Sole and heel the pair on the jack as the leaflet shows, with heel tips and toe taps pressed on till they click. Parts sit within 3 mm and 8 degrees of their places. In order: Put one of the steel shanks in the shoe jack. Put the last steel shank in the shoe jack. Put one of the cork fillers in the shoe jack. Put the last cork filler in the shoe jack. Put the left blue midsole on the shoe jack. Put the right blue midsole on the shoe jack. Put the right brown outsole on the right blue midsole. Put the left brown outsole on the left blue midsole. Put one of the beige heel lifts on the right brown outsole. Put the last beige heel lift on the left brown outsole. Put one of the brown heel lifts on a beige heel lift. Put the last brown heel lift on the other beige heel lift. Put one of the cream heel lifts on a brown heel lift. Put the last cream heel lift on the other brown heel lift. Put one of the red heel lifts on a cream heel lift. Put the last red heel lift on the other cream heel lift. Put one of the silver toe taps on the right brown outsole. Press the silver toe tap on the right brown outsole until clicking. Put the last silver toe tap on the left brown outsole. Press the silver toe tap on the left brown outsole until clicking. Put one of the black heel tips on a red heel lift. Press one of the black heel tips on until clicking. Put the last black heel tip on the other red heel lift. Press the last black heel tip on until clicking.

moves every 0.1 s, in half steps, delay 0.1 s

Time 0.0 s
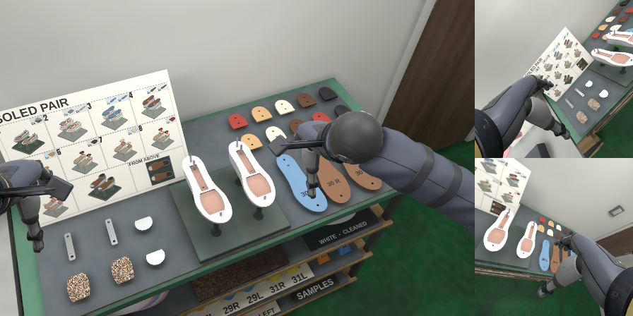C551 R537653370500600500486500599096t515488623i521606624m504606625r487607622l472604602e612631318 L429641336500600500514500401096t515512623i521394624m504394625r487393622l472396602e393641260

hold
B500500496
B500500486
B500500472
R504500500 L505500502 B500500458
R507500501 B500500447
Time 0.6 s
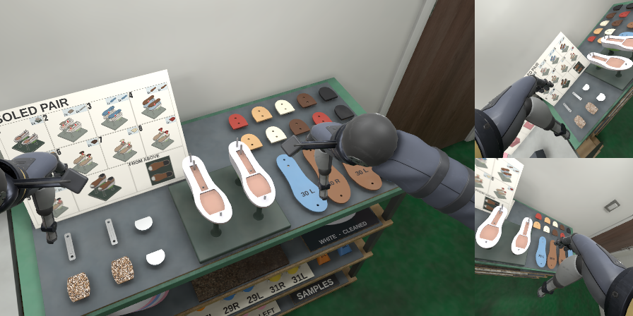C551 R546653369500600500492500600096t515488623i521606624m504606625r487607622l472604602e616631315 L435641342500600500508500400096t515512623i521394624m504394625r487393622l472396602e395641266

R506500499 B500500438
R504500498 L504498500 B500500432
B500500429
B500500429
B500500430
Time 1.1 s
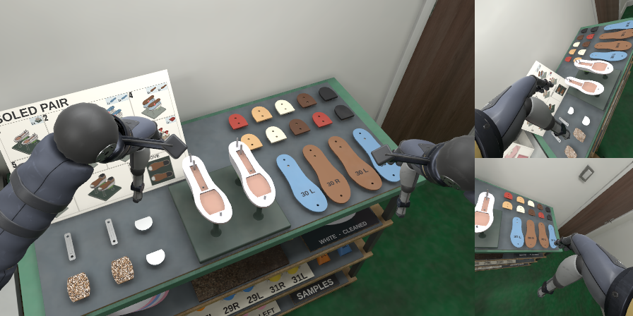C551 R584653359500600500517500598096t515488623i521606624m504606625r487607622l472604602e637631290 L470641361500600500483500402096t515512623i521394624m504394625r487393622l472396602e411641296

B500500435
B500500442
B500500452
L496500500 B500500464
B500500477
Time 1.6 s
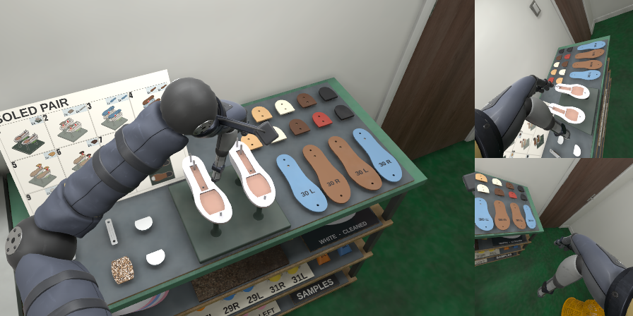C551 R614653343500600500539500592096t515488623i521606624m504606625r487607622l472604602e651631261 L504641369500600500461500408096t515512623i521394624m504394625r487393622l472396602e433641321

R496500502 L496500500 B500500490
R495500502 L494500501 B505500498
L496500500 B514500501
B524500501
B534500501
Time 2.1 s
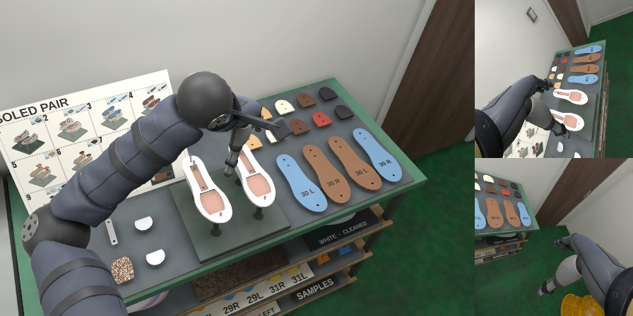C551 R618652343500600501541499591096t515488623i521606624m504606625r487607622l472604602e654631259 L508640372500600500459501409096t515512623i521394624m504394625r487393622l472396602e438641327

B543500500
B550500500
B556500500
B560500501
B563500500
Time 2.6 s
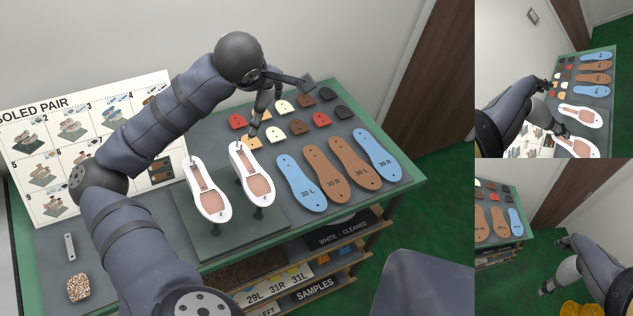C551 R629653368500600500541500591096t515488623i521606624m504606625r487607622l472604602e664631281 L520641397500600500459500409096t515512623i521394624m504394625r487393622l472396602e448641349

B564500500
B562500500
B559500500
B555500500
B549500500
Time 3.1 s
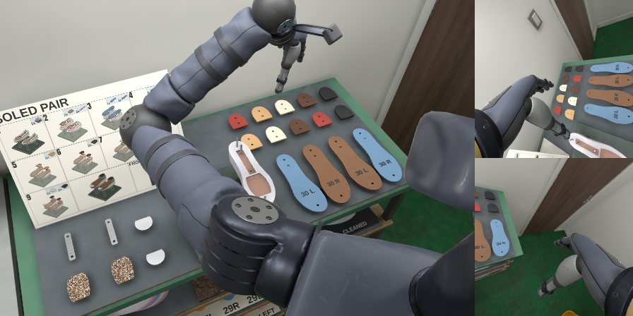C551 R644653400500600500541500591096t515488623i521606624m504606625r487607622l472604602e678631313 L534641429500600500459500409096t515512623i521394624m504394625r487393622l472396602e462641381

B541500500
B532500500
B523500501
B513500501
B504500502
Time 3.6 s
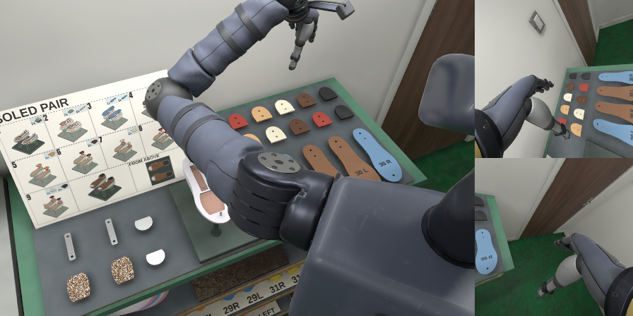C551 R652653418500600500541500591096t515488623i521606624m504606625r487607622l472604602e687631332 L542641447500600500459500409096t515512623i521394624m504394625r487393622l472396602e471641400

B499500508
B499500518
B500500529
R498502505 L497502503 B500500539
R496502506 L495502504 B500500547
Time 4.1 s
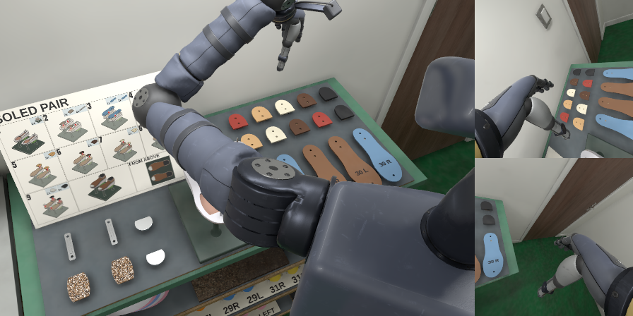C551 R643653422500600500535500594096t515488623i521606624m504606625r487607622l472604602e685631339 L532641444500600500465500406096t515512623i521394624m504394625r487393622l472396602e466641396

B500500555
B500500562
L498500496 B500500567
B500500571
R498500501 L498500501 B500500575
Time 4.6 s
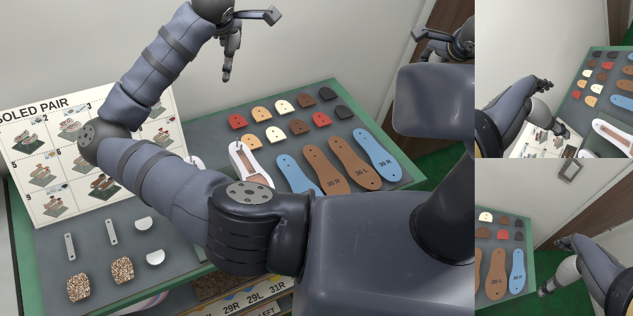C551 R611653438500600500513500599096t515488623i521606624m504606625r487607622l472604602e672631366 L497641434500600500487500401096t515512623i521394624m504394625r487393622l472396602e446641373

B500500578
B500500578
R499498498 B500500577
B500500576
B500500573
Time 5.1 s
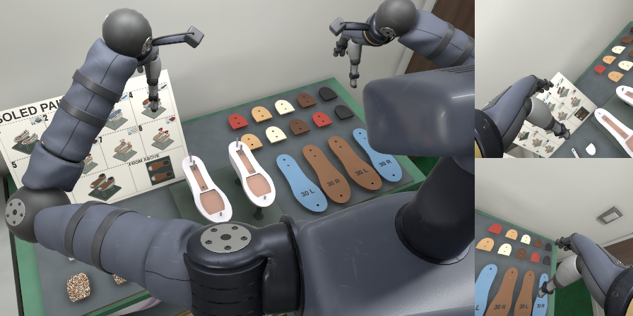C551 R566653447500600500483500598096t515488623i521606624m504606625r487607622l472604602e646631395 L459641409500600500517500401096t515512623i521394624m504394625r487393622l472396602e428641336

L502500499 B500500567
B500500561
B500500555
B500500547
R504500500 L503500501 B500500538
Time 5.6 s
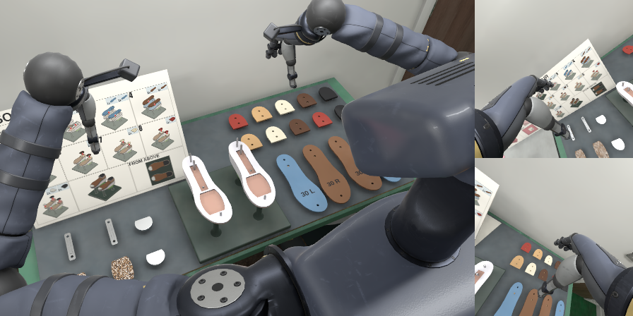C551 R529653444500600500459500591096t515488623i521606624m504606625r487607622l472604602e618631414 L434641381500600500540500409096t515512623i521394624m504394625r487393622l472396602e422641301

B500500529
L503498503 B500500519
R503500501 L503498503 B500500509
R505500502 L503500503
hold
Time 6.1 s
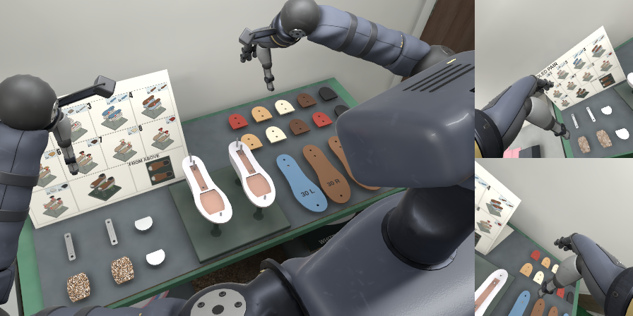C551 R517653441500600500452500588096t515488623i521606624m504606625r487607622l472604602e606631419 L428641371500600500548500412096t515512623i521394624m504394625r487393622l472396602e422641288

hold
hold
hold
L508500499500506500500
L516498497500512500500
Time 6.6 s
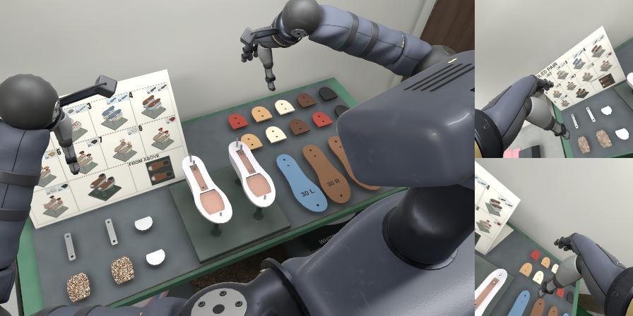C551 R518653441500600500452500588096t515488623i521606624m504606625r487607622l472604602e606631419 L428641371500600500547500412096t515512623i521394624m504394625r487393622l472396602e422641288

L526498495500520500500
L535498496500526500500
L541498495500532500500
L545496493500536500500
L547496493500536500500
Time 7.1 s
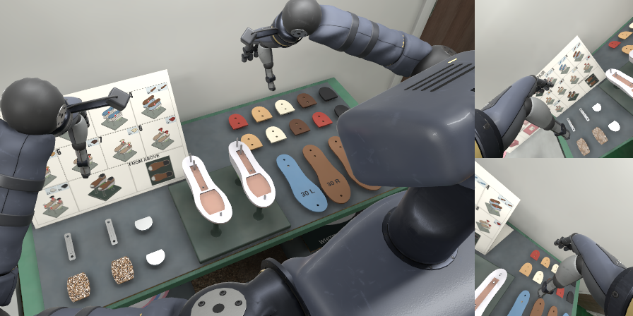C551 R518653441500600500452500588096t515488623i521606624m504606625r487607622l472604602e606631419 L438641370500600500524500403096t515512623i521394624m504394625r487393622l472396602e422641287

L548498494500536500500
L543498494500532500500
L535498496499526498500
L524498496499518498500
L514500498502512499500
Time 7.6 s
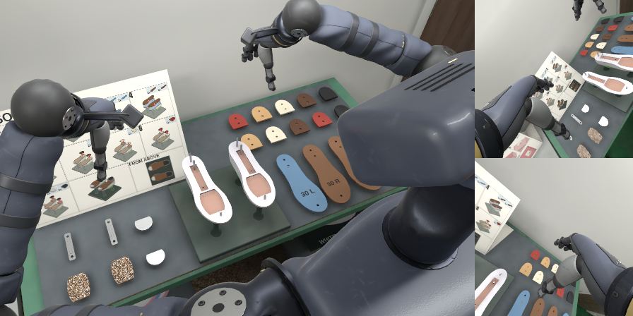C551 R518653441500600500452500588096t515488623i521606624m504606625r487607622l472604602e606631419 L449640369500600500495500400096t515512623i521394624m504394625r487393622l472396602e422643289

L508500499502506499500
hold
hold
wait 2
R498502496496500502500
R496504491493500505500
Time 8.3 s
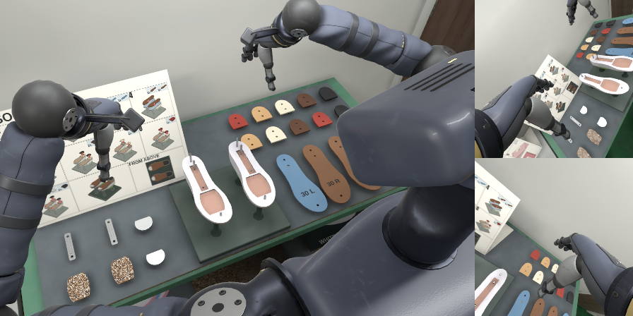C551 R518653441500600500452500588096t515488623i521606624m504606625r487607622l472604602e606631419 L450640369500600501491501400096t515512623i521394624m504394625r487393622l472396602e422643289

R492508486491500508500
R489510481485502511500e506502499
R486510473478502514500e506500499
R481510467473502518500e510510498
R479510461468504523500e512514497
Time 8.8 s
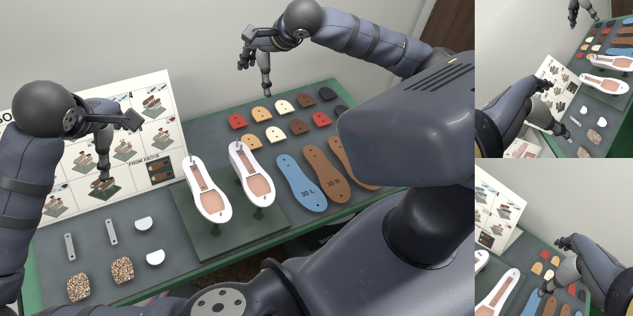C551 R515655436491599487453507588096t515488623i521606624m504606625r487607622l472604602e608633419 L450640369500600501491501400096t515512623i521394624m504394625r487393622l472396602e422643289

R478508455462506523500e512514497
R478504451457508525500e514516496
R477496447451512528500e515516495
R475488443445514528500e517518495
R477480442438514529500e519518494
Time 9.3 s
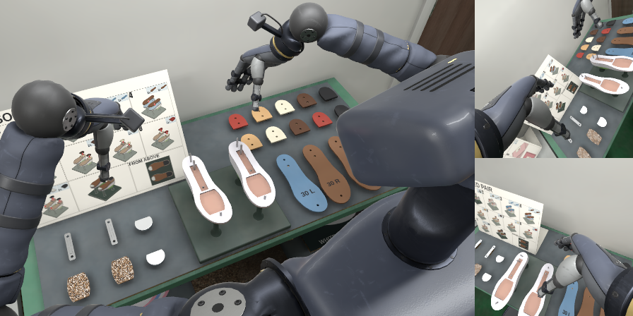C551 R508656422468582453455530584096t515488623i521606624m504606625r487607622l472604602e611637418 L450640369500600501491501400096t515512623i521394624m504394625r487393622l472396602e422643289

R480470445433516527500e521520493
R483458451427520528500e518522492
R483448457420522526500e520522491
R488440468415524524500e522520490
R495432483409524522500e526520489
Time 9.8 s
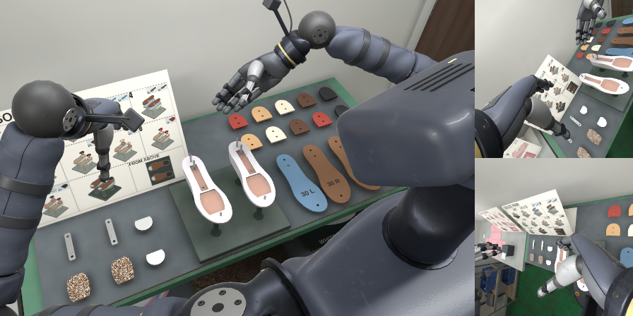C551 R501644406441526424455568558096t515488623i521606624m504606625r487607622l472604602e616642416 L450640369500600501491501400096t515512623i521394624m504394625r487393622l472396602e422643289

R499428498404524520500e527520488
R505428517398526516500e525522487
R511430535393524514500e527522486
R516436552390522513500e527518486
R521440567388522514500e527516486
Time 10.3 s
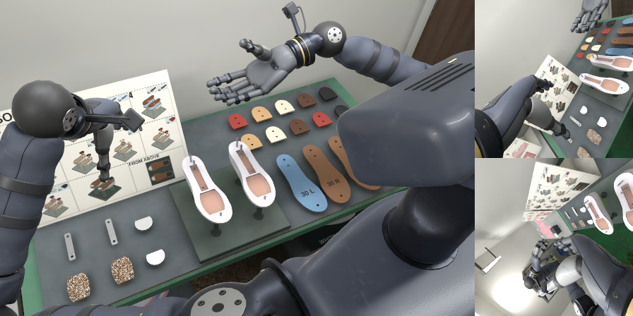C551 R501621409426451454449585492096t515488623i521606624m504606625r487607622l472604602e624648412 L450640369500600501491501400096t515512623i521394624m504394625r487393622l472396602e422643289

R526442580388524514500e527506488
R530446589388524514500e526498491
R534452594391526515500e525490493
R537466589397528514500e526482495
R540482583402526515500
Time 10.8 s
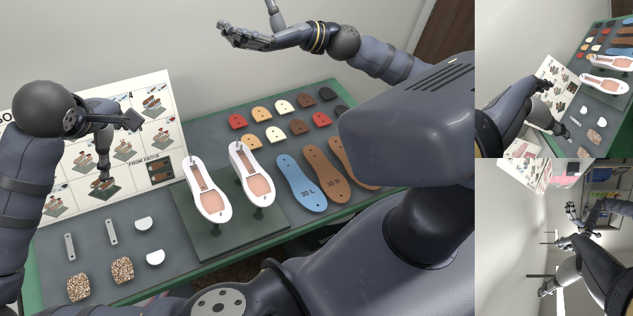C551 R508605435433437539431534436096t515488623i521606624m504606625r487607622l472604602e631648410 L450640369500600501491501400096t515512623i521394624m504394625r487393622l472396602e422643289

R543502573404526511500
R544520561406526509500
R547536547407526508500e524480494
R547550534409526507500
R547560519412526503500
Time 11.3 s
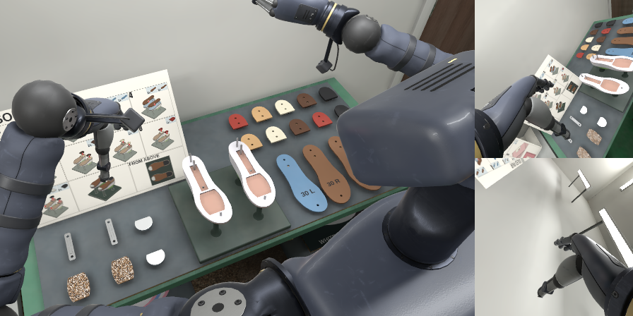C551 R521610456454496589416471455096t515488623i521606624m504606625r487607622l472604602e638641409 L450640369500600501491501400096t515512623i521394624m504394625r487393622l472396602e422643289

R549566503418526501500
R551570487420526498500e525476491
R552570475424526496500
R554564463430526494500
R551556452435526491500
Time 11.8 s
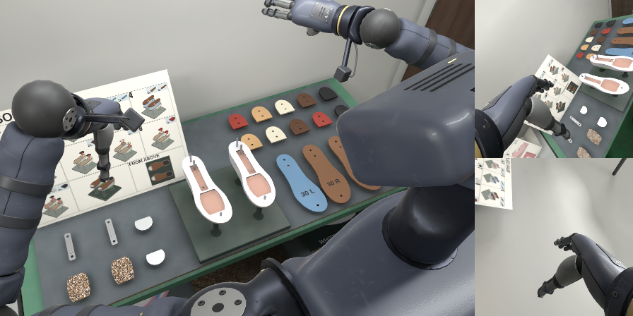C551 R536631455475564573411455509096t515488623i521606624m504606625r487607622l472604602e644636406 L450640369500600501491501400096t515512623i521394624m504394625r487393622l472396602e422643289

R547546442439524490500e511480495
R540532437444520492500e509476496
R533516435453516492500e510480498
R527504436460514493500e504486500
R521496438465512496500e498484501
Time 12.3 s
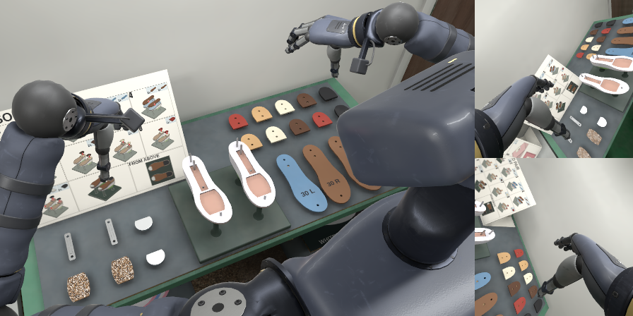C551 R549643438493595531414478547096t515488623i521606624m504606625r487607622l472604602e648631405 L450640369500600501491501400096t515512623i521394624m504394625r487393622l472396602e422643289

R515490443472508495500e499482503
R513488449477506497500
R511488456481504497500
R509488466486502497500
R506492473488502497500
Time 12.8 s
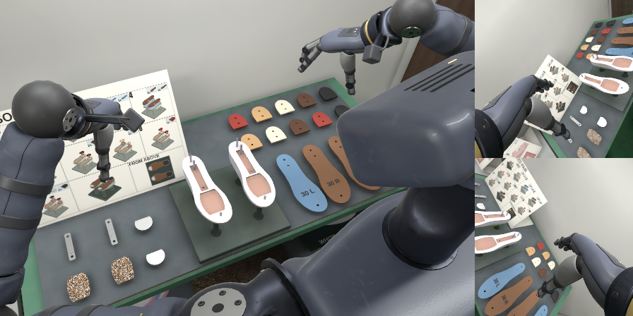C551 R554641422498600507418495557096t515488623i521606624m504606625r487607622l472604602e648627405 L450640368500600501491501400096t515512623i521394624m504394625r487393622l472396602e422643289

R505494481492502497500
R503496488
R502498495498500501500
hold
hold
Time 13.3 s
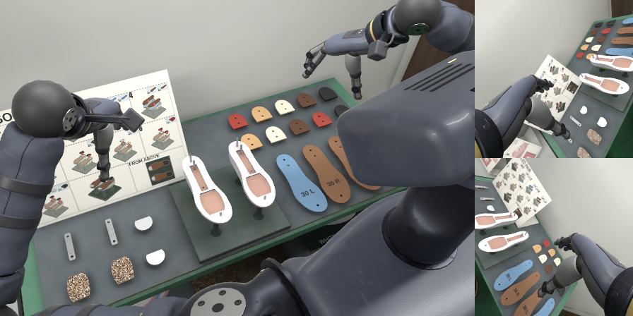C551 R555640417500600500419500558096t515488623i521606624m504606625r487607622l472604602e648626405 L450640369500600501491501400096t515512623i521394624m504394625r487393622l472396602e422643289

hold
R498502501 L500502500
R500508500e498506501 L499510498e500508500
R500520500e500518500 L499520498e500520500
R500532500e498532501 L500532500e499532503
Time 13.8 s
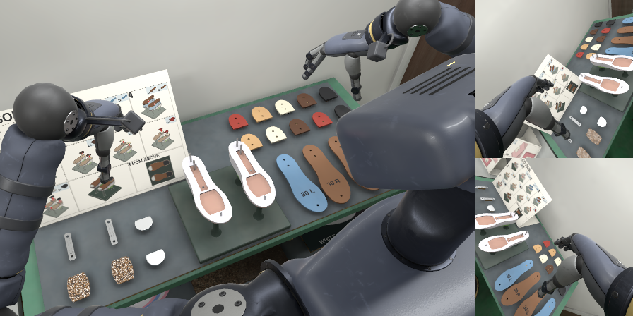C551 R555641417500600500419500558096t515488623i521606624m504606625r487607622l472604602e648627405 L450642368500600501491501400096t515512623i521394624m504394625r487393622l472396602e422644288

R500544500e498542501 L501542502e501540502
R500552500e502546499 L500550500e501546497
R500552500e502544499 L500552500e500546496
R500548500e500544500 L500548500e501544497
R500542500e500542500 L500542500e500542500
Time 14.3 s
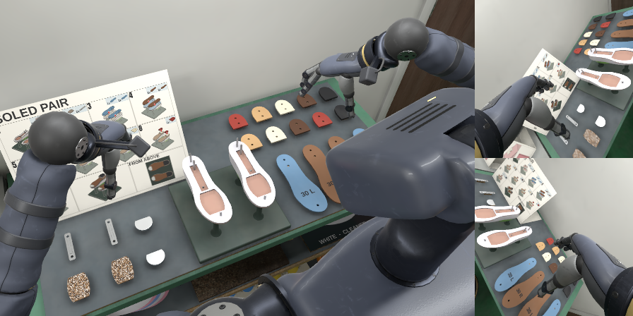C551 R555653417500600500419500558096t515488623i521606624m504606625r487607622l472604602e648638405 L450653369500600501491501400096t515512623i521394624m504394625r487393622l472396602e422655288

R500540500e498540501 L500540500e501540502
R502540499e500540500 L500540500e500540500
R500540500e498540501 L500540500e500540500
R500540500e498540501 L499540498e501540502
R500538500e498538501 L499538498e499540503
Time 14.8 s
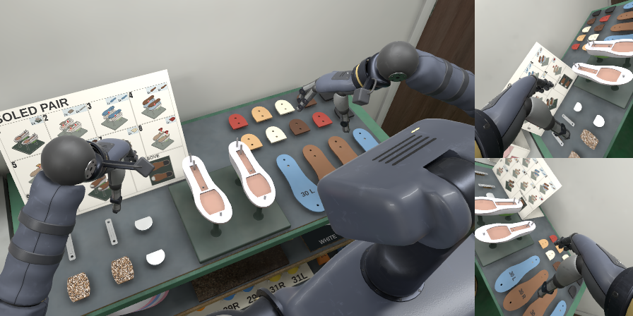C551 R555666417500600500419500558096t515488623i521606624m504606625r487607622l472604602e649650404 L450666369500600501491501400096t515512623i521394624m504394625r487393622l472396602e422667288

R500540500e498540501 L500542500e501542502
R500540500e498540501 L500540500e501540502
R500538500e498540501 L500538500e499538503
R501536497e498540501 L500536500e499538503
R501532497e495538504 L500532500e499538507
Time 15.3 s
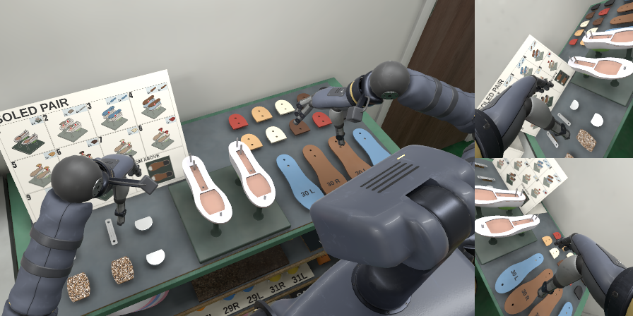C551 R555677417500600500419500558096t515488623i521606624m504606625r487607622l472604602e648661405 L450677369500600501491501400096t515512623i521394624m504394625r487393622l472396602e422678288

R500522500e495528504 L500522500e500526504
Le501510502
hold
hold
hold
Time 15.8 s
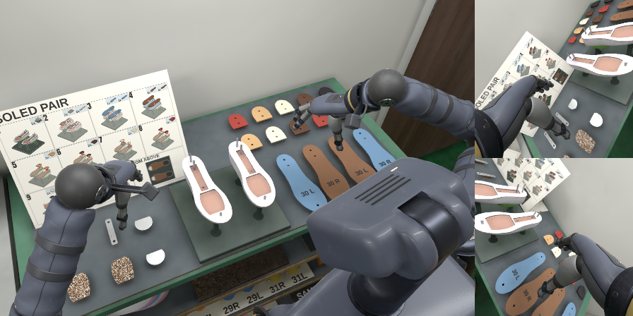C551 R555681417500600500419500558096t515488623i521606624m504606625r487607622l472604602e648667405 L450681369500600501491501400096t515512623i521394624m504394625r487393622l472396602e422684289

hold
hold
Li499500500m500505500r500501500
Li497500500m500529496r500518501l500505503
Li495500500m501553477r501547490l503533506
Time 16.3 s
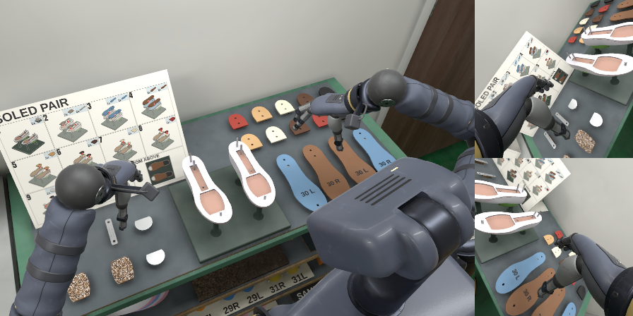C551 R555681417500600500419500558096t515488623i521606624m504606625r487607622l472604602e648667405 L450681369500600501491501400096t515512623i521394624m504397625r487394622l472396602e422684289

Li495500500m502553460r502563461l507560489
Lm502532455r502545449l507558460
Lr501519457l502530454
Lm500501489l501506471
Lm500501496r501500494l500499489
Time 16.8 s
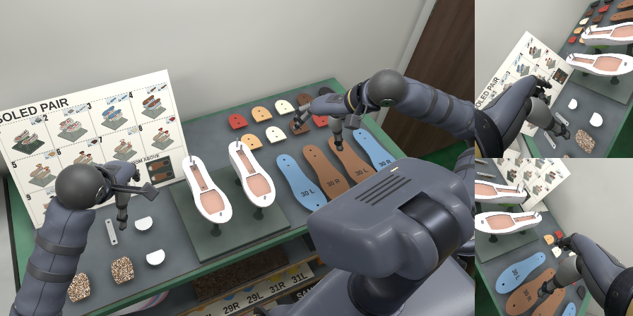C551 R555681417500600500419500558096t515488623i521606624m504606625r487607622l472604602e648667405 L450681369500600501491501400072t515512623i515395624m506456576r489460570l478462566e422684289

Lr501500498l501500496
L498500501500504500500t500492502i500514502r500500498
L496498502500508500500t500488501i500517498
L490504502500514500500t500489501i500515496
L485518505500520500500t500490498i500512486
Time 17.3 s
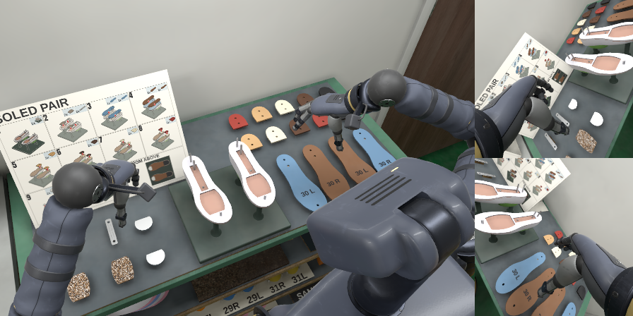C551 R555681417500600500419500558096t515488623i521606624m504606625r487607622l472604602e648667405 L450681369500600501487501401055t515503625i515410624m506457574r490460566l479461560e422684289

L481532506500526500500t500491494i501512485
L479540507500532500500t500488486i501511488
L477544508500534500500t500489484i501510495
L477546508500534500500t501488488i501509499
L477546508500534500500t501488494i501505500
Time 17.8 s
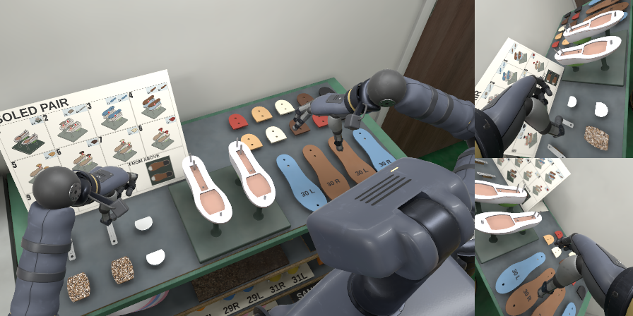C551 R555681417500600500419500558096t515488623i521606624m504606625r487607622l472604602e648667405 L444690370500600500463500407031t516487612i516426608m506457574r490460566l479461560e423688286

L477546508500534500500t501489498i500504500
L477544508500534500500t500497499i500502500
L477544508501534502500
L477544508501534502500t500501500
L477544508498536501500t501497500
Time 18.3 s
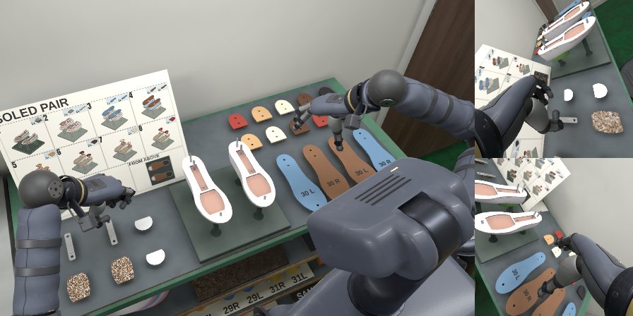C551 R555681417500600500419500558096t515488623i521606624m504606625r487607622l472604602e648667405 L437704373500600500432501427017t516477606i517433608m506457574r490460566l479461560e425693289

L475544509498534501500t501497500
L477544508500534500500t500498499i500503499m500500499l500500499
L479544507500532500500t500498500i500501500m500499500
L481540506501526502500t500499500i500502500
L487534506501520502500i500499500m500500501
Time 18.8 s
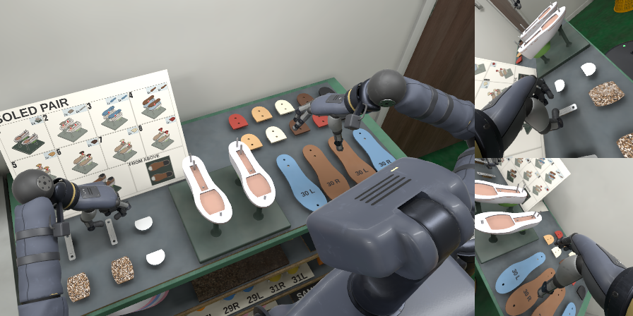C551 R555681417500600500419500558096t515488623i521606624m504606625r487607622l472604602e648667405 L431716375501600500413500452013t517473606i517434607m506457573r490460566l478461559e427696296

L493528503500512500500i500499500
L498520501
hold
L499500498501500502500
hold
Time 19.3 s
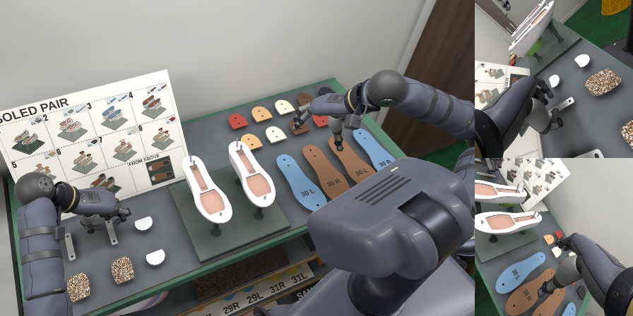C551 R555681417500600500419500558096t515488623i521606624m504606625r487607622l472604602e648667405 L430721375500600500409500459013t517473606i517433608m506457574r490460566l478461559e428697298

hold
L499520503
L497540503
L499538503
L500522500
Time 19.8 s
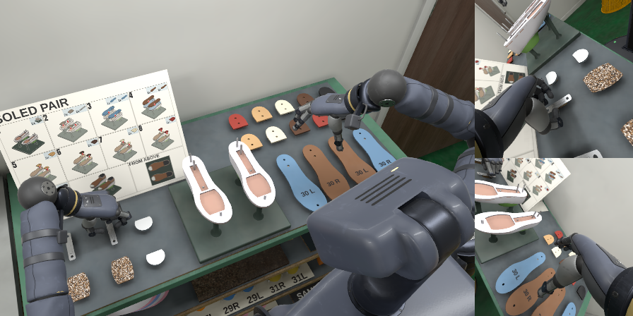C551 R555681417500600500419500558096t515488623i521606624m504606625r487607622l472604602e648667405 L429727376500600500409500459013t517473606i517433608m506457574r490460566l478461559e429699298

L500508500
L500502500
hold
hold
Lt500495500i500505500
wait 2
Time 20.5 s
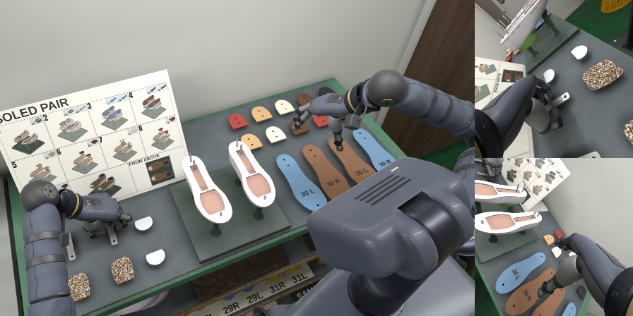C551 R555681417500600500419500558096t515488623i521606624m504606625r487607622l472604602e648667405 L429729376500600500409500459012t517472606i517434608m506457574r490460566l478461559e429700298

Li500505500
Lt500499500i500505500
Lt500498500i500505500
Lt500497500i500505500
Lt500501500i500501500
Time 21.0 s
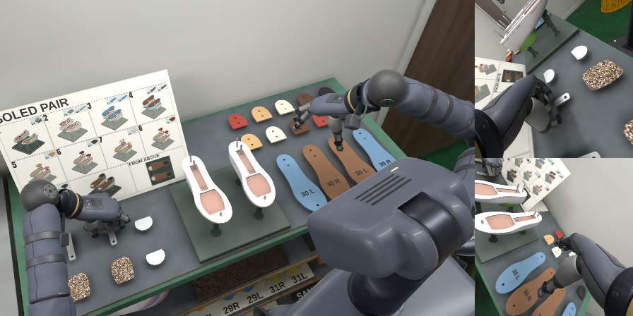C551 R555681417500600500419500558096t515488623i521606624m504606625r487607622l472604602e648667405 L429729376500600500409500459004t517468606i518441608m506457574r490460566l478461559e429700298

Lt501498499i501503498m500500499r500500499
Lt501497498i501504497m500500497r500500497l501500497
Lt501495498i501505498
Lm500500497r500500497
Lt500496498m500500497r500500497l501499497
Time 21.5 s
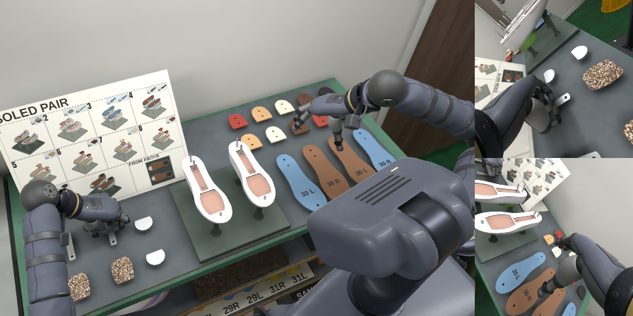C551 R555681417500600500419500558096t515488623i521606624m504606625r487607622l472604602e648667405 L429729376500600500409500459003t518467607i519442608m506457572r490460563l479461557e429700298

Li501505497m500500497
Lm500500497r500500497
L500496500m500500497r500499498l500499498
L500490500
L500484500m500499498r500499499
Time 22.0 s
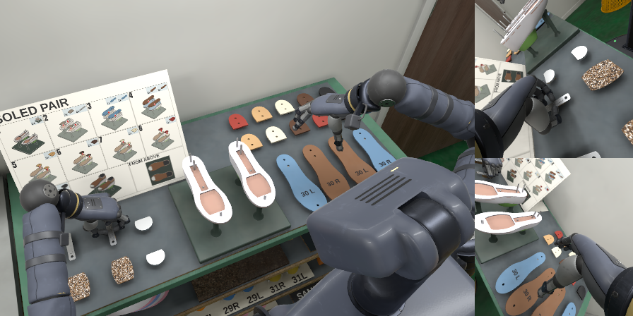C551 R555681417500600500419500558096t515488623i521606624m504606625r487607622l472604602e648667405 L429728376500600500409500459003t518467607i519442608m506457567r490460559l479460554e429699298

L500480500
L500478500m500499498r500499499l500499499
L500474500
L501480497
L502490499
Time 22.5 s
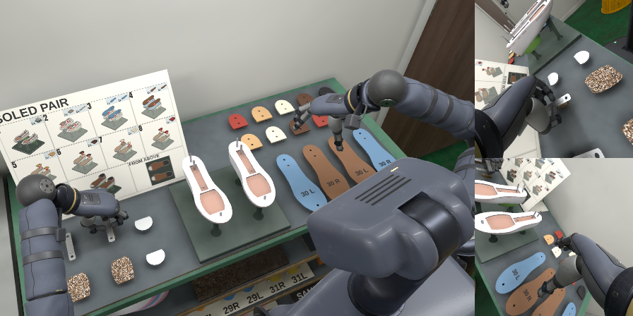C551 R555681417500600500419500558096t515488623i521606624m504606625r487607622l472604602e648667405 L429723376500600500409500458004t518467607i519442608m506455564r490459558l478459552e429698299

L500498500
hold
hold
L503482501
L511464504
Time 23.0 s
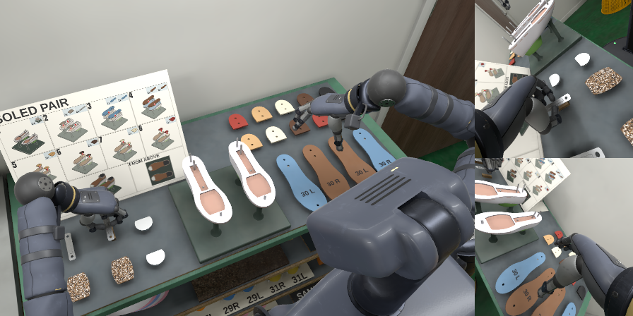C551 R555681417500600500419500558096t515488623i521606624m504606625r487607622l472604602e648667405 L429721376500600500409500458004t518467607i519442608m506455564r490459558l478458552e428697299

L529454511
L550452520
L569446529498498501500
L582442532e501478537
L586440532e499468538
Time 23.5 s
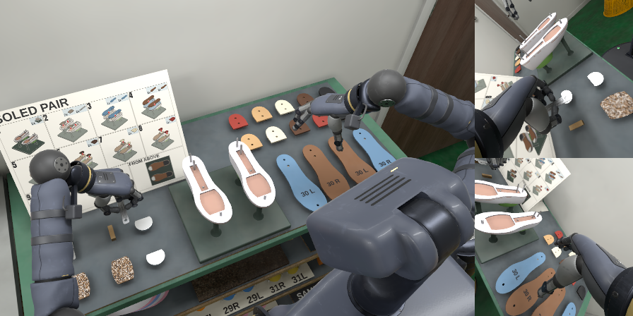C551 R555681417500600500419500558096t515488623i521606624m504606625r487607622l472604602e648667405 L442708381499600499409499458004t518467607i519442608m506455564r490459558l478458552e429695305

L586440532499498498500e506470548
L584440533
L584440533497500499500
L585442535
L584444533500498500500
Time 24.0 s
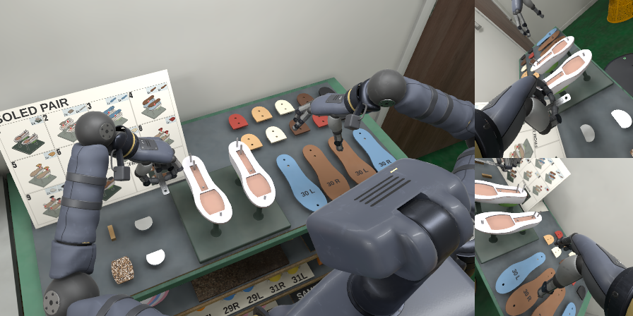C551 R555681417500600500419500558096t515488623i521606624m504606625r487607622l472604602e648667405 L466691391499600497410498457004t518467607i519442608m506455564r490459558l478458552e431687319

L573456527500498500500
L560470522
L542484517
L526492510
L513498505
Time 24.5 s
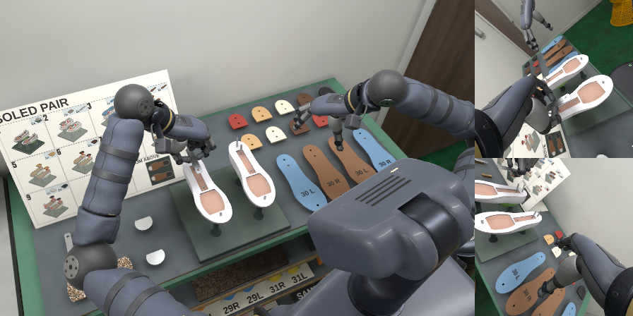C551 R555681417500600500419500558096t515488623i521606624m504606625r487607622l472604602e648667405 L482682397499600497410498456004t518467607i519442608m506455564r490459558l478458552e438681332

hold
hold
hold
hold
L500512500
L500526500498500501500
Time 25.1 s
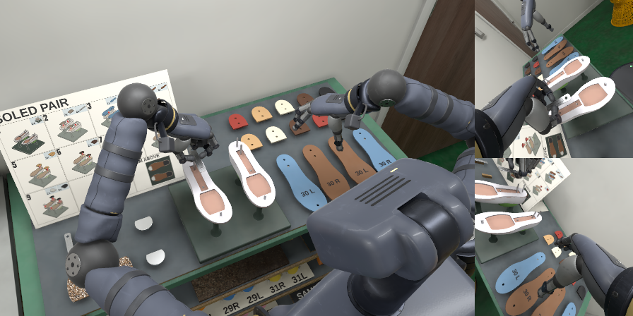C551 R555681417500600500419500558096t515488623i521606624m504606625r487607622l472604602e648667405 L483682398500600497410498456004t518467607i519442608m506455564r490459558l478458552e439681333

L500532500i500504498r500499499
L500528500
L502522499
L502516499
L500512500
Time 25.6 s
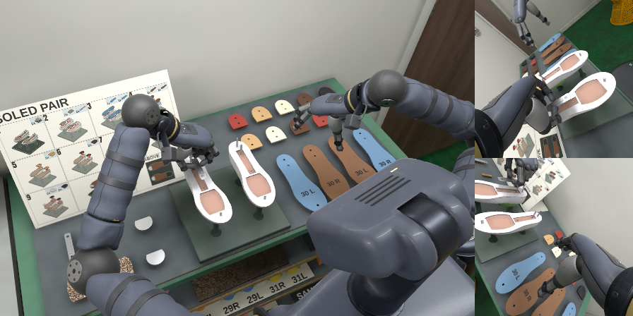C551 R555681417500600500419500558096t515488623i521606624m504606625r487607622l472604602e648667405 L484690398499600496410498457004t518467607i518442608m506455564r490458557l478458552e439685332

L500512500
L499512498
L499510498
hold
hold
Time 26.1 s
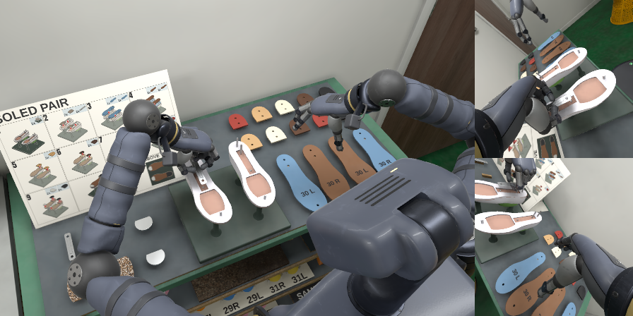C551 R555681417500600500419500558096t515488623i521606624m504606625r487607622l472604602e648667405 L484693398499600496410498456004t518467607i518442609m506455564r490458557l478458552e439687330

L500500500
hold
L500498500
L500490500
L500480500
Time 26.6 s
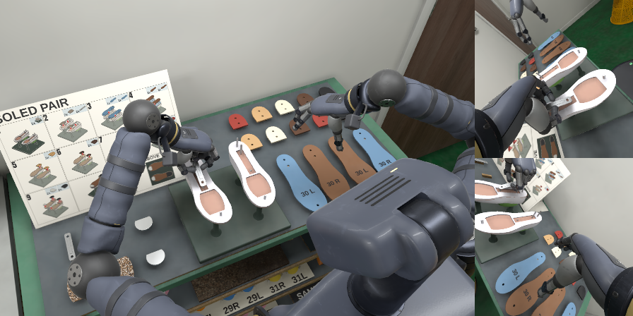C551 R555681417500600500419500558096t515488623i521606624m504606625r487607622l472604602e648667405 L484693398499600496410498456004t518467607i518442609m506455564r490458557l478458552e439687330

L500464500
L500454500
L502458499
L502472499
L500486500
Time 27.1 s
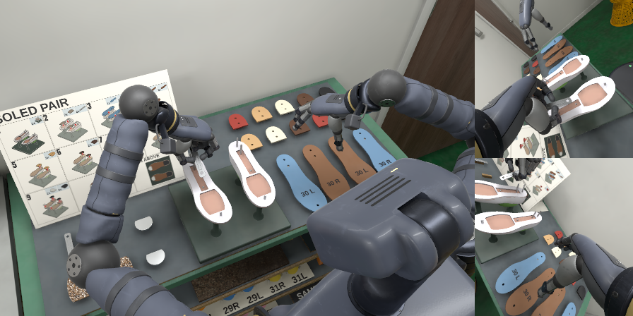C551 R555681417500600500419500558096t515488623i521606624m504606625r487607622l472604602e648667405 L484683398499600496410498457004t518467607i518442609m506455564r490458557l478458552e439682333

hold
hold
L489502496499498498500
L476506491497500497500
L463512486495500498500e481496478
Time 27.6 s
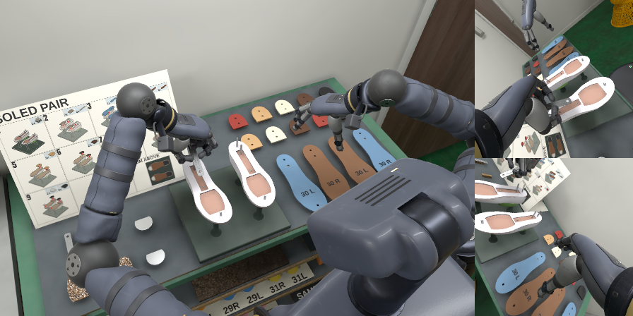C551 R555681417500600500419500558096t515488623i521606624m504606625r487607622l472604602e648667405 L482682397500600496410498456004t518467607i518442609m506455564r490458557l478458552e439681333

L453518483494500496500e471490464
L445530478491500495500e472498460
L437542475491502495500
L432548475491502495500
L431550476491500495500
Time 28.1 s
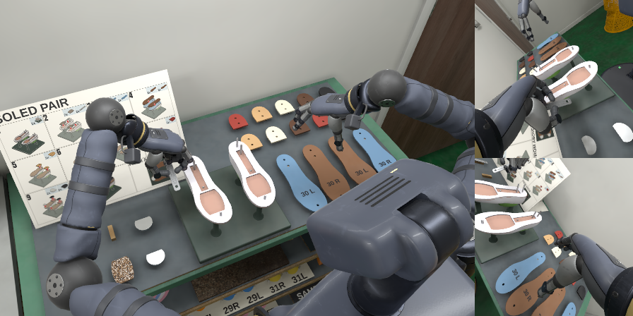C551 R555681417500600500419500558096t515488623i521606624m504606625r487607622l472604602e648667405 L468690391504599489410499457004t518467607i518442609m506455564r490458557l478458552e433682324

L430552474489500496500
L429552472489502496500e481498462
L431552471491502495500e482494464
L430550474491500495500t501495497e491504474
L430552474489500494500e495506485
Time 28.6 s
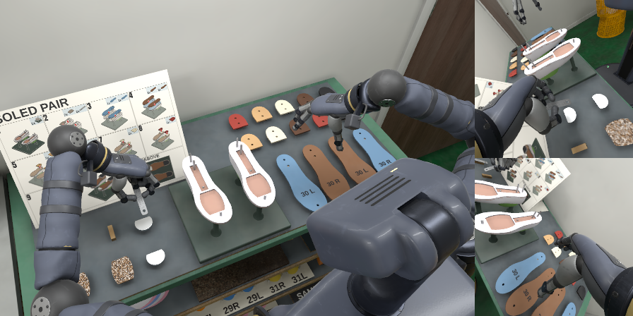C551 R555681417500600500419500558096t515488623i521606624m504606625r487607622l472604602e648667405 L448705383509598480409500458004t518467607i518442609m506455564r490458557l478458552e428685314

L430552474489502496500e496502491
L438548477492502497500e495494493
L447544479492500497500e497492497
L463540486495500498500e500498500
L481538491
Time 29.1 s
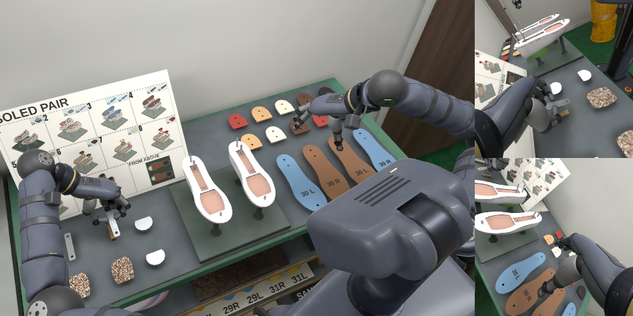C551 R555681417500600500419500558096t515488623i521606624m504606625r487607622l472604602e648667405 L431718376514595471409500458004t518467607i518442609m506455564r490458557l478458552e427685311

L492530497
L497520499
L500510500
hold
Lt499496497
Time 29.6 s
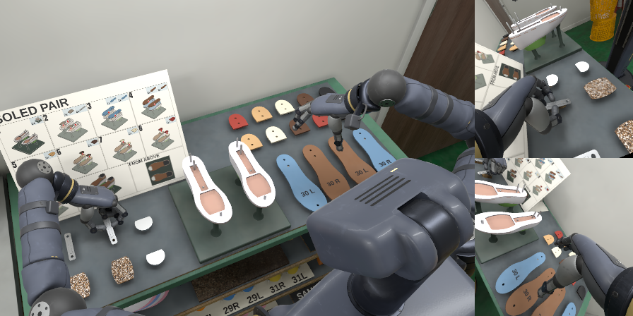C551 R555681417500600500419500558096t515488623i521606624m504606625r487607622l472604602e648667405 L429724376513595471409500458004t518467607i518442609m506455564r490458557l478458552e428686311

hold
hold
L503502501
L503506503
L501508502
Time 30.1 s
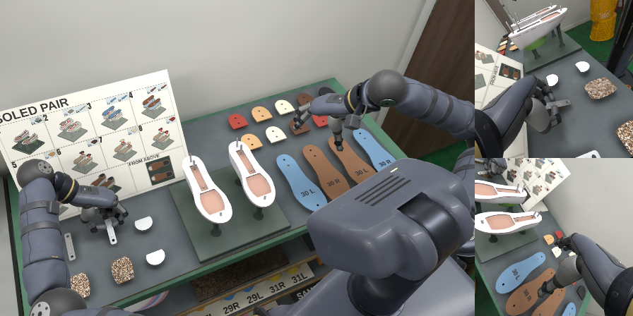C551 R555681417500600500419500558096t515488623i521606624m504606625r487607622l472604602e648667405 L430725376513595471409500458004t518467606i518441609m506455564r490458557l478458552e428687311

L500508500
L500508500
L500508500
L500508500
L500506500
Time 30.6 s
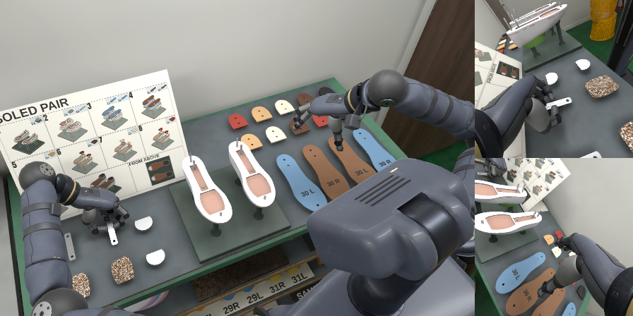C551 R555681417500600500419500558096t515488623i521606624m504606625r487607622l472604602e648667405 L430727376513595471409500458004t518467606i518441609m506455564r490458557l478458552e428687311

hold
hold
hold
L502502499t500498499i501503498
Lt501500500i500501500
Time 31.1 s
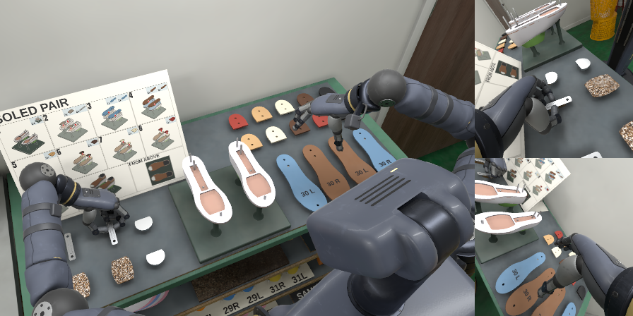C551 R555681417500600500419500558096t515488623i521606624m504606625r487607622l472604602e648667405 L430728376513595471409500458004t518467606i518441609m506455564r490458557l478458552e428688311

Lt500502500i500498500
Lt500503501i500497500
L499500498509500505500t499505501i499494500m500500501
L499500498519500509500t499505500i499493499m500501505r500501502l500502503
L500502496526500510500i499495499m500501507r500502506l500501503
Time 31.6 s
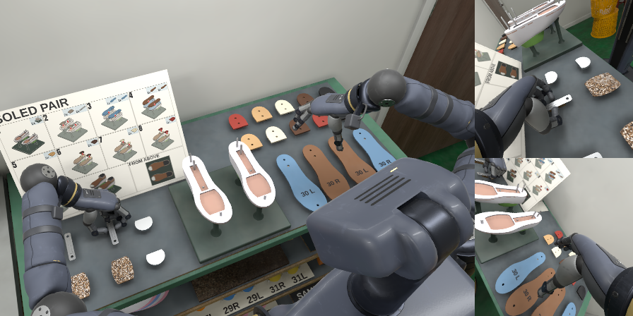C551 R555681417500600500419500558096t515488623i521606624m504606625r487607622l472604602e648667405 L430728376511596476409500458010t517471607i518437609m506456565r490458557l478458552e428688309

L500502496529500511500m500501507l500502505
L500500496529500511500m500500505l501501504
L500500496524500511500m500500503r500499503l501501504
L501500497513500505500r500500502l500500502
Lm500500501r500500502
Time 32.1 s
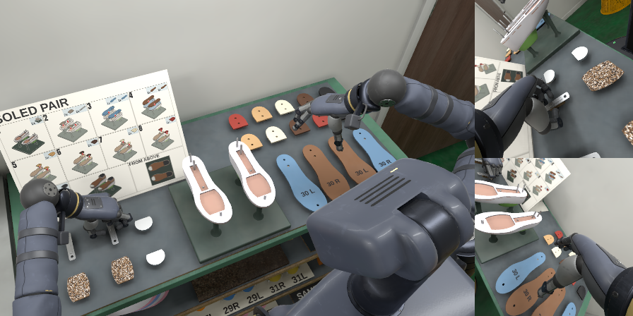C551 R555681417500600500419500558096t515488623i521606624m504606625r487607622l472604602e648667405 L429729376500600499409500458014t517473606i517433608m506457573r490459564l479461559e425690295

L501500502500500500500l500500501
Lr500500501
L500500500t501496500i501505500
L499502498500498500500t501495500
L502502499i501505500
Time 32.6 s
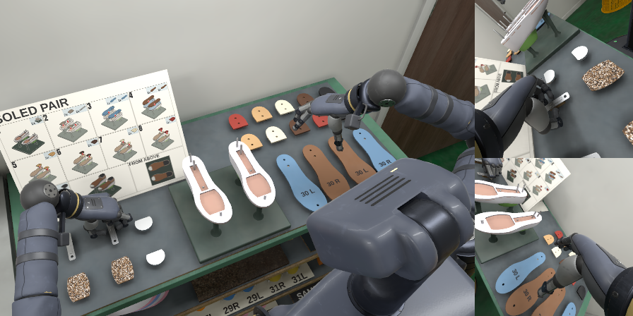C551 R555681417500600500419500558096t515488623i521606624m504606625r487607622l472604602e648667405 L429729376500600500409500458011t517471606i518435608m506457574r490460566l479461560e425690294

Li500505500
Li500505500
Lt500499500i501505500
Lt500497500i501506500
Li500501499
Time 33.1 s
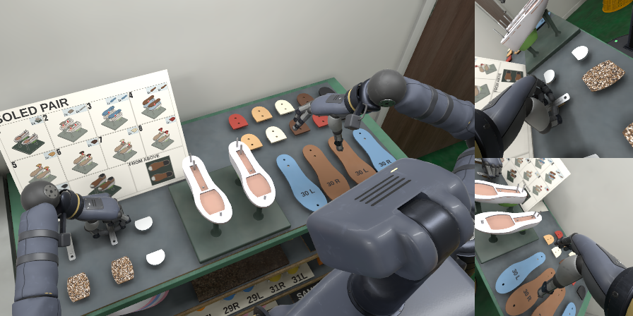C551 R555681417500600500419500558096t515488623i521606624m504606625r487607622l472604602e648667405 L430729376500600500409500458004t518468606i519442608m506457574r490460566l479461560e425690294

Lt500498499i500502498l500500499
L499500498t500497498i501504497m500500497r500500497l501500497
L500494500
L500486500t500496498i501505498m500500497
L500480500m500500497r500500497l500500498
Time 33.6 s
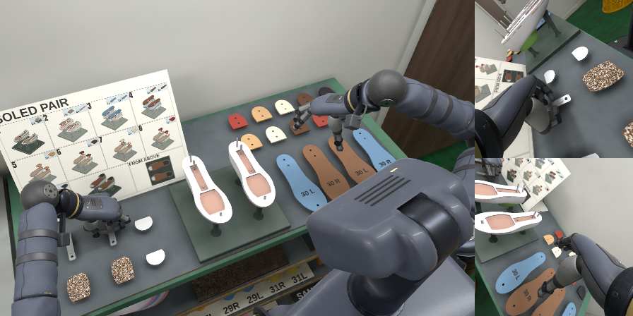C551 R555681417500600500419500558096t515488623i521606624m504606625r487607622l472604602e648667405 L430728376500600500409500458003t518467607i519443608m506457571r490460563l479461557e425690294

L500480500
L500478500m500500497r500500497l500500498
L500476500m500500497r500500497l500499498
L500484500
Lt501496497i500504499m500500497r499499498l500499498
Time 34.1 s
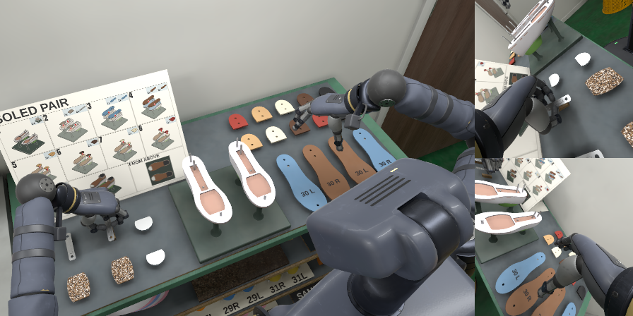C551 R555681417500600500419500558096t515488623i521606624m504606625r487607622l472604602e648667405 L430722376500600500409500458003t518467607i519443608m506457567r491460559l479460554e424688295

hold
hold
L503482501m500499499r500498499l500499499
L511464504
L529454511e497482512
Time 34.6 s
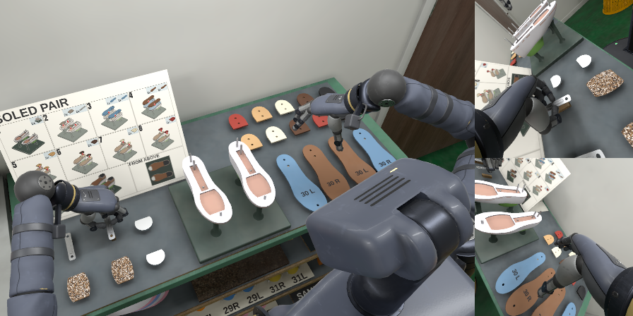C551 R555681417500600500419500558096t515488623i521606624m504606625r487607622l472604602e648667405 L430719376500600500409500458003t518467607i518443609m506456564r490458557l478459552e424688295

L550450520498498501500e499484518
L568446527497498499500e502486530
L582442532497498499500
L586440532497498499500
L586440532
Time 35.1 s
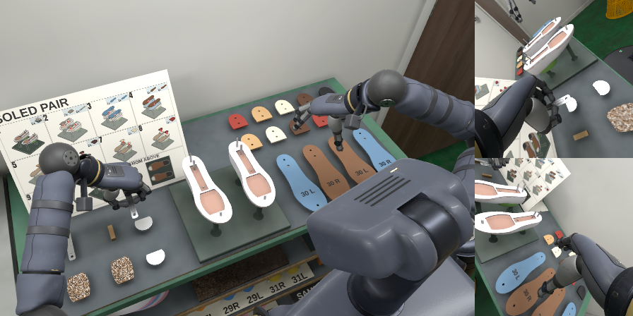C551 R555681417500600500419500558096t515488623i521606624m504606625r487607622l472604602e648667405 L447704383500600498410500456003t518467607i518443609m506456564r490457557l478459552e424684302

L584440533497500499500
L585440535497498499500
L585440535497498499500
L583442531
L573456527e522468549
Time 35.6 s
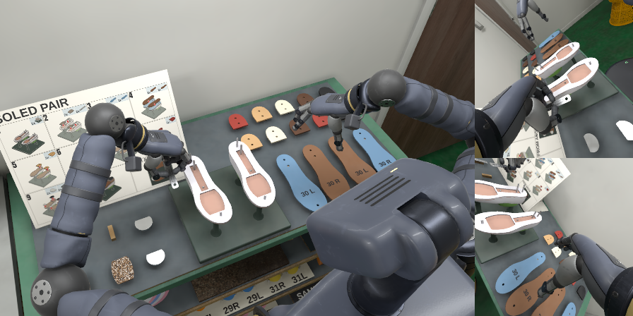C551 R555681417500600500419500558096t515488623i521606624m504606625r487607622l472604602e648667405 L471688393501600496410499455003t518467607i518443609m506456564r490457557l478459552e429678319

L561472524499498498500e519474540
L542484517499498498500e517490530
L526492510
L513496505
L504498500500500500500
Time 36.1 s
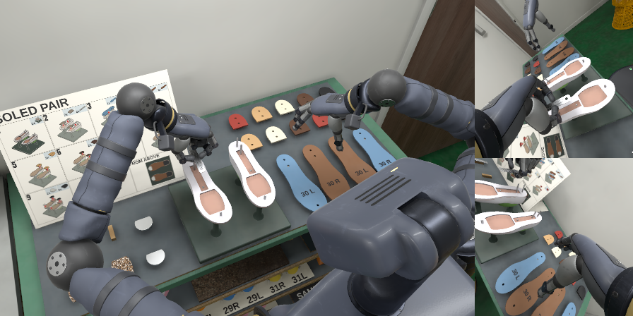C551 R555681417500600500419500558096t515488623i521606624m504606625r487607622l472604602e648667405 L484682398501600495411499455003t518467607i518443609m506456564r490457557l478459552e434673329

hold
hold
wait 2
L498512501495500498500
L498524501490500498500
L498530501487500499500
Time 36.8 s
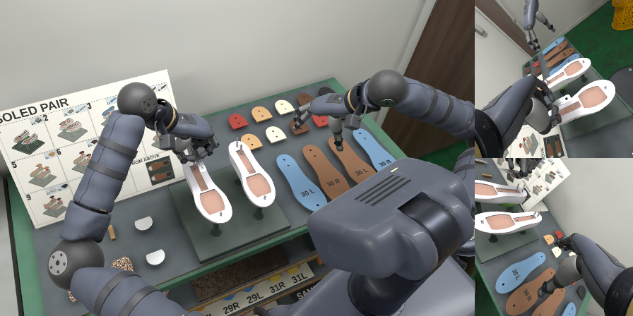C551 R555681417500600500419500558096t515488623i521606624m504606625r487607622l472604602e648667405 L484683398502600493411499455003t518467607i518443609m506456564r490457557l478459552e435673330

L498530501486500497500
L500524500490500498500
L500516500493500499500
hold
hold
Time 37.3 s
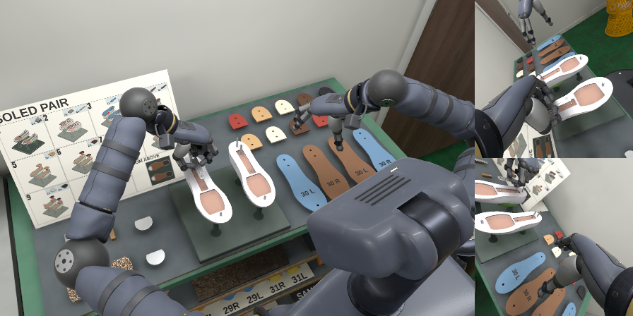C551 R555681417500600500419500558096t515488623i521606624m504606625r487607622l472604602e648667405 L484690397504598483411495455003t518467607i518443609m506456564r490457557l478459552e436676331

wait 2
L502500499
L502502499
L500506500
L500508500
L500510500
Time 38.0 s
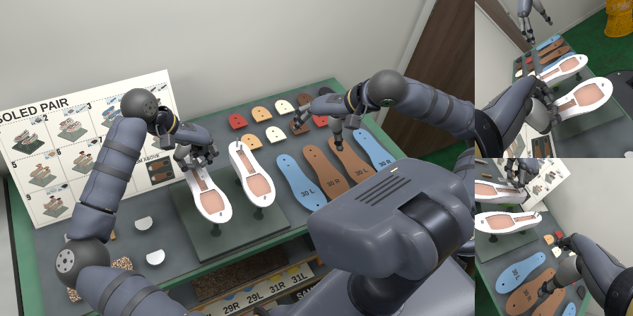C551 R555681417500600500419500558096t515488623i521606624m504606625r487607622l472604602e648667405 L484690397504598482411495455003t518467607i518443609m506456564r490457557l478459552e436677331

L500510500
hold
hold
hold
L499508498505502502500
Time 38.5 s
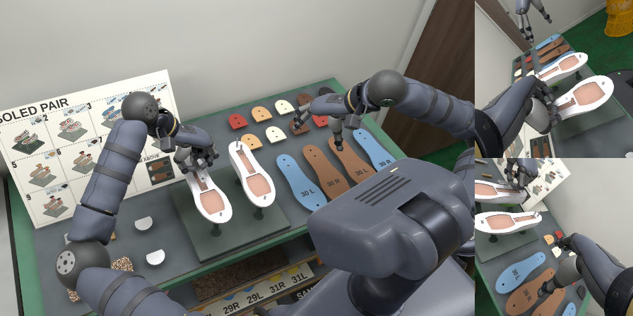C551 R555681417500600500419500558096t515488623i521606624m504606625r487607622l472604602e648667405 L484692397504598482411495455003t518467607i518443609m506456564r490457557l478459552e436678331

L499514498513502505500
L501518497522500510500
L501518497527500512500
L501518497530500513500
L501512497530500513500
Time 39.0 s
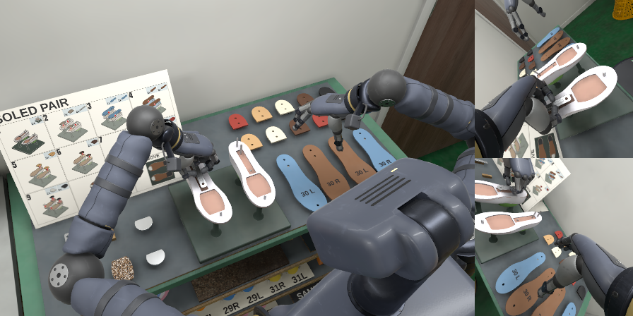C551 R555681417500600500419500558096t515488623i521606624m504606625r487607622l472604602e648667405 L484697398495600500411496455003t518467607i518442609m506456564r490457557l478459552e434680326

L501506497519500509500
hold
hold
hold
hold
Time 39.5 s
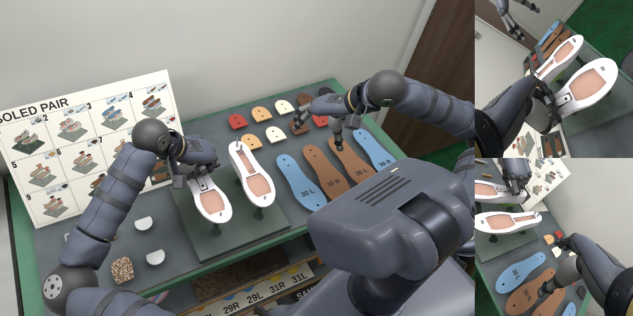C551 R555681417500600500419500558096t515488623i521606624m504606625r487607622l472604602e648667405 L484698398490599512411496454003t518467607i518442609m506456564r490457557l478459552e431682321

Li501503499
Lt500499499i500501499
Lt500501500i500499500
Lt500503500i500498500
Lt500504501i500496500
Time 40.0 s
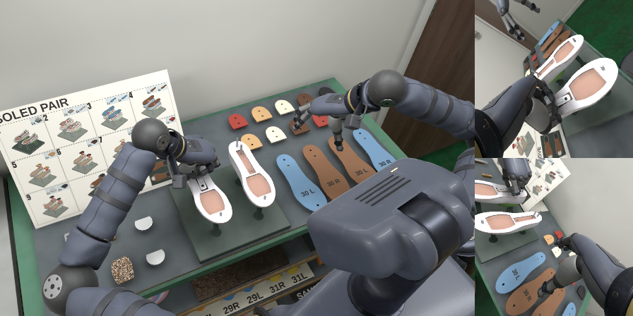C551 R555681417500600500419500558096t515488623i521606624m504606625r487607622l472604602e648667405 L483698398490599511411496454004t518468607i518442609m506456564r490457557l478459552e431682322

Lt500507500i499492499m500500502r500501502l500501501
Lt500504499i499493499m500501506l500500503
Lt499501499m500501507r500503504l500500503
Lm500500506r500503504l500501503
Lm500500504r500502504l500500503
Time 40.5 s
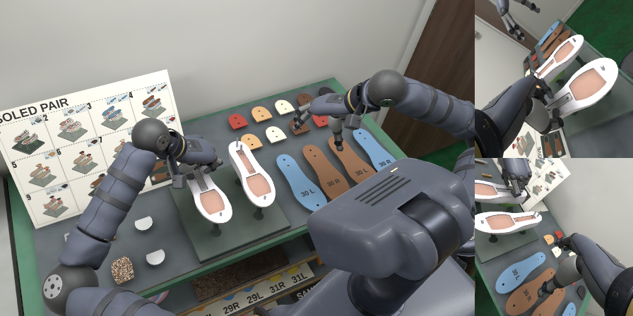C551 R555681417500600500419500558096t515488623i521606624m504606625r487607622l472604602e648667405 L483698398490599511411496454013t518473606i517433608m506457570r490460560l478459555e431682322

Lm500500503l500500502
Lr500500502l501500502
Lr500499503l501502503
L500498500r500500502l500500501
L500484500r500499501l500501501
L499466498r500499501
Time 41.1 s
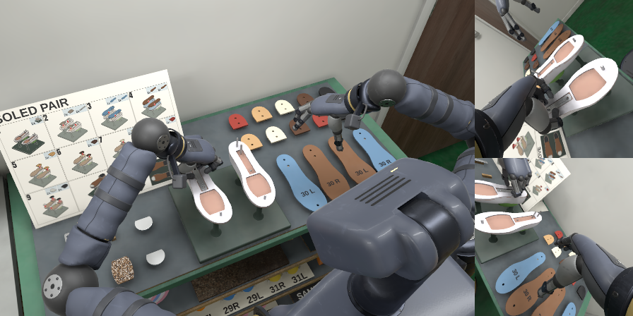C551 R555681417500600500419500558096t515488623i521606624m504606625r487607622l472604602e648667405 L483698398490599511411496454013t517473606i517433608m506457574r490460566l478461559e431682322

L495446498
L484436494e496464506
L453456481499502498500e485476480
L423486468497502497500e476494456
L410518463494502496500e474510440
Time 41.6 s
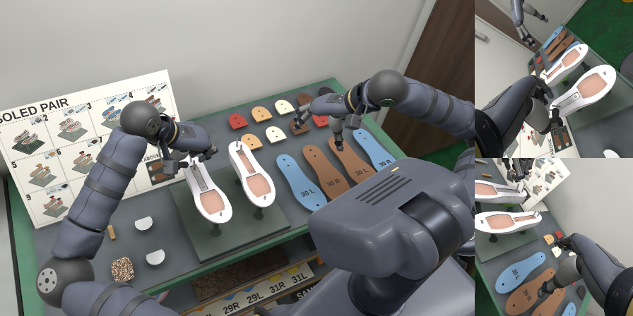C551 R555681417499600500419500558096t515488623i521606624m504606625r487607622l472604602e648667405 L479685396490599512411497455013t517473606i517433608m506457574r490460566l478461559e430676321

L408536464e475514439
L412544464497500497500
L413544466496500495500
L412544464495502498500
L412546464495502498500
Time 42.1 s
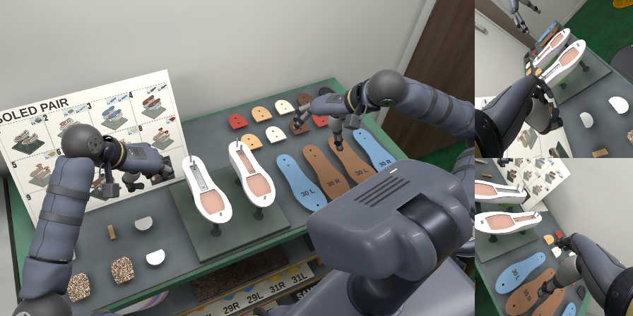C551 R555681417499600500419500558096t515488623i521606624m504606625r487607622l472604602e648667405 L454694386494600508410499456013t517473606i517433608m506457574r490460566l478461559e424680305

L412544464497502497500
L412544464497502497500
L412544464495502498500
L413544466495500498500e497498479
L413544466495500498500e498496486
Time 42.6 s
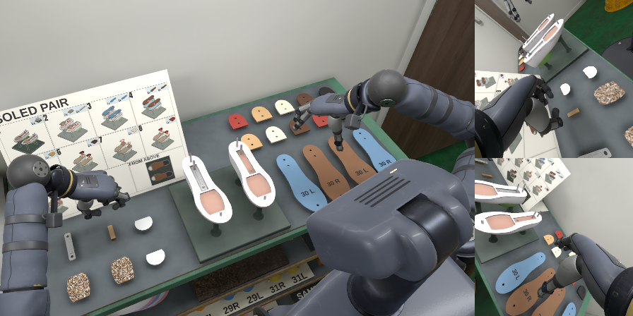C551 R555681417500600500419500558096t515488623i521606624m504606625r487607622l472604602e648667405 L429707375498600504409499458013t517473606i517433608m506457574r490460566l478461559e422683294

L415544465497502497500
L428540470497502499500
L445534478
L466528487498500501500
L486522493
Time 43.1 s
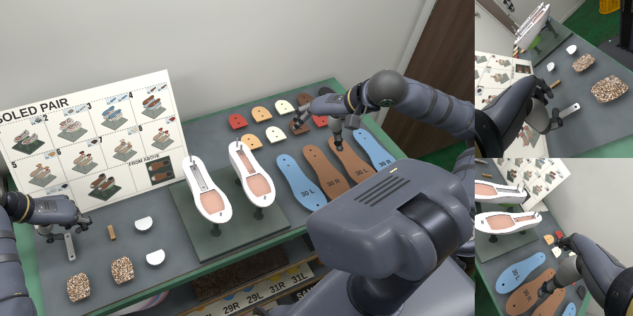C551 R555681417500600500419500558096t515488623i521606624m504606625r487607622l472604602e648667405 L408718366500600501409501458013t517473606i517433608m506457574r490460566l478461559e422683293

L495514498498500501500
hold
hold
hold
L502520499
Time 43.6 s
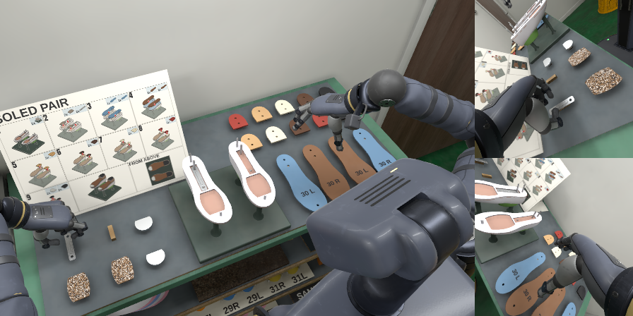C551 R555681417500600500419500558096t515488623i521606624m504606625r487607622l472604602e648667405 L406721365500600500409500458013t517473606i517433608m506457574r490460566l478461559e423684293

L502538499
L500536500
L501522502
L502510499
L500502500
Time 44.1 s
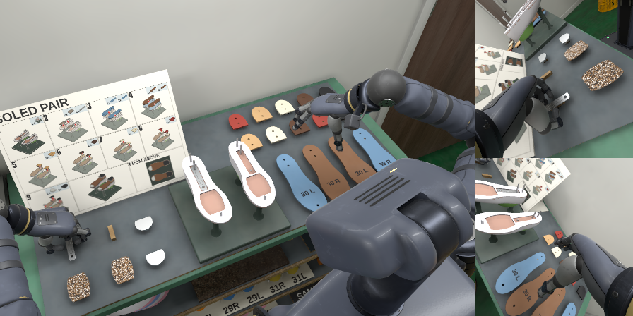C551 R555681417500600500419500558096t515488623i521606624m504606625r487607622l472604602e648667405 L407729365500600500409500458013t517473606i517433608m506457574r490460566l478461559e423686293

hold
hold
Lt500496500i500504500
Lt500495500i500505500
hold
Li501505500
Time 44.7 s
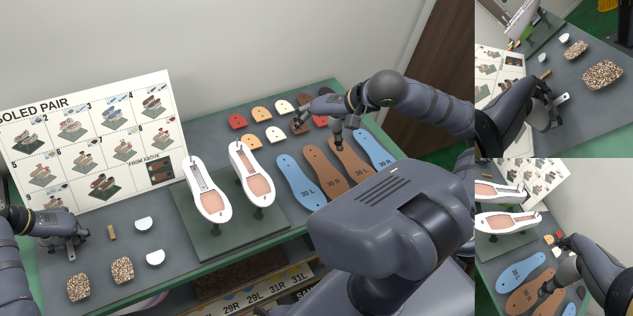C551 R555681417500600500419500558096t515488623i521606624m504606625r487607622l472604602e648667405 L406729366500600500409500458007t517469606i518437608m506457574r490460566l478461559e423686293

Li501505500
Lt500499500i501505500
Lt500498500i500505500
Lt500501499i500501499
Lt500498498i500503498m500500499r500500498l501500499
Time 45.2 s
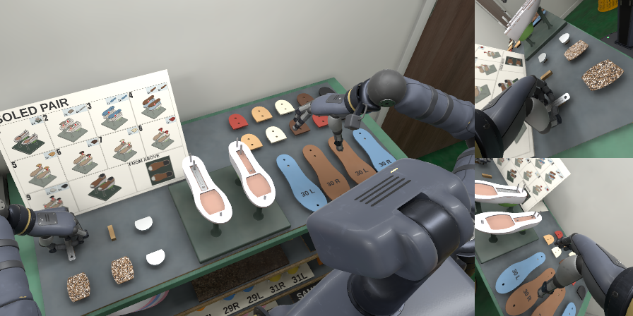C551 R555681417500600500419500558096t515488623i521606624m504606625r487607622l472604602e648667405 L407729366500600500409500458004t517468607i518442609m506457574r490460566l478461559e423686293

Lt501497498i501504497m500500497r500500497l501500497
Lt501496498
Lm500500497r500500497
Lm500500497r500500497l501500498
Lt500497498m500500497l501499498
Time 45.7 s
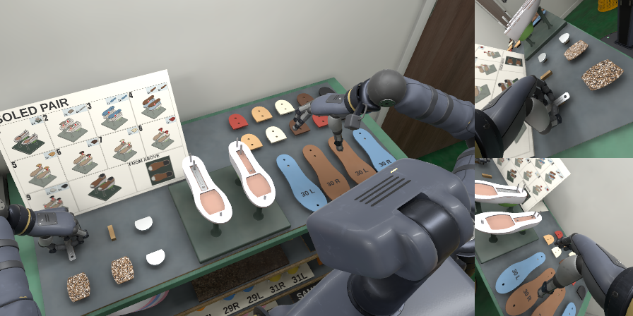C551 R555681417500600500419500558096t515488623i521606624m504606625r487607622l472604602e648667405 L406729366500600500409500458003t518467606i518442608m507457570r490460563l479461556e423686293

Lm500500497r500500497l500499498
hold
L502492499m500500497r500499497l500499498
L502484499
L500480500
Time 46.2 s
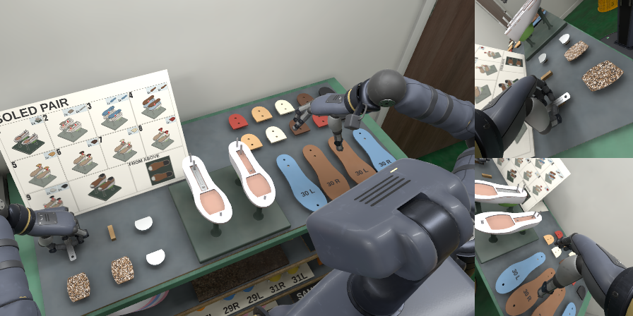C551 R555681417500600500419500558096t515488623i521606624m504606625r487607622l472604602e648667405 L407728365500600500409500458003t518467606i518441608m507457566r490459559l479460553e423686293

L500480500
L500478500m500499499r499499499
L500476500
L500484500
hold
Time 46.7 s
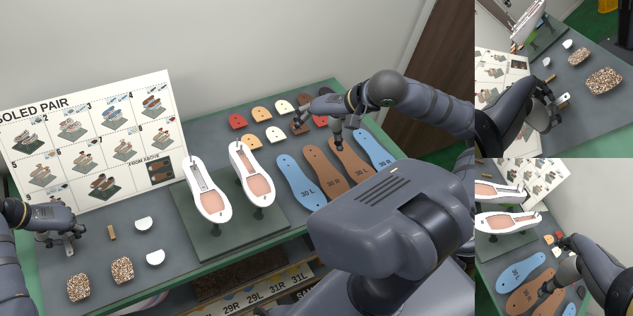C551 R555681417500600500419500558096t515488623i521606624m504606625r487607622l472604602e648667405 L407722366500600500409500458004t518467606i518441608m507456564r490458558l479459553e423684293

hold
L503484501
L511468504
L530462513e497486499
L551460521500502500500
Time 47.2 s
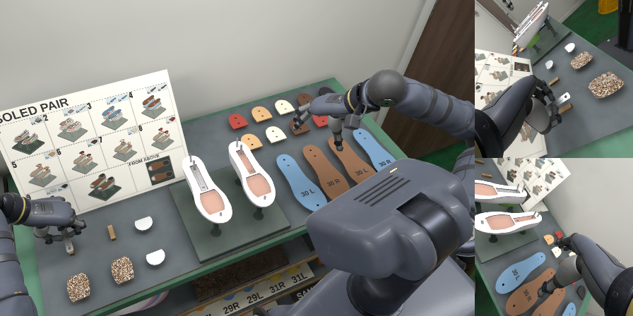C551 R555681417500600500419500558096t515488623i521606624m504606625r487607622l472604602e648667405 L408717366500600500409500458004t518467606i518441608m507456564r490458558l479459553e423683293

L569458529
L582460534
L586458537
L588458538499502498500
L588458536e504492535
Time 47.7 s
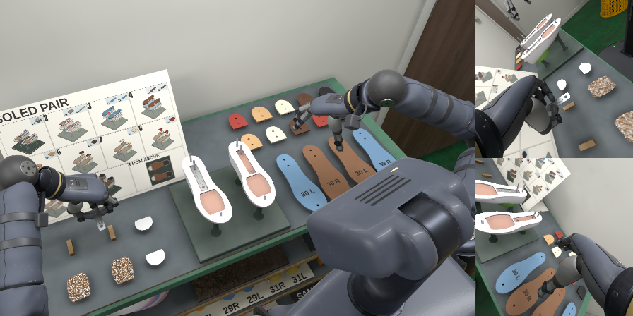C551 R555681417500600500419500558096t515488623i521606624m504606625r487607622l472604602e648667405 L429706375500600500409500459004t518467606i518441608m507456564r490458558l479459552e423682296

L586458537e505488537
L586458537500500500500
L588460536
L586460537500502500500
L586458537
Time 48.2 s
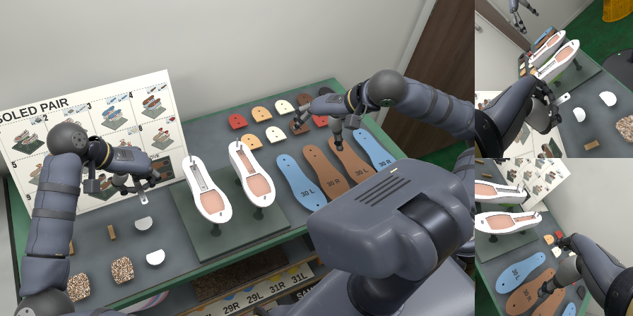C551 R555681417500600500419500558096t515488623i521606624m504606625r487607622l472604602e648667405 L453694386500600499408499460004t518467606i518441608m507456564r490458558l479459552e425680308

L586458537
L586460537499500498500
L588466536t499497498i501505498e528476560
L590474537500502500500
L593486538
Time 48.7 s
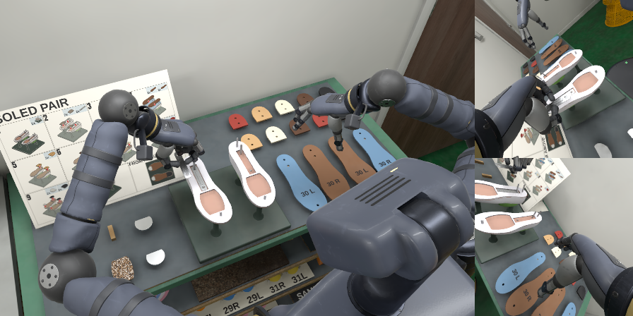C551 R555681417500600500419500558096t515488623i521606624m504606625r487607622l472604602e648667405 L478684396500600498408499461004t518467606i519441608m507456564r490458558l479459553e432675324

L596494539500502500500
L594496540
L591498539500500500500
L580498533
L561498526e534486533
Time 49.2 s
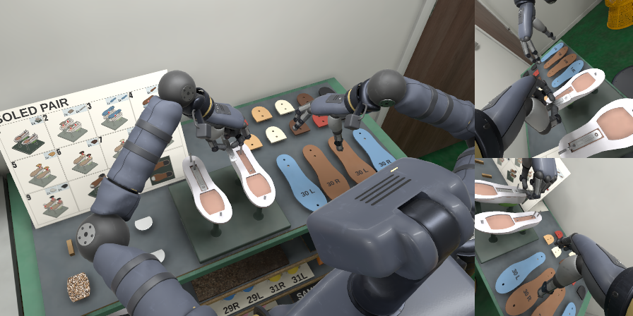C551 R555681417500600500419500558096t515488623i521606624m504606625r487607622l472604602e648667405 L503682407499600498407498463004t517467606i519441609m507456564r490458558l479459553e444672341

L542498517
L526498510500502500500
hold
L503500501
hold
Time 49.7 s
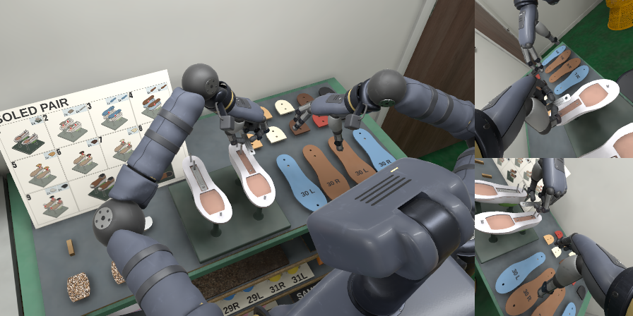C551 R555681417500600500419500558096t515488623i521606624m504606625r487607622l472604602e648667405 L512682411499600497407498463004t517467606i519441609m507456564r490458558l479459553e451669348

hold
L499510498497496499500
L499522498493494499500
L500530500491494500500
L500532500492492501500
L500524500494494501500
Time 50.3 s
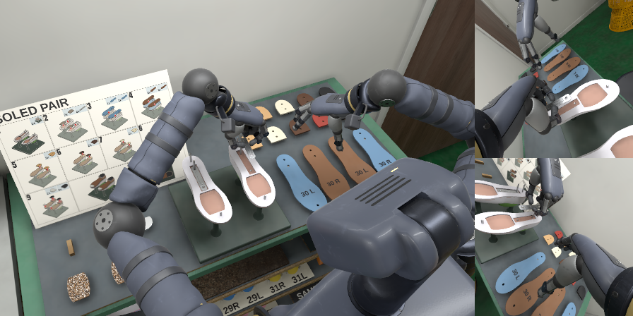C551 R555681417500600500419500558096t515488623i521606624m504606625r487607622l472604602e648667405 L512686411500600493408497460004t517467606i519441609m507456564r490458558l479459553e451671347

L499514498496496500500
hold
L500502500
hold
hold
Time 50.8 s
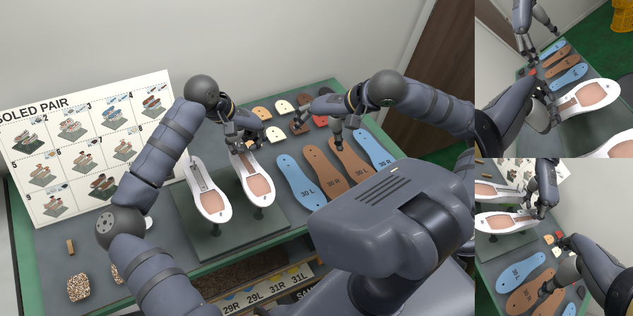C551 R555681417500600500419500558096t515488623i521606624m504606625r487607622l472604602e648667405 L512690411500599490410495457004t517467606i519441609m507456564r490458558l479459553e451673347

hold
L499502498
L499506498
L500508500
L500508500
L500508500
hold
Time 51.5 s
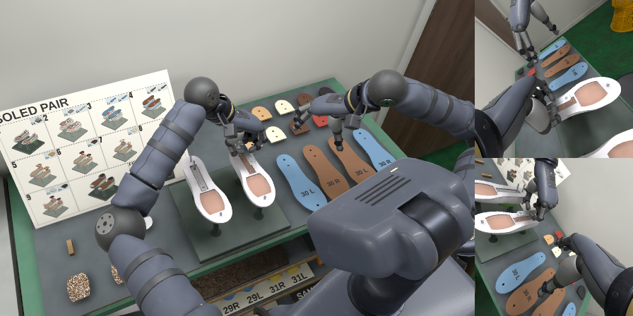C551 R555681417500600500419500558096t515488623i521606624m504606625r487607622l472604602e648667405 L512692410500599490410495457004t517467606i519441609m507456564r490458558l479459552e451674347

hold
hold
L499506498505500502500
L499514498511500504500
L501518497516500506500
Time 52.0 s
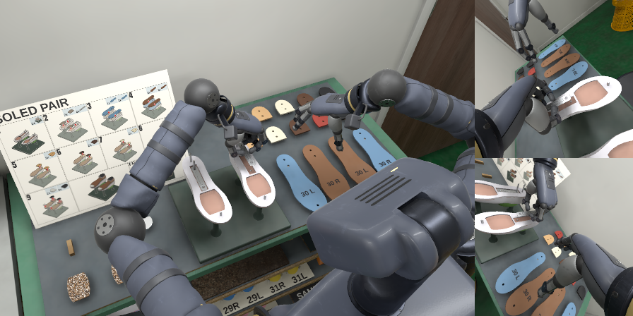C551 R555681417500600500419500558096t515488623i521606624m504606625r487607622l472604602e648667405 L512693411499600491410496457004t517467606i519441609m507456564r490458558l479459553e450675346

L501520497521500508500
L501518497524500509500
L501514497522500510500
L501508497513500505500
hold
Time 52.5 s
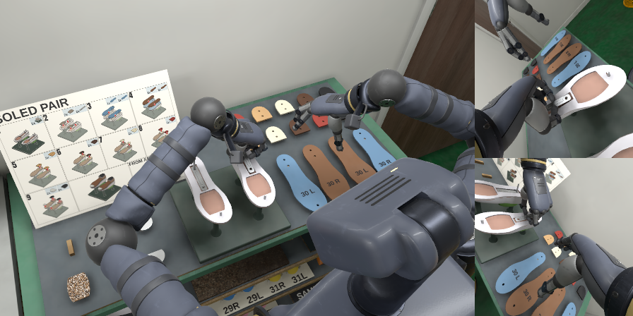C551 R555681417500600500419500558096t515488623i521606624m504606625r487607622l472604602e648667405 L512698411491599510410496456004t517467606i519441609m507456564r490458558l479459553e446678342

L500500500
hold
Lt500498499i501504498
Lt500499499i500501499
Lt500501500i500499500
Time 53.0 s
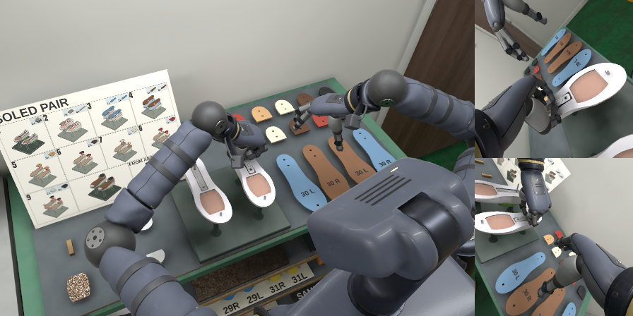C551 R555681417500600500419500558096t515488623i521606624m504606625r487607622l472604602e648667405 L512698411491599512410497456004t517467607i519442609m507456564r490458558l479459553e446679342

Lt500502500i500497500
Lt500504501i500496500
Lt500506501i499492500m500501504r500500502l500501502
Lt500504500m500500506r500500504
Li499496499m500501507r500501503l500501505
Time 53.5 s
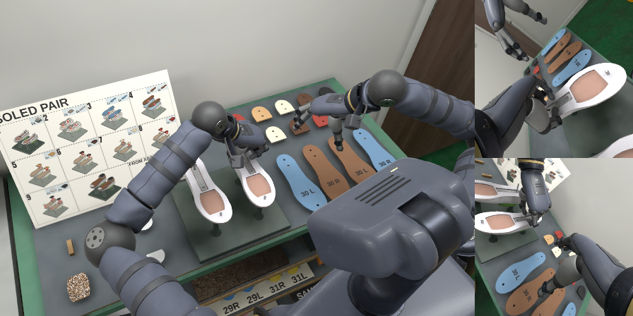C551 R555681417500600500419500558096t515488623i521606624m504606625r487607622l472604602e648667405 L512698411491599512410497456010t517471607i519437608m507456565r490458558l479459553e446679342

Lm500500506r500500502
Lr500500502l501501504
Lr500500502
Lm500500501r500500502
Lr500500502l500500501
Lr500500502
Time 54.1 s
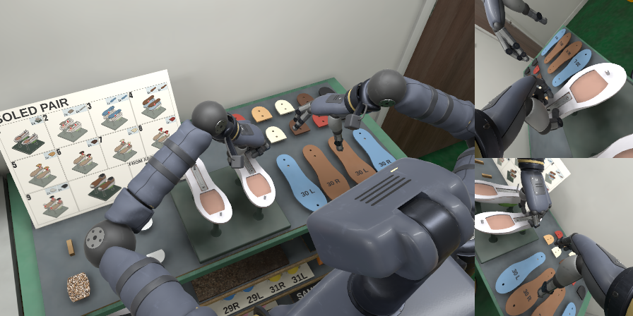C551 R555681417500600500419500558096t515488623i521606624m504606625r487607622l472604602e648667405 L512698411491599512410497456014t517473607i518433608m507457574r490459564l479461559e446679342

Lt501502504i499496506m499500505
Lt501512513i500484515m499496522r500501501
Lt501527517i502471517m498473543r500501501
Lt499534512i504467512m500448545
Lt499526504m499444528
Lt497513499i505482498m502463507
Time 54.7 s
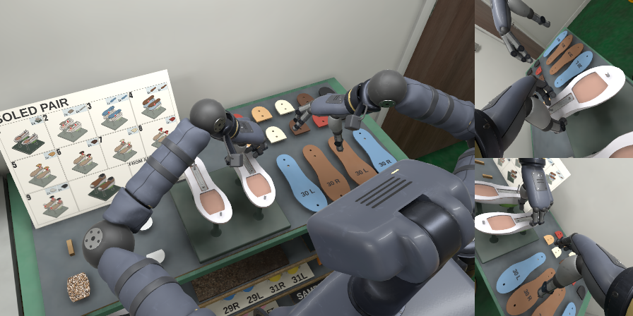C551 R555681416500600500419499558096t515488623i521606624m504606625r487607622l472604602e648667405 L512696410491599513410498456060t518498624i518413626m504434617r490460566l478461560e446678341

Lt498505499i503494499m502467503
Lm502488499
Lt499499500i501501500m501501500
L497488497t500489501i501511501m500513501
L491474495t500486501i501511500
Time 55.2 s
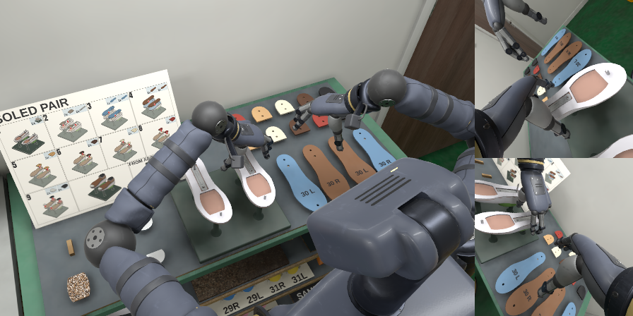C551 R555681417500600500419500558096t515488623i521606624m504606625r487607622l472604602e648667405 L512698411491599512410497456096t515511623i523397625m507393625r490460566l478461560e446679342

L481458486t500486500m500513500
L469444474t500489500i500508499m500511500e478466485
L449450459497500499500t500494500i500505500m500505500
L430470443497500497500i500506500m500505500
L419492435494500496500t500495500i500501500m500501500
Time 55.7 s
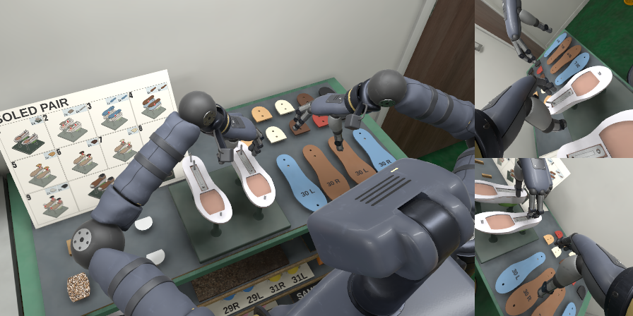C551 R555681417499600500419500558096t515488623i521606624m504606625r487607622l472604602e648667405 L505687405491599511410497456066t515493624i524412625m507413625r490460566l479461560e441673337

L414508433494502496500t500492500i500502500m500503500r500500497l501500498
L414518433495502498500t499500500m500501500r500500501l501500500
L416520432495500498500r500500501
L418520433494500496500t500504500l500500501e462508408
L417522434496502495500t500502500
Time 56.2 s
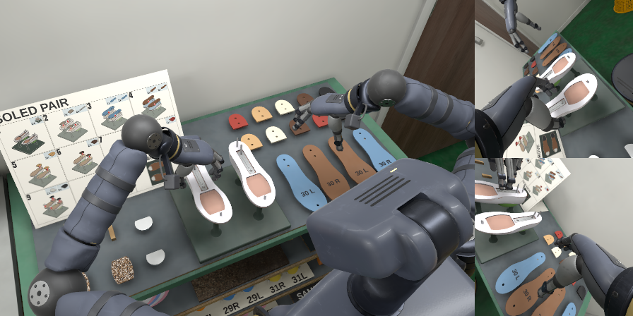C551 R555681417499600500419500558096t515488623i521606624m504606625r487607622l472604602e648667405 L482689386494600508410498457060t515490624i524415625m506415625r490460566l479461559e427678315

L419532435497502497500
L423548440495500498500
L427556442495500498500
L430560443495502498500
L430562445495502498500
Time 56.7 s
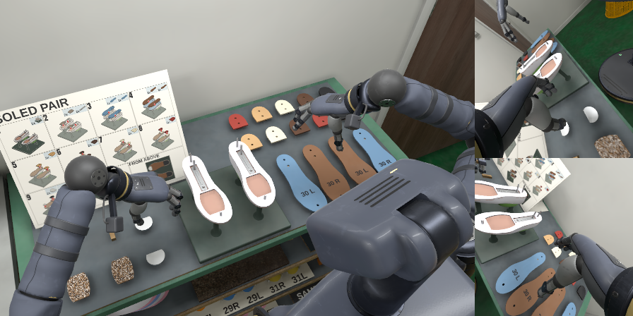C551 R555681417499600500419500558096t515488623i521606624m504606625r487607622l472604602e648667405 L460699368498600504409500458062t515491624i524415625m506415625r490460566l479461560e422681289

L430562443
L436556449497500499500
L449550459497500499500
L466540473497500499500
L483530486
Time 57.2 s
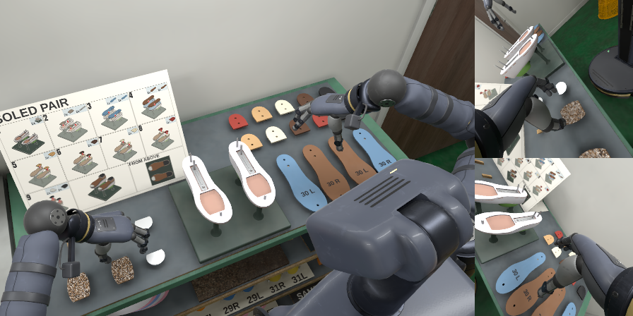C551 R555681417500600500419500558096t515488623i521606624m504606625r487607622l472604602e648667405 L442715354500600501409500458062t515491624i524415625m506415625r490460566l479461560e422680269

L493520494
hold
hold
L501502502t500499500i500501500m500501500
L501516502t500495500i500505500m500505500
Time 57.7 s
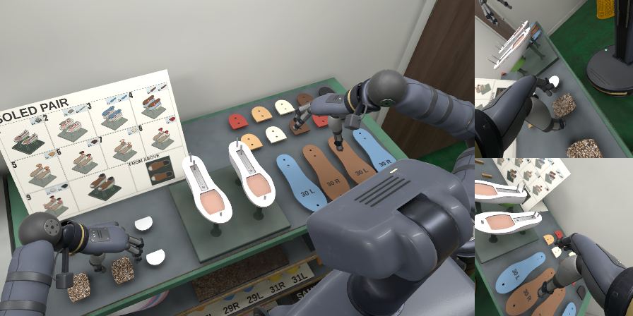C551 R555681417500600500419500558096t515488623i521606624m504606625r487607622l472604602e648667405 L440720352500600500409500458062t515491624i524415625m506415625r490460566l479461560e423680267

L502528499
L502524499t500495500i500505500m500505500
L500514500t500496500i500505500m500505500
Lt500496500i500505500m500505500
Lt500496500i500505500m500505500
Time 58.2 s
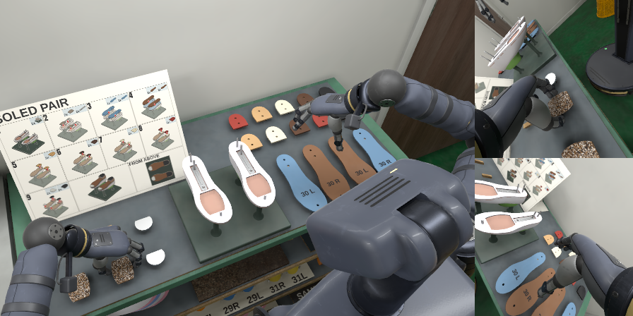C551 R555681417500600500419500558096t515488623i521606624m504606625r487607622l472604602e648667405 L440725352500600500409500458048t515485624i524422625m506422625r490460566l479461560e423682267

Lt500496500i500505500m500505500
Lt500501500i499500500m500505500
Lt500498500i500501500m500501500
Lt501493499i500503499m500502499r500500498l500500499
Lt501490499i500504499r500500497l501500497
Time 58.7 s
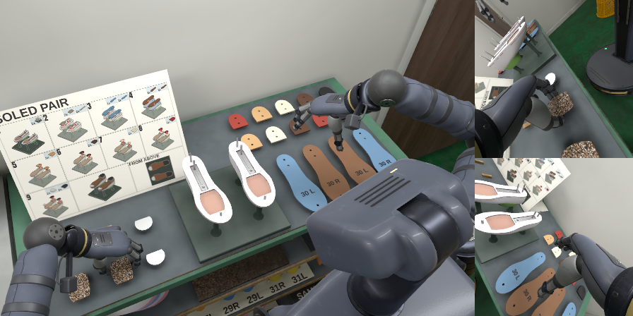C551 R555681417500600500419500558096t515488623i521606624m504606625r487607622l472604602e648667405 L440725352500600500409500458045t515485625i524425626m506426626r490460566l479461560e423682267

Lm500503499
L500498500t500492499i499504500m500504499r500500497
L503484501i499505500r500500497l500500497e498490501
L506466504
L522452510503500501500r500500497
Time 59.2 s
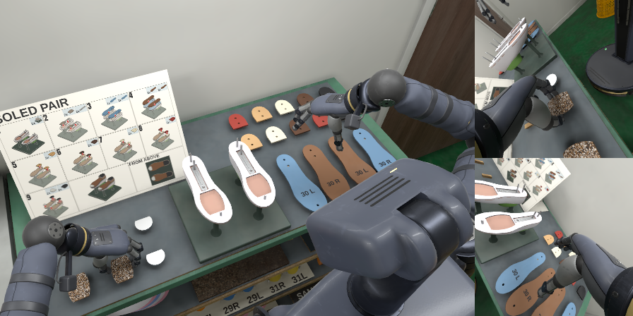C551 R555681417500600500419500558096t515488623i521606624m504606625r487607622l472604602e648667405 L440723352500600500409500458043t515483624i524425626m506426625r490460561l479461555e423681267

L540444522505500502500l500499498
L559440531508500503500
L573438538509500505500r500499499
L579438540511500504500
L579438540511500504500r500499499l500499499
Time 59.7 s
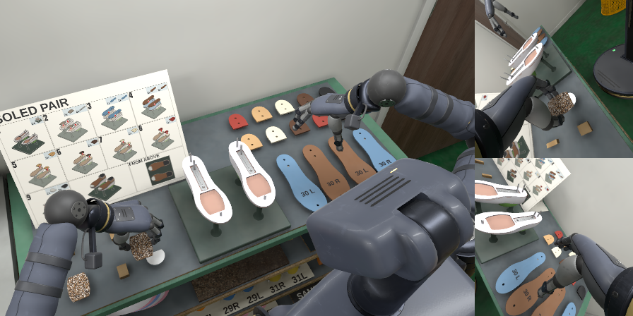C551 R555681417500600500419500558096t515488623i521606624m504606625r487607622l472604602e648667405 L455707360496600507409500458043t515483624i524425626m506426625r490460559l479460553e422680274

L579438540511500504500e498492571
L579440542511498504500
L582446543511498504500r499499499
L585456544512500503500
L582470543512500503500
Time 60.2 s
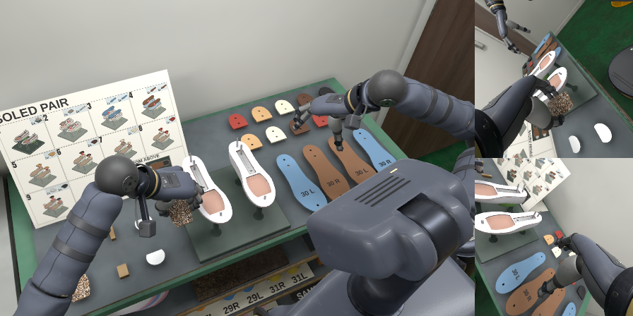C551 R555681417500600500419500558096t515488623i521606624m504606625r487607622l472604602e648667405 L477691372492598516409499458043t515483624i524425626m506426625r490459558l478459552e422679295

L573482538511500504500
L551502528508500503500
L531518515
L515522504
L504516500502500499500
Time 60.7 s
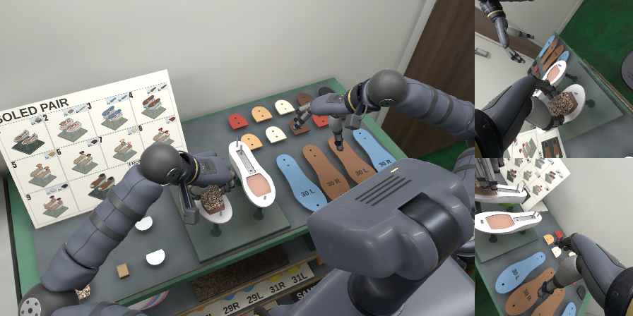C551 R555681417500600500419500558096t515488623i521606624m504606625r487607622l472604602e648667405 L492690380489597523409500458043t515483624i524425626m506426625r490458557l478459552e426679311

L500508500
L500504500
hold
L500500500
hold
L500504500497500499500
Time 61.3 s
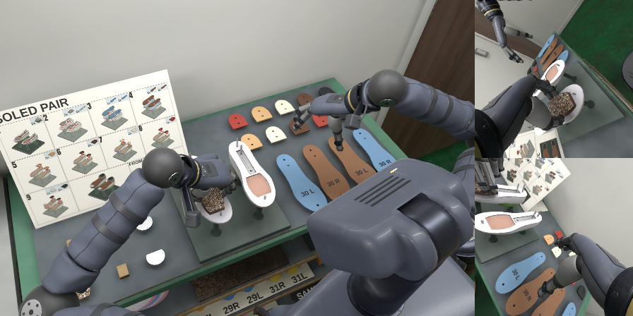C551 R555681417500600500419500558096t515488623i521606624m504606625r487607622l472604602e648667405 L492692381489597524410500457043t515483624i524425626m506426625r490458557l478459552e426680311

L500508500495498498500
L500510500495498498500
L500508500
L500504500
hold
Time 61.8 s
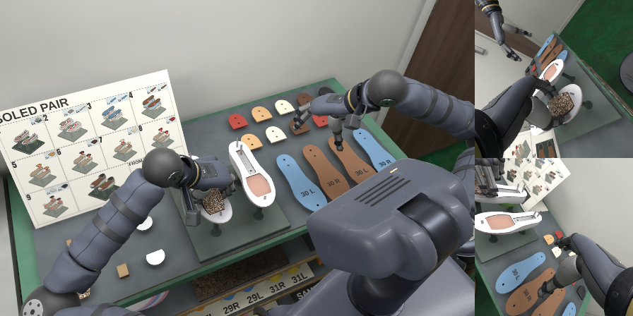C551 R555681417500600500419500558096t515488623i521606624m504606625r487607622l472604602e648667405 L492694381490597520410500457043t515483624i524425626m506426625r490458557l478459552e426681311

hold
Lt501496500i500502500m500502500
Lt499500500i500501500m500501500
Lt500502500i500499500m500498500
Lt500503500i500497500m500497500
Lt500503500i500495500m500496500
Lt500507500i500491500m500491500r500500502l500500502
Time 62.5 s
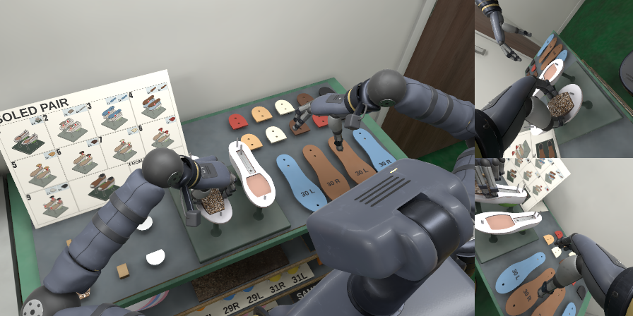C551 R555681417500600500419500558096t515488623i521606624m504606625r487607622l472604602e648667405 L492694381490597521410500457048t515486625i524423626m507424626r490458557l478459552e426681311

Lt500505500m500491500r501502503
Lr500501506l501502505
hold
Lr500500504l501501504
hold
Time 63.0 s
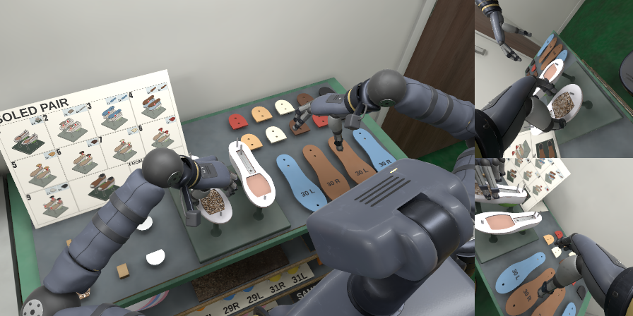C551 R555681417500600500419500558096t515488623i521606624m504606625r487607622l472604602e648667405 L492694381490597521410500457062t515491625i524415626m507415626r490460563l479461557e426681311

Lr500500502l500500502
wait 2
L489490496
L477480488497500499500
L457484477
L438496468495502498500
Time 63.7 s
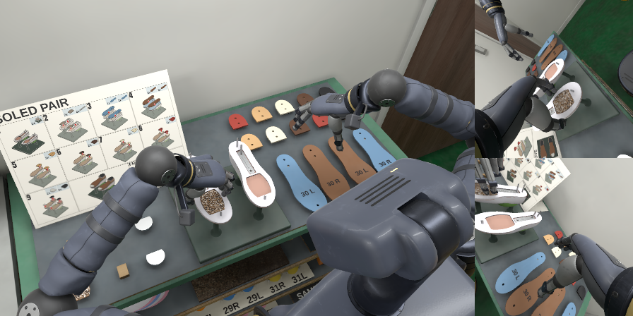C551 R555681417500600500419500558096t515488623i521606624m504606625r487607622l472604602e648667405 L489691379490598520410500457062t515492625i524415626m507415626r490460566l479461559e426680309

L421504460492502497500
L411508456492500497500
L408520455492500497500e488494412
L411532456492500497500e493492414
L414538457494502496500
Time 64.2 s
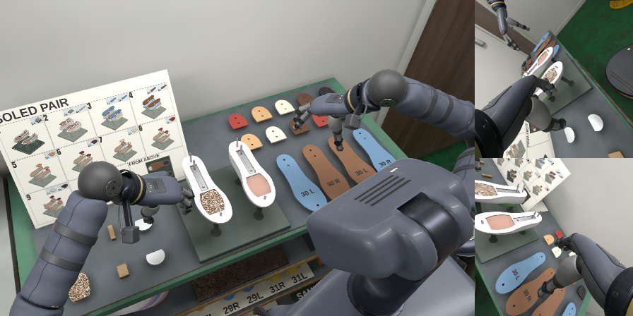C551 R555681417500600500419500558096t515488623i521606624m504606625r487607622l472604602e648667405 L466694367494599514410500457062t515492625i524415626m507415626r490460566l479461559e421679289

L416540458492502497500
L416540458492500497500
L414538459493500499500
L414540457493500499500
L415540456492500497500
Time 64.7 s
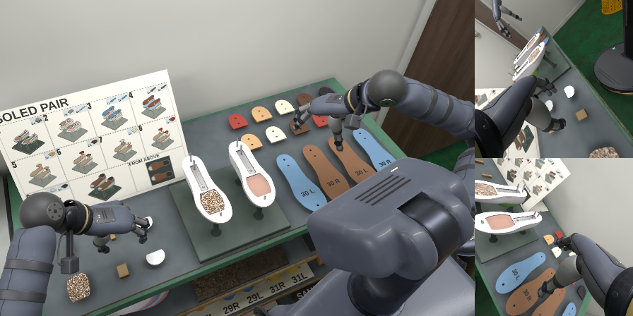C551 R555681417500600500419500558096t515488623i521606624m504606625r487607622l472604602e648667405 L442705355497600507409500458062t515492625i524415626m507415626r490460566l479461559e422677270

L416540458492502497500
L417540460493502499500
L428536464493500499500
L444532472495500498500
L467528484
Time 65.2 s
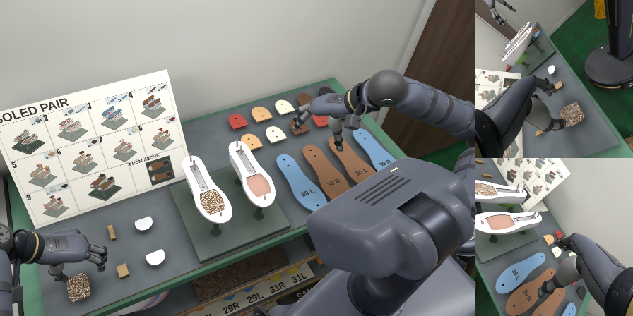C551 R555681417500600500419500558096t515488623i521606624m504606625r487607622l472604602e648667405 L421716343500600501409501459062t515492625i524415626m507415626r490460566l479461559e423676263

L486524493498500501500
L497514497
hold
hold
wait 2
L500516500t500495500i500503500m500505500
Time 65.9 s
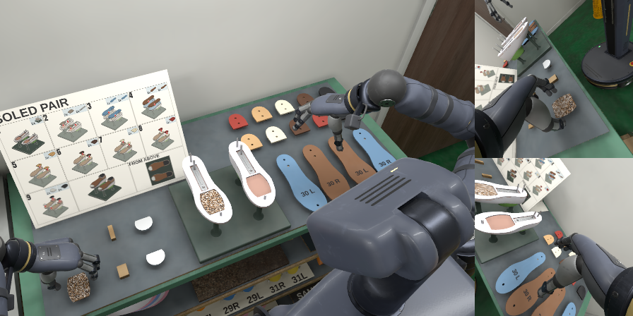C551 R555681417500600500419500558096t515488623i521606624m504606625r487607622l472604602e648667405 L418720341500600500409501459062t515492625i524415626m507415626r490460566l479461559e423677263

L500530500
L500526500i500504500m500505500
L500512500t500496500i500504500m500505500
L500504500t500496500i500504500m500506500
Lt500496500i500505500m500506500
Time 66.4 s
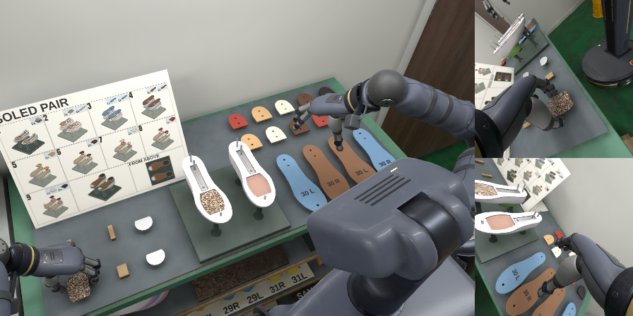C551 R555681417500600500419500558096t515488623i521606624m504606625r487607622l472604602e648667405 L417725341500600500409501459052t515487625i524419626m507420626r490460566l479461559e424678263

Lt500496500i500506500m500506500
Lt500496500i500506500m500506500
L500500500t500501500i500503500m500500499
Lt501495499i500502499m500502499
Lt501491499i500503499m500503499r500500497l501500497
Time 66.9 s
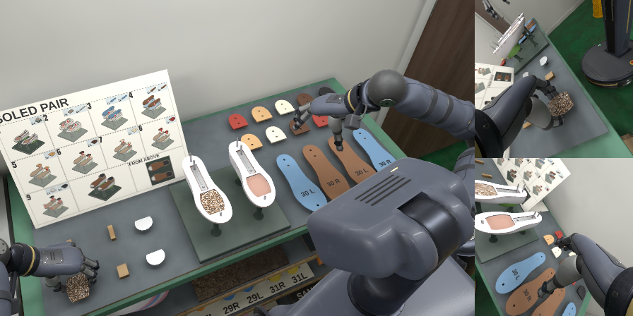C551 R555681417500600500419500558096t515488623i521606624m504606625r487607622l472604602e648667405 L417725342500600500409501459044t515485625i524425626m507427626r490460566l479461559e424678263

hold
L500498500i499504499m500504499r500500497
L503484501r500500497l500500497
L506468504
L522458510501500502500i500504500r500500497
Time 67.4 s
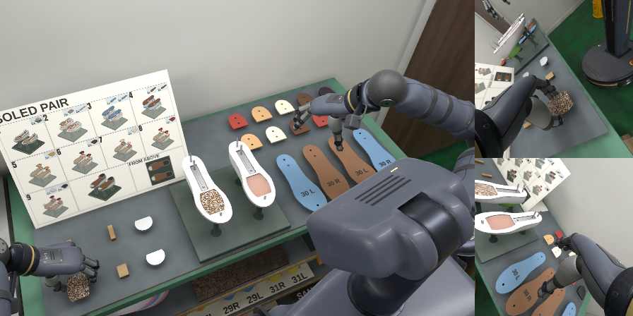C551 R555681417500600500419500558096t515488623i521606624m504606625r487607622l472604602e648667405 L418724342500600500409501459043t515483625i524425625m507427625r490460562l479461556e423678263

L544456520503500501500r500499497l500499498e497484499
L564456531504500500500e497490503
L578458538505500502500
L583460540505500502500
L583460540505500502500t500492499r500499499l500499499
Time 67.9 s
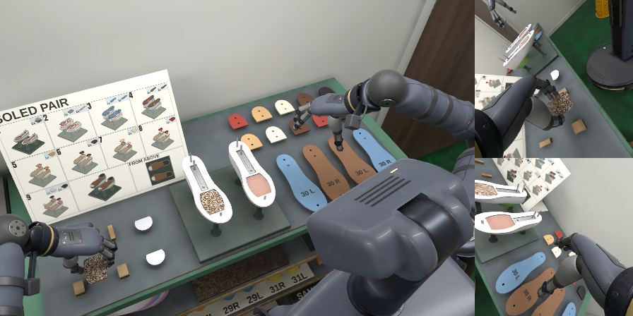C551 R555681417500600500419500558096t515488623i521606624m504606625r487607622l472604602e648667405 L429713347499600503409500459043t515483625i524425626m507427625r490459558l478460553e423676265

L583460540505500502500
L583460540505500502500
L583460540505500502500
L583462540507500501500
L583462540507500501500e500504565
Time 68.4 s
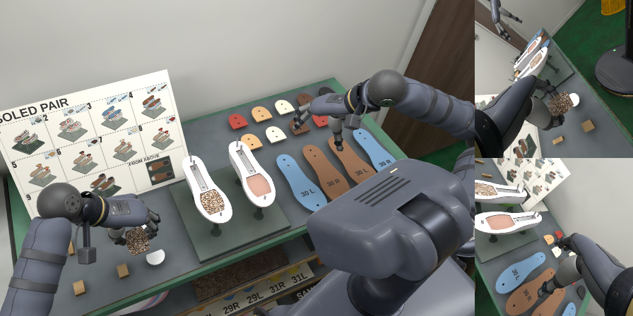C551 R555681417500600500419500558096t515488623i521606624m504606625r487607622l472604602e648667405 L454701360496600508409499459043t515483625i524425626m507427625r490458558l478459552e421679277

L583460540505500502500e502496574
L586462541505500502500
L586466541505500502500
L586472541505500502500
L588476542507500501500
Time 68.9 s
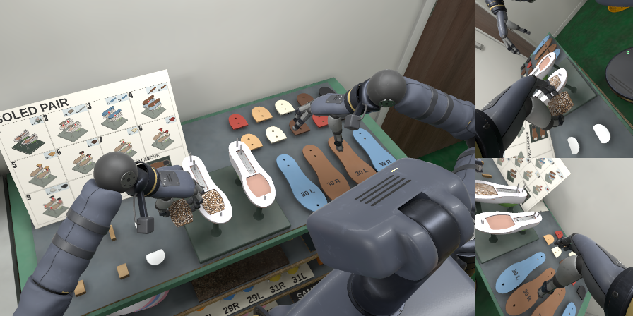C551 R555681417500600500419500558096t515488623i521606624m504606625r487607622l472604602e648667405 L477691372493599513409499459043t515483625i524425626m507427625r490458557l478459552e423679298

L591486543507500501500
L591494543507500501500
L589498544506500504500
L588498542506500504500
L582498538507500501500e540486566
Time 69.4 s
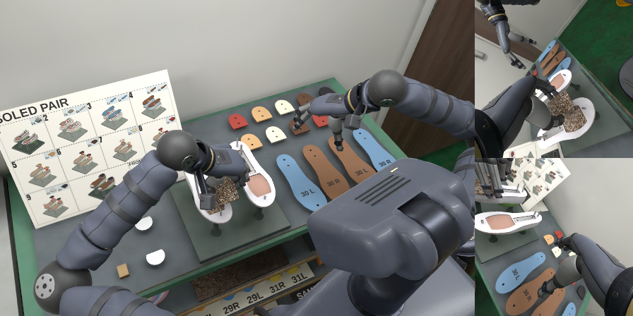C551 R555681417500600500419500558096t515488623i521606624m504606625r487607622l472604602e648667405 L502687384491598518409499459043t515483625i524425626m507427625r490458557l478459552e431677323

L571502532
L549512522504500500500
L528522514
L511522506
L503516501
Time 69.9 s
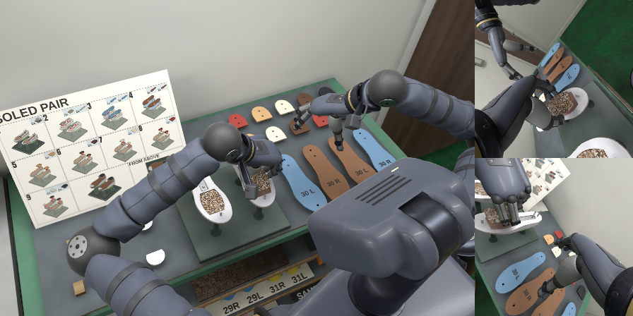C551 R555681417500600500419500558096t515488623i521606624m504606625r487607622l472604602e648667405 L519690393489597522409499459043t515483625i524425626m507427625r490458557l478459552e440676336

L502508499
hold
hold
hold
L497504499501500502500
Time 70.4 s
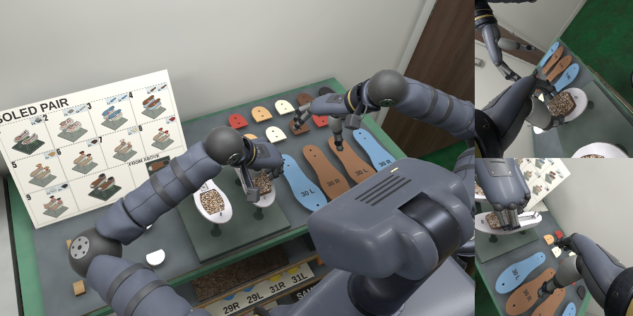C551 R555681417500600500419500558096t515488623i521606624m504606625r487607622l472604602e648667405 L519692393490597522409500459043t515483625i524425626m507427625r490458557l478459552e440677336

L497508499
L499510498
L500508500
L500506500
hold
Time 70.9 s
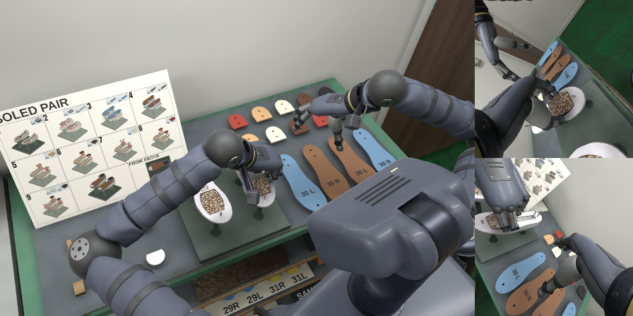C551 R555681417500600500419500558096t515488623i521606624m504606625r487607622l472604602e648667405 L519694393489597522409499459043t515483625i524425626m507427625r490458557l478459552e440678336

hold
Lt501494499i499503499m500503499
Lt500498500i500501500m500501500
Lt500501500i500499500m500499500
Lt500502500i500498500m500498500
L500500500t500503500i500496500m500496500
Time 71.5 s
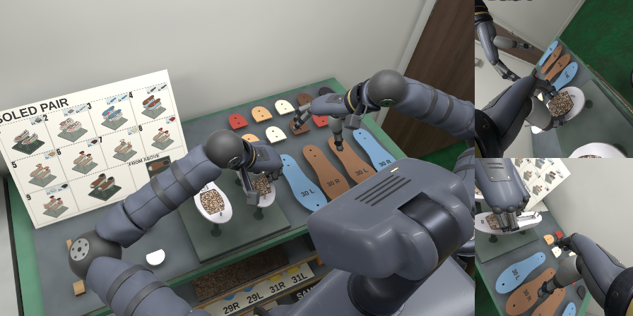C551 R555681417500600500419500558096t515488623i521606624m504606625r487607622l472604602e648667405 L519694393489597522409499459044t515485625i524425625m507426625r490458557l478459552e440678336

Lt500504500i500495500m500495500
Lt500507500i500489500m500490500r500500503l500501503
Lt500505500i500490500r500501504l500501504
Lr500501503l500501503
Li500499500r500500502
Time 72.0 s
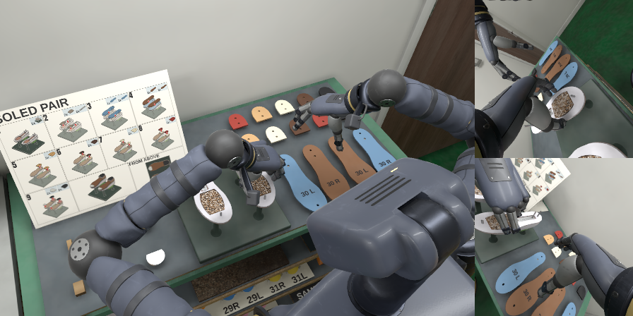C551 R555681417500600500419500558096t515488623i521606624m504606625r487607622l472604602e648667405 L519694393489597522409499459062t515492625i524413625m507416625r490459561l478460555e440678336

Li500502500r500500502l500500502
hold
Lt500499500r500500502
Li500501500r500500502l501500502
Lr500500502
L500498500r500500502
L499490503498500496500r500501501l500501501
L499482503497500493500r500501501
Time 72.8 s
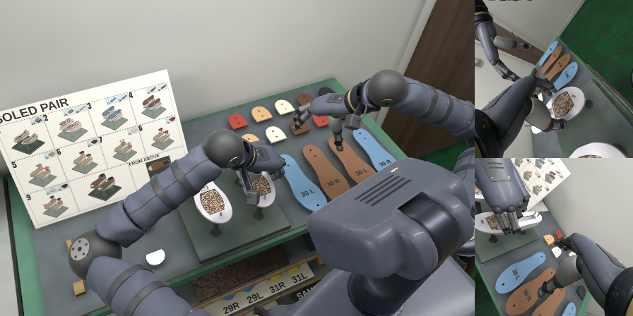C551 R555681417500600500419500558096t515488623i521606624m504606625r487607622l472604602e648667405 L519694393489597522409499459062t515491625i524415625m507415625r490459565l479460559e440678336

L498484505493502488500
L496492511489502485500
L495498513487502480500
L495502513486502478500
L496504511489500481500
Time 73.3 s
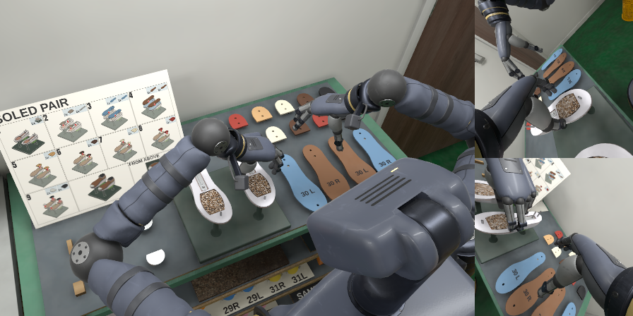C551 R555681417500600500419500558096t515488623i521606624m504606625r487607622l472604602e648667405 L519691395504599513409509460062t515491625i524415625m507415625r490460566l478461560e440680336

L498504510492500486500
L498506505494500492500
L499504503498500495500
L501506502498500496500
L502508499
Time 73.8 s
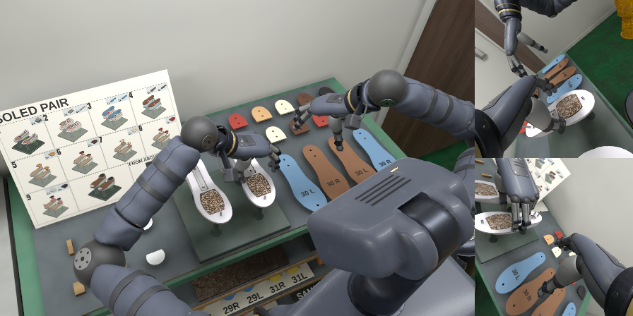C551 R555681417500600500419500558096t515488623i521606624m504606625r487607622l472604602e648667405 L519692397514599507410516459062t515491625i524415625m507415625r490460566l478461560e441685335

L504506500
L508500503
L510498502
L512500501
L512502501
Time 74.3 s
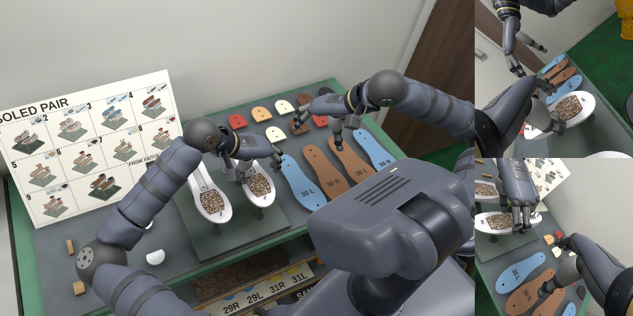C551 R555681417500600500419500558096t515488623i521606624m504606625r487607622l472604602e648667405 L520693397515599507410516459066t514495624i524415625m507415625r490460566l478461560e442685335

L512504501t502494500
L509496500t502492500
L503486501t503489500
L490476498t504487500
L477474493t501498500
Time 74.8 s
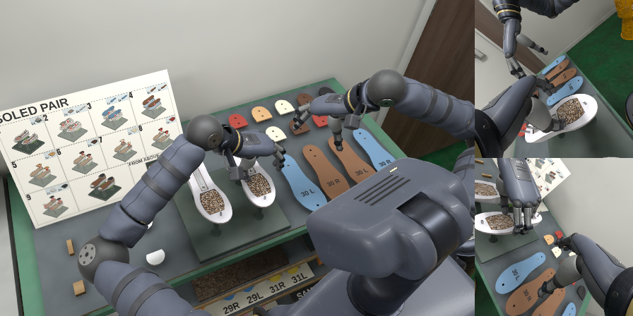C551 R555681417500600500419500558096t515488623i521606624m504606625r487607622l472604602e648667405 L521692398515599507410516459061t515490624i524415625m507415625r490460566l478461560e443685337

L480482494t500502500
Lt499504500
hold
hold
R500498500500494500500t500508501i500492501m500492500r500492500l500494503 L489490496498496501500
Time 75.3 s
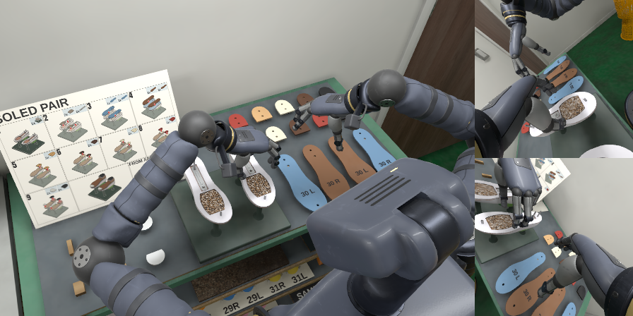C551 R555681417500600500419500558096t515488623i521606624m504606625r487607622l472604602e648667405 L518689397515599507410516459062t515491624i524415625m507415625r490460566l478461560e441683335

R497498499499488498500t500512501i500488501m500488500r500488500l500491505 L474482490498490501500
R496510500499482498500t500512501i500487501m500488500r500488500 L457486482498482501500
R494524501498476501500t500502500i500499500m500501500r500494500 L442496477497474503500
R496536500498472501500t500507501i500498500m500499500r500494500l501495502 L432500473495468504500
R496542500498468501500t500504500i500497500m500496500r500497500l501499501 L424500470495466504500
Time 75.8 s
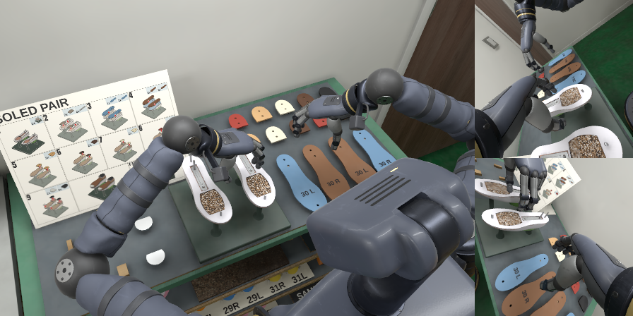C551 R554685417500600499410501544082t515499624i521594626m504597625r488594622l472595607e649669404 L507686392512599507418514444062t515491624i524415625m507415625r490460566l478461560e435681329

R493544499498466501500i500496500m500495500r500497500l500497501 L418500468495464502500e456484423
R494544501498466501500i500497500m500495500 L416502467495464502500e462484423
R494544501497466499500t500502500m500499500 L418502466493464505500
R494544501497466499500t500507500i500496500m500498500 L418500468493464505500
R494544501496466502500t500502500i500500499l500503499 L419500470495464504500
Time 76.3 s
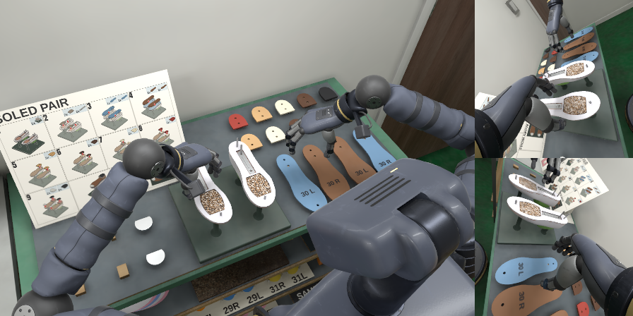C551 R552697417501600497401501513071t515505625i521589626m504591625r488590622l473589609e650674403 L484686383506600505442508419062t515491624i524415625m507415625r490460566l478461560e425678308

R494544501496466502500t500498500i500501500 L419500470495464504500
R494544501498466501500i500502500m500499500 L418500468495464502500
R494544501498466501500 L419500470495464502500
R494544501497466499500 L426502471495466504500
R494544501497466499500 L435502476495472504500
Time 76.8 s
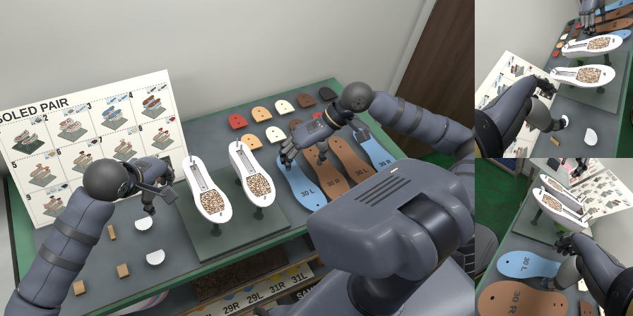C551 R550709417501600494402500480070t515504625i521590625m504590625r488590622l473591608e646680404 L462686374502600502473503404062t515491624i524415625m507415625r490460566l478461560e421675288

R496542500500470500500 L448500481497478503500
R496536502500478500500 L463500486496484502500
R498530501500486500500e491506504 L478500490496490502500
R498524501500492500500 L487500495498494501500
R500514500 L493500499500496500500
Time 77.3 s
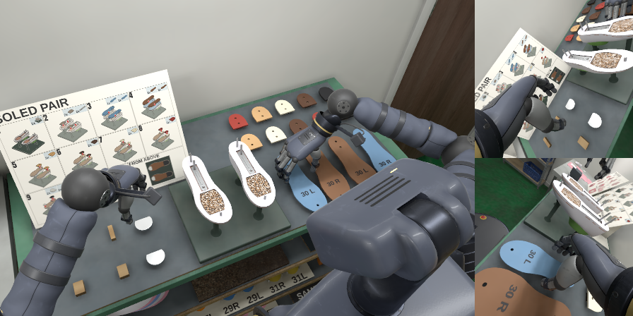C551 R549720417503600494409500459071t515504625i521590625m504590625r488590622l473592608e641685406 L451687370500600499490499401062t515491624i524415625m507415625r490460566l478461560e420673280

hold
hold
hold
R500514500t500504500i500495500m500495500r500495500l500495501
R498526501498500501500l500495501
R498524501t500504500i500495500m500495500r500495500l500496500
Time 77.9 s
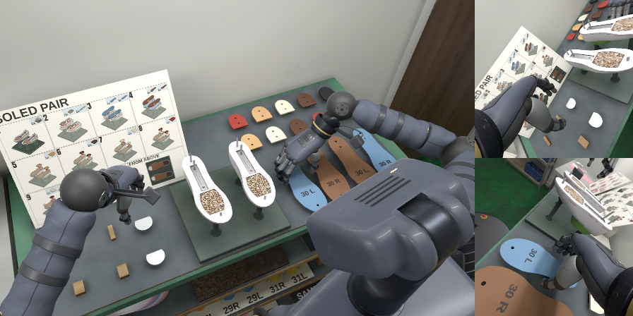C551 R549721417503600494409500458070t515504625i521590625m504590625r488590622l473591608e641686406 L450687370500600499491499400062t515491624i524415625m507415625r490460566l478461560e420673279

R500512500t500504500i500495500m500495500r500495500l499500499
R500504500t500504500i500495500m500495500r500495500l499502499
Ri500495500m500495500r500495500l499503498
Rt500504500i500495500m500495500r500495500l499504498
Rt500499500i500501500m500495500r500495500l499504498
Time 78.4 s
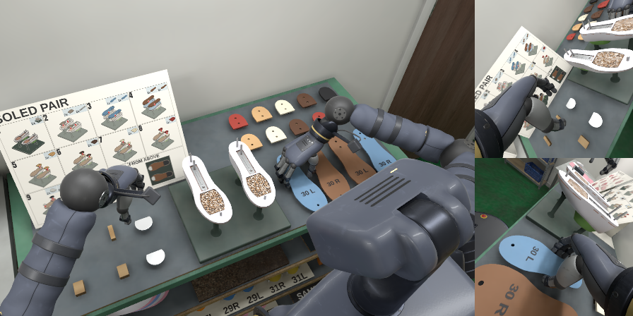C551 R549725417503600493409500458055t515510625i521581625m504580625r488581622l473582611e641687406 L450687370500600499491499400062t515491624i524415625m507415625r490460566l478461560e420673279

Ri500501500m500495500r500495500l499508498
Rt500503500i500498500m500500499r500496500
Rt500510499i500495499m500500499r500498500
Rt500515498i500493499m500500499
R500498500t500514499m500498500
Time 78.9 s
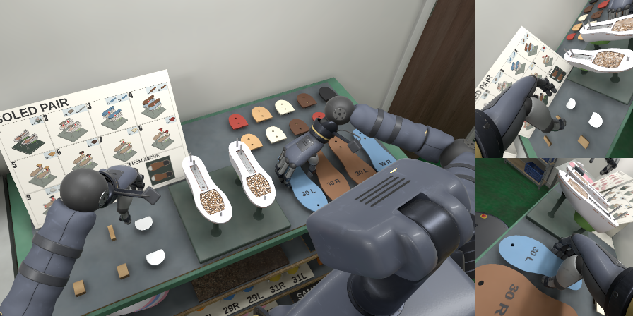C551 R549725417503600493409500458054t516510625i521579625m504577625r488576622l472589609e641687406 L450687370500600499491499400062t515491624i524415625m507415625r490460566l478461560e420673279

R500484500i500493500m500496500
R497466499
R489448496
R481436491t499512499
R468424486
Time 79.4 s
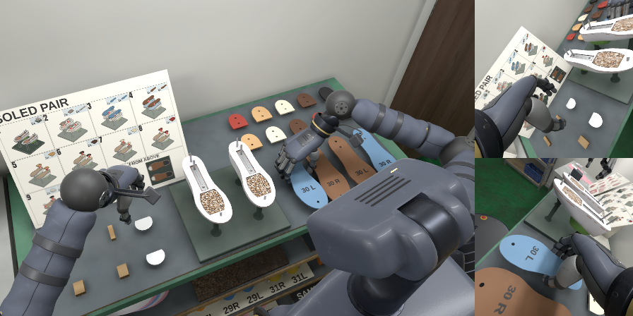C551 R548719417503600493409500458052t516512624i521580626m504577625r488577622l472590609e640685407 L450687370500600499491499400062t515491624i524415625m507415625r490460566l478461560e420673279

R458416483
R453414481e446468530
R450416480e443464529
R444424476500498500500
R433436472
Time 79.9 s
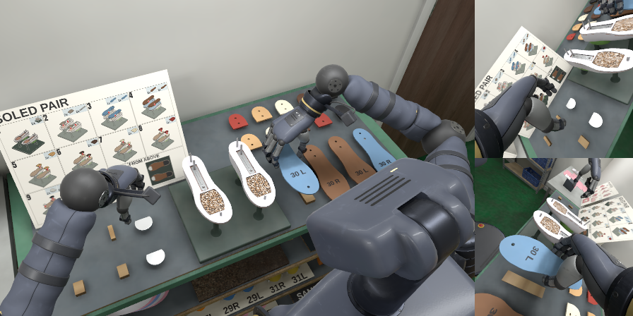C551 R537696412503600493409500458052t515512624i521580626m504577625r488577622l472590609e627678414 L450687370500600499491499400062t515491624i524415625m507415625r490460566l478461560e420673279

R424452470 L500498500
R416468467
R412482464
R410494463
R407500462498498501500e417488499
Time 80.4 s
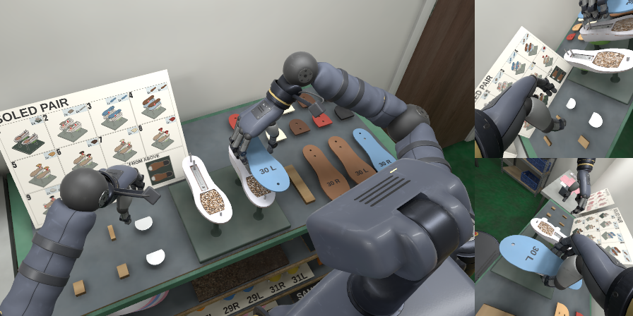C551 R515684403503600493410500457052t515512624i521580626m504577625r488577622l472590609e604672419 L450687370500600499491499400062t515491624i524415625m507415625r490460566l478461560e420673279

R410500463e417484495
R418500466
R428502470
R447506478
R463510486
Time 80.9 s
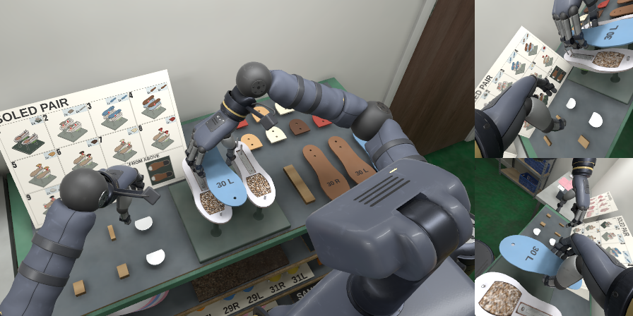C551 R491684393504600492410500456052t515512624i521580626m504577625r488577622l472590609e582669417 L450687370500600499491499400062t515491624i524415625m507415625r490460566l478461560e420673279

R476508491
R487508495
hold
hold
R502500499
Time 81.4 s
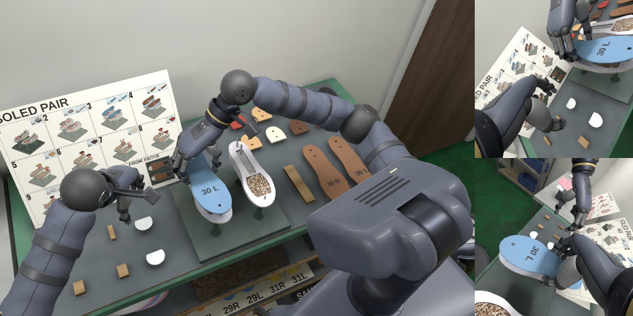C551 R485687391503600492410500457052t515512624i521580626m504577625r488577622l472590609e577669415 L450687370500600499491499400062t515491624i524415625m507415625r490460566l478461560e420673279

hold
hold
R502502499500498500500
R502504499
R503508501500498500500
R503510501
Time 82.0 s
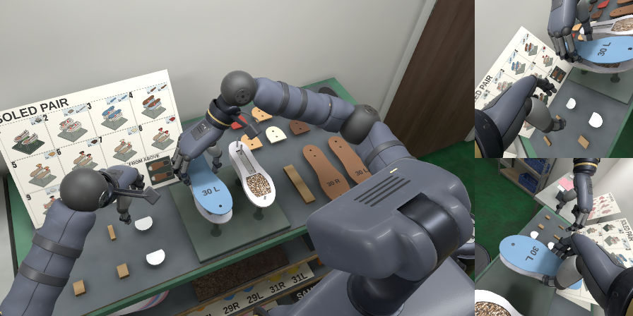C551 R485687391503600492410499456052t515512624i521580626m504577625r488577622l472590609e577670415 L450687370500600499491499400062t515491624i524415625m507415625r490460566l478461560e420673279

hold
hold
hold
R500512500
R500524500
R500528500
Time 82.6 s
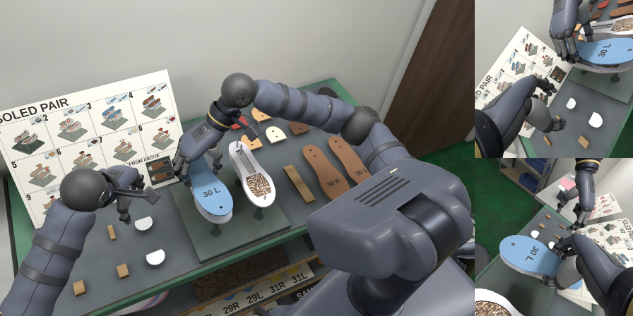C551 R486690391503600493411499455052t515512624i521580626m504577625r488577622l472590609e577671416 L450687370500600499491499400062t515491624i524415625m507415625r490460566l478461560e420673279

R500526500
R502520499
R502512499
hold
hold
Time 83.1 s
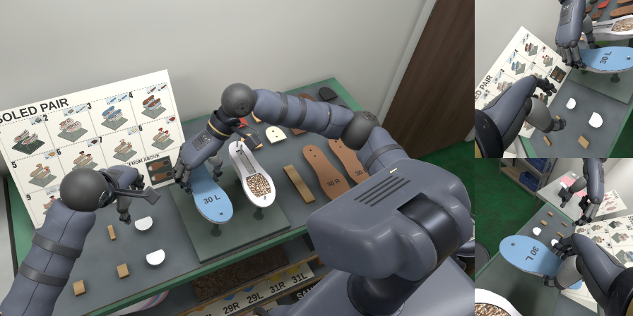C551 R486696391503600492411499455052t515512624i521580626m504577625r488577622l472590609e578675415 L450687370500600499491499400062t515491624i524415625m507415625r490460566l478461560e420673279

hold
R500502500t500506500i500496500m500498500r500499500
Rt500499500i500499500m500499500r500499500
Rt500499500i500502500m500502500r500502500l500501499
R503498501t500498500i500503500m500503500r500503500l500503499
R503482503t500497500i500504500m500504500r500505500l500504498
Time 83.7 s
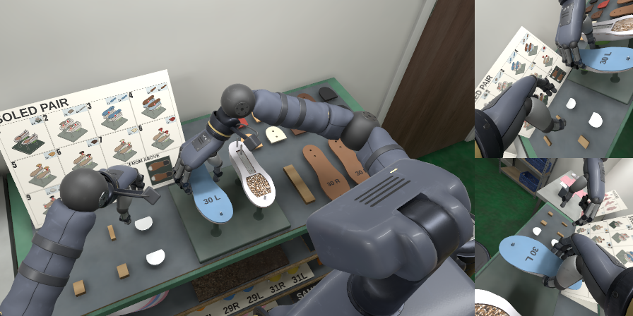C551 R486696391503600493411499455055t515510624i521581626m504579626r487578622l473589609e578675415 L450687370500600499491499400062t515491624i524415625m507415625r490460566l478461560e420673279

R509466505t500493500i500507500m500511500r500512500l499508497
R531462511t500496500m500509500r500510500l500505498e521476508
R555466522l500503499e549482513
R581478535l500498501e572494514
R596490541l500495502
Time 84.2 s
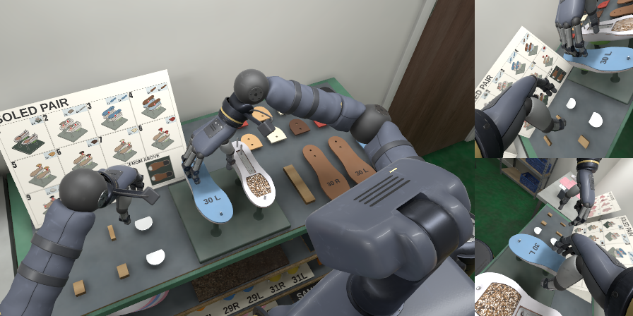C551 R494688395503600493411500455069t515505625i521588626m504589626r487589622l472596607e584671417 L450687370500600499491500400062t515491624i524415625m507415625r490460566l478461560e420672279

R602498543500502500500
R602500543
R601500541
R599504542
R597514543
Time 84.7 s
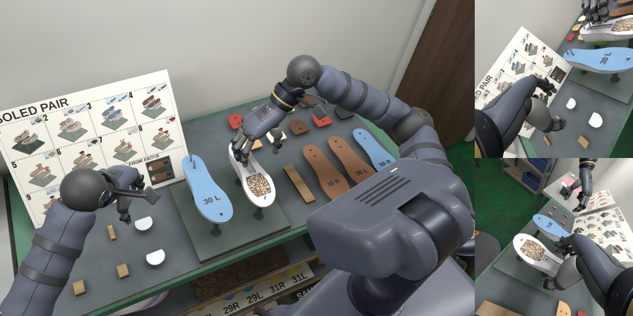C551 R523687407502600493410499456069t515505624i521588626m504589626r487589622l472591609e610674418 L450687370500600499491499400062t515491624i524415625m507415625r490460566l478461560e420672279

R596524541e588508477
R596532541501500497500e590502472
R596534541e586504467
R596534539
R594534540500502500500
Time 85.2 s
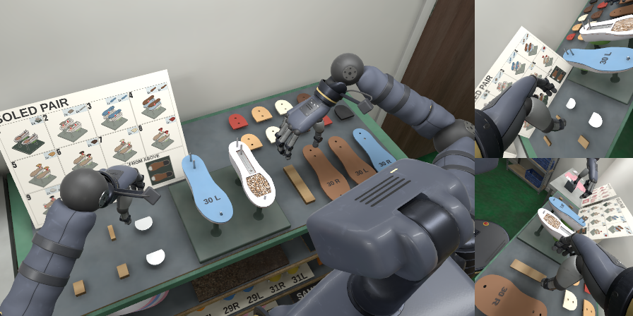C551 R550695419503600493410500456069t515505624i521588626m504589626r487589622l472591609e635676411 L450687370500600499491499400062t515491624i524415625m507415625r490460566l478461560e420673279

R595536542
R595534542
R594534540
R594534540
R596536539
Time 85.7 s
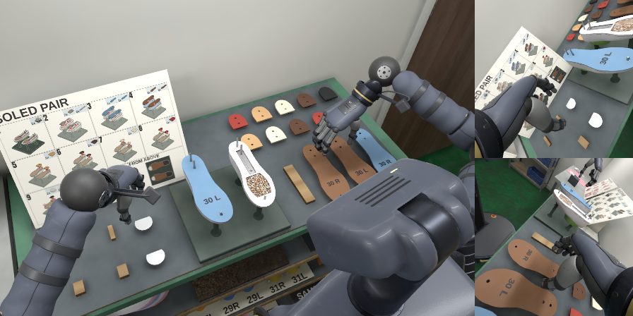C551 R576705430502600493410499457069t515505625i521588626m504589626r487589622l472591609e653676400 L450687370500600499491499400062t515491624i524415625m507415625r490460566l478461560e420673279

R596534541
R595534542499502498500
R591534539
R580532533e515488485
R561528526502500499500
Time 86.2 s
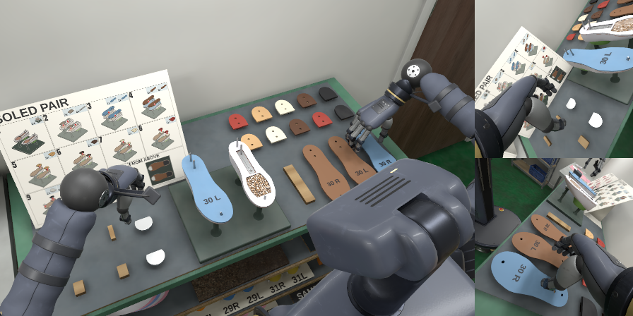C551 R602714441503600493409499458069t515505625i521588626m504589626r487589622l472591609e661674393 L450687370500600499491499400062t515491624i524415625m507415625r490460566l478461560e420673279

R538526516
R518524507
R505512502
R500504500
R500500500
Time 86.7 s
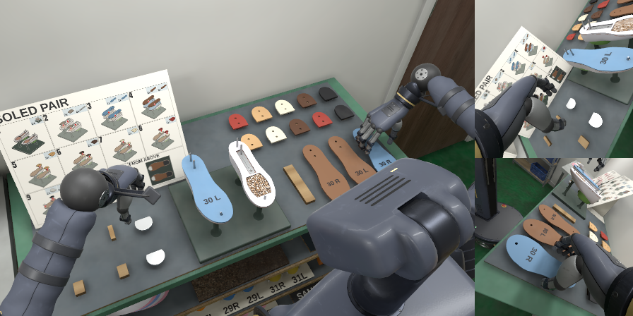C551 R609720445503600493409500458069t515505624i521588626m504589626r487589622l472591609e663674391 L450687370500600499491499400062t515491624i524415625m507415625r490460566l478461560e420672279

hold
R500502500t500504500i500497500m500496500r500497500l500496501
R498518501i500496500m500495500r500496500l500495501
R497532499500502500500t500504500m500495500l500495500
R497526499t500504500i500496500m500495500r500496500l500496500
R500514500t500504500i500496500m500495500r500495500l500497500
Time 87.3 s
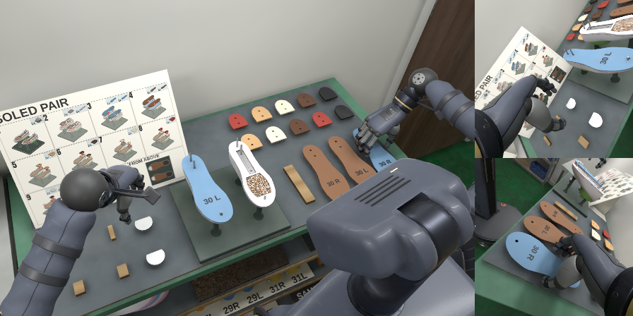C551 R609724445503600493409500459061t515509625i521585626m504584626r487586622l472585609e662674391 L450687370500600499491499400062t515491624i524415625m507415625r490460566l478461560e420672279

Rt500504500i500496500m500495500l500496500
Rt500504500i500500499m500495500r500495500l500496500
Rt500499500i500501500m500495500r500495500
Rt500501500i500499500m500499500r500494499l500496500
Rt500505499i500496500m500499499
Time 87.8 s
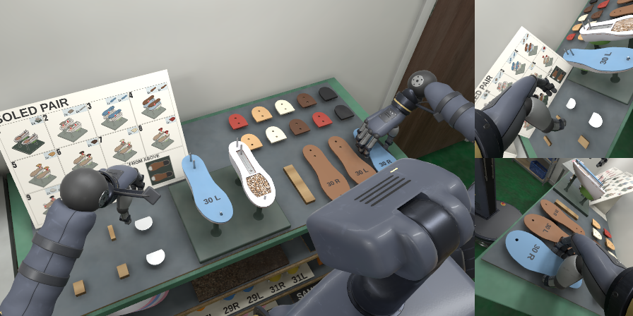C551 R609726445503600494409500459055t515511625i521583625m504578626r488578622l472580609e662675391 L450687370500600499491499400062t515491624i524415625m507415625r490460566l478461560e420672279

Rt500511499i500494500m500499499r500498500
Rt500513499i500494499m500498499
Rr500499500
R499498498t500513499i500493499m500496499r500498499l500498500
R499484498
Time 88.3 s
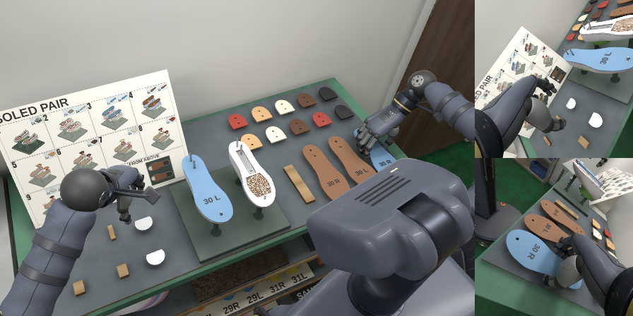C551 R609726445503600494409500459052t516513624i521581625m504578625r487578622l472577609e662675391 L450687370500600499491499400062t515491624i524415625m507415625r490460566l478461560e420672279

R495468498
R479458492m500496500
R458456483
R436458473
R419464465500498500500
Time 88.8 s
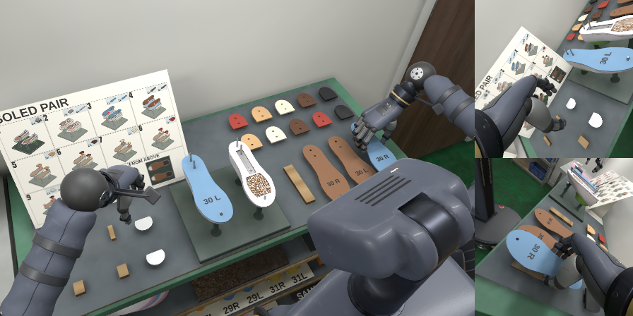C551 R602716442503600494409500459052t516512624i521581625m504578625r487577621l472575609e662674392 L450687370500600499491499400062t515491624i524415625m507415625r490460566l478461560e420672279

R414466463
R415466465
R414466463
R414464463e465506530
R413464466500498500500e457502536
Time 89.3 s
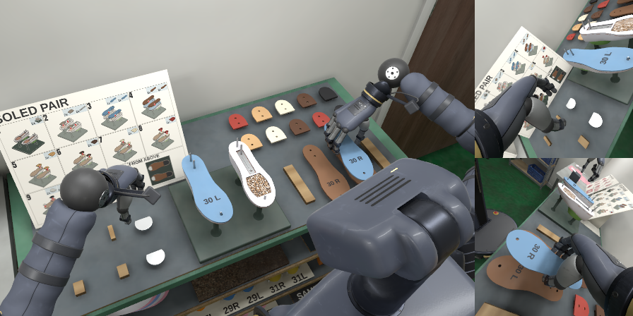C551 R579707432503600494409500458052t516512624i521581625m504578625r487577621l472575609e656676397 L450687370500600499491499400062t515491624i524415625m507415625r490460566l478461560e420672279

R413466466
R414466463
R416466462498500501500t499512499r500499500
R415466465
R414466463500498500500
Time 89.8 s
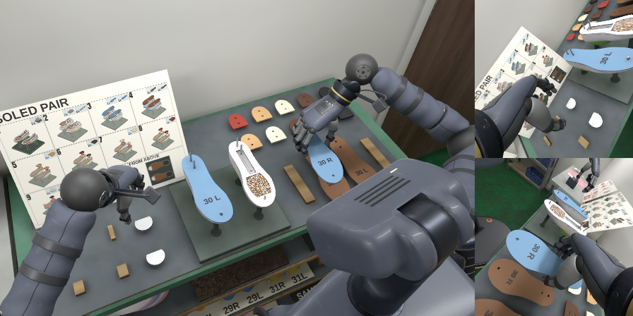C551 R555697422504600493410501457052t515512624i521581625m504578625r487577621l472575609e642677407 L450687370500600499491499400062t515491624i524415625m507415625r490460566l478461560e420673279

R414466463
R414464463e428484529
R415464465
R417468464
R422476466
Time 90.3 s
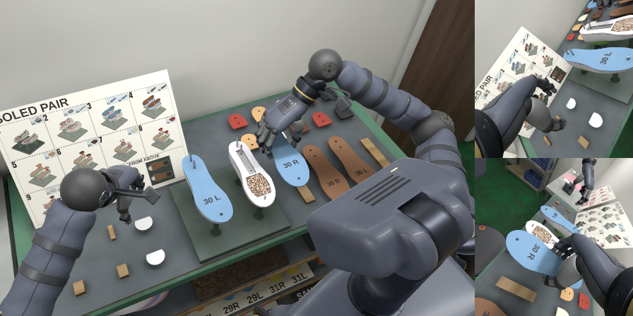C551 R531687411504600494410501456052t515512624i521580625m504578625r487578621l472575609e621674416 L450687370500600499491499400062t515491624i524415625m507415625r490460566l478461560e420672279

R431486471498498501500
R445498478
R461506485
R478508490
R489508494
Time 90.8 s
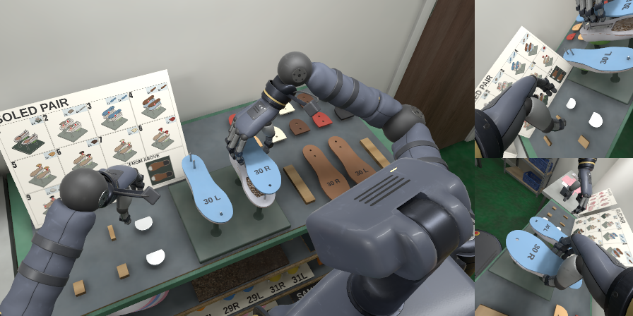C551 R515686405504600493410501455052t515512624i521580625m504578625r487578621l472575609e604672419 L450687370500600499491499400062t515491624i524415625m507415625r490460566l478461560e420672279

R495506498501500502500
hold
hold
R502498499
hold
R500502500502502499500
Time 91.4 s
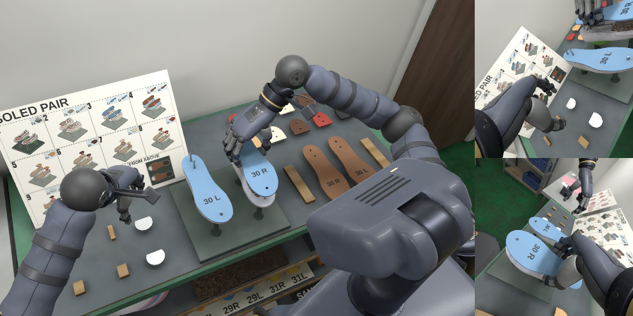C551 R514687404504600493410500456052t515512624i521580625m504578625r487578621l472575609e603673419 L450687370500600499491499400062t515491624i524415625m507415625r490460566l478461560e420672279

R500504500
R501508497
R501510497499500498500
R500506500
hold
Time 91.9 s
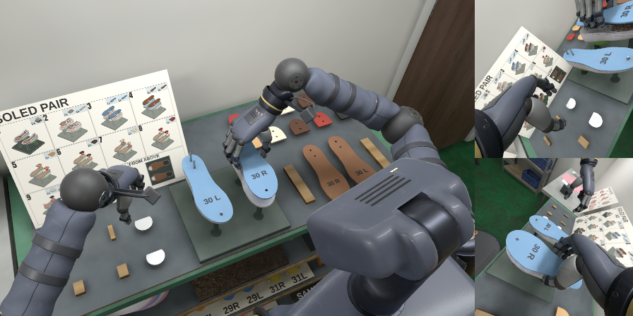C551 R514688404505600494410501456052t515512624i521580625m504578625r487578621l472575609e604674419 L450687370500600499491499400062t515491624i524415625m507415625r490460566l478461560e420672279

hold
hold
R502512499
R502524499
R500528500e508508499
R500526500
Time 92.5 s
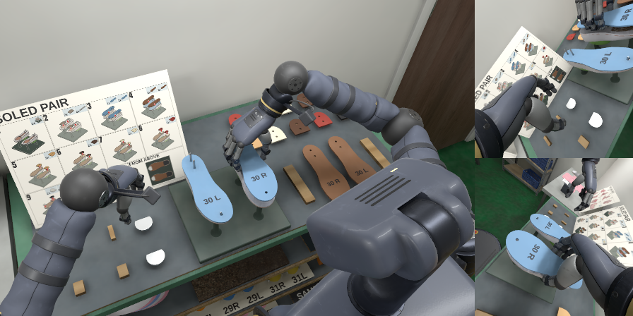C551 R514691404505600494410502456052t515512624i521580625m504578625r487578621l472575609e604675419 L450687370500600499491499400062t515491624i524415625m507415625r490460566l478461560e420672279

R500518500
R500512500
hold
hold
hold
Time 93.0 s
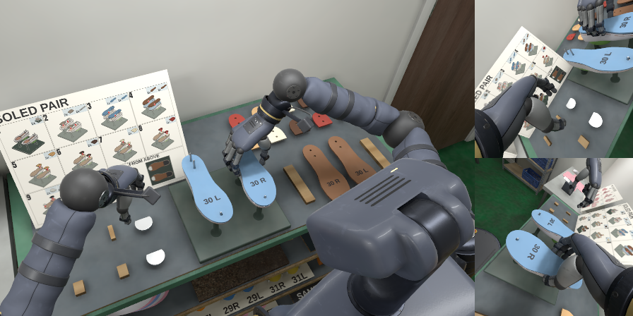C551 R514696404505600494410501456052t515512624i521580625m504578625r487578621l472575609e605677418 L450687370500600499491499400062t515491624i524415625m507415625r490460566l478461560e420672279

Rt500506500i500497500m500498500r500499500
R503500501t500499500i500499500m500499500r500499500
R503498501t500499500i500502500m500502500r500502500l500502500
R500496500t500498500i500503500m500503500r500503500l500503500
R503486501t500497500i500504500m500504500r500505500l500505500
R508474503t500493500i500507500m500510500r500510500l500511500
R524466509t500493500i500507500m500510500r500510500l501512499
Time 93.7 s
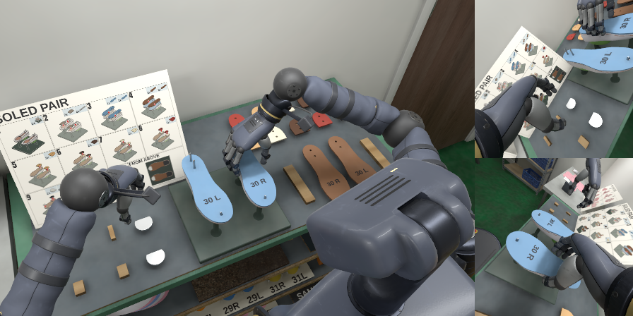C551 R515694404505600494410501456057t515510625i521584625m504581625r487581622l472578610e605676418 L450687370500600499491499400062t515491624i524415625m507415625r490460566l478461560e420672279

R545466518500502500500
R568480527
R584500533
R587522534l500501500
R582538532500500500500
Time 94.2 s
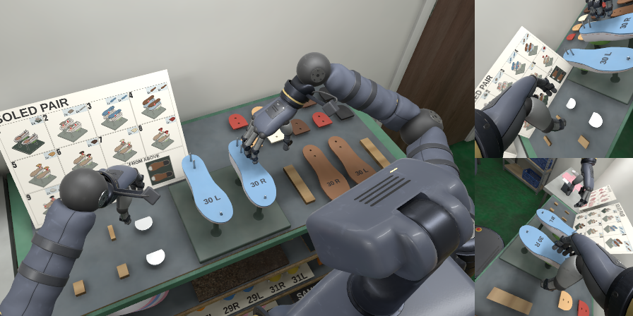C551 R529688410504600494410501457073t515503625i521590625m504590625r487590622l473590609e617675417 L450687370500600499491499400062t515491624i524415625m507415625r490460566l478461560e420672279

R576550530l500501500e583512470
R574556529500500500500l499502500e575514467
R571558528500502500500e568514466
R571558528
R574558529500500500500
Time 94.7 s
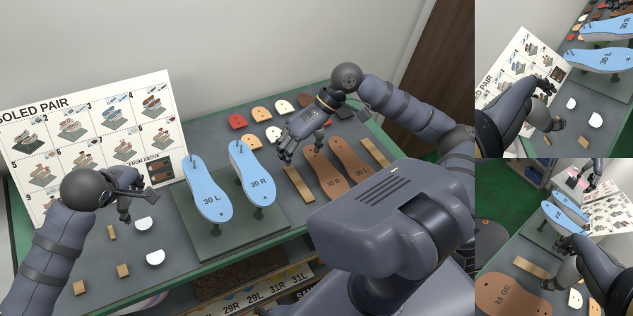C551 R550702419504600494409501458073t515503625i521590625m504590625r487590622l472591609e639679409 L450687370500600499491499400062t515491624i524415625m507415625r490460566l478461560e420672279

R569556529
R558552523
R545544518500500500500
R527534512
R513524505
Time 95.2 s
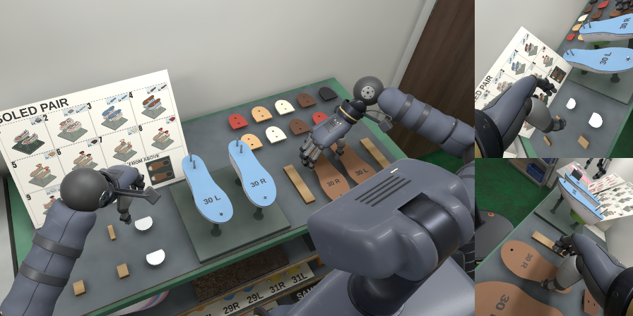C551 R567717426503600494409500458073t515503625i521590625m504590625r487590622l472591609e652680400 L450687370500600499491499400062t515491624i524415625m507415625r490460566l478461560e420673279

R504512500
hold
hold
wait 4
R498500501
hold
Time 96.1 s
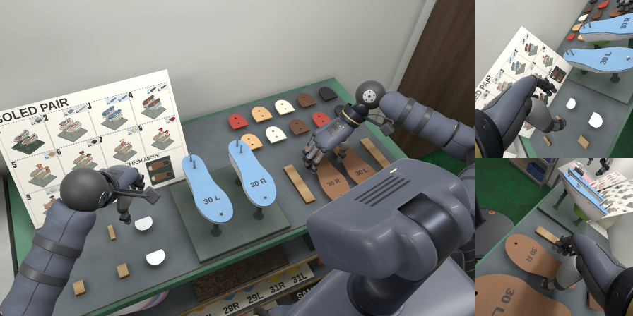C551 R569720426503600494409500458073t515503625i521590625m504590625r487590622l472591609e653681399 L450687370500600499491499400062t515491624i524415625m507415625r490460566l478461560e420673279

hold
hold
R501516497t500504500i500494500m500495500r500495500l500495500
R502530499498502501500l500495500
R502526499t500504500i500494500m500495500r500495500l500497500
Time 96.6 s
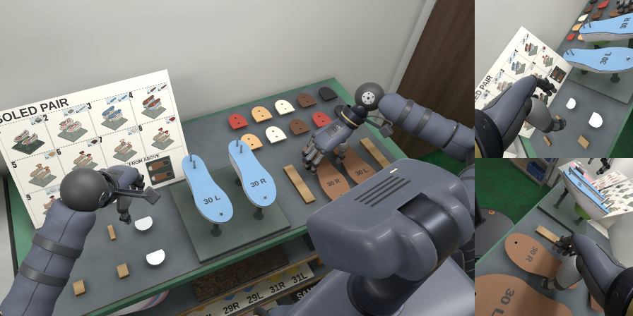C551 R569722426503600494409500458069t515504625i521587625m504588625r487588622l473587610e653681399 L450687370500600499491499400062t515491624i524415625m507415625r490460566l478461560e420673279

R500514500500500500500t500504500i500494500m500495500r500495500l499501499
Rt500504500i500495500m500495500r500495500l499503498
Rt500504500i500495500m500495500r500495500l499505498
R500500500t500499500i500500501m500495500r500495500l499508498
Rt500499500m500495500r500495500
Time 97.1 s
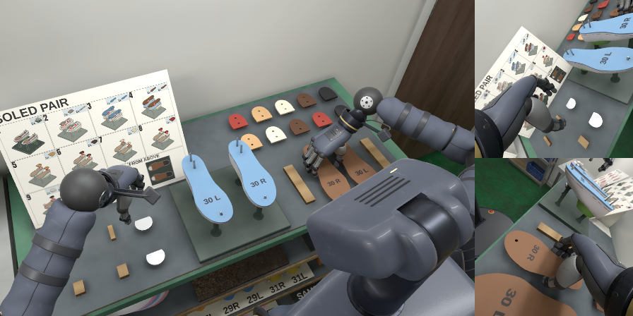C551 R569725426503600493409500459057t515509624i521581625m504581625r487580622l473583611e653682399 L450687370500600499491499400062t515491624i524415625m507415625r490460566l478461560e420673279

Rm500495500r500495500
Ri500501499m500495500r500495500
Rt500504500i500500499m501500500r500498500
Rt500511499i500497499m500500499
Rt501517499i500494500m500499499r500499500
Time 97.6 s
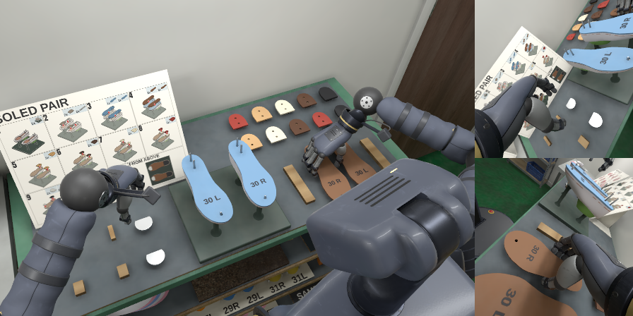C551 R569725426503600493409500459057t515507624i521582625m504576626r487575622l472590609e653682399 L450687370500600499491499400062t515491624i524415625m507415625r490460566l478461560e420673279

Rt500516499i500494500m500496499
Rt500515499i500491500m500493499
Rr501497499
Rt499515499
hold
Ri500493499m501494499
R500498500
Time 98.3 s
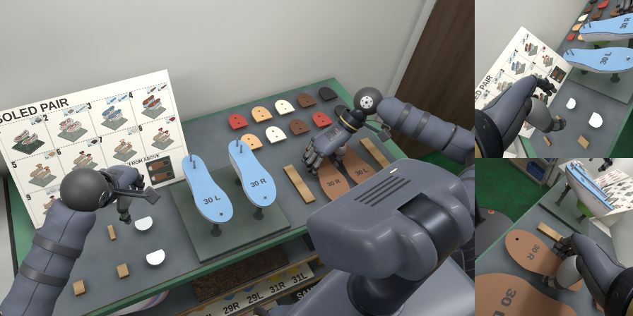C551 R569725426503600493409500459053t515510624i521580626m503576625r488576621l472590609e653682399 L450687370500600499491499400062t515491624i524415625m507415625r490460566l478461560e420673279

R499484498
R495466498
R479450492
R460442483
R439438476500498500500e463494529
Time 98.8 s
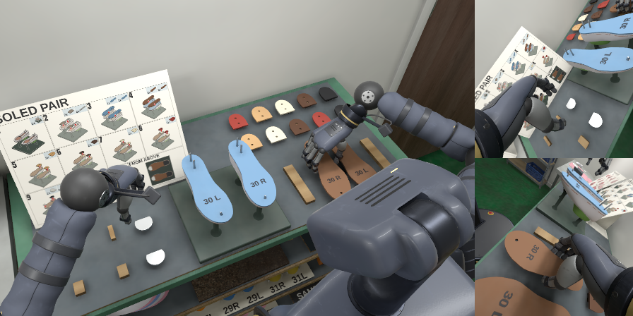C551 R567719425503600493409500459053t515510625i521580625m504576626r488576621l472590609e652681400 L450687370500600499491499400062t515491624i524415625m507415625r490460566l478461560e420673279

R424436472e447492538
R418436468500498500500
R420436467500498500500
R420436467
R420436467498498501500
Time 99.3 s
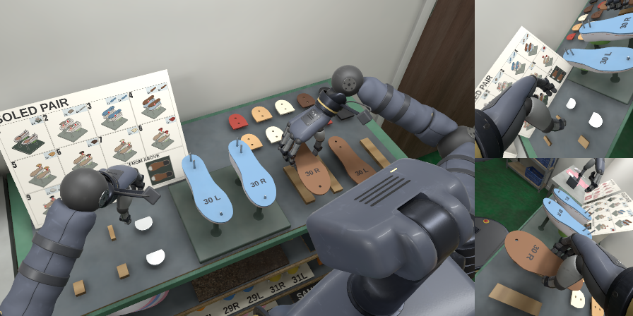C551 R547701417503600494410500457053t515510625i521580625m504576626r488576621l472590609e636679410 L450687370500600499491499400062t515491624i524415625m507415625r490460566l478461560e420673279

R418438468
R417444469501498502500
R421458469501498502500e421474519
R428474470e431478513
R442492477500498500500e449488507
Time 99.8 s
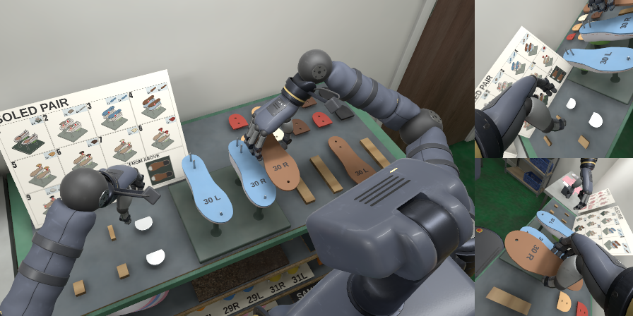C551 R524686408503600493411500455053t515510625i521580625m504576626r488576621l472590609e613673418 L450687370500600499491499400062t515491624i524415625m507415625r490460566l478461560e420672279

R458504483
R474510490
R487508495
R497506497
R499502498
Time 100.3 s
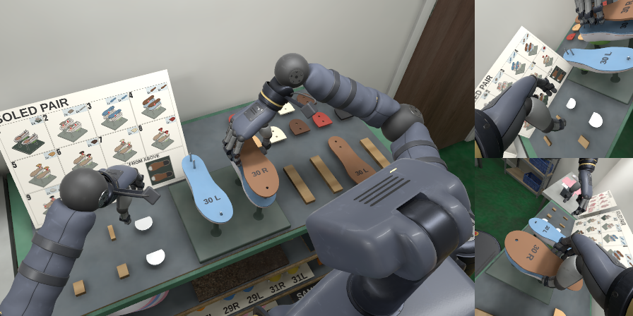C551 R514686404503600493411500455053t515510625i521580625m504576626r488576621l472590609e603672419 L450687370500600499491499400062t515491624i524415625m507415625r490460566l478461560e420673279

hold
hold
R500500500497500499500
R501500502495502498500
R501502502
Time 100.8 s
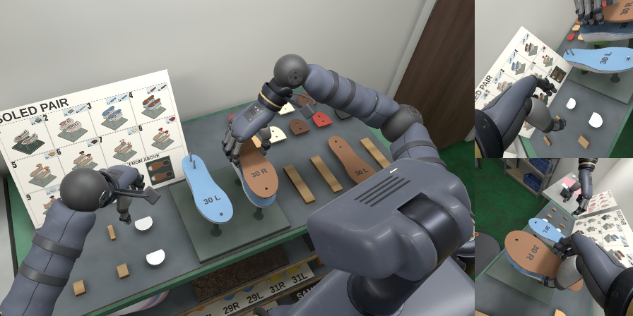C551 R514686404504600492411500455053t515510625i521580625m504576626r488576621l472590609e603672419 L450687370500600499491499400062t515491624i524415625m507415625r490460566l478461560e420673279

R500506500
R501508497
R502510499
R500506500
hold
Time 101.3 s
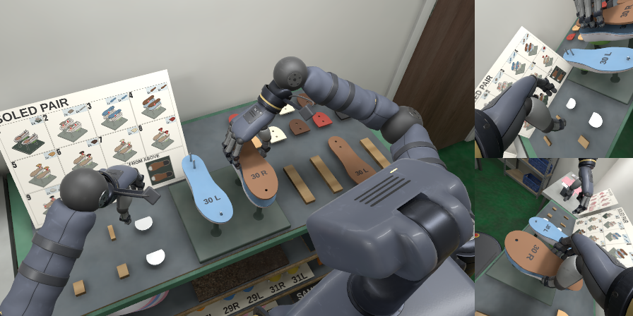C551 R514688404504599491411500455053t515510625i521580625m504576626r488576621l472590609e603674419 L450687370500600499491499400062t515491624i524415625m507415625r490460566l478461560e420673279

hold
hold
R500510500
R502520499r499499500
R502524499
R500522500
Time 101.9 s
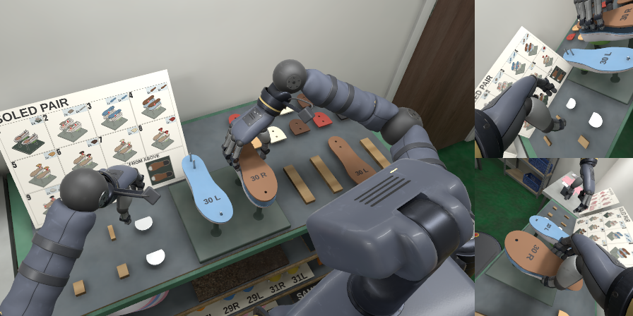C551 R514691404504600491411500455053t515510625i521580625m504576626r488576621l472590609e604675419 L450687370500600499491499400062t515491624i524415625m507415625r490460566l478461560e420673279

R500516500
R500510500
hold
hold
hold
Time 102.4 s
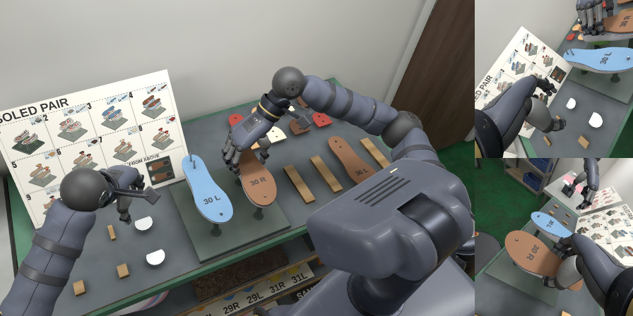C551 R514695404504600491411500455053t515510625i521580625m504576626r487576622l472590609e605677418 L450687370500600499491499400062t515491624i524415625m507415625r490460566l478461560e420673279

R500500500t500508500i500497500m500497500
R500502500t501500500i500499500m500499500r500499500
R500500500t500499500i500502500m500501500r500502500l500501499
R502496499t500498500i500503500m500503500r500503500l500503499
R504482500t499497500i500504500m500505500r500505500l500504498
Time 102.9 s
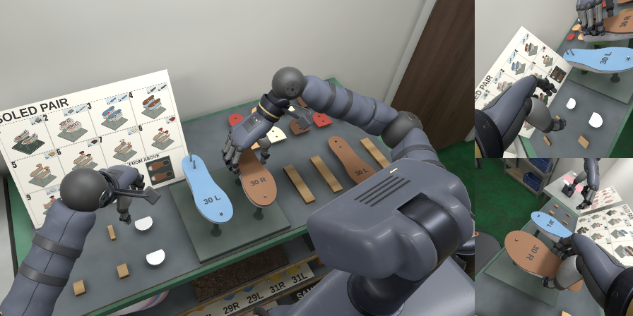C551 R514695404504599491411499455057t516508625i521581626m504577626r487577622l472589609e605677418 L450687370500600499491499400062t515491624i524415625m507415625r490460566l478461560e420673279

R511468504t500493500i500508500m500512500r500512500l500508497
R532466514t500495500i500508500r500512500
R556472524t500498500l500503499
R579488531l500499501
R592508536500502500500l500496502e585502485
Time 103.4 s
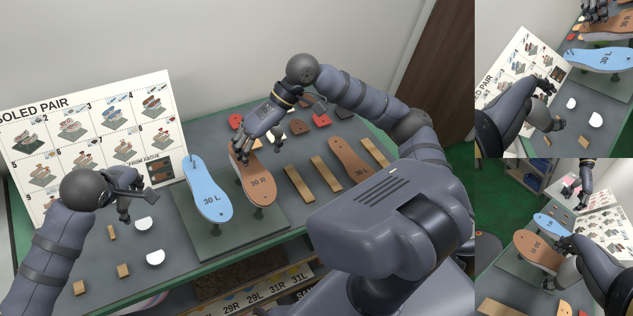C551 R523687408504600491411499455073t515502625i521590626m504590626r487591622l472596607e610675418 L450687370500600499491499400062t515491624i524415625m507415625r490460566l478461560e420673279

R595526537
R592536536502502499500
R588542536
R588544536
R588546538500500500500
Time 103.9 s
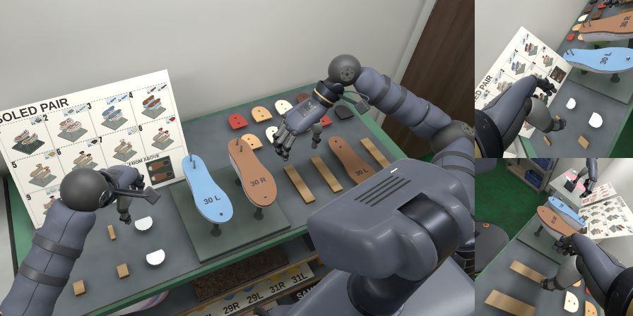C551 R548696418503600492410500457072t515503625i521591626m504590626r487591622l472592608e633678412 L450687370500600499491499400062t515491624i524415625m507415625r490460566l478461560e420673279

R588546538
R590544535502502499500
R587544534e560488458
R588544536
R585544535500500500500
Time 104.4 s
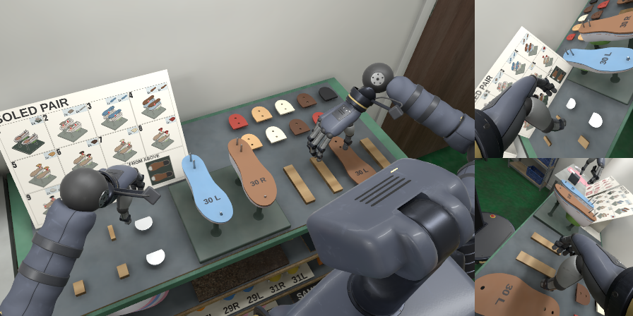C551 R573709429503600493409500458072t515503625i521591626m504590626r487591622l472592608e652678401 L450687370500600499491499400062t515491624i524415625m507415625r490460566l478461560e420673279

R575542531
R558536523502502499500
R534530513
R516524506
hold
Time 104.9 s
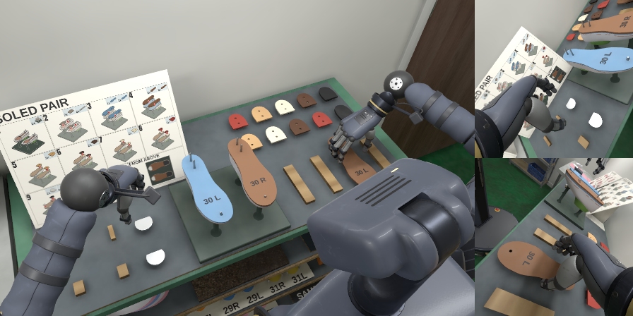C551 R589719435503600493409500459072t515503625i521591626m504590626r487591622l472592608e660676394 L450687370500600499491499400062t515491624i524415625m507415625r490460566l478461560e420672279

R501504502
R500500500
hold
R499502498t500503500i500497500m500496500r501496500l500496501
R499516498t500504500i500496500m500495500r501495500l500495501
R500530500i500496500r500495500l500496500
R500526500t500504500i500496500m500495500r500495500l499500499
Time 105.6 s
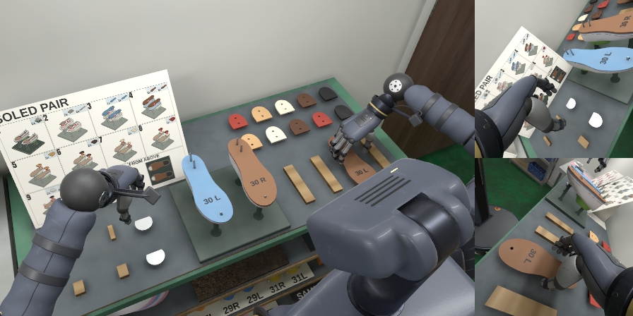C551 R589722435503600494409500459068t515505625i521588626m504587626r488588622l473586610e660677394 L450687370500600499491499400062t515491624i524415625m507415625r490460566l478461560e420672279

R500514500t500504500i500496500m500495500r500495500l499502499
Rt500504500i500496500m500494500r500495500l499503498
Rt500504500i500495500m500494500r500495500l499503498
Rt500504500i500495500m500494499r500495500l499503498
Rt500499500i500495500m500499499r500495500l499508498
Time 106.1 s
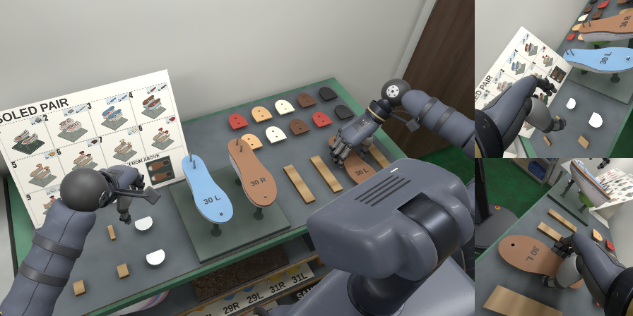C551 R589725435503600493409500459057t515509625i521582626m504580626r488581622l473582611e660678393 L450687370500600499491499400062t515491624i524415625m507415625r490460566l478461560e420672279

Rt500505500i500499500m500498499r500496500
Rt500512499i499497499m500498499
Rt500518498i499495499m500496499r500499500
Rt500516498
R500496500t500516498i500492499m500493499
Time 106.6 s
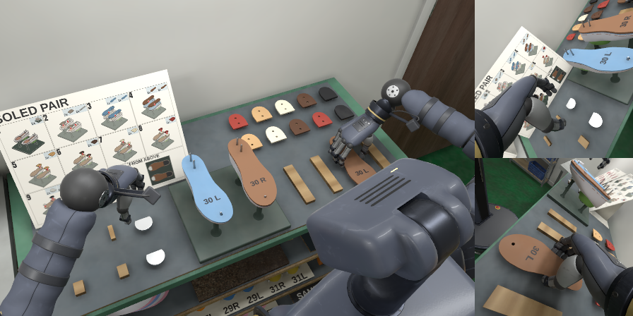C551 R589725435503600493409500459054t516511624i521581625m504578625r487577622l472590609e660678393 L450687370500600499491499400062t515491624i524415625m507415625r490460566l478461560e420672279

R499482498t499515499
R494466496
R474456490
R453450481500498500500
R431450471
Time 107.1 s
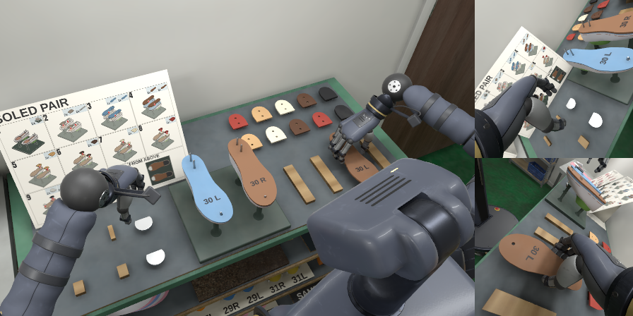C551 R587719434503600494409500459054t515511625i521580625m504578625r487578622l472590609e659677394 L450687370500600499491499400062t515491624i524415625m507415625r490460566l478461560e420672279

R415452465e467504530
R409452461e457502536
R409450461
R409452461
R410452463499498503500
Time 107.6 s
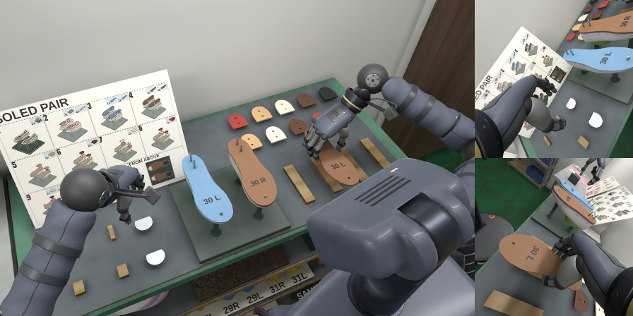C551 R564705425503600494409500458053t515511625i521580625m504578625r487578622l472590609e648678403 L450687370500600499491499400062t515491624i524415625m507415625r490460566l478461560e420672279

R412452462
R411452460
R409452461500500500500e422480536
R410452463
R409456461500498500500
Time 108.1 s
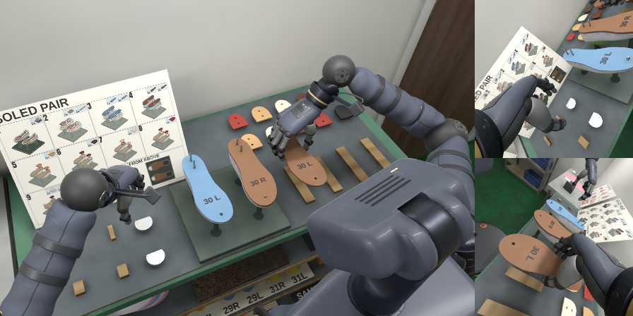C551 R539692414503600493410500457053t515511625i521580625m504578625r487578622l472590609e628676414 L450687370500600499491499400062t515491624i524415625m507415625r490460566l478461560e420673279

R408464459
R405478458
R402490460
R401498458
R401500458
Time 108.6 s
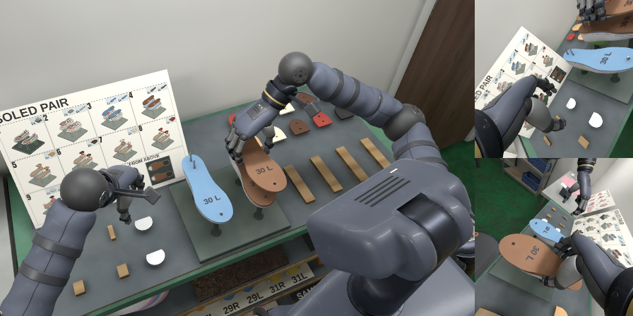C551 R513684403504600493410500456053t515511625i521580625m504578625r487578622l472590609e602672419 L450687370500600499491499400062t515491624i524415625m507415625r490460566l478461560e420673279

R409502461501498502500e415484491
R422502466t498516498i501493500r500498499
R440504474
R457508482
R476510489500500500500
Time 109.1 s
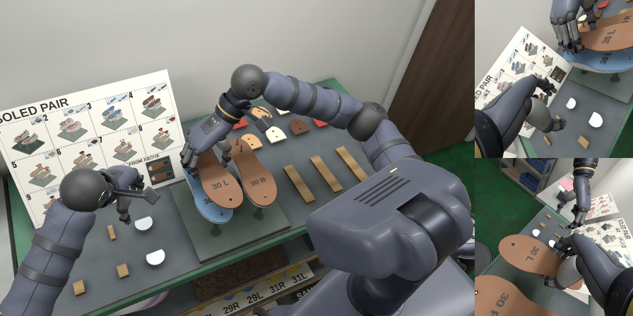C551 R489685392503600493411500455053t514511625i521580625m504578625r487578621l472590609e580669416 L450687370500600499491499400062t515491624i524415625m507415625r490460566l478461560e420672279

R487508495
R495504498
Rt501516499r500498500
hold
hold
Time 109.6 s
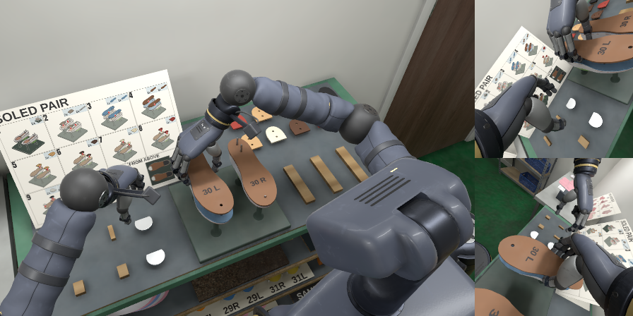C551 R485687391503600493411500455054t514511624i522580625m504578625r487578621l472590609e576669415 L450687370500600499491499400062t515491624i524415625m507415625r490460566l478461560e420672279

hold
hold
R502500499
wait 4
R501500502499502498500
hold
R500504500
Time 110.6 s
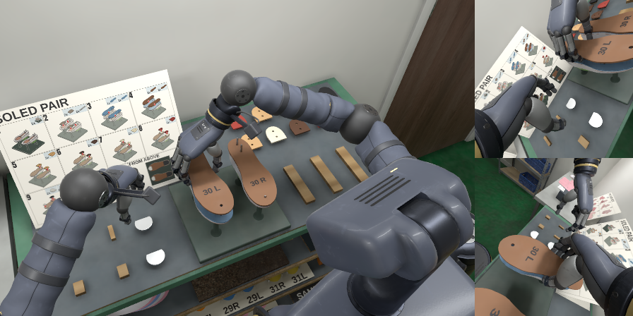C551 R486687391504600493410500456054t515511625i522580625m504578625r487578621l472590609e577669415 L450687370500600499491499400062t515491624i524415625m507415625r490460566l478461560e420672279

R500508500
R502510499
R502506499
hold
hold
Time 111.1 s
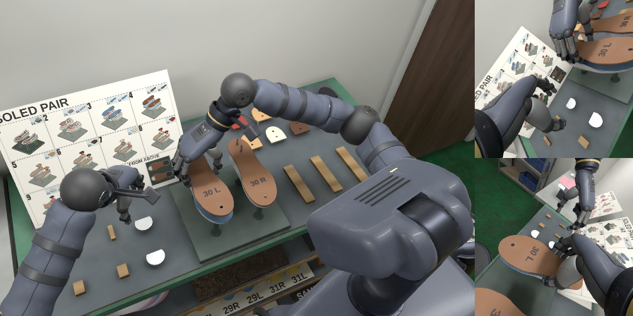C551 R486689391504600493410501456054t515511625i522580625m504578625r487578621l472590609e577670415 L450687370500600499491499400062t515491624i524415625m507415625r490460566l478461560e420672279

R500510500t502516498i499493499
R500520500
R500524500
R500522500
R502516499
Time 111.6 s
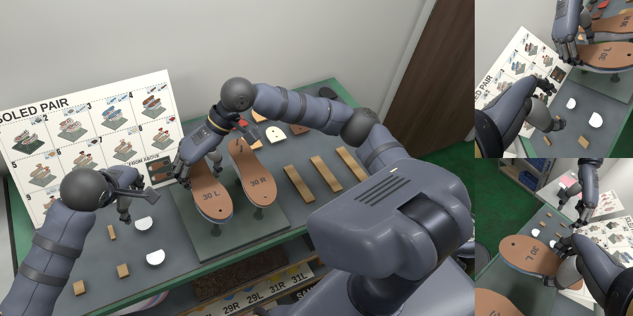C551 R486692391504600493410501456053t516511625i521581625m504578625r487578621l472590609e577672415 L450687370500600499491499400062t515491624i524415625m507415625r490460566l478461560e420672279

R502510499
Rt499516499
hold
R500500500500502500500
hold
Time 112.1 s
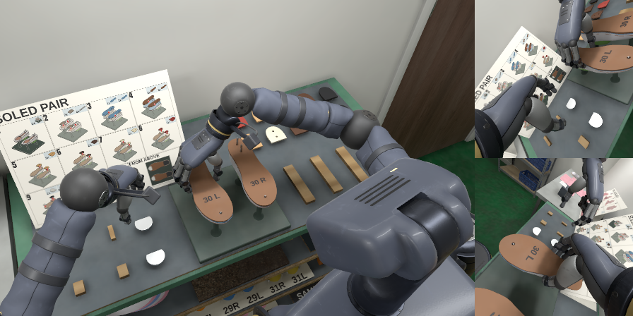C551 R486695391504600493410501456053t515511625i521580625m504578625r487578621l472590609e578674415 L450687370500600499491499400062t515491624i524415625m507415625r490460566l478461560e420672279

hold
Rt500512499i500495500m500495499r500499500
R500500500t500504500i500498500m500498500
Rt500499500i500501500m500501500r500501500l500501500
R500498500t500498500i500502500m500502500r500502500l500502499
R500494500t500497500i500504500m500504500r500504500l500504499
R502490499t500496500i500504500m500504500r500505500l500505498
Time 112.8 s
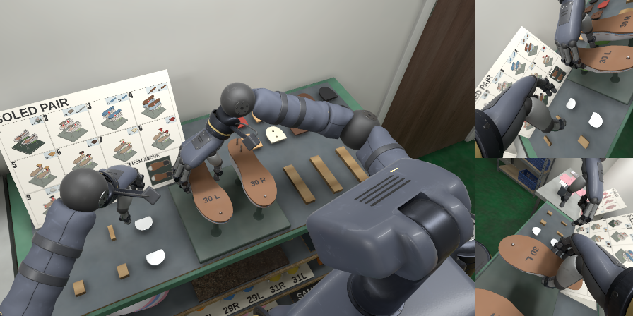C551 R486695391504600493410501457057t515508625i521582625m504579626r487579621l472590609e578674415 L450687370500600499491499400062t515491624i524415625m507415625r490460566l478461560e420672279

R502492499t500492500i500509500m500512500r500512500l500508497
Rt500495500l500505498
Rl500501500
Rr500503500l500497501
Rl500496502
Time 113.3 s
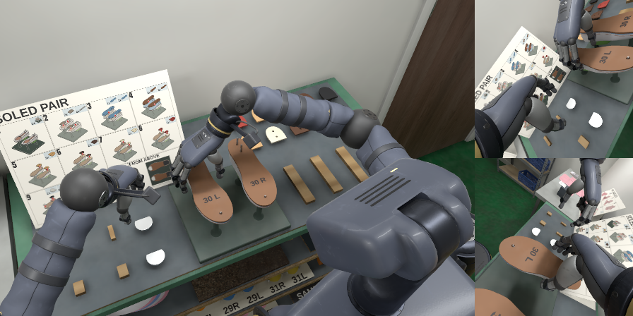C551 R486694391504600493410501457075t515502625i521591625m503592626r487592622l472596607e578673415 L450687370500600499491499400062t515491624i524415625m507415625r490460566l478461560e420672279

Rt500498500i501502501m501501500r500499500l500498501
Rt500494500i501507500m501504500r500483497l501492503
Rt500490499i502511499m502509500r501457479l504466500
Rt500489499i502510499m502512500r502453459l507447480
Rt500492499i502508499m502510500r502468450l506455454
Rt500496499r502489465l502480454
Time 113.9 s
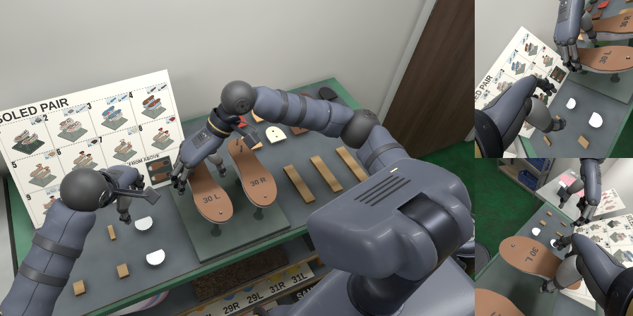C551 R486694391504600493410501457095t515492624i523603625m505600626r488551601l476559607e578673415 L450687370500600499491499400062t515491624i524415625m507415625r490460566l478461560e420672279

hold
Rl500502492
R501498502t500505501i500496500m500496499l501501497
R503486507t500512501i500488500m500489499
R509472516t500512501i500489500m500489500
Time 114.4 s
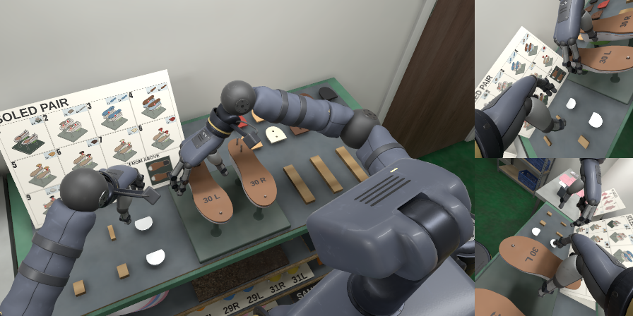C551 R486693391504600493410501457096t515489623i524603625m506605626r490540567l479539561e578673415 L450687370500600499491499400062t515491624i524415625m507415625r490460566l478461560e420672279

R518464531501502502500t500511500i500493499m500488500
R528462549503506501500t500504500i500498499m500495500e528472510
R536468567503508501500t500504500i500497500m500495500
R543478577503508501500t500505500i500496500m500498500r500500499l500500499
R548492584503508501500t500502500i500498500l500499500
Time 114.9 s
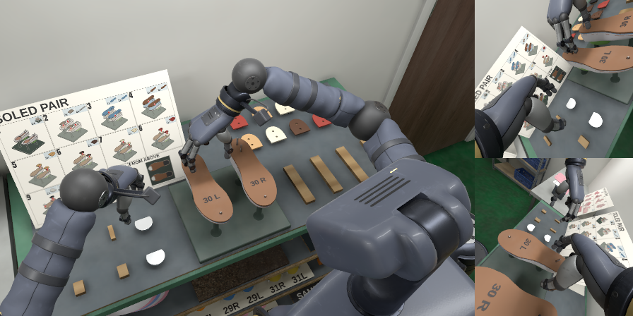C551 R491685402503600494408500460073t515503624i523591625m506591625r490540566l479539560e583668417 L450687370500600499491499400062t515491624i524415625m507415625r490460566l478461560e420673279

R547504587503508501500
R546518585503508501500
R544530581503506501500t500499500
R543542577504506500500l500501500
R540550572504508500500
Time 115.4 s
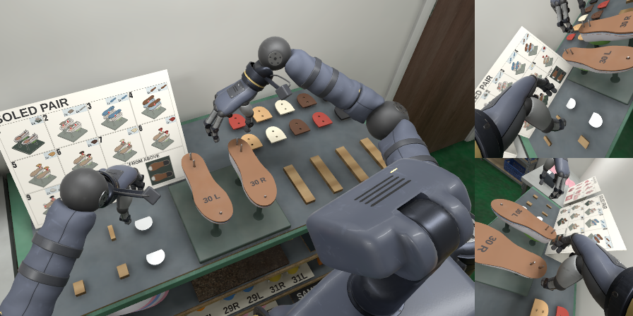C551 R504687426501600496406500467068t515506624i523589625m506589625r490540566l479538560e595670419 L450687370500600499491499400062t515491624i524415625m507415625r490460566l478461560e420673279

R534564564503506501500e531526497
R530574554503506501500r500500501e527528497
R529578553503506501500e524530496
R529578551503504501500
R522568541503504501500
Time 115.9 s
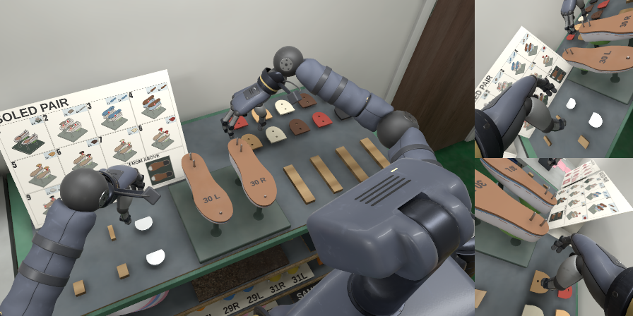C551 R513705443500600499404500473069t515505624i523589625m506589625r490540566l478539560e603678418 L450687370500600499491499400062t515491624i524415625m507415625r490460566l478461560e420673279

R515556530
R510540518
R505528507
R501512502
hold
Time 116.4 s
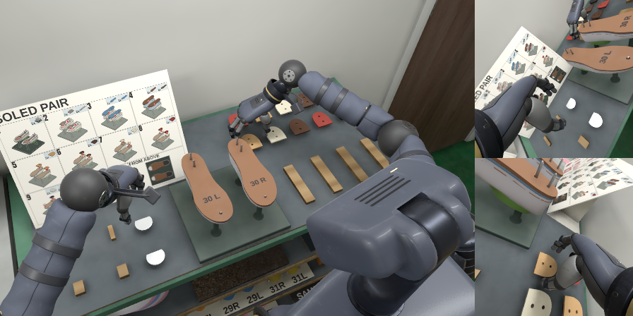C551 R517720451499600500403499474069t515505624i523589625m506589625r490540566l478539560e604684417 L450687370500600499491499400062t515491624i524415625m507415625r490460566l478461560e420673279

R500500500
hold
R500502500t500504500i500496500m500496500
R500516500500502500500i500495500m500495500
R500528500t500504500i500495500m500495500
R500524500t500504500i500495500m500495500
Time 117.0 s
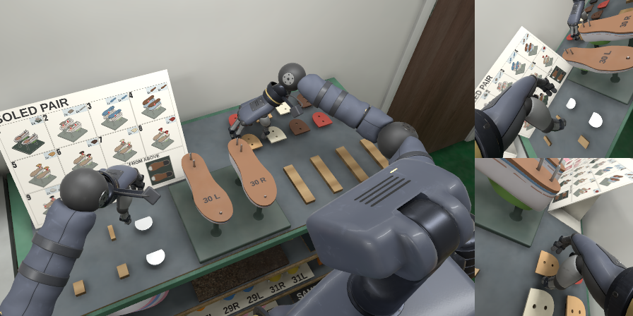C551 R517723451500600500403500475062t515508624i523585625m506585625r490540566l478539560e604685417 L450687370500600499491499400062t515491624i524415625m507415625r490460566l478461560e420673279

R500514500t500504500i500495500m500495500
Rt500504500i500495500m500495500
Rt500504500i500495500m500495500
Rt500499500i500501500m500495500
Rt500503500i500499500m500499500r500500499
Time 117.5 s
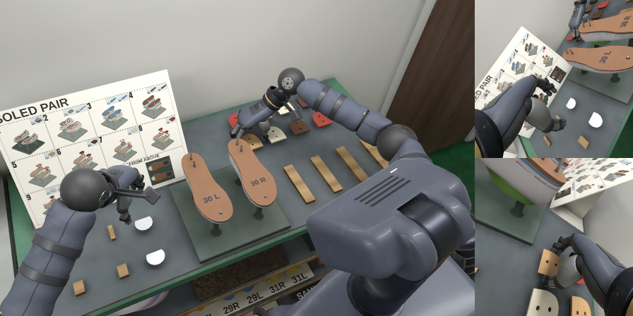C551 R517725451500600500403500475053t515511625i524579625m506579625r490540566l478539560e605687416 L450687370500600499491499400062t515491624i524415625m507415625r490460566l478461560e420673279

Rt500509499i500497499m500499499r500500498l501500498
Rt500512499i500495500m500498499r500500497
Rm500496499r500500497l501500497
Rt501510499i499494500m500494499r500500497
R500496500i499493499r500500497l501500497
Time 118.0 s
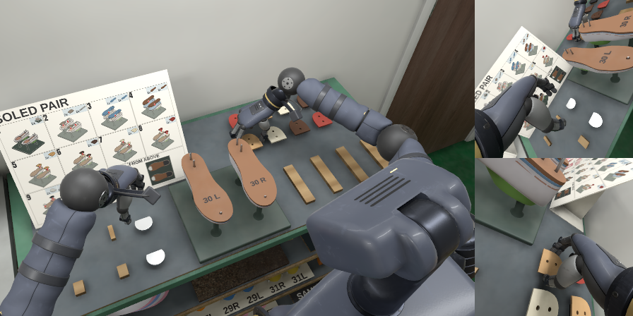C551 R517725451500600500403500475051t515513624i524579626m506579625r490540563l479539557e605687416 L450687370500600499491499400062t515491624i524415625m507415625r490460566l478461560e420673279

R500484500t501510499r500500497
R499466498r500500497l500500498
R498446490r500500497l500500498
R495430483e503466507
R493416475r500501498l500501498e501460508
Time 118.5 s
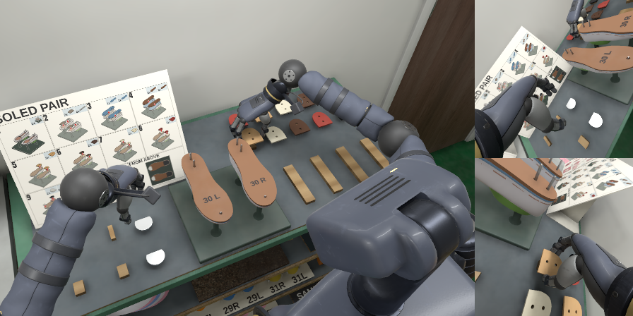C551 R517716450499600500403499475051t515513624i523578625m506578625r491539559l479540554e605684417 L450687370500600499491499400062t515491624i524415625m507415625r490460566l478461560e420673279

R491406469e497458508
R489404465e494458507
R488406462r499501499l500501499e492458506
R483418446
R479434433
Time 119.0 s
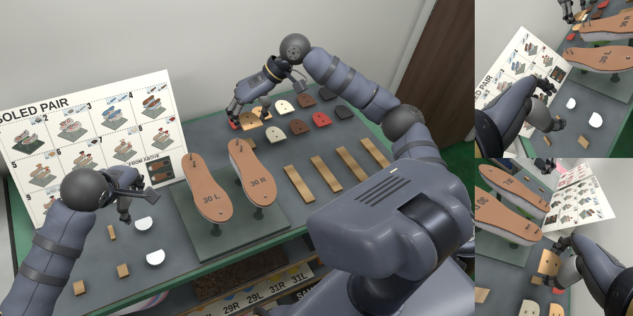C551 R514691440499600500403500475051t515513624i523578625m506578625r490541557l479541552e604672419 L450687370500600499491499400062t515491624i524415625m507415625r490460566l478461560e420673279

R478462425t500511499r500502499l500501499
R479486426
R483504442
R488512457
R492512473
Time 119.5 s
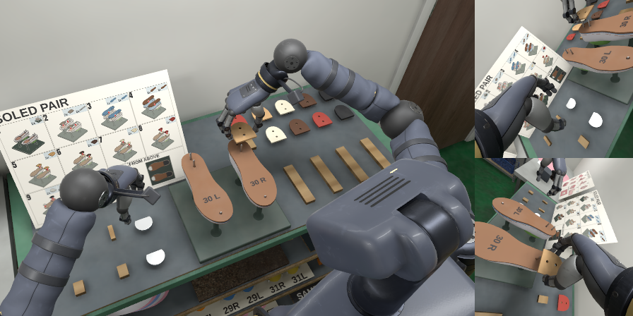C551 R509685422500600500403500475051t515513624i523578625m506578625r490543556l478542551e602669419 L450687370500600499491499400062t515491624i524415625m507415625r490460566l478461560e420673279

R496510486
R498506495498500501500
hold
hold
hold
R500504500501498502500
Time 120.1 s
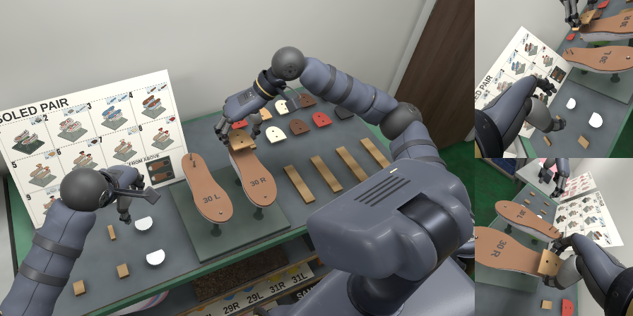C551 R508686419499600499403499475051t515513624i523578625m506578625r490543556l478542551e602671419 L450687370500600499491499400062t515491624i524415625m507415625r490460566l478461560e420673279

R500506500
R501508502
R501510502
R500506500
hold
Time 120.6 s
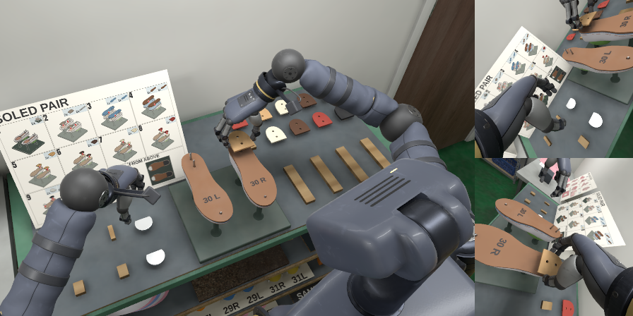C551 R508688419499600500403499475051t515513624i523578625m506578625r490543556l478542551e603672419 L450687370500600499491499400062t515491624i524415625m507415625r490460566l478461560e420673279

hold
R500514500
R500526500
R502524499
R500514500
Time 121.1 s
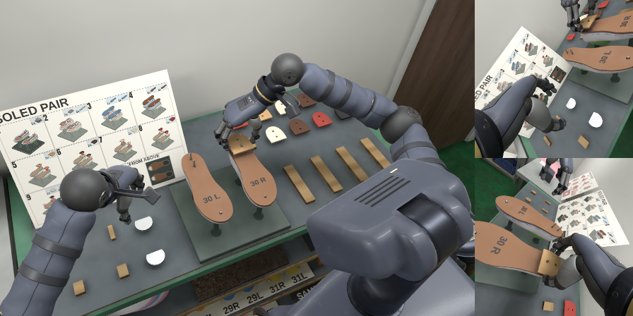C551 R508691419499600500403499474051t515513624i523578625m506578625r490543556l478542551e603674419 L450687370500600499491499400062t515491624i524415625m507415625r490460566l478461560e420673279

R500506500
hold
hold
R500502500t501508500i500496500m500496500
Rt500503500i500499500m500499500
Rt500499500i500501500m500501500
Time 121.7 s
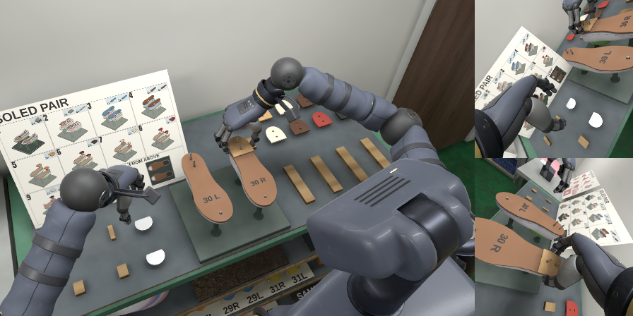C551 R508693419499600500403499475051t515512624i524578625m506578625r490543556l478542551e604675419 L450687370500600499491499400062t515491624i524415625m507415625r490460566l478461560e420673279

R500496500t500498500i500502500m500502500
R502484505500504500500t500497500i500503500m500503500
R506474513500510500500t500496500i500504500m500504500e505478502
R509478526500516500500t500492500i500510500m500510500r500500503l501498502
R512488538500524500500m500509500r500499504l500499503
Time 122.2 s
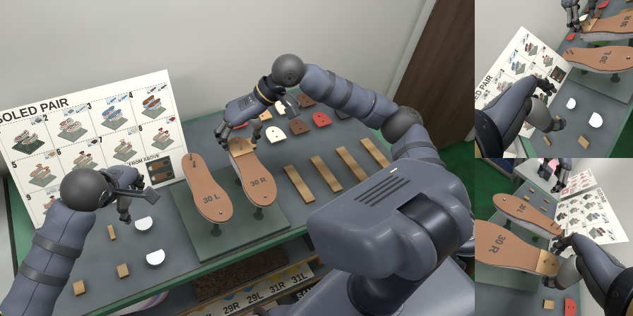C551 R508691420499600500402499478058t515509624i524582625m506582625r490543556l478542551e604673419 L450687370500600499491499400062t515491624i524415625m507415625r490460566l478461560e420672279

R515500550499532498500r500498507l500499504
R516508556499536498500r500499504l500499503 L500500500
R516518556500536500500i500501500r500500504l501497504
R518526556500536500500r500500502l501498503
R518530557502536499500r500500502l501500504
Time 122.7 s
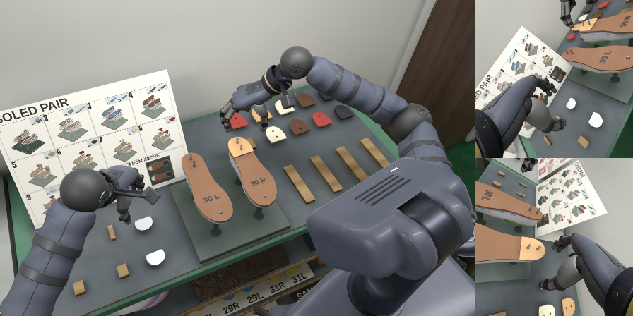C551 R512691434499600499400499507073t515502624i524591625m506591625r490541563l478539556e609672419 L450687370500600499491499400062t515491624i524415625m507415625r490460566l478461560e420672279

R517530558502538499500r500500502l500500502
R516532556500538500500
R518530556500536500500r500499501l500500501
R518530556502536499500
R518532556502536499500
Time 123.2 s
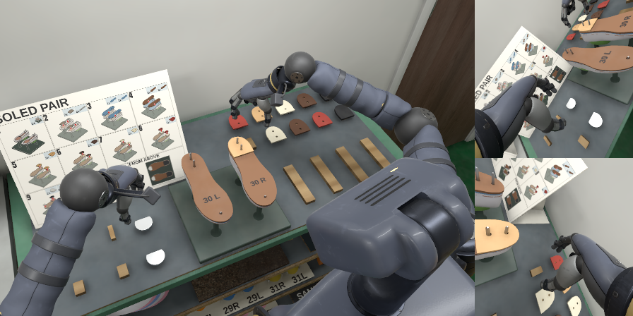C551 R517700450500600499409500542074t515502624i524591625m506591625r490541566l479539559e612674418 L450687370500600499491499400062t515491624i524415625m507415625r490460566l478461560e420672279

R516532556500536500500e500502500
R516530556500536500500
R516528556502538499500
R518530556502538499500
R518532556500536500500
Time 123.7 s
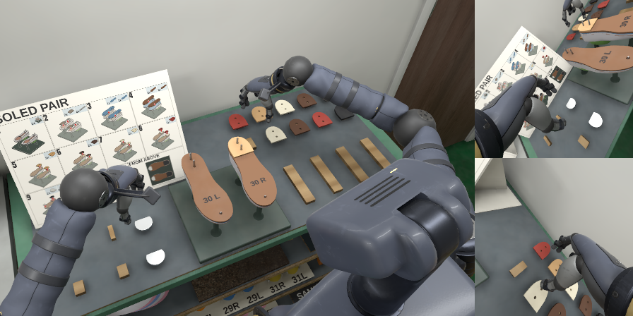C551 R521708466500600500430500571074t515502624i524591625m506591625r490540566l479539560e611675418 L450687370500600499491499400062t515491624i524415625m507415625r490460566l478461560e420673279

R516532556500536500500
R513530549502532499500
R512528538502524499500
R509526525502516499500
R506522513502508499500
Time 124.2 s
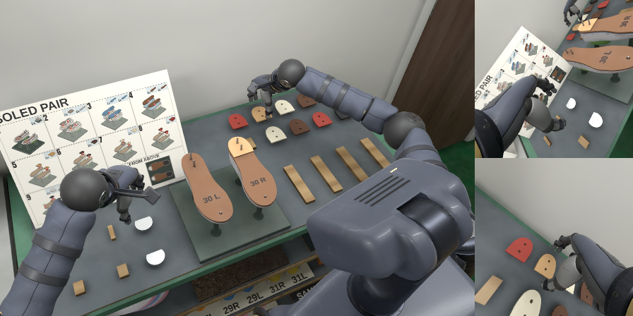C551 R525717480500600500455500589074t515502624i524591625m506591625r490540566l479539560e606678418 L450687370500600499491499400062t515491624i524415625m507415625r490460566l478461560e420673279

R502512504500504500500
hold
hold
hold
R500500500
R500508500t500505500i500495500m500495500
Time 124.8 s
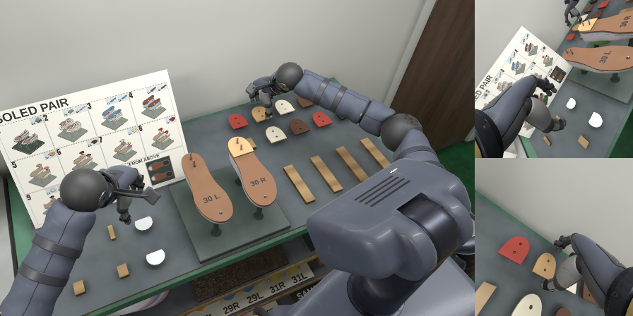C551 R526720482500600500459500591074t515502624i524591625m506591625r490540566l479539560e605679418 L450687370500600499491499400062t515491624i524415625m507415625r490460566l478461560e420673279

R500524500
R500530500m500495500
R500520500t500504500i500495500m500495500
R500508500t500504500i500495500m500495500
Rt500504500i500495500m500495500
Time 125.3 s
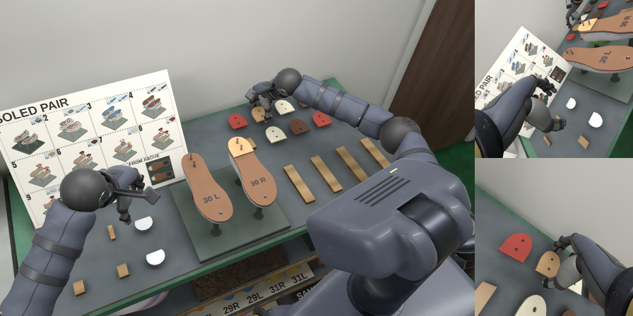C551 R526725482500600500459500591063t515507624i524585625m506585625r490540566l479539560e605681418 L450687370500600499491499400062t515491624i524415625m507415625r490460566l478461560e420673279

Rt500504500i500495500m500495500
R502500499t499500500i499500500m500499500
Rt500505500i500499500m500498500l500500499
Rt501510500i500497500m500497499r500500497l500500497
Rt501512500i500496500m500496499l501500497
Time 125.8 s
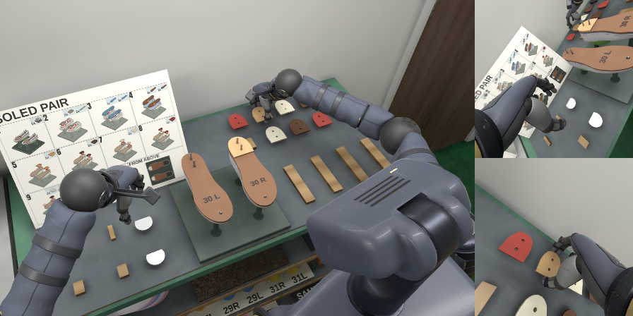C551 R526725482500600500459500591058t515509624i523582626m506581626r490540566l479539560e605682417 L450687370500600499491499400062t515491624i524415625m507415625r490460566l478461560e420673279

Rt501511499i499494499m500494498r500500497
Rm500494499r500500497l501501497
R499490498
R498474496i500495500r500500497
R490458487r500500497l500500498e502476504
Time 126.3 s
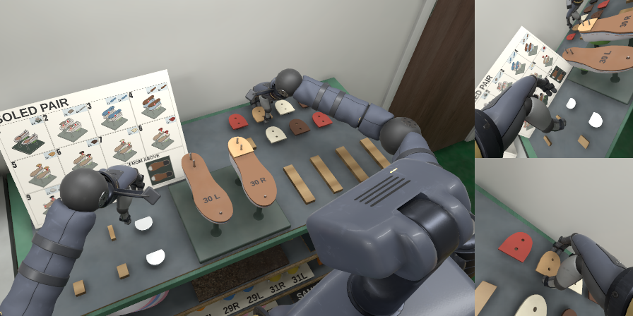C551 R526725481500600500459500591056t515510624i523581625m506581625r490540561l479540555e605681418 L450687370500600499491499400062t515491624i524415625m507415625r490460566l478461560e420673279

R479452468 Le500496500
R465448445500498500500r500501497l500500498
R454446429
R450444421
R450446419r499501499l500501499
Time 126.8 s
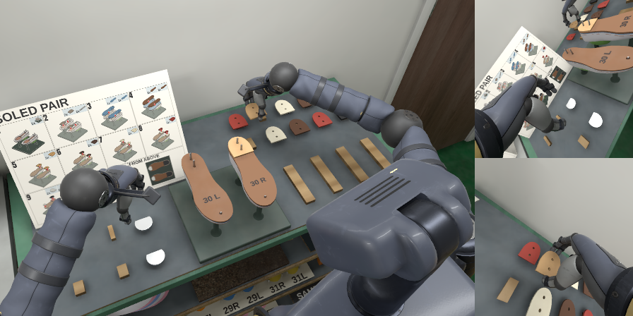C551 R519711470500600500458500591056t515510624i524581625m506581625r491541557l479540552e604676419 L450687370500600499491499400062t515491624i524415625m507415625r490460566l478461560e420672279

R448446420
R450446419
R450444419500500500500r500502499l500501499e456468500
R450446419e451464497
R448448420
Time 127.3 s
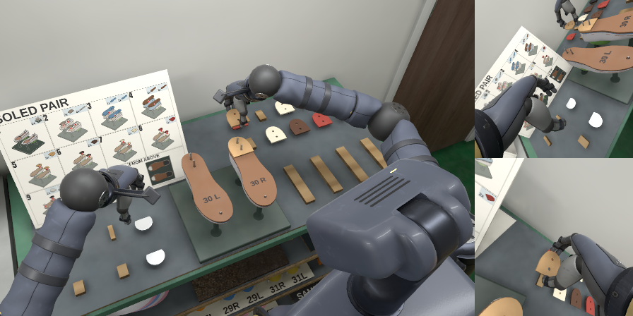C551 R505696448500600501458499591056t515510624i524581625m506581625r490542556l478541551e594669419 L450687370500600499491499400062t515491624i524415625m507415625r490460566l478461560e420672279

R447450418
R445460415
R444476411e436472482
R445488413e441462480
R450494421e449454479
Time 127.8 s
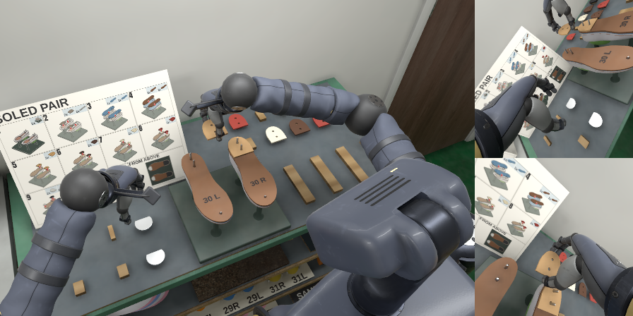C551 R490685424500600500458499591056t515510624i524581625m506581625r490543556l478542551e577661416 L450687370500600499491499400062t515491624i524415625m507415625r490460566l478461560e420672279

R461500436e461458480
R470508452
R480510469
R490510482
R497508493
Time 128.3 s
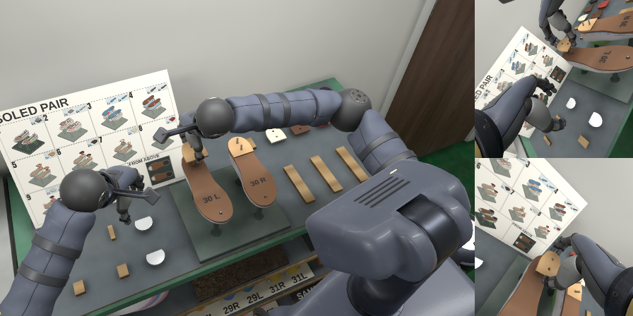C551 R480685408500600500458500591056t515510624i524581625m506581625r490543556l478542551e566654411 L450687370500600499491499400062t515491624i524415625m507415625r490460566l478461560e420672279

R498504496
hold
hold
hold
R503502501499500503500
R503504501500500504500
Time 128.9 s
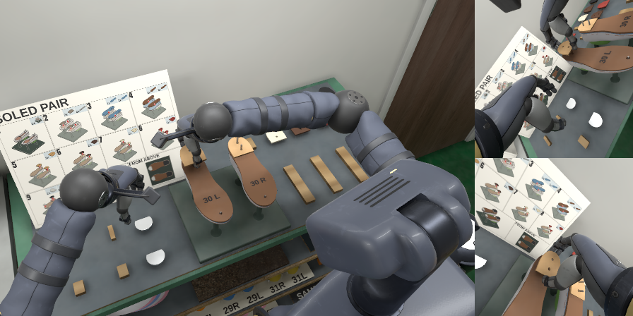C551 R479687407500600500458500591056t515510624i524581625m506581625r490543556l478542551e565655410 L450687370500600499491499400062t515491624i524415625m507415625r490460566l478461560e420672279

R503508501
R502510499
R500506500
R500502500
hold
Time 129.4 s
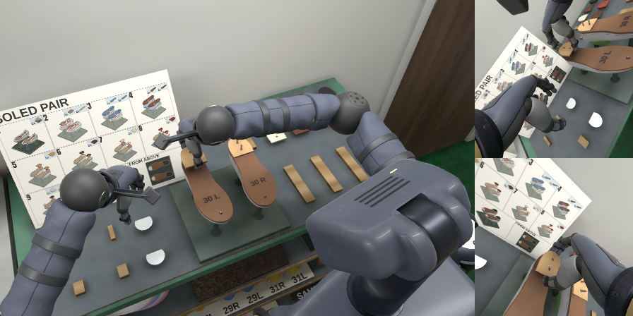C551 R479688407498600500458499591056t515510624i524581625m506581625r490543556l478542551e566656411 L450687370500600499491499400062t515491624i524415625m507415625r490460566l478461560e420672279

hold
R500510500
R500522500
R501520502
R501512502
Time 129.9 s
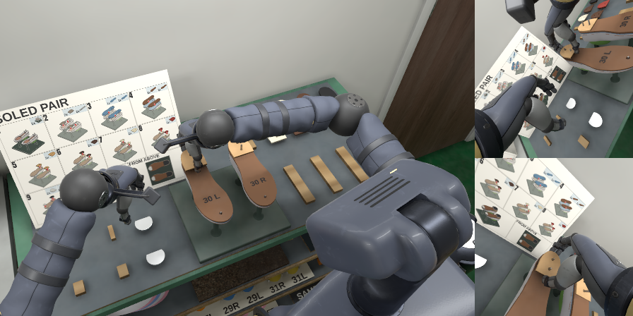C551 R479691407498600500458499591056t515510624i524581625m506581625r490543556l478542551e566658411 L450687370500600499491499400062t515491624i524415625m507415625r490460566l478461560e420672279

R502506499
hold
hold
R500502500t500508500i499496500m500496500
Rt500503500i500499500m500499500
Rt500499500i500501500m500501500
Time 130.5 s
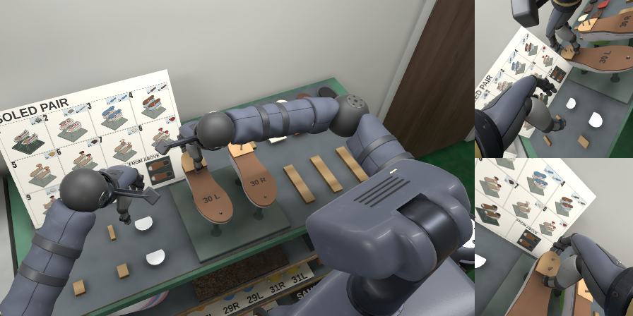C551 R479692407498600500458499591056t516510624i524581625m506581625r490543556l478542551e566659411 L450687370500600499491499400062t515491624i524415625m507415625r490460566l478461560e420672279

R502498499t500498500i500502500m500502500
R506488504t500496500i500503500m500503500
R514476511t500496500i500504500m500504500
R533474525t500494500i500508500m500508500r500498504l500499504
R550476539r500499504l500499503e552486519
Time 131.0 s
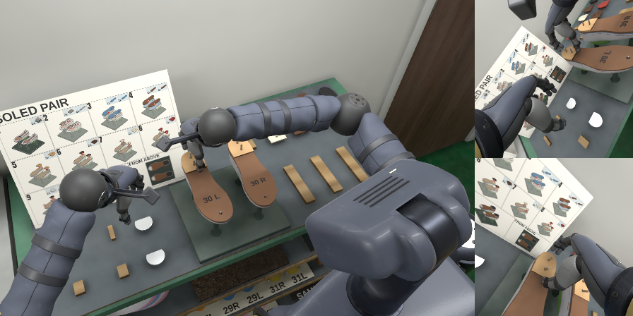C551 R481690408498600500458499591063t516507624i524585626m506584626r490543556l478542551e568658412 L450687370500600499491499400062t515491624i524415625m507415625r490460566l478461560e420672279

R564478553r500498507l501498506
R571480558r500500504l500499503
R575484561r500500504l500500503
R577490560499500498500r500500502l500500502
R577504560r500500502e581510510
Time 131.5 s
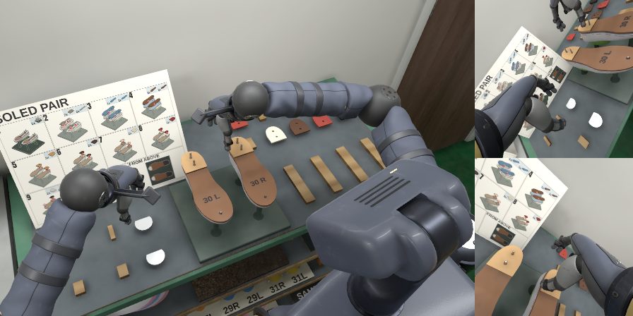C551 R498684422498600500458499591074t515502624i524591626m506591626r490541563l478540557e586657418 L450687370500600499491499400062t515491624i524415625m507415625r490460566l478461560e420672279

R574520559e581514506
R570536557r500499501l501500501e575524502
R568546555r500499501e575528498
R567548554
R567548554r500500501
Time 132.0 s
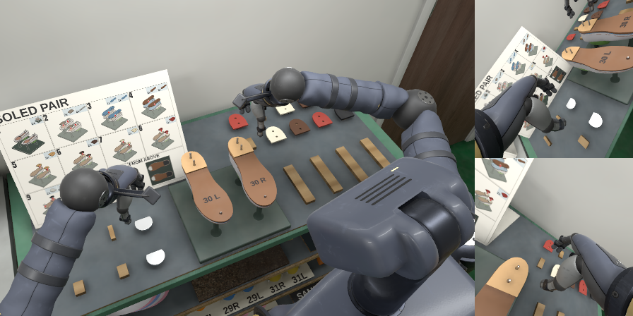C551 R518691439498600500458499591074t515502624i524591626m506591626r490540565l479540559e609662419 L450687370500600499491499400062t515491624i524415625m507415625r490460566l478461560e420672278

R567546554
R567548554
R568548555499502498500
R568548555e549514483
R567546554e548512481
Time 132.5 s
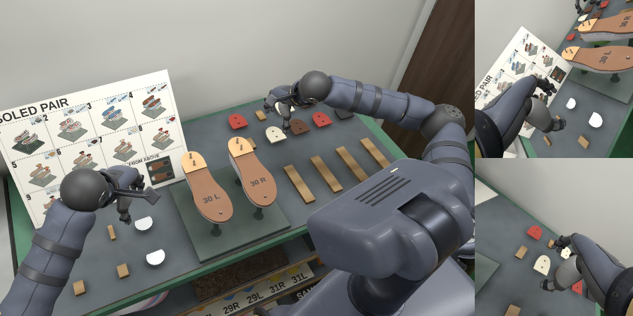C551 R537705454499600500459500591074t515502624i524591626m506591626r490540566l479540559e626669415 L450687370500600499491499400062t515491624i524415625m507415625r490460566l478461560e420672279

R566546552502500499500l500499501e544514481
R554542544e533508486
R543538534e525510487
R525530522500500500500e514510492
R512524508
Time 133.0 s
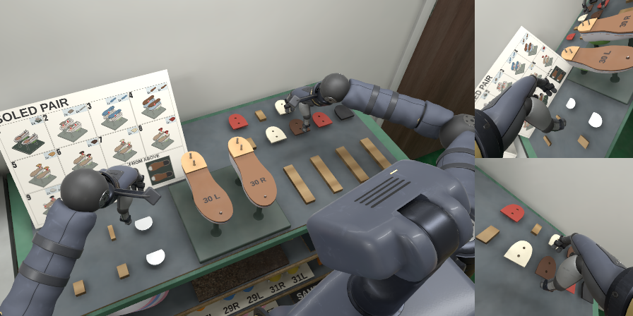C551 R553717467500600500459500591074t515502624i524591626m506591626r490540566l479539560e637672411 L450687370500600499491499400062t515491624i524415625m507415625r490460566l478461560e420672279

R504514500
R500502500
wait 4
R498498501
hold
hold
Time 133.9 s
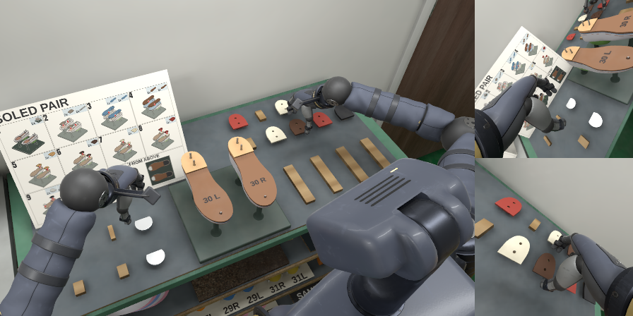C551 R554720469500600500459500591074t515502624i524591626m506591626r490540566l479539560e638673410 L450687370500600499491499400062t515491624i524415625m507415625r490460566l478461560e420672279

hold
R499516498t500506500i500496500m500495500
R499532498
R500528500i500496500m500495500
R501514502t499505500i500496500m500495500
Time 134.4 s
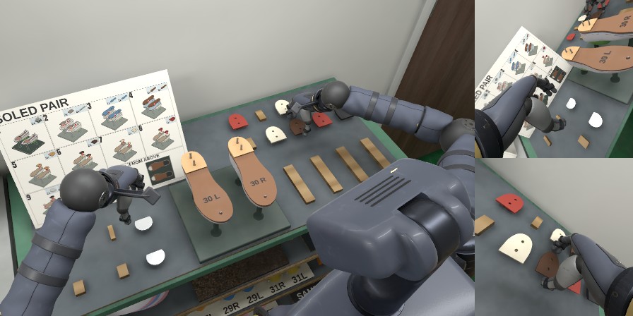C551 R554724468500600500459500591065t516507624i524588626m506587626r490540566l479539560e637675410 L450687370500600499491499400062t515491624i524415625m507415625r490460566l478461560e420672279

R500506500t499505500i500496500m500495500
Ri500496500m500495500
Rt500504500i500495500m500495500
Rt500499500i500495500m500500499
Ri500495500
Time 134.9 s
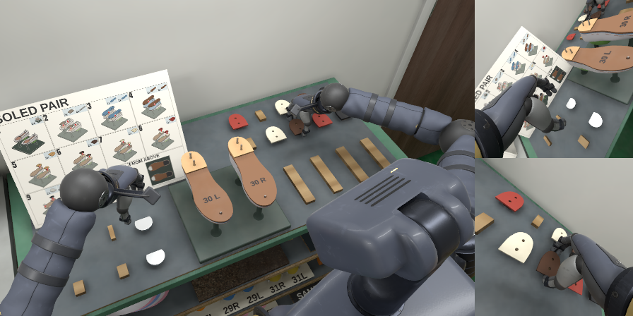C551 R554725469500600500459500591057t515510624i524582626m506581626r490540566l479539560e637675410 L450687370500600499491499400062t515491624i524415625m507415625r490460566l478461560e420672279

Rt500504500i499500500m500498499l500500499
Rt501510500i499499500m500495500r500500498l500501498
Rt501513499i499497499m500494499r500500497l501500497
R500498500t501511499l501501497
R499484498i500495499m500494499r500500497
R496468495t500510499i500495500r500500497l501500497
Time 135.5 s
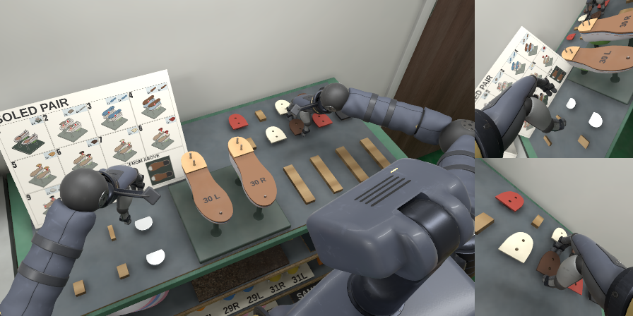C551 R554725469500600500459500591055t515511624i524582625m506581625r490540564l479539557e637675410 L450687370500600499491499400062t515491624i524415625m507415625r490460566l478461560e420672279

R484456483r500500497l500500498
R469448470r500500497l500500498
R456446454r500500497l500500498
R445446443
R439446439r500501498l500501498e458478518
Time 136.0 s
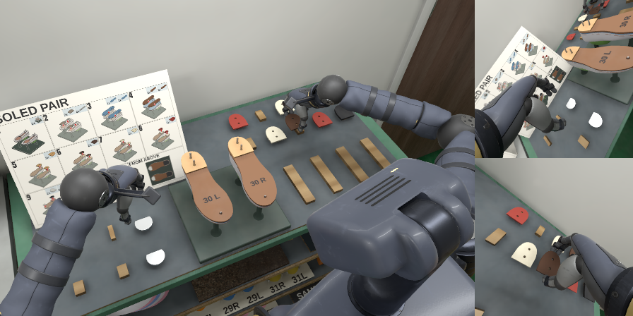C551 R548713462500600500459500591055t515511624i524581625m506581625r490540559l479540554e635672412 L450687370500600499491499400062t515491624i524415625m507415625r490460566l478461560e420672279

R439446439e458474518
R441446439e453474518
R441446439r499501499l500501499
R441446439
R441448439
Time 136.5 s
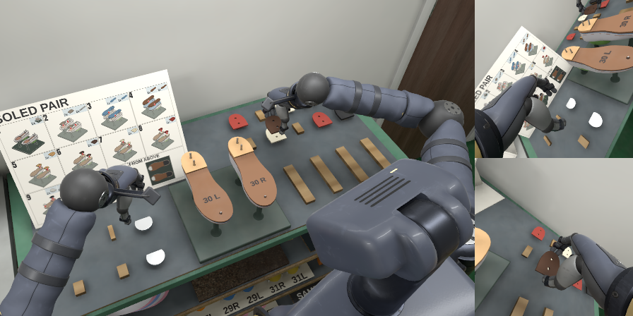C551 R531698445500600500459500591055t515511624i524581625m506581625r490541557l478541552e622666417 L450687370500600499491499400062t515491624i524415625m507415625r490460566l478461560e420672279

R441448439r500501499
R441450439500502500500
R442464442e434468503
R448482446
R460496459
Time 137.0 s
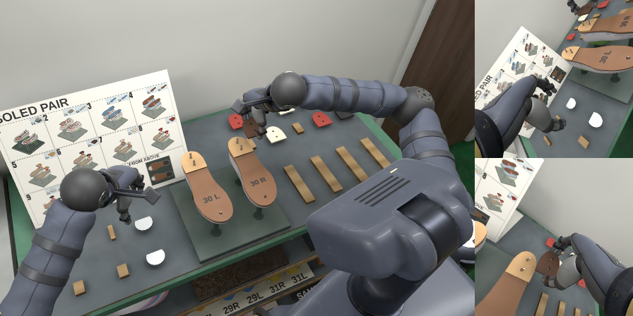C551 R515685428500600500460500591055t515511624i524581625m506581625r490542556l478541551e603658419 L450687370500600499491499400062t515491624i524415625m507415625r490460566l478461560e420672279

R469504470
R481510482
R491510489
hold
hold
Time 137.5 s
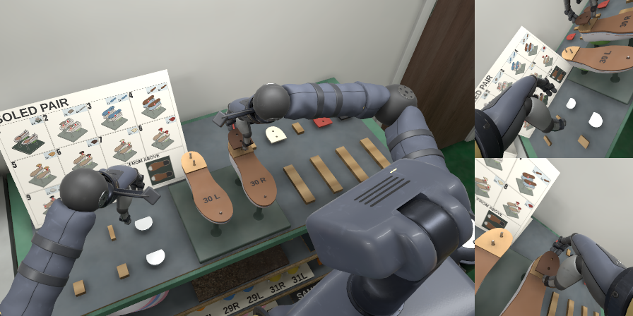C551 R507686420500600500460500592055t515511624i524581625m506581625r490542556l478541551e594657419 L450687370500600499491499400062t515491624i524415625m507415625r490460566l478461560e420672279

R500500500
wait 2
R503500501501498502500
R506500499503498503500
R504502500
R502504499
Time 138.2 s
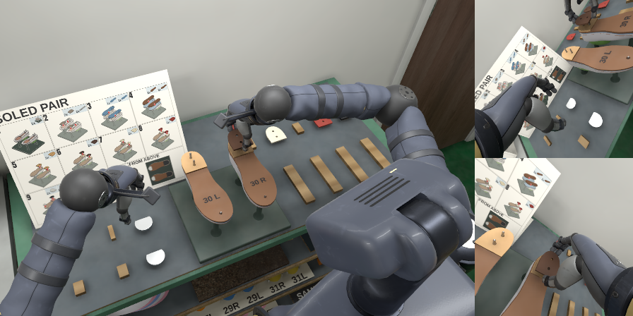C551 R508686420499600501459498591055t515511624i524581625m506581625r490542556l478541551e595658419 L450687370500600499491499400062t515491624i524415625m507415625r490460566l478461560e420672279

R500508500
R500510500
R500508500
hold
hold
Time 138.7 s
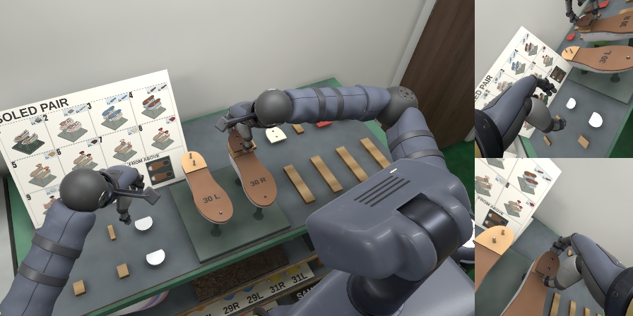C551 R508688420498600502459498591055t515511624i524581625m506580625r490542556l478541551e595659419 L450687370500600499491499400062t515491624i524415625m507415625r490460566l478461560e420672279

hold
R500508500
R500518500
R500518500
R500510500
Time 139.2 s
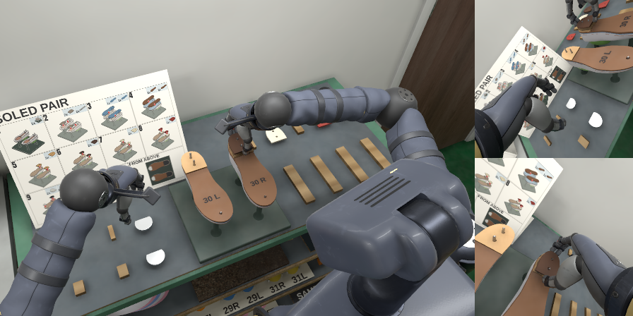C551 R508690420499600501459498591055t515511624i524581625m506580625r490542556l478541551e595660419 L450687370500600499491499400062t515491624i524415625m507415625r490460566l478461560e420672279

hold
R500502500
hold
hold
Rt500508500i499496500m500496499
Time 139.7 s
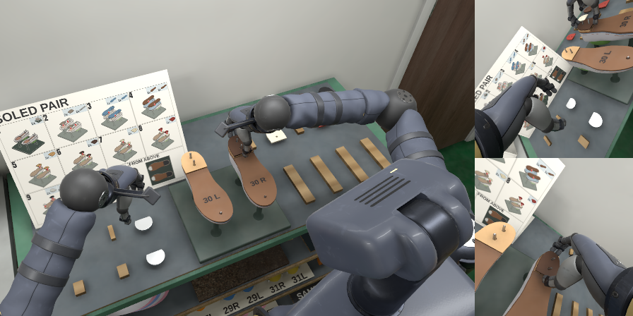C551 R508692420498600502459498591055t515511624i524581625m506580625r490542556l478541551e595661419 L450687370500600499491499400062t515491624i524415625m507415625r490460566l478461560e420672279

R502502499t500503500i500499500m500499500
Rt500499500i500501500m500501500
R501496502t500498500i500502500m500502500
R505484507t500497500i500503500m500503500
R512474517t500496500i500505500m500504500
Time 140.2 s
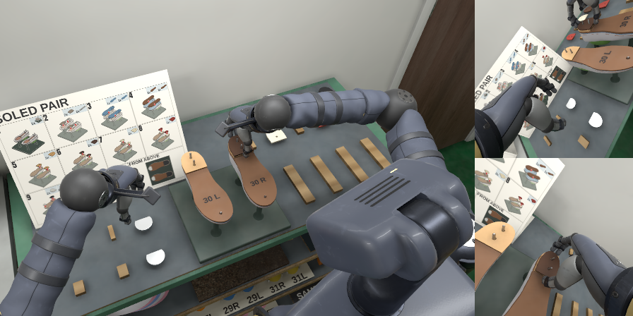C551 R508691420499600501459498591059t515509624i524583625m506582625r490542556l478541551e595661419 L450687370500600499491499400062t515491624i524415625m507415625r490460566l478461560e420672279

R527478536t500493500i500508500m500508500r500500503l500500503
R539492555m500507500r500499504l500499503
R550510570t500497500r500500505l501498506e563506499
R556524578r500499504
R559532581i499500500r500500503l500500503
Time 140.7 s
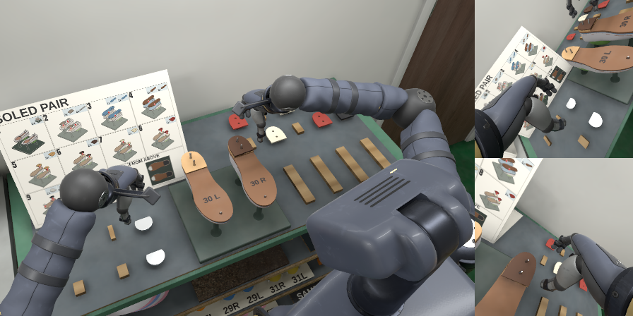C551 R518690434499600501459498591073t515502624i524591625m506591625r490542561l479540556e606660419 L450687370500600499491499400062t515491624i524415625m507415625r490460566l478461560e420672279

R559534581r500500502l500500502
R558534582499500498500r500500502l500500502
R557534580
R557534580e541514489
R557534580r500499501e535512489
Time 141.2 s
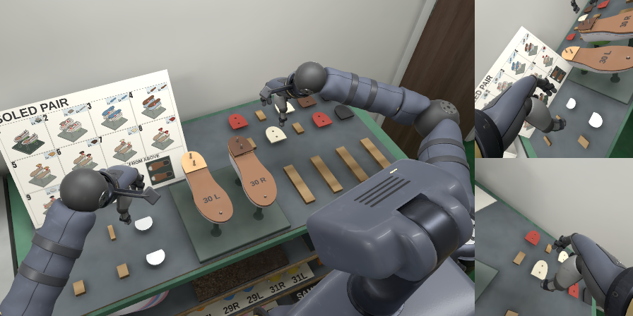C551 R534699457499600500459499591073t515503624i523591625m506591625r490541564l478539559e621666417 L450687370500600499491499400062t515491624i524415625m507415625r490460566l478461560e420672279

R557536580e531510491
R559536579500500500500r500499501 Le500508504
R557532580
R557530580r500500501
R559536579
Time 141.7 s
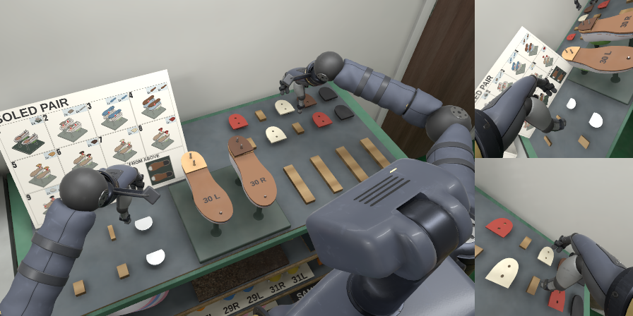C551 R549709479500600500458500591073t515503624i523591625m506591625r490540566l478539559e628669415 L450687370500600499491499400062t515491624i524415625m507415625r490460566l478461560e420672279

R556534578
R547532567
R536528552
R523526532
R511522515
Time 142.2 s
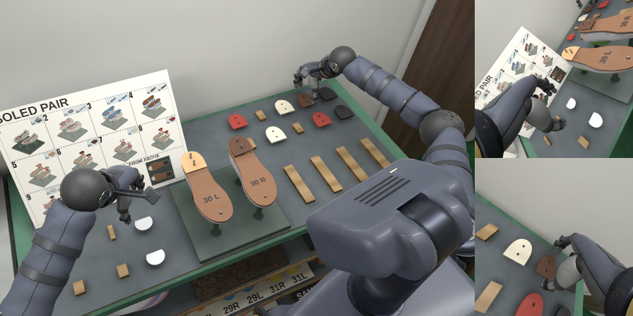C551 R562718498499600500458500591073t515503624i523591625m506591625r490540566l478540559e626673415 L450687370500600499491499400062t515491624i524415625m507415625r490460566l478461560e420672279

hold
R500504500
hold
hold
R499516498499500498500t500504500i500496500m500496500
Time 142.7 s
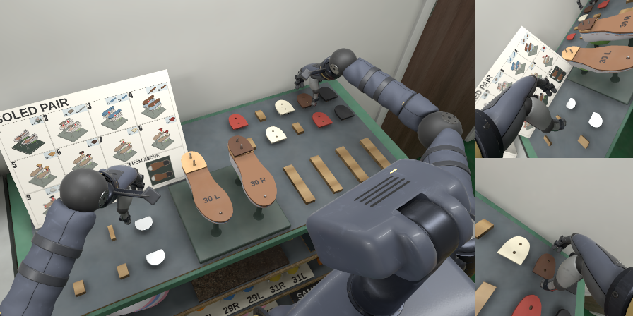C551 R563720499499600500458499591073t515503624i523591625m506591625r490540566l478540559e625674415 L450687370500600499491499400062t515491624i524415625m507415625r490460566l478461560e420672279

R499530498t500505500i500495500m500495500
R500526500t500505500m500495500
R501512502t500505500i500495500m500495500
R502504499t500504500i500495500m500495500
Rt500504500i500495500m500495500
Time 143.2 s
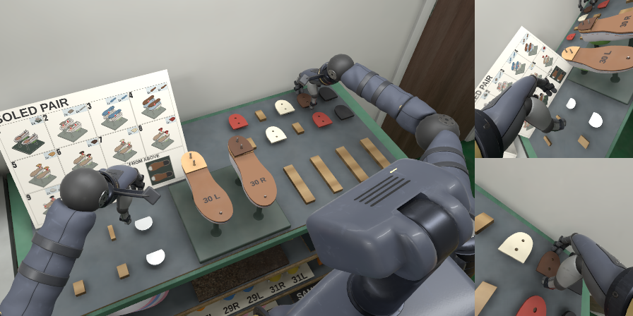C551 R563725499500600500458500591061t515509624i523585625m506584625r490540566l478540559e625676415 L450687370500600499491499400062t515491624i524415625m507415625r490460566l478461560e420672279

Rt500504500i500495500m500495500
R500500500t500499500i500495500m501500500
Rt500503500i500499500m500499500
Rt501509500i500498500m500497500r500500498l500500498
Rt501513499i500498499m500495499r500500497l501500497
Rt501511499i500496499
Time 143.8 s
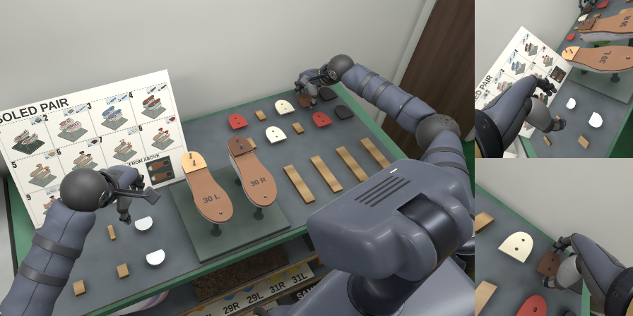C551 R563725499500600500458500591056t515510624i524581626m506581625r490540566l478540559e625676415 L450687370500600499491499400062t515491624i524415625m507415625r490460566l478461560e420672279

R500498500t500511499i499494500m500494499r500500497l501501498
R499484498t500510499i499494500r500500497l500500498
R495466493l500500498
R480456478r500500497l500500498
R463454460
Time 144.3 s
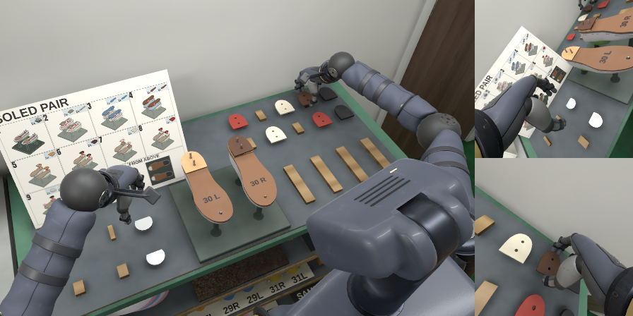C551 R563722498500600500459500591055t515511624i524581625m506581625r490540561l479540555e625675415 L450687370500600499491499400062t515491624i524415625m507415625r490460566l478461560e420672279

R447456443r500501497l500501498e504480500
R435458432e497476503
R431460427
R433460427r499501498l500501498
R433460427
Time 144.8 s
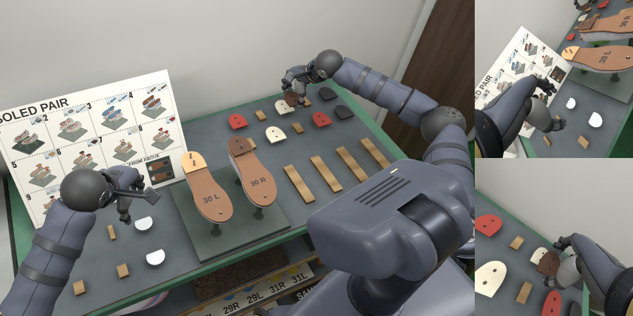C551 R548710482500600501459500591055t515511624i524581625m506581625r490541558l478541552e626670416 L450687370500600499491499400062t515491624i524415625m507415625r490460566l478461560e420672279

R431460427
R431460427r500502499
R431458427e456478510
R431458427e452476510
R433460427e447478508
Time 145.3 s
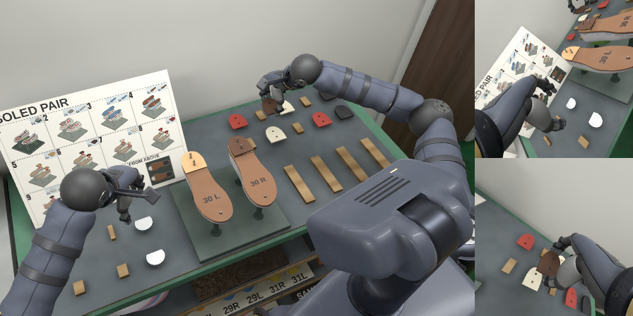C551 R529699462500600500459500591055t515511624i524581625m506581625r490543556l478542551e616666418 L450687370500600499491499400062t515491624i524415625m507415625r490460566l478461560e420672279

R433460427e441476506
R431458427e436474504
R431460427e435470500
R430464426e429470496
R430474424
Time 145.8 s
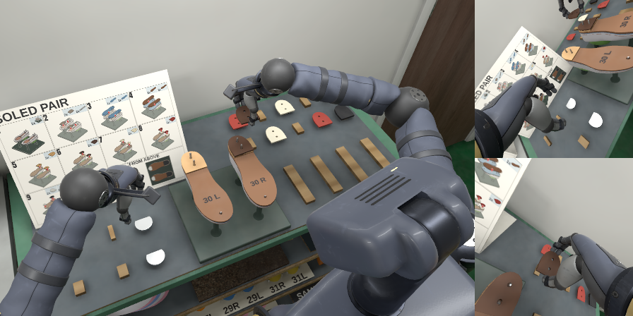C551 R510687441500600500458500591055t515511624i524581625m506581625r490543556l478542551e600658419 L450687370500600499491499400062t515491624i524415625m507415625r490460566l478461560e420672279

R430486424
R429496422
R429500422
R434502428
R442502438
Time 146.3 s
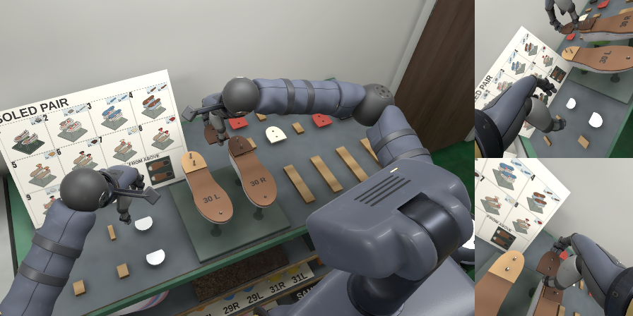C551 R491684419500600500459500591055t515511624i524581625m506581625r490543556l478542551e578655415 L450687370500600499491499400062t515491624i524415625m507415625r490460566l478461560e420672279

R457506451e452492480
R470508465
R482508479
R489510490
hold
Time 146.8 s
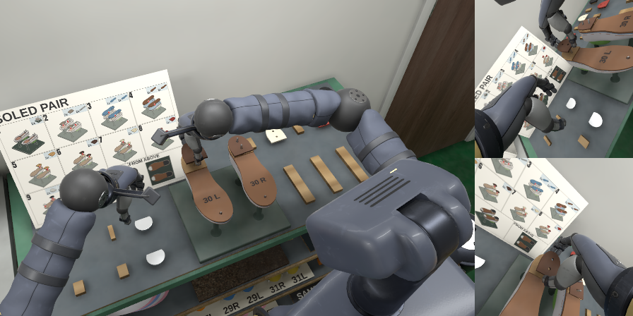C551 R480685407500600500459500591055t515511624i524581625m506581625r490543556l478542551e565654410 L450687370500600499491499400062t515491624i524415625m507415625r490460566l478461560e420672279

hold
hold
hold
hold
R502502499503500501500
R501506497504500500500
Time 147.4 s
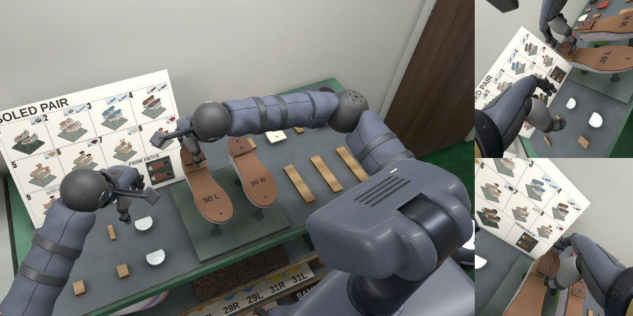C551 R479686407500600500458500591055t515511624i524581625m506581625r490543556l478542551e565654410 L450687370500600499491499400062t515491624i524415625m507415625r490460566l478461560e420672279

R502508499
R500510500
R500508500
hold
hold
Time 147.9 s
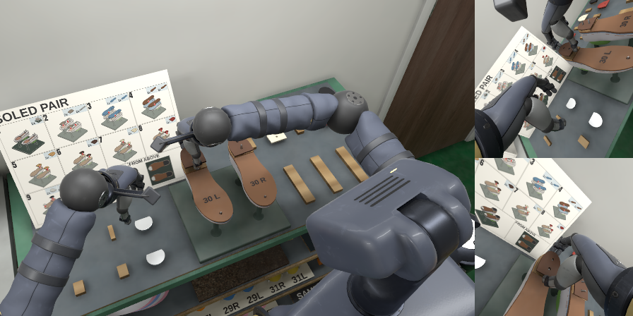C551 R479688407500600502458498591055t515511624i524581625m506581625r490543556l478542551e565655410 L450687370500600499491499400062t515491624i524415625m507415625r490460566l478461560e420672279

hold
hold
hold
R502500499
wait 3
R500510500
R500518500
R502518499
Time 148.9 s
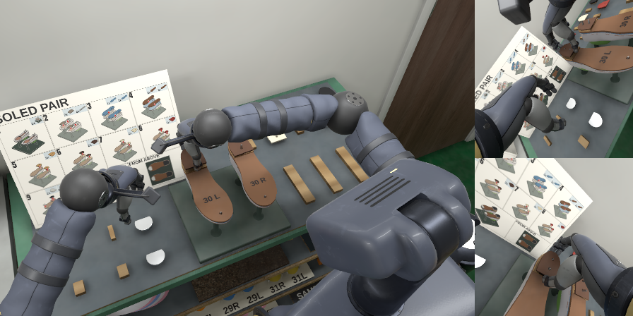C551 R479690406500600502458498591055t515511624i524581625m506581625r490543556l478542551e565656410 L450687370500600499491499400062t515491624i524415625m507415625r490460566l478461560e420672279

R503510501
R500504500
hold
R500500500
hold
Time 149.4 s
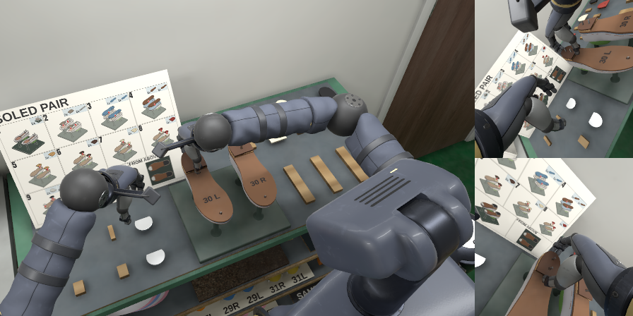C551 R479692406500600502458498591055t515511624i524581625m506581625r490543556l478542551e565657411 L450687370500600499491499400062t515491624i524415625m507415625r490460566l478461560e420672279

Rt500508500i499496500m500496499
Rt500503500i500499500m500499500
Rt500499500i500501500m500501500
Rt500498500i500502500m500502500
R503498501t500497500i500503500m500503500
R507486506t500496500i500504500m500504500
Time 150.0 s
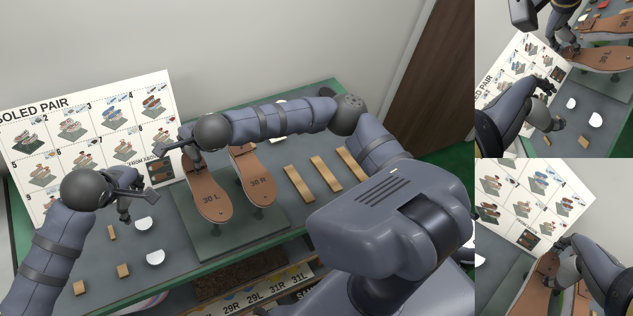C551 R479692406500600502458498591058t515509624i524582625m506582625r490543556l478542551e565657411 L450687370500600499491499400062t515491624i524415625m507415625r490460566l478461560e420672279

R515474515t500494500i500507500m500507500r500498504l500498504
R533474531r500499503l500499503
R551478547r500498507l501498506
R566482561t500499500r500499504l500500503e572494525
R575484568498500501500r500500504l500500503e585494524
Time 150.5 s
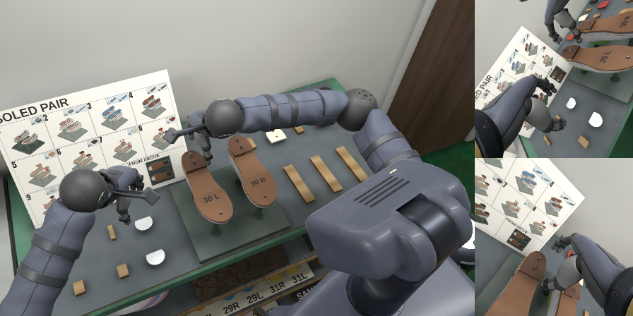C551 R486687413500600502458498591072t515503624i524590626m506590625r490542560l478540554e572656414 L450687370500600499491500400062t515491624i524415625m507415625r490460566l478461560e420672279

R579486570r500500502l500500502
R576494569r500500502
R572514569499500498500r500500502
R570536565r500500502l501500501
R566554561r500499501e573532503
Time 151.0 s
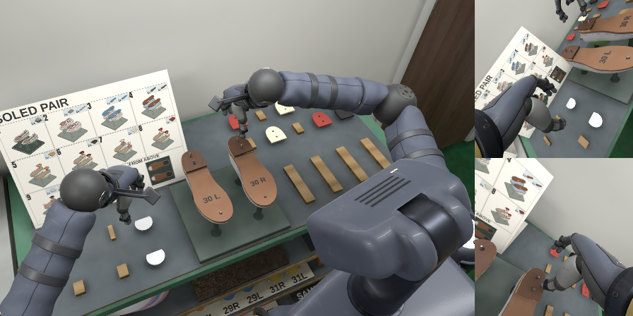C551 R507685432500600501458499591072t515503624i524590626m506590625r490541565l478540558e595657419 L450687370500600499491500400062t515491624i524415625m507415625r490460566l478461560e420672279

R562566556498500501500r500499501e569530498
R558568553l500499501
R558570553
R556568554
R558568553
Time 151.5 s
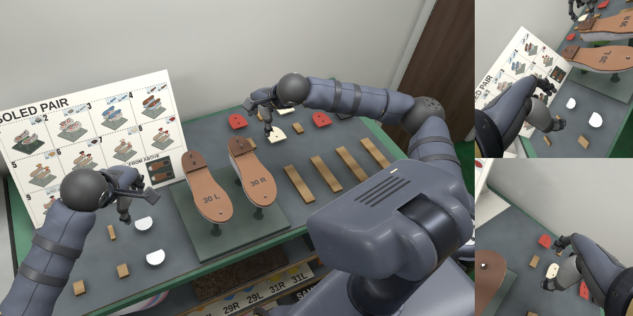C551 R524703448500600500458500591072t515503624i524590626m506590625r490540566l479539559e614667418 L450687370500600499491499400062t515491624i524415625m507415625r490460566l478461560e420672279

R550560544
R537552534
R522540521
R510528509
R503512503
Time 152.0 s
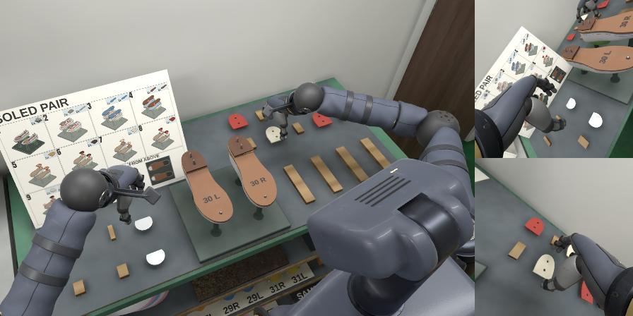C551 R536718459500600500458500591072t515503624i524590626m506590625r490540566l478539560e624674416 L450687370500600499491499400062t515491624i524415625m507415625r490460566l478461560e420672279

hold
hold
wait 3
R497498499
hold
R500500500
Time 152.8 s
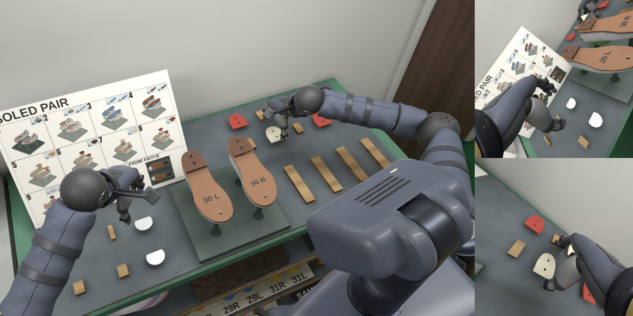C551 R536720460500600500458500591072t515503624i524590626m506590625r490540566l478539560e624675415 L450687370500600499491499400062t515491624i524415625m507415625r490460566l478461560e420672279

hold
hold
R500516500t500505500i500496500m500495500e502500499
R500530500
R500526500t500505500i500496500m500495500
R502516499t500505500i500495500m500495500
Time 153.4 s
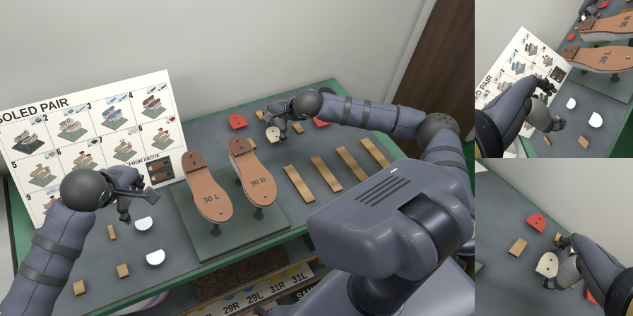C551 R536724460500600500458500591064t515507624i523587626m506586625r490540566l478539560e624675415 L450687370500600499491499400062t515491624i524415625m507415625r490460566l478461560e420672279

Rm500495500
R500500500t500504500i500495500m500495500
Rt500504500i500495500m500495500
Rt500499500i500495500m500500499
Rt500502500i500499500m500499500
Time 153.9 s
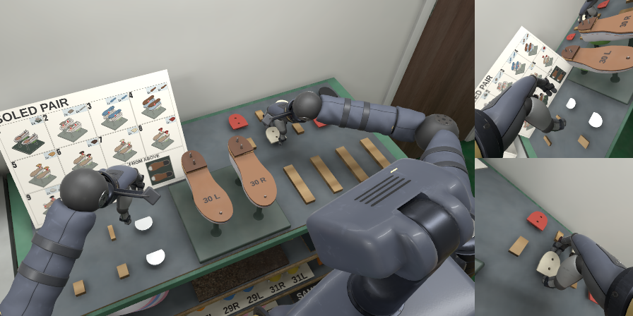C551 R536725460500600500458500591056t515510624i524581626m506580626r490540566l478539560e624676415 L450687370500600499491499400062t515491624i524415625m507415625r490460566l478461560e420672279

Rt500508500i500499500m500497500r500500498l501501498
Rt501513499i500497499m500495499r500500497
Rl501501497
R500498500i499494499m500494498r500500497
R500484500i499494500m500493499r500500497l500500498
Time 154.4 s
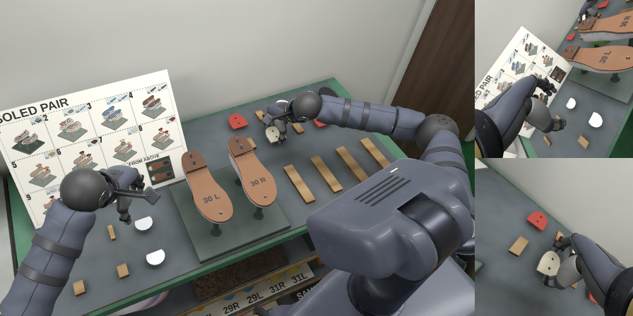C551 R536725460500600500458500591054t515512624i524581625m506581625r490540564l479540557e624676415 L450687370500600499491499400062t515491624i524415625m507415625r490460566l478461560e420672279

R498468496r500500497l500500498
R492454486m500494499r500500497l500500498
R482442473
R471436458r500501497l500501498
R462432449e472468510
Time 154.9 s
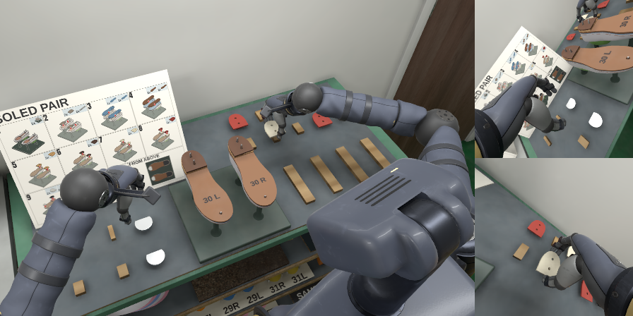C551 R533714456500600500459499591054t515511624i524580625m506580625r490540560l479540554e623673416 L450687370500600499491499400062t515491624i524415625m507415625r490460566l478461560e420672279

R461430445e465462511
R461428445r500501498l500501498
R461430445
R461432445
R459436441t500511499r499501499
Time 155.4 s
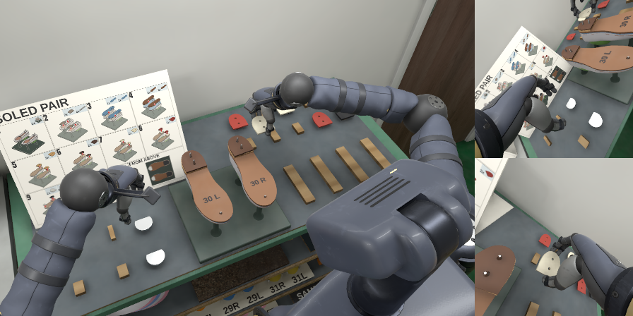C551 R522694440500600501458499591054t515511624i524580625m506580625r490542556l478542551e614664418 L450687370500600499491499400062t515491624i524415625m507415625r490460566l478461560e420672279

R455444437
R455464437500500500500
R459486441
R467500453e462488499
R477508467
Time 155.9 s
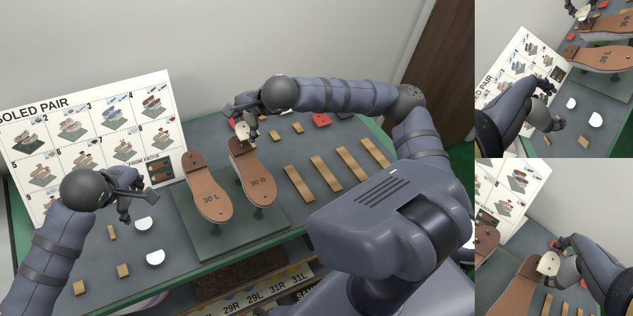C551 R511684424500600501458499591054t515511624i524580625m506580625r490542556l478542551e599657419 L450687370500600499491499400062t515491624i524415625m507415625r490460566l478461560e420672279

R486510478
R493510488
hold
R500502500
hold
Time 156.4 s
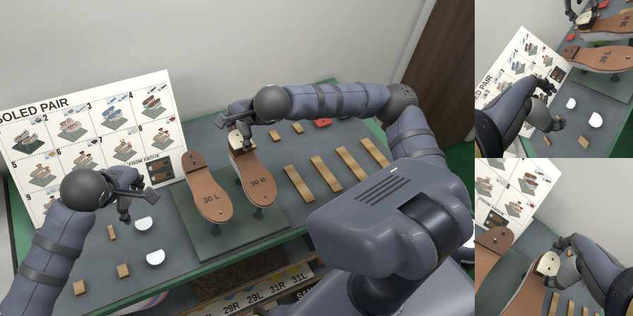C551 R508686420500600501458499591054t515511624i524580625m506580625r490542556l478542551e594657419 L450687370500600499491499400062t515491624i524415625m507415625r490460566l478461560e420672279

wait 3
R500502500501500502500
R500506500
R502510499
R502510499
R500506500
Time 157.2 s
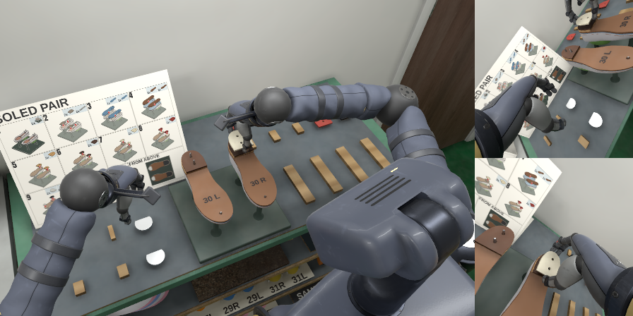C551 R508688420499600501458499591054t515511624i524580625m506580625r490542556l478542551e595658419 L450687370500600499491499400062t515491624i524415625m507415625r490460566l478461560e420672279

hold
hold
R500506500
R500512500
R502512499
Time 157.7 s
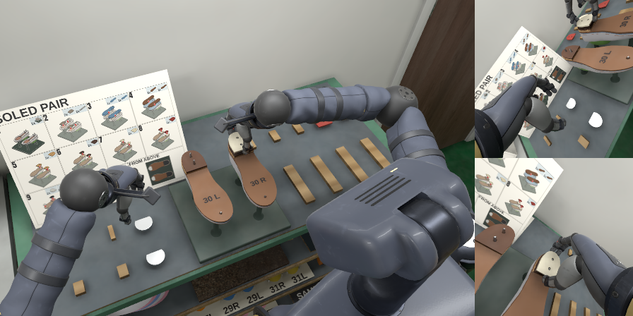C551 R508689420499600501458499591054t515511624i524580625m506580625r490542556l478542551e595658419 L450687370500600499491499400062t515491624i524415625m507415625r490460566l478461560e420672279

R502508499
hold
R500500500
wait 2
R500500500t500505500i500498500m500497500
R500502500t500501500i500499500m500499500
R500500500t500498500i500502500m500502500
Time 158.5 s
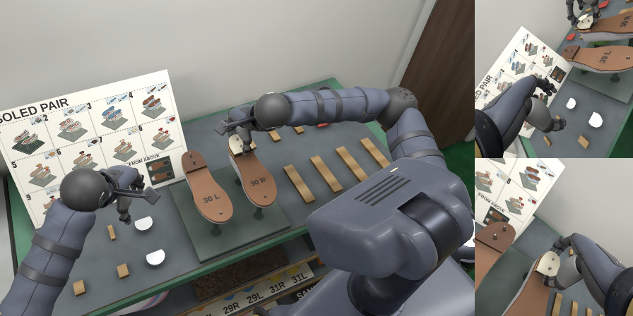C551 R508691420499600501458499591054t515511624i524581625m506580625r490542556l478542551e595659419 L450687370500600499491499400062t515491624i524415625m507415625r490460566l478461560e420672279

R501496502t500497500i500503500m500503500
R505484507t500497500i500504500m500504500
R509474516t500493500i500508500m500508500r500499502l500499501
R520478535t500495500r500498506l500499503
R531490556m500505500r500500505
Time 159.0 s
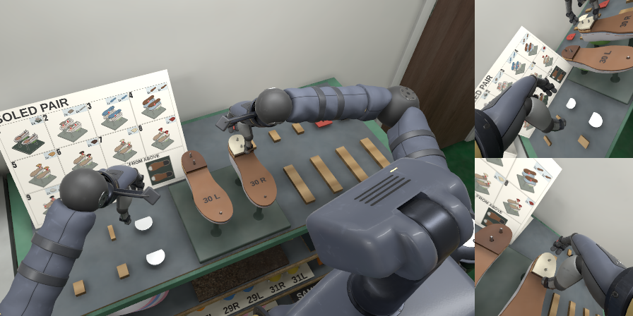C551 R509688421499600501458499591064t515506624i524586626m506585625r490542556l478541551e596658419 L450687370500600499491499400062t515491624i524415625m507415625r490460566l478461560e420672279

R539510575m500502500r500499503l501499505
R544528581r500500502
R545538583r500500502l500500503e551520497
R544540581r500500502l500500502e550520495
R543542579500500500500r500500502e541520495
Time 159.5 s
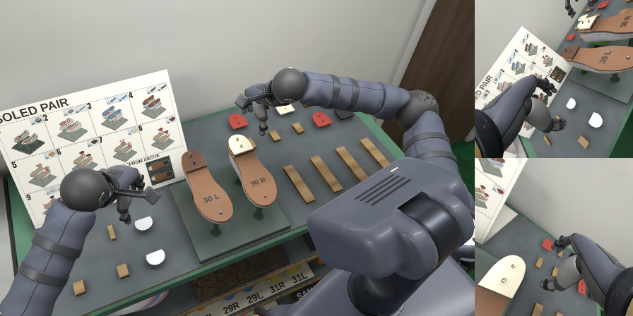C551 R519692441499600500458499591072t515503624i524590626m506590625r490541562l478540557e609662419 L450687370500600499491499400062t515491624i524415625m507415625r490460566l478461560e420672278

R543542579r500500502e533522495
R542542582r500500502l501500501e528522494
R542542582r500500502e522520495
R544542581500500500500e520514496
R543542579l500499501 Le500506504
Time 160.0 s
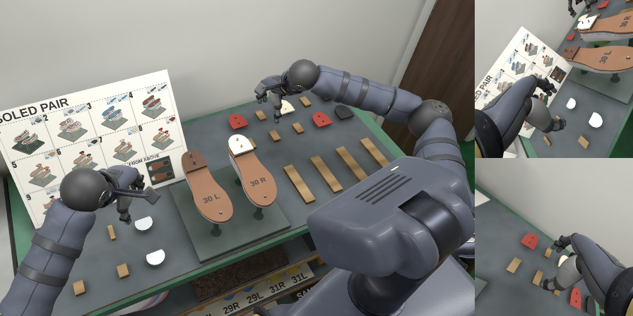C551 R531704464500600500458500591072t515503624i524590625m506590625r490541565l479540559e618668418 L450687370500600499491499400062t515491624i524415625m507415625r490460566l478461560e420671278

R543540579
R543540577
R537540565
R527534552502500499500
R516528532
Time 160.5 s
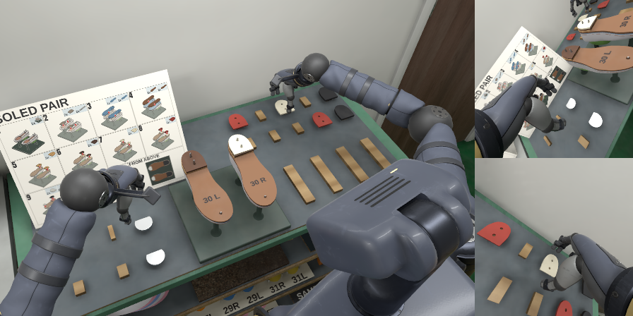C551 R542715485500600499458500591072t515503624i524590625m506590625r490540566l478539560e619672417 L450687370500600499491499400062t515491624i524415625m507415625r490460566l478461560e420672279

R506522515
R502512504
hold
hold
R500516500t500505500i500496500m500496500
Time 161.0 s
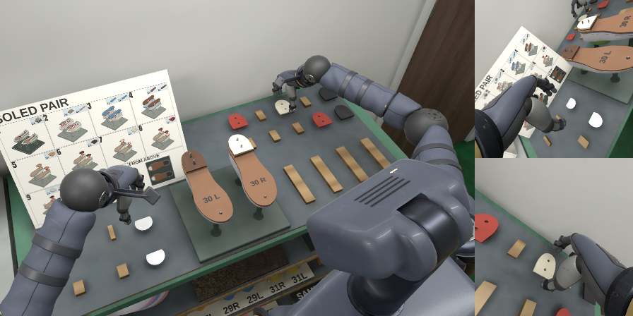C551 R545720490500600500458500591072t515503624i524590625m506590625r490540566l478539560e618674417 L450687370500600499491499400062t515491624i524415625m507415625r490460566l478461560e420672279

R500530500m500495500
R500526500t500505500i500495500m500495500
R500514500t500505500i500495500m500495500
Rt500505500i500495500m500495500
Ri500495500m500495500
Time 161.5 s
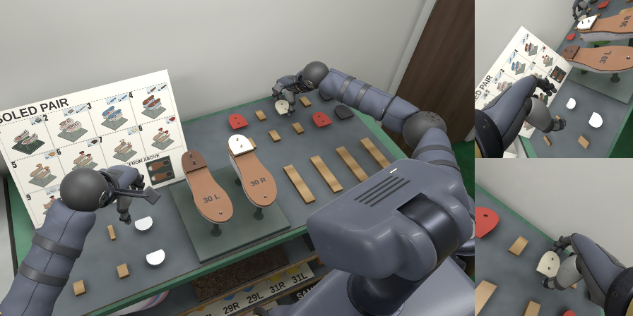C551 R545725490500600500458500591061t515508624i524585625m506584625r490540566l478539560e618676417 L450687370500600499491499400062t515491624i524415625m507415625r490460566l478461560e420672279

Rt500504500i500495500m500495500
Rt500501500i500499500m500499500
Rt500505500i500499500m500498499r500500499l500500499
Rt500511500i499497500m500497499r500500497l501500497
Rt501511499m500496499
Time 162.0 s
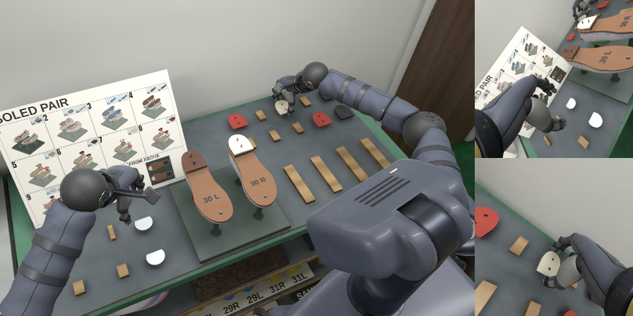C551 R544725490500600500458500591056t515510624i524581626m506581625r490540566l478539559e618676417 L450687370500600499491499400062t515491624i524415625m507415625r490460566l478461560e420672279

Rt501511499i499495499m500495499r500500497l501501497
R500496500i500494499m500494499r500500497l501501497
R499484498t500510499
R497468493r500500497l500500498
R484458479r500501497l500500498
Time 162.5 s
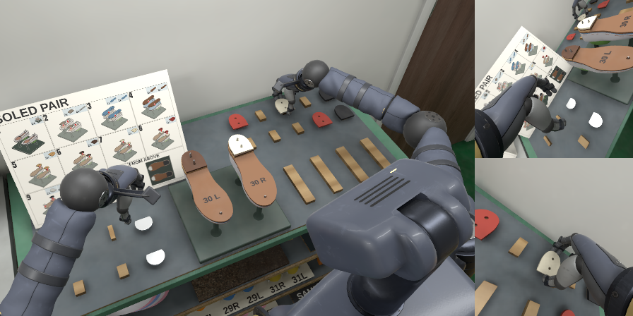C551 R544723490500600500458500591054t515512624i524581625m506581625r490540561l479540555e618676417 L450687370500600499491499400062t515491624i524415625m507415625r490460566l478461560e420672279

R470452461
R456450445r500501497l500501498
R447452434e487474506
R443452429498500501500
R442452427i499495500r500501499l500501499
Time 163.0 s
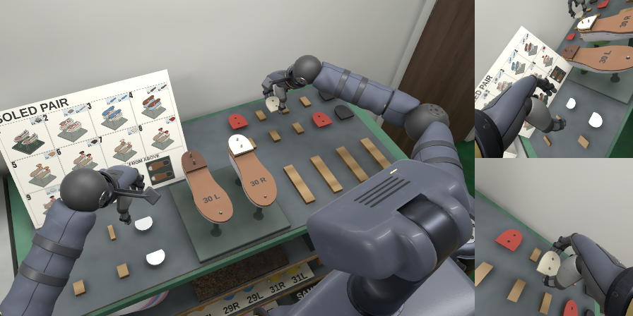C551 R534710476500600500458499591054t515512624i524581625m506581625r490541557l478541552e617670418 L450687370500600499491499400062t515491624i524415625m507415625r490460566l478461560e420672279

R442454427
R443454429
R445452428
R443452429
R443452429e451468502
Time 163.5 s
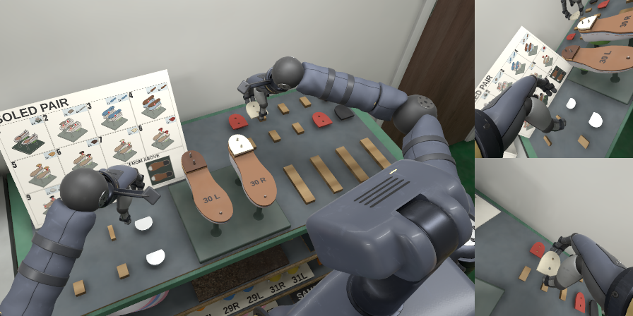C551 R518697456499600500458500591054t515512624i524581625m506581625r490542556l478542551e608665419 L450687370500600499491499400062t515491624i524415625m507415625r490460566l478461560e420672279

R443452429
R442456427
R441462425
R440474423499500503500
R437486421e439482490
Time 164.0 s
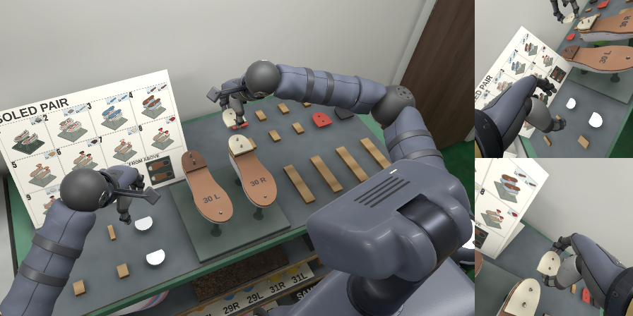C551 R502685435499600500458500591054t515512624i524581625m506581625r490542556l478542551e593657419 L450687370500600499491499400062t515491624i524415625m507415625r490460566l478461560e420672279

R437494421
R437500421
R442504427
R449504437
R461506451
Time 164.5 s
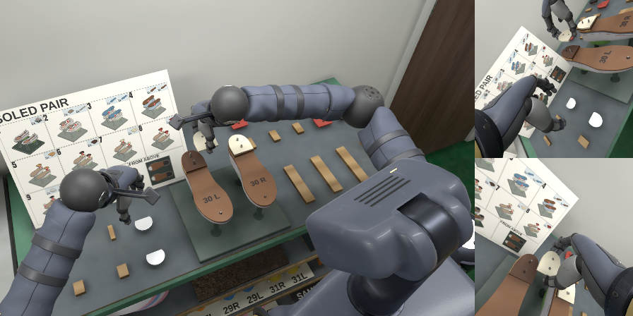C551 R485684414499600500458500591054t515512624i524581625m506581625r490542556l478542551e574654414 L450687370500600499491499400062t515491624i524415625m507415625r490460566l478461560e420672279

R474508466
R486510478
R493508488
R496504495
hold
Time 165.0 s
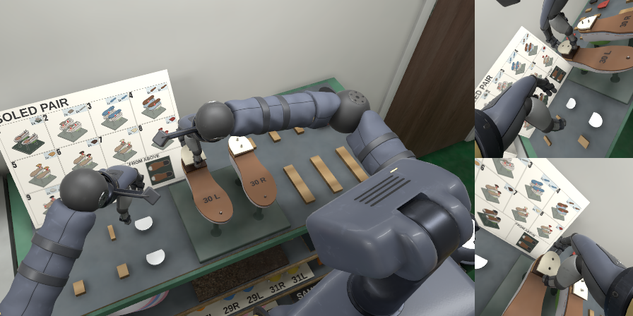C551 R479686406498600499458500591054t515512624i524581625m506581625r490542556l478542551e566655411 L450687370500600499491499400062t515491624i524415625m507415625r490460566l478461560e420672279

hold
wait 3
R502502499
hold
R503500501
hold
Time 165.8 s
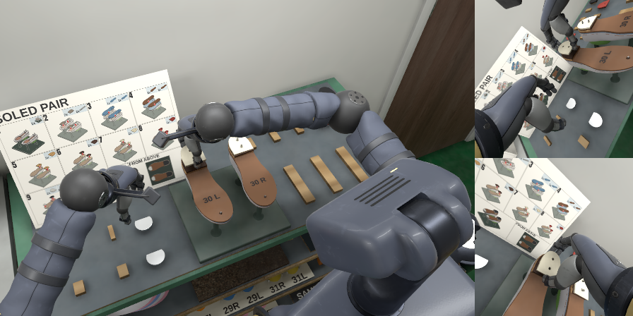C551 R479687406498600499458500591054t515512624i524581625m506581625r490542556l478542551e565655411 L450687370500600499491499400062t515491624i524415625m507415625r490460566l478461560e420672279

hold
R499502498
R499504498503500501500
R500508500e503498501
R500510500e503498501
R500506500
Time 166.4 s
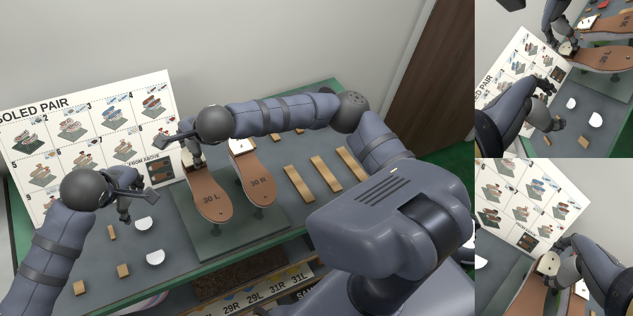C551 R479688406498600501458499591054t515512624i524581625m506581625r490542556l478542551e566655411 L450687370500600499491499400062t515491624i524415625m507415625r490460566l478461560e420672279

hold
hold
R502506499
R502512499
R501512502
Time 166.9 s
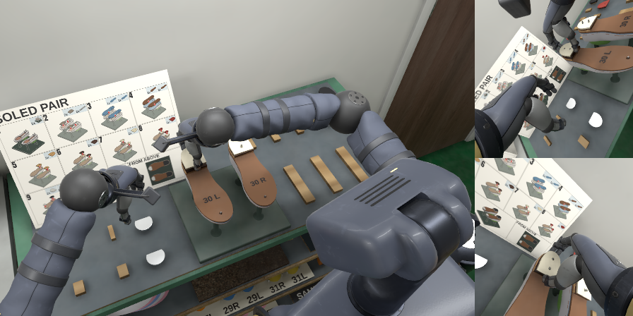C551 R479689406498600500458499591054t515512624i524581625m506581625r490542556l478542551e566656411 L450687370500600499491499400062t515491624i524415625m507415625r490460566l478461560e420672279

R500506500
R500502500
hold
hold
R500500500t500508500i499496500m500496500r500501499
Rt500503500i500499500m500499500r500501500
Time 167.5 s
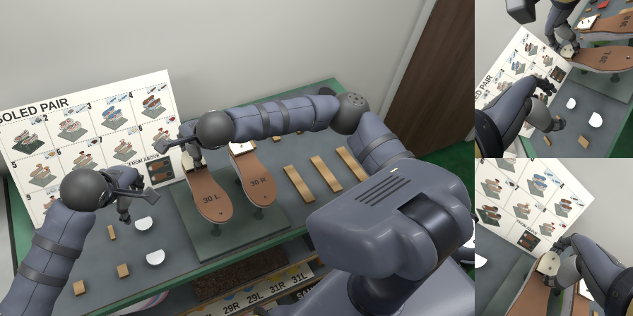C551 R479691406498600500458499591054t515512624i524581625m506581625r490542556l478542551e566657411 L450687370500600499491499400062t515491624i524415625m507415625r490460566l478461560e420672278

Rt500499500i500501500m500501500r500499500
R503496501t500498500i500502500m500502500r500499500
R505486507t500497500i500503500m500503500
R507474516t500496500i500504500m500504500
R515474535t500493500i500507500m500507500r500499502l500498504
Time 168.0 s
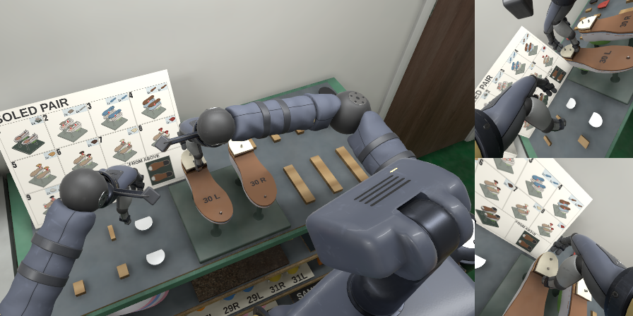C551 R480689407498600501458499591060t515509625i524584626m506584626r490542556l478542551e567656411 L450687370500600499491499400062t515491624i524415625m507415625r490460566l478461560e420672278

R524482555t500495500r500499506l500499503
R533492575r500499505l501498506
R538502586499500498500
R539506590m500501500r500500502l501499504e546504515
R538510588r500500502e549502513
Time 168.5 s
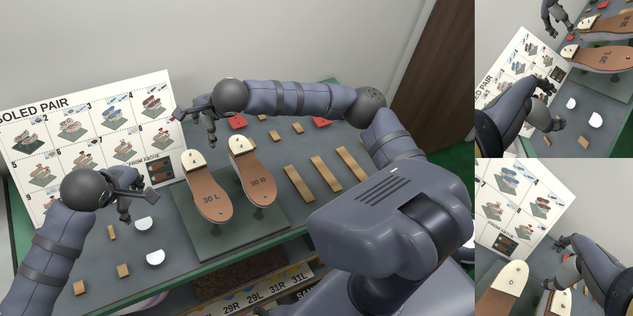C551 R488686426499600500458500591072t515503625i524590626m506590625r490541562l479539557e576656415 L450687370500600499491499400062t515491624i524415625m507415625r490460566l478461560e420672278

R536524582l500500502e542516512
R534544577r500500502e535530511
R532556573r500500502e536532508
R531560571
R530560570r500500502
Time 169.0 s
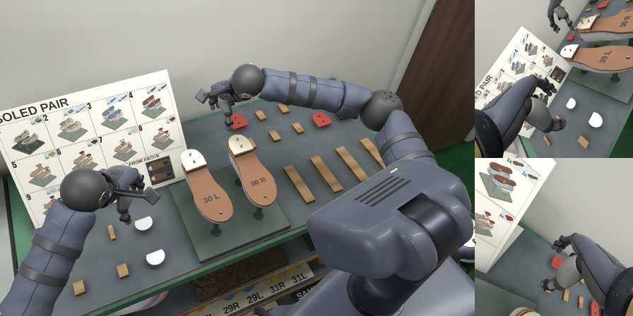C551 R497697448499600500458500591072t515503624i524590626m506590625r491540565l479539560e587661418 L450687370500600499491499400062t515491624i524415625m507415625r490460566l478461560e420672279

R530556570500500500500
R532560569
R532558569502500499500
R526554559
R519546544
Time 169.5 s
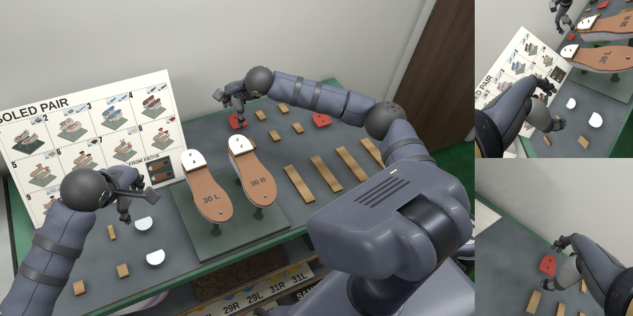C551 R505713468500600500458500591072t515503624i524590626m506590625r491540566l479539560e592670419 L450687370500600499491499400062t515491624i524415625m507415625r490460566l478461560e420672279

R511534526
R505522511
R501512502
R500504500
hold
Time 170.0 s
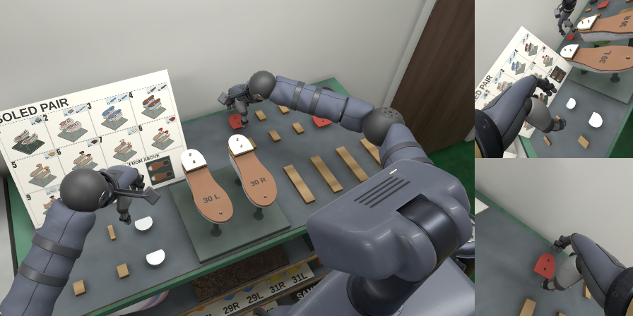C551 R508720473500600500458500591072t515503624i524590626m506590625r491540566l479539560e593674418 L450687370500600499491499400062t515491624i524415625m507415625r490460566l478461560e420672279

hold
R500514500t500504500i500496500m500495500e498496501
R499530498499500498500e493506499
R499526498t500504500i500496500m500495500e495510498
R500514500t500504500i500495500m500495500
Rt500504500m500495500
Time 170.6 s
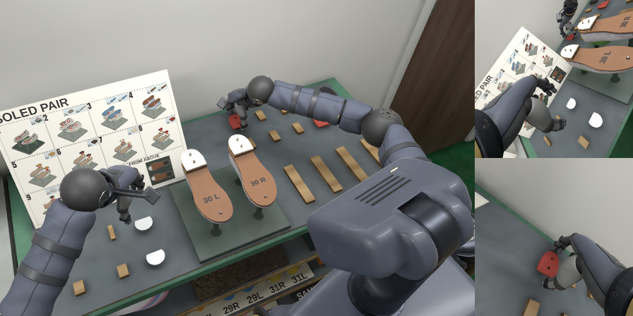C551 R507725473500600500458500591065t515506624i524586626m506586626r491540566l479539560e592675418 L450687370500600499491500400062t515491624i524415625m507415625r490460566l478461560e420672278

Rt500504500i500495500m500495500
R500500500t500504500i500495500m500495500
Rt500504500i500495500m500495500
Rt500501500i500499500m500499500
Rt500506500i500499500m500498499r500500499l500500499
Rt501511499i499497499m500496498r500500497l500500497
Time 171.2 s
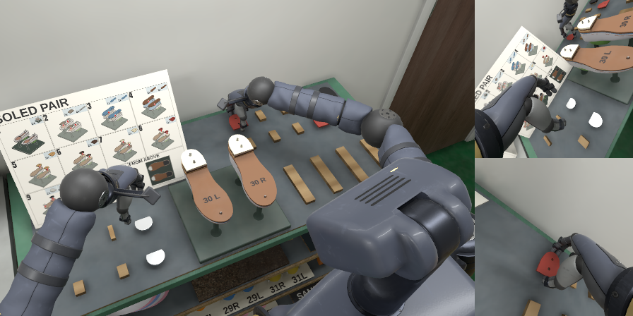C551 R507725473500600500458500591055t515509625i524580626m506579626r491540566l479539560e592675418 L450687370500600499491499400062t515491624i524415625m507415625r490460566l478461560e420672278

Rl501500497
R499498498t501511499i499494499m500494499r499500497
R499482498t500510499r499500497l501501497
R498464495
R492452477r500500497
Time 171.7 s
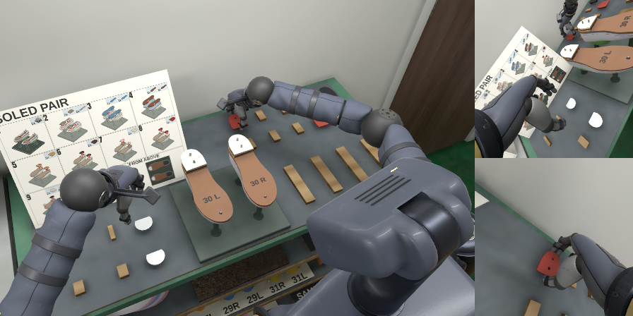C551 R507724473500600500458500591053t515511624i524580625m506579625r490540563l479539556e592675418 L450687370500600499491499400062t515491624i524415625m507415625r490460566l478461560e420672278

R483444457t500511499r500501497l500500498
R474438440
R468436427i500495500r500501497l500500498
R466436421e480464500
R466436421
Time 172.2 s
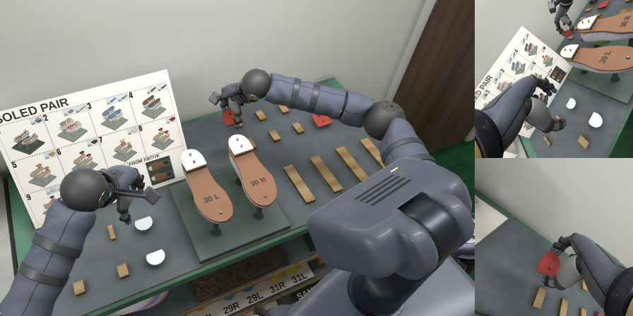C551 R502708460500600500458500591053t515511624i524580625m506579625r490541558l479540553e591669419 L450687370500600499491499400062t515491624i524415625m507415625r490460566l478461560e420672278

R466436421r500501498l500501499
R466436421
R465440419500498500500
R464446418
R462460412e454466485
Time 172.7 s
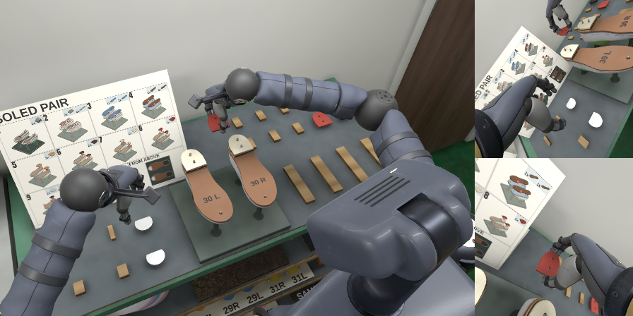C551 R492691437500600501458499591053t515511624i524580625m506579625r490542556l478541551e583659417 L450687370500600499491499400062t515491624i524415625m507415625r490460566l478461560e420672279

R460474408
R462484412
R466494423500500500500
R474502441
R483508457
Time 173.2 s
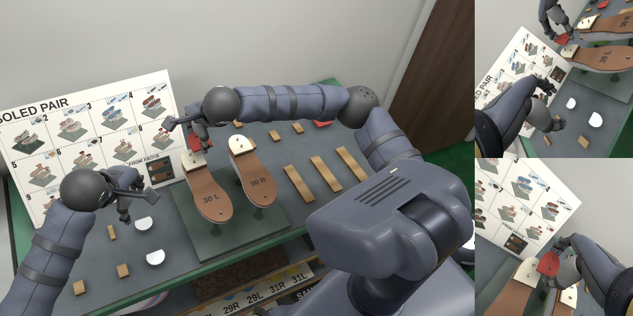C551 R482684414500600501458499591053t515511624i524580625m506579625r490542556l478541551e569653412 L450687370500600499491499400062t515491624i524415625m507415625r490460566l478461560e420672279

R491510474
R494510487
R498506496
hold
hold
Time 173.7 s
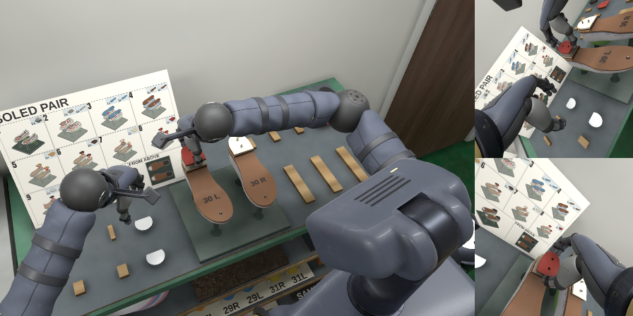C551 R479686407500600501458499591053t515511624i524580625m506579625r490542556l478541551e565654410 L450687370500600499491499400062t515491624i524415625m507415625r490460566l478461560e420672279

R499502498501500497500
R499506498
R499512498502500499500
R500518500
R502514499
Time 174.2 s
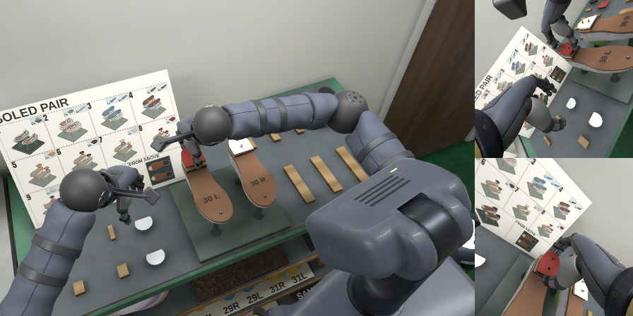C551 R479688406501600502458499591053t515511624i524580625m506579625r490542556l478541551e565655410 L450687370500600499491499400062t515491624i524415625m507415625r490460566l478461560e420672279

hold
hold
hold
R500500500t500505500i500497500m500497500
Rt500499500i500499500m500499500
Rt500498500i500502500m500501500
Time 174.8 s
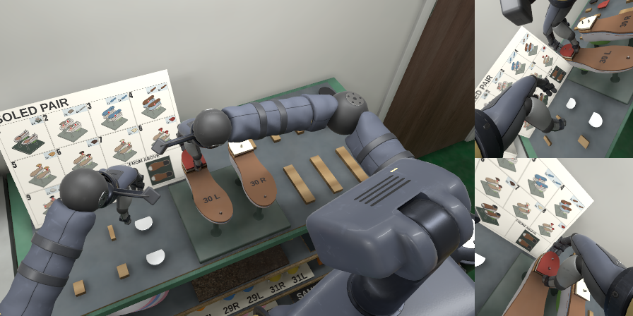C551 R479690406501600502458499591054t515511624i524580625m506579625r490542556l478541551e565656410 L450687370500600499491499400062t515491624i524415625m507415625r490460566l478461560e420672279

R501496502t500498500i500503500m500503500
R505484502500498500500t500497500i500504500m500504500
R512472508500494500500t500495500i500506500m500507500r500499502l500499502
R532476523500486500500t500497500r500497503l501498503
R554484540500478500500r500499506l501499505e574498529
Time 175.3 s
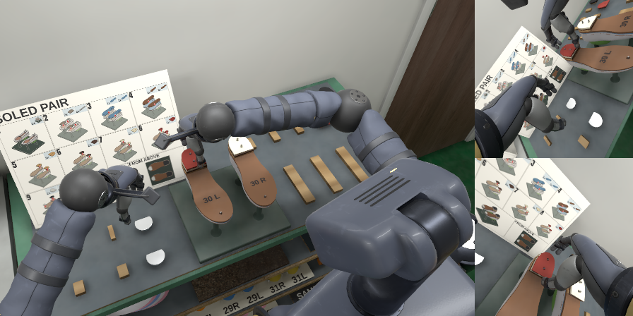C551 R481686408501600502454499589065t515506624i524586625m506585626r490541557l478540552e566655411 L450687370500600499491500400062t515491624i524415625m507415625r490460566l478461560e420672279

R571490552498470501500r500499504e599504533
R579494557497464499500r500500503l500500502
R583498560499462498500r500500502l500500502
R583502560500464500500r500500502
R580516559498464501500r500500502l500500502
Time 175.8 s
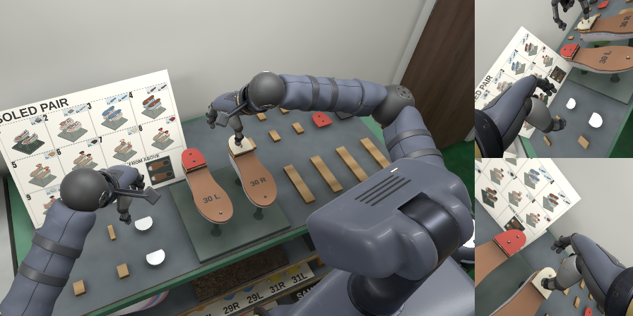C551 R502684423501600502429499570067t515505624i524587625m506587625r490540563l479539557e592657419 L450687370500600499491499400062t515491624i524415625m507415625r490460566l478461560e420672279

R580530559498464501500r500500502l500500502
R580538559500464500500r500500502e594532490
R579538557500464500500e585524485
R579538557499464498500
R580538559499464498500
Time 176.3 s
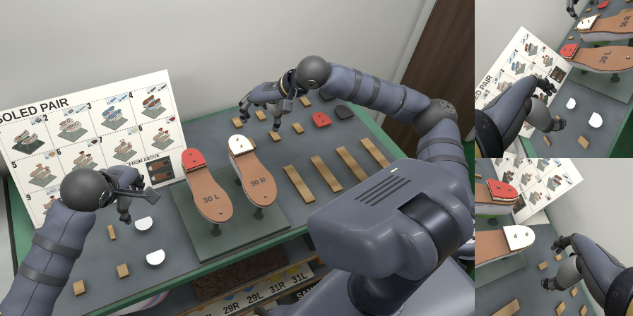C551 R524693439500600501409500542067t515505624i524587625m506588625r490540566l478539559e620666417 L450687370500600499491499400062t515491624i524415625m507415625r490460566l478461560e420672278

R580538559500464500500
R580538559500464500500
R579540557500464500500
R579540557500464500500
R578538558500464500500
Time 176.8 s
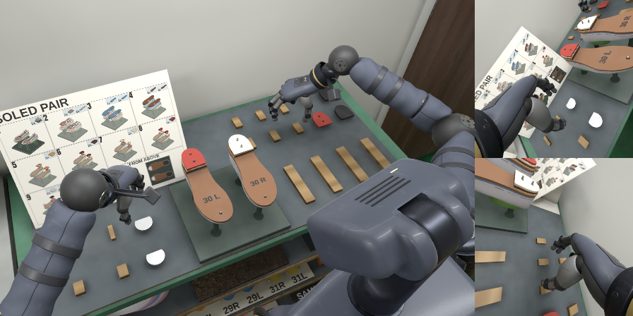C551 R546704456500600500400500509067t515505624i524587625m506588625r490540566l478539559e633673413 L450687370500600499491499400062t515491624i524415625m507415625r490460566l478461560e420672279

R578538558499464498500
R578538558501464497500e480502509
R577538556502464499500e471498513
R567534549500470500500e463498514
R552532539500476500500
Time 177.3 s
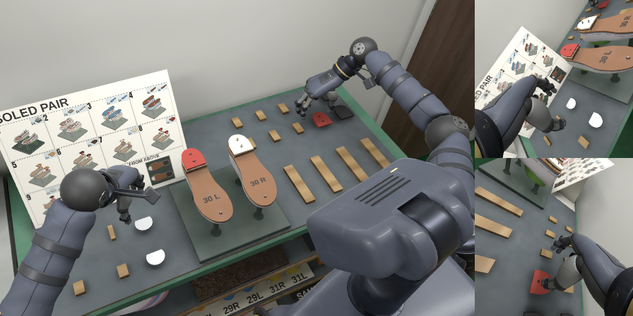C551 R567714472499600500403499476067t515505624i524587625m506588625r490540566l478539559e630675414 L450687370500600499491500400062t515491624i524415625m507415625r490460566l478461560e420672279

R532528523501484497500
R516522511
R506512504502498499500
hold
R500500500
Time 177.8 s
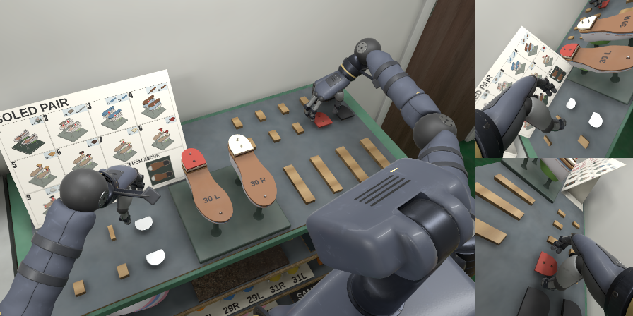C551 R574720476500600500406500466067t515505624i524587625m506588625r490540566l478539559e623676416 L450687370500600499491499400062t515491624i524415625m507415625r490460566l478461560e420672279

hold
R500502500t500505500i499496500m500496500
R500516500i499495500m500495500
R498530501499500498500t500505500i500495500m500495500
R498526501t500505500i500495500m500495500
R500514500t500505500i500495500m500495500
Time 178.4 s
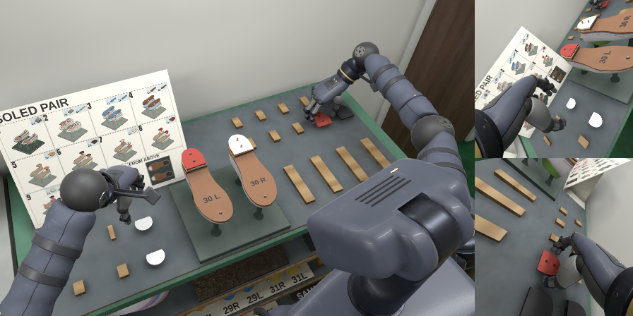C551 R573724476501600500406501466057t515510624i524582625m506583626r490540566l478539559e623677416 L450687370500600499491499400062t515491624i524415625m507415625r490460566l478461560e420672279

Ri500495500m500495500
Rt500504500i500495500m500495500
Rt500504500i500495500m500495500
R500500500t501500500i500499500m500499500
Rt500505500i500499500m500498499
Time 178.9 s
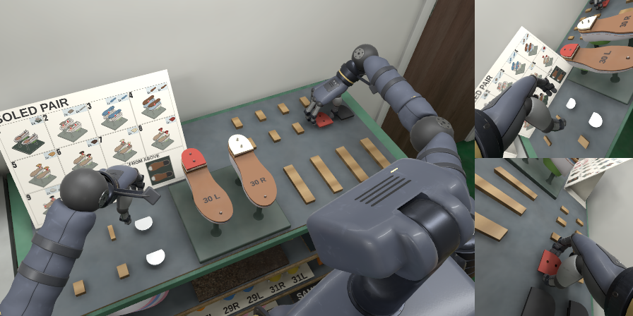C551 R573725476501600500406501466048t515513624i524576626m506576626r490540566l478539559e622678415 L450687370500600499491499400062t515491624i524415625m507415625r490460566l478461560e420672279

Rt501510499i500497499m500497498r500500497l501500498
Rt500512499i499496499m500496499
Ri499494499m500495499r500500497l501501497
R500498500r500500497
R499482498m500494499r500500497l500500498
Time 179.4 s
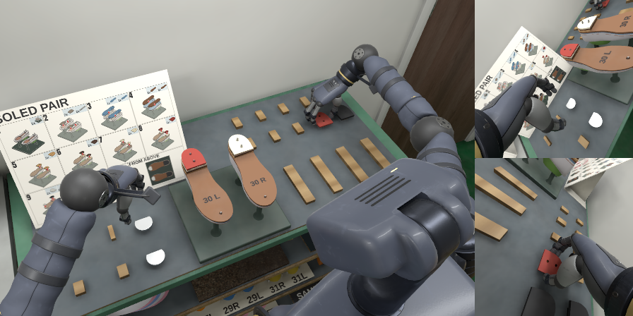C551 R573725476501600500406501466047t515515624i523577625m506576625r490540563l479540557e622678415 L450687370500600499491499400062t515491624i524415625m507415625r490460566l478461560e420672279

R493466494r500500497l500500498
R479456481
R461454465r500501497l500501498
R442454451e520488496
R431454441
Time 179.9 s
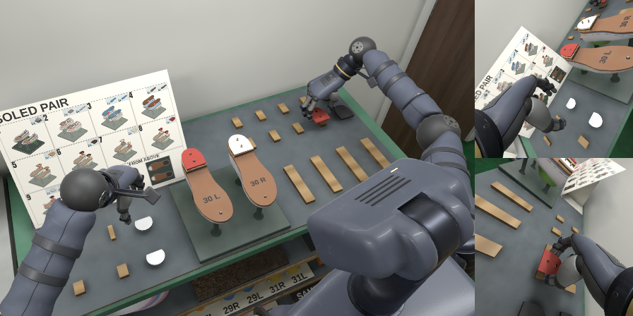C551 R567715471501600500406501466047t515515625i523576625m506576625r491540558l479541554e625676415 L450687370500600499491499400062t515491624i524415625m507415625r490460566l478461560e420672279

R426452436r499501498l500501498
R426452436
R426454436
R428454435m500495499r500502499l500500499
R426452436e477484508
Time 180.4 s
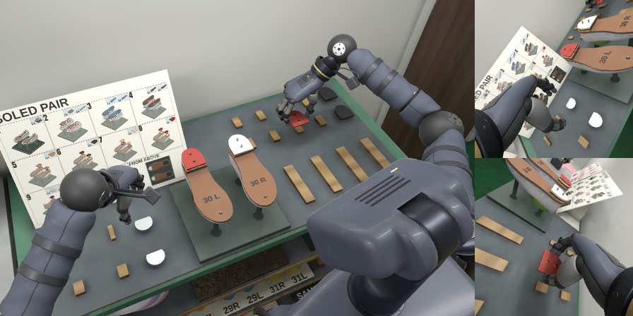C551 R547702453501600500406501467047t515515625i523576625m506576625r490541556l478542551e626674415 L450687370500600499491499400062t515491624i524415625m507415625r490460566l478461560e420672279

R426452436e472478510
R426454436e465478511
R426454436498502501500
R426454436
R429458437
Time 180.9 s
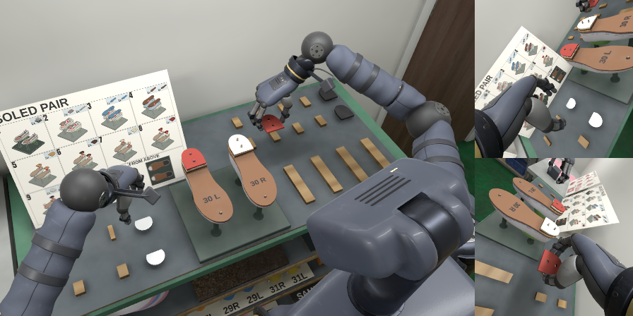C551 R526689435501600500406501467047t515515625i523576625m506576625r490543556l478542551e617668418 L450687370500600499491499400062t515491624i524415625m507415625r490460566l478461560e420672279

R432470440
R437486447
R452502460e467490504
R468512471e478496501
R481512482500500500500
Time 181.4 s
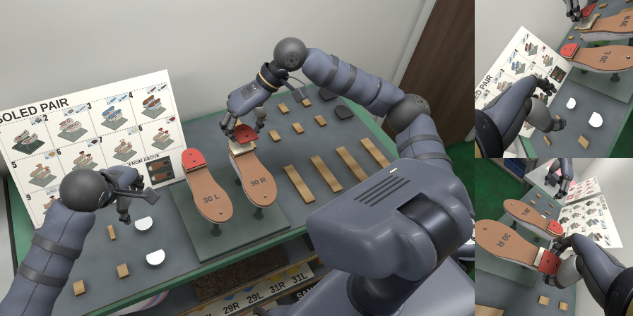C551 R510684421501600500405501467047t515515625i523576625m506576625r490543556l478542551e604664419 L450687370500600499491499400062t515491624i524415625m507415625r490460566l478461560e420672279

R490512491
R496506495
hold
hold
R500502500503500501500
R500506500505500502500
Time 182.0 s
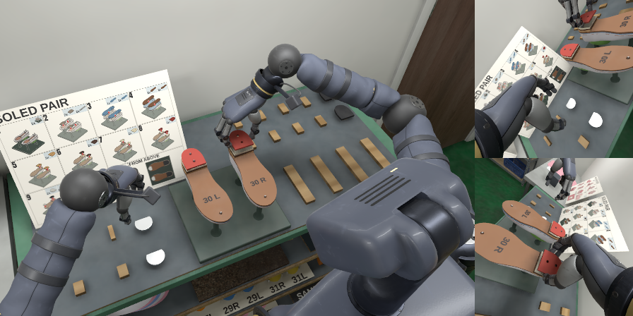C551 R508686419501600499405501467047t515515625i523576625m506576625r490543556l478542551e602665419 L450687370500600499491499400062t515491624i524415625m507415625r490460566l478461560e420672279

R502512499
R502518499
hold
R500504500
hold
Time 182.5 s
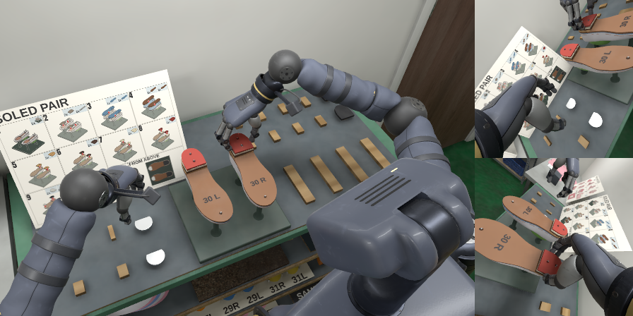C551 R508690419500600502405501467047t515515625i523576625m506576625r490543556l478542551e603667419 L450687370500600499491499400062t515491624i524415625m507415625r490460566l478461560e420672278

hold
Rt500505500i500497500m500497500 L500502504501494502500t500494500i500505500m500505500
R500502500t501500500i500499500m500499500 L500508509501488502500
Rt500499500i500502500m500502500 L499528513500482500500t500494500i500505500m500505500
R500496500t500498500i500503500m500503500 L499548518500476500500t500499500i500501500m500501500
R503482501t500497500i500504500m500504500 L498562520500470500500t500495500i500503500m500503499r500500499l501500499
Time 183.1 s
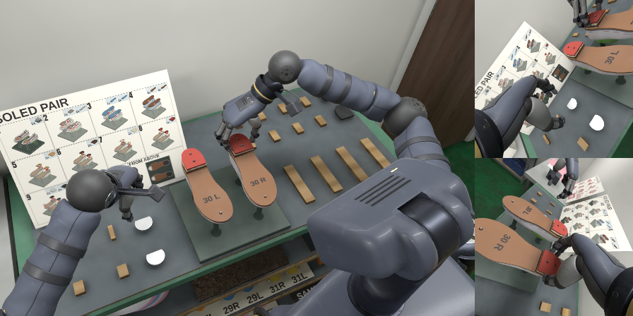C551 R508690418500600502405501467049t515513625i524577625m506577626r490543556l478542551e603667419 L450690371500600500499500400052t515486624i524420625m507419625r490460566l478461560e420673280

R507470501500504500500t500493500i500508500m500509500r500499502l500499501 L499572522500466500500t500498500m500503500r499500500l501500500
R522472499500514500500r500496503l501497503 L500574524503466501500t500497500
R539478498500522500500i500505500r500499505l500499504 L500572524503466501500t500501500m500499500r500500501
R551488497500528500500i500502500r500499504l501499503 L500566520500470500500m499500500
R557496497500532500500r500502505l500501504 L498558516500476500500
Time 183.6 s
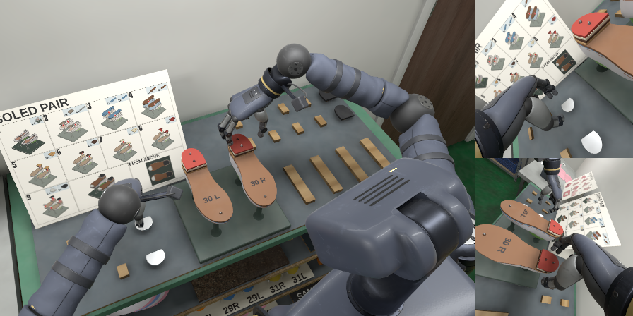C551 R512684419500600502403501476065t515507625i524586625m506586626r490540559l478539553e608664419 L449709378500600500530500405046t515483624i524422625m507422625r490460566l479461560e421680284

R559502496498534501500r500499505l501499504 L498542510501486502500m500501500
R558504499498534501500r500499504l501499504 L499528503501494502500
R558506499500534500500r500499503e564492481 L503514501
R558506499500534500500e567490478 L502504499500500500500
R559506496498534501500
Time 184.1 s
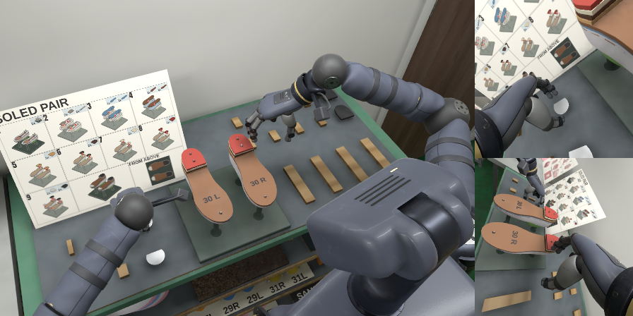C551 R529684418500600501400500509066t515506625i524587625m506587626r490540565l479539559e627663415 L449719380500600500542501409047t515484624i524422625m506422625r490460566l479461560e423685286

R559504496497534499500
R558504499499534498500
R556504499500534500500
R551506497500530500500
R547506497499526498500
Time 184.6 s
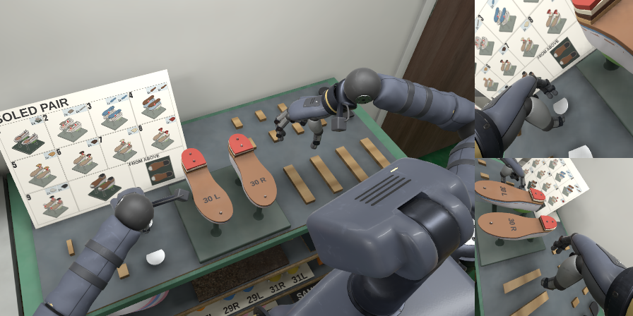C551 R545686418500600500409500541066t515506625i524587625m506587626r490540566l479539559e644663408 L449719380500600500542500409047t515484624i524422625m506422625r490460566l479461560e423685286

R537504499499522498500
R526502500500516500500
R517502499500510500500
R511500500500506500500
hold
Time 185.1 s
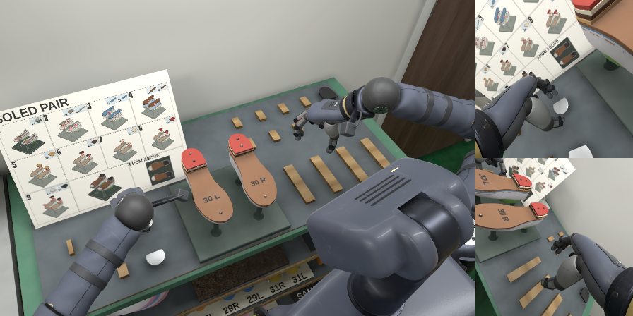C551 R554687417500600500418500557066t515506625i524587625m506587626r490540566l479539559e651662403 L449719380500600500542500409047t515484624i524422625m506422625r490460566l479461560e423685286

R500500500
hold
hold
L500516500t500496500i500505500m500505500
L500530500
L500526500t500496500i500505500m500505500
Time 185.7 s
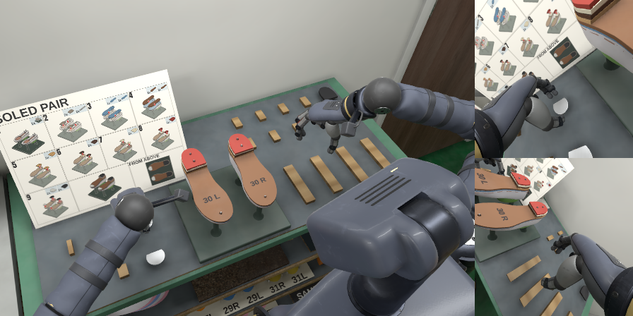C551 R555687417500600500419500558066t515506625i524587625m506587626r490540566l479539559e652662402 L449721380500600500542500409046t515484624i524423625m506423625r490460566l479461560e423686286

L500514500t500496500i500505500m500505500
L502506499i500505500m500505500
Lt500497500i500505500m500505500
Lt499497500i500505500m500505500
Lt499500500i500501500m500501500
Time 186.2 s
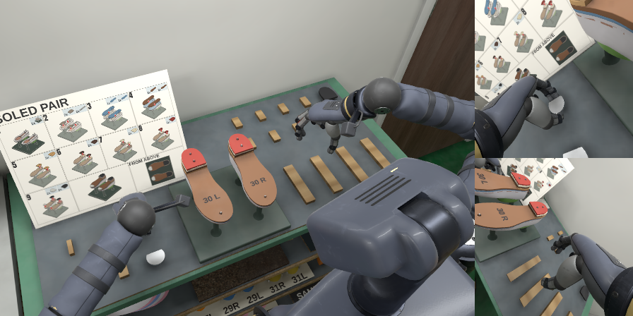C551 R555687417500600500419500558066t515506625i524587625m506587626r490540566l479539559e652662402 L449725380500600500542500409033t515479624i524431626m506431625r490460566l479461560e423687286

Lt500495499i500502499m500501499r500500499l500500499
Lt501490498i499503498m500503498r500500497l500500497
Lt501489498i499504499l501500497
Li499505499m500505499r500500497
Lr500500497l501499497
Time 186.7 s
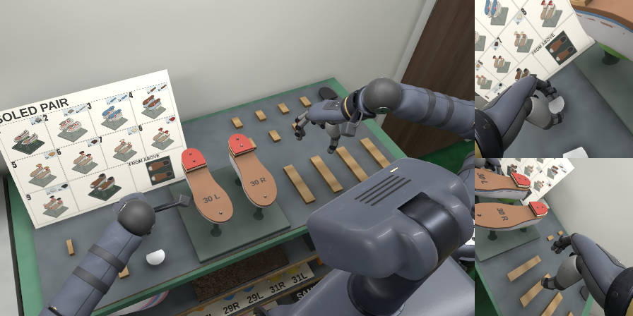C551 R555687417500600500419500558066t515506625i524587625m506587626r490540566l479539559e652662402 L449725380500600500542500409031t515478624i523433625m507432625r490460564l479461558e423687286

hold
Lr500500497
Li500505499r500500497l500500498
hold
Lr500499497l500500498
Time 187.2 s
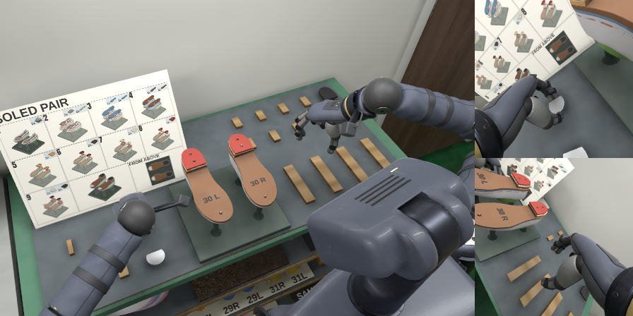C551 R555687417500600500419500558066t515506625i524587625m506587626r490540566l479539559e652662402 L449725380500600500542500409030t515477624i524433625m507433625r490460559l479460554e423687286

hold
L500496500
L500484500t501491498r499499499l500499499
L504468500
L518452501
L530440500r500498499l500499499e495476528
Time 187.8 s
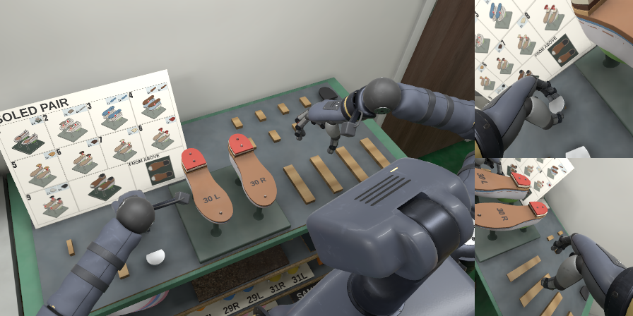C551 R554687417500600500419500558066t515506625i524587625m506587626r490540566l479539559e652662402 L449721380500600500542501409030t515477624i524433625m507433625r490459557l479459551e423686286

L544428500e496474541
L555422502
L560420502
L562420501
L568432501
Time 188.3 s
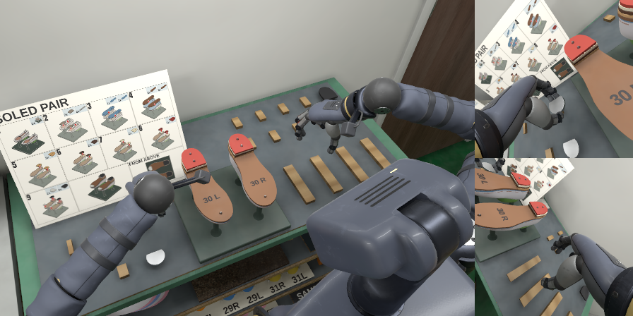C551 R555687417500600500419500558066t515506625i524587625m506587626r490540566l479539559e652663402 L462701381500600501542501409030t515477624i524433625m507433625r490457556l478458551e423680299

L579448501e516448572
L590468500e519428568
L597486501e526424569
L600496500e537422571
L600496500e545414568
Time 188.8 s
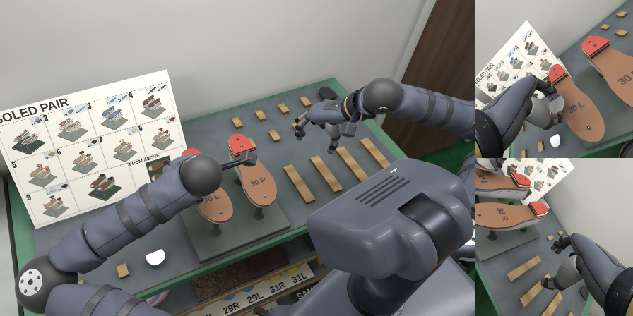C551 R555687417500600500419500558066t515506625i524587625m506587626r490540566l479539559e652662402 L485689381499600500542501409030t515477624i524433625m507433625r490457556l478458551e428665320

L600496500e555412566
L598496501e564416562
L590500500t502491499m499505498e567442558
L579500501e563454549
L560504502e552460534
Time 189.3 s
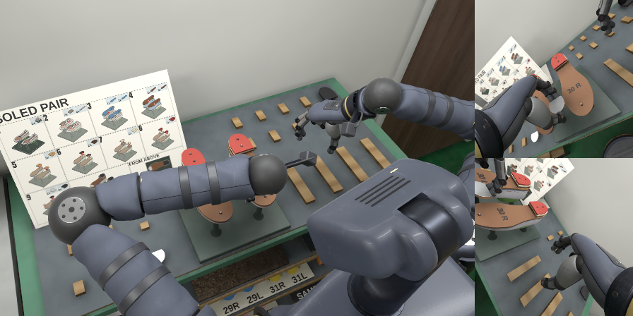C551 R555687417500600500419500558066t515506625i524587625m506587626r490540566l479539559e652663402 L512689381499600500542501409030t516478624i524433625m507433625r490457556l478458551e444643338

L542508501e536478523
L525510498
L513508499
L504506500
Lt500490498m500503499
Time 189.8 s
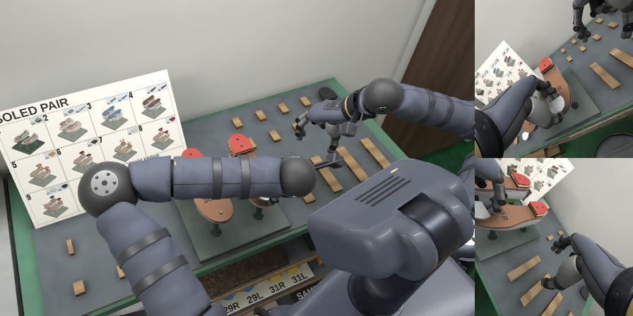C551 R555687417500600500419500558066t515506625i524587625m506587626r490540566l479539559e652663402 L523691381500600500542500409030t517478624i524433625m506433625r490457556l478458551e454638344

hold
hold
L497500499499506498500
L497500499498508496500
L497502499498506496500
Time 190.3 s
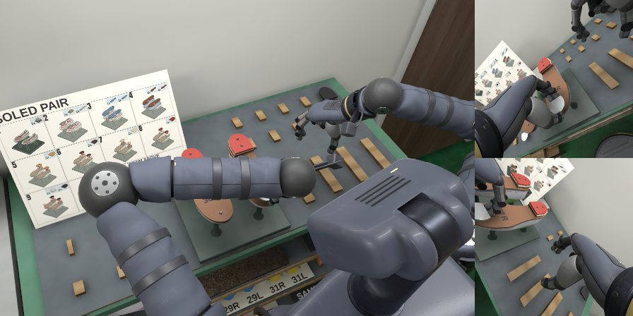C551 R555687417500600500419500558066t515506625i524587625m506587626r490540566l479539559e652663402 L523691381500600500540500408030t516478624i524433625m506433625r490457556l478458551e453639344

L499504498
L500506500
L500506500
L500504500
hold
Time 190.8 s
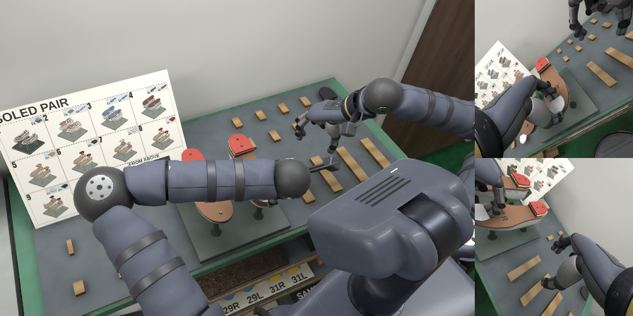C551 R555687417500600500419500558066t515506625i524587625m506587626r490540566l479539559e652663402 L523692381502600499537499407030t516478624i524433625m506433625r490457556l478458551e451640344

Lt499490498m500504499
hold
Lt499493498i499504499m500503499
Lt501498500i500501500m500501500
Lt501501500i500499500m500499500
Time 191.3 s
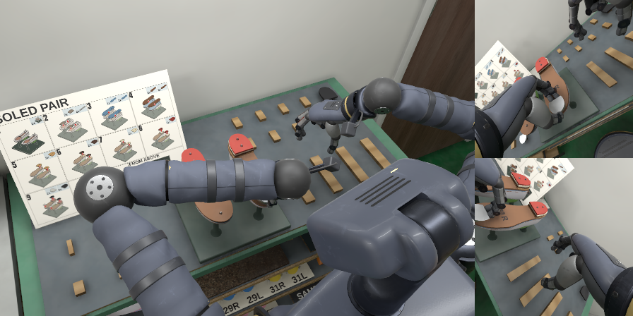C551 R555687417500600500419500558066t515506625i524587625m506587626r490540566l479539559e652663402 L523693381502600499538499407030t515478624i524433625m506433625r490457556l478458551e451640344

Lt501502500i500497500m500498500
Lt501503500i500496500m500496500
Lt500504500i500495500m500495500
Lt500505500i500490500m500490500r500502504l500501504
Lt499503500i500490500m500490500r500501504l500501503
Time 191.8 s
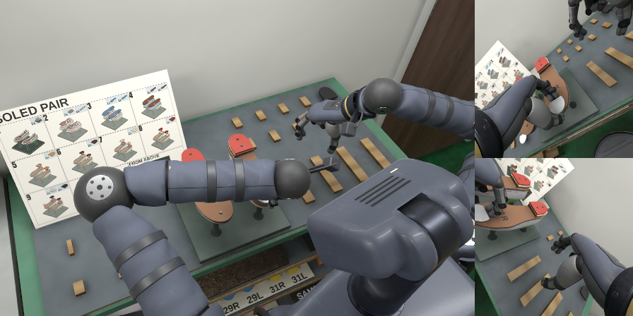C551 R555687417500600500419500558066t515506625i524587625m506587626r490540566l479539559e652663402 L523693381502600499538499407037t516481624i524429625m506429625r490457556l478458551e451640344

Li500492500m500491500r500502507l501502506
Li500495500l500501503
Li500501500r500500504
Li500503500m500499501r500500502l500500502
Lm500500501r500500502
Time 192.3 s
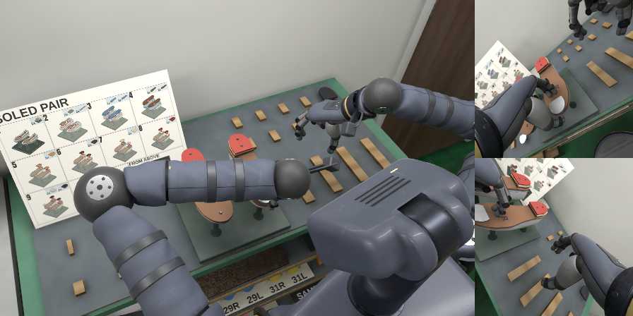C551 R555687417500600500419500558066t515506625i524587625m506587626r490540566l479539559e652663402 L523693381502600499538499407051t515485624i524419625m506419625r490459563l478460556e451640344

Lm500501501
Lm500501501r500500502l501500502
L500500500m500502500
L499490503500500500500m500502500
L496482511503500501500m500503500
L491484524508500503500
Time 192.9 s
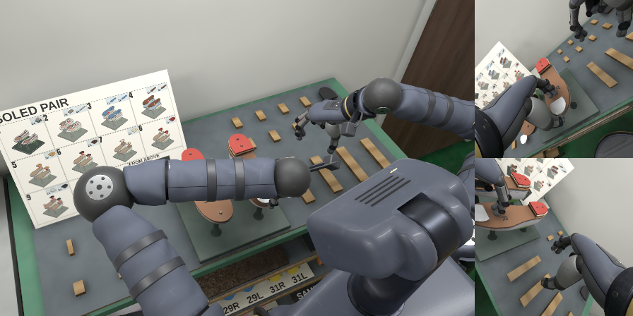C551 R555687417500600500419500558066t515506625i524587625m506587626r490540566l479539559e652663402 L522691382501600500538499407048t515485624i524422625m506421625r490459566l479461559e452640344

L488490533511500506500
L489498531509500507500
L494504520506500504500
L498512510
L499518503
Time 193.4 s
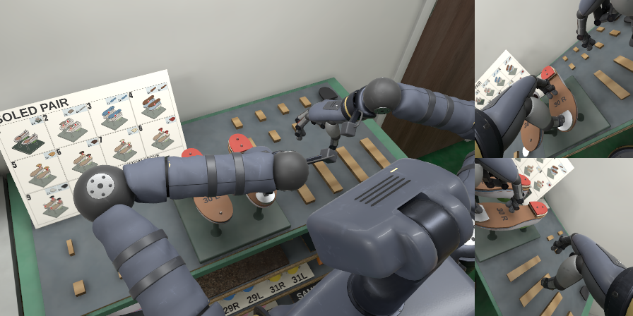C551 R555687417500600500419500558066t515506625i524587625m506587626r490540566l479539559e652663402 L520690389497600507537508408048t515485624i524422625m506423626r490459566l479461560e452639343

L497526499t500499500
L498532501t501499500
L498536501t500499501
L496542502
Lt501500502
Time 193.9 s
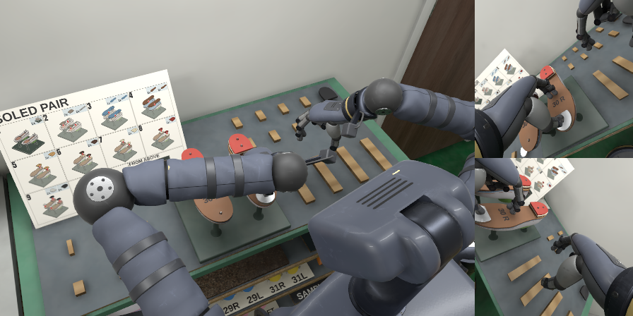C551 R555687417500600500419500558066t515506625i524587625m506587626r490540566l479539559e652663402 L520690389499600507538507408047t514484623i524422625m506423626r490459566l479461560e451640344

hold
L495542504t502501502
Lt502502502
L498504505500500500500t502502502m500499500
R499504507 Lt502503502
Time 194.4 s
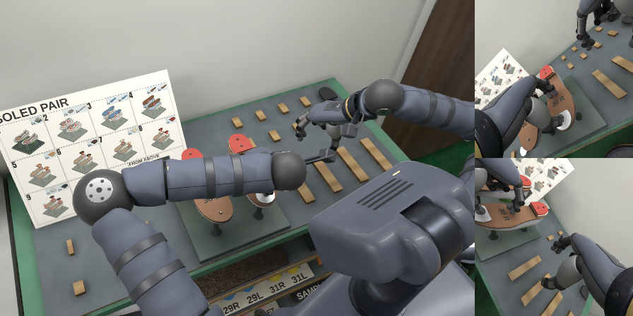C551 R555687416500600500419500558066t515506625i524587625m506587626r490540566l479539559e652663402 L520690389500600505537505407044t514482624i524422625m506423626r490459566l479461560e451641343

hold
R499498498
Lt500499499
L500504500
L498502501
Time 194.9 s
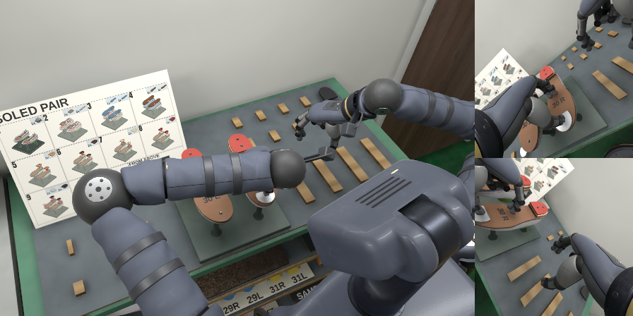C551 R555687417500600500419500558066t515506625i524587625m506587626r490540566l479539559e651663402 L520690389500600506537505407047t515484625i524422625m506422626r490459566l479461560e451641343

L498500501t500505500i500496500m500496500
L492488497500504500500t500506500i500495500m500495500
L483478492500510500500t500506500
L471482484500518500500t500502500
L460492478500524500500
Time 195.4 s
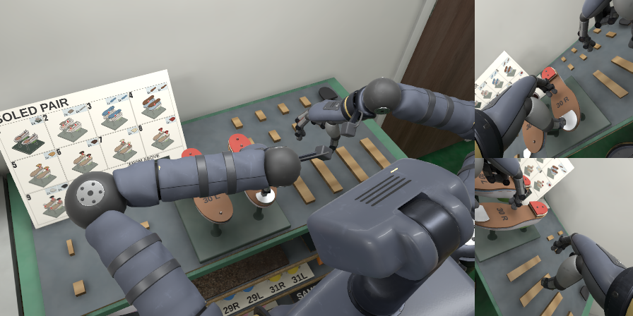C551 R555687417500600500419500558066t515506625i524587625m506587626r490540566l479539559e651663402 L518687389500600505532505405058t515490624i524417625m506417626r490459566l479461560e448640341

L449500474499530503500t500499500
L444504472499536503500
L442504471498538501500e431528408
L441504469498538501500
L441504469498536501500
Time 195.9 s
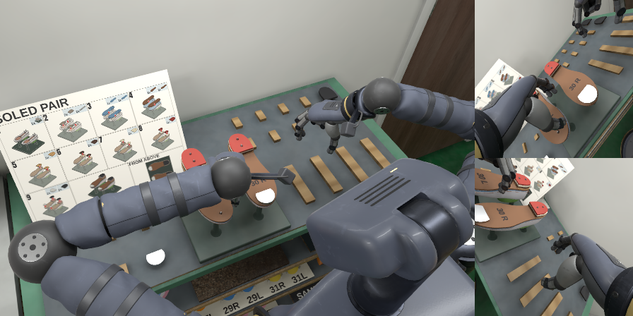C551 R554687417500600500419500558066t515506625i524587625m506587626r490540566l479539559e652663402 L503688381500600504501504400058t515490624i524417625m506417626r490459566l479461560e432646322

L442504471498536501500
L442504471498538501500
L442504471498538501500
L442504471498538501500
L441504469498538501500
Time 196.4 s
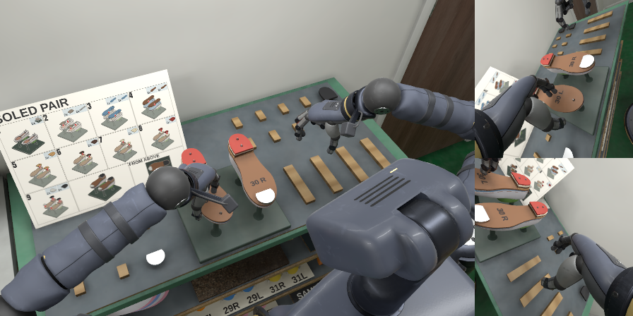C551 R554687417500600500419500558066t515506625i524587625m506587626r490540566l479539559e652663402 L487689372501600503466503406058t515490624i524417625m506417626r490459566l479461560e421655296

L442506471499538503500
L442516471499538503500
L444542472498536501500
L445568474498534501500
L448584475499534503500e501520458
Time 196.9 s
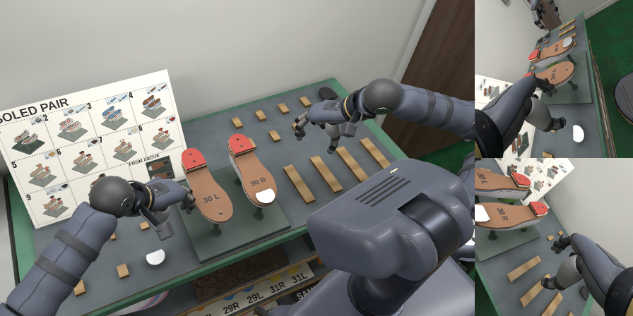C551 R555687417500600500419500558066t515506625i524587625m506587626r490540566l479539559e652663402 L471696364501600501435502424058t515490624i524417625m506417626r490459566l479461560e420662278

L450588476499532503500
L458580479499526503500
L469566483499520503500
L483546490500512500500
L492530497500506500500
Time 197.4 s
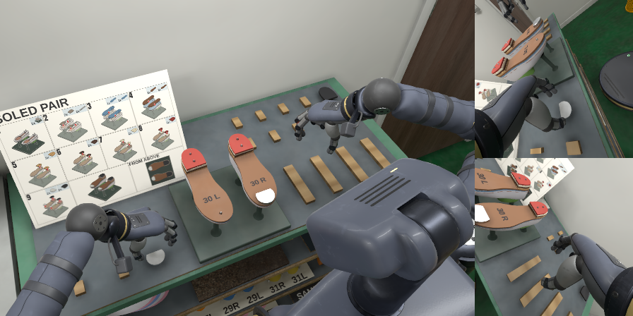C551 R554687417500600500419500558066t515506625i524587625m506587626r490540566l479539559e652663402 L460717358500600500419500441058t515490624i524417625m506417626r490459566l479461560e421668270

L497514499
L500504500
hold
hold
L500516500t500495500i500505500m500505500
L503530501
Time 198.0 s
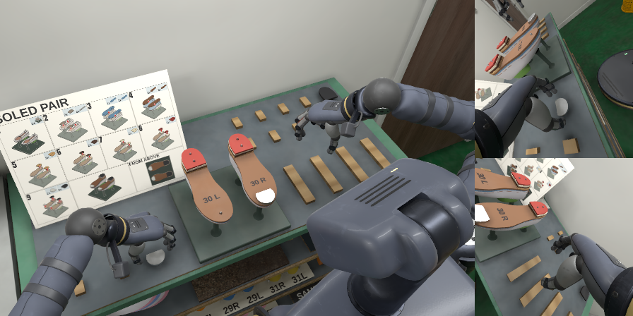C551 R554687417500600500419500558066t515506625i524587625m506587626r490540566l479539559e652663402 L459720358500600500418500443058t515489624i524417625m506417626r490459566l479461560e421669270

L503526501t500495500i500505500m500505500
L500514500t500496500i500505500m500505500
Lt500496500i500505500m500506500
Lt500496500i500505500m500506500
Lt500496500i500505500m500506500
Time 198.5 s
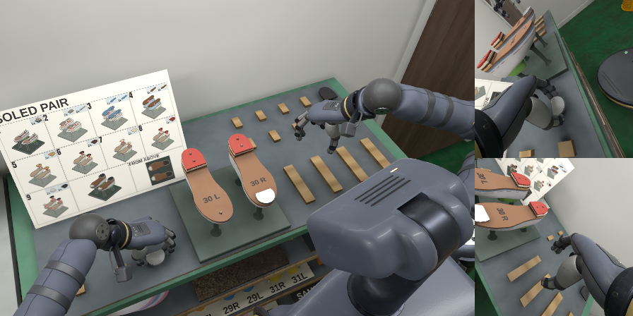C551 R554687417500600500419500558066t515506625i524587625m506587626r490540566l479539559e652663402 L459725358500600500418500443042t515482624i524426625m506426626r490459566l479461560e421670270

Lt500501500i500505500m500501500
Lt500498499i500501500m500502499
Lt500492499i500501500m500503499r500500498l500500499
Lt501487498i499502499m500505498r500500497l500500497
hold
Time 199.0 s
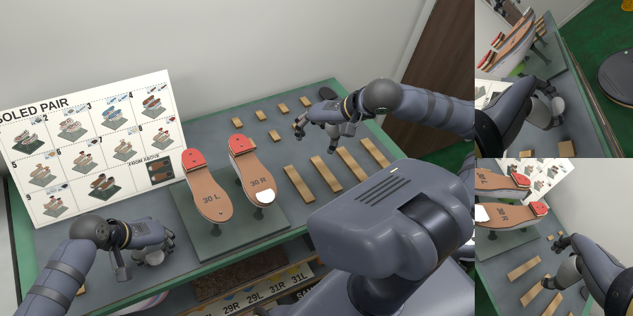C551 R554687417500600500419500558066t515506625i524587625m506587626r490540566l479539559e652663402 L459725358500600500418500443039t515482624i524428626m506428626r490459566l479461559e421670270

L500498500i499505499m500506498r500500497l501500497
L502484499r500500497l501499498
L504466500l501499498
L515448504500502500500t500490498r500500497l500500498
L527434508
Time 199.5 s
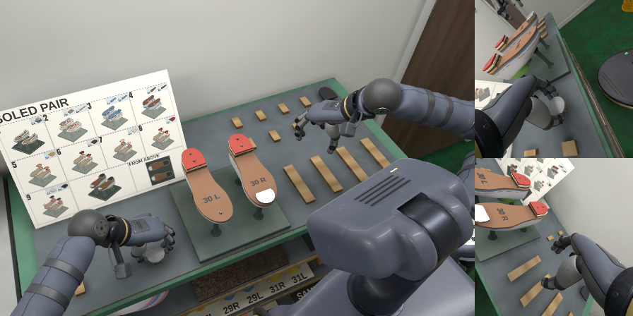C551 R554687417500600500419500558066t515506625i524587625m506587626r490540566l479539559e652663402 L460719358500600500418500443038t516481624i523428625m506428625r490459561l479460555e421669270

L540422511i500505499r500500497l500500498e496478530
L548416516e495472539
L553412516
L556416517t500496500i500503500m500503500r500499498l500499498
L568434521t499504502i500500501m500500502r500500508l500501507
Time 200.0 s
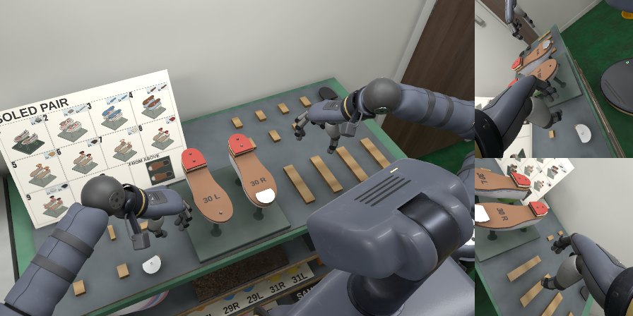C551 R554687417500600500419500558066t515506625i524587625m506587626r490540566l479539559e651663402 L472697362500600500418500443023t516471622i523433624m506434624r490459558l479460553e420664278

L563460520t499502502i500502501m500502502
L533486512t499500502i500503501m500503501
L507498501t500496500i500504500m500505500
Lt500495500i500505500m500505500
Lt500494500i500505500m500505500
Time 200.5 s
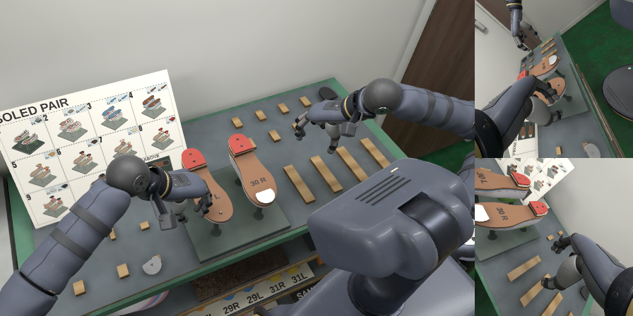C551 R555687417500600500419500558066t515506625i524587625m506587626r490540566l479539559e651663402 L482689366500600500418500443019t515471624i523437625m506438625r490460566l479461559e420660289

Li500505500m500505500
Lt500495500i500505500m500505500
Lt500509500i500490500m500489500
Lt500518500i500480500m500479500
Lt500523500i500476500m500475500
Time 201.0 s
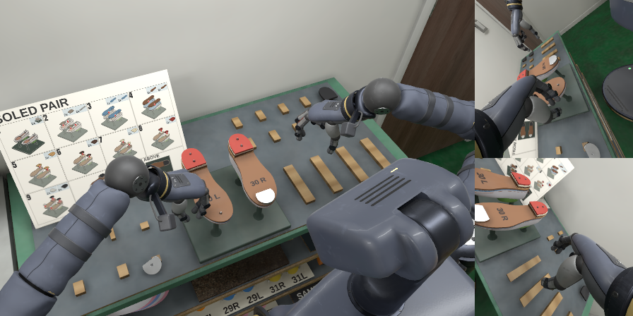C551 R554687417500600500419500558066t515506625i524587625m506587626r490540566l479539559e652663402 L482690365500600500418500443017t515470625i524437626m506438626r490460566l479461560e420660289

hold
hold
hold
hold
hold
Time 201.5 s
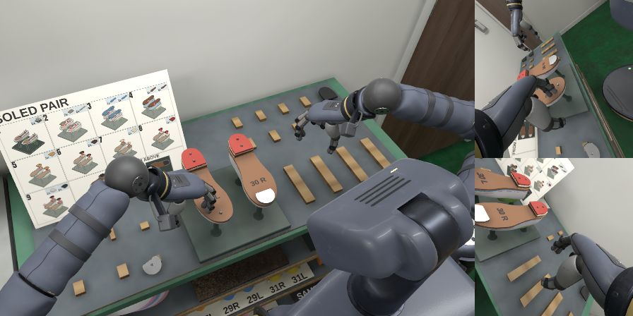C551 R554687417500600500419500558066t515506625i524587625m506587626r490540566l479539559e652663402 L482690365500600500418500443058t515489625i524417626m506417626r490460566l479461560e420660289

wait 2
Li500499500m500501499
Lt500505501i498493501m499511496
Lt500513500i495485500m499530480
Lt500519499i494481498m499535462
Lt500517498i494485497m500526459
Lt500511498i498491498m501510473
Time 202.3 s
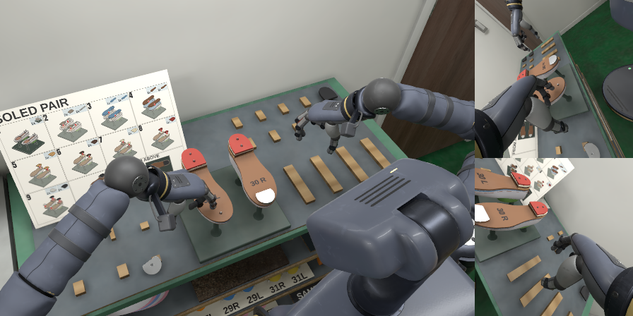C551 R554687417500600500419500558066t515506625i524587625m506587626r490540566l479539559e652663402 L482690365500600500418500443065t515505625i518400625m505451597r490460566l479461560e420660289

Li498497499m501503489
Lm501501494
Lm500500495
L497498497497500499500t500492501i499513501
L489498496494502496500t500489502i499518502
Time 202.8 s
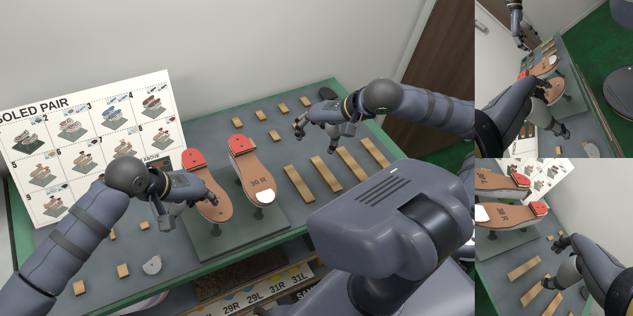C551 R554687417500600500419500558066t515506625i524587625m506587626r490540566l479539559e652663402 L482690365500600500418500443071t515512623i516395624m506457575r490460566l479461560e420660289

L480500494490506491500t500488501i500516501
L469504489486508489500t500488500i500512500
L459514487483508486500t500490500i500505500
L454528485479508481500t500490500i500504500
L452546484476510480500t500497500i500506500r500500499
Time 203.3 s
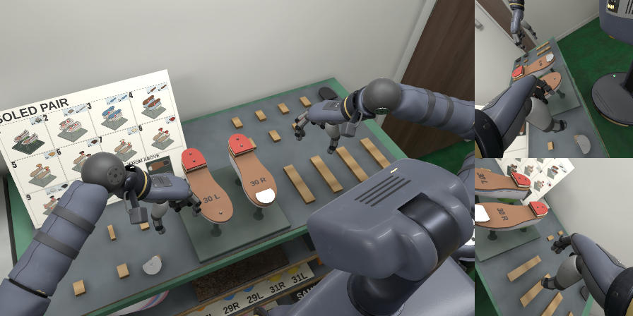C551 R554687417500600500419500558066t515506625i524587625m506587626r490540566l479539559e652663402 L475691362510599487414502448043t515494625i515416625m506456574r490460566l479461560e420663287

L451564482477510482500i500501500r499500500
L453576483477510482500t500499500i500502500
L453580483477512482500t500492500i500506500m500500498r500500499l500500499e502528510
L457574486479510483500t500501500i500499500m500500501r501500500l501500500e503524516
L467562488484508488500t500499500i500497500m500500501
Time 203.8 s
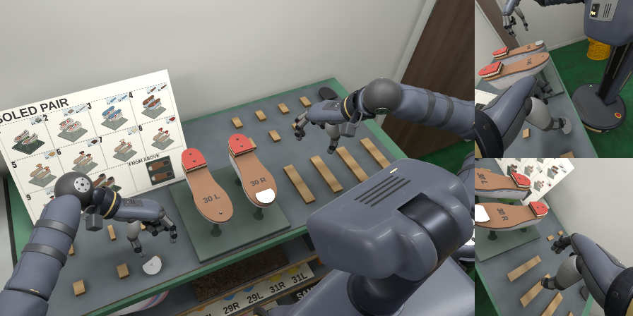C551 R554687417500600500419500558066t515506625i524587625m506587626r490540566l479539559e652663402 L462710356526590464411508456033t515487625i515423625m506456573r490460566l479461559e420671288

L479546492488506492500r500500501l500500501
L487532495494502496500
L495518498497500499500
hold
L500500500
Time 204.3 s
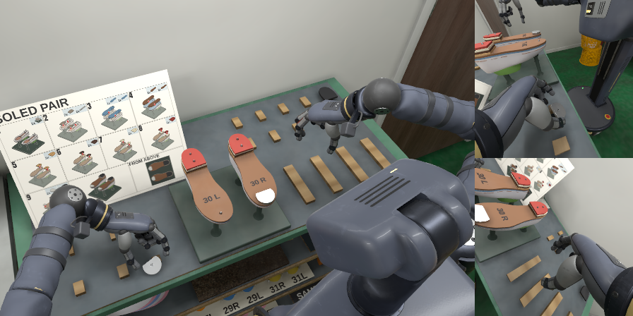C551 R554687417500600500419500558066t515506625i524587625m506587626r490540566l479539559e651663402 L458720355531585456410511458036t515488625i515418625m506456575r490460566l479461560e421676290

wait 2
L498514501499500503500
L498526501498500505500
L500526500
L500520500
L500514500
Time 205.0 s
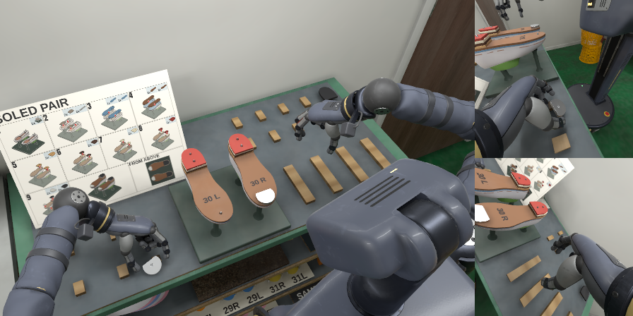C551 R554687417500600500419500558066t515506625i524587625m506587626r490540566l479539559e651663402 L457724355528585456410508458036t515488625i515418625m506456575r490460566l479461560e421677291

L500508500
hold
hold
hold
hold
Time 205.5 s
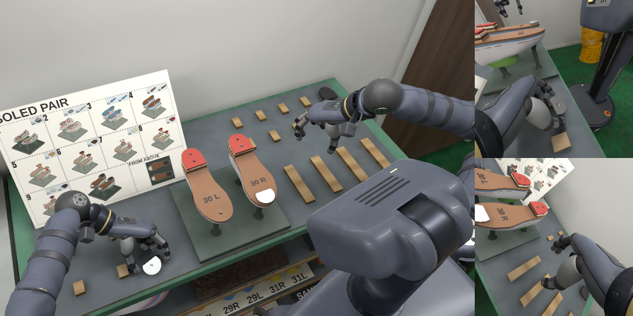C551 R554687417500600500419500558066t515506625i524587625m506587626r490540566l479539559e651663402 L457726355528585456410508458036t515488625i515418625m506456575r490460566l479461560e421678291

hold
Lt500495500i500505500
hold
Lt500495500i500505500
Lt500496500i500505500
Lt500496500i500505500
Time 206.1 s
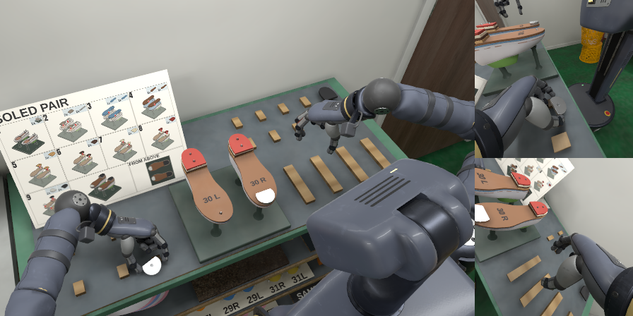C551 R554687417500600500419500558066t515506625i524587625m506587626r490540566l479539559e651663402 L457726355528585456410508458030t515484625i515423625m506456575r490460566l479461560e421678291

Lt500496500i500505500
Lt500495500i499500500
Lt500496499i500505499m500500499r500500499l500500499
Lt500491498i501511498m500500497r500500497l500500497
Lt501489497i502514497l501500497
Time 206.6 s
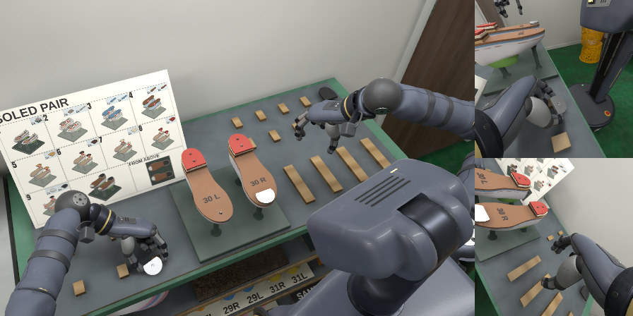C551 R554687417500600500419500558066t515506625i524587625m506587626r490540566l479539559e651663402 L457726355528585456410508458025t515480625i515425626m506456574r490460566l478461560e421678291

Lt500493499i501509499m500500497r500500497
Lt500497499i500506499m500500497r500500497l501499497
Lt500499500i500506499m500500497r500500497
Lt500497500i500508499m500500497r500500497l500500498
Lt500495500i501509499m500500497r500500497l500500498
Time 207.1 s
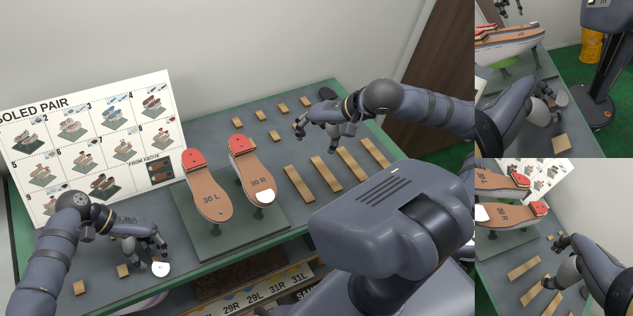C551 R555687417500600500419500558066t515506625i524587625m506587626r490540566l479539559e652663402 L458726355528585456410508458016t515473623i515430625m506456569r490460561l479460555e421678291

Lt500494499i501511498m500500497l500500498
Lt500493499i501513498m500500497r500499498l500499498
L497504497499500503500t501493498i501512497m500499498
Lt501493498i501512497m500499498r500499498l500499499
L496504500i501510497
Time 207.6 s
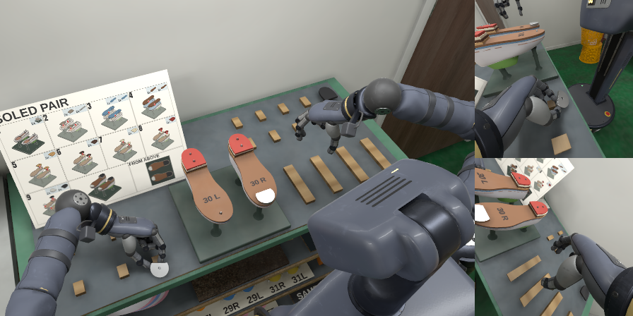C551 R555687417500600500419500558066t515506625i524587625m506587626r490540566l479539559e652663402 L458725355528585456410508458003t516465622i516438624m506456565r490459558l479459552e421678291

Lt500504501i500498500m500500502r500500501l500500501
Lt499519504i499484503m500501505l501501504
Lt499527504i498474503m500501509r500501506l501502507
Lt499523502i498473503
Li498476500m500500506l500501504
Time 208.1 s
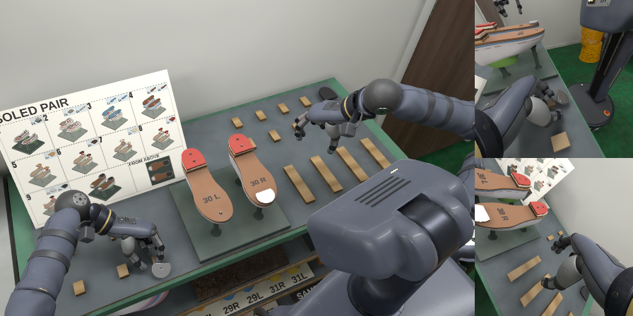C551 R554687417500600500419500558066t515506625i524587625m506587626r490540566l479539559e651663402 L457726354528585455410507458016t516476624i517434624m506457569r491459560l479460556e421677291

Li499486499r500500502
Li500499500r500500502
Li500504501
Li500505501r499500502
Li500503500
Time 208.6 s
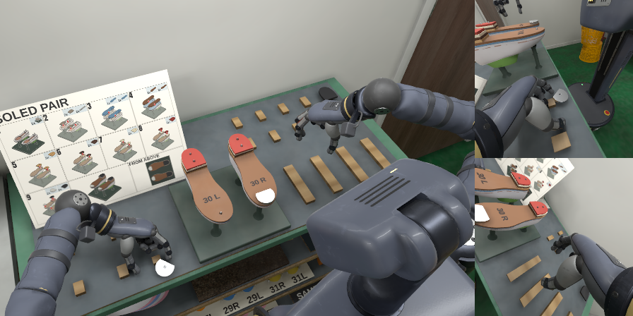C551 R554687417500600500419500558066t515506625i524587625m506587626r490540566l479539559e651663402 L457726355528585455410507458040t515490624i515414625m506457575r491460565l479461560e421678291

hold
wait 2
L502498504
L503494507
L503484507
L502474505
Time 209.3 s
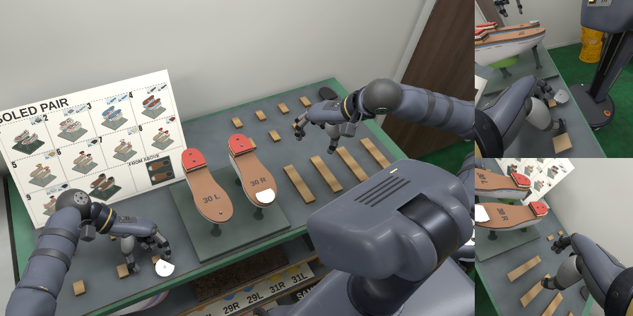C551 R554687417500600500419500558066t515506625i524587625m506587626r490540566l479539559e651663402 L457725355528585455410507458038t515490624i515417625m506457575r490460566l479461560e421677292

L503466503
L502464499
L500476500
hold
hold
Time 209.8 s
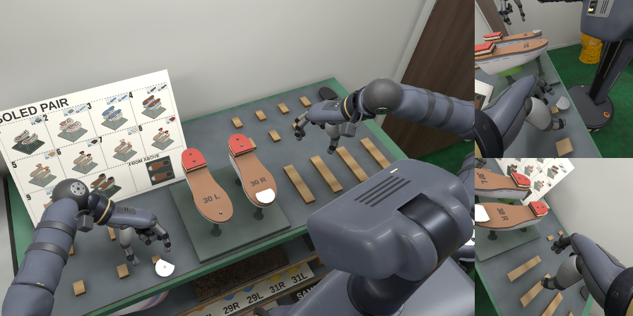C551 R554687417500600500419500558066t515506625i524587625m506587626r490540566l479539559e651663402 L458718356527585455410507458038t515490624i515417625m506457575r490460566l479461560e421675292

hold
hold
Lt500502501i501496501m500500504
Lt500509501i503489501m499495522
Lt500517500i506483500m498473543
Lt500519498i506485499m500448544
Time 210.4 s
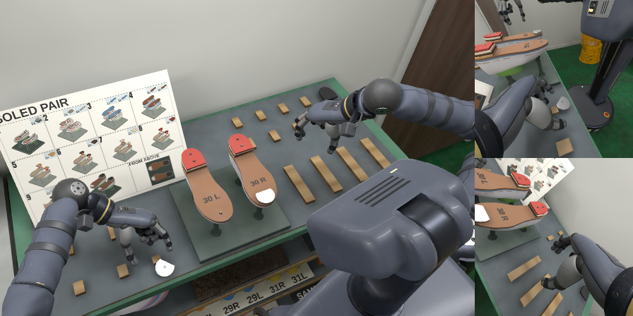C551 R554687417500600500419500558066t515506625i524587625m506587626r490540566l479539559e651663402 L458718356528585455410507458044t515493625i516412626m506457582r490460566l479461560e421675292

Li506488498m501444527
Lm502464507
Lm501483500
hold
Lt500496501i500502500m500502500
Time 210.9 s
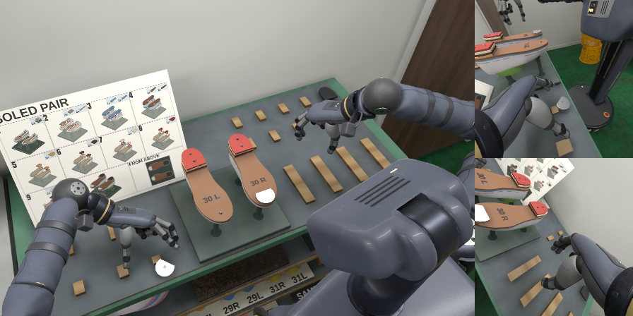C551 R554687417500600500419500558066t515506625i524587625m506587626r490540566l479539559e651663402 L458718356528585455410507458096t515511623i524396625m506396625r490460566l479461560e421675292

L501500497502496499500t500487501i500510501m500512500e498490490
L503500497503488501500t500485501i500511500m500512500e497490477
L504500494506480504500t500488500i500508499m500512500
L505504491509474505500t500489500i500508499m500512500
L506504489511470504500t500488500i500512500m500512500
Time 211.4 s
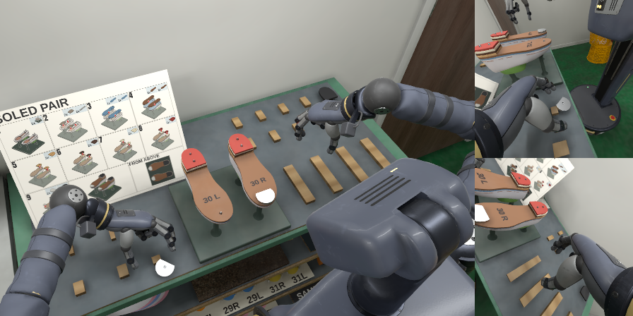C551 R554687417500600500419500558066t515506625i524587625m506587626r490540566l479539559e652663402 L459718356531587461415507448072t515496625i523408625m506409625r490460566l479461560e420674288

L506502489511468504500t500488500i500513500m500512500
L507502491511468504500t500496500i500511500m500505500
L509504492510468502500t500498500i500505500m500505500
L509504490510468502500t500501500i500501500m500501500
L509504490511468504500t500495499i500501499m500503499r500500499l500500499
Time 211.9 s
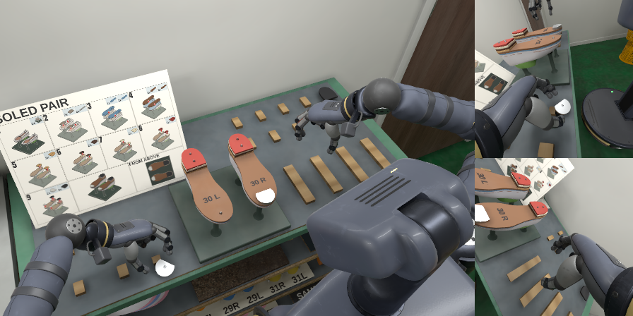C551 R554687417500600500419500558066t515506625i524587625m506587626r490540566l479539559e652663402 L461719354536591480434510426047t515485625i523423625m506422625r490460566l479461560e421672271

L509504490511468504500t500498500i500501500m500501500r501500500l501500500
L509504490509468505500t500497500i500503500m500502500
L508502492509472505500t500501500i500500501m500500501r500500501
L506502493508478503500
L504502494505484502500t500501500i500499500m500499500
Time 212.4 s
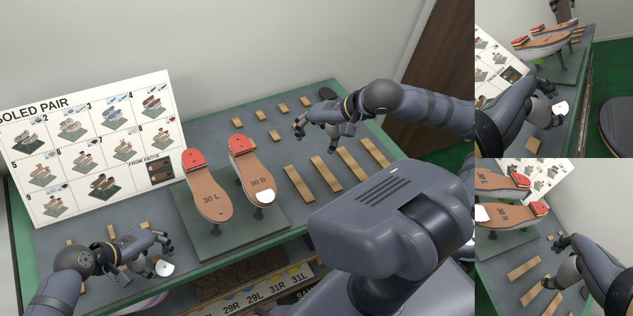C551 R554687417500600500419500558066t515506625i524587625m506587626r490540566l479539559e652663402 L463720352535594498455515412043t515482624i523425625m506424625r491460566l479461560e425668256

L503502497503488501500
hold
L502500499502498499500
hold
hold
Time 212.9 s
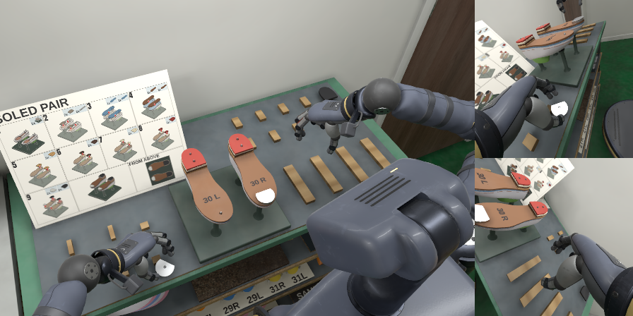C551 R554687417500600500419500558066t515506625i524587625m506587626r490540566l479539559e652663402 L464721352535594504464517408045t515483624i523424625m506423625r490460566l479461560e426667251

hold
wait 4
Le503506501
hold
Le503502501
Le499502503
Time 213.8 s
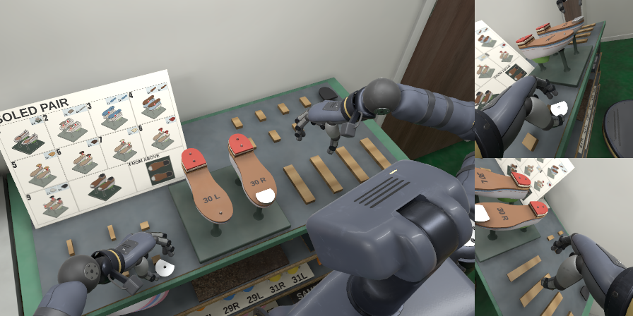C551 R554687417500600500419500558066t515506625i524587625m506587626r490540566l479539559e651663402 L464721351535594504464517408045t515483624i523424625m506423625r490460566l479461560e426667251

Le499504503
hold
hold
hold
hold
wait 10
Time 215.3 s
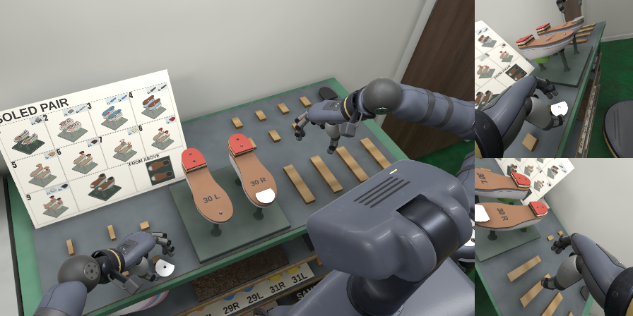C551 R554687417500600500419500558066t515506625i524587625m506587626r490540566l479539559e651663402 L464721352535594504464517408045t515483624i523424625m506423625r490460566l479461560e426668251

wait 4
L500512500
L501524502503500501500
L503526501
L500520500
L500514500
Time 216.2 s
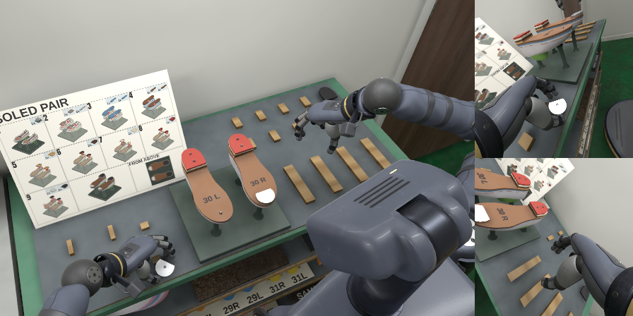C551 R554687417500600500419500558066t515506625i524587625m506587626r490540566l479539559e651663402 L464725352534594505464518409045t515483624i523424625m506423625r490460566l479461560e426668252

L502510499
L502510499t499500500
hold
hold
L504508500496498502500t499497500i500504500m500504500
L504506500492494506500t499496500i500505500m500505500
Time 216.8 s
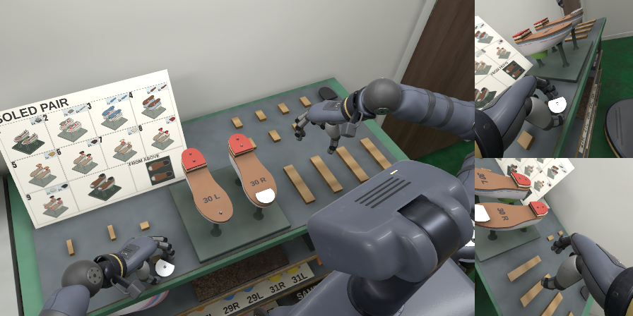C551 R555687417500600500419500558066t515506625i524587625m506587626r490540566l479539559e651663402 L464726352534594505464518409044t516482624i523424625m506423625r490460566l479461560e426669252

Li500505500m500505500
Lt500497500i500505500m500505500
L503504501500500500500t500496500i500504500m500504500
hold
Lt500495500
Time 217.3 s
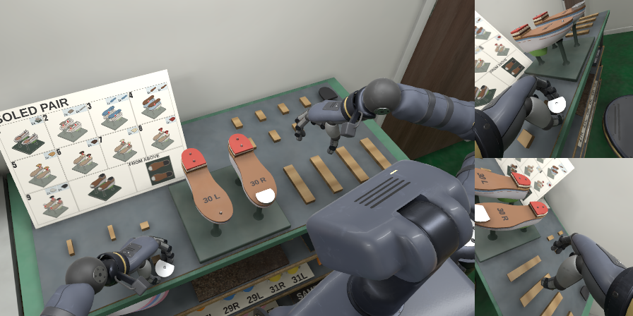C551 R555687417500600500419500558066t515506625i524587625m506587626r490540566l479539559e651663402 L464726351530595501466512407035t515480624i523431625m506430625r490460566l479461560e426669253

hold
hold
Lt500494500
L501504502t500495499i500502499m500502499r500500499
L502504504t501491498i500504499m500504498r500500497l500500498
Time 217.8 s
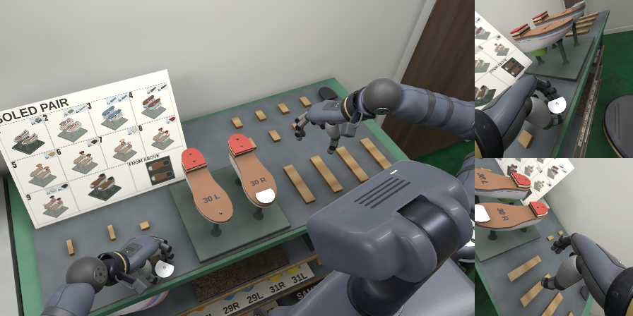C551 R554687417500600500419500558066t515506625i524587625m506587626r490540566l479539559e651663402 L464726351530595501465512407034t515480625i523432625m506431625r490460566l479461560e426669253

L501502506t501489498i500505499m500505498l500500497
L501502506r500500497
L501500506r500500497l501500497
Lt500490498r500500497
Lm500503500r500500497l501499498
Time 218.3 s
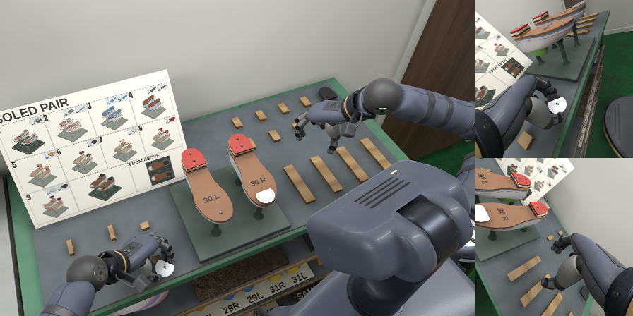C551 R554687417500600500419500558066t515506625i524587625m506587626r490540566l479539559e651663402 L464726352531595501465512407030t516478624i524434625m506433624r490460562l479461556e425669253

Lr500500497l500500498
hold
Lt499490498r500499497l500500498
L503502501502500510500
L504502500503500521500
L506500499504498524500r499499499l500499499
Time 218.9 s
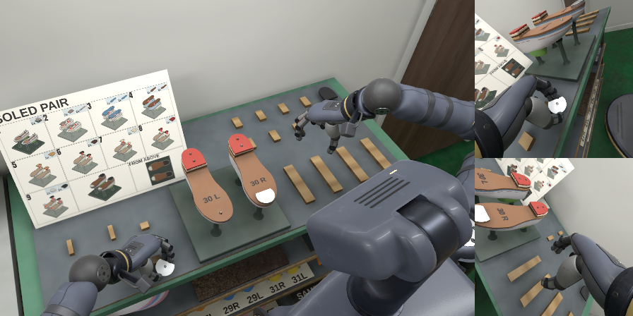C551 R554687417500600500419500558066t515506625i524587625m506587626r490540566l479539559e651663402 L464726353526597502465512407030t516478624i524434625m506433625r490459557l479461552e425669253

L506502499505498526500
L504502500503500527500
L504502500504500524500r500498499l500499499
L503504501503498516500
hold
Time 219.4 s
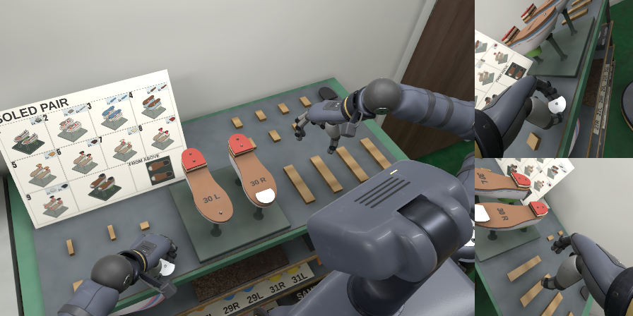C551 R555687417500600500419500558066t515506625i524587625m506587626r490540566l479539559e651663402 L465726353503600506464507407030t515478624i524434625m506433625r490458556l478459551e425669254

hold
hold
L499500503
L499496503
L499494503
L499492503t501492499i499504499m500504498l500499500
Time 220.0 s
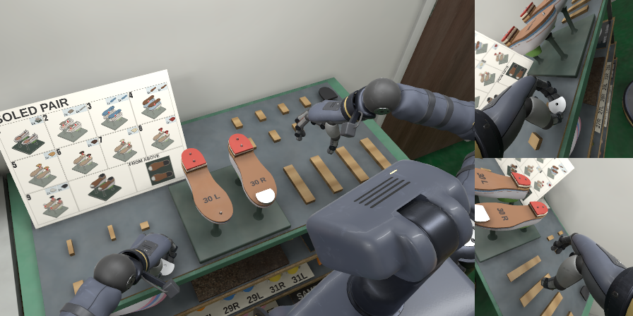C551 R554687417500600500419500558066t515506625i524587625m506587626r490540566l479539559e651663402 L464725353502600506464506407026t515475623i524435625m506434625r490457556l478459551e425669254

L497492503m500503499
L498492505r500500501l501500501
L499494503i500502500
Lt500497499m500501500r500501502
Lt500498500i500501501r500501502l500501502
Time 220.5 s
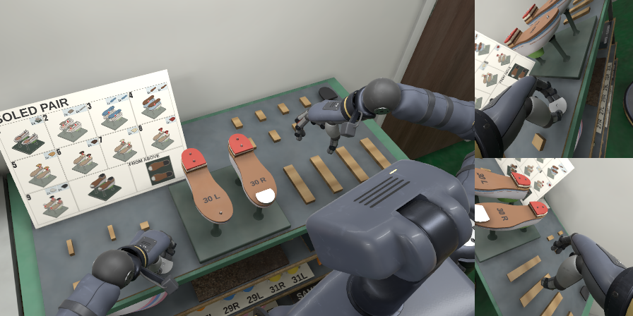C551 R554687417500600500419500558066t515506625i524587625m506587626r490540566l479539559e651663402 L464724354502600506464506407022t515473624i523436625m506436625r490457557l478459552e425669255

Li500501500r500501502
Lt500499500m500501500
Lr500500499l500500499
Lt500501500i500499500m500499500
Lt500502500i500497500m500497500l500499499
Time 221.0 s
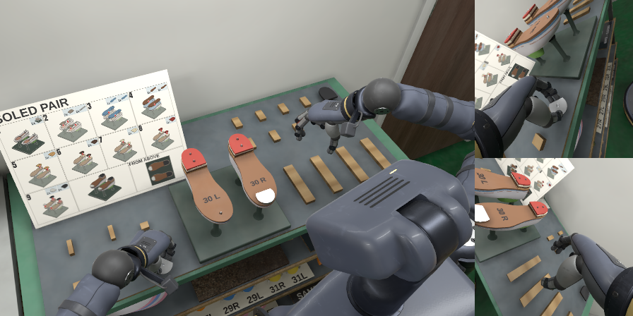C551 R554687417500600500419500558066t515506625i524587625m506587626r490540566l479539559e651663402 L464724354502600506464506407023t515474624i524436625m506435625r490458558l478459553e425669255

Lt500504500i500496500m500496500
Lt500507500i500491500m500491500r500500502l501500502
Lt500505500i500492500r500501504l500500502
Ll501503504
Lt500502500i500497500l501502503
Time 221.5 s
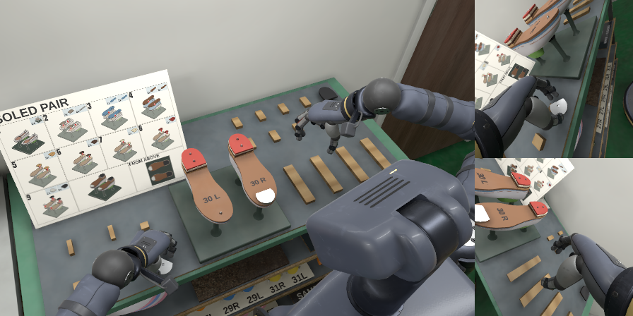C551 R554687417500600500419500558066t515506625i524587625m506587626r490540566l479539559e651663402 L464724354502600506464506407038t515480624i524427625m506426625r490459560l478459554e425669255

Lr500500502l500500503
L500500500502500499500r500500502l500499503
L499500498506500499500r500500502l500500502
L498502496511498500500r500500502
L496502495513496501500r500500502l500500501
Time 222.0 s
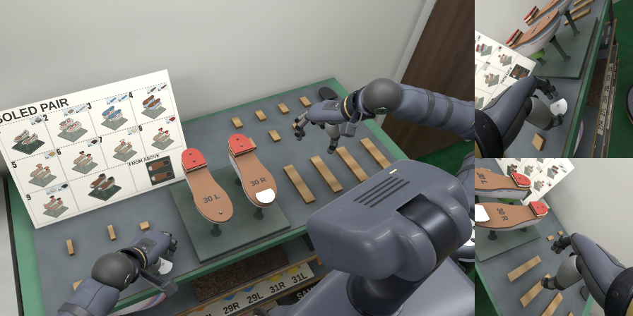C551 R554687417500600500419500558066t515506625i524587625m506587626r490540566l479539559e651663402 L464724354502600509465509407041t515481624i524425625m506426625r490459564l478461559e425669254

L496504495513498501500l501500501
L499508498
L500510500r500501501
L500508500
hold
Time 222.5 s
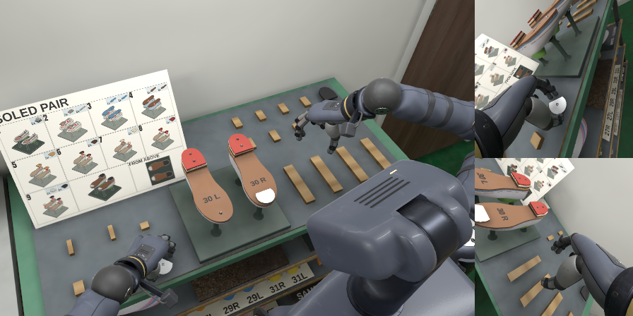C551 R554687417500600500419500558066t515506625i524587625m506587626r490540566l479539559e651663402 L463725353501599516466516407041t515481624i524425625m506426625r490459566l479461560e427667250

hold
hold
Lt500496500i500504500m500504500
hold
L499500498t500496500i500504500m500504500
Lt500496500i500504500m500504500
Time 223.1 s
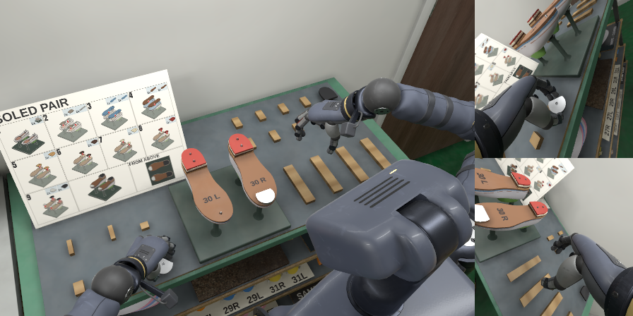C551 R554687417500600500419500558066t515506625i524587625m506587626r490540566l479539559e651663402 L463726353502599516466516407035t515478624i524429625m506429625r490460566l479461560e427667250

L501500497i500504500
Lt500501500i500501500m500499500
Lt501497500m500501500r500500499l500500499
Lt501493499i500501500m500502499r500500497l500500497
Lm500503499
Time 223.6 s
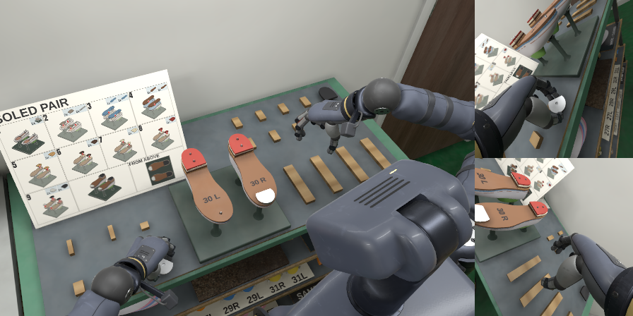C551 R554687417500600500419500558066t515506625i524587625m506587626r490540566l479539559e651663402 L463726353502599516466516407032t515477624i524431625m506430625r490460566l479461559e427667249

Lt500493499i500504499m500504499r500500497
Lr500500497l500500498
Lm500504499r500500497l500500498
Lr500500497l500499498
L498500501499506503500l501499498
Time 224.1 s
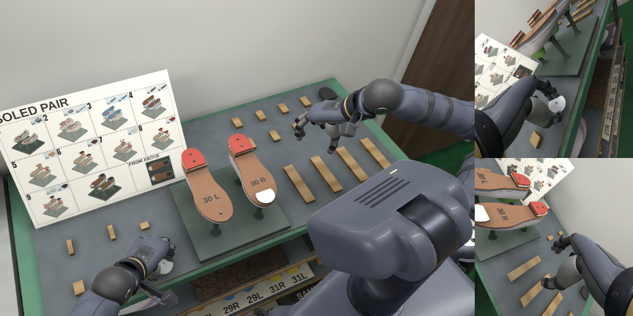C551 R554687417500600500419500558066t515506625i524587625m506587626r490540566l479539559e651663402 L463726353501599516466516407030t515476624i524432625m506431625r490460561l479461555e427667249

L498500501498516505500
L499500503497524508500i499503500r500499498l500499498
L499500503496528511500
L499500503496530511500
L499500503496532511500r499498499
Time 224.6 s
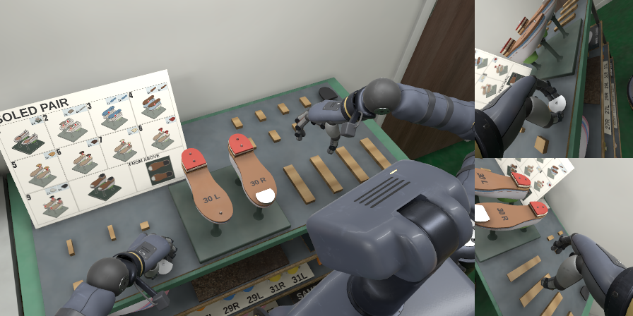C551 R554687417500600500419500558066t515506625i524587625m506587626r490540566l479539559e651663402 L463725353497599514448510415030t516476624i523431625m506431625r490459558l479459553e426668252

L499500503496532511500
L497500503494530511500
L497502503494530511500
L499502503496532511500
L499500503496530511500
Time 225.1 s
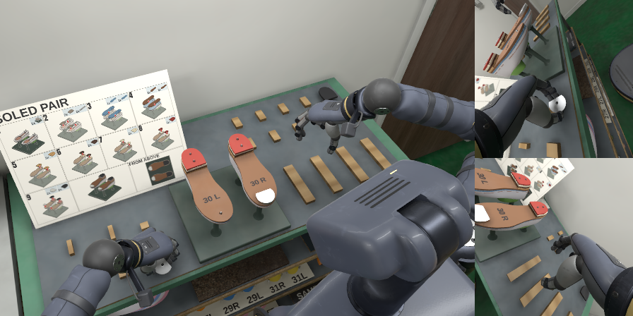C551 R555687417500600500419500558066t515506625i524587625m506587626r490540566l479539559e651663402 L463725353491599511424500435030t516476624i523431626m506432625r490458557l478459552e424671259

L499500503496526511500
L499502503497522508500
L499502503498518505500t497493498m500502500
hold
L499502503499502503500
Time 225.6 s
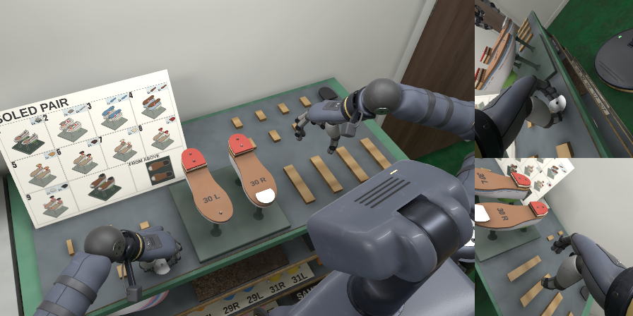C551 R555687417500600500419500558066t515506625i524587625m506587626r490540566l479539559e651663402 L462725354486598510412493453030t516476624i523431626m507432625r490458557l478459552e422674265

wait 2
Lt499495499i500503499
Lt500498500i500501500m500501500
Lt500501500i500499500m500499500
Lt500502500i500498500m500498500
Lt499503500i500496500m500496500
Lt500504500i500496500m500496500
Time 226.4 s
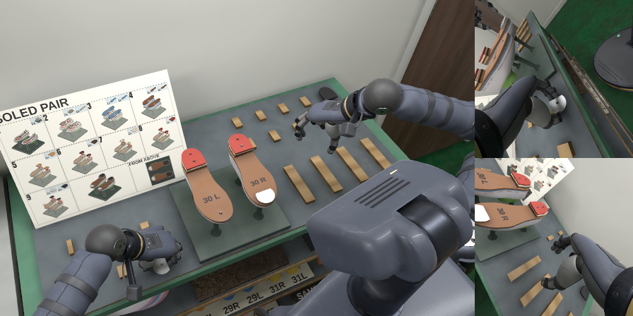C551 R555687417500600500419500558066t515506625i524587625m506587626r490540566l479539559e651663402 L462725354485598510412491453032t516477624i524430626m507431625r490458557l478459552e422674266

Lt500502500i500496500m500496500r500501502l500501501
Lr500501504l501502503
Lt500501500
Ll501502503
L499500498499500498500r500500502l500501503
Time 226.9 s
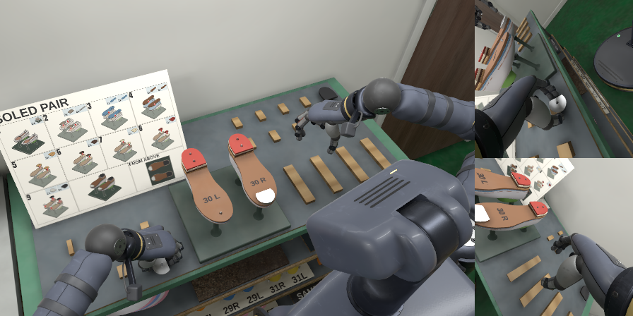C551 R554687417500600500419500558066t515506625i524587625m506587626r490540566l479539559e651663402 L462726354485598510412491453041t515481624i524425626m507425625r490459561l479461555e422674266

L497500499491500489500r500500502l500500502e498494510
L496502502484500479500r500500502l500500502
L495502504481502476500r500500502
L495504502481502476500r500500502l500500502
L497502503485502480500r500500502
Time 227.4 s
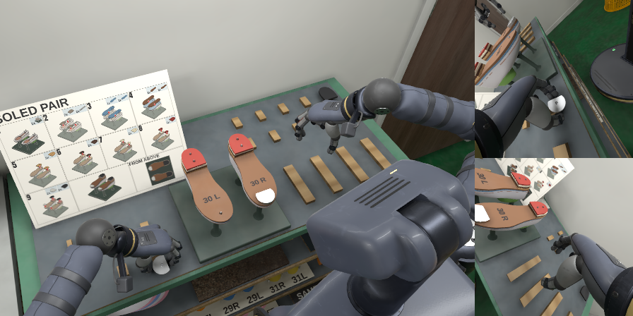C551 R554687417500600500419500558066t515506625i524587625m506587626r490540566l479539559e651663402 L462726354498600500411498454041t515481624i524425626m507425625r490459564l479461558e421674269

L498500501490502487500
L500500500495500493500r500501501
L500500500
hold
hold
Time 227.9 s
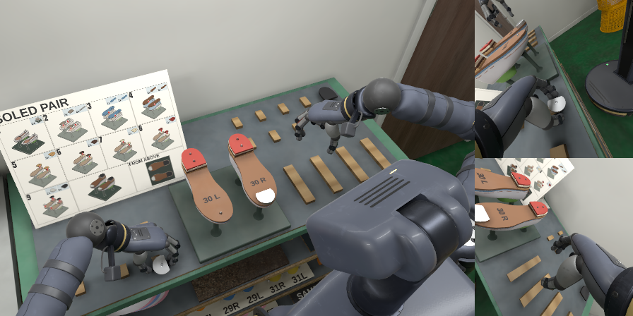C551 R554687417500600500419500558066t515506625i524587625m506587626r490540566l479539559e651663402 L462726354509599491411505454041t515481624i524425626m507425625r490460566l478461560e421676273

L500500500498498501500t500495500i500505500m500505500
L501500497497496503500
Li500506500m500505500
L500500500t500496500i500505500m500504500
Lt500499500i500501500m500501500
Lt500495499i500502499m500502499r500500499l501499499
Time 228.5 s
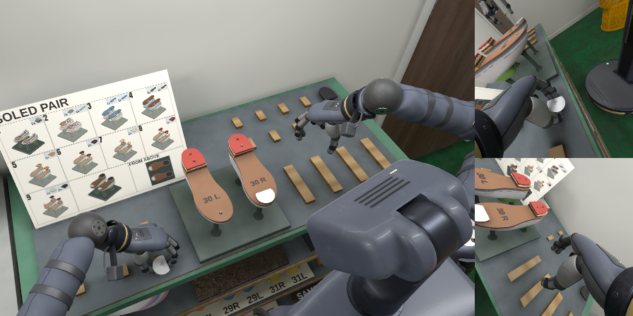C551 R554687417500600500419500558066t515506625i524587625m506587626r490540566l479539559e651663402 L462726354508599490412503453032t515477624i524431626m507430626r490460566l478461560e421676273

Lt500490498i499504499m499504498r500500497l501500497
Lt500489498i499505499m499505498l501499497
Lt501489498i499506499m500506499r500500497
Lt501489498i499507499r500500497l501499498
Ll500500498
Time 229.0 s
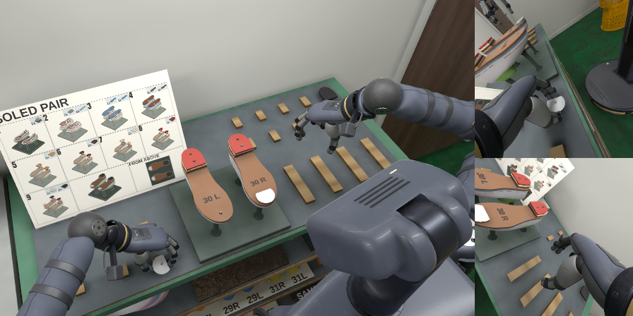C551 R554687417500600500419500558066t515506625i524587625m506587626r490540566l479539559e651663402 L462726354508599490412503453030t515476624i524431625m506431625r490460563l479460557e421676273

Lr500500497l500500498
hold
L500496500m499505498r500499497l500499498
L500492500
L497486499
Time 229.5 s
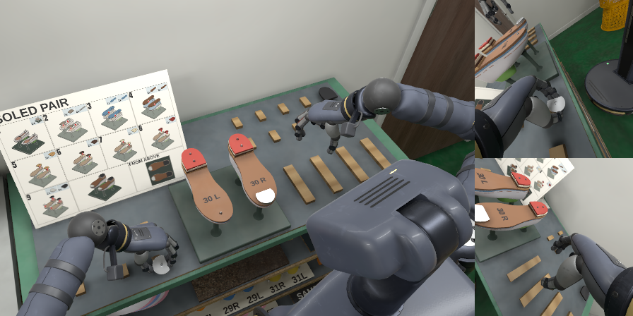C551 R554687417500600500419500558066t515506625i524587625m506587626r490540566l479539559e651663402 L462726354508599490412503453030t515476624i523431626m507432626r490460559l479460554e421676273

L494480501r500499498l500499498
L484476503
L476476504
L482486504m500501500r499498499
hold
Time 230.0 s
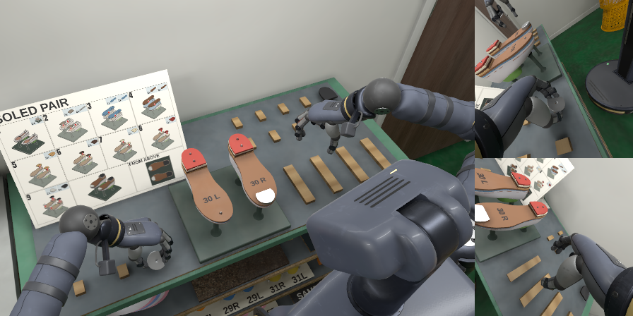C551 R554687417500600500419500558066t515506625i524587625m506587626r490540566l479539559e651663402 L459721354508599491412503453028t514475624i523431626m506435624r490459556l478458551e421674273

L500498500
hold
hold
Le501510497
Le503526503
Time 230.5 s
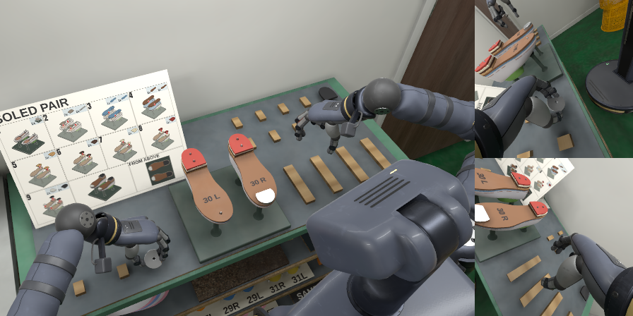C551 R554687417500600500419500558066t515506625i524587625m506587626r490540566l479539559e651663402 L458720354508599490412503453028t514475624i523431626m506434625r489457556l478458551e421674273

Le504532500
Le505532502
Le506534504
Le508538503
Le509538507
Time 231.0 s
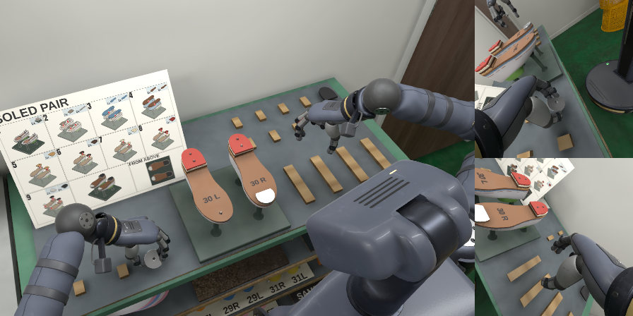C551 R554687417500600500419500558066t515506625i524587625m506587626r490540566l479539559e651663402 L458720354508599490412503453028t514475624i523431626m506434625r489457556l478458551e422682273

Le510538509
Lt503489498i499508498e513544510
Le515548509
Le516544511
L499500498503500503500
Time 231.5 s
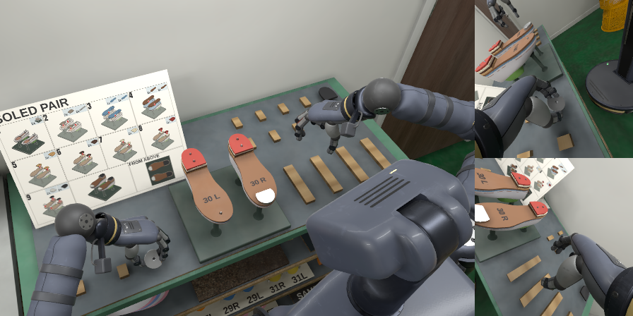C551 R554687417500600500419500558066t515506625i524587625m506587626r490540566l479539559e651663402 L458720354508599491412503452028t515475624i524431626m506434625r489457556l478458551e425694275

L497498497509500507500e503506488
L494494496515500509500e504504479
L493494494517498510500
L490494491523498512500
L487496490526498515500
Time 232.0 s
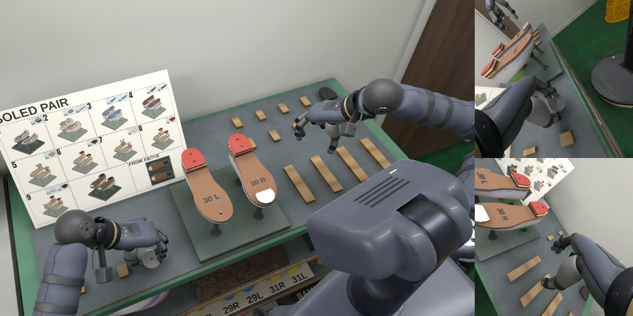C551 R554687417500600500419500558066t515506625i524587625m506587626r490540566l479539559e651663402 L456719354502600501412502452028t515475624i524431626m506434625r489457556l478458551e427697271

L485496491528498514500
L484498489528498514500
L483500490526496515500e508456433
L483502492526498515500e514474442
L482502493528498514500e525510448
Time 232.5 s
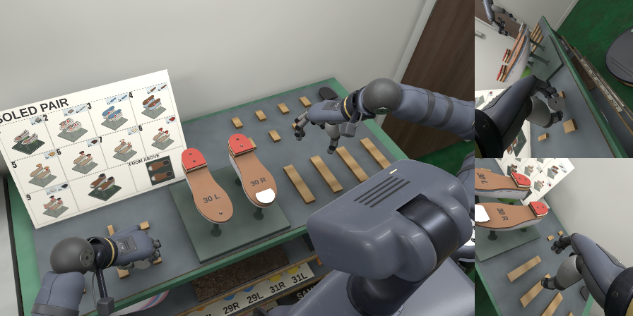C551 R554687417500600500419500558066t515506625i524587625m506587626r490540566l479539559e651663402 L452718352488596526413502450028t515475624i524431626m506434625r489457556l478458551e428687254

L481502491528498514500e538546453
L480504489526498515500e546564460
L478504490526496515500e552568464
L480504489526496515500e557566466
L483504490527498517500e559560470
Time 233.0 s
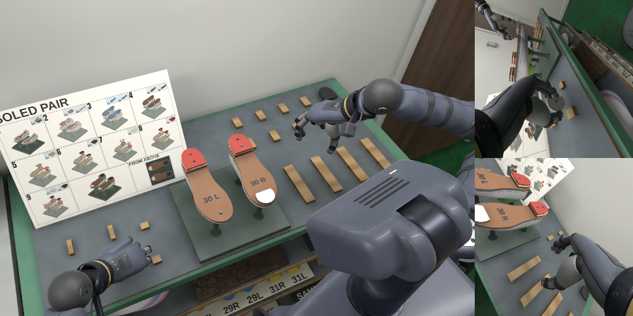C551 R554687417500600500419500558066t515506625i524587625m506587626r490540566l479539559e651663402 L446719351474583550414503449028t515475624i524431626m506434625r489457556l478458551e439698242

L486504493529498516500e560554474
L486504493528498514500
L489506494526498515500t501490497m501500500
L491506495526496515500
L496506495526496515500
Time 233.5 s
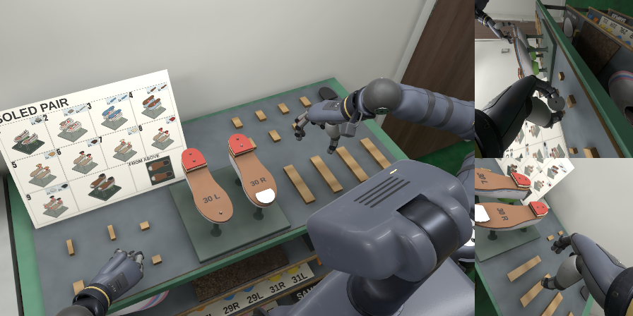C551 R554687417500600500419500558066t515506625i524587625m506587626r490540566l479539559e651663402 L441719349462562568414504449028t515475624i524431626m506434625r489457556l478458551e456713235

L500508496527498517500
L503508497529498516500
L504508498528498514500
L502508499523498512500
L502506499518498512500
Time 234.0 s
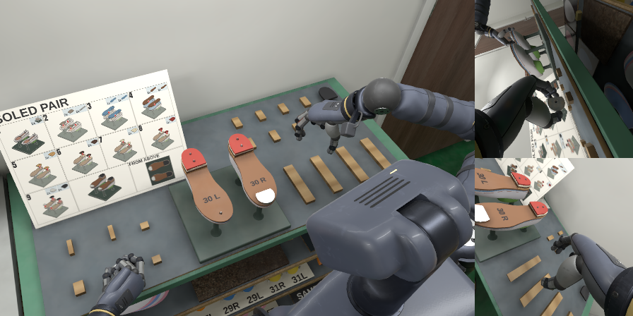C551 R554687417500600500419500558066t515506625i524587625m506587626r490540566l479539559e651663402 L440720349453536580415506447028t515474624i524430626m507433625r489457556l478458551e476724232

L502504499512498508500
L500504500509500505500
hold
L500500500503500501500
hold
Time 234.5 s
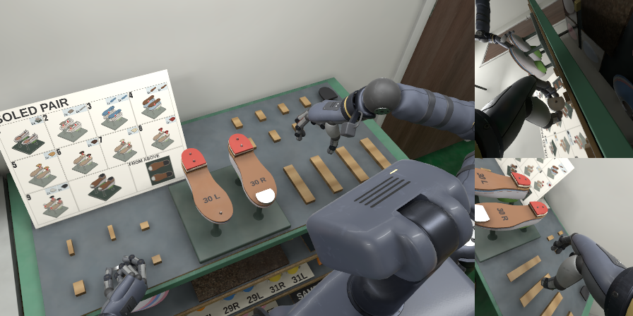C551 R554687417500600500419500558066t515506625i524587625m506587626r490540566l479539559e651663402 L440721349450524583415506447028t515474624i524430626m507433625r489457556l478458551e484728234

hold
L500504500t503491498i499509497
L500508500
L501508497
L501506497
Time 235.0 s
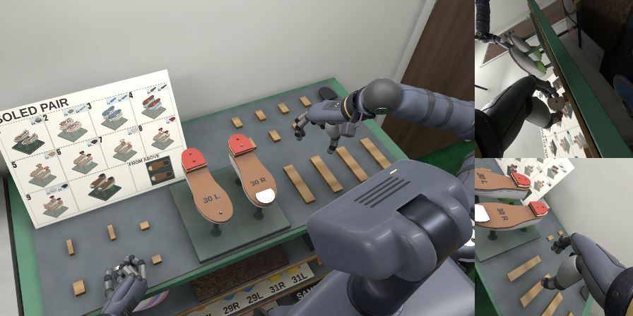C551 R554687417500600500419500558066t515506625i524587625m506587626r490540566l479539559e651663402 L440722349450523583415506447028t515475624i524431625m507433625r489457556l478458551e485729234

L501506497
L500508500
L500508500m499504498
L499506498
hold
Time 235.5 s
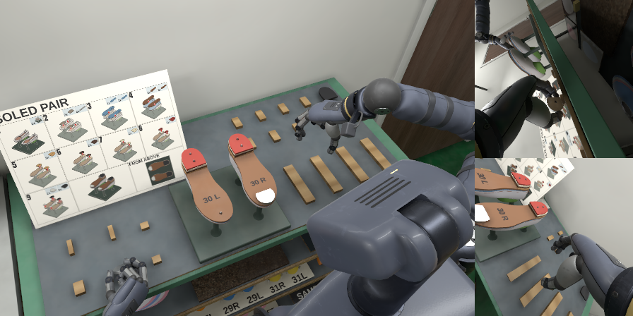C551 R555687417500600500419500558066t515506625i524587625m506587626r490540566l479539559e651663402 L441723348450523583415506447027t515474624i524431625m506435625r489457556l478458551e487729234

hold
hold
Lt501495499i499504499
Lt500501500i500501500
Lt500502500i500499500m500498500
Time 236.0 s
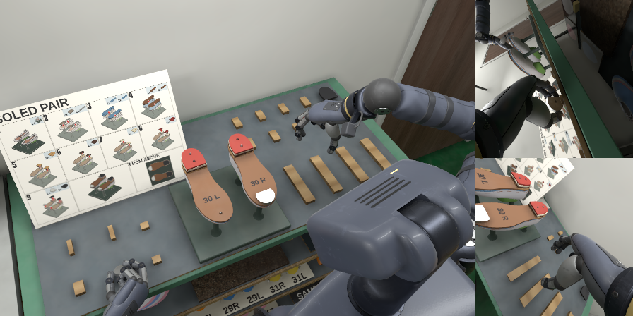C551 R555687417500600500419500558066t515506625i524587625m506587626r490540566l479539559e651663402 L441723348450523583415506447025t515474624i524430625m506437623r489457556l478458551e487729233

Lt500503500i500498500m500497500
Lt500504500i500496500m500495500
Lt500508500i500492500m500489501r500501502l500501501
Lt500510500i500491500m500486501r501503503l500500503
Lt500508501m500488502r500501505l500501503
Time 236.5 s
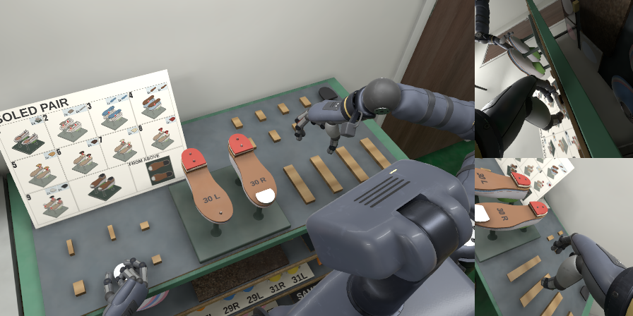C551 R554687417500600500419500558066t515506625i524587625m506587626r490540566l479539559e651663402 L441724348450523583415506447036t515479624i524425625m506432623r490457556l478458551e487729234

Lr500501503l501502506
Lr500500502
Lm501499500r500499504l500500503
Lr500499504l500500502
Lm500499500
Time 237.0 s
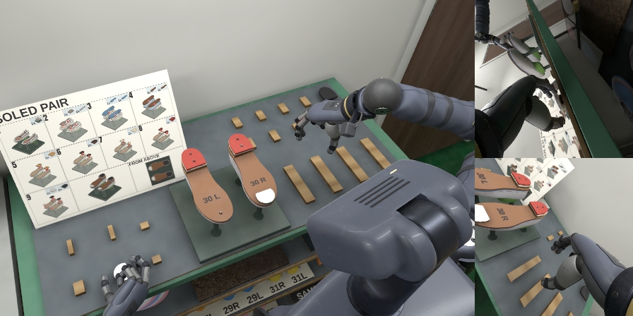C551 R554687417500600500419500558066t515506625i524587625m506587626r490540566l479539559e651663402 L441724348450523583415506447053t515488625i524419625m506420625r490459562l478461558e487729234

Lm500499500r500500502
L500498500r500501501l501500501
hold
Lr500501501
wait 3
L500498500495500498500t500498500i500501500m500501500
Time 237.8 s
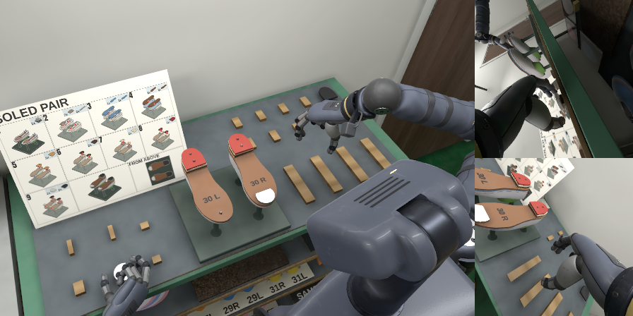C551 R554687417500600500419500558066t515506625i524587625m506587626r490540566l479539559e651663402 L441723348450523583415506447054t515488625i524419625m506419625r490460566l479461560e487729234

L500494500489502496500t501494499i500503500m500503499r500500499l500500499
L498492501483504492500t500499500i500501500m500501500r500501500l500501500
L499490503478504490500t500495500i500503500m500503500r500500499l500500499
L499488503473504488500t500499500r500500501l500500501
L499486503470506487500t500496500m500501500r500499500l501500500
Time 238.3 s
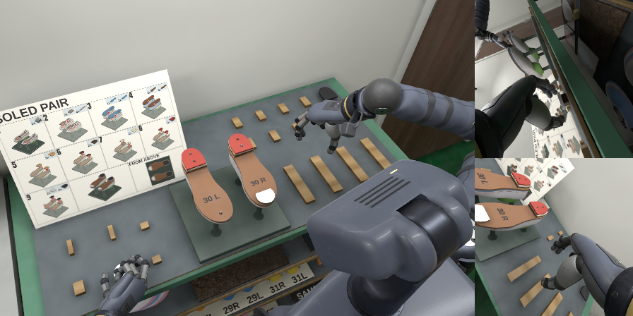C551 R554687417500600500419500558066t515506625i524587625m506587626r490540566l479539559e651663402 L441722348453536581414504449049t515484624i523421625m506420625r490460566l479461559e477724232

L499486503468506488500t500501500m500501500r500500501
L497486503468504486500
L497490503469504485500
L499492503469506485500
L500494504468506486500
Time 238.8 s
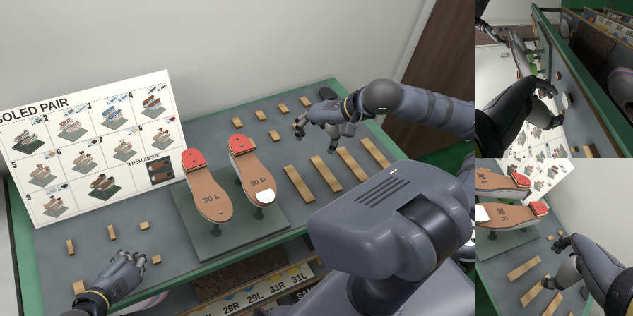C551 R554687417500600500419500558066t515506625i524587625m506587626r490540566l479539559e651663402 L441720349463564568412501452046t515483624i523423625m506423625r490460566l479461560e454711235

L498496505468506486500
L498496505470506487500
L500496504470506487500e440418533
L500498504468506486500
L498498505470506487500
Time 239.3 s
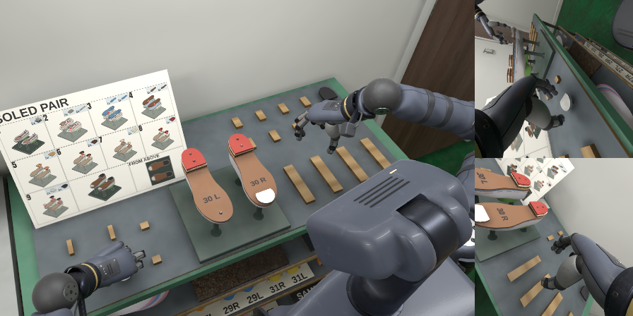C551 R554687417500600500419500558066t515506625i524587625m506587626r490540566l479539559e651663402 L441720349477585547410499457046t515483624i523423625m506423625r490460566l479461560e436692243

L497498503476504489500e468440536
L496498502481502491500
L499498503481502491500
L499498503478504490500
L498500505474506490500
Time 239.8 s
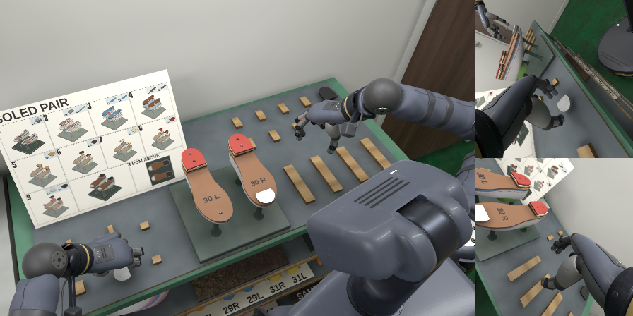C551 R554687417500600500419500558066t515506625i524587625m506587626r490540566l479539559e651663403 L440719349488596525408499460046t515483624i523423625m506423625r490460566l479461559e427682253

L499500507474506490500
L501498506476504489500e494522555
L502498504481502491500
L501498502487502495500
L500500500492502497500
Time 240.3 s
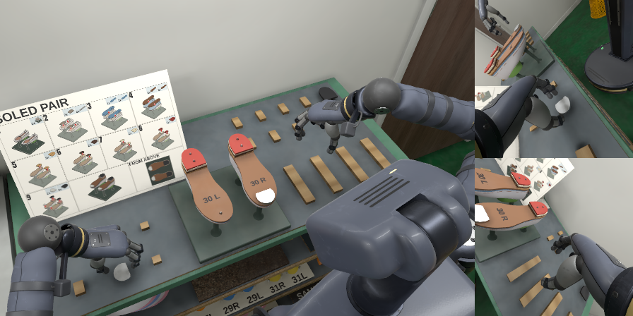C551 R554687417500600500419500558066t515506625i524587625m506587626r490540566l479539559e651663403 L441719350499600504406500465046t515483624i523423625m506423625r490460566l479461559e426691268

L498500501
hold
hold
hold
L501506497500490500500
L502510495500482500500
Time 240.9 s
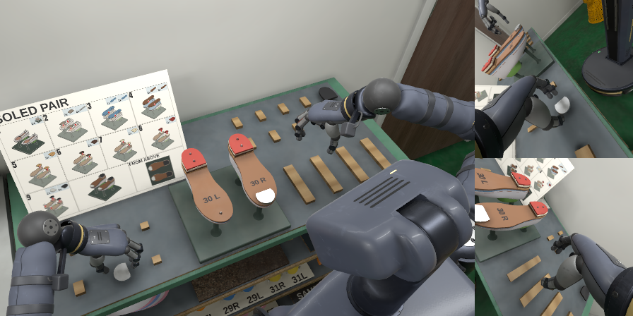C551 R554687417500600500419500558066t515506625i524587625m506587626r490540566l479539559e651663402 L441719350500600500406500466046t515483624i523423625m506423625r490460566l479461559e425692270

L501512493500480500500
L501512493500482500500
L500514496500488500500e501486478
L500516500e500492489
L500514500
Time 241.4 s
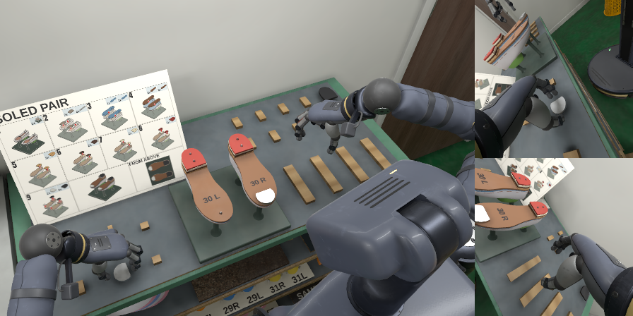C551 R554687417500600500419500558066t515506625i524587625m506587626r490540566l479539559e651663402 L441723348500600500413500451046t515483624i523423625m506423625r490460566l479461559e426689263

L500508500
L500504500
hold
hold
hold
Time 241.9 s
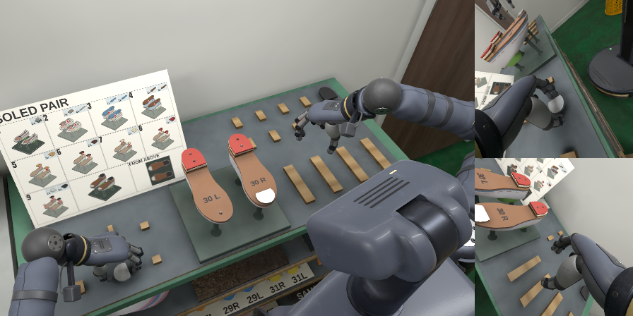C551 R554687417500600500419500558066t515506625i524587625m506587626r490540566l479539559e651663402 L441725348500600500413500451046t515483624i523423625m506423625r490460566l479461559e426689263

Lt500495500i500505500m500505500
hold
Lt500495500m500505500
Lt500496500i500504500m500505500
Lt500496500i500504500m500504500
Lt500496500i500504500m500505500
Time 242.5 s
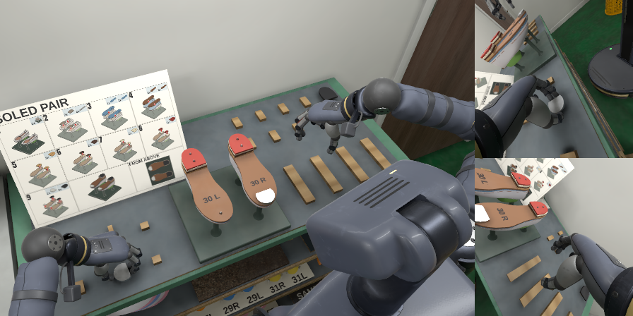C551 R554687417500600500419500558066t515506625i524587625m506587626r490540566l479539559e651663403 L441725348500600500413500451034t515478625i523429625m506430625r490460566l479461559e426689263

Lt500501500i500504500m500500501
Lt500496499i500501500m500501500r500500499
Lt501491498i500502499m500503498r500500498l500499498
Lt501488497i500503499m500504498r500500497l500500497
Lt501490498r500500497
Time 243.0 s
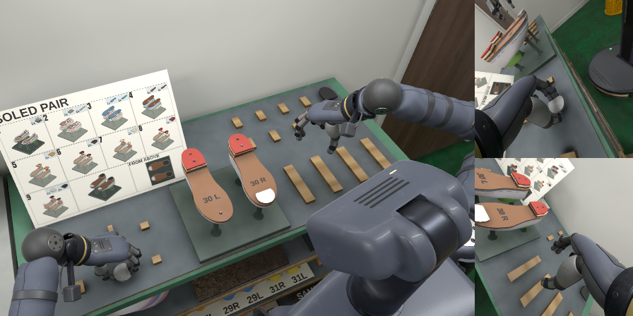C551 R554687417500600500419500558066t515506625i524587625m506587626r490540566l479539559e651663403 L441725348500600500413500451031t515476624i524430625m506431625r490460565l479461558e426689263

Lt500490498i499505499m500505499r500500497l501500497
Lr500500497
Lr500500497l501499498
Lt501491498r500500497l500500498
L500496500
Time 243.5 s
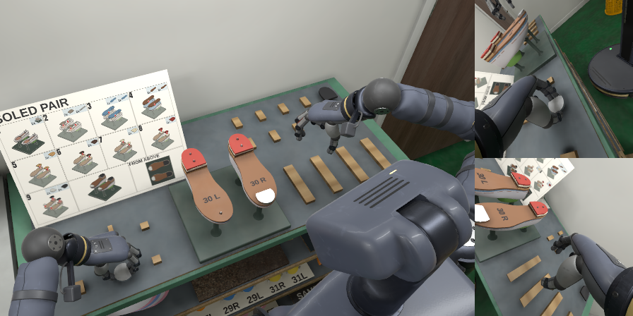C551 R554687417500600500419500558066t515506625i524587625m506587626r490540566l479539559e651663403 L441725348500600500413500451030t515475624i523430625m507431625r490460560l479460555e426689263

L500494500r500499497l500500498
L501488502
L500482504
L499476513r499499499l500499499
L500474520
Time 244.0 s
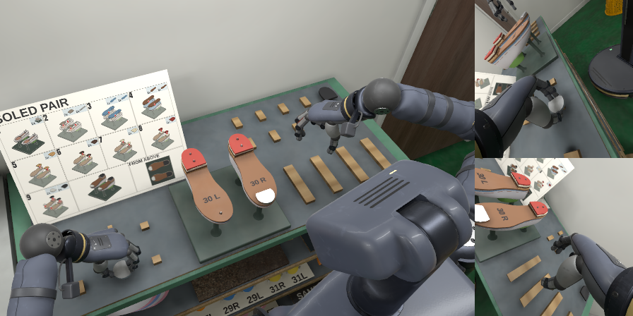C551 R554687417500600500419500558066t515506625i524587625m506587626r490540566l479539559e651663403 L441722349500600500413500451030t515475624i523430625m507431625r490459557l479460552e426689264

L502480519
Lr500499499l500499499
hold
hold
hold
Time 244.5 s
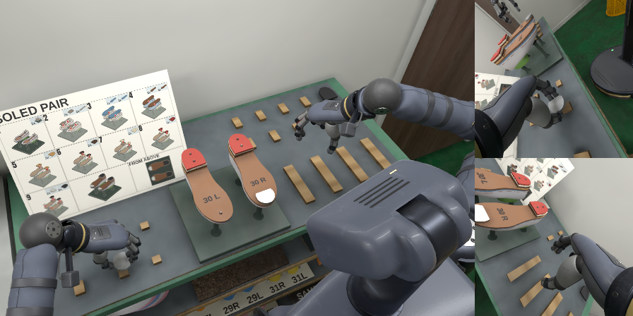C551 R554687417500600500419500558066t515506625i524587625m506587626r490540566l479539559e651663403 L441718352500600500413500451030t515475624i523430625m507431625r490458556l478459551e425691268

L508488508500492500500
L518474516500484500500
L528470520501478502500
L535470520500472500500
L537468521502468499500
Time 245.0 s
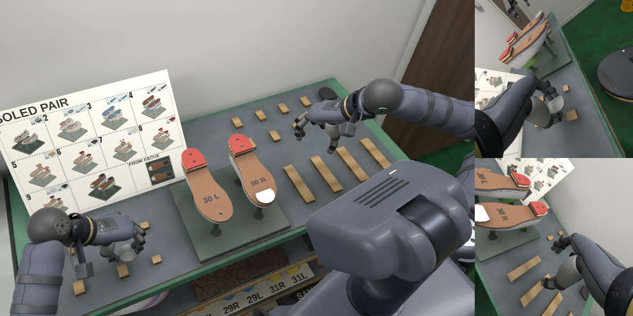C551 R554687417500600500419500558066t515506625i524587625m506587626r490540566l479539559e651663403 L445713356500600500420500440030t515475624i523430625m507431625r490458556l478458551e425690269

L542466521502466499500
L546464521500464500500
L546464521500464500500
L546464519500464500500
L547464517499464498500
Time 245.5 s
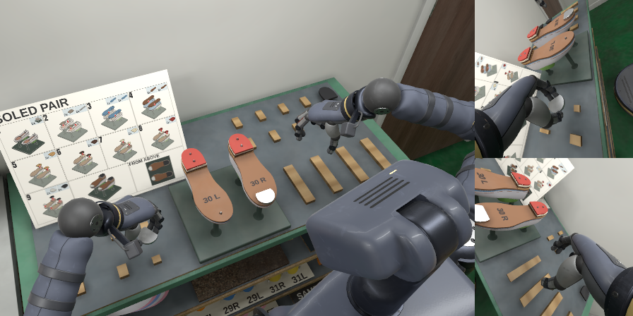C551 R554687417500600500419500558066t515506625i524587625m506587626r490540566l479539559e651663403 L457704362499600500445500417030t515475624i523430625m507431625r490458556l478458551e424689273

L548466514501464497500
L548466514502464499500
L549464513500464500500
L550466511500464500500
L550470511500464500500
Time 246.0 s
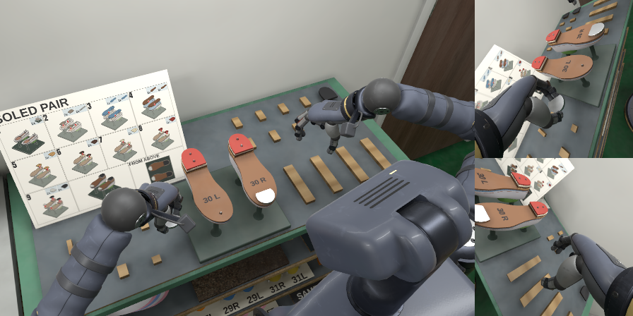C551 R554687417500600500419500558066t515506625i524587625m506587626r490540566l479539559e651663403 L471694366500600500476500403030t515475624i523430625m507431625r490458556l478458551e423688286

L550474509499464498500
L552482508499464498500e510472578
L553490505499464498500e513462575
L553494505500464500500e515454574
L552496504500466500500e522450575
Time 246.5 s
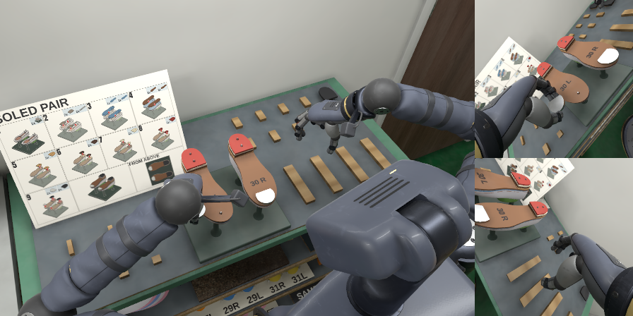C551 R554687417500600500419500558066t515506625i524587625m506587626r490540566l479539559e651663403 L485689368500600500511500401030t515475624i523430625m507431625r490458556l478458551e425682307

L549498503500468500500e525452572
L542500501500472500500e524450559
L532504503500478500500e523464547
L521508504499484498500e517474530
L512512503499488498500e509484516
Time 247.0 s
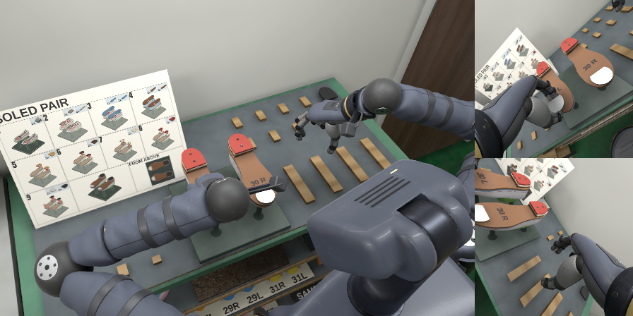C551 R555687417500600500419500558066t515506625i524587625m506587626r490540566l479539559e651663403 L496689369500600500536500407030t515475624i523430625m507431625r490458556l478458551e431669325

L507512501e505488507
L504506500500498500500
hold
hold
hold
L500504500501502497500e497500493
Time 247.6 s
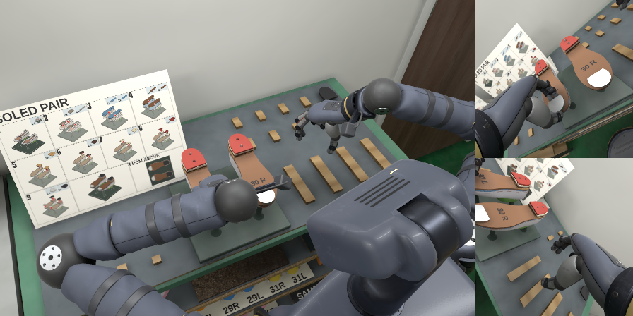C551 R554687417500600500419500558066t515506625i524587625m506587626r490540566l479539559e651663402 L498691369500600500540500408030t515475624i523430625m507431625r490458556l478458551e433667328

L500506500503502497500e492494486
L500506500502502499500e493486490
L500504500e492486491
L500504500
hold
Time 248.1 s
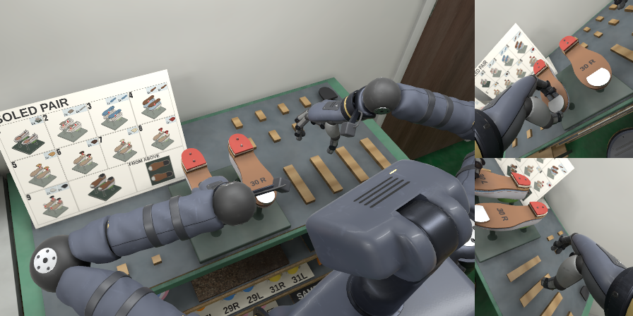C551 R554687417500600500419500558066t515506625i524587625m506587626r490540566l479539559e651663402 L498693369501600501539501408030t515475624i523430625m507431625r490458556l478458551e431664325

hold
Lt500495499i500503499m500502499
Lt500499500i500499500m500500501
Lt500501500i500498500m500498500
Lt500502500i500497500m500497500
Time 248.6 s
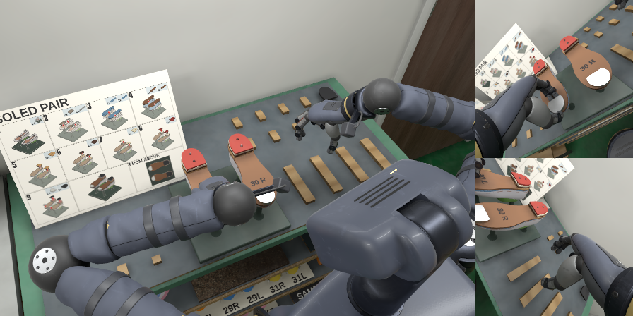C551 R554687417500600500419500558066t515506625i524587625m506587626r490540566l479539559e651663402 L498693370501600501539501408031t515476624i524430625m507431625r490458556l478458551e431664325

Lt500504500i500496500m500495500
Lt500506500i500493500m500492500r500501502l500501501
Li500493501m500491501r500503503l501503503
Li500493500m500492501r500501506l501502505
hold
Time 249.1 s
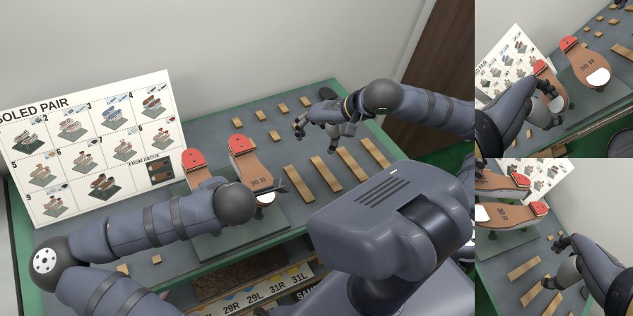C551 R555687417500600500419500558066t515506625i524587625m506587626r490540566l479539559e651663402 L498693369501600501539501408044t515482624i523424625m507424625r490459558l478460552e431664325

Lr500500503l500500502
Li500502500r500500502l500500502
Lr500500502
Li500503500r500500502
Lr500500502l500500502
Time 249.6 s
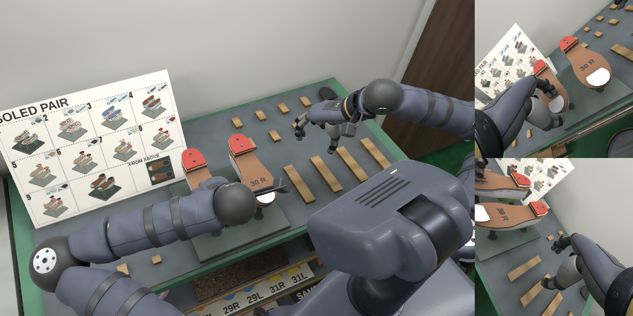C551 R555687417500600500419500558066t515506625i524587625m506587626r490540566l479539559e651663402 L498693369501600501539501408047t515484624i523422625m506422625r490460564l478461557e431664325

Lr500500502
L497496503e498492496
L496484506502500499500m499498501r500500501l501500501e495468489
L492480517503500503500m500501500e495458489
L488486532507500506500m500503500e498462490
L487496534507500506500e496476491
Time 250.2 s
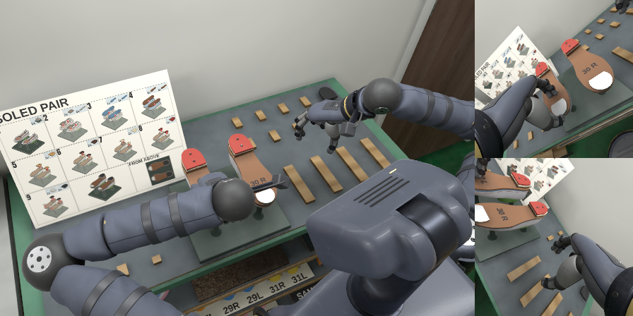C551 R554687417500600500419500558066t515506625i524587625m506587626r490540566l479539559e651663402 L497690371500600503539502408048t515484624i523423625m506420626r490460566l479461559e431659324

L488500527506500504500e498490495
L492506517
L498514505
L500520500
L500526500
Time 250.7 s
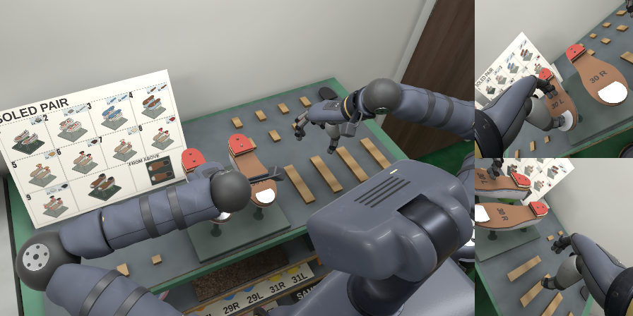C551 R555687417500600500419500558066t515506625i524587625m506587626r490540566l479539559e651663402 L494690378497600507538507408047t515484624i523423625m506422626r490460566l479461559e430656322

L498532501
L496536502t501500501
L496538502
hold
L496538502502500504500t502501502
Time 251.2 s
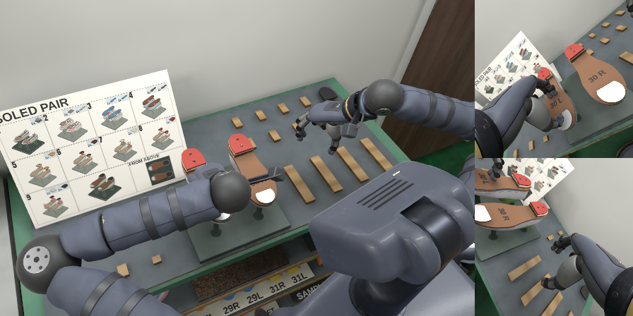C551 R555687417500600500419500558066t515506625i524587625m506587626r490540566l479539559e651663402 L495690377499600506539506408046t514483623i523423625m506422626r490460566l479461559e430657322

hold
Lt503501502
L496528502
L496510502t503502502
L496492502t503502502
L498474501
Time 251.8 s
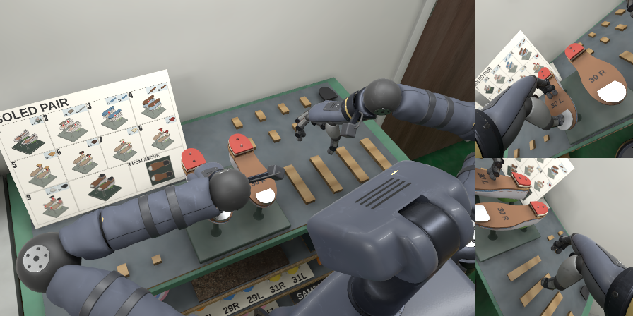C551 R555687417500600500419500558066t515506625i524587625m506587626r490540566l479539559e651663402 L494690378498600505538505408046t515484625i523423625m506423626r490460566l479461559e430657322

L501468497t500500499
L503482497t499499499
Lt498499499
hold
hold
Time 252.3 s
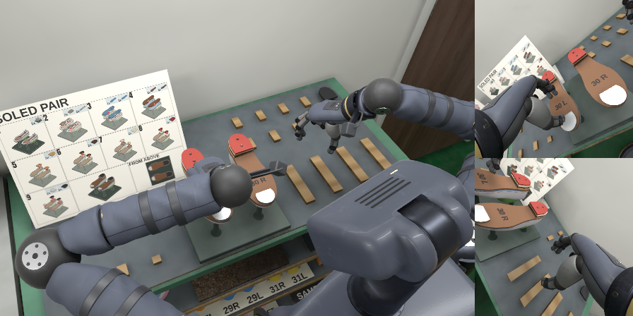C551 R555687417500600500419500558066t515506625i524587625m506587626r490540566l479539559e651663402 L494686378497600507538508408046t516484625i523423625m506422626r490460566l479461559e431654323

hold
R507496510500502500500t500498500i500503500m500503500 L489492496500504500500
R515496524500506500500 L474486496500508500500
R522506541500510500500 L456490493497514499500
R529520553500512500500 L438498488496518500500
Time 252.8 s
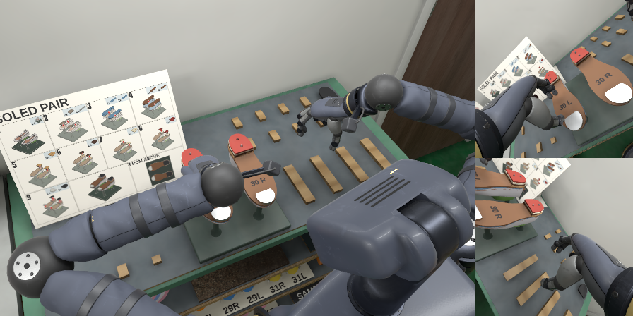C551 R557687421500600500420500561070t515504625i524589625m506589626r490540566l479539559e652663402 L490684377497600507534507406046t515483625i523423625m506423626r490460566l479461559e429654319

R537532565500514500500 L422504486496524500500
R541536574500516500500 L413506486496528500500
R543538577500516500500 L409506485497528499500
R545538578502518499500 L409506485497528499500e489514396
R545538578502518499500 L417506486496526500500
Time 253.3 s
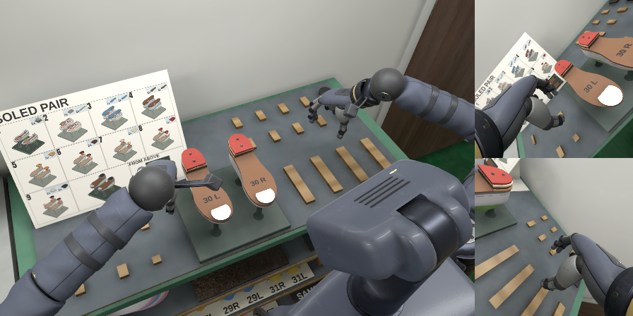C551 R567696441500600499430500571070t515504625i524589625m506590626r490540566l479539559e658666397 L468685373499600503511503401046t515483625i523423625m506423626r490460566l479461559e420662292

R544538577500516500500 L428506486496524500500
R543538577500516500500 L443504490497520499500
R543536577502518499500 L458504494498514501500
R543536577502518499500 L474502496498508501500
R544538577502518499500 L484502498498504501500
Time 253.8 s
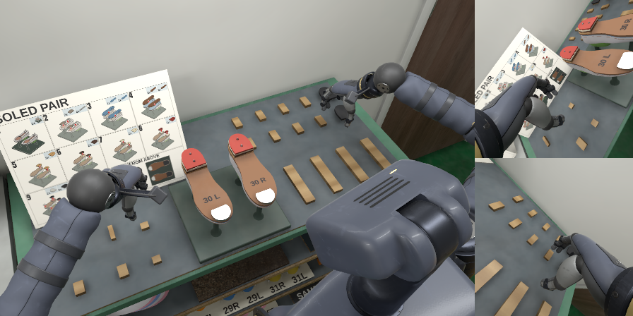C551 R579706462500600499443501582070t515504625i524589625m506590626r490540566l479539559e658669396 L451686370500600500493500400046t515483625i523423625m506423626r490460566l479461559e420664276

R544538577502518499500e488502512 L493500499
R542536576501516502500
R535532565501514502500
R528532549502512499500
R516528528
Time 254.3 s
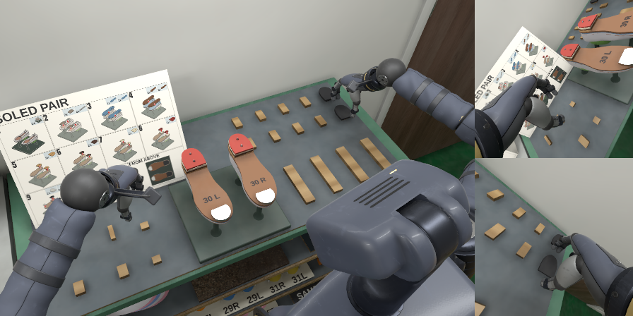C551 R590716482500600499456501590070t515504625i524589625m506590626r490540566l479539559e654671400 L450686369500600500491500400046t515483625i523423625m506423626r490460566l479461559e420664275

R508520514502502499500
R502510504
R500504500
hold
hold
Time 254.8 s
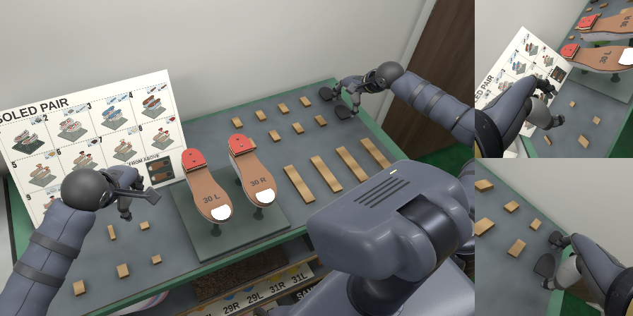C551 R592720485500600500457500591070t515504625i524589625m506590626r490540566l479539559e653672401 L450686369500600500491500400046t515483625i523423625m506423626r490460566l479461559e420664275

R499514498500502500500t500503500i500496500m500496500
R497528499t500504500i500495500m500495500
R497524499i500495500m500495500
R500512500t500504500i500495500m500495500
Rt500504500i500495500m500495500
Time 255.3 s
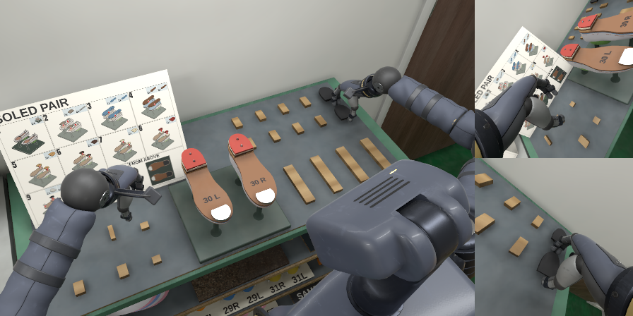C551 R592725485500600500458500591062t515508625i524584625m506585626r490540566l479539559e653673401 L450686370500600500491500400046t515483625i523423625m506423626r490460566l479461559e420664275

R500502500i500495500m500495500
R500500500t500504500i500495500m500495500
Rt500499500i500495500m500495500
Rt500502500i500499500m500499500
Rt500507500i500499500m500498499r500500498l500501499
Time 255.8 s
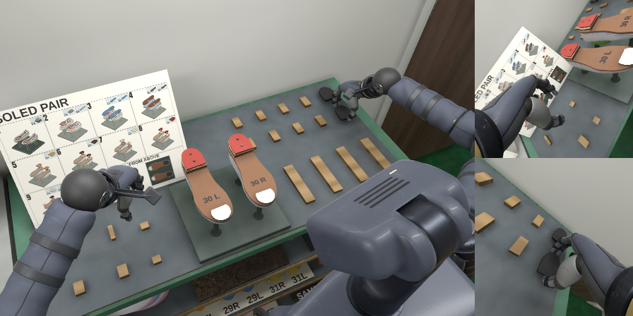C551 R592725485500600500458500591055t515509625i524578626m506578626r490540566l479539559e653673401 L450686369500600500491500400046t515483625i523423625m506423626r490460566l479461559e420664275

Rt501513499i500498500m500497499r500500497l501500497 L500500500
Rt501511499i499497500
R500498500t500511499i499494499m500494499r500500497l501500497
R499484498i499493499m500493499r500500497l500500497
R494468496
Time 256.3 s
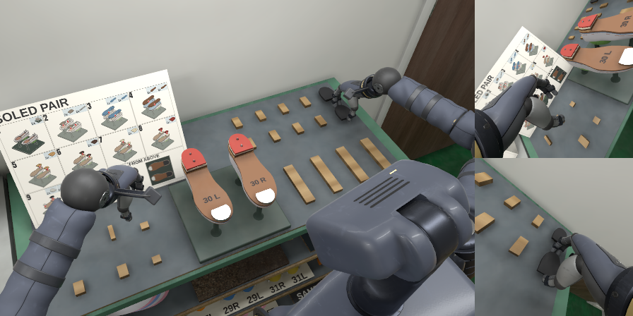C551 R592724485500600500458500591053t515512624i524579625m506579626r490540562l479539556e653673401 L450686370500600500491500400046t515483625i523423625m506423626r490460566l479461559e420664275

R477460482r500500497l500500498
R458460468l500501498
R441460456r500501497
R428462446
R424464441l500501499
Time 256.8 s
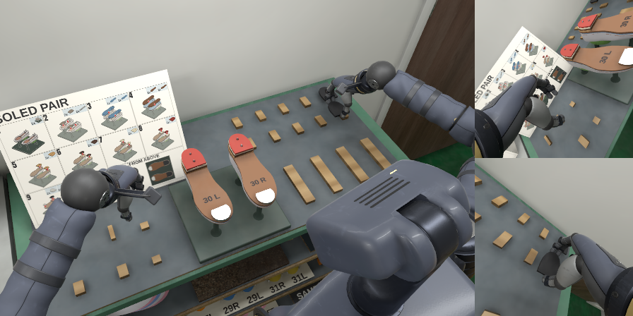C551 R581714477500600500458500591053t515511624i524579625m506579626r490541558l479540553e652671402 L450686370500600500491500400046t515483625i523423625m506423626r490460566l479461559e420664275

R424464441r499501498l500501499e476486519
R424464441e470488522
R424462441e465492524
R424466441r500502499l500501499e459490527
R424464441
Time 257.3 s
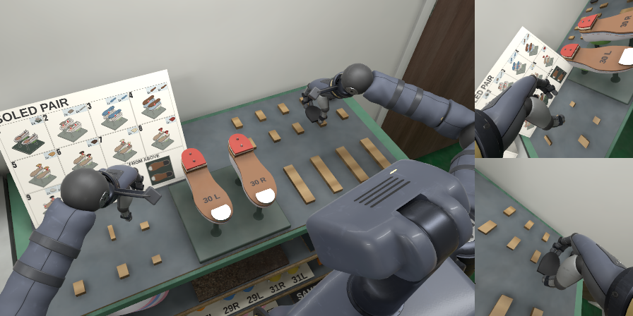C551 R560704460500600500458500591053t515511624i524579625m506579626r490542556l478541552e645669407 L450686369500600500491500400046t515483625i523423625m506423626r490460566l479461559e420664275

R424464441498502501500
R424464441
R424464441
R424464441
R424464441
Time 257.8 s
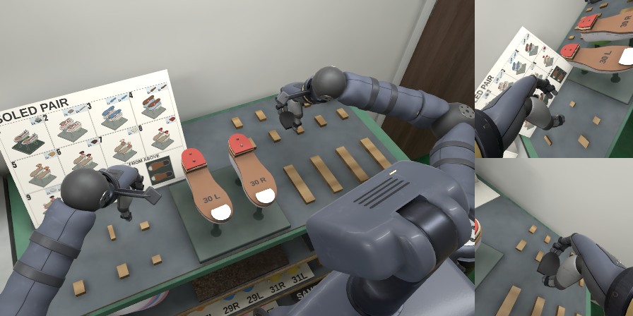C551 R539694444500600500459500591052t515511624i524579625m506579626r490543556l478542551e630666414 L450686370500600500491500400046t515483625i523423625m506423626r490460566l479461559e420664275

R422464442e421472519
R423464444
R425468443
R430478445
R439488450
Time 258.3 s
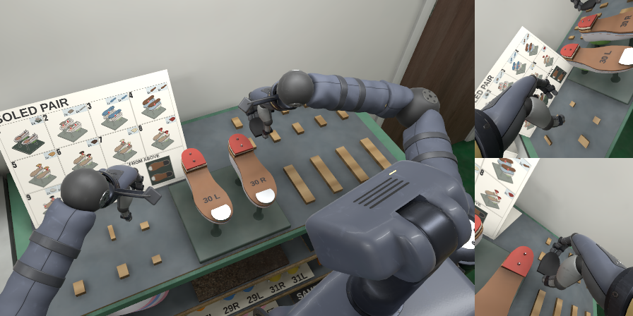C551 R518684428500600500459500591052t515511624i524579625m506579626r490543556l478542551e607659419 L450686369500600500491500400046t515483625i523423625m506423626r490460566l479461559e420664275

R453500462
R465508474
R480510485
R490510491
hold
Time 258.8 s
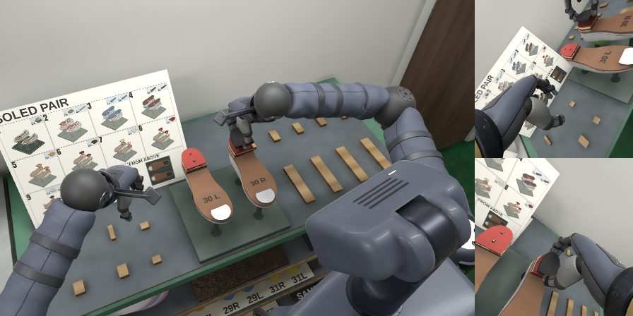C551 R508685420500600500459500591052t515511624i524579625m506579626r490543556l478542551e594658419 L450686370500600500491500400046t515483625i523423625m506423626r490460566l479461559e420664275

hold
hold
R502504499502500499500
R502508499
R500510500502500499500
R500510500
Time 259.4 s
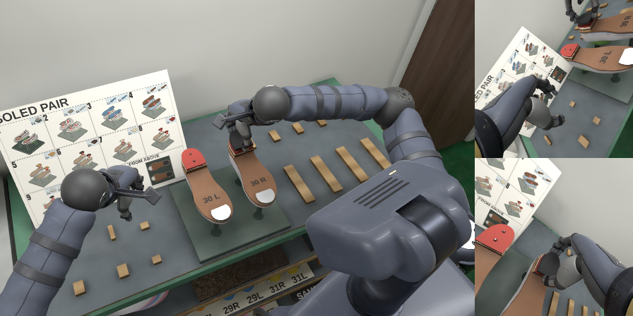C551 R508687419500600501459500591052t515511624i524579625m506579626r490543556l478542551e593659419 L450686369500600500491500400046t515483625i523423625m506423626r490460566l479461559e420664275

R500506500
hold
hold
Rt501505500i500497500m500497500
Rt500499500i500499500m500499500
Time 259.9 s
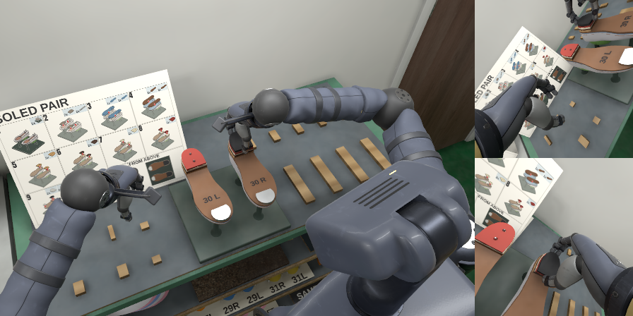C551 R508688419500600501459499591052t515511624i524579625m506579626r490543556l478542551e593660419 L450686369500600500491500400046t515483625i523423625m506423626r490460566l479461559e420664275

Rt500499500i500502500m500502500
Rt500498500i500503500m500503500
Rt500497500i500504500m500504500
Rt500493500i500509500m500509500r500499502l500499501
Rt500495500r500496504l501497503
Rr500499505l500499504
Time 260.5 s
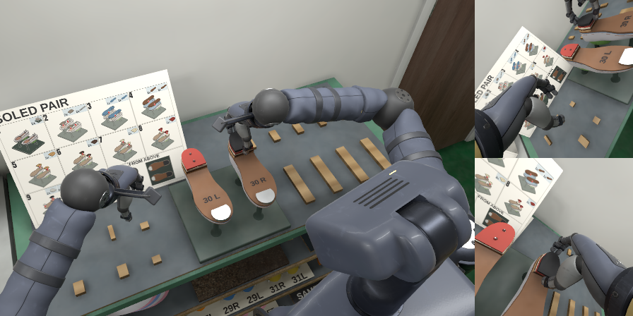C551 R508688419500600501459499591063t515507625i524584626m506584626r490543556l478542551e593660419 L450686369500600500491500400046t515483625i523423625m506423626r490460566l479461559e420664275

Rr500499503l501499503
Rr500501505l500501504
Rl501499505
hold
Rr500500502
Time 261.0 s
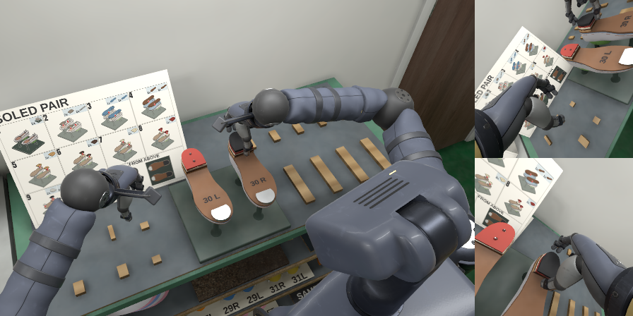C551 R508688419500600501459499591071t515504625i524589625m506589626r490541563l478540557e593660419 L450686369500600500491500400046t515483625i523423625m506423626r490460566l479461559e420664275

hold
Rr500499501
R500494500r500499501
R501486502e499482498
R498480510503500501500e499480498
R492480521505502502500e497488499
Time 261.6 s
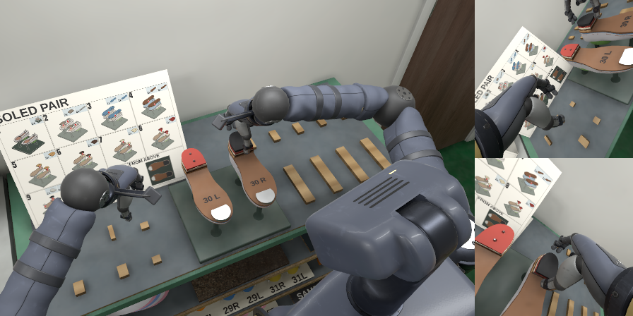C551 R507686420500600501459499591071t515503625i524589625m506589626r490540566l479539559e593658419 L450686370500600500491500400046t515483625i523423625m506423626r490460566l479461559e420664275

R489486529506500504500e497494499
R487496534506500504500e500500500
R489502529506500504500e496506500
R492504521505500502500
R496508511
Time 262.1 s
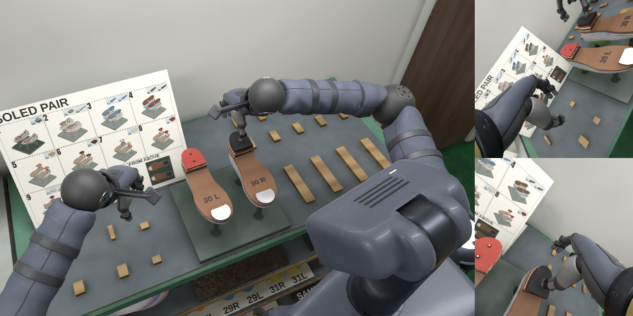C551 R504684428498600507460493591071t515504625i524589625m506589626r490540566l479539559e593657419 L450686370500600500491500400046t515483625i523423625m506423626r490460566l479461559e420664275

R498512505
R500518500t500501500
R500524500
R500530500
R501536502502500499500
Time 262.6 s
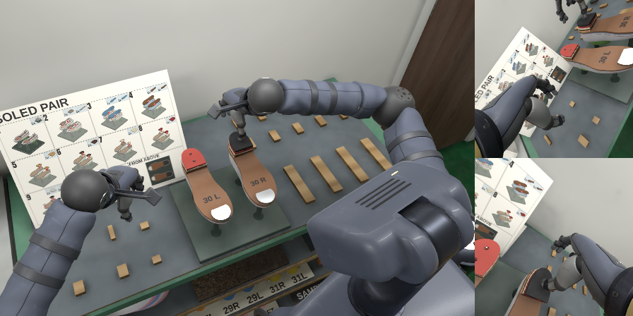C551 R504685429497600507460493591071t514503624i524589625m506589626r490540566l479539559e592658419 L450686369500600500491500400046t515483625i523423625m506423626r490460566l479461559e420664275

R501536502t501501500
Rt502502501
hold
hold
R499518503
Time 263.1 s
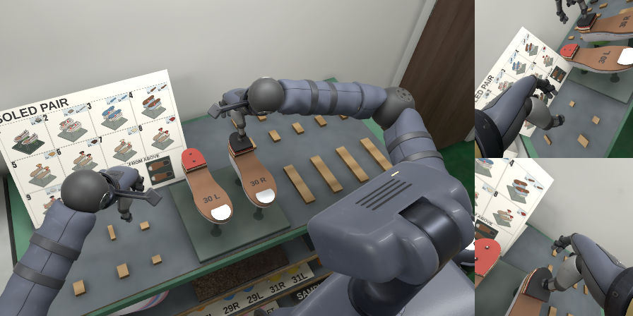C551 R504685428497600505460494591071t514504624i524589625m506589626r490540566l479539559e593659419 L450686369500600500491500400046t515483625i523423625m506423626r490460566l479461559e420664275

R502502505
R517488519t502501501
R534478533
R552488549503500501500t500500499
R567510563500500500500t499499499e572508501
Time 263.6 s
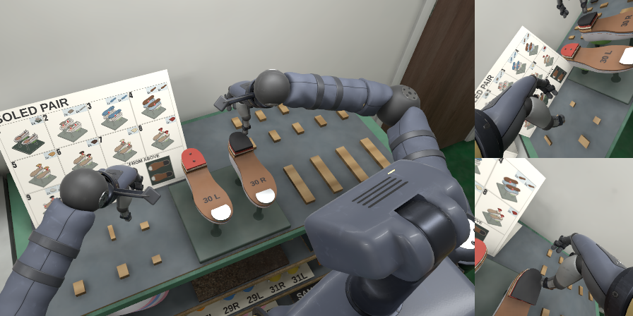C551 R509682434498600507460493591069t516505625i524589625m506589626r490540566l479539559e596658419 L450686370500600500491500400046t515483625i523423625m506423626r490460566l479461559e420664275

R572528569498500501500
R569534568
R568534566497500499500
R568532566
R568532566
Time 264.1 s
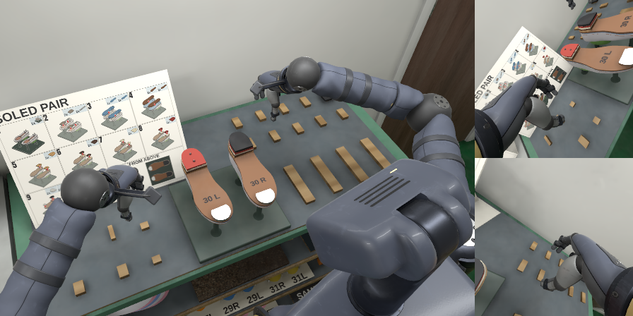C551 R528690453498600505460495591070t515504624i524589625m506589626r490540566l479539559e615663418 L450686370500600500491500400046t515483625i523423625m506423626r490460566l479461559e420664275

R569534568499500498500e553510488
R569534568497500499500
R568532566
R568534566
R569532568499500498500
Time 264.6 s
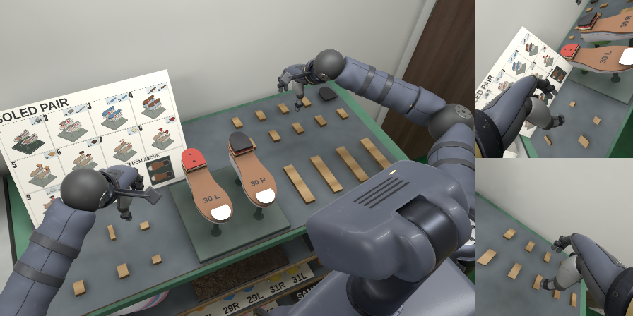C551 R547700472499600503460496591070t515504624i524589625m506589626r490540566l479539559e629667415 L450686370500600500491500400046t515483625i523423625m506423626r490460566l479461559e420664275

R568532566497500499500
R568534566
R566534567500500500500e509506496
R568534566499500498500e502504499
R568532566497500499500e494510501
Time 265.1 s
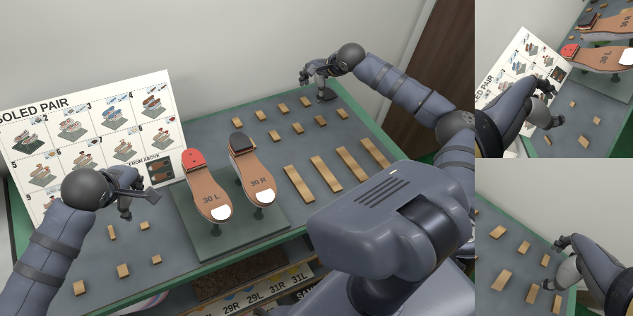C551 R566709491499600502459498591070t515504624i524589625m506589626r490540566l479539559e634670413 L450686370500600500491500400046t515483625i523423625m506423626r490460566l479461559e420664275

R566532565e485508506
R555532557
R543528544
R528526525
R514520511
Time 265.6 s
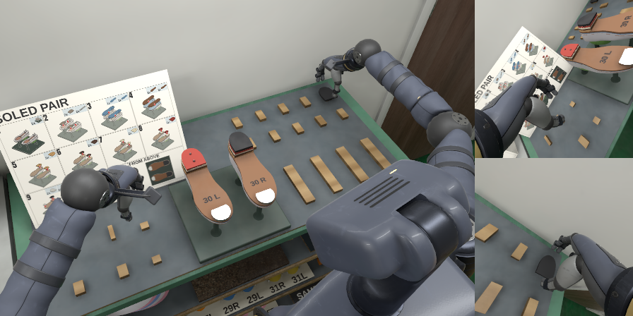C551 R581718506500600500459500591070t515504624i524589625m506589626r490540566l479539559e630673414 L450686370500600500491500400046t515483625i523423625m506423626r490460566l479461559e420664275

R504512505
R501504502499500498500
hold
hold
R499516498t500505500i500496500m500496499
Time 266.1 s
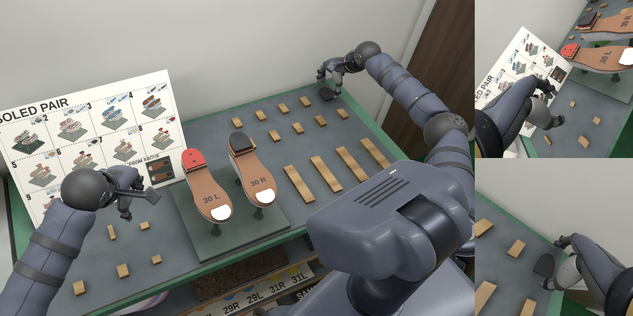C551 R582720507500600500459500591070t515504624i524589625m506589626r490540566l479539559e629674414 L450686370500600500491500400046t515483625i523423625m506423626r490460566l479461559e420664275

R499530498t500506500i500495500m500495499
R498526501501498502500t500506500i500495500m500495500
R498514501t500505500i500495500m500495500
R500506500500500500500t500505500i500495500m500495500
Ri500495500m500495500
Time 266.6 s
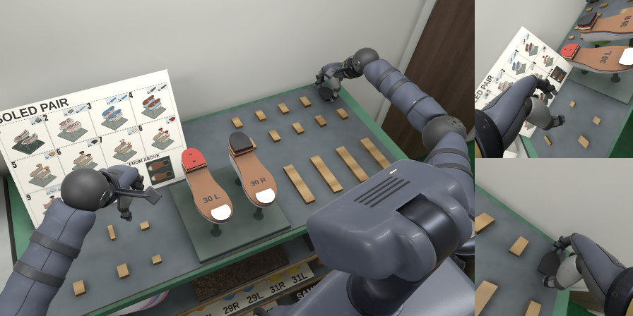C551 R582725507500600500458500591057t515511624i524583625m506583625r490540566l479539559e629676414 L450686370500600500491500400046t515483625i523423625m506423626r490460566l479461559e420664275

Rt500499500i500495500m500495500
Rt500503500i500499500m500499500
Rt500509500i499498500m500498500r500500498l500501498
Rt500513499i499498500m500498499r500500497l501500497
Ri499497500m500497499l501500497
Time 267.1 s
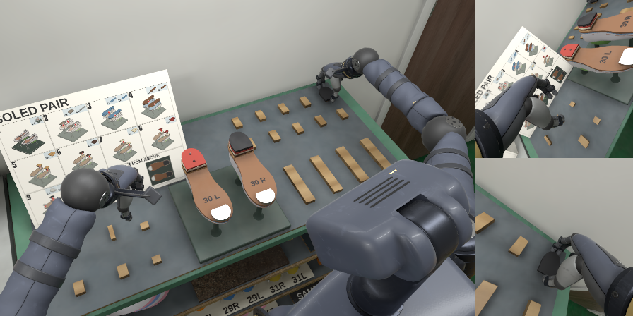C551 R582725507500600500459500591054t515512624i524581626m506581626r490540565l479539558e628676414 L450686370500600500491500400046t515483625i523423625m506423626r490460566l479461559e420664275

Ri500494499m500494499r500500497l501500497
R499496498r500500497
R499484498l500500498
R496468495r500500497l500500498
R480460478
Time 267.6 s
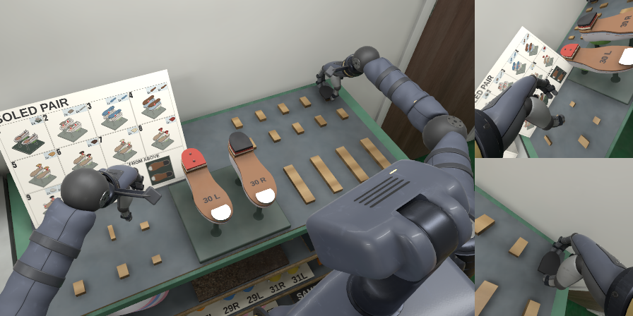C551 R582723507500600500459500591053t515513624i524580625m506580625r490540561l479539555e629676414 L450686370500600500491500400046t515483625i523423625m506423626r490460566l479461559e420664275

R462458462t501511499r500501497l500501498
R446460447
R435462437e515482495
R431464432i499495500r499501498l500501499
R428462431
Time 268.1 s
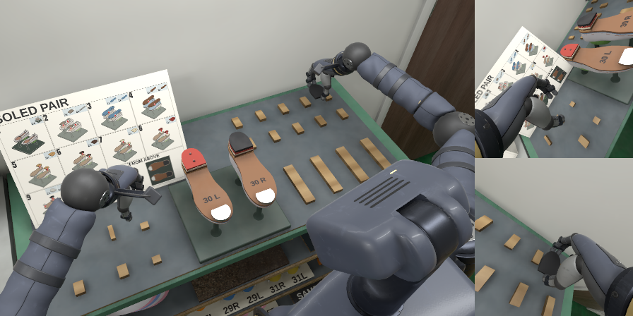C551 R568712493500600501459499591053t515513624i524580625m506580625r490541558l479540552e633672413 L450686370500600500491500400046t515483625i523423625m506423626r490460566l479461559e420664275

R429462433
R429462433r500502499l500501499
R429464433
R429464433e471478513
R430464430
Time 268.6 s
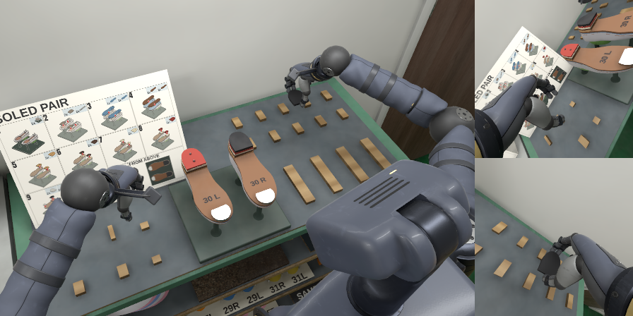C551 R549701474500600501459499591053t515513624i524580625m506580625r490543556l478542551e630669414 L450686370500600500491500400046t515483625i523423625m506423626r490460566l479461559e420664275

R431462432
R429462433
R429464433
R429464433
R431464432
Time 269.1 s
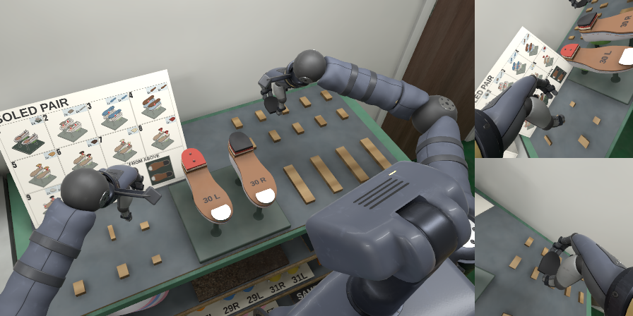C551 R529691455500600500459500591053t515513624i524580625m506580625r490543556l478542551e619664418 L450686370500600500491500400046t515483625i523423625m506423626r490460566l479461559e420665275

R431464432e433472507
R428466431e430472504
R428476429500500500500e428474501
R428488429
R426494430
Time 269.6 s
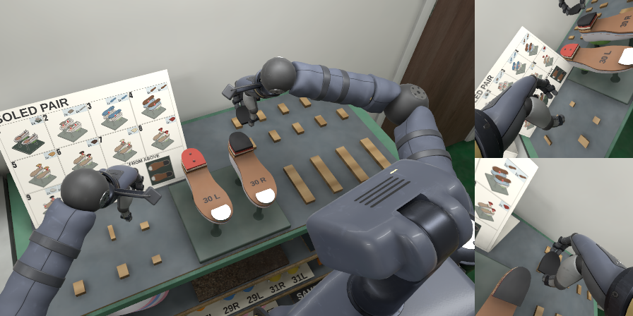C551 R510683436500600500459500591053t515513624i524580625m506580625r490543556l478542551e600657419 L450686369500600500491499400046t515483625i523423625m506423626r490460566l479461559e420664275

R425500428
R427502427
R428502429
R432502434e426484476
R442504442e437484475
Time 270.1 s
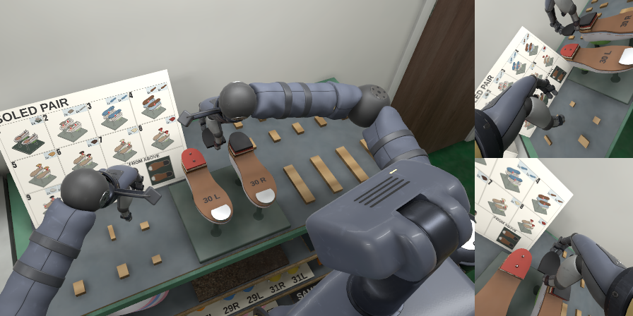C551 R489683416500600500459500591053t515513624i524580625m506580625r490543556l478542551e577655415 L450686369500600500491500400046t515483625i523423625m506423626r490460566l479461559e420664275

R455506456e450500480
R469510470e463506486
R481512482
R492510491
R497504497
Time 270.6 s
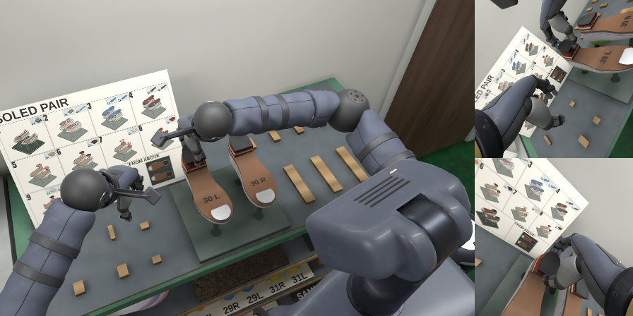C551 R479686406500600500459500591053t515513624i524580625m506580625r490543556l478542551e565654410 L450686369500600500491500400046t515483625i523423625m506423626r490460566l479461559e420664275

hold
R500500500
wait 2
R502502499502500499500
R502506499
R500508500502498499500
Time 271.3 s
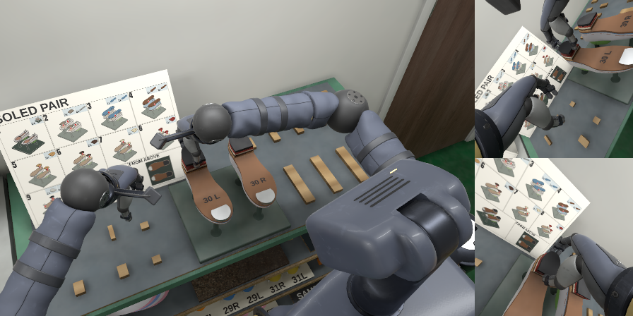C551 R479687406500600501459499591053t515513624i524580625m506580625r490543556l478542551e564654410 L450686369500600500491500400046t515483625i523423625m506423626r490460566l479461559e420664275

R500510500
hold
hold
hold
Rt501505500i500497500m500497500
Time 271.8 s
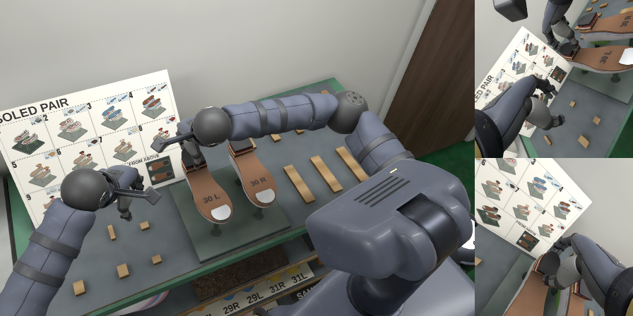C551 R479688406501600501458499591053t515513624i524580625m506581625r490543556l478542551e565655410 L450686370500600500491500400046t515483625i523423625m506423626r490460566l479461559e420664275

Rt500499500i500499500m500499500
Rt500498500i500502500m500501500
Rt500497500i500503500m500503500
Rt500497500i500504500m500504500
Rt500493500i500507500m500508500r500499502l500499501
R500500500r500496504l501497503
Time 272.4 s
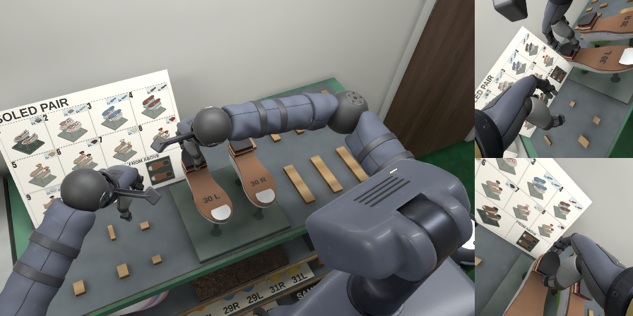C551 R479688406501600501458499591059t515510624i524583626m506584626r490543556l478542551e565655410 L450686369500600500491500400046t515483625i523423625m506423626r490460566l479461559e420664275

Rt500496500r500499505l500499504
Rr500499503l500499503
Rr500501505l501499506
hold
hold
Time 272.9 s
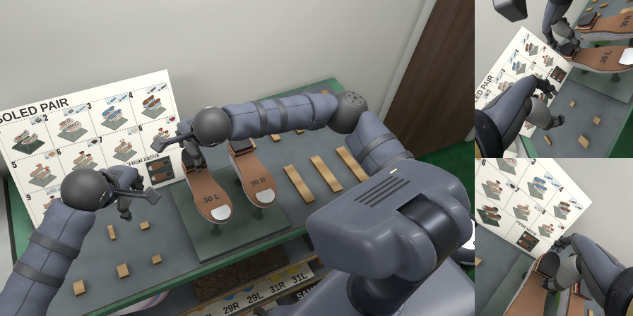C551 R479688406501600501458499591071t515504624i524589626m506590626r490541561l478540556e564655410 L450686369500600500491500400046t515483625i523423625m506423626r490460566l479461559e420664275

R501490502r500500502
R498480505
R493478514503500501500r500499501
R490482526506500504500r500499501
R486490532507500506500
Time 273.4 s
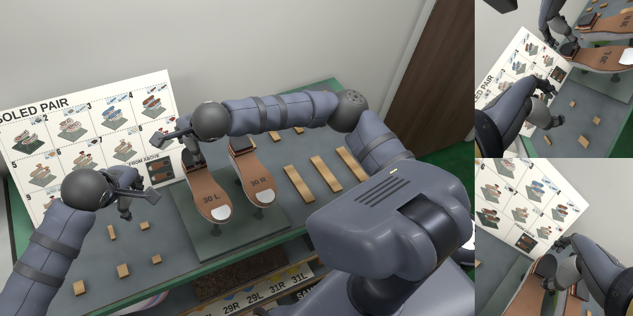C551 R478685407500600502458498591071t515504624i524589626m506590626r490541565l479539559e564653410 L450686369500600500491500400046t515483625i523423625m506423626r490460566l479461559e420664275

R487498534506502504500
R490504526505500502500
R494506516505500502500
R497510508
R501516502
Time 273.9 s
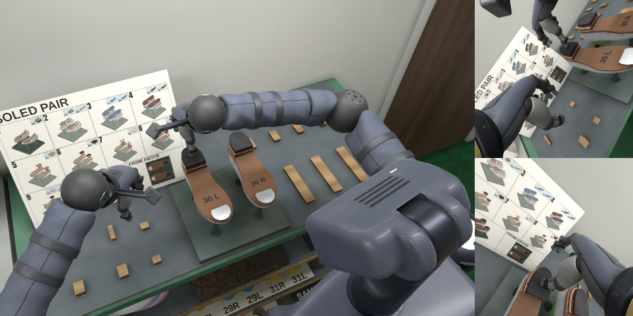C551 R475684415497600508458492591071t515504624i524589626m506590626r490540566l479539559e564654410 L450686370500600500491500400046t515483625i523423625m506423626r490460566l479461559e420664275

R503522501
R501528502
R499534503e505506502
R499536503e501510502
R501534502e502518504
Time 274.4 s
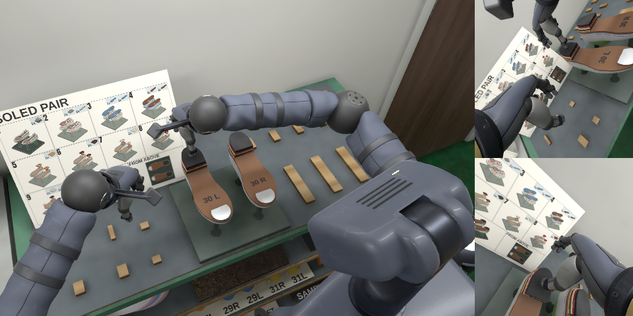C551 R475685415496600507459492591071t515504624i524589626m506590626r490540566l479539559e564654410 L450686369500600500491500400046t515483625i523423625m506423626r490460566l479461559e420664275

Re503512503
R499534503
hold
R499532503t499499501
R499518503
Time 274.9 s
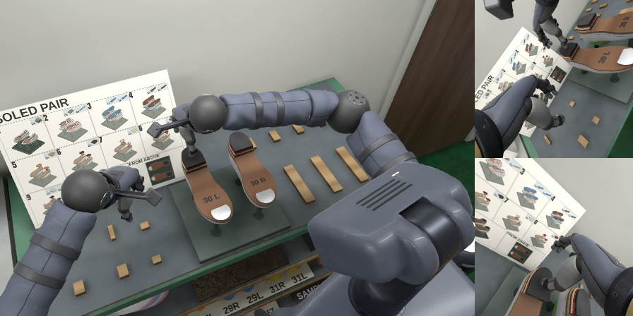C551 R475685415497600506459494591070t515505624i524589626m506590626r490540566l479539559e564654410 L450686369500600500491500400046t515483625i523423625m506423626r490460566l479461559e420664275

R503500503
R522484501504496500500t499499501
R548470501504490500500
R579472501503486501500
R598486501500482500500t500501500
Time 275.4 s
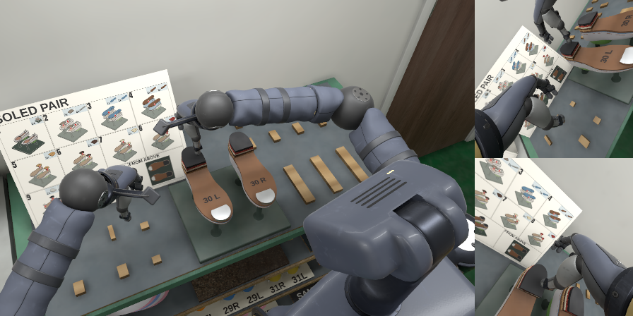C551 R480682416497600507455493589071t515503625i524589626m506590626r490540566l479539559e569653412 L450686370500600500491500400046t515483625i523423625m506423626r490460566l479461559e420664275

R604494503497480497500t500501499e609508529
R605496505497480497500e614506520
R606498502497480497500
R605496500497480497500
R606494502497480497500
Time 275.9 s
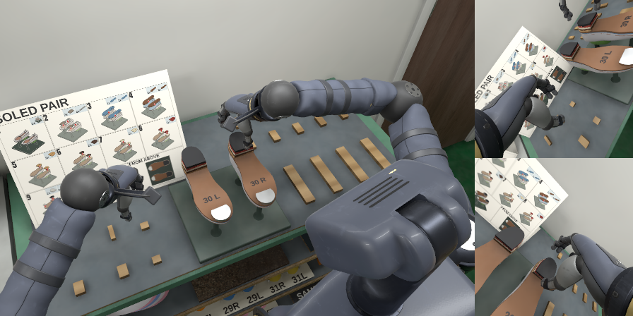C551 R508680416497600505440494580070t515505624i524589626m506590626r490540566l479539559e599655419 L450686370500600500491500400046t515483625i523423625m506423626r490460566l479461559e420664275

R604496503497480497500
R604496503497480497500
R601496502497482497500
R595496502497484497500e602506460
R581496502497484497500
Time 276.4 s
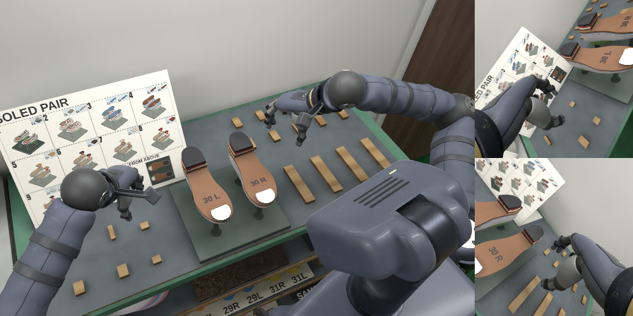C551 R537678417498600502426497567070t515504624i524589626m506590626r490540566l479539559e631660414 L450686370500600500491500400046t515483625i523423625m506423626r490460566l479461559e420664275

R564496501497488497500
R546500502497492499500
R529500502497494499500
R518500501499496498500
hold
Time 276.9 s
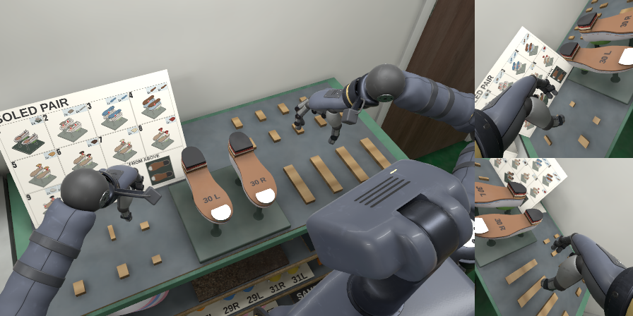C551 R554678417500600500419500559070t515504624i524589626m506590626r490540566l479539559e648661405 L450686369500600500491500400046t515483625i523423625m506423626r490460566l479461559e420664275

hold
R500500500
hold
hold
hold
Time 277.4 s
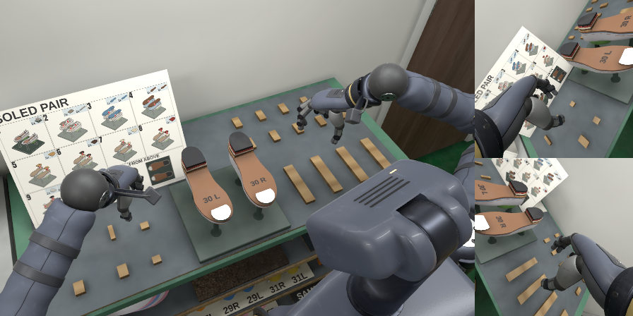C551 R555678417500600500419500558070t515504624i524589626m506590626r490540566l479539559e649661404 L450686370500600500491500400046t515483625i523423625m506423626r490460566l479461559e420664275

hold
hold
hold
hold
hold
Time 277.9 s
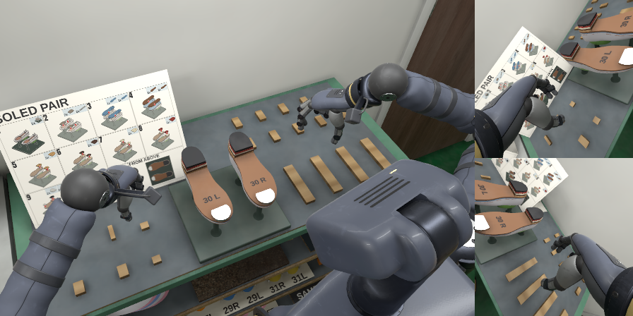C551 R555678417500600500419500558070t515504624i524589626m506590626r490540566l479539559e649661404 L450686370500600500491500400046t515483625i523423625m506423626r490460566l479461559e420664275

done
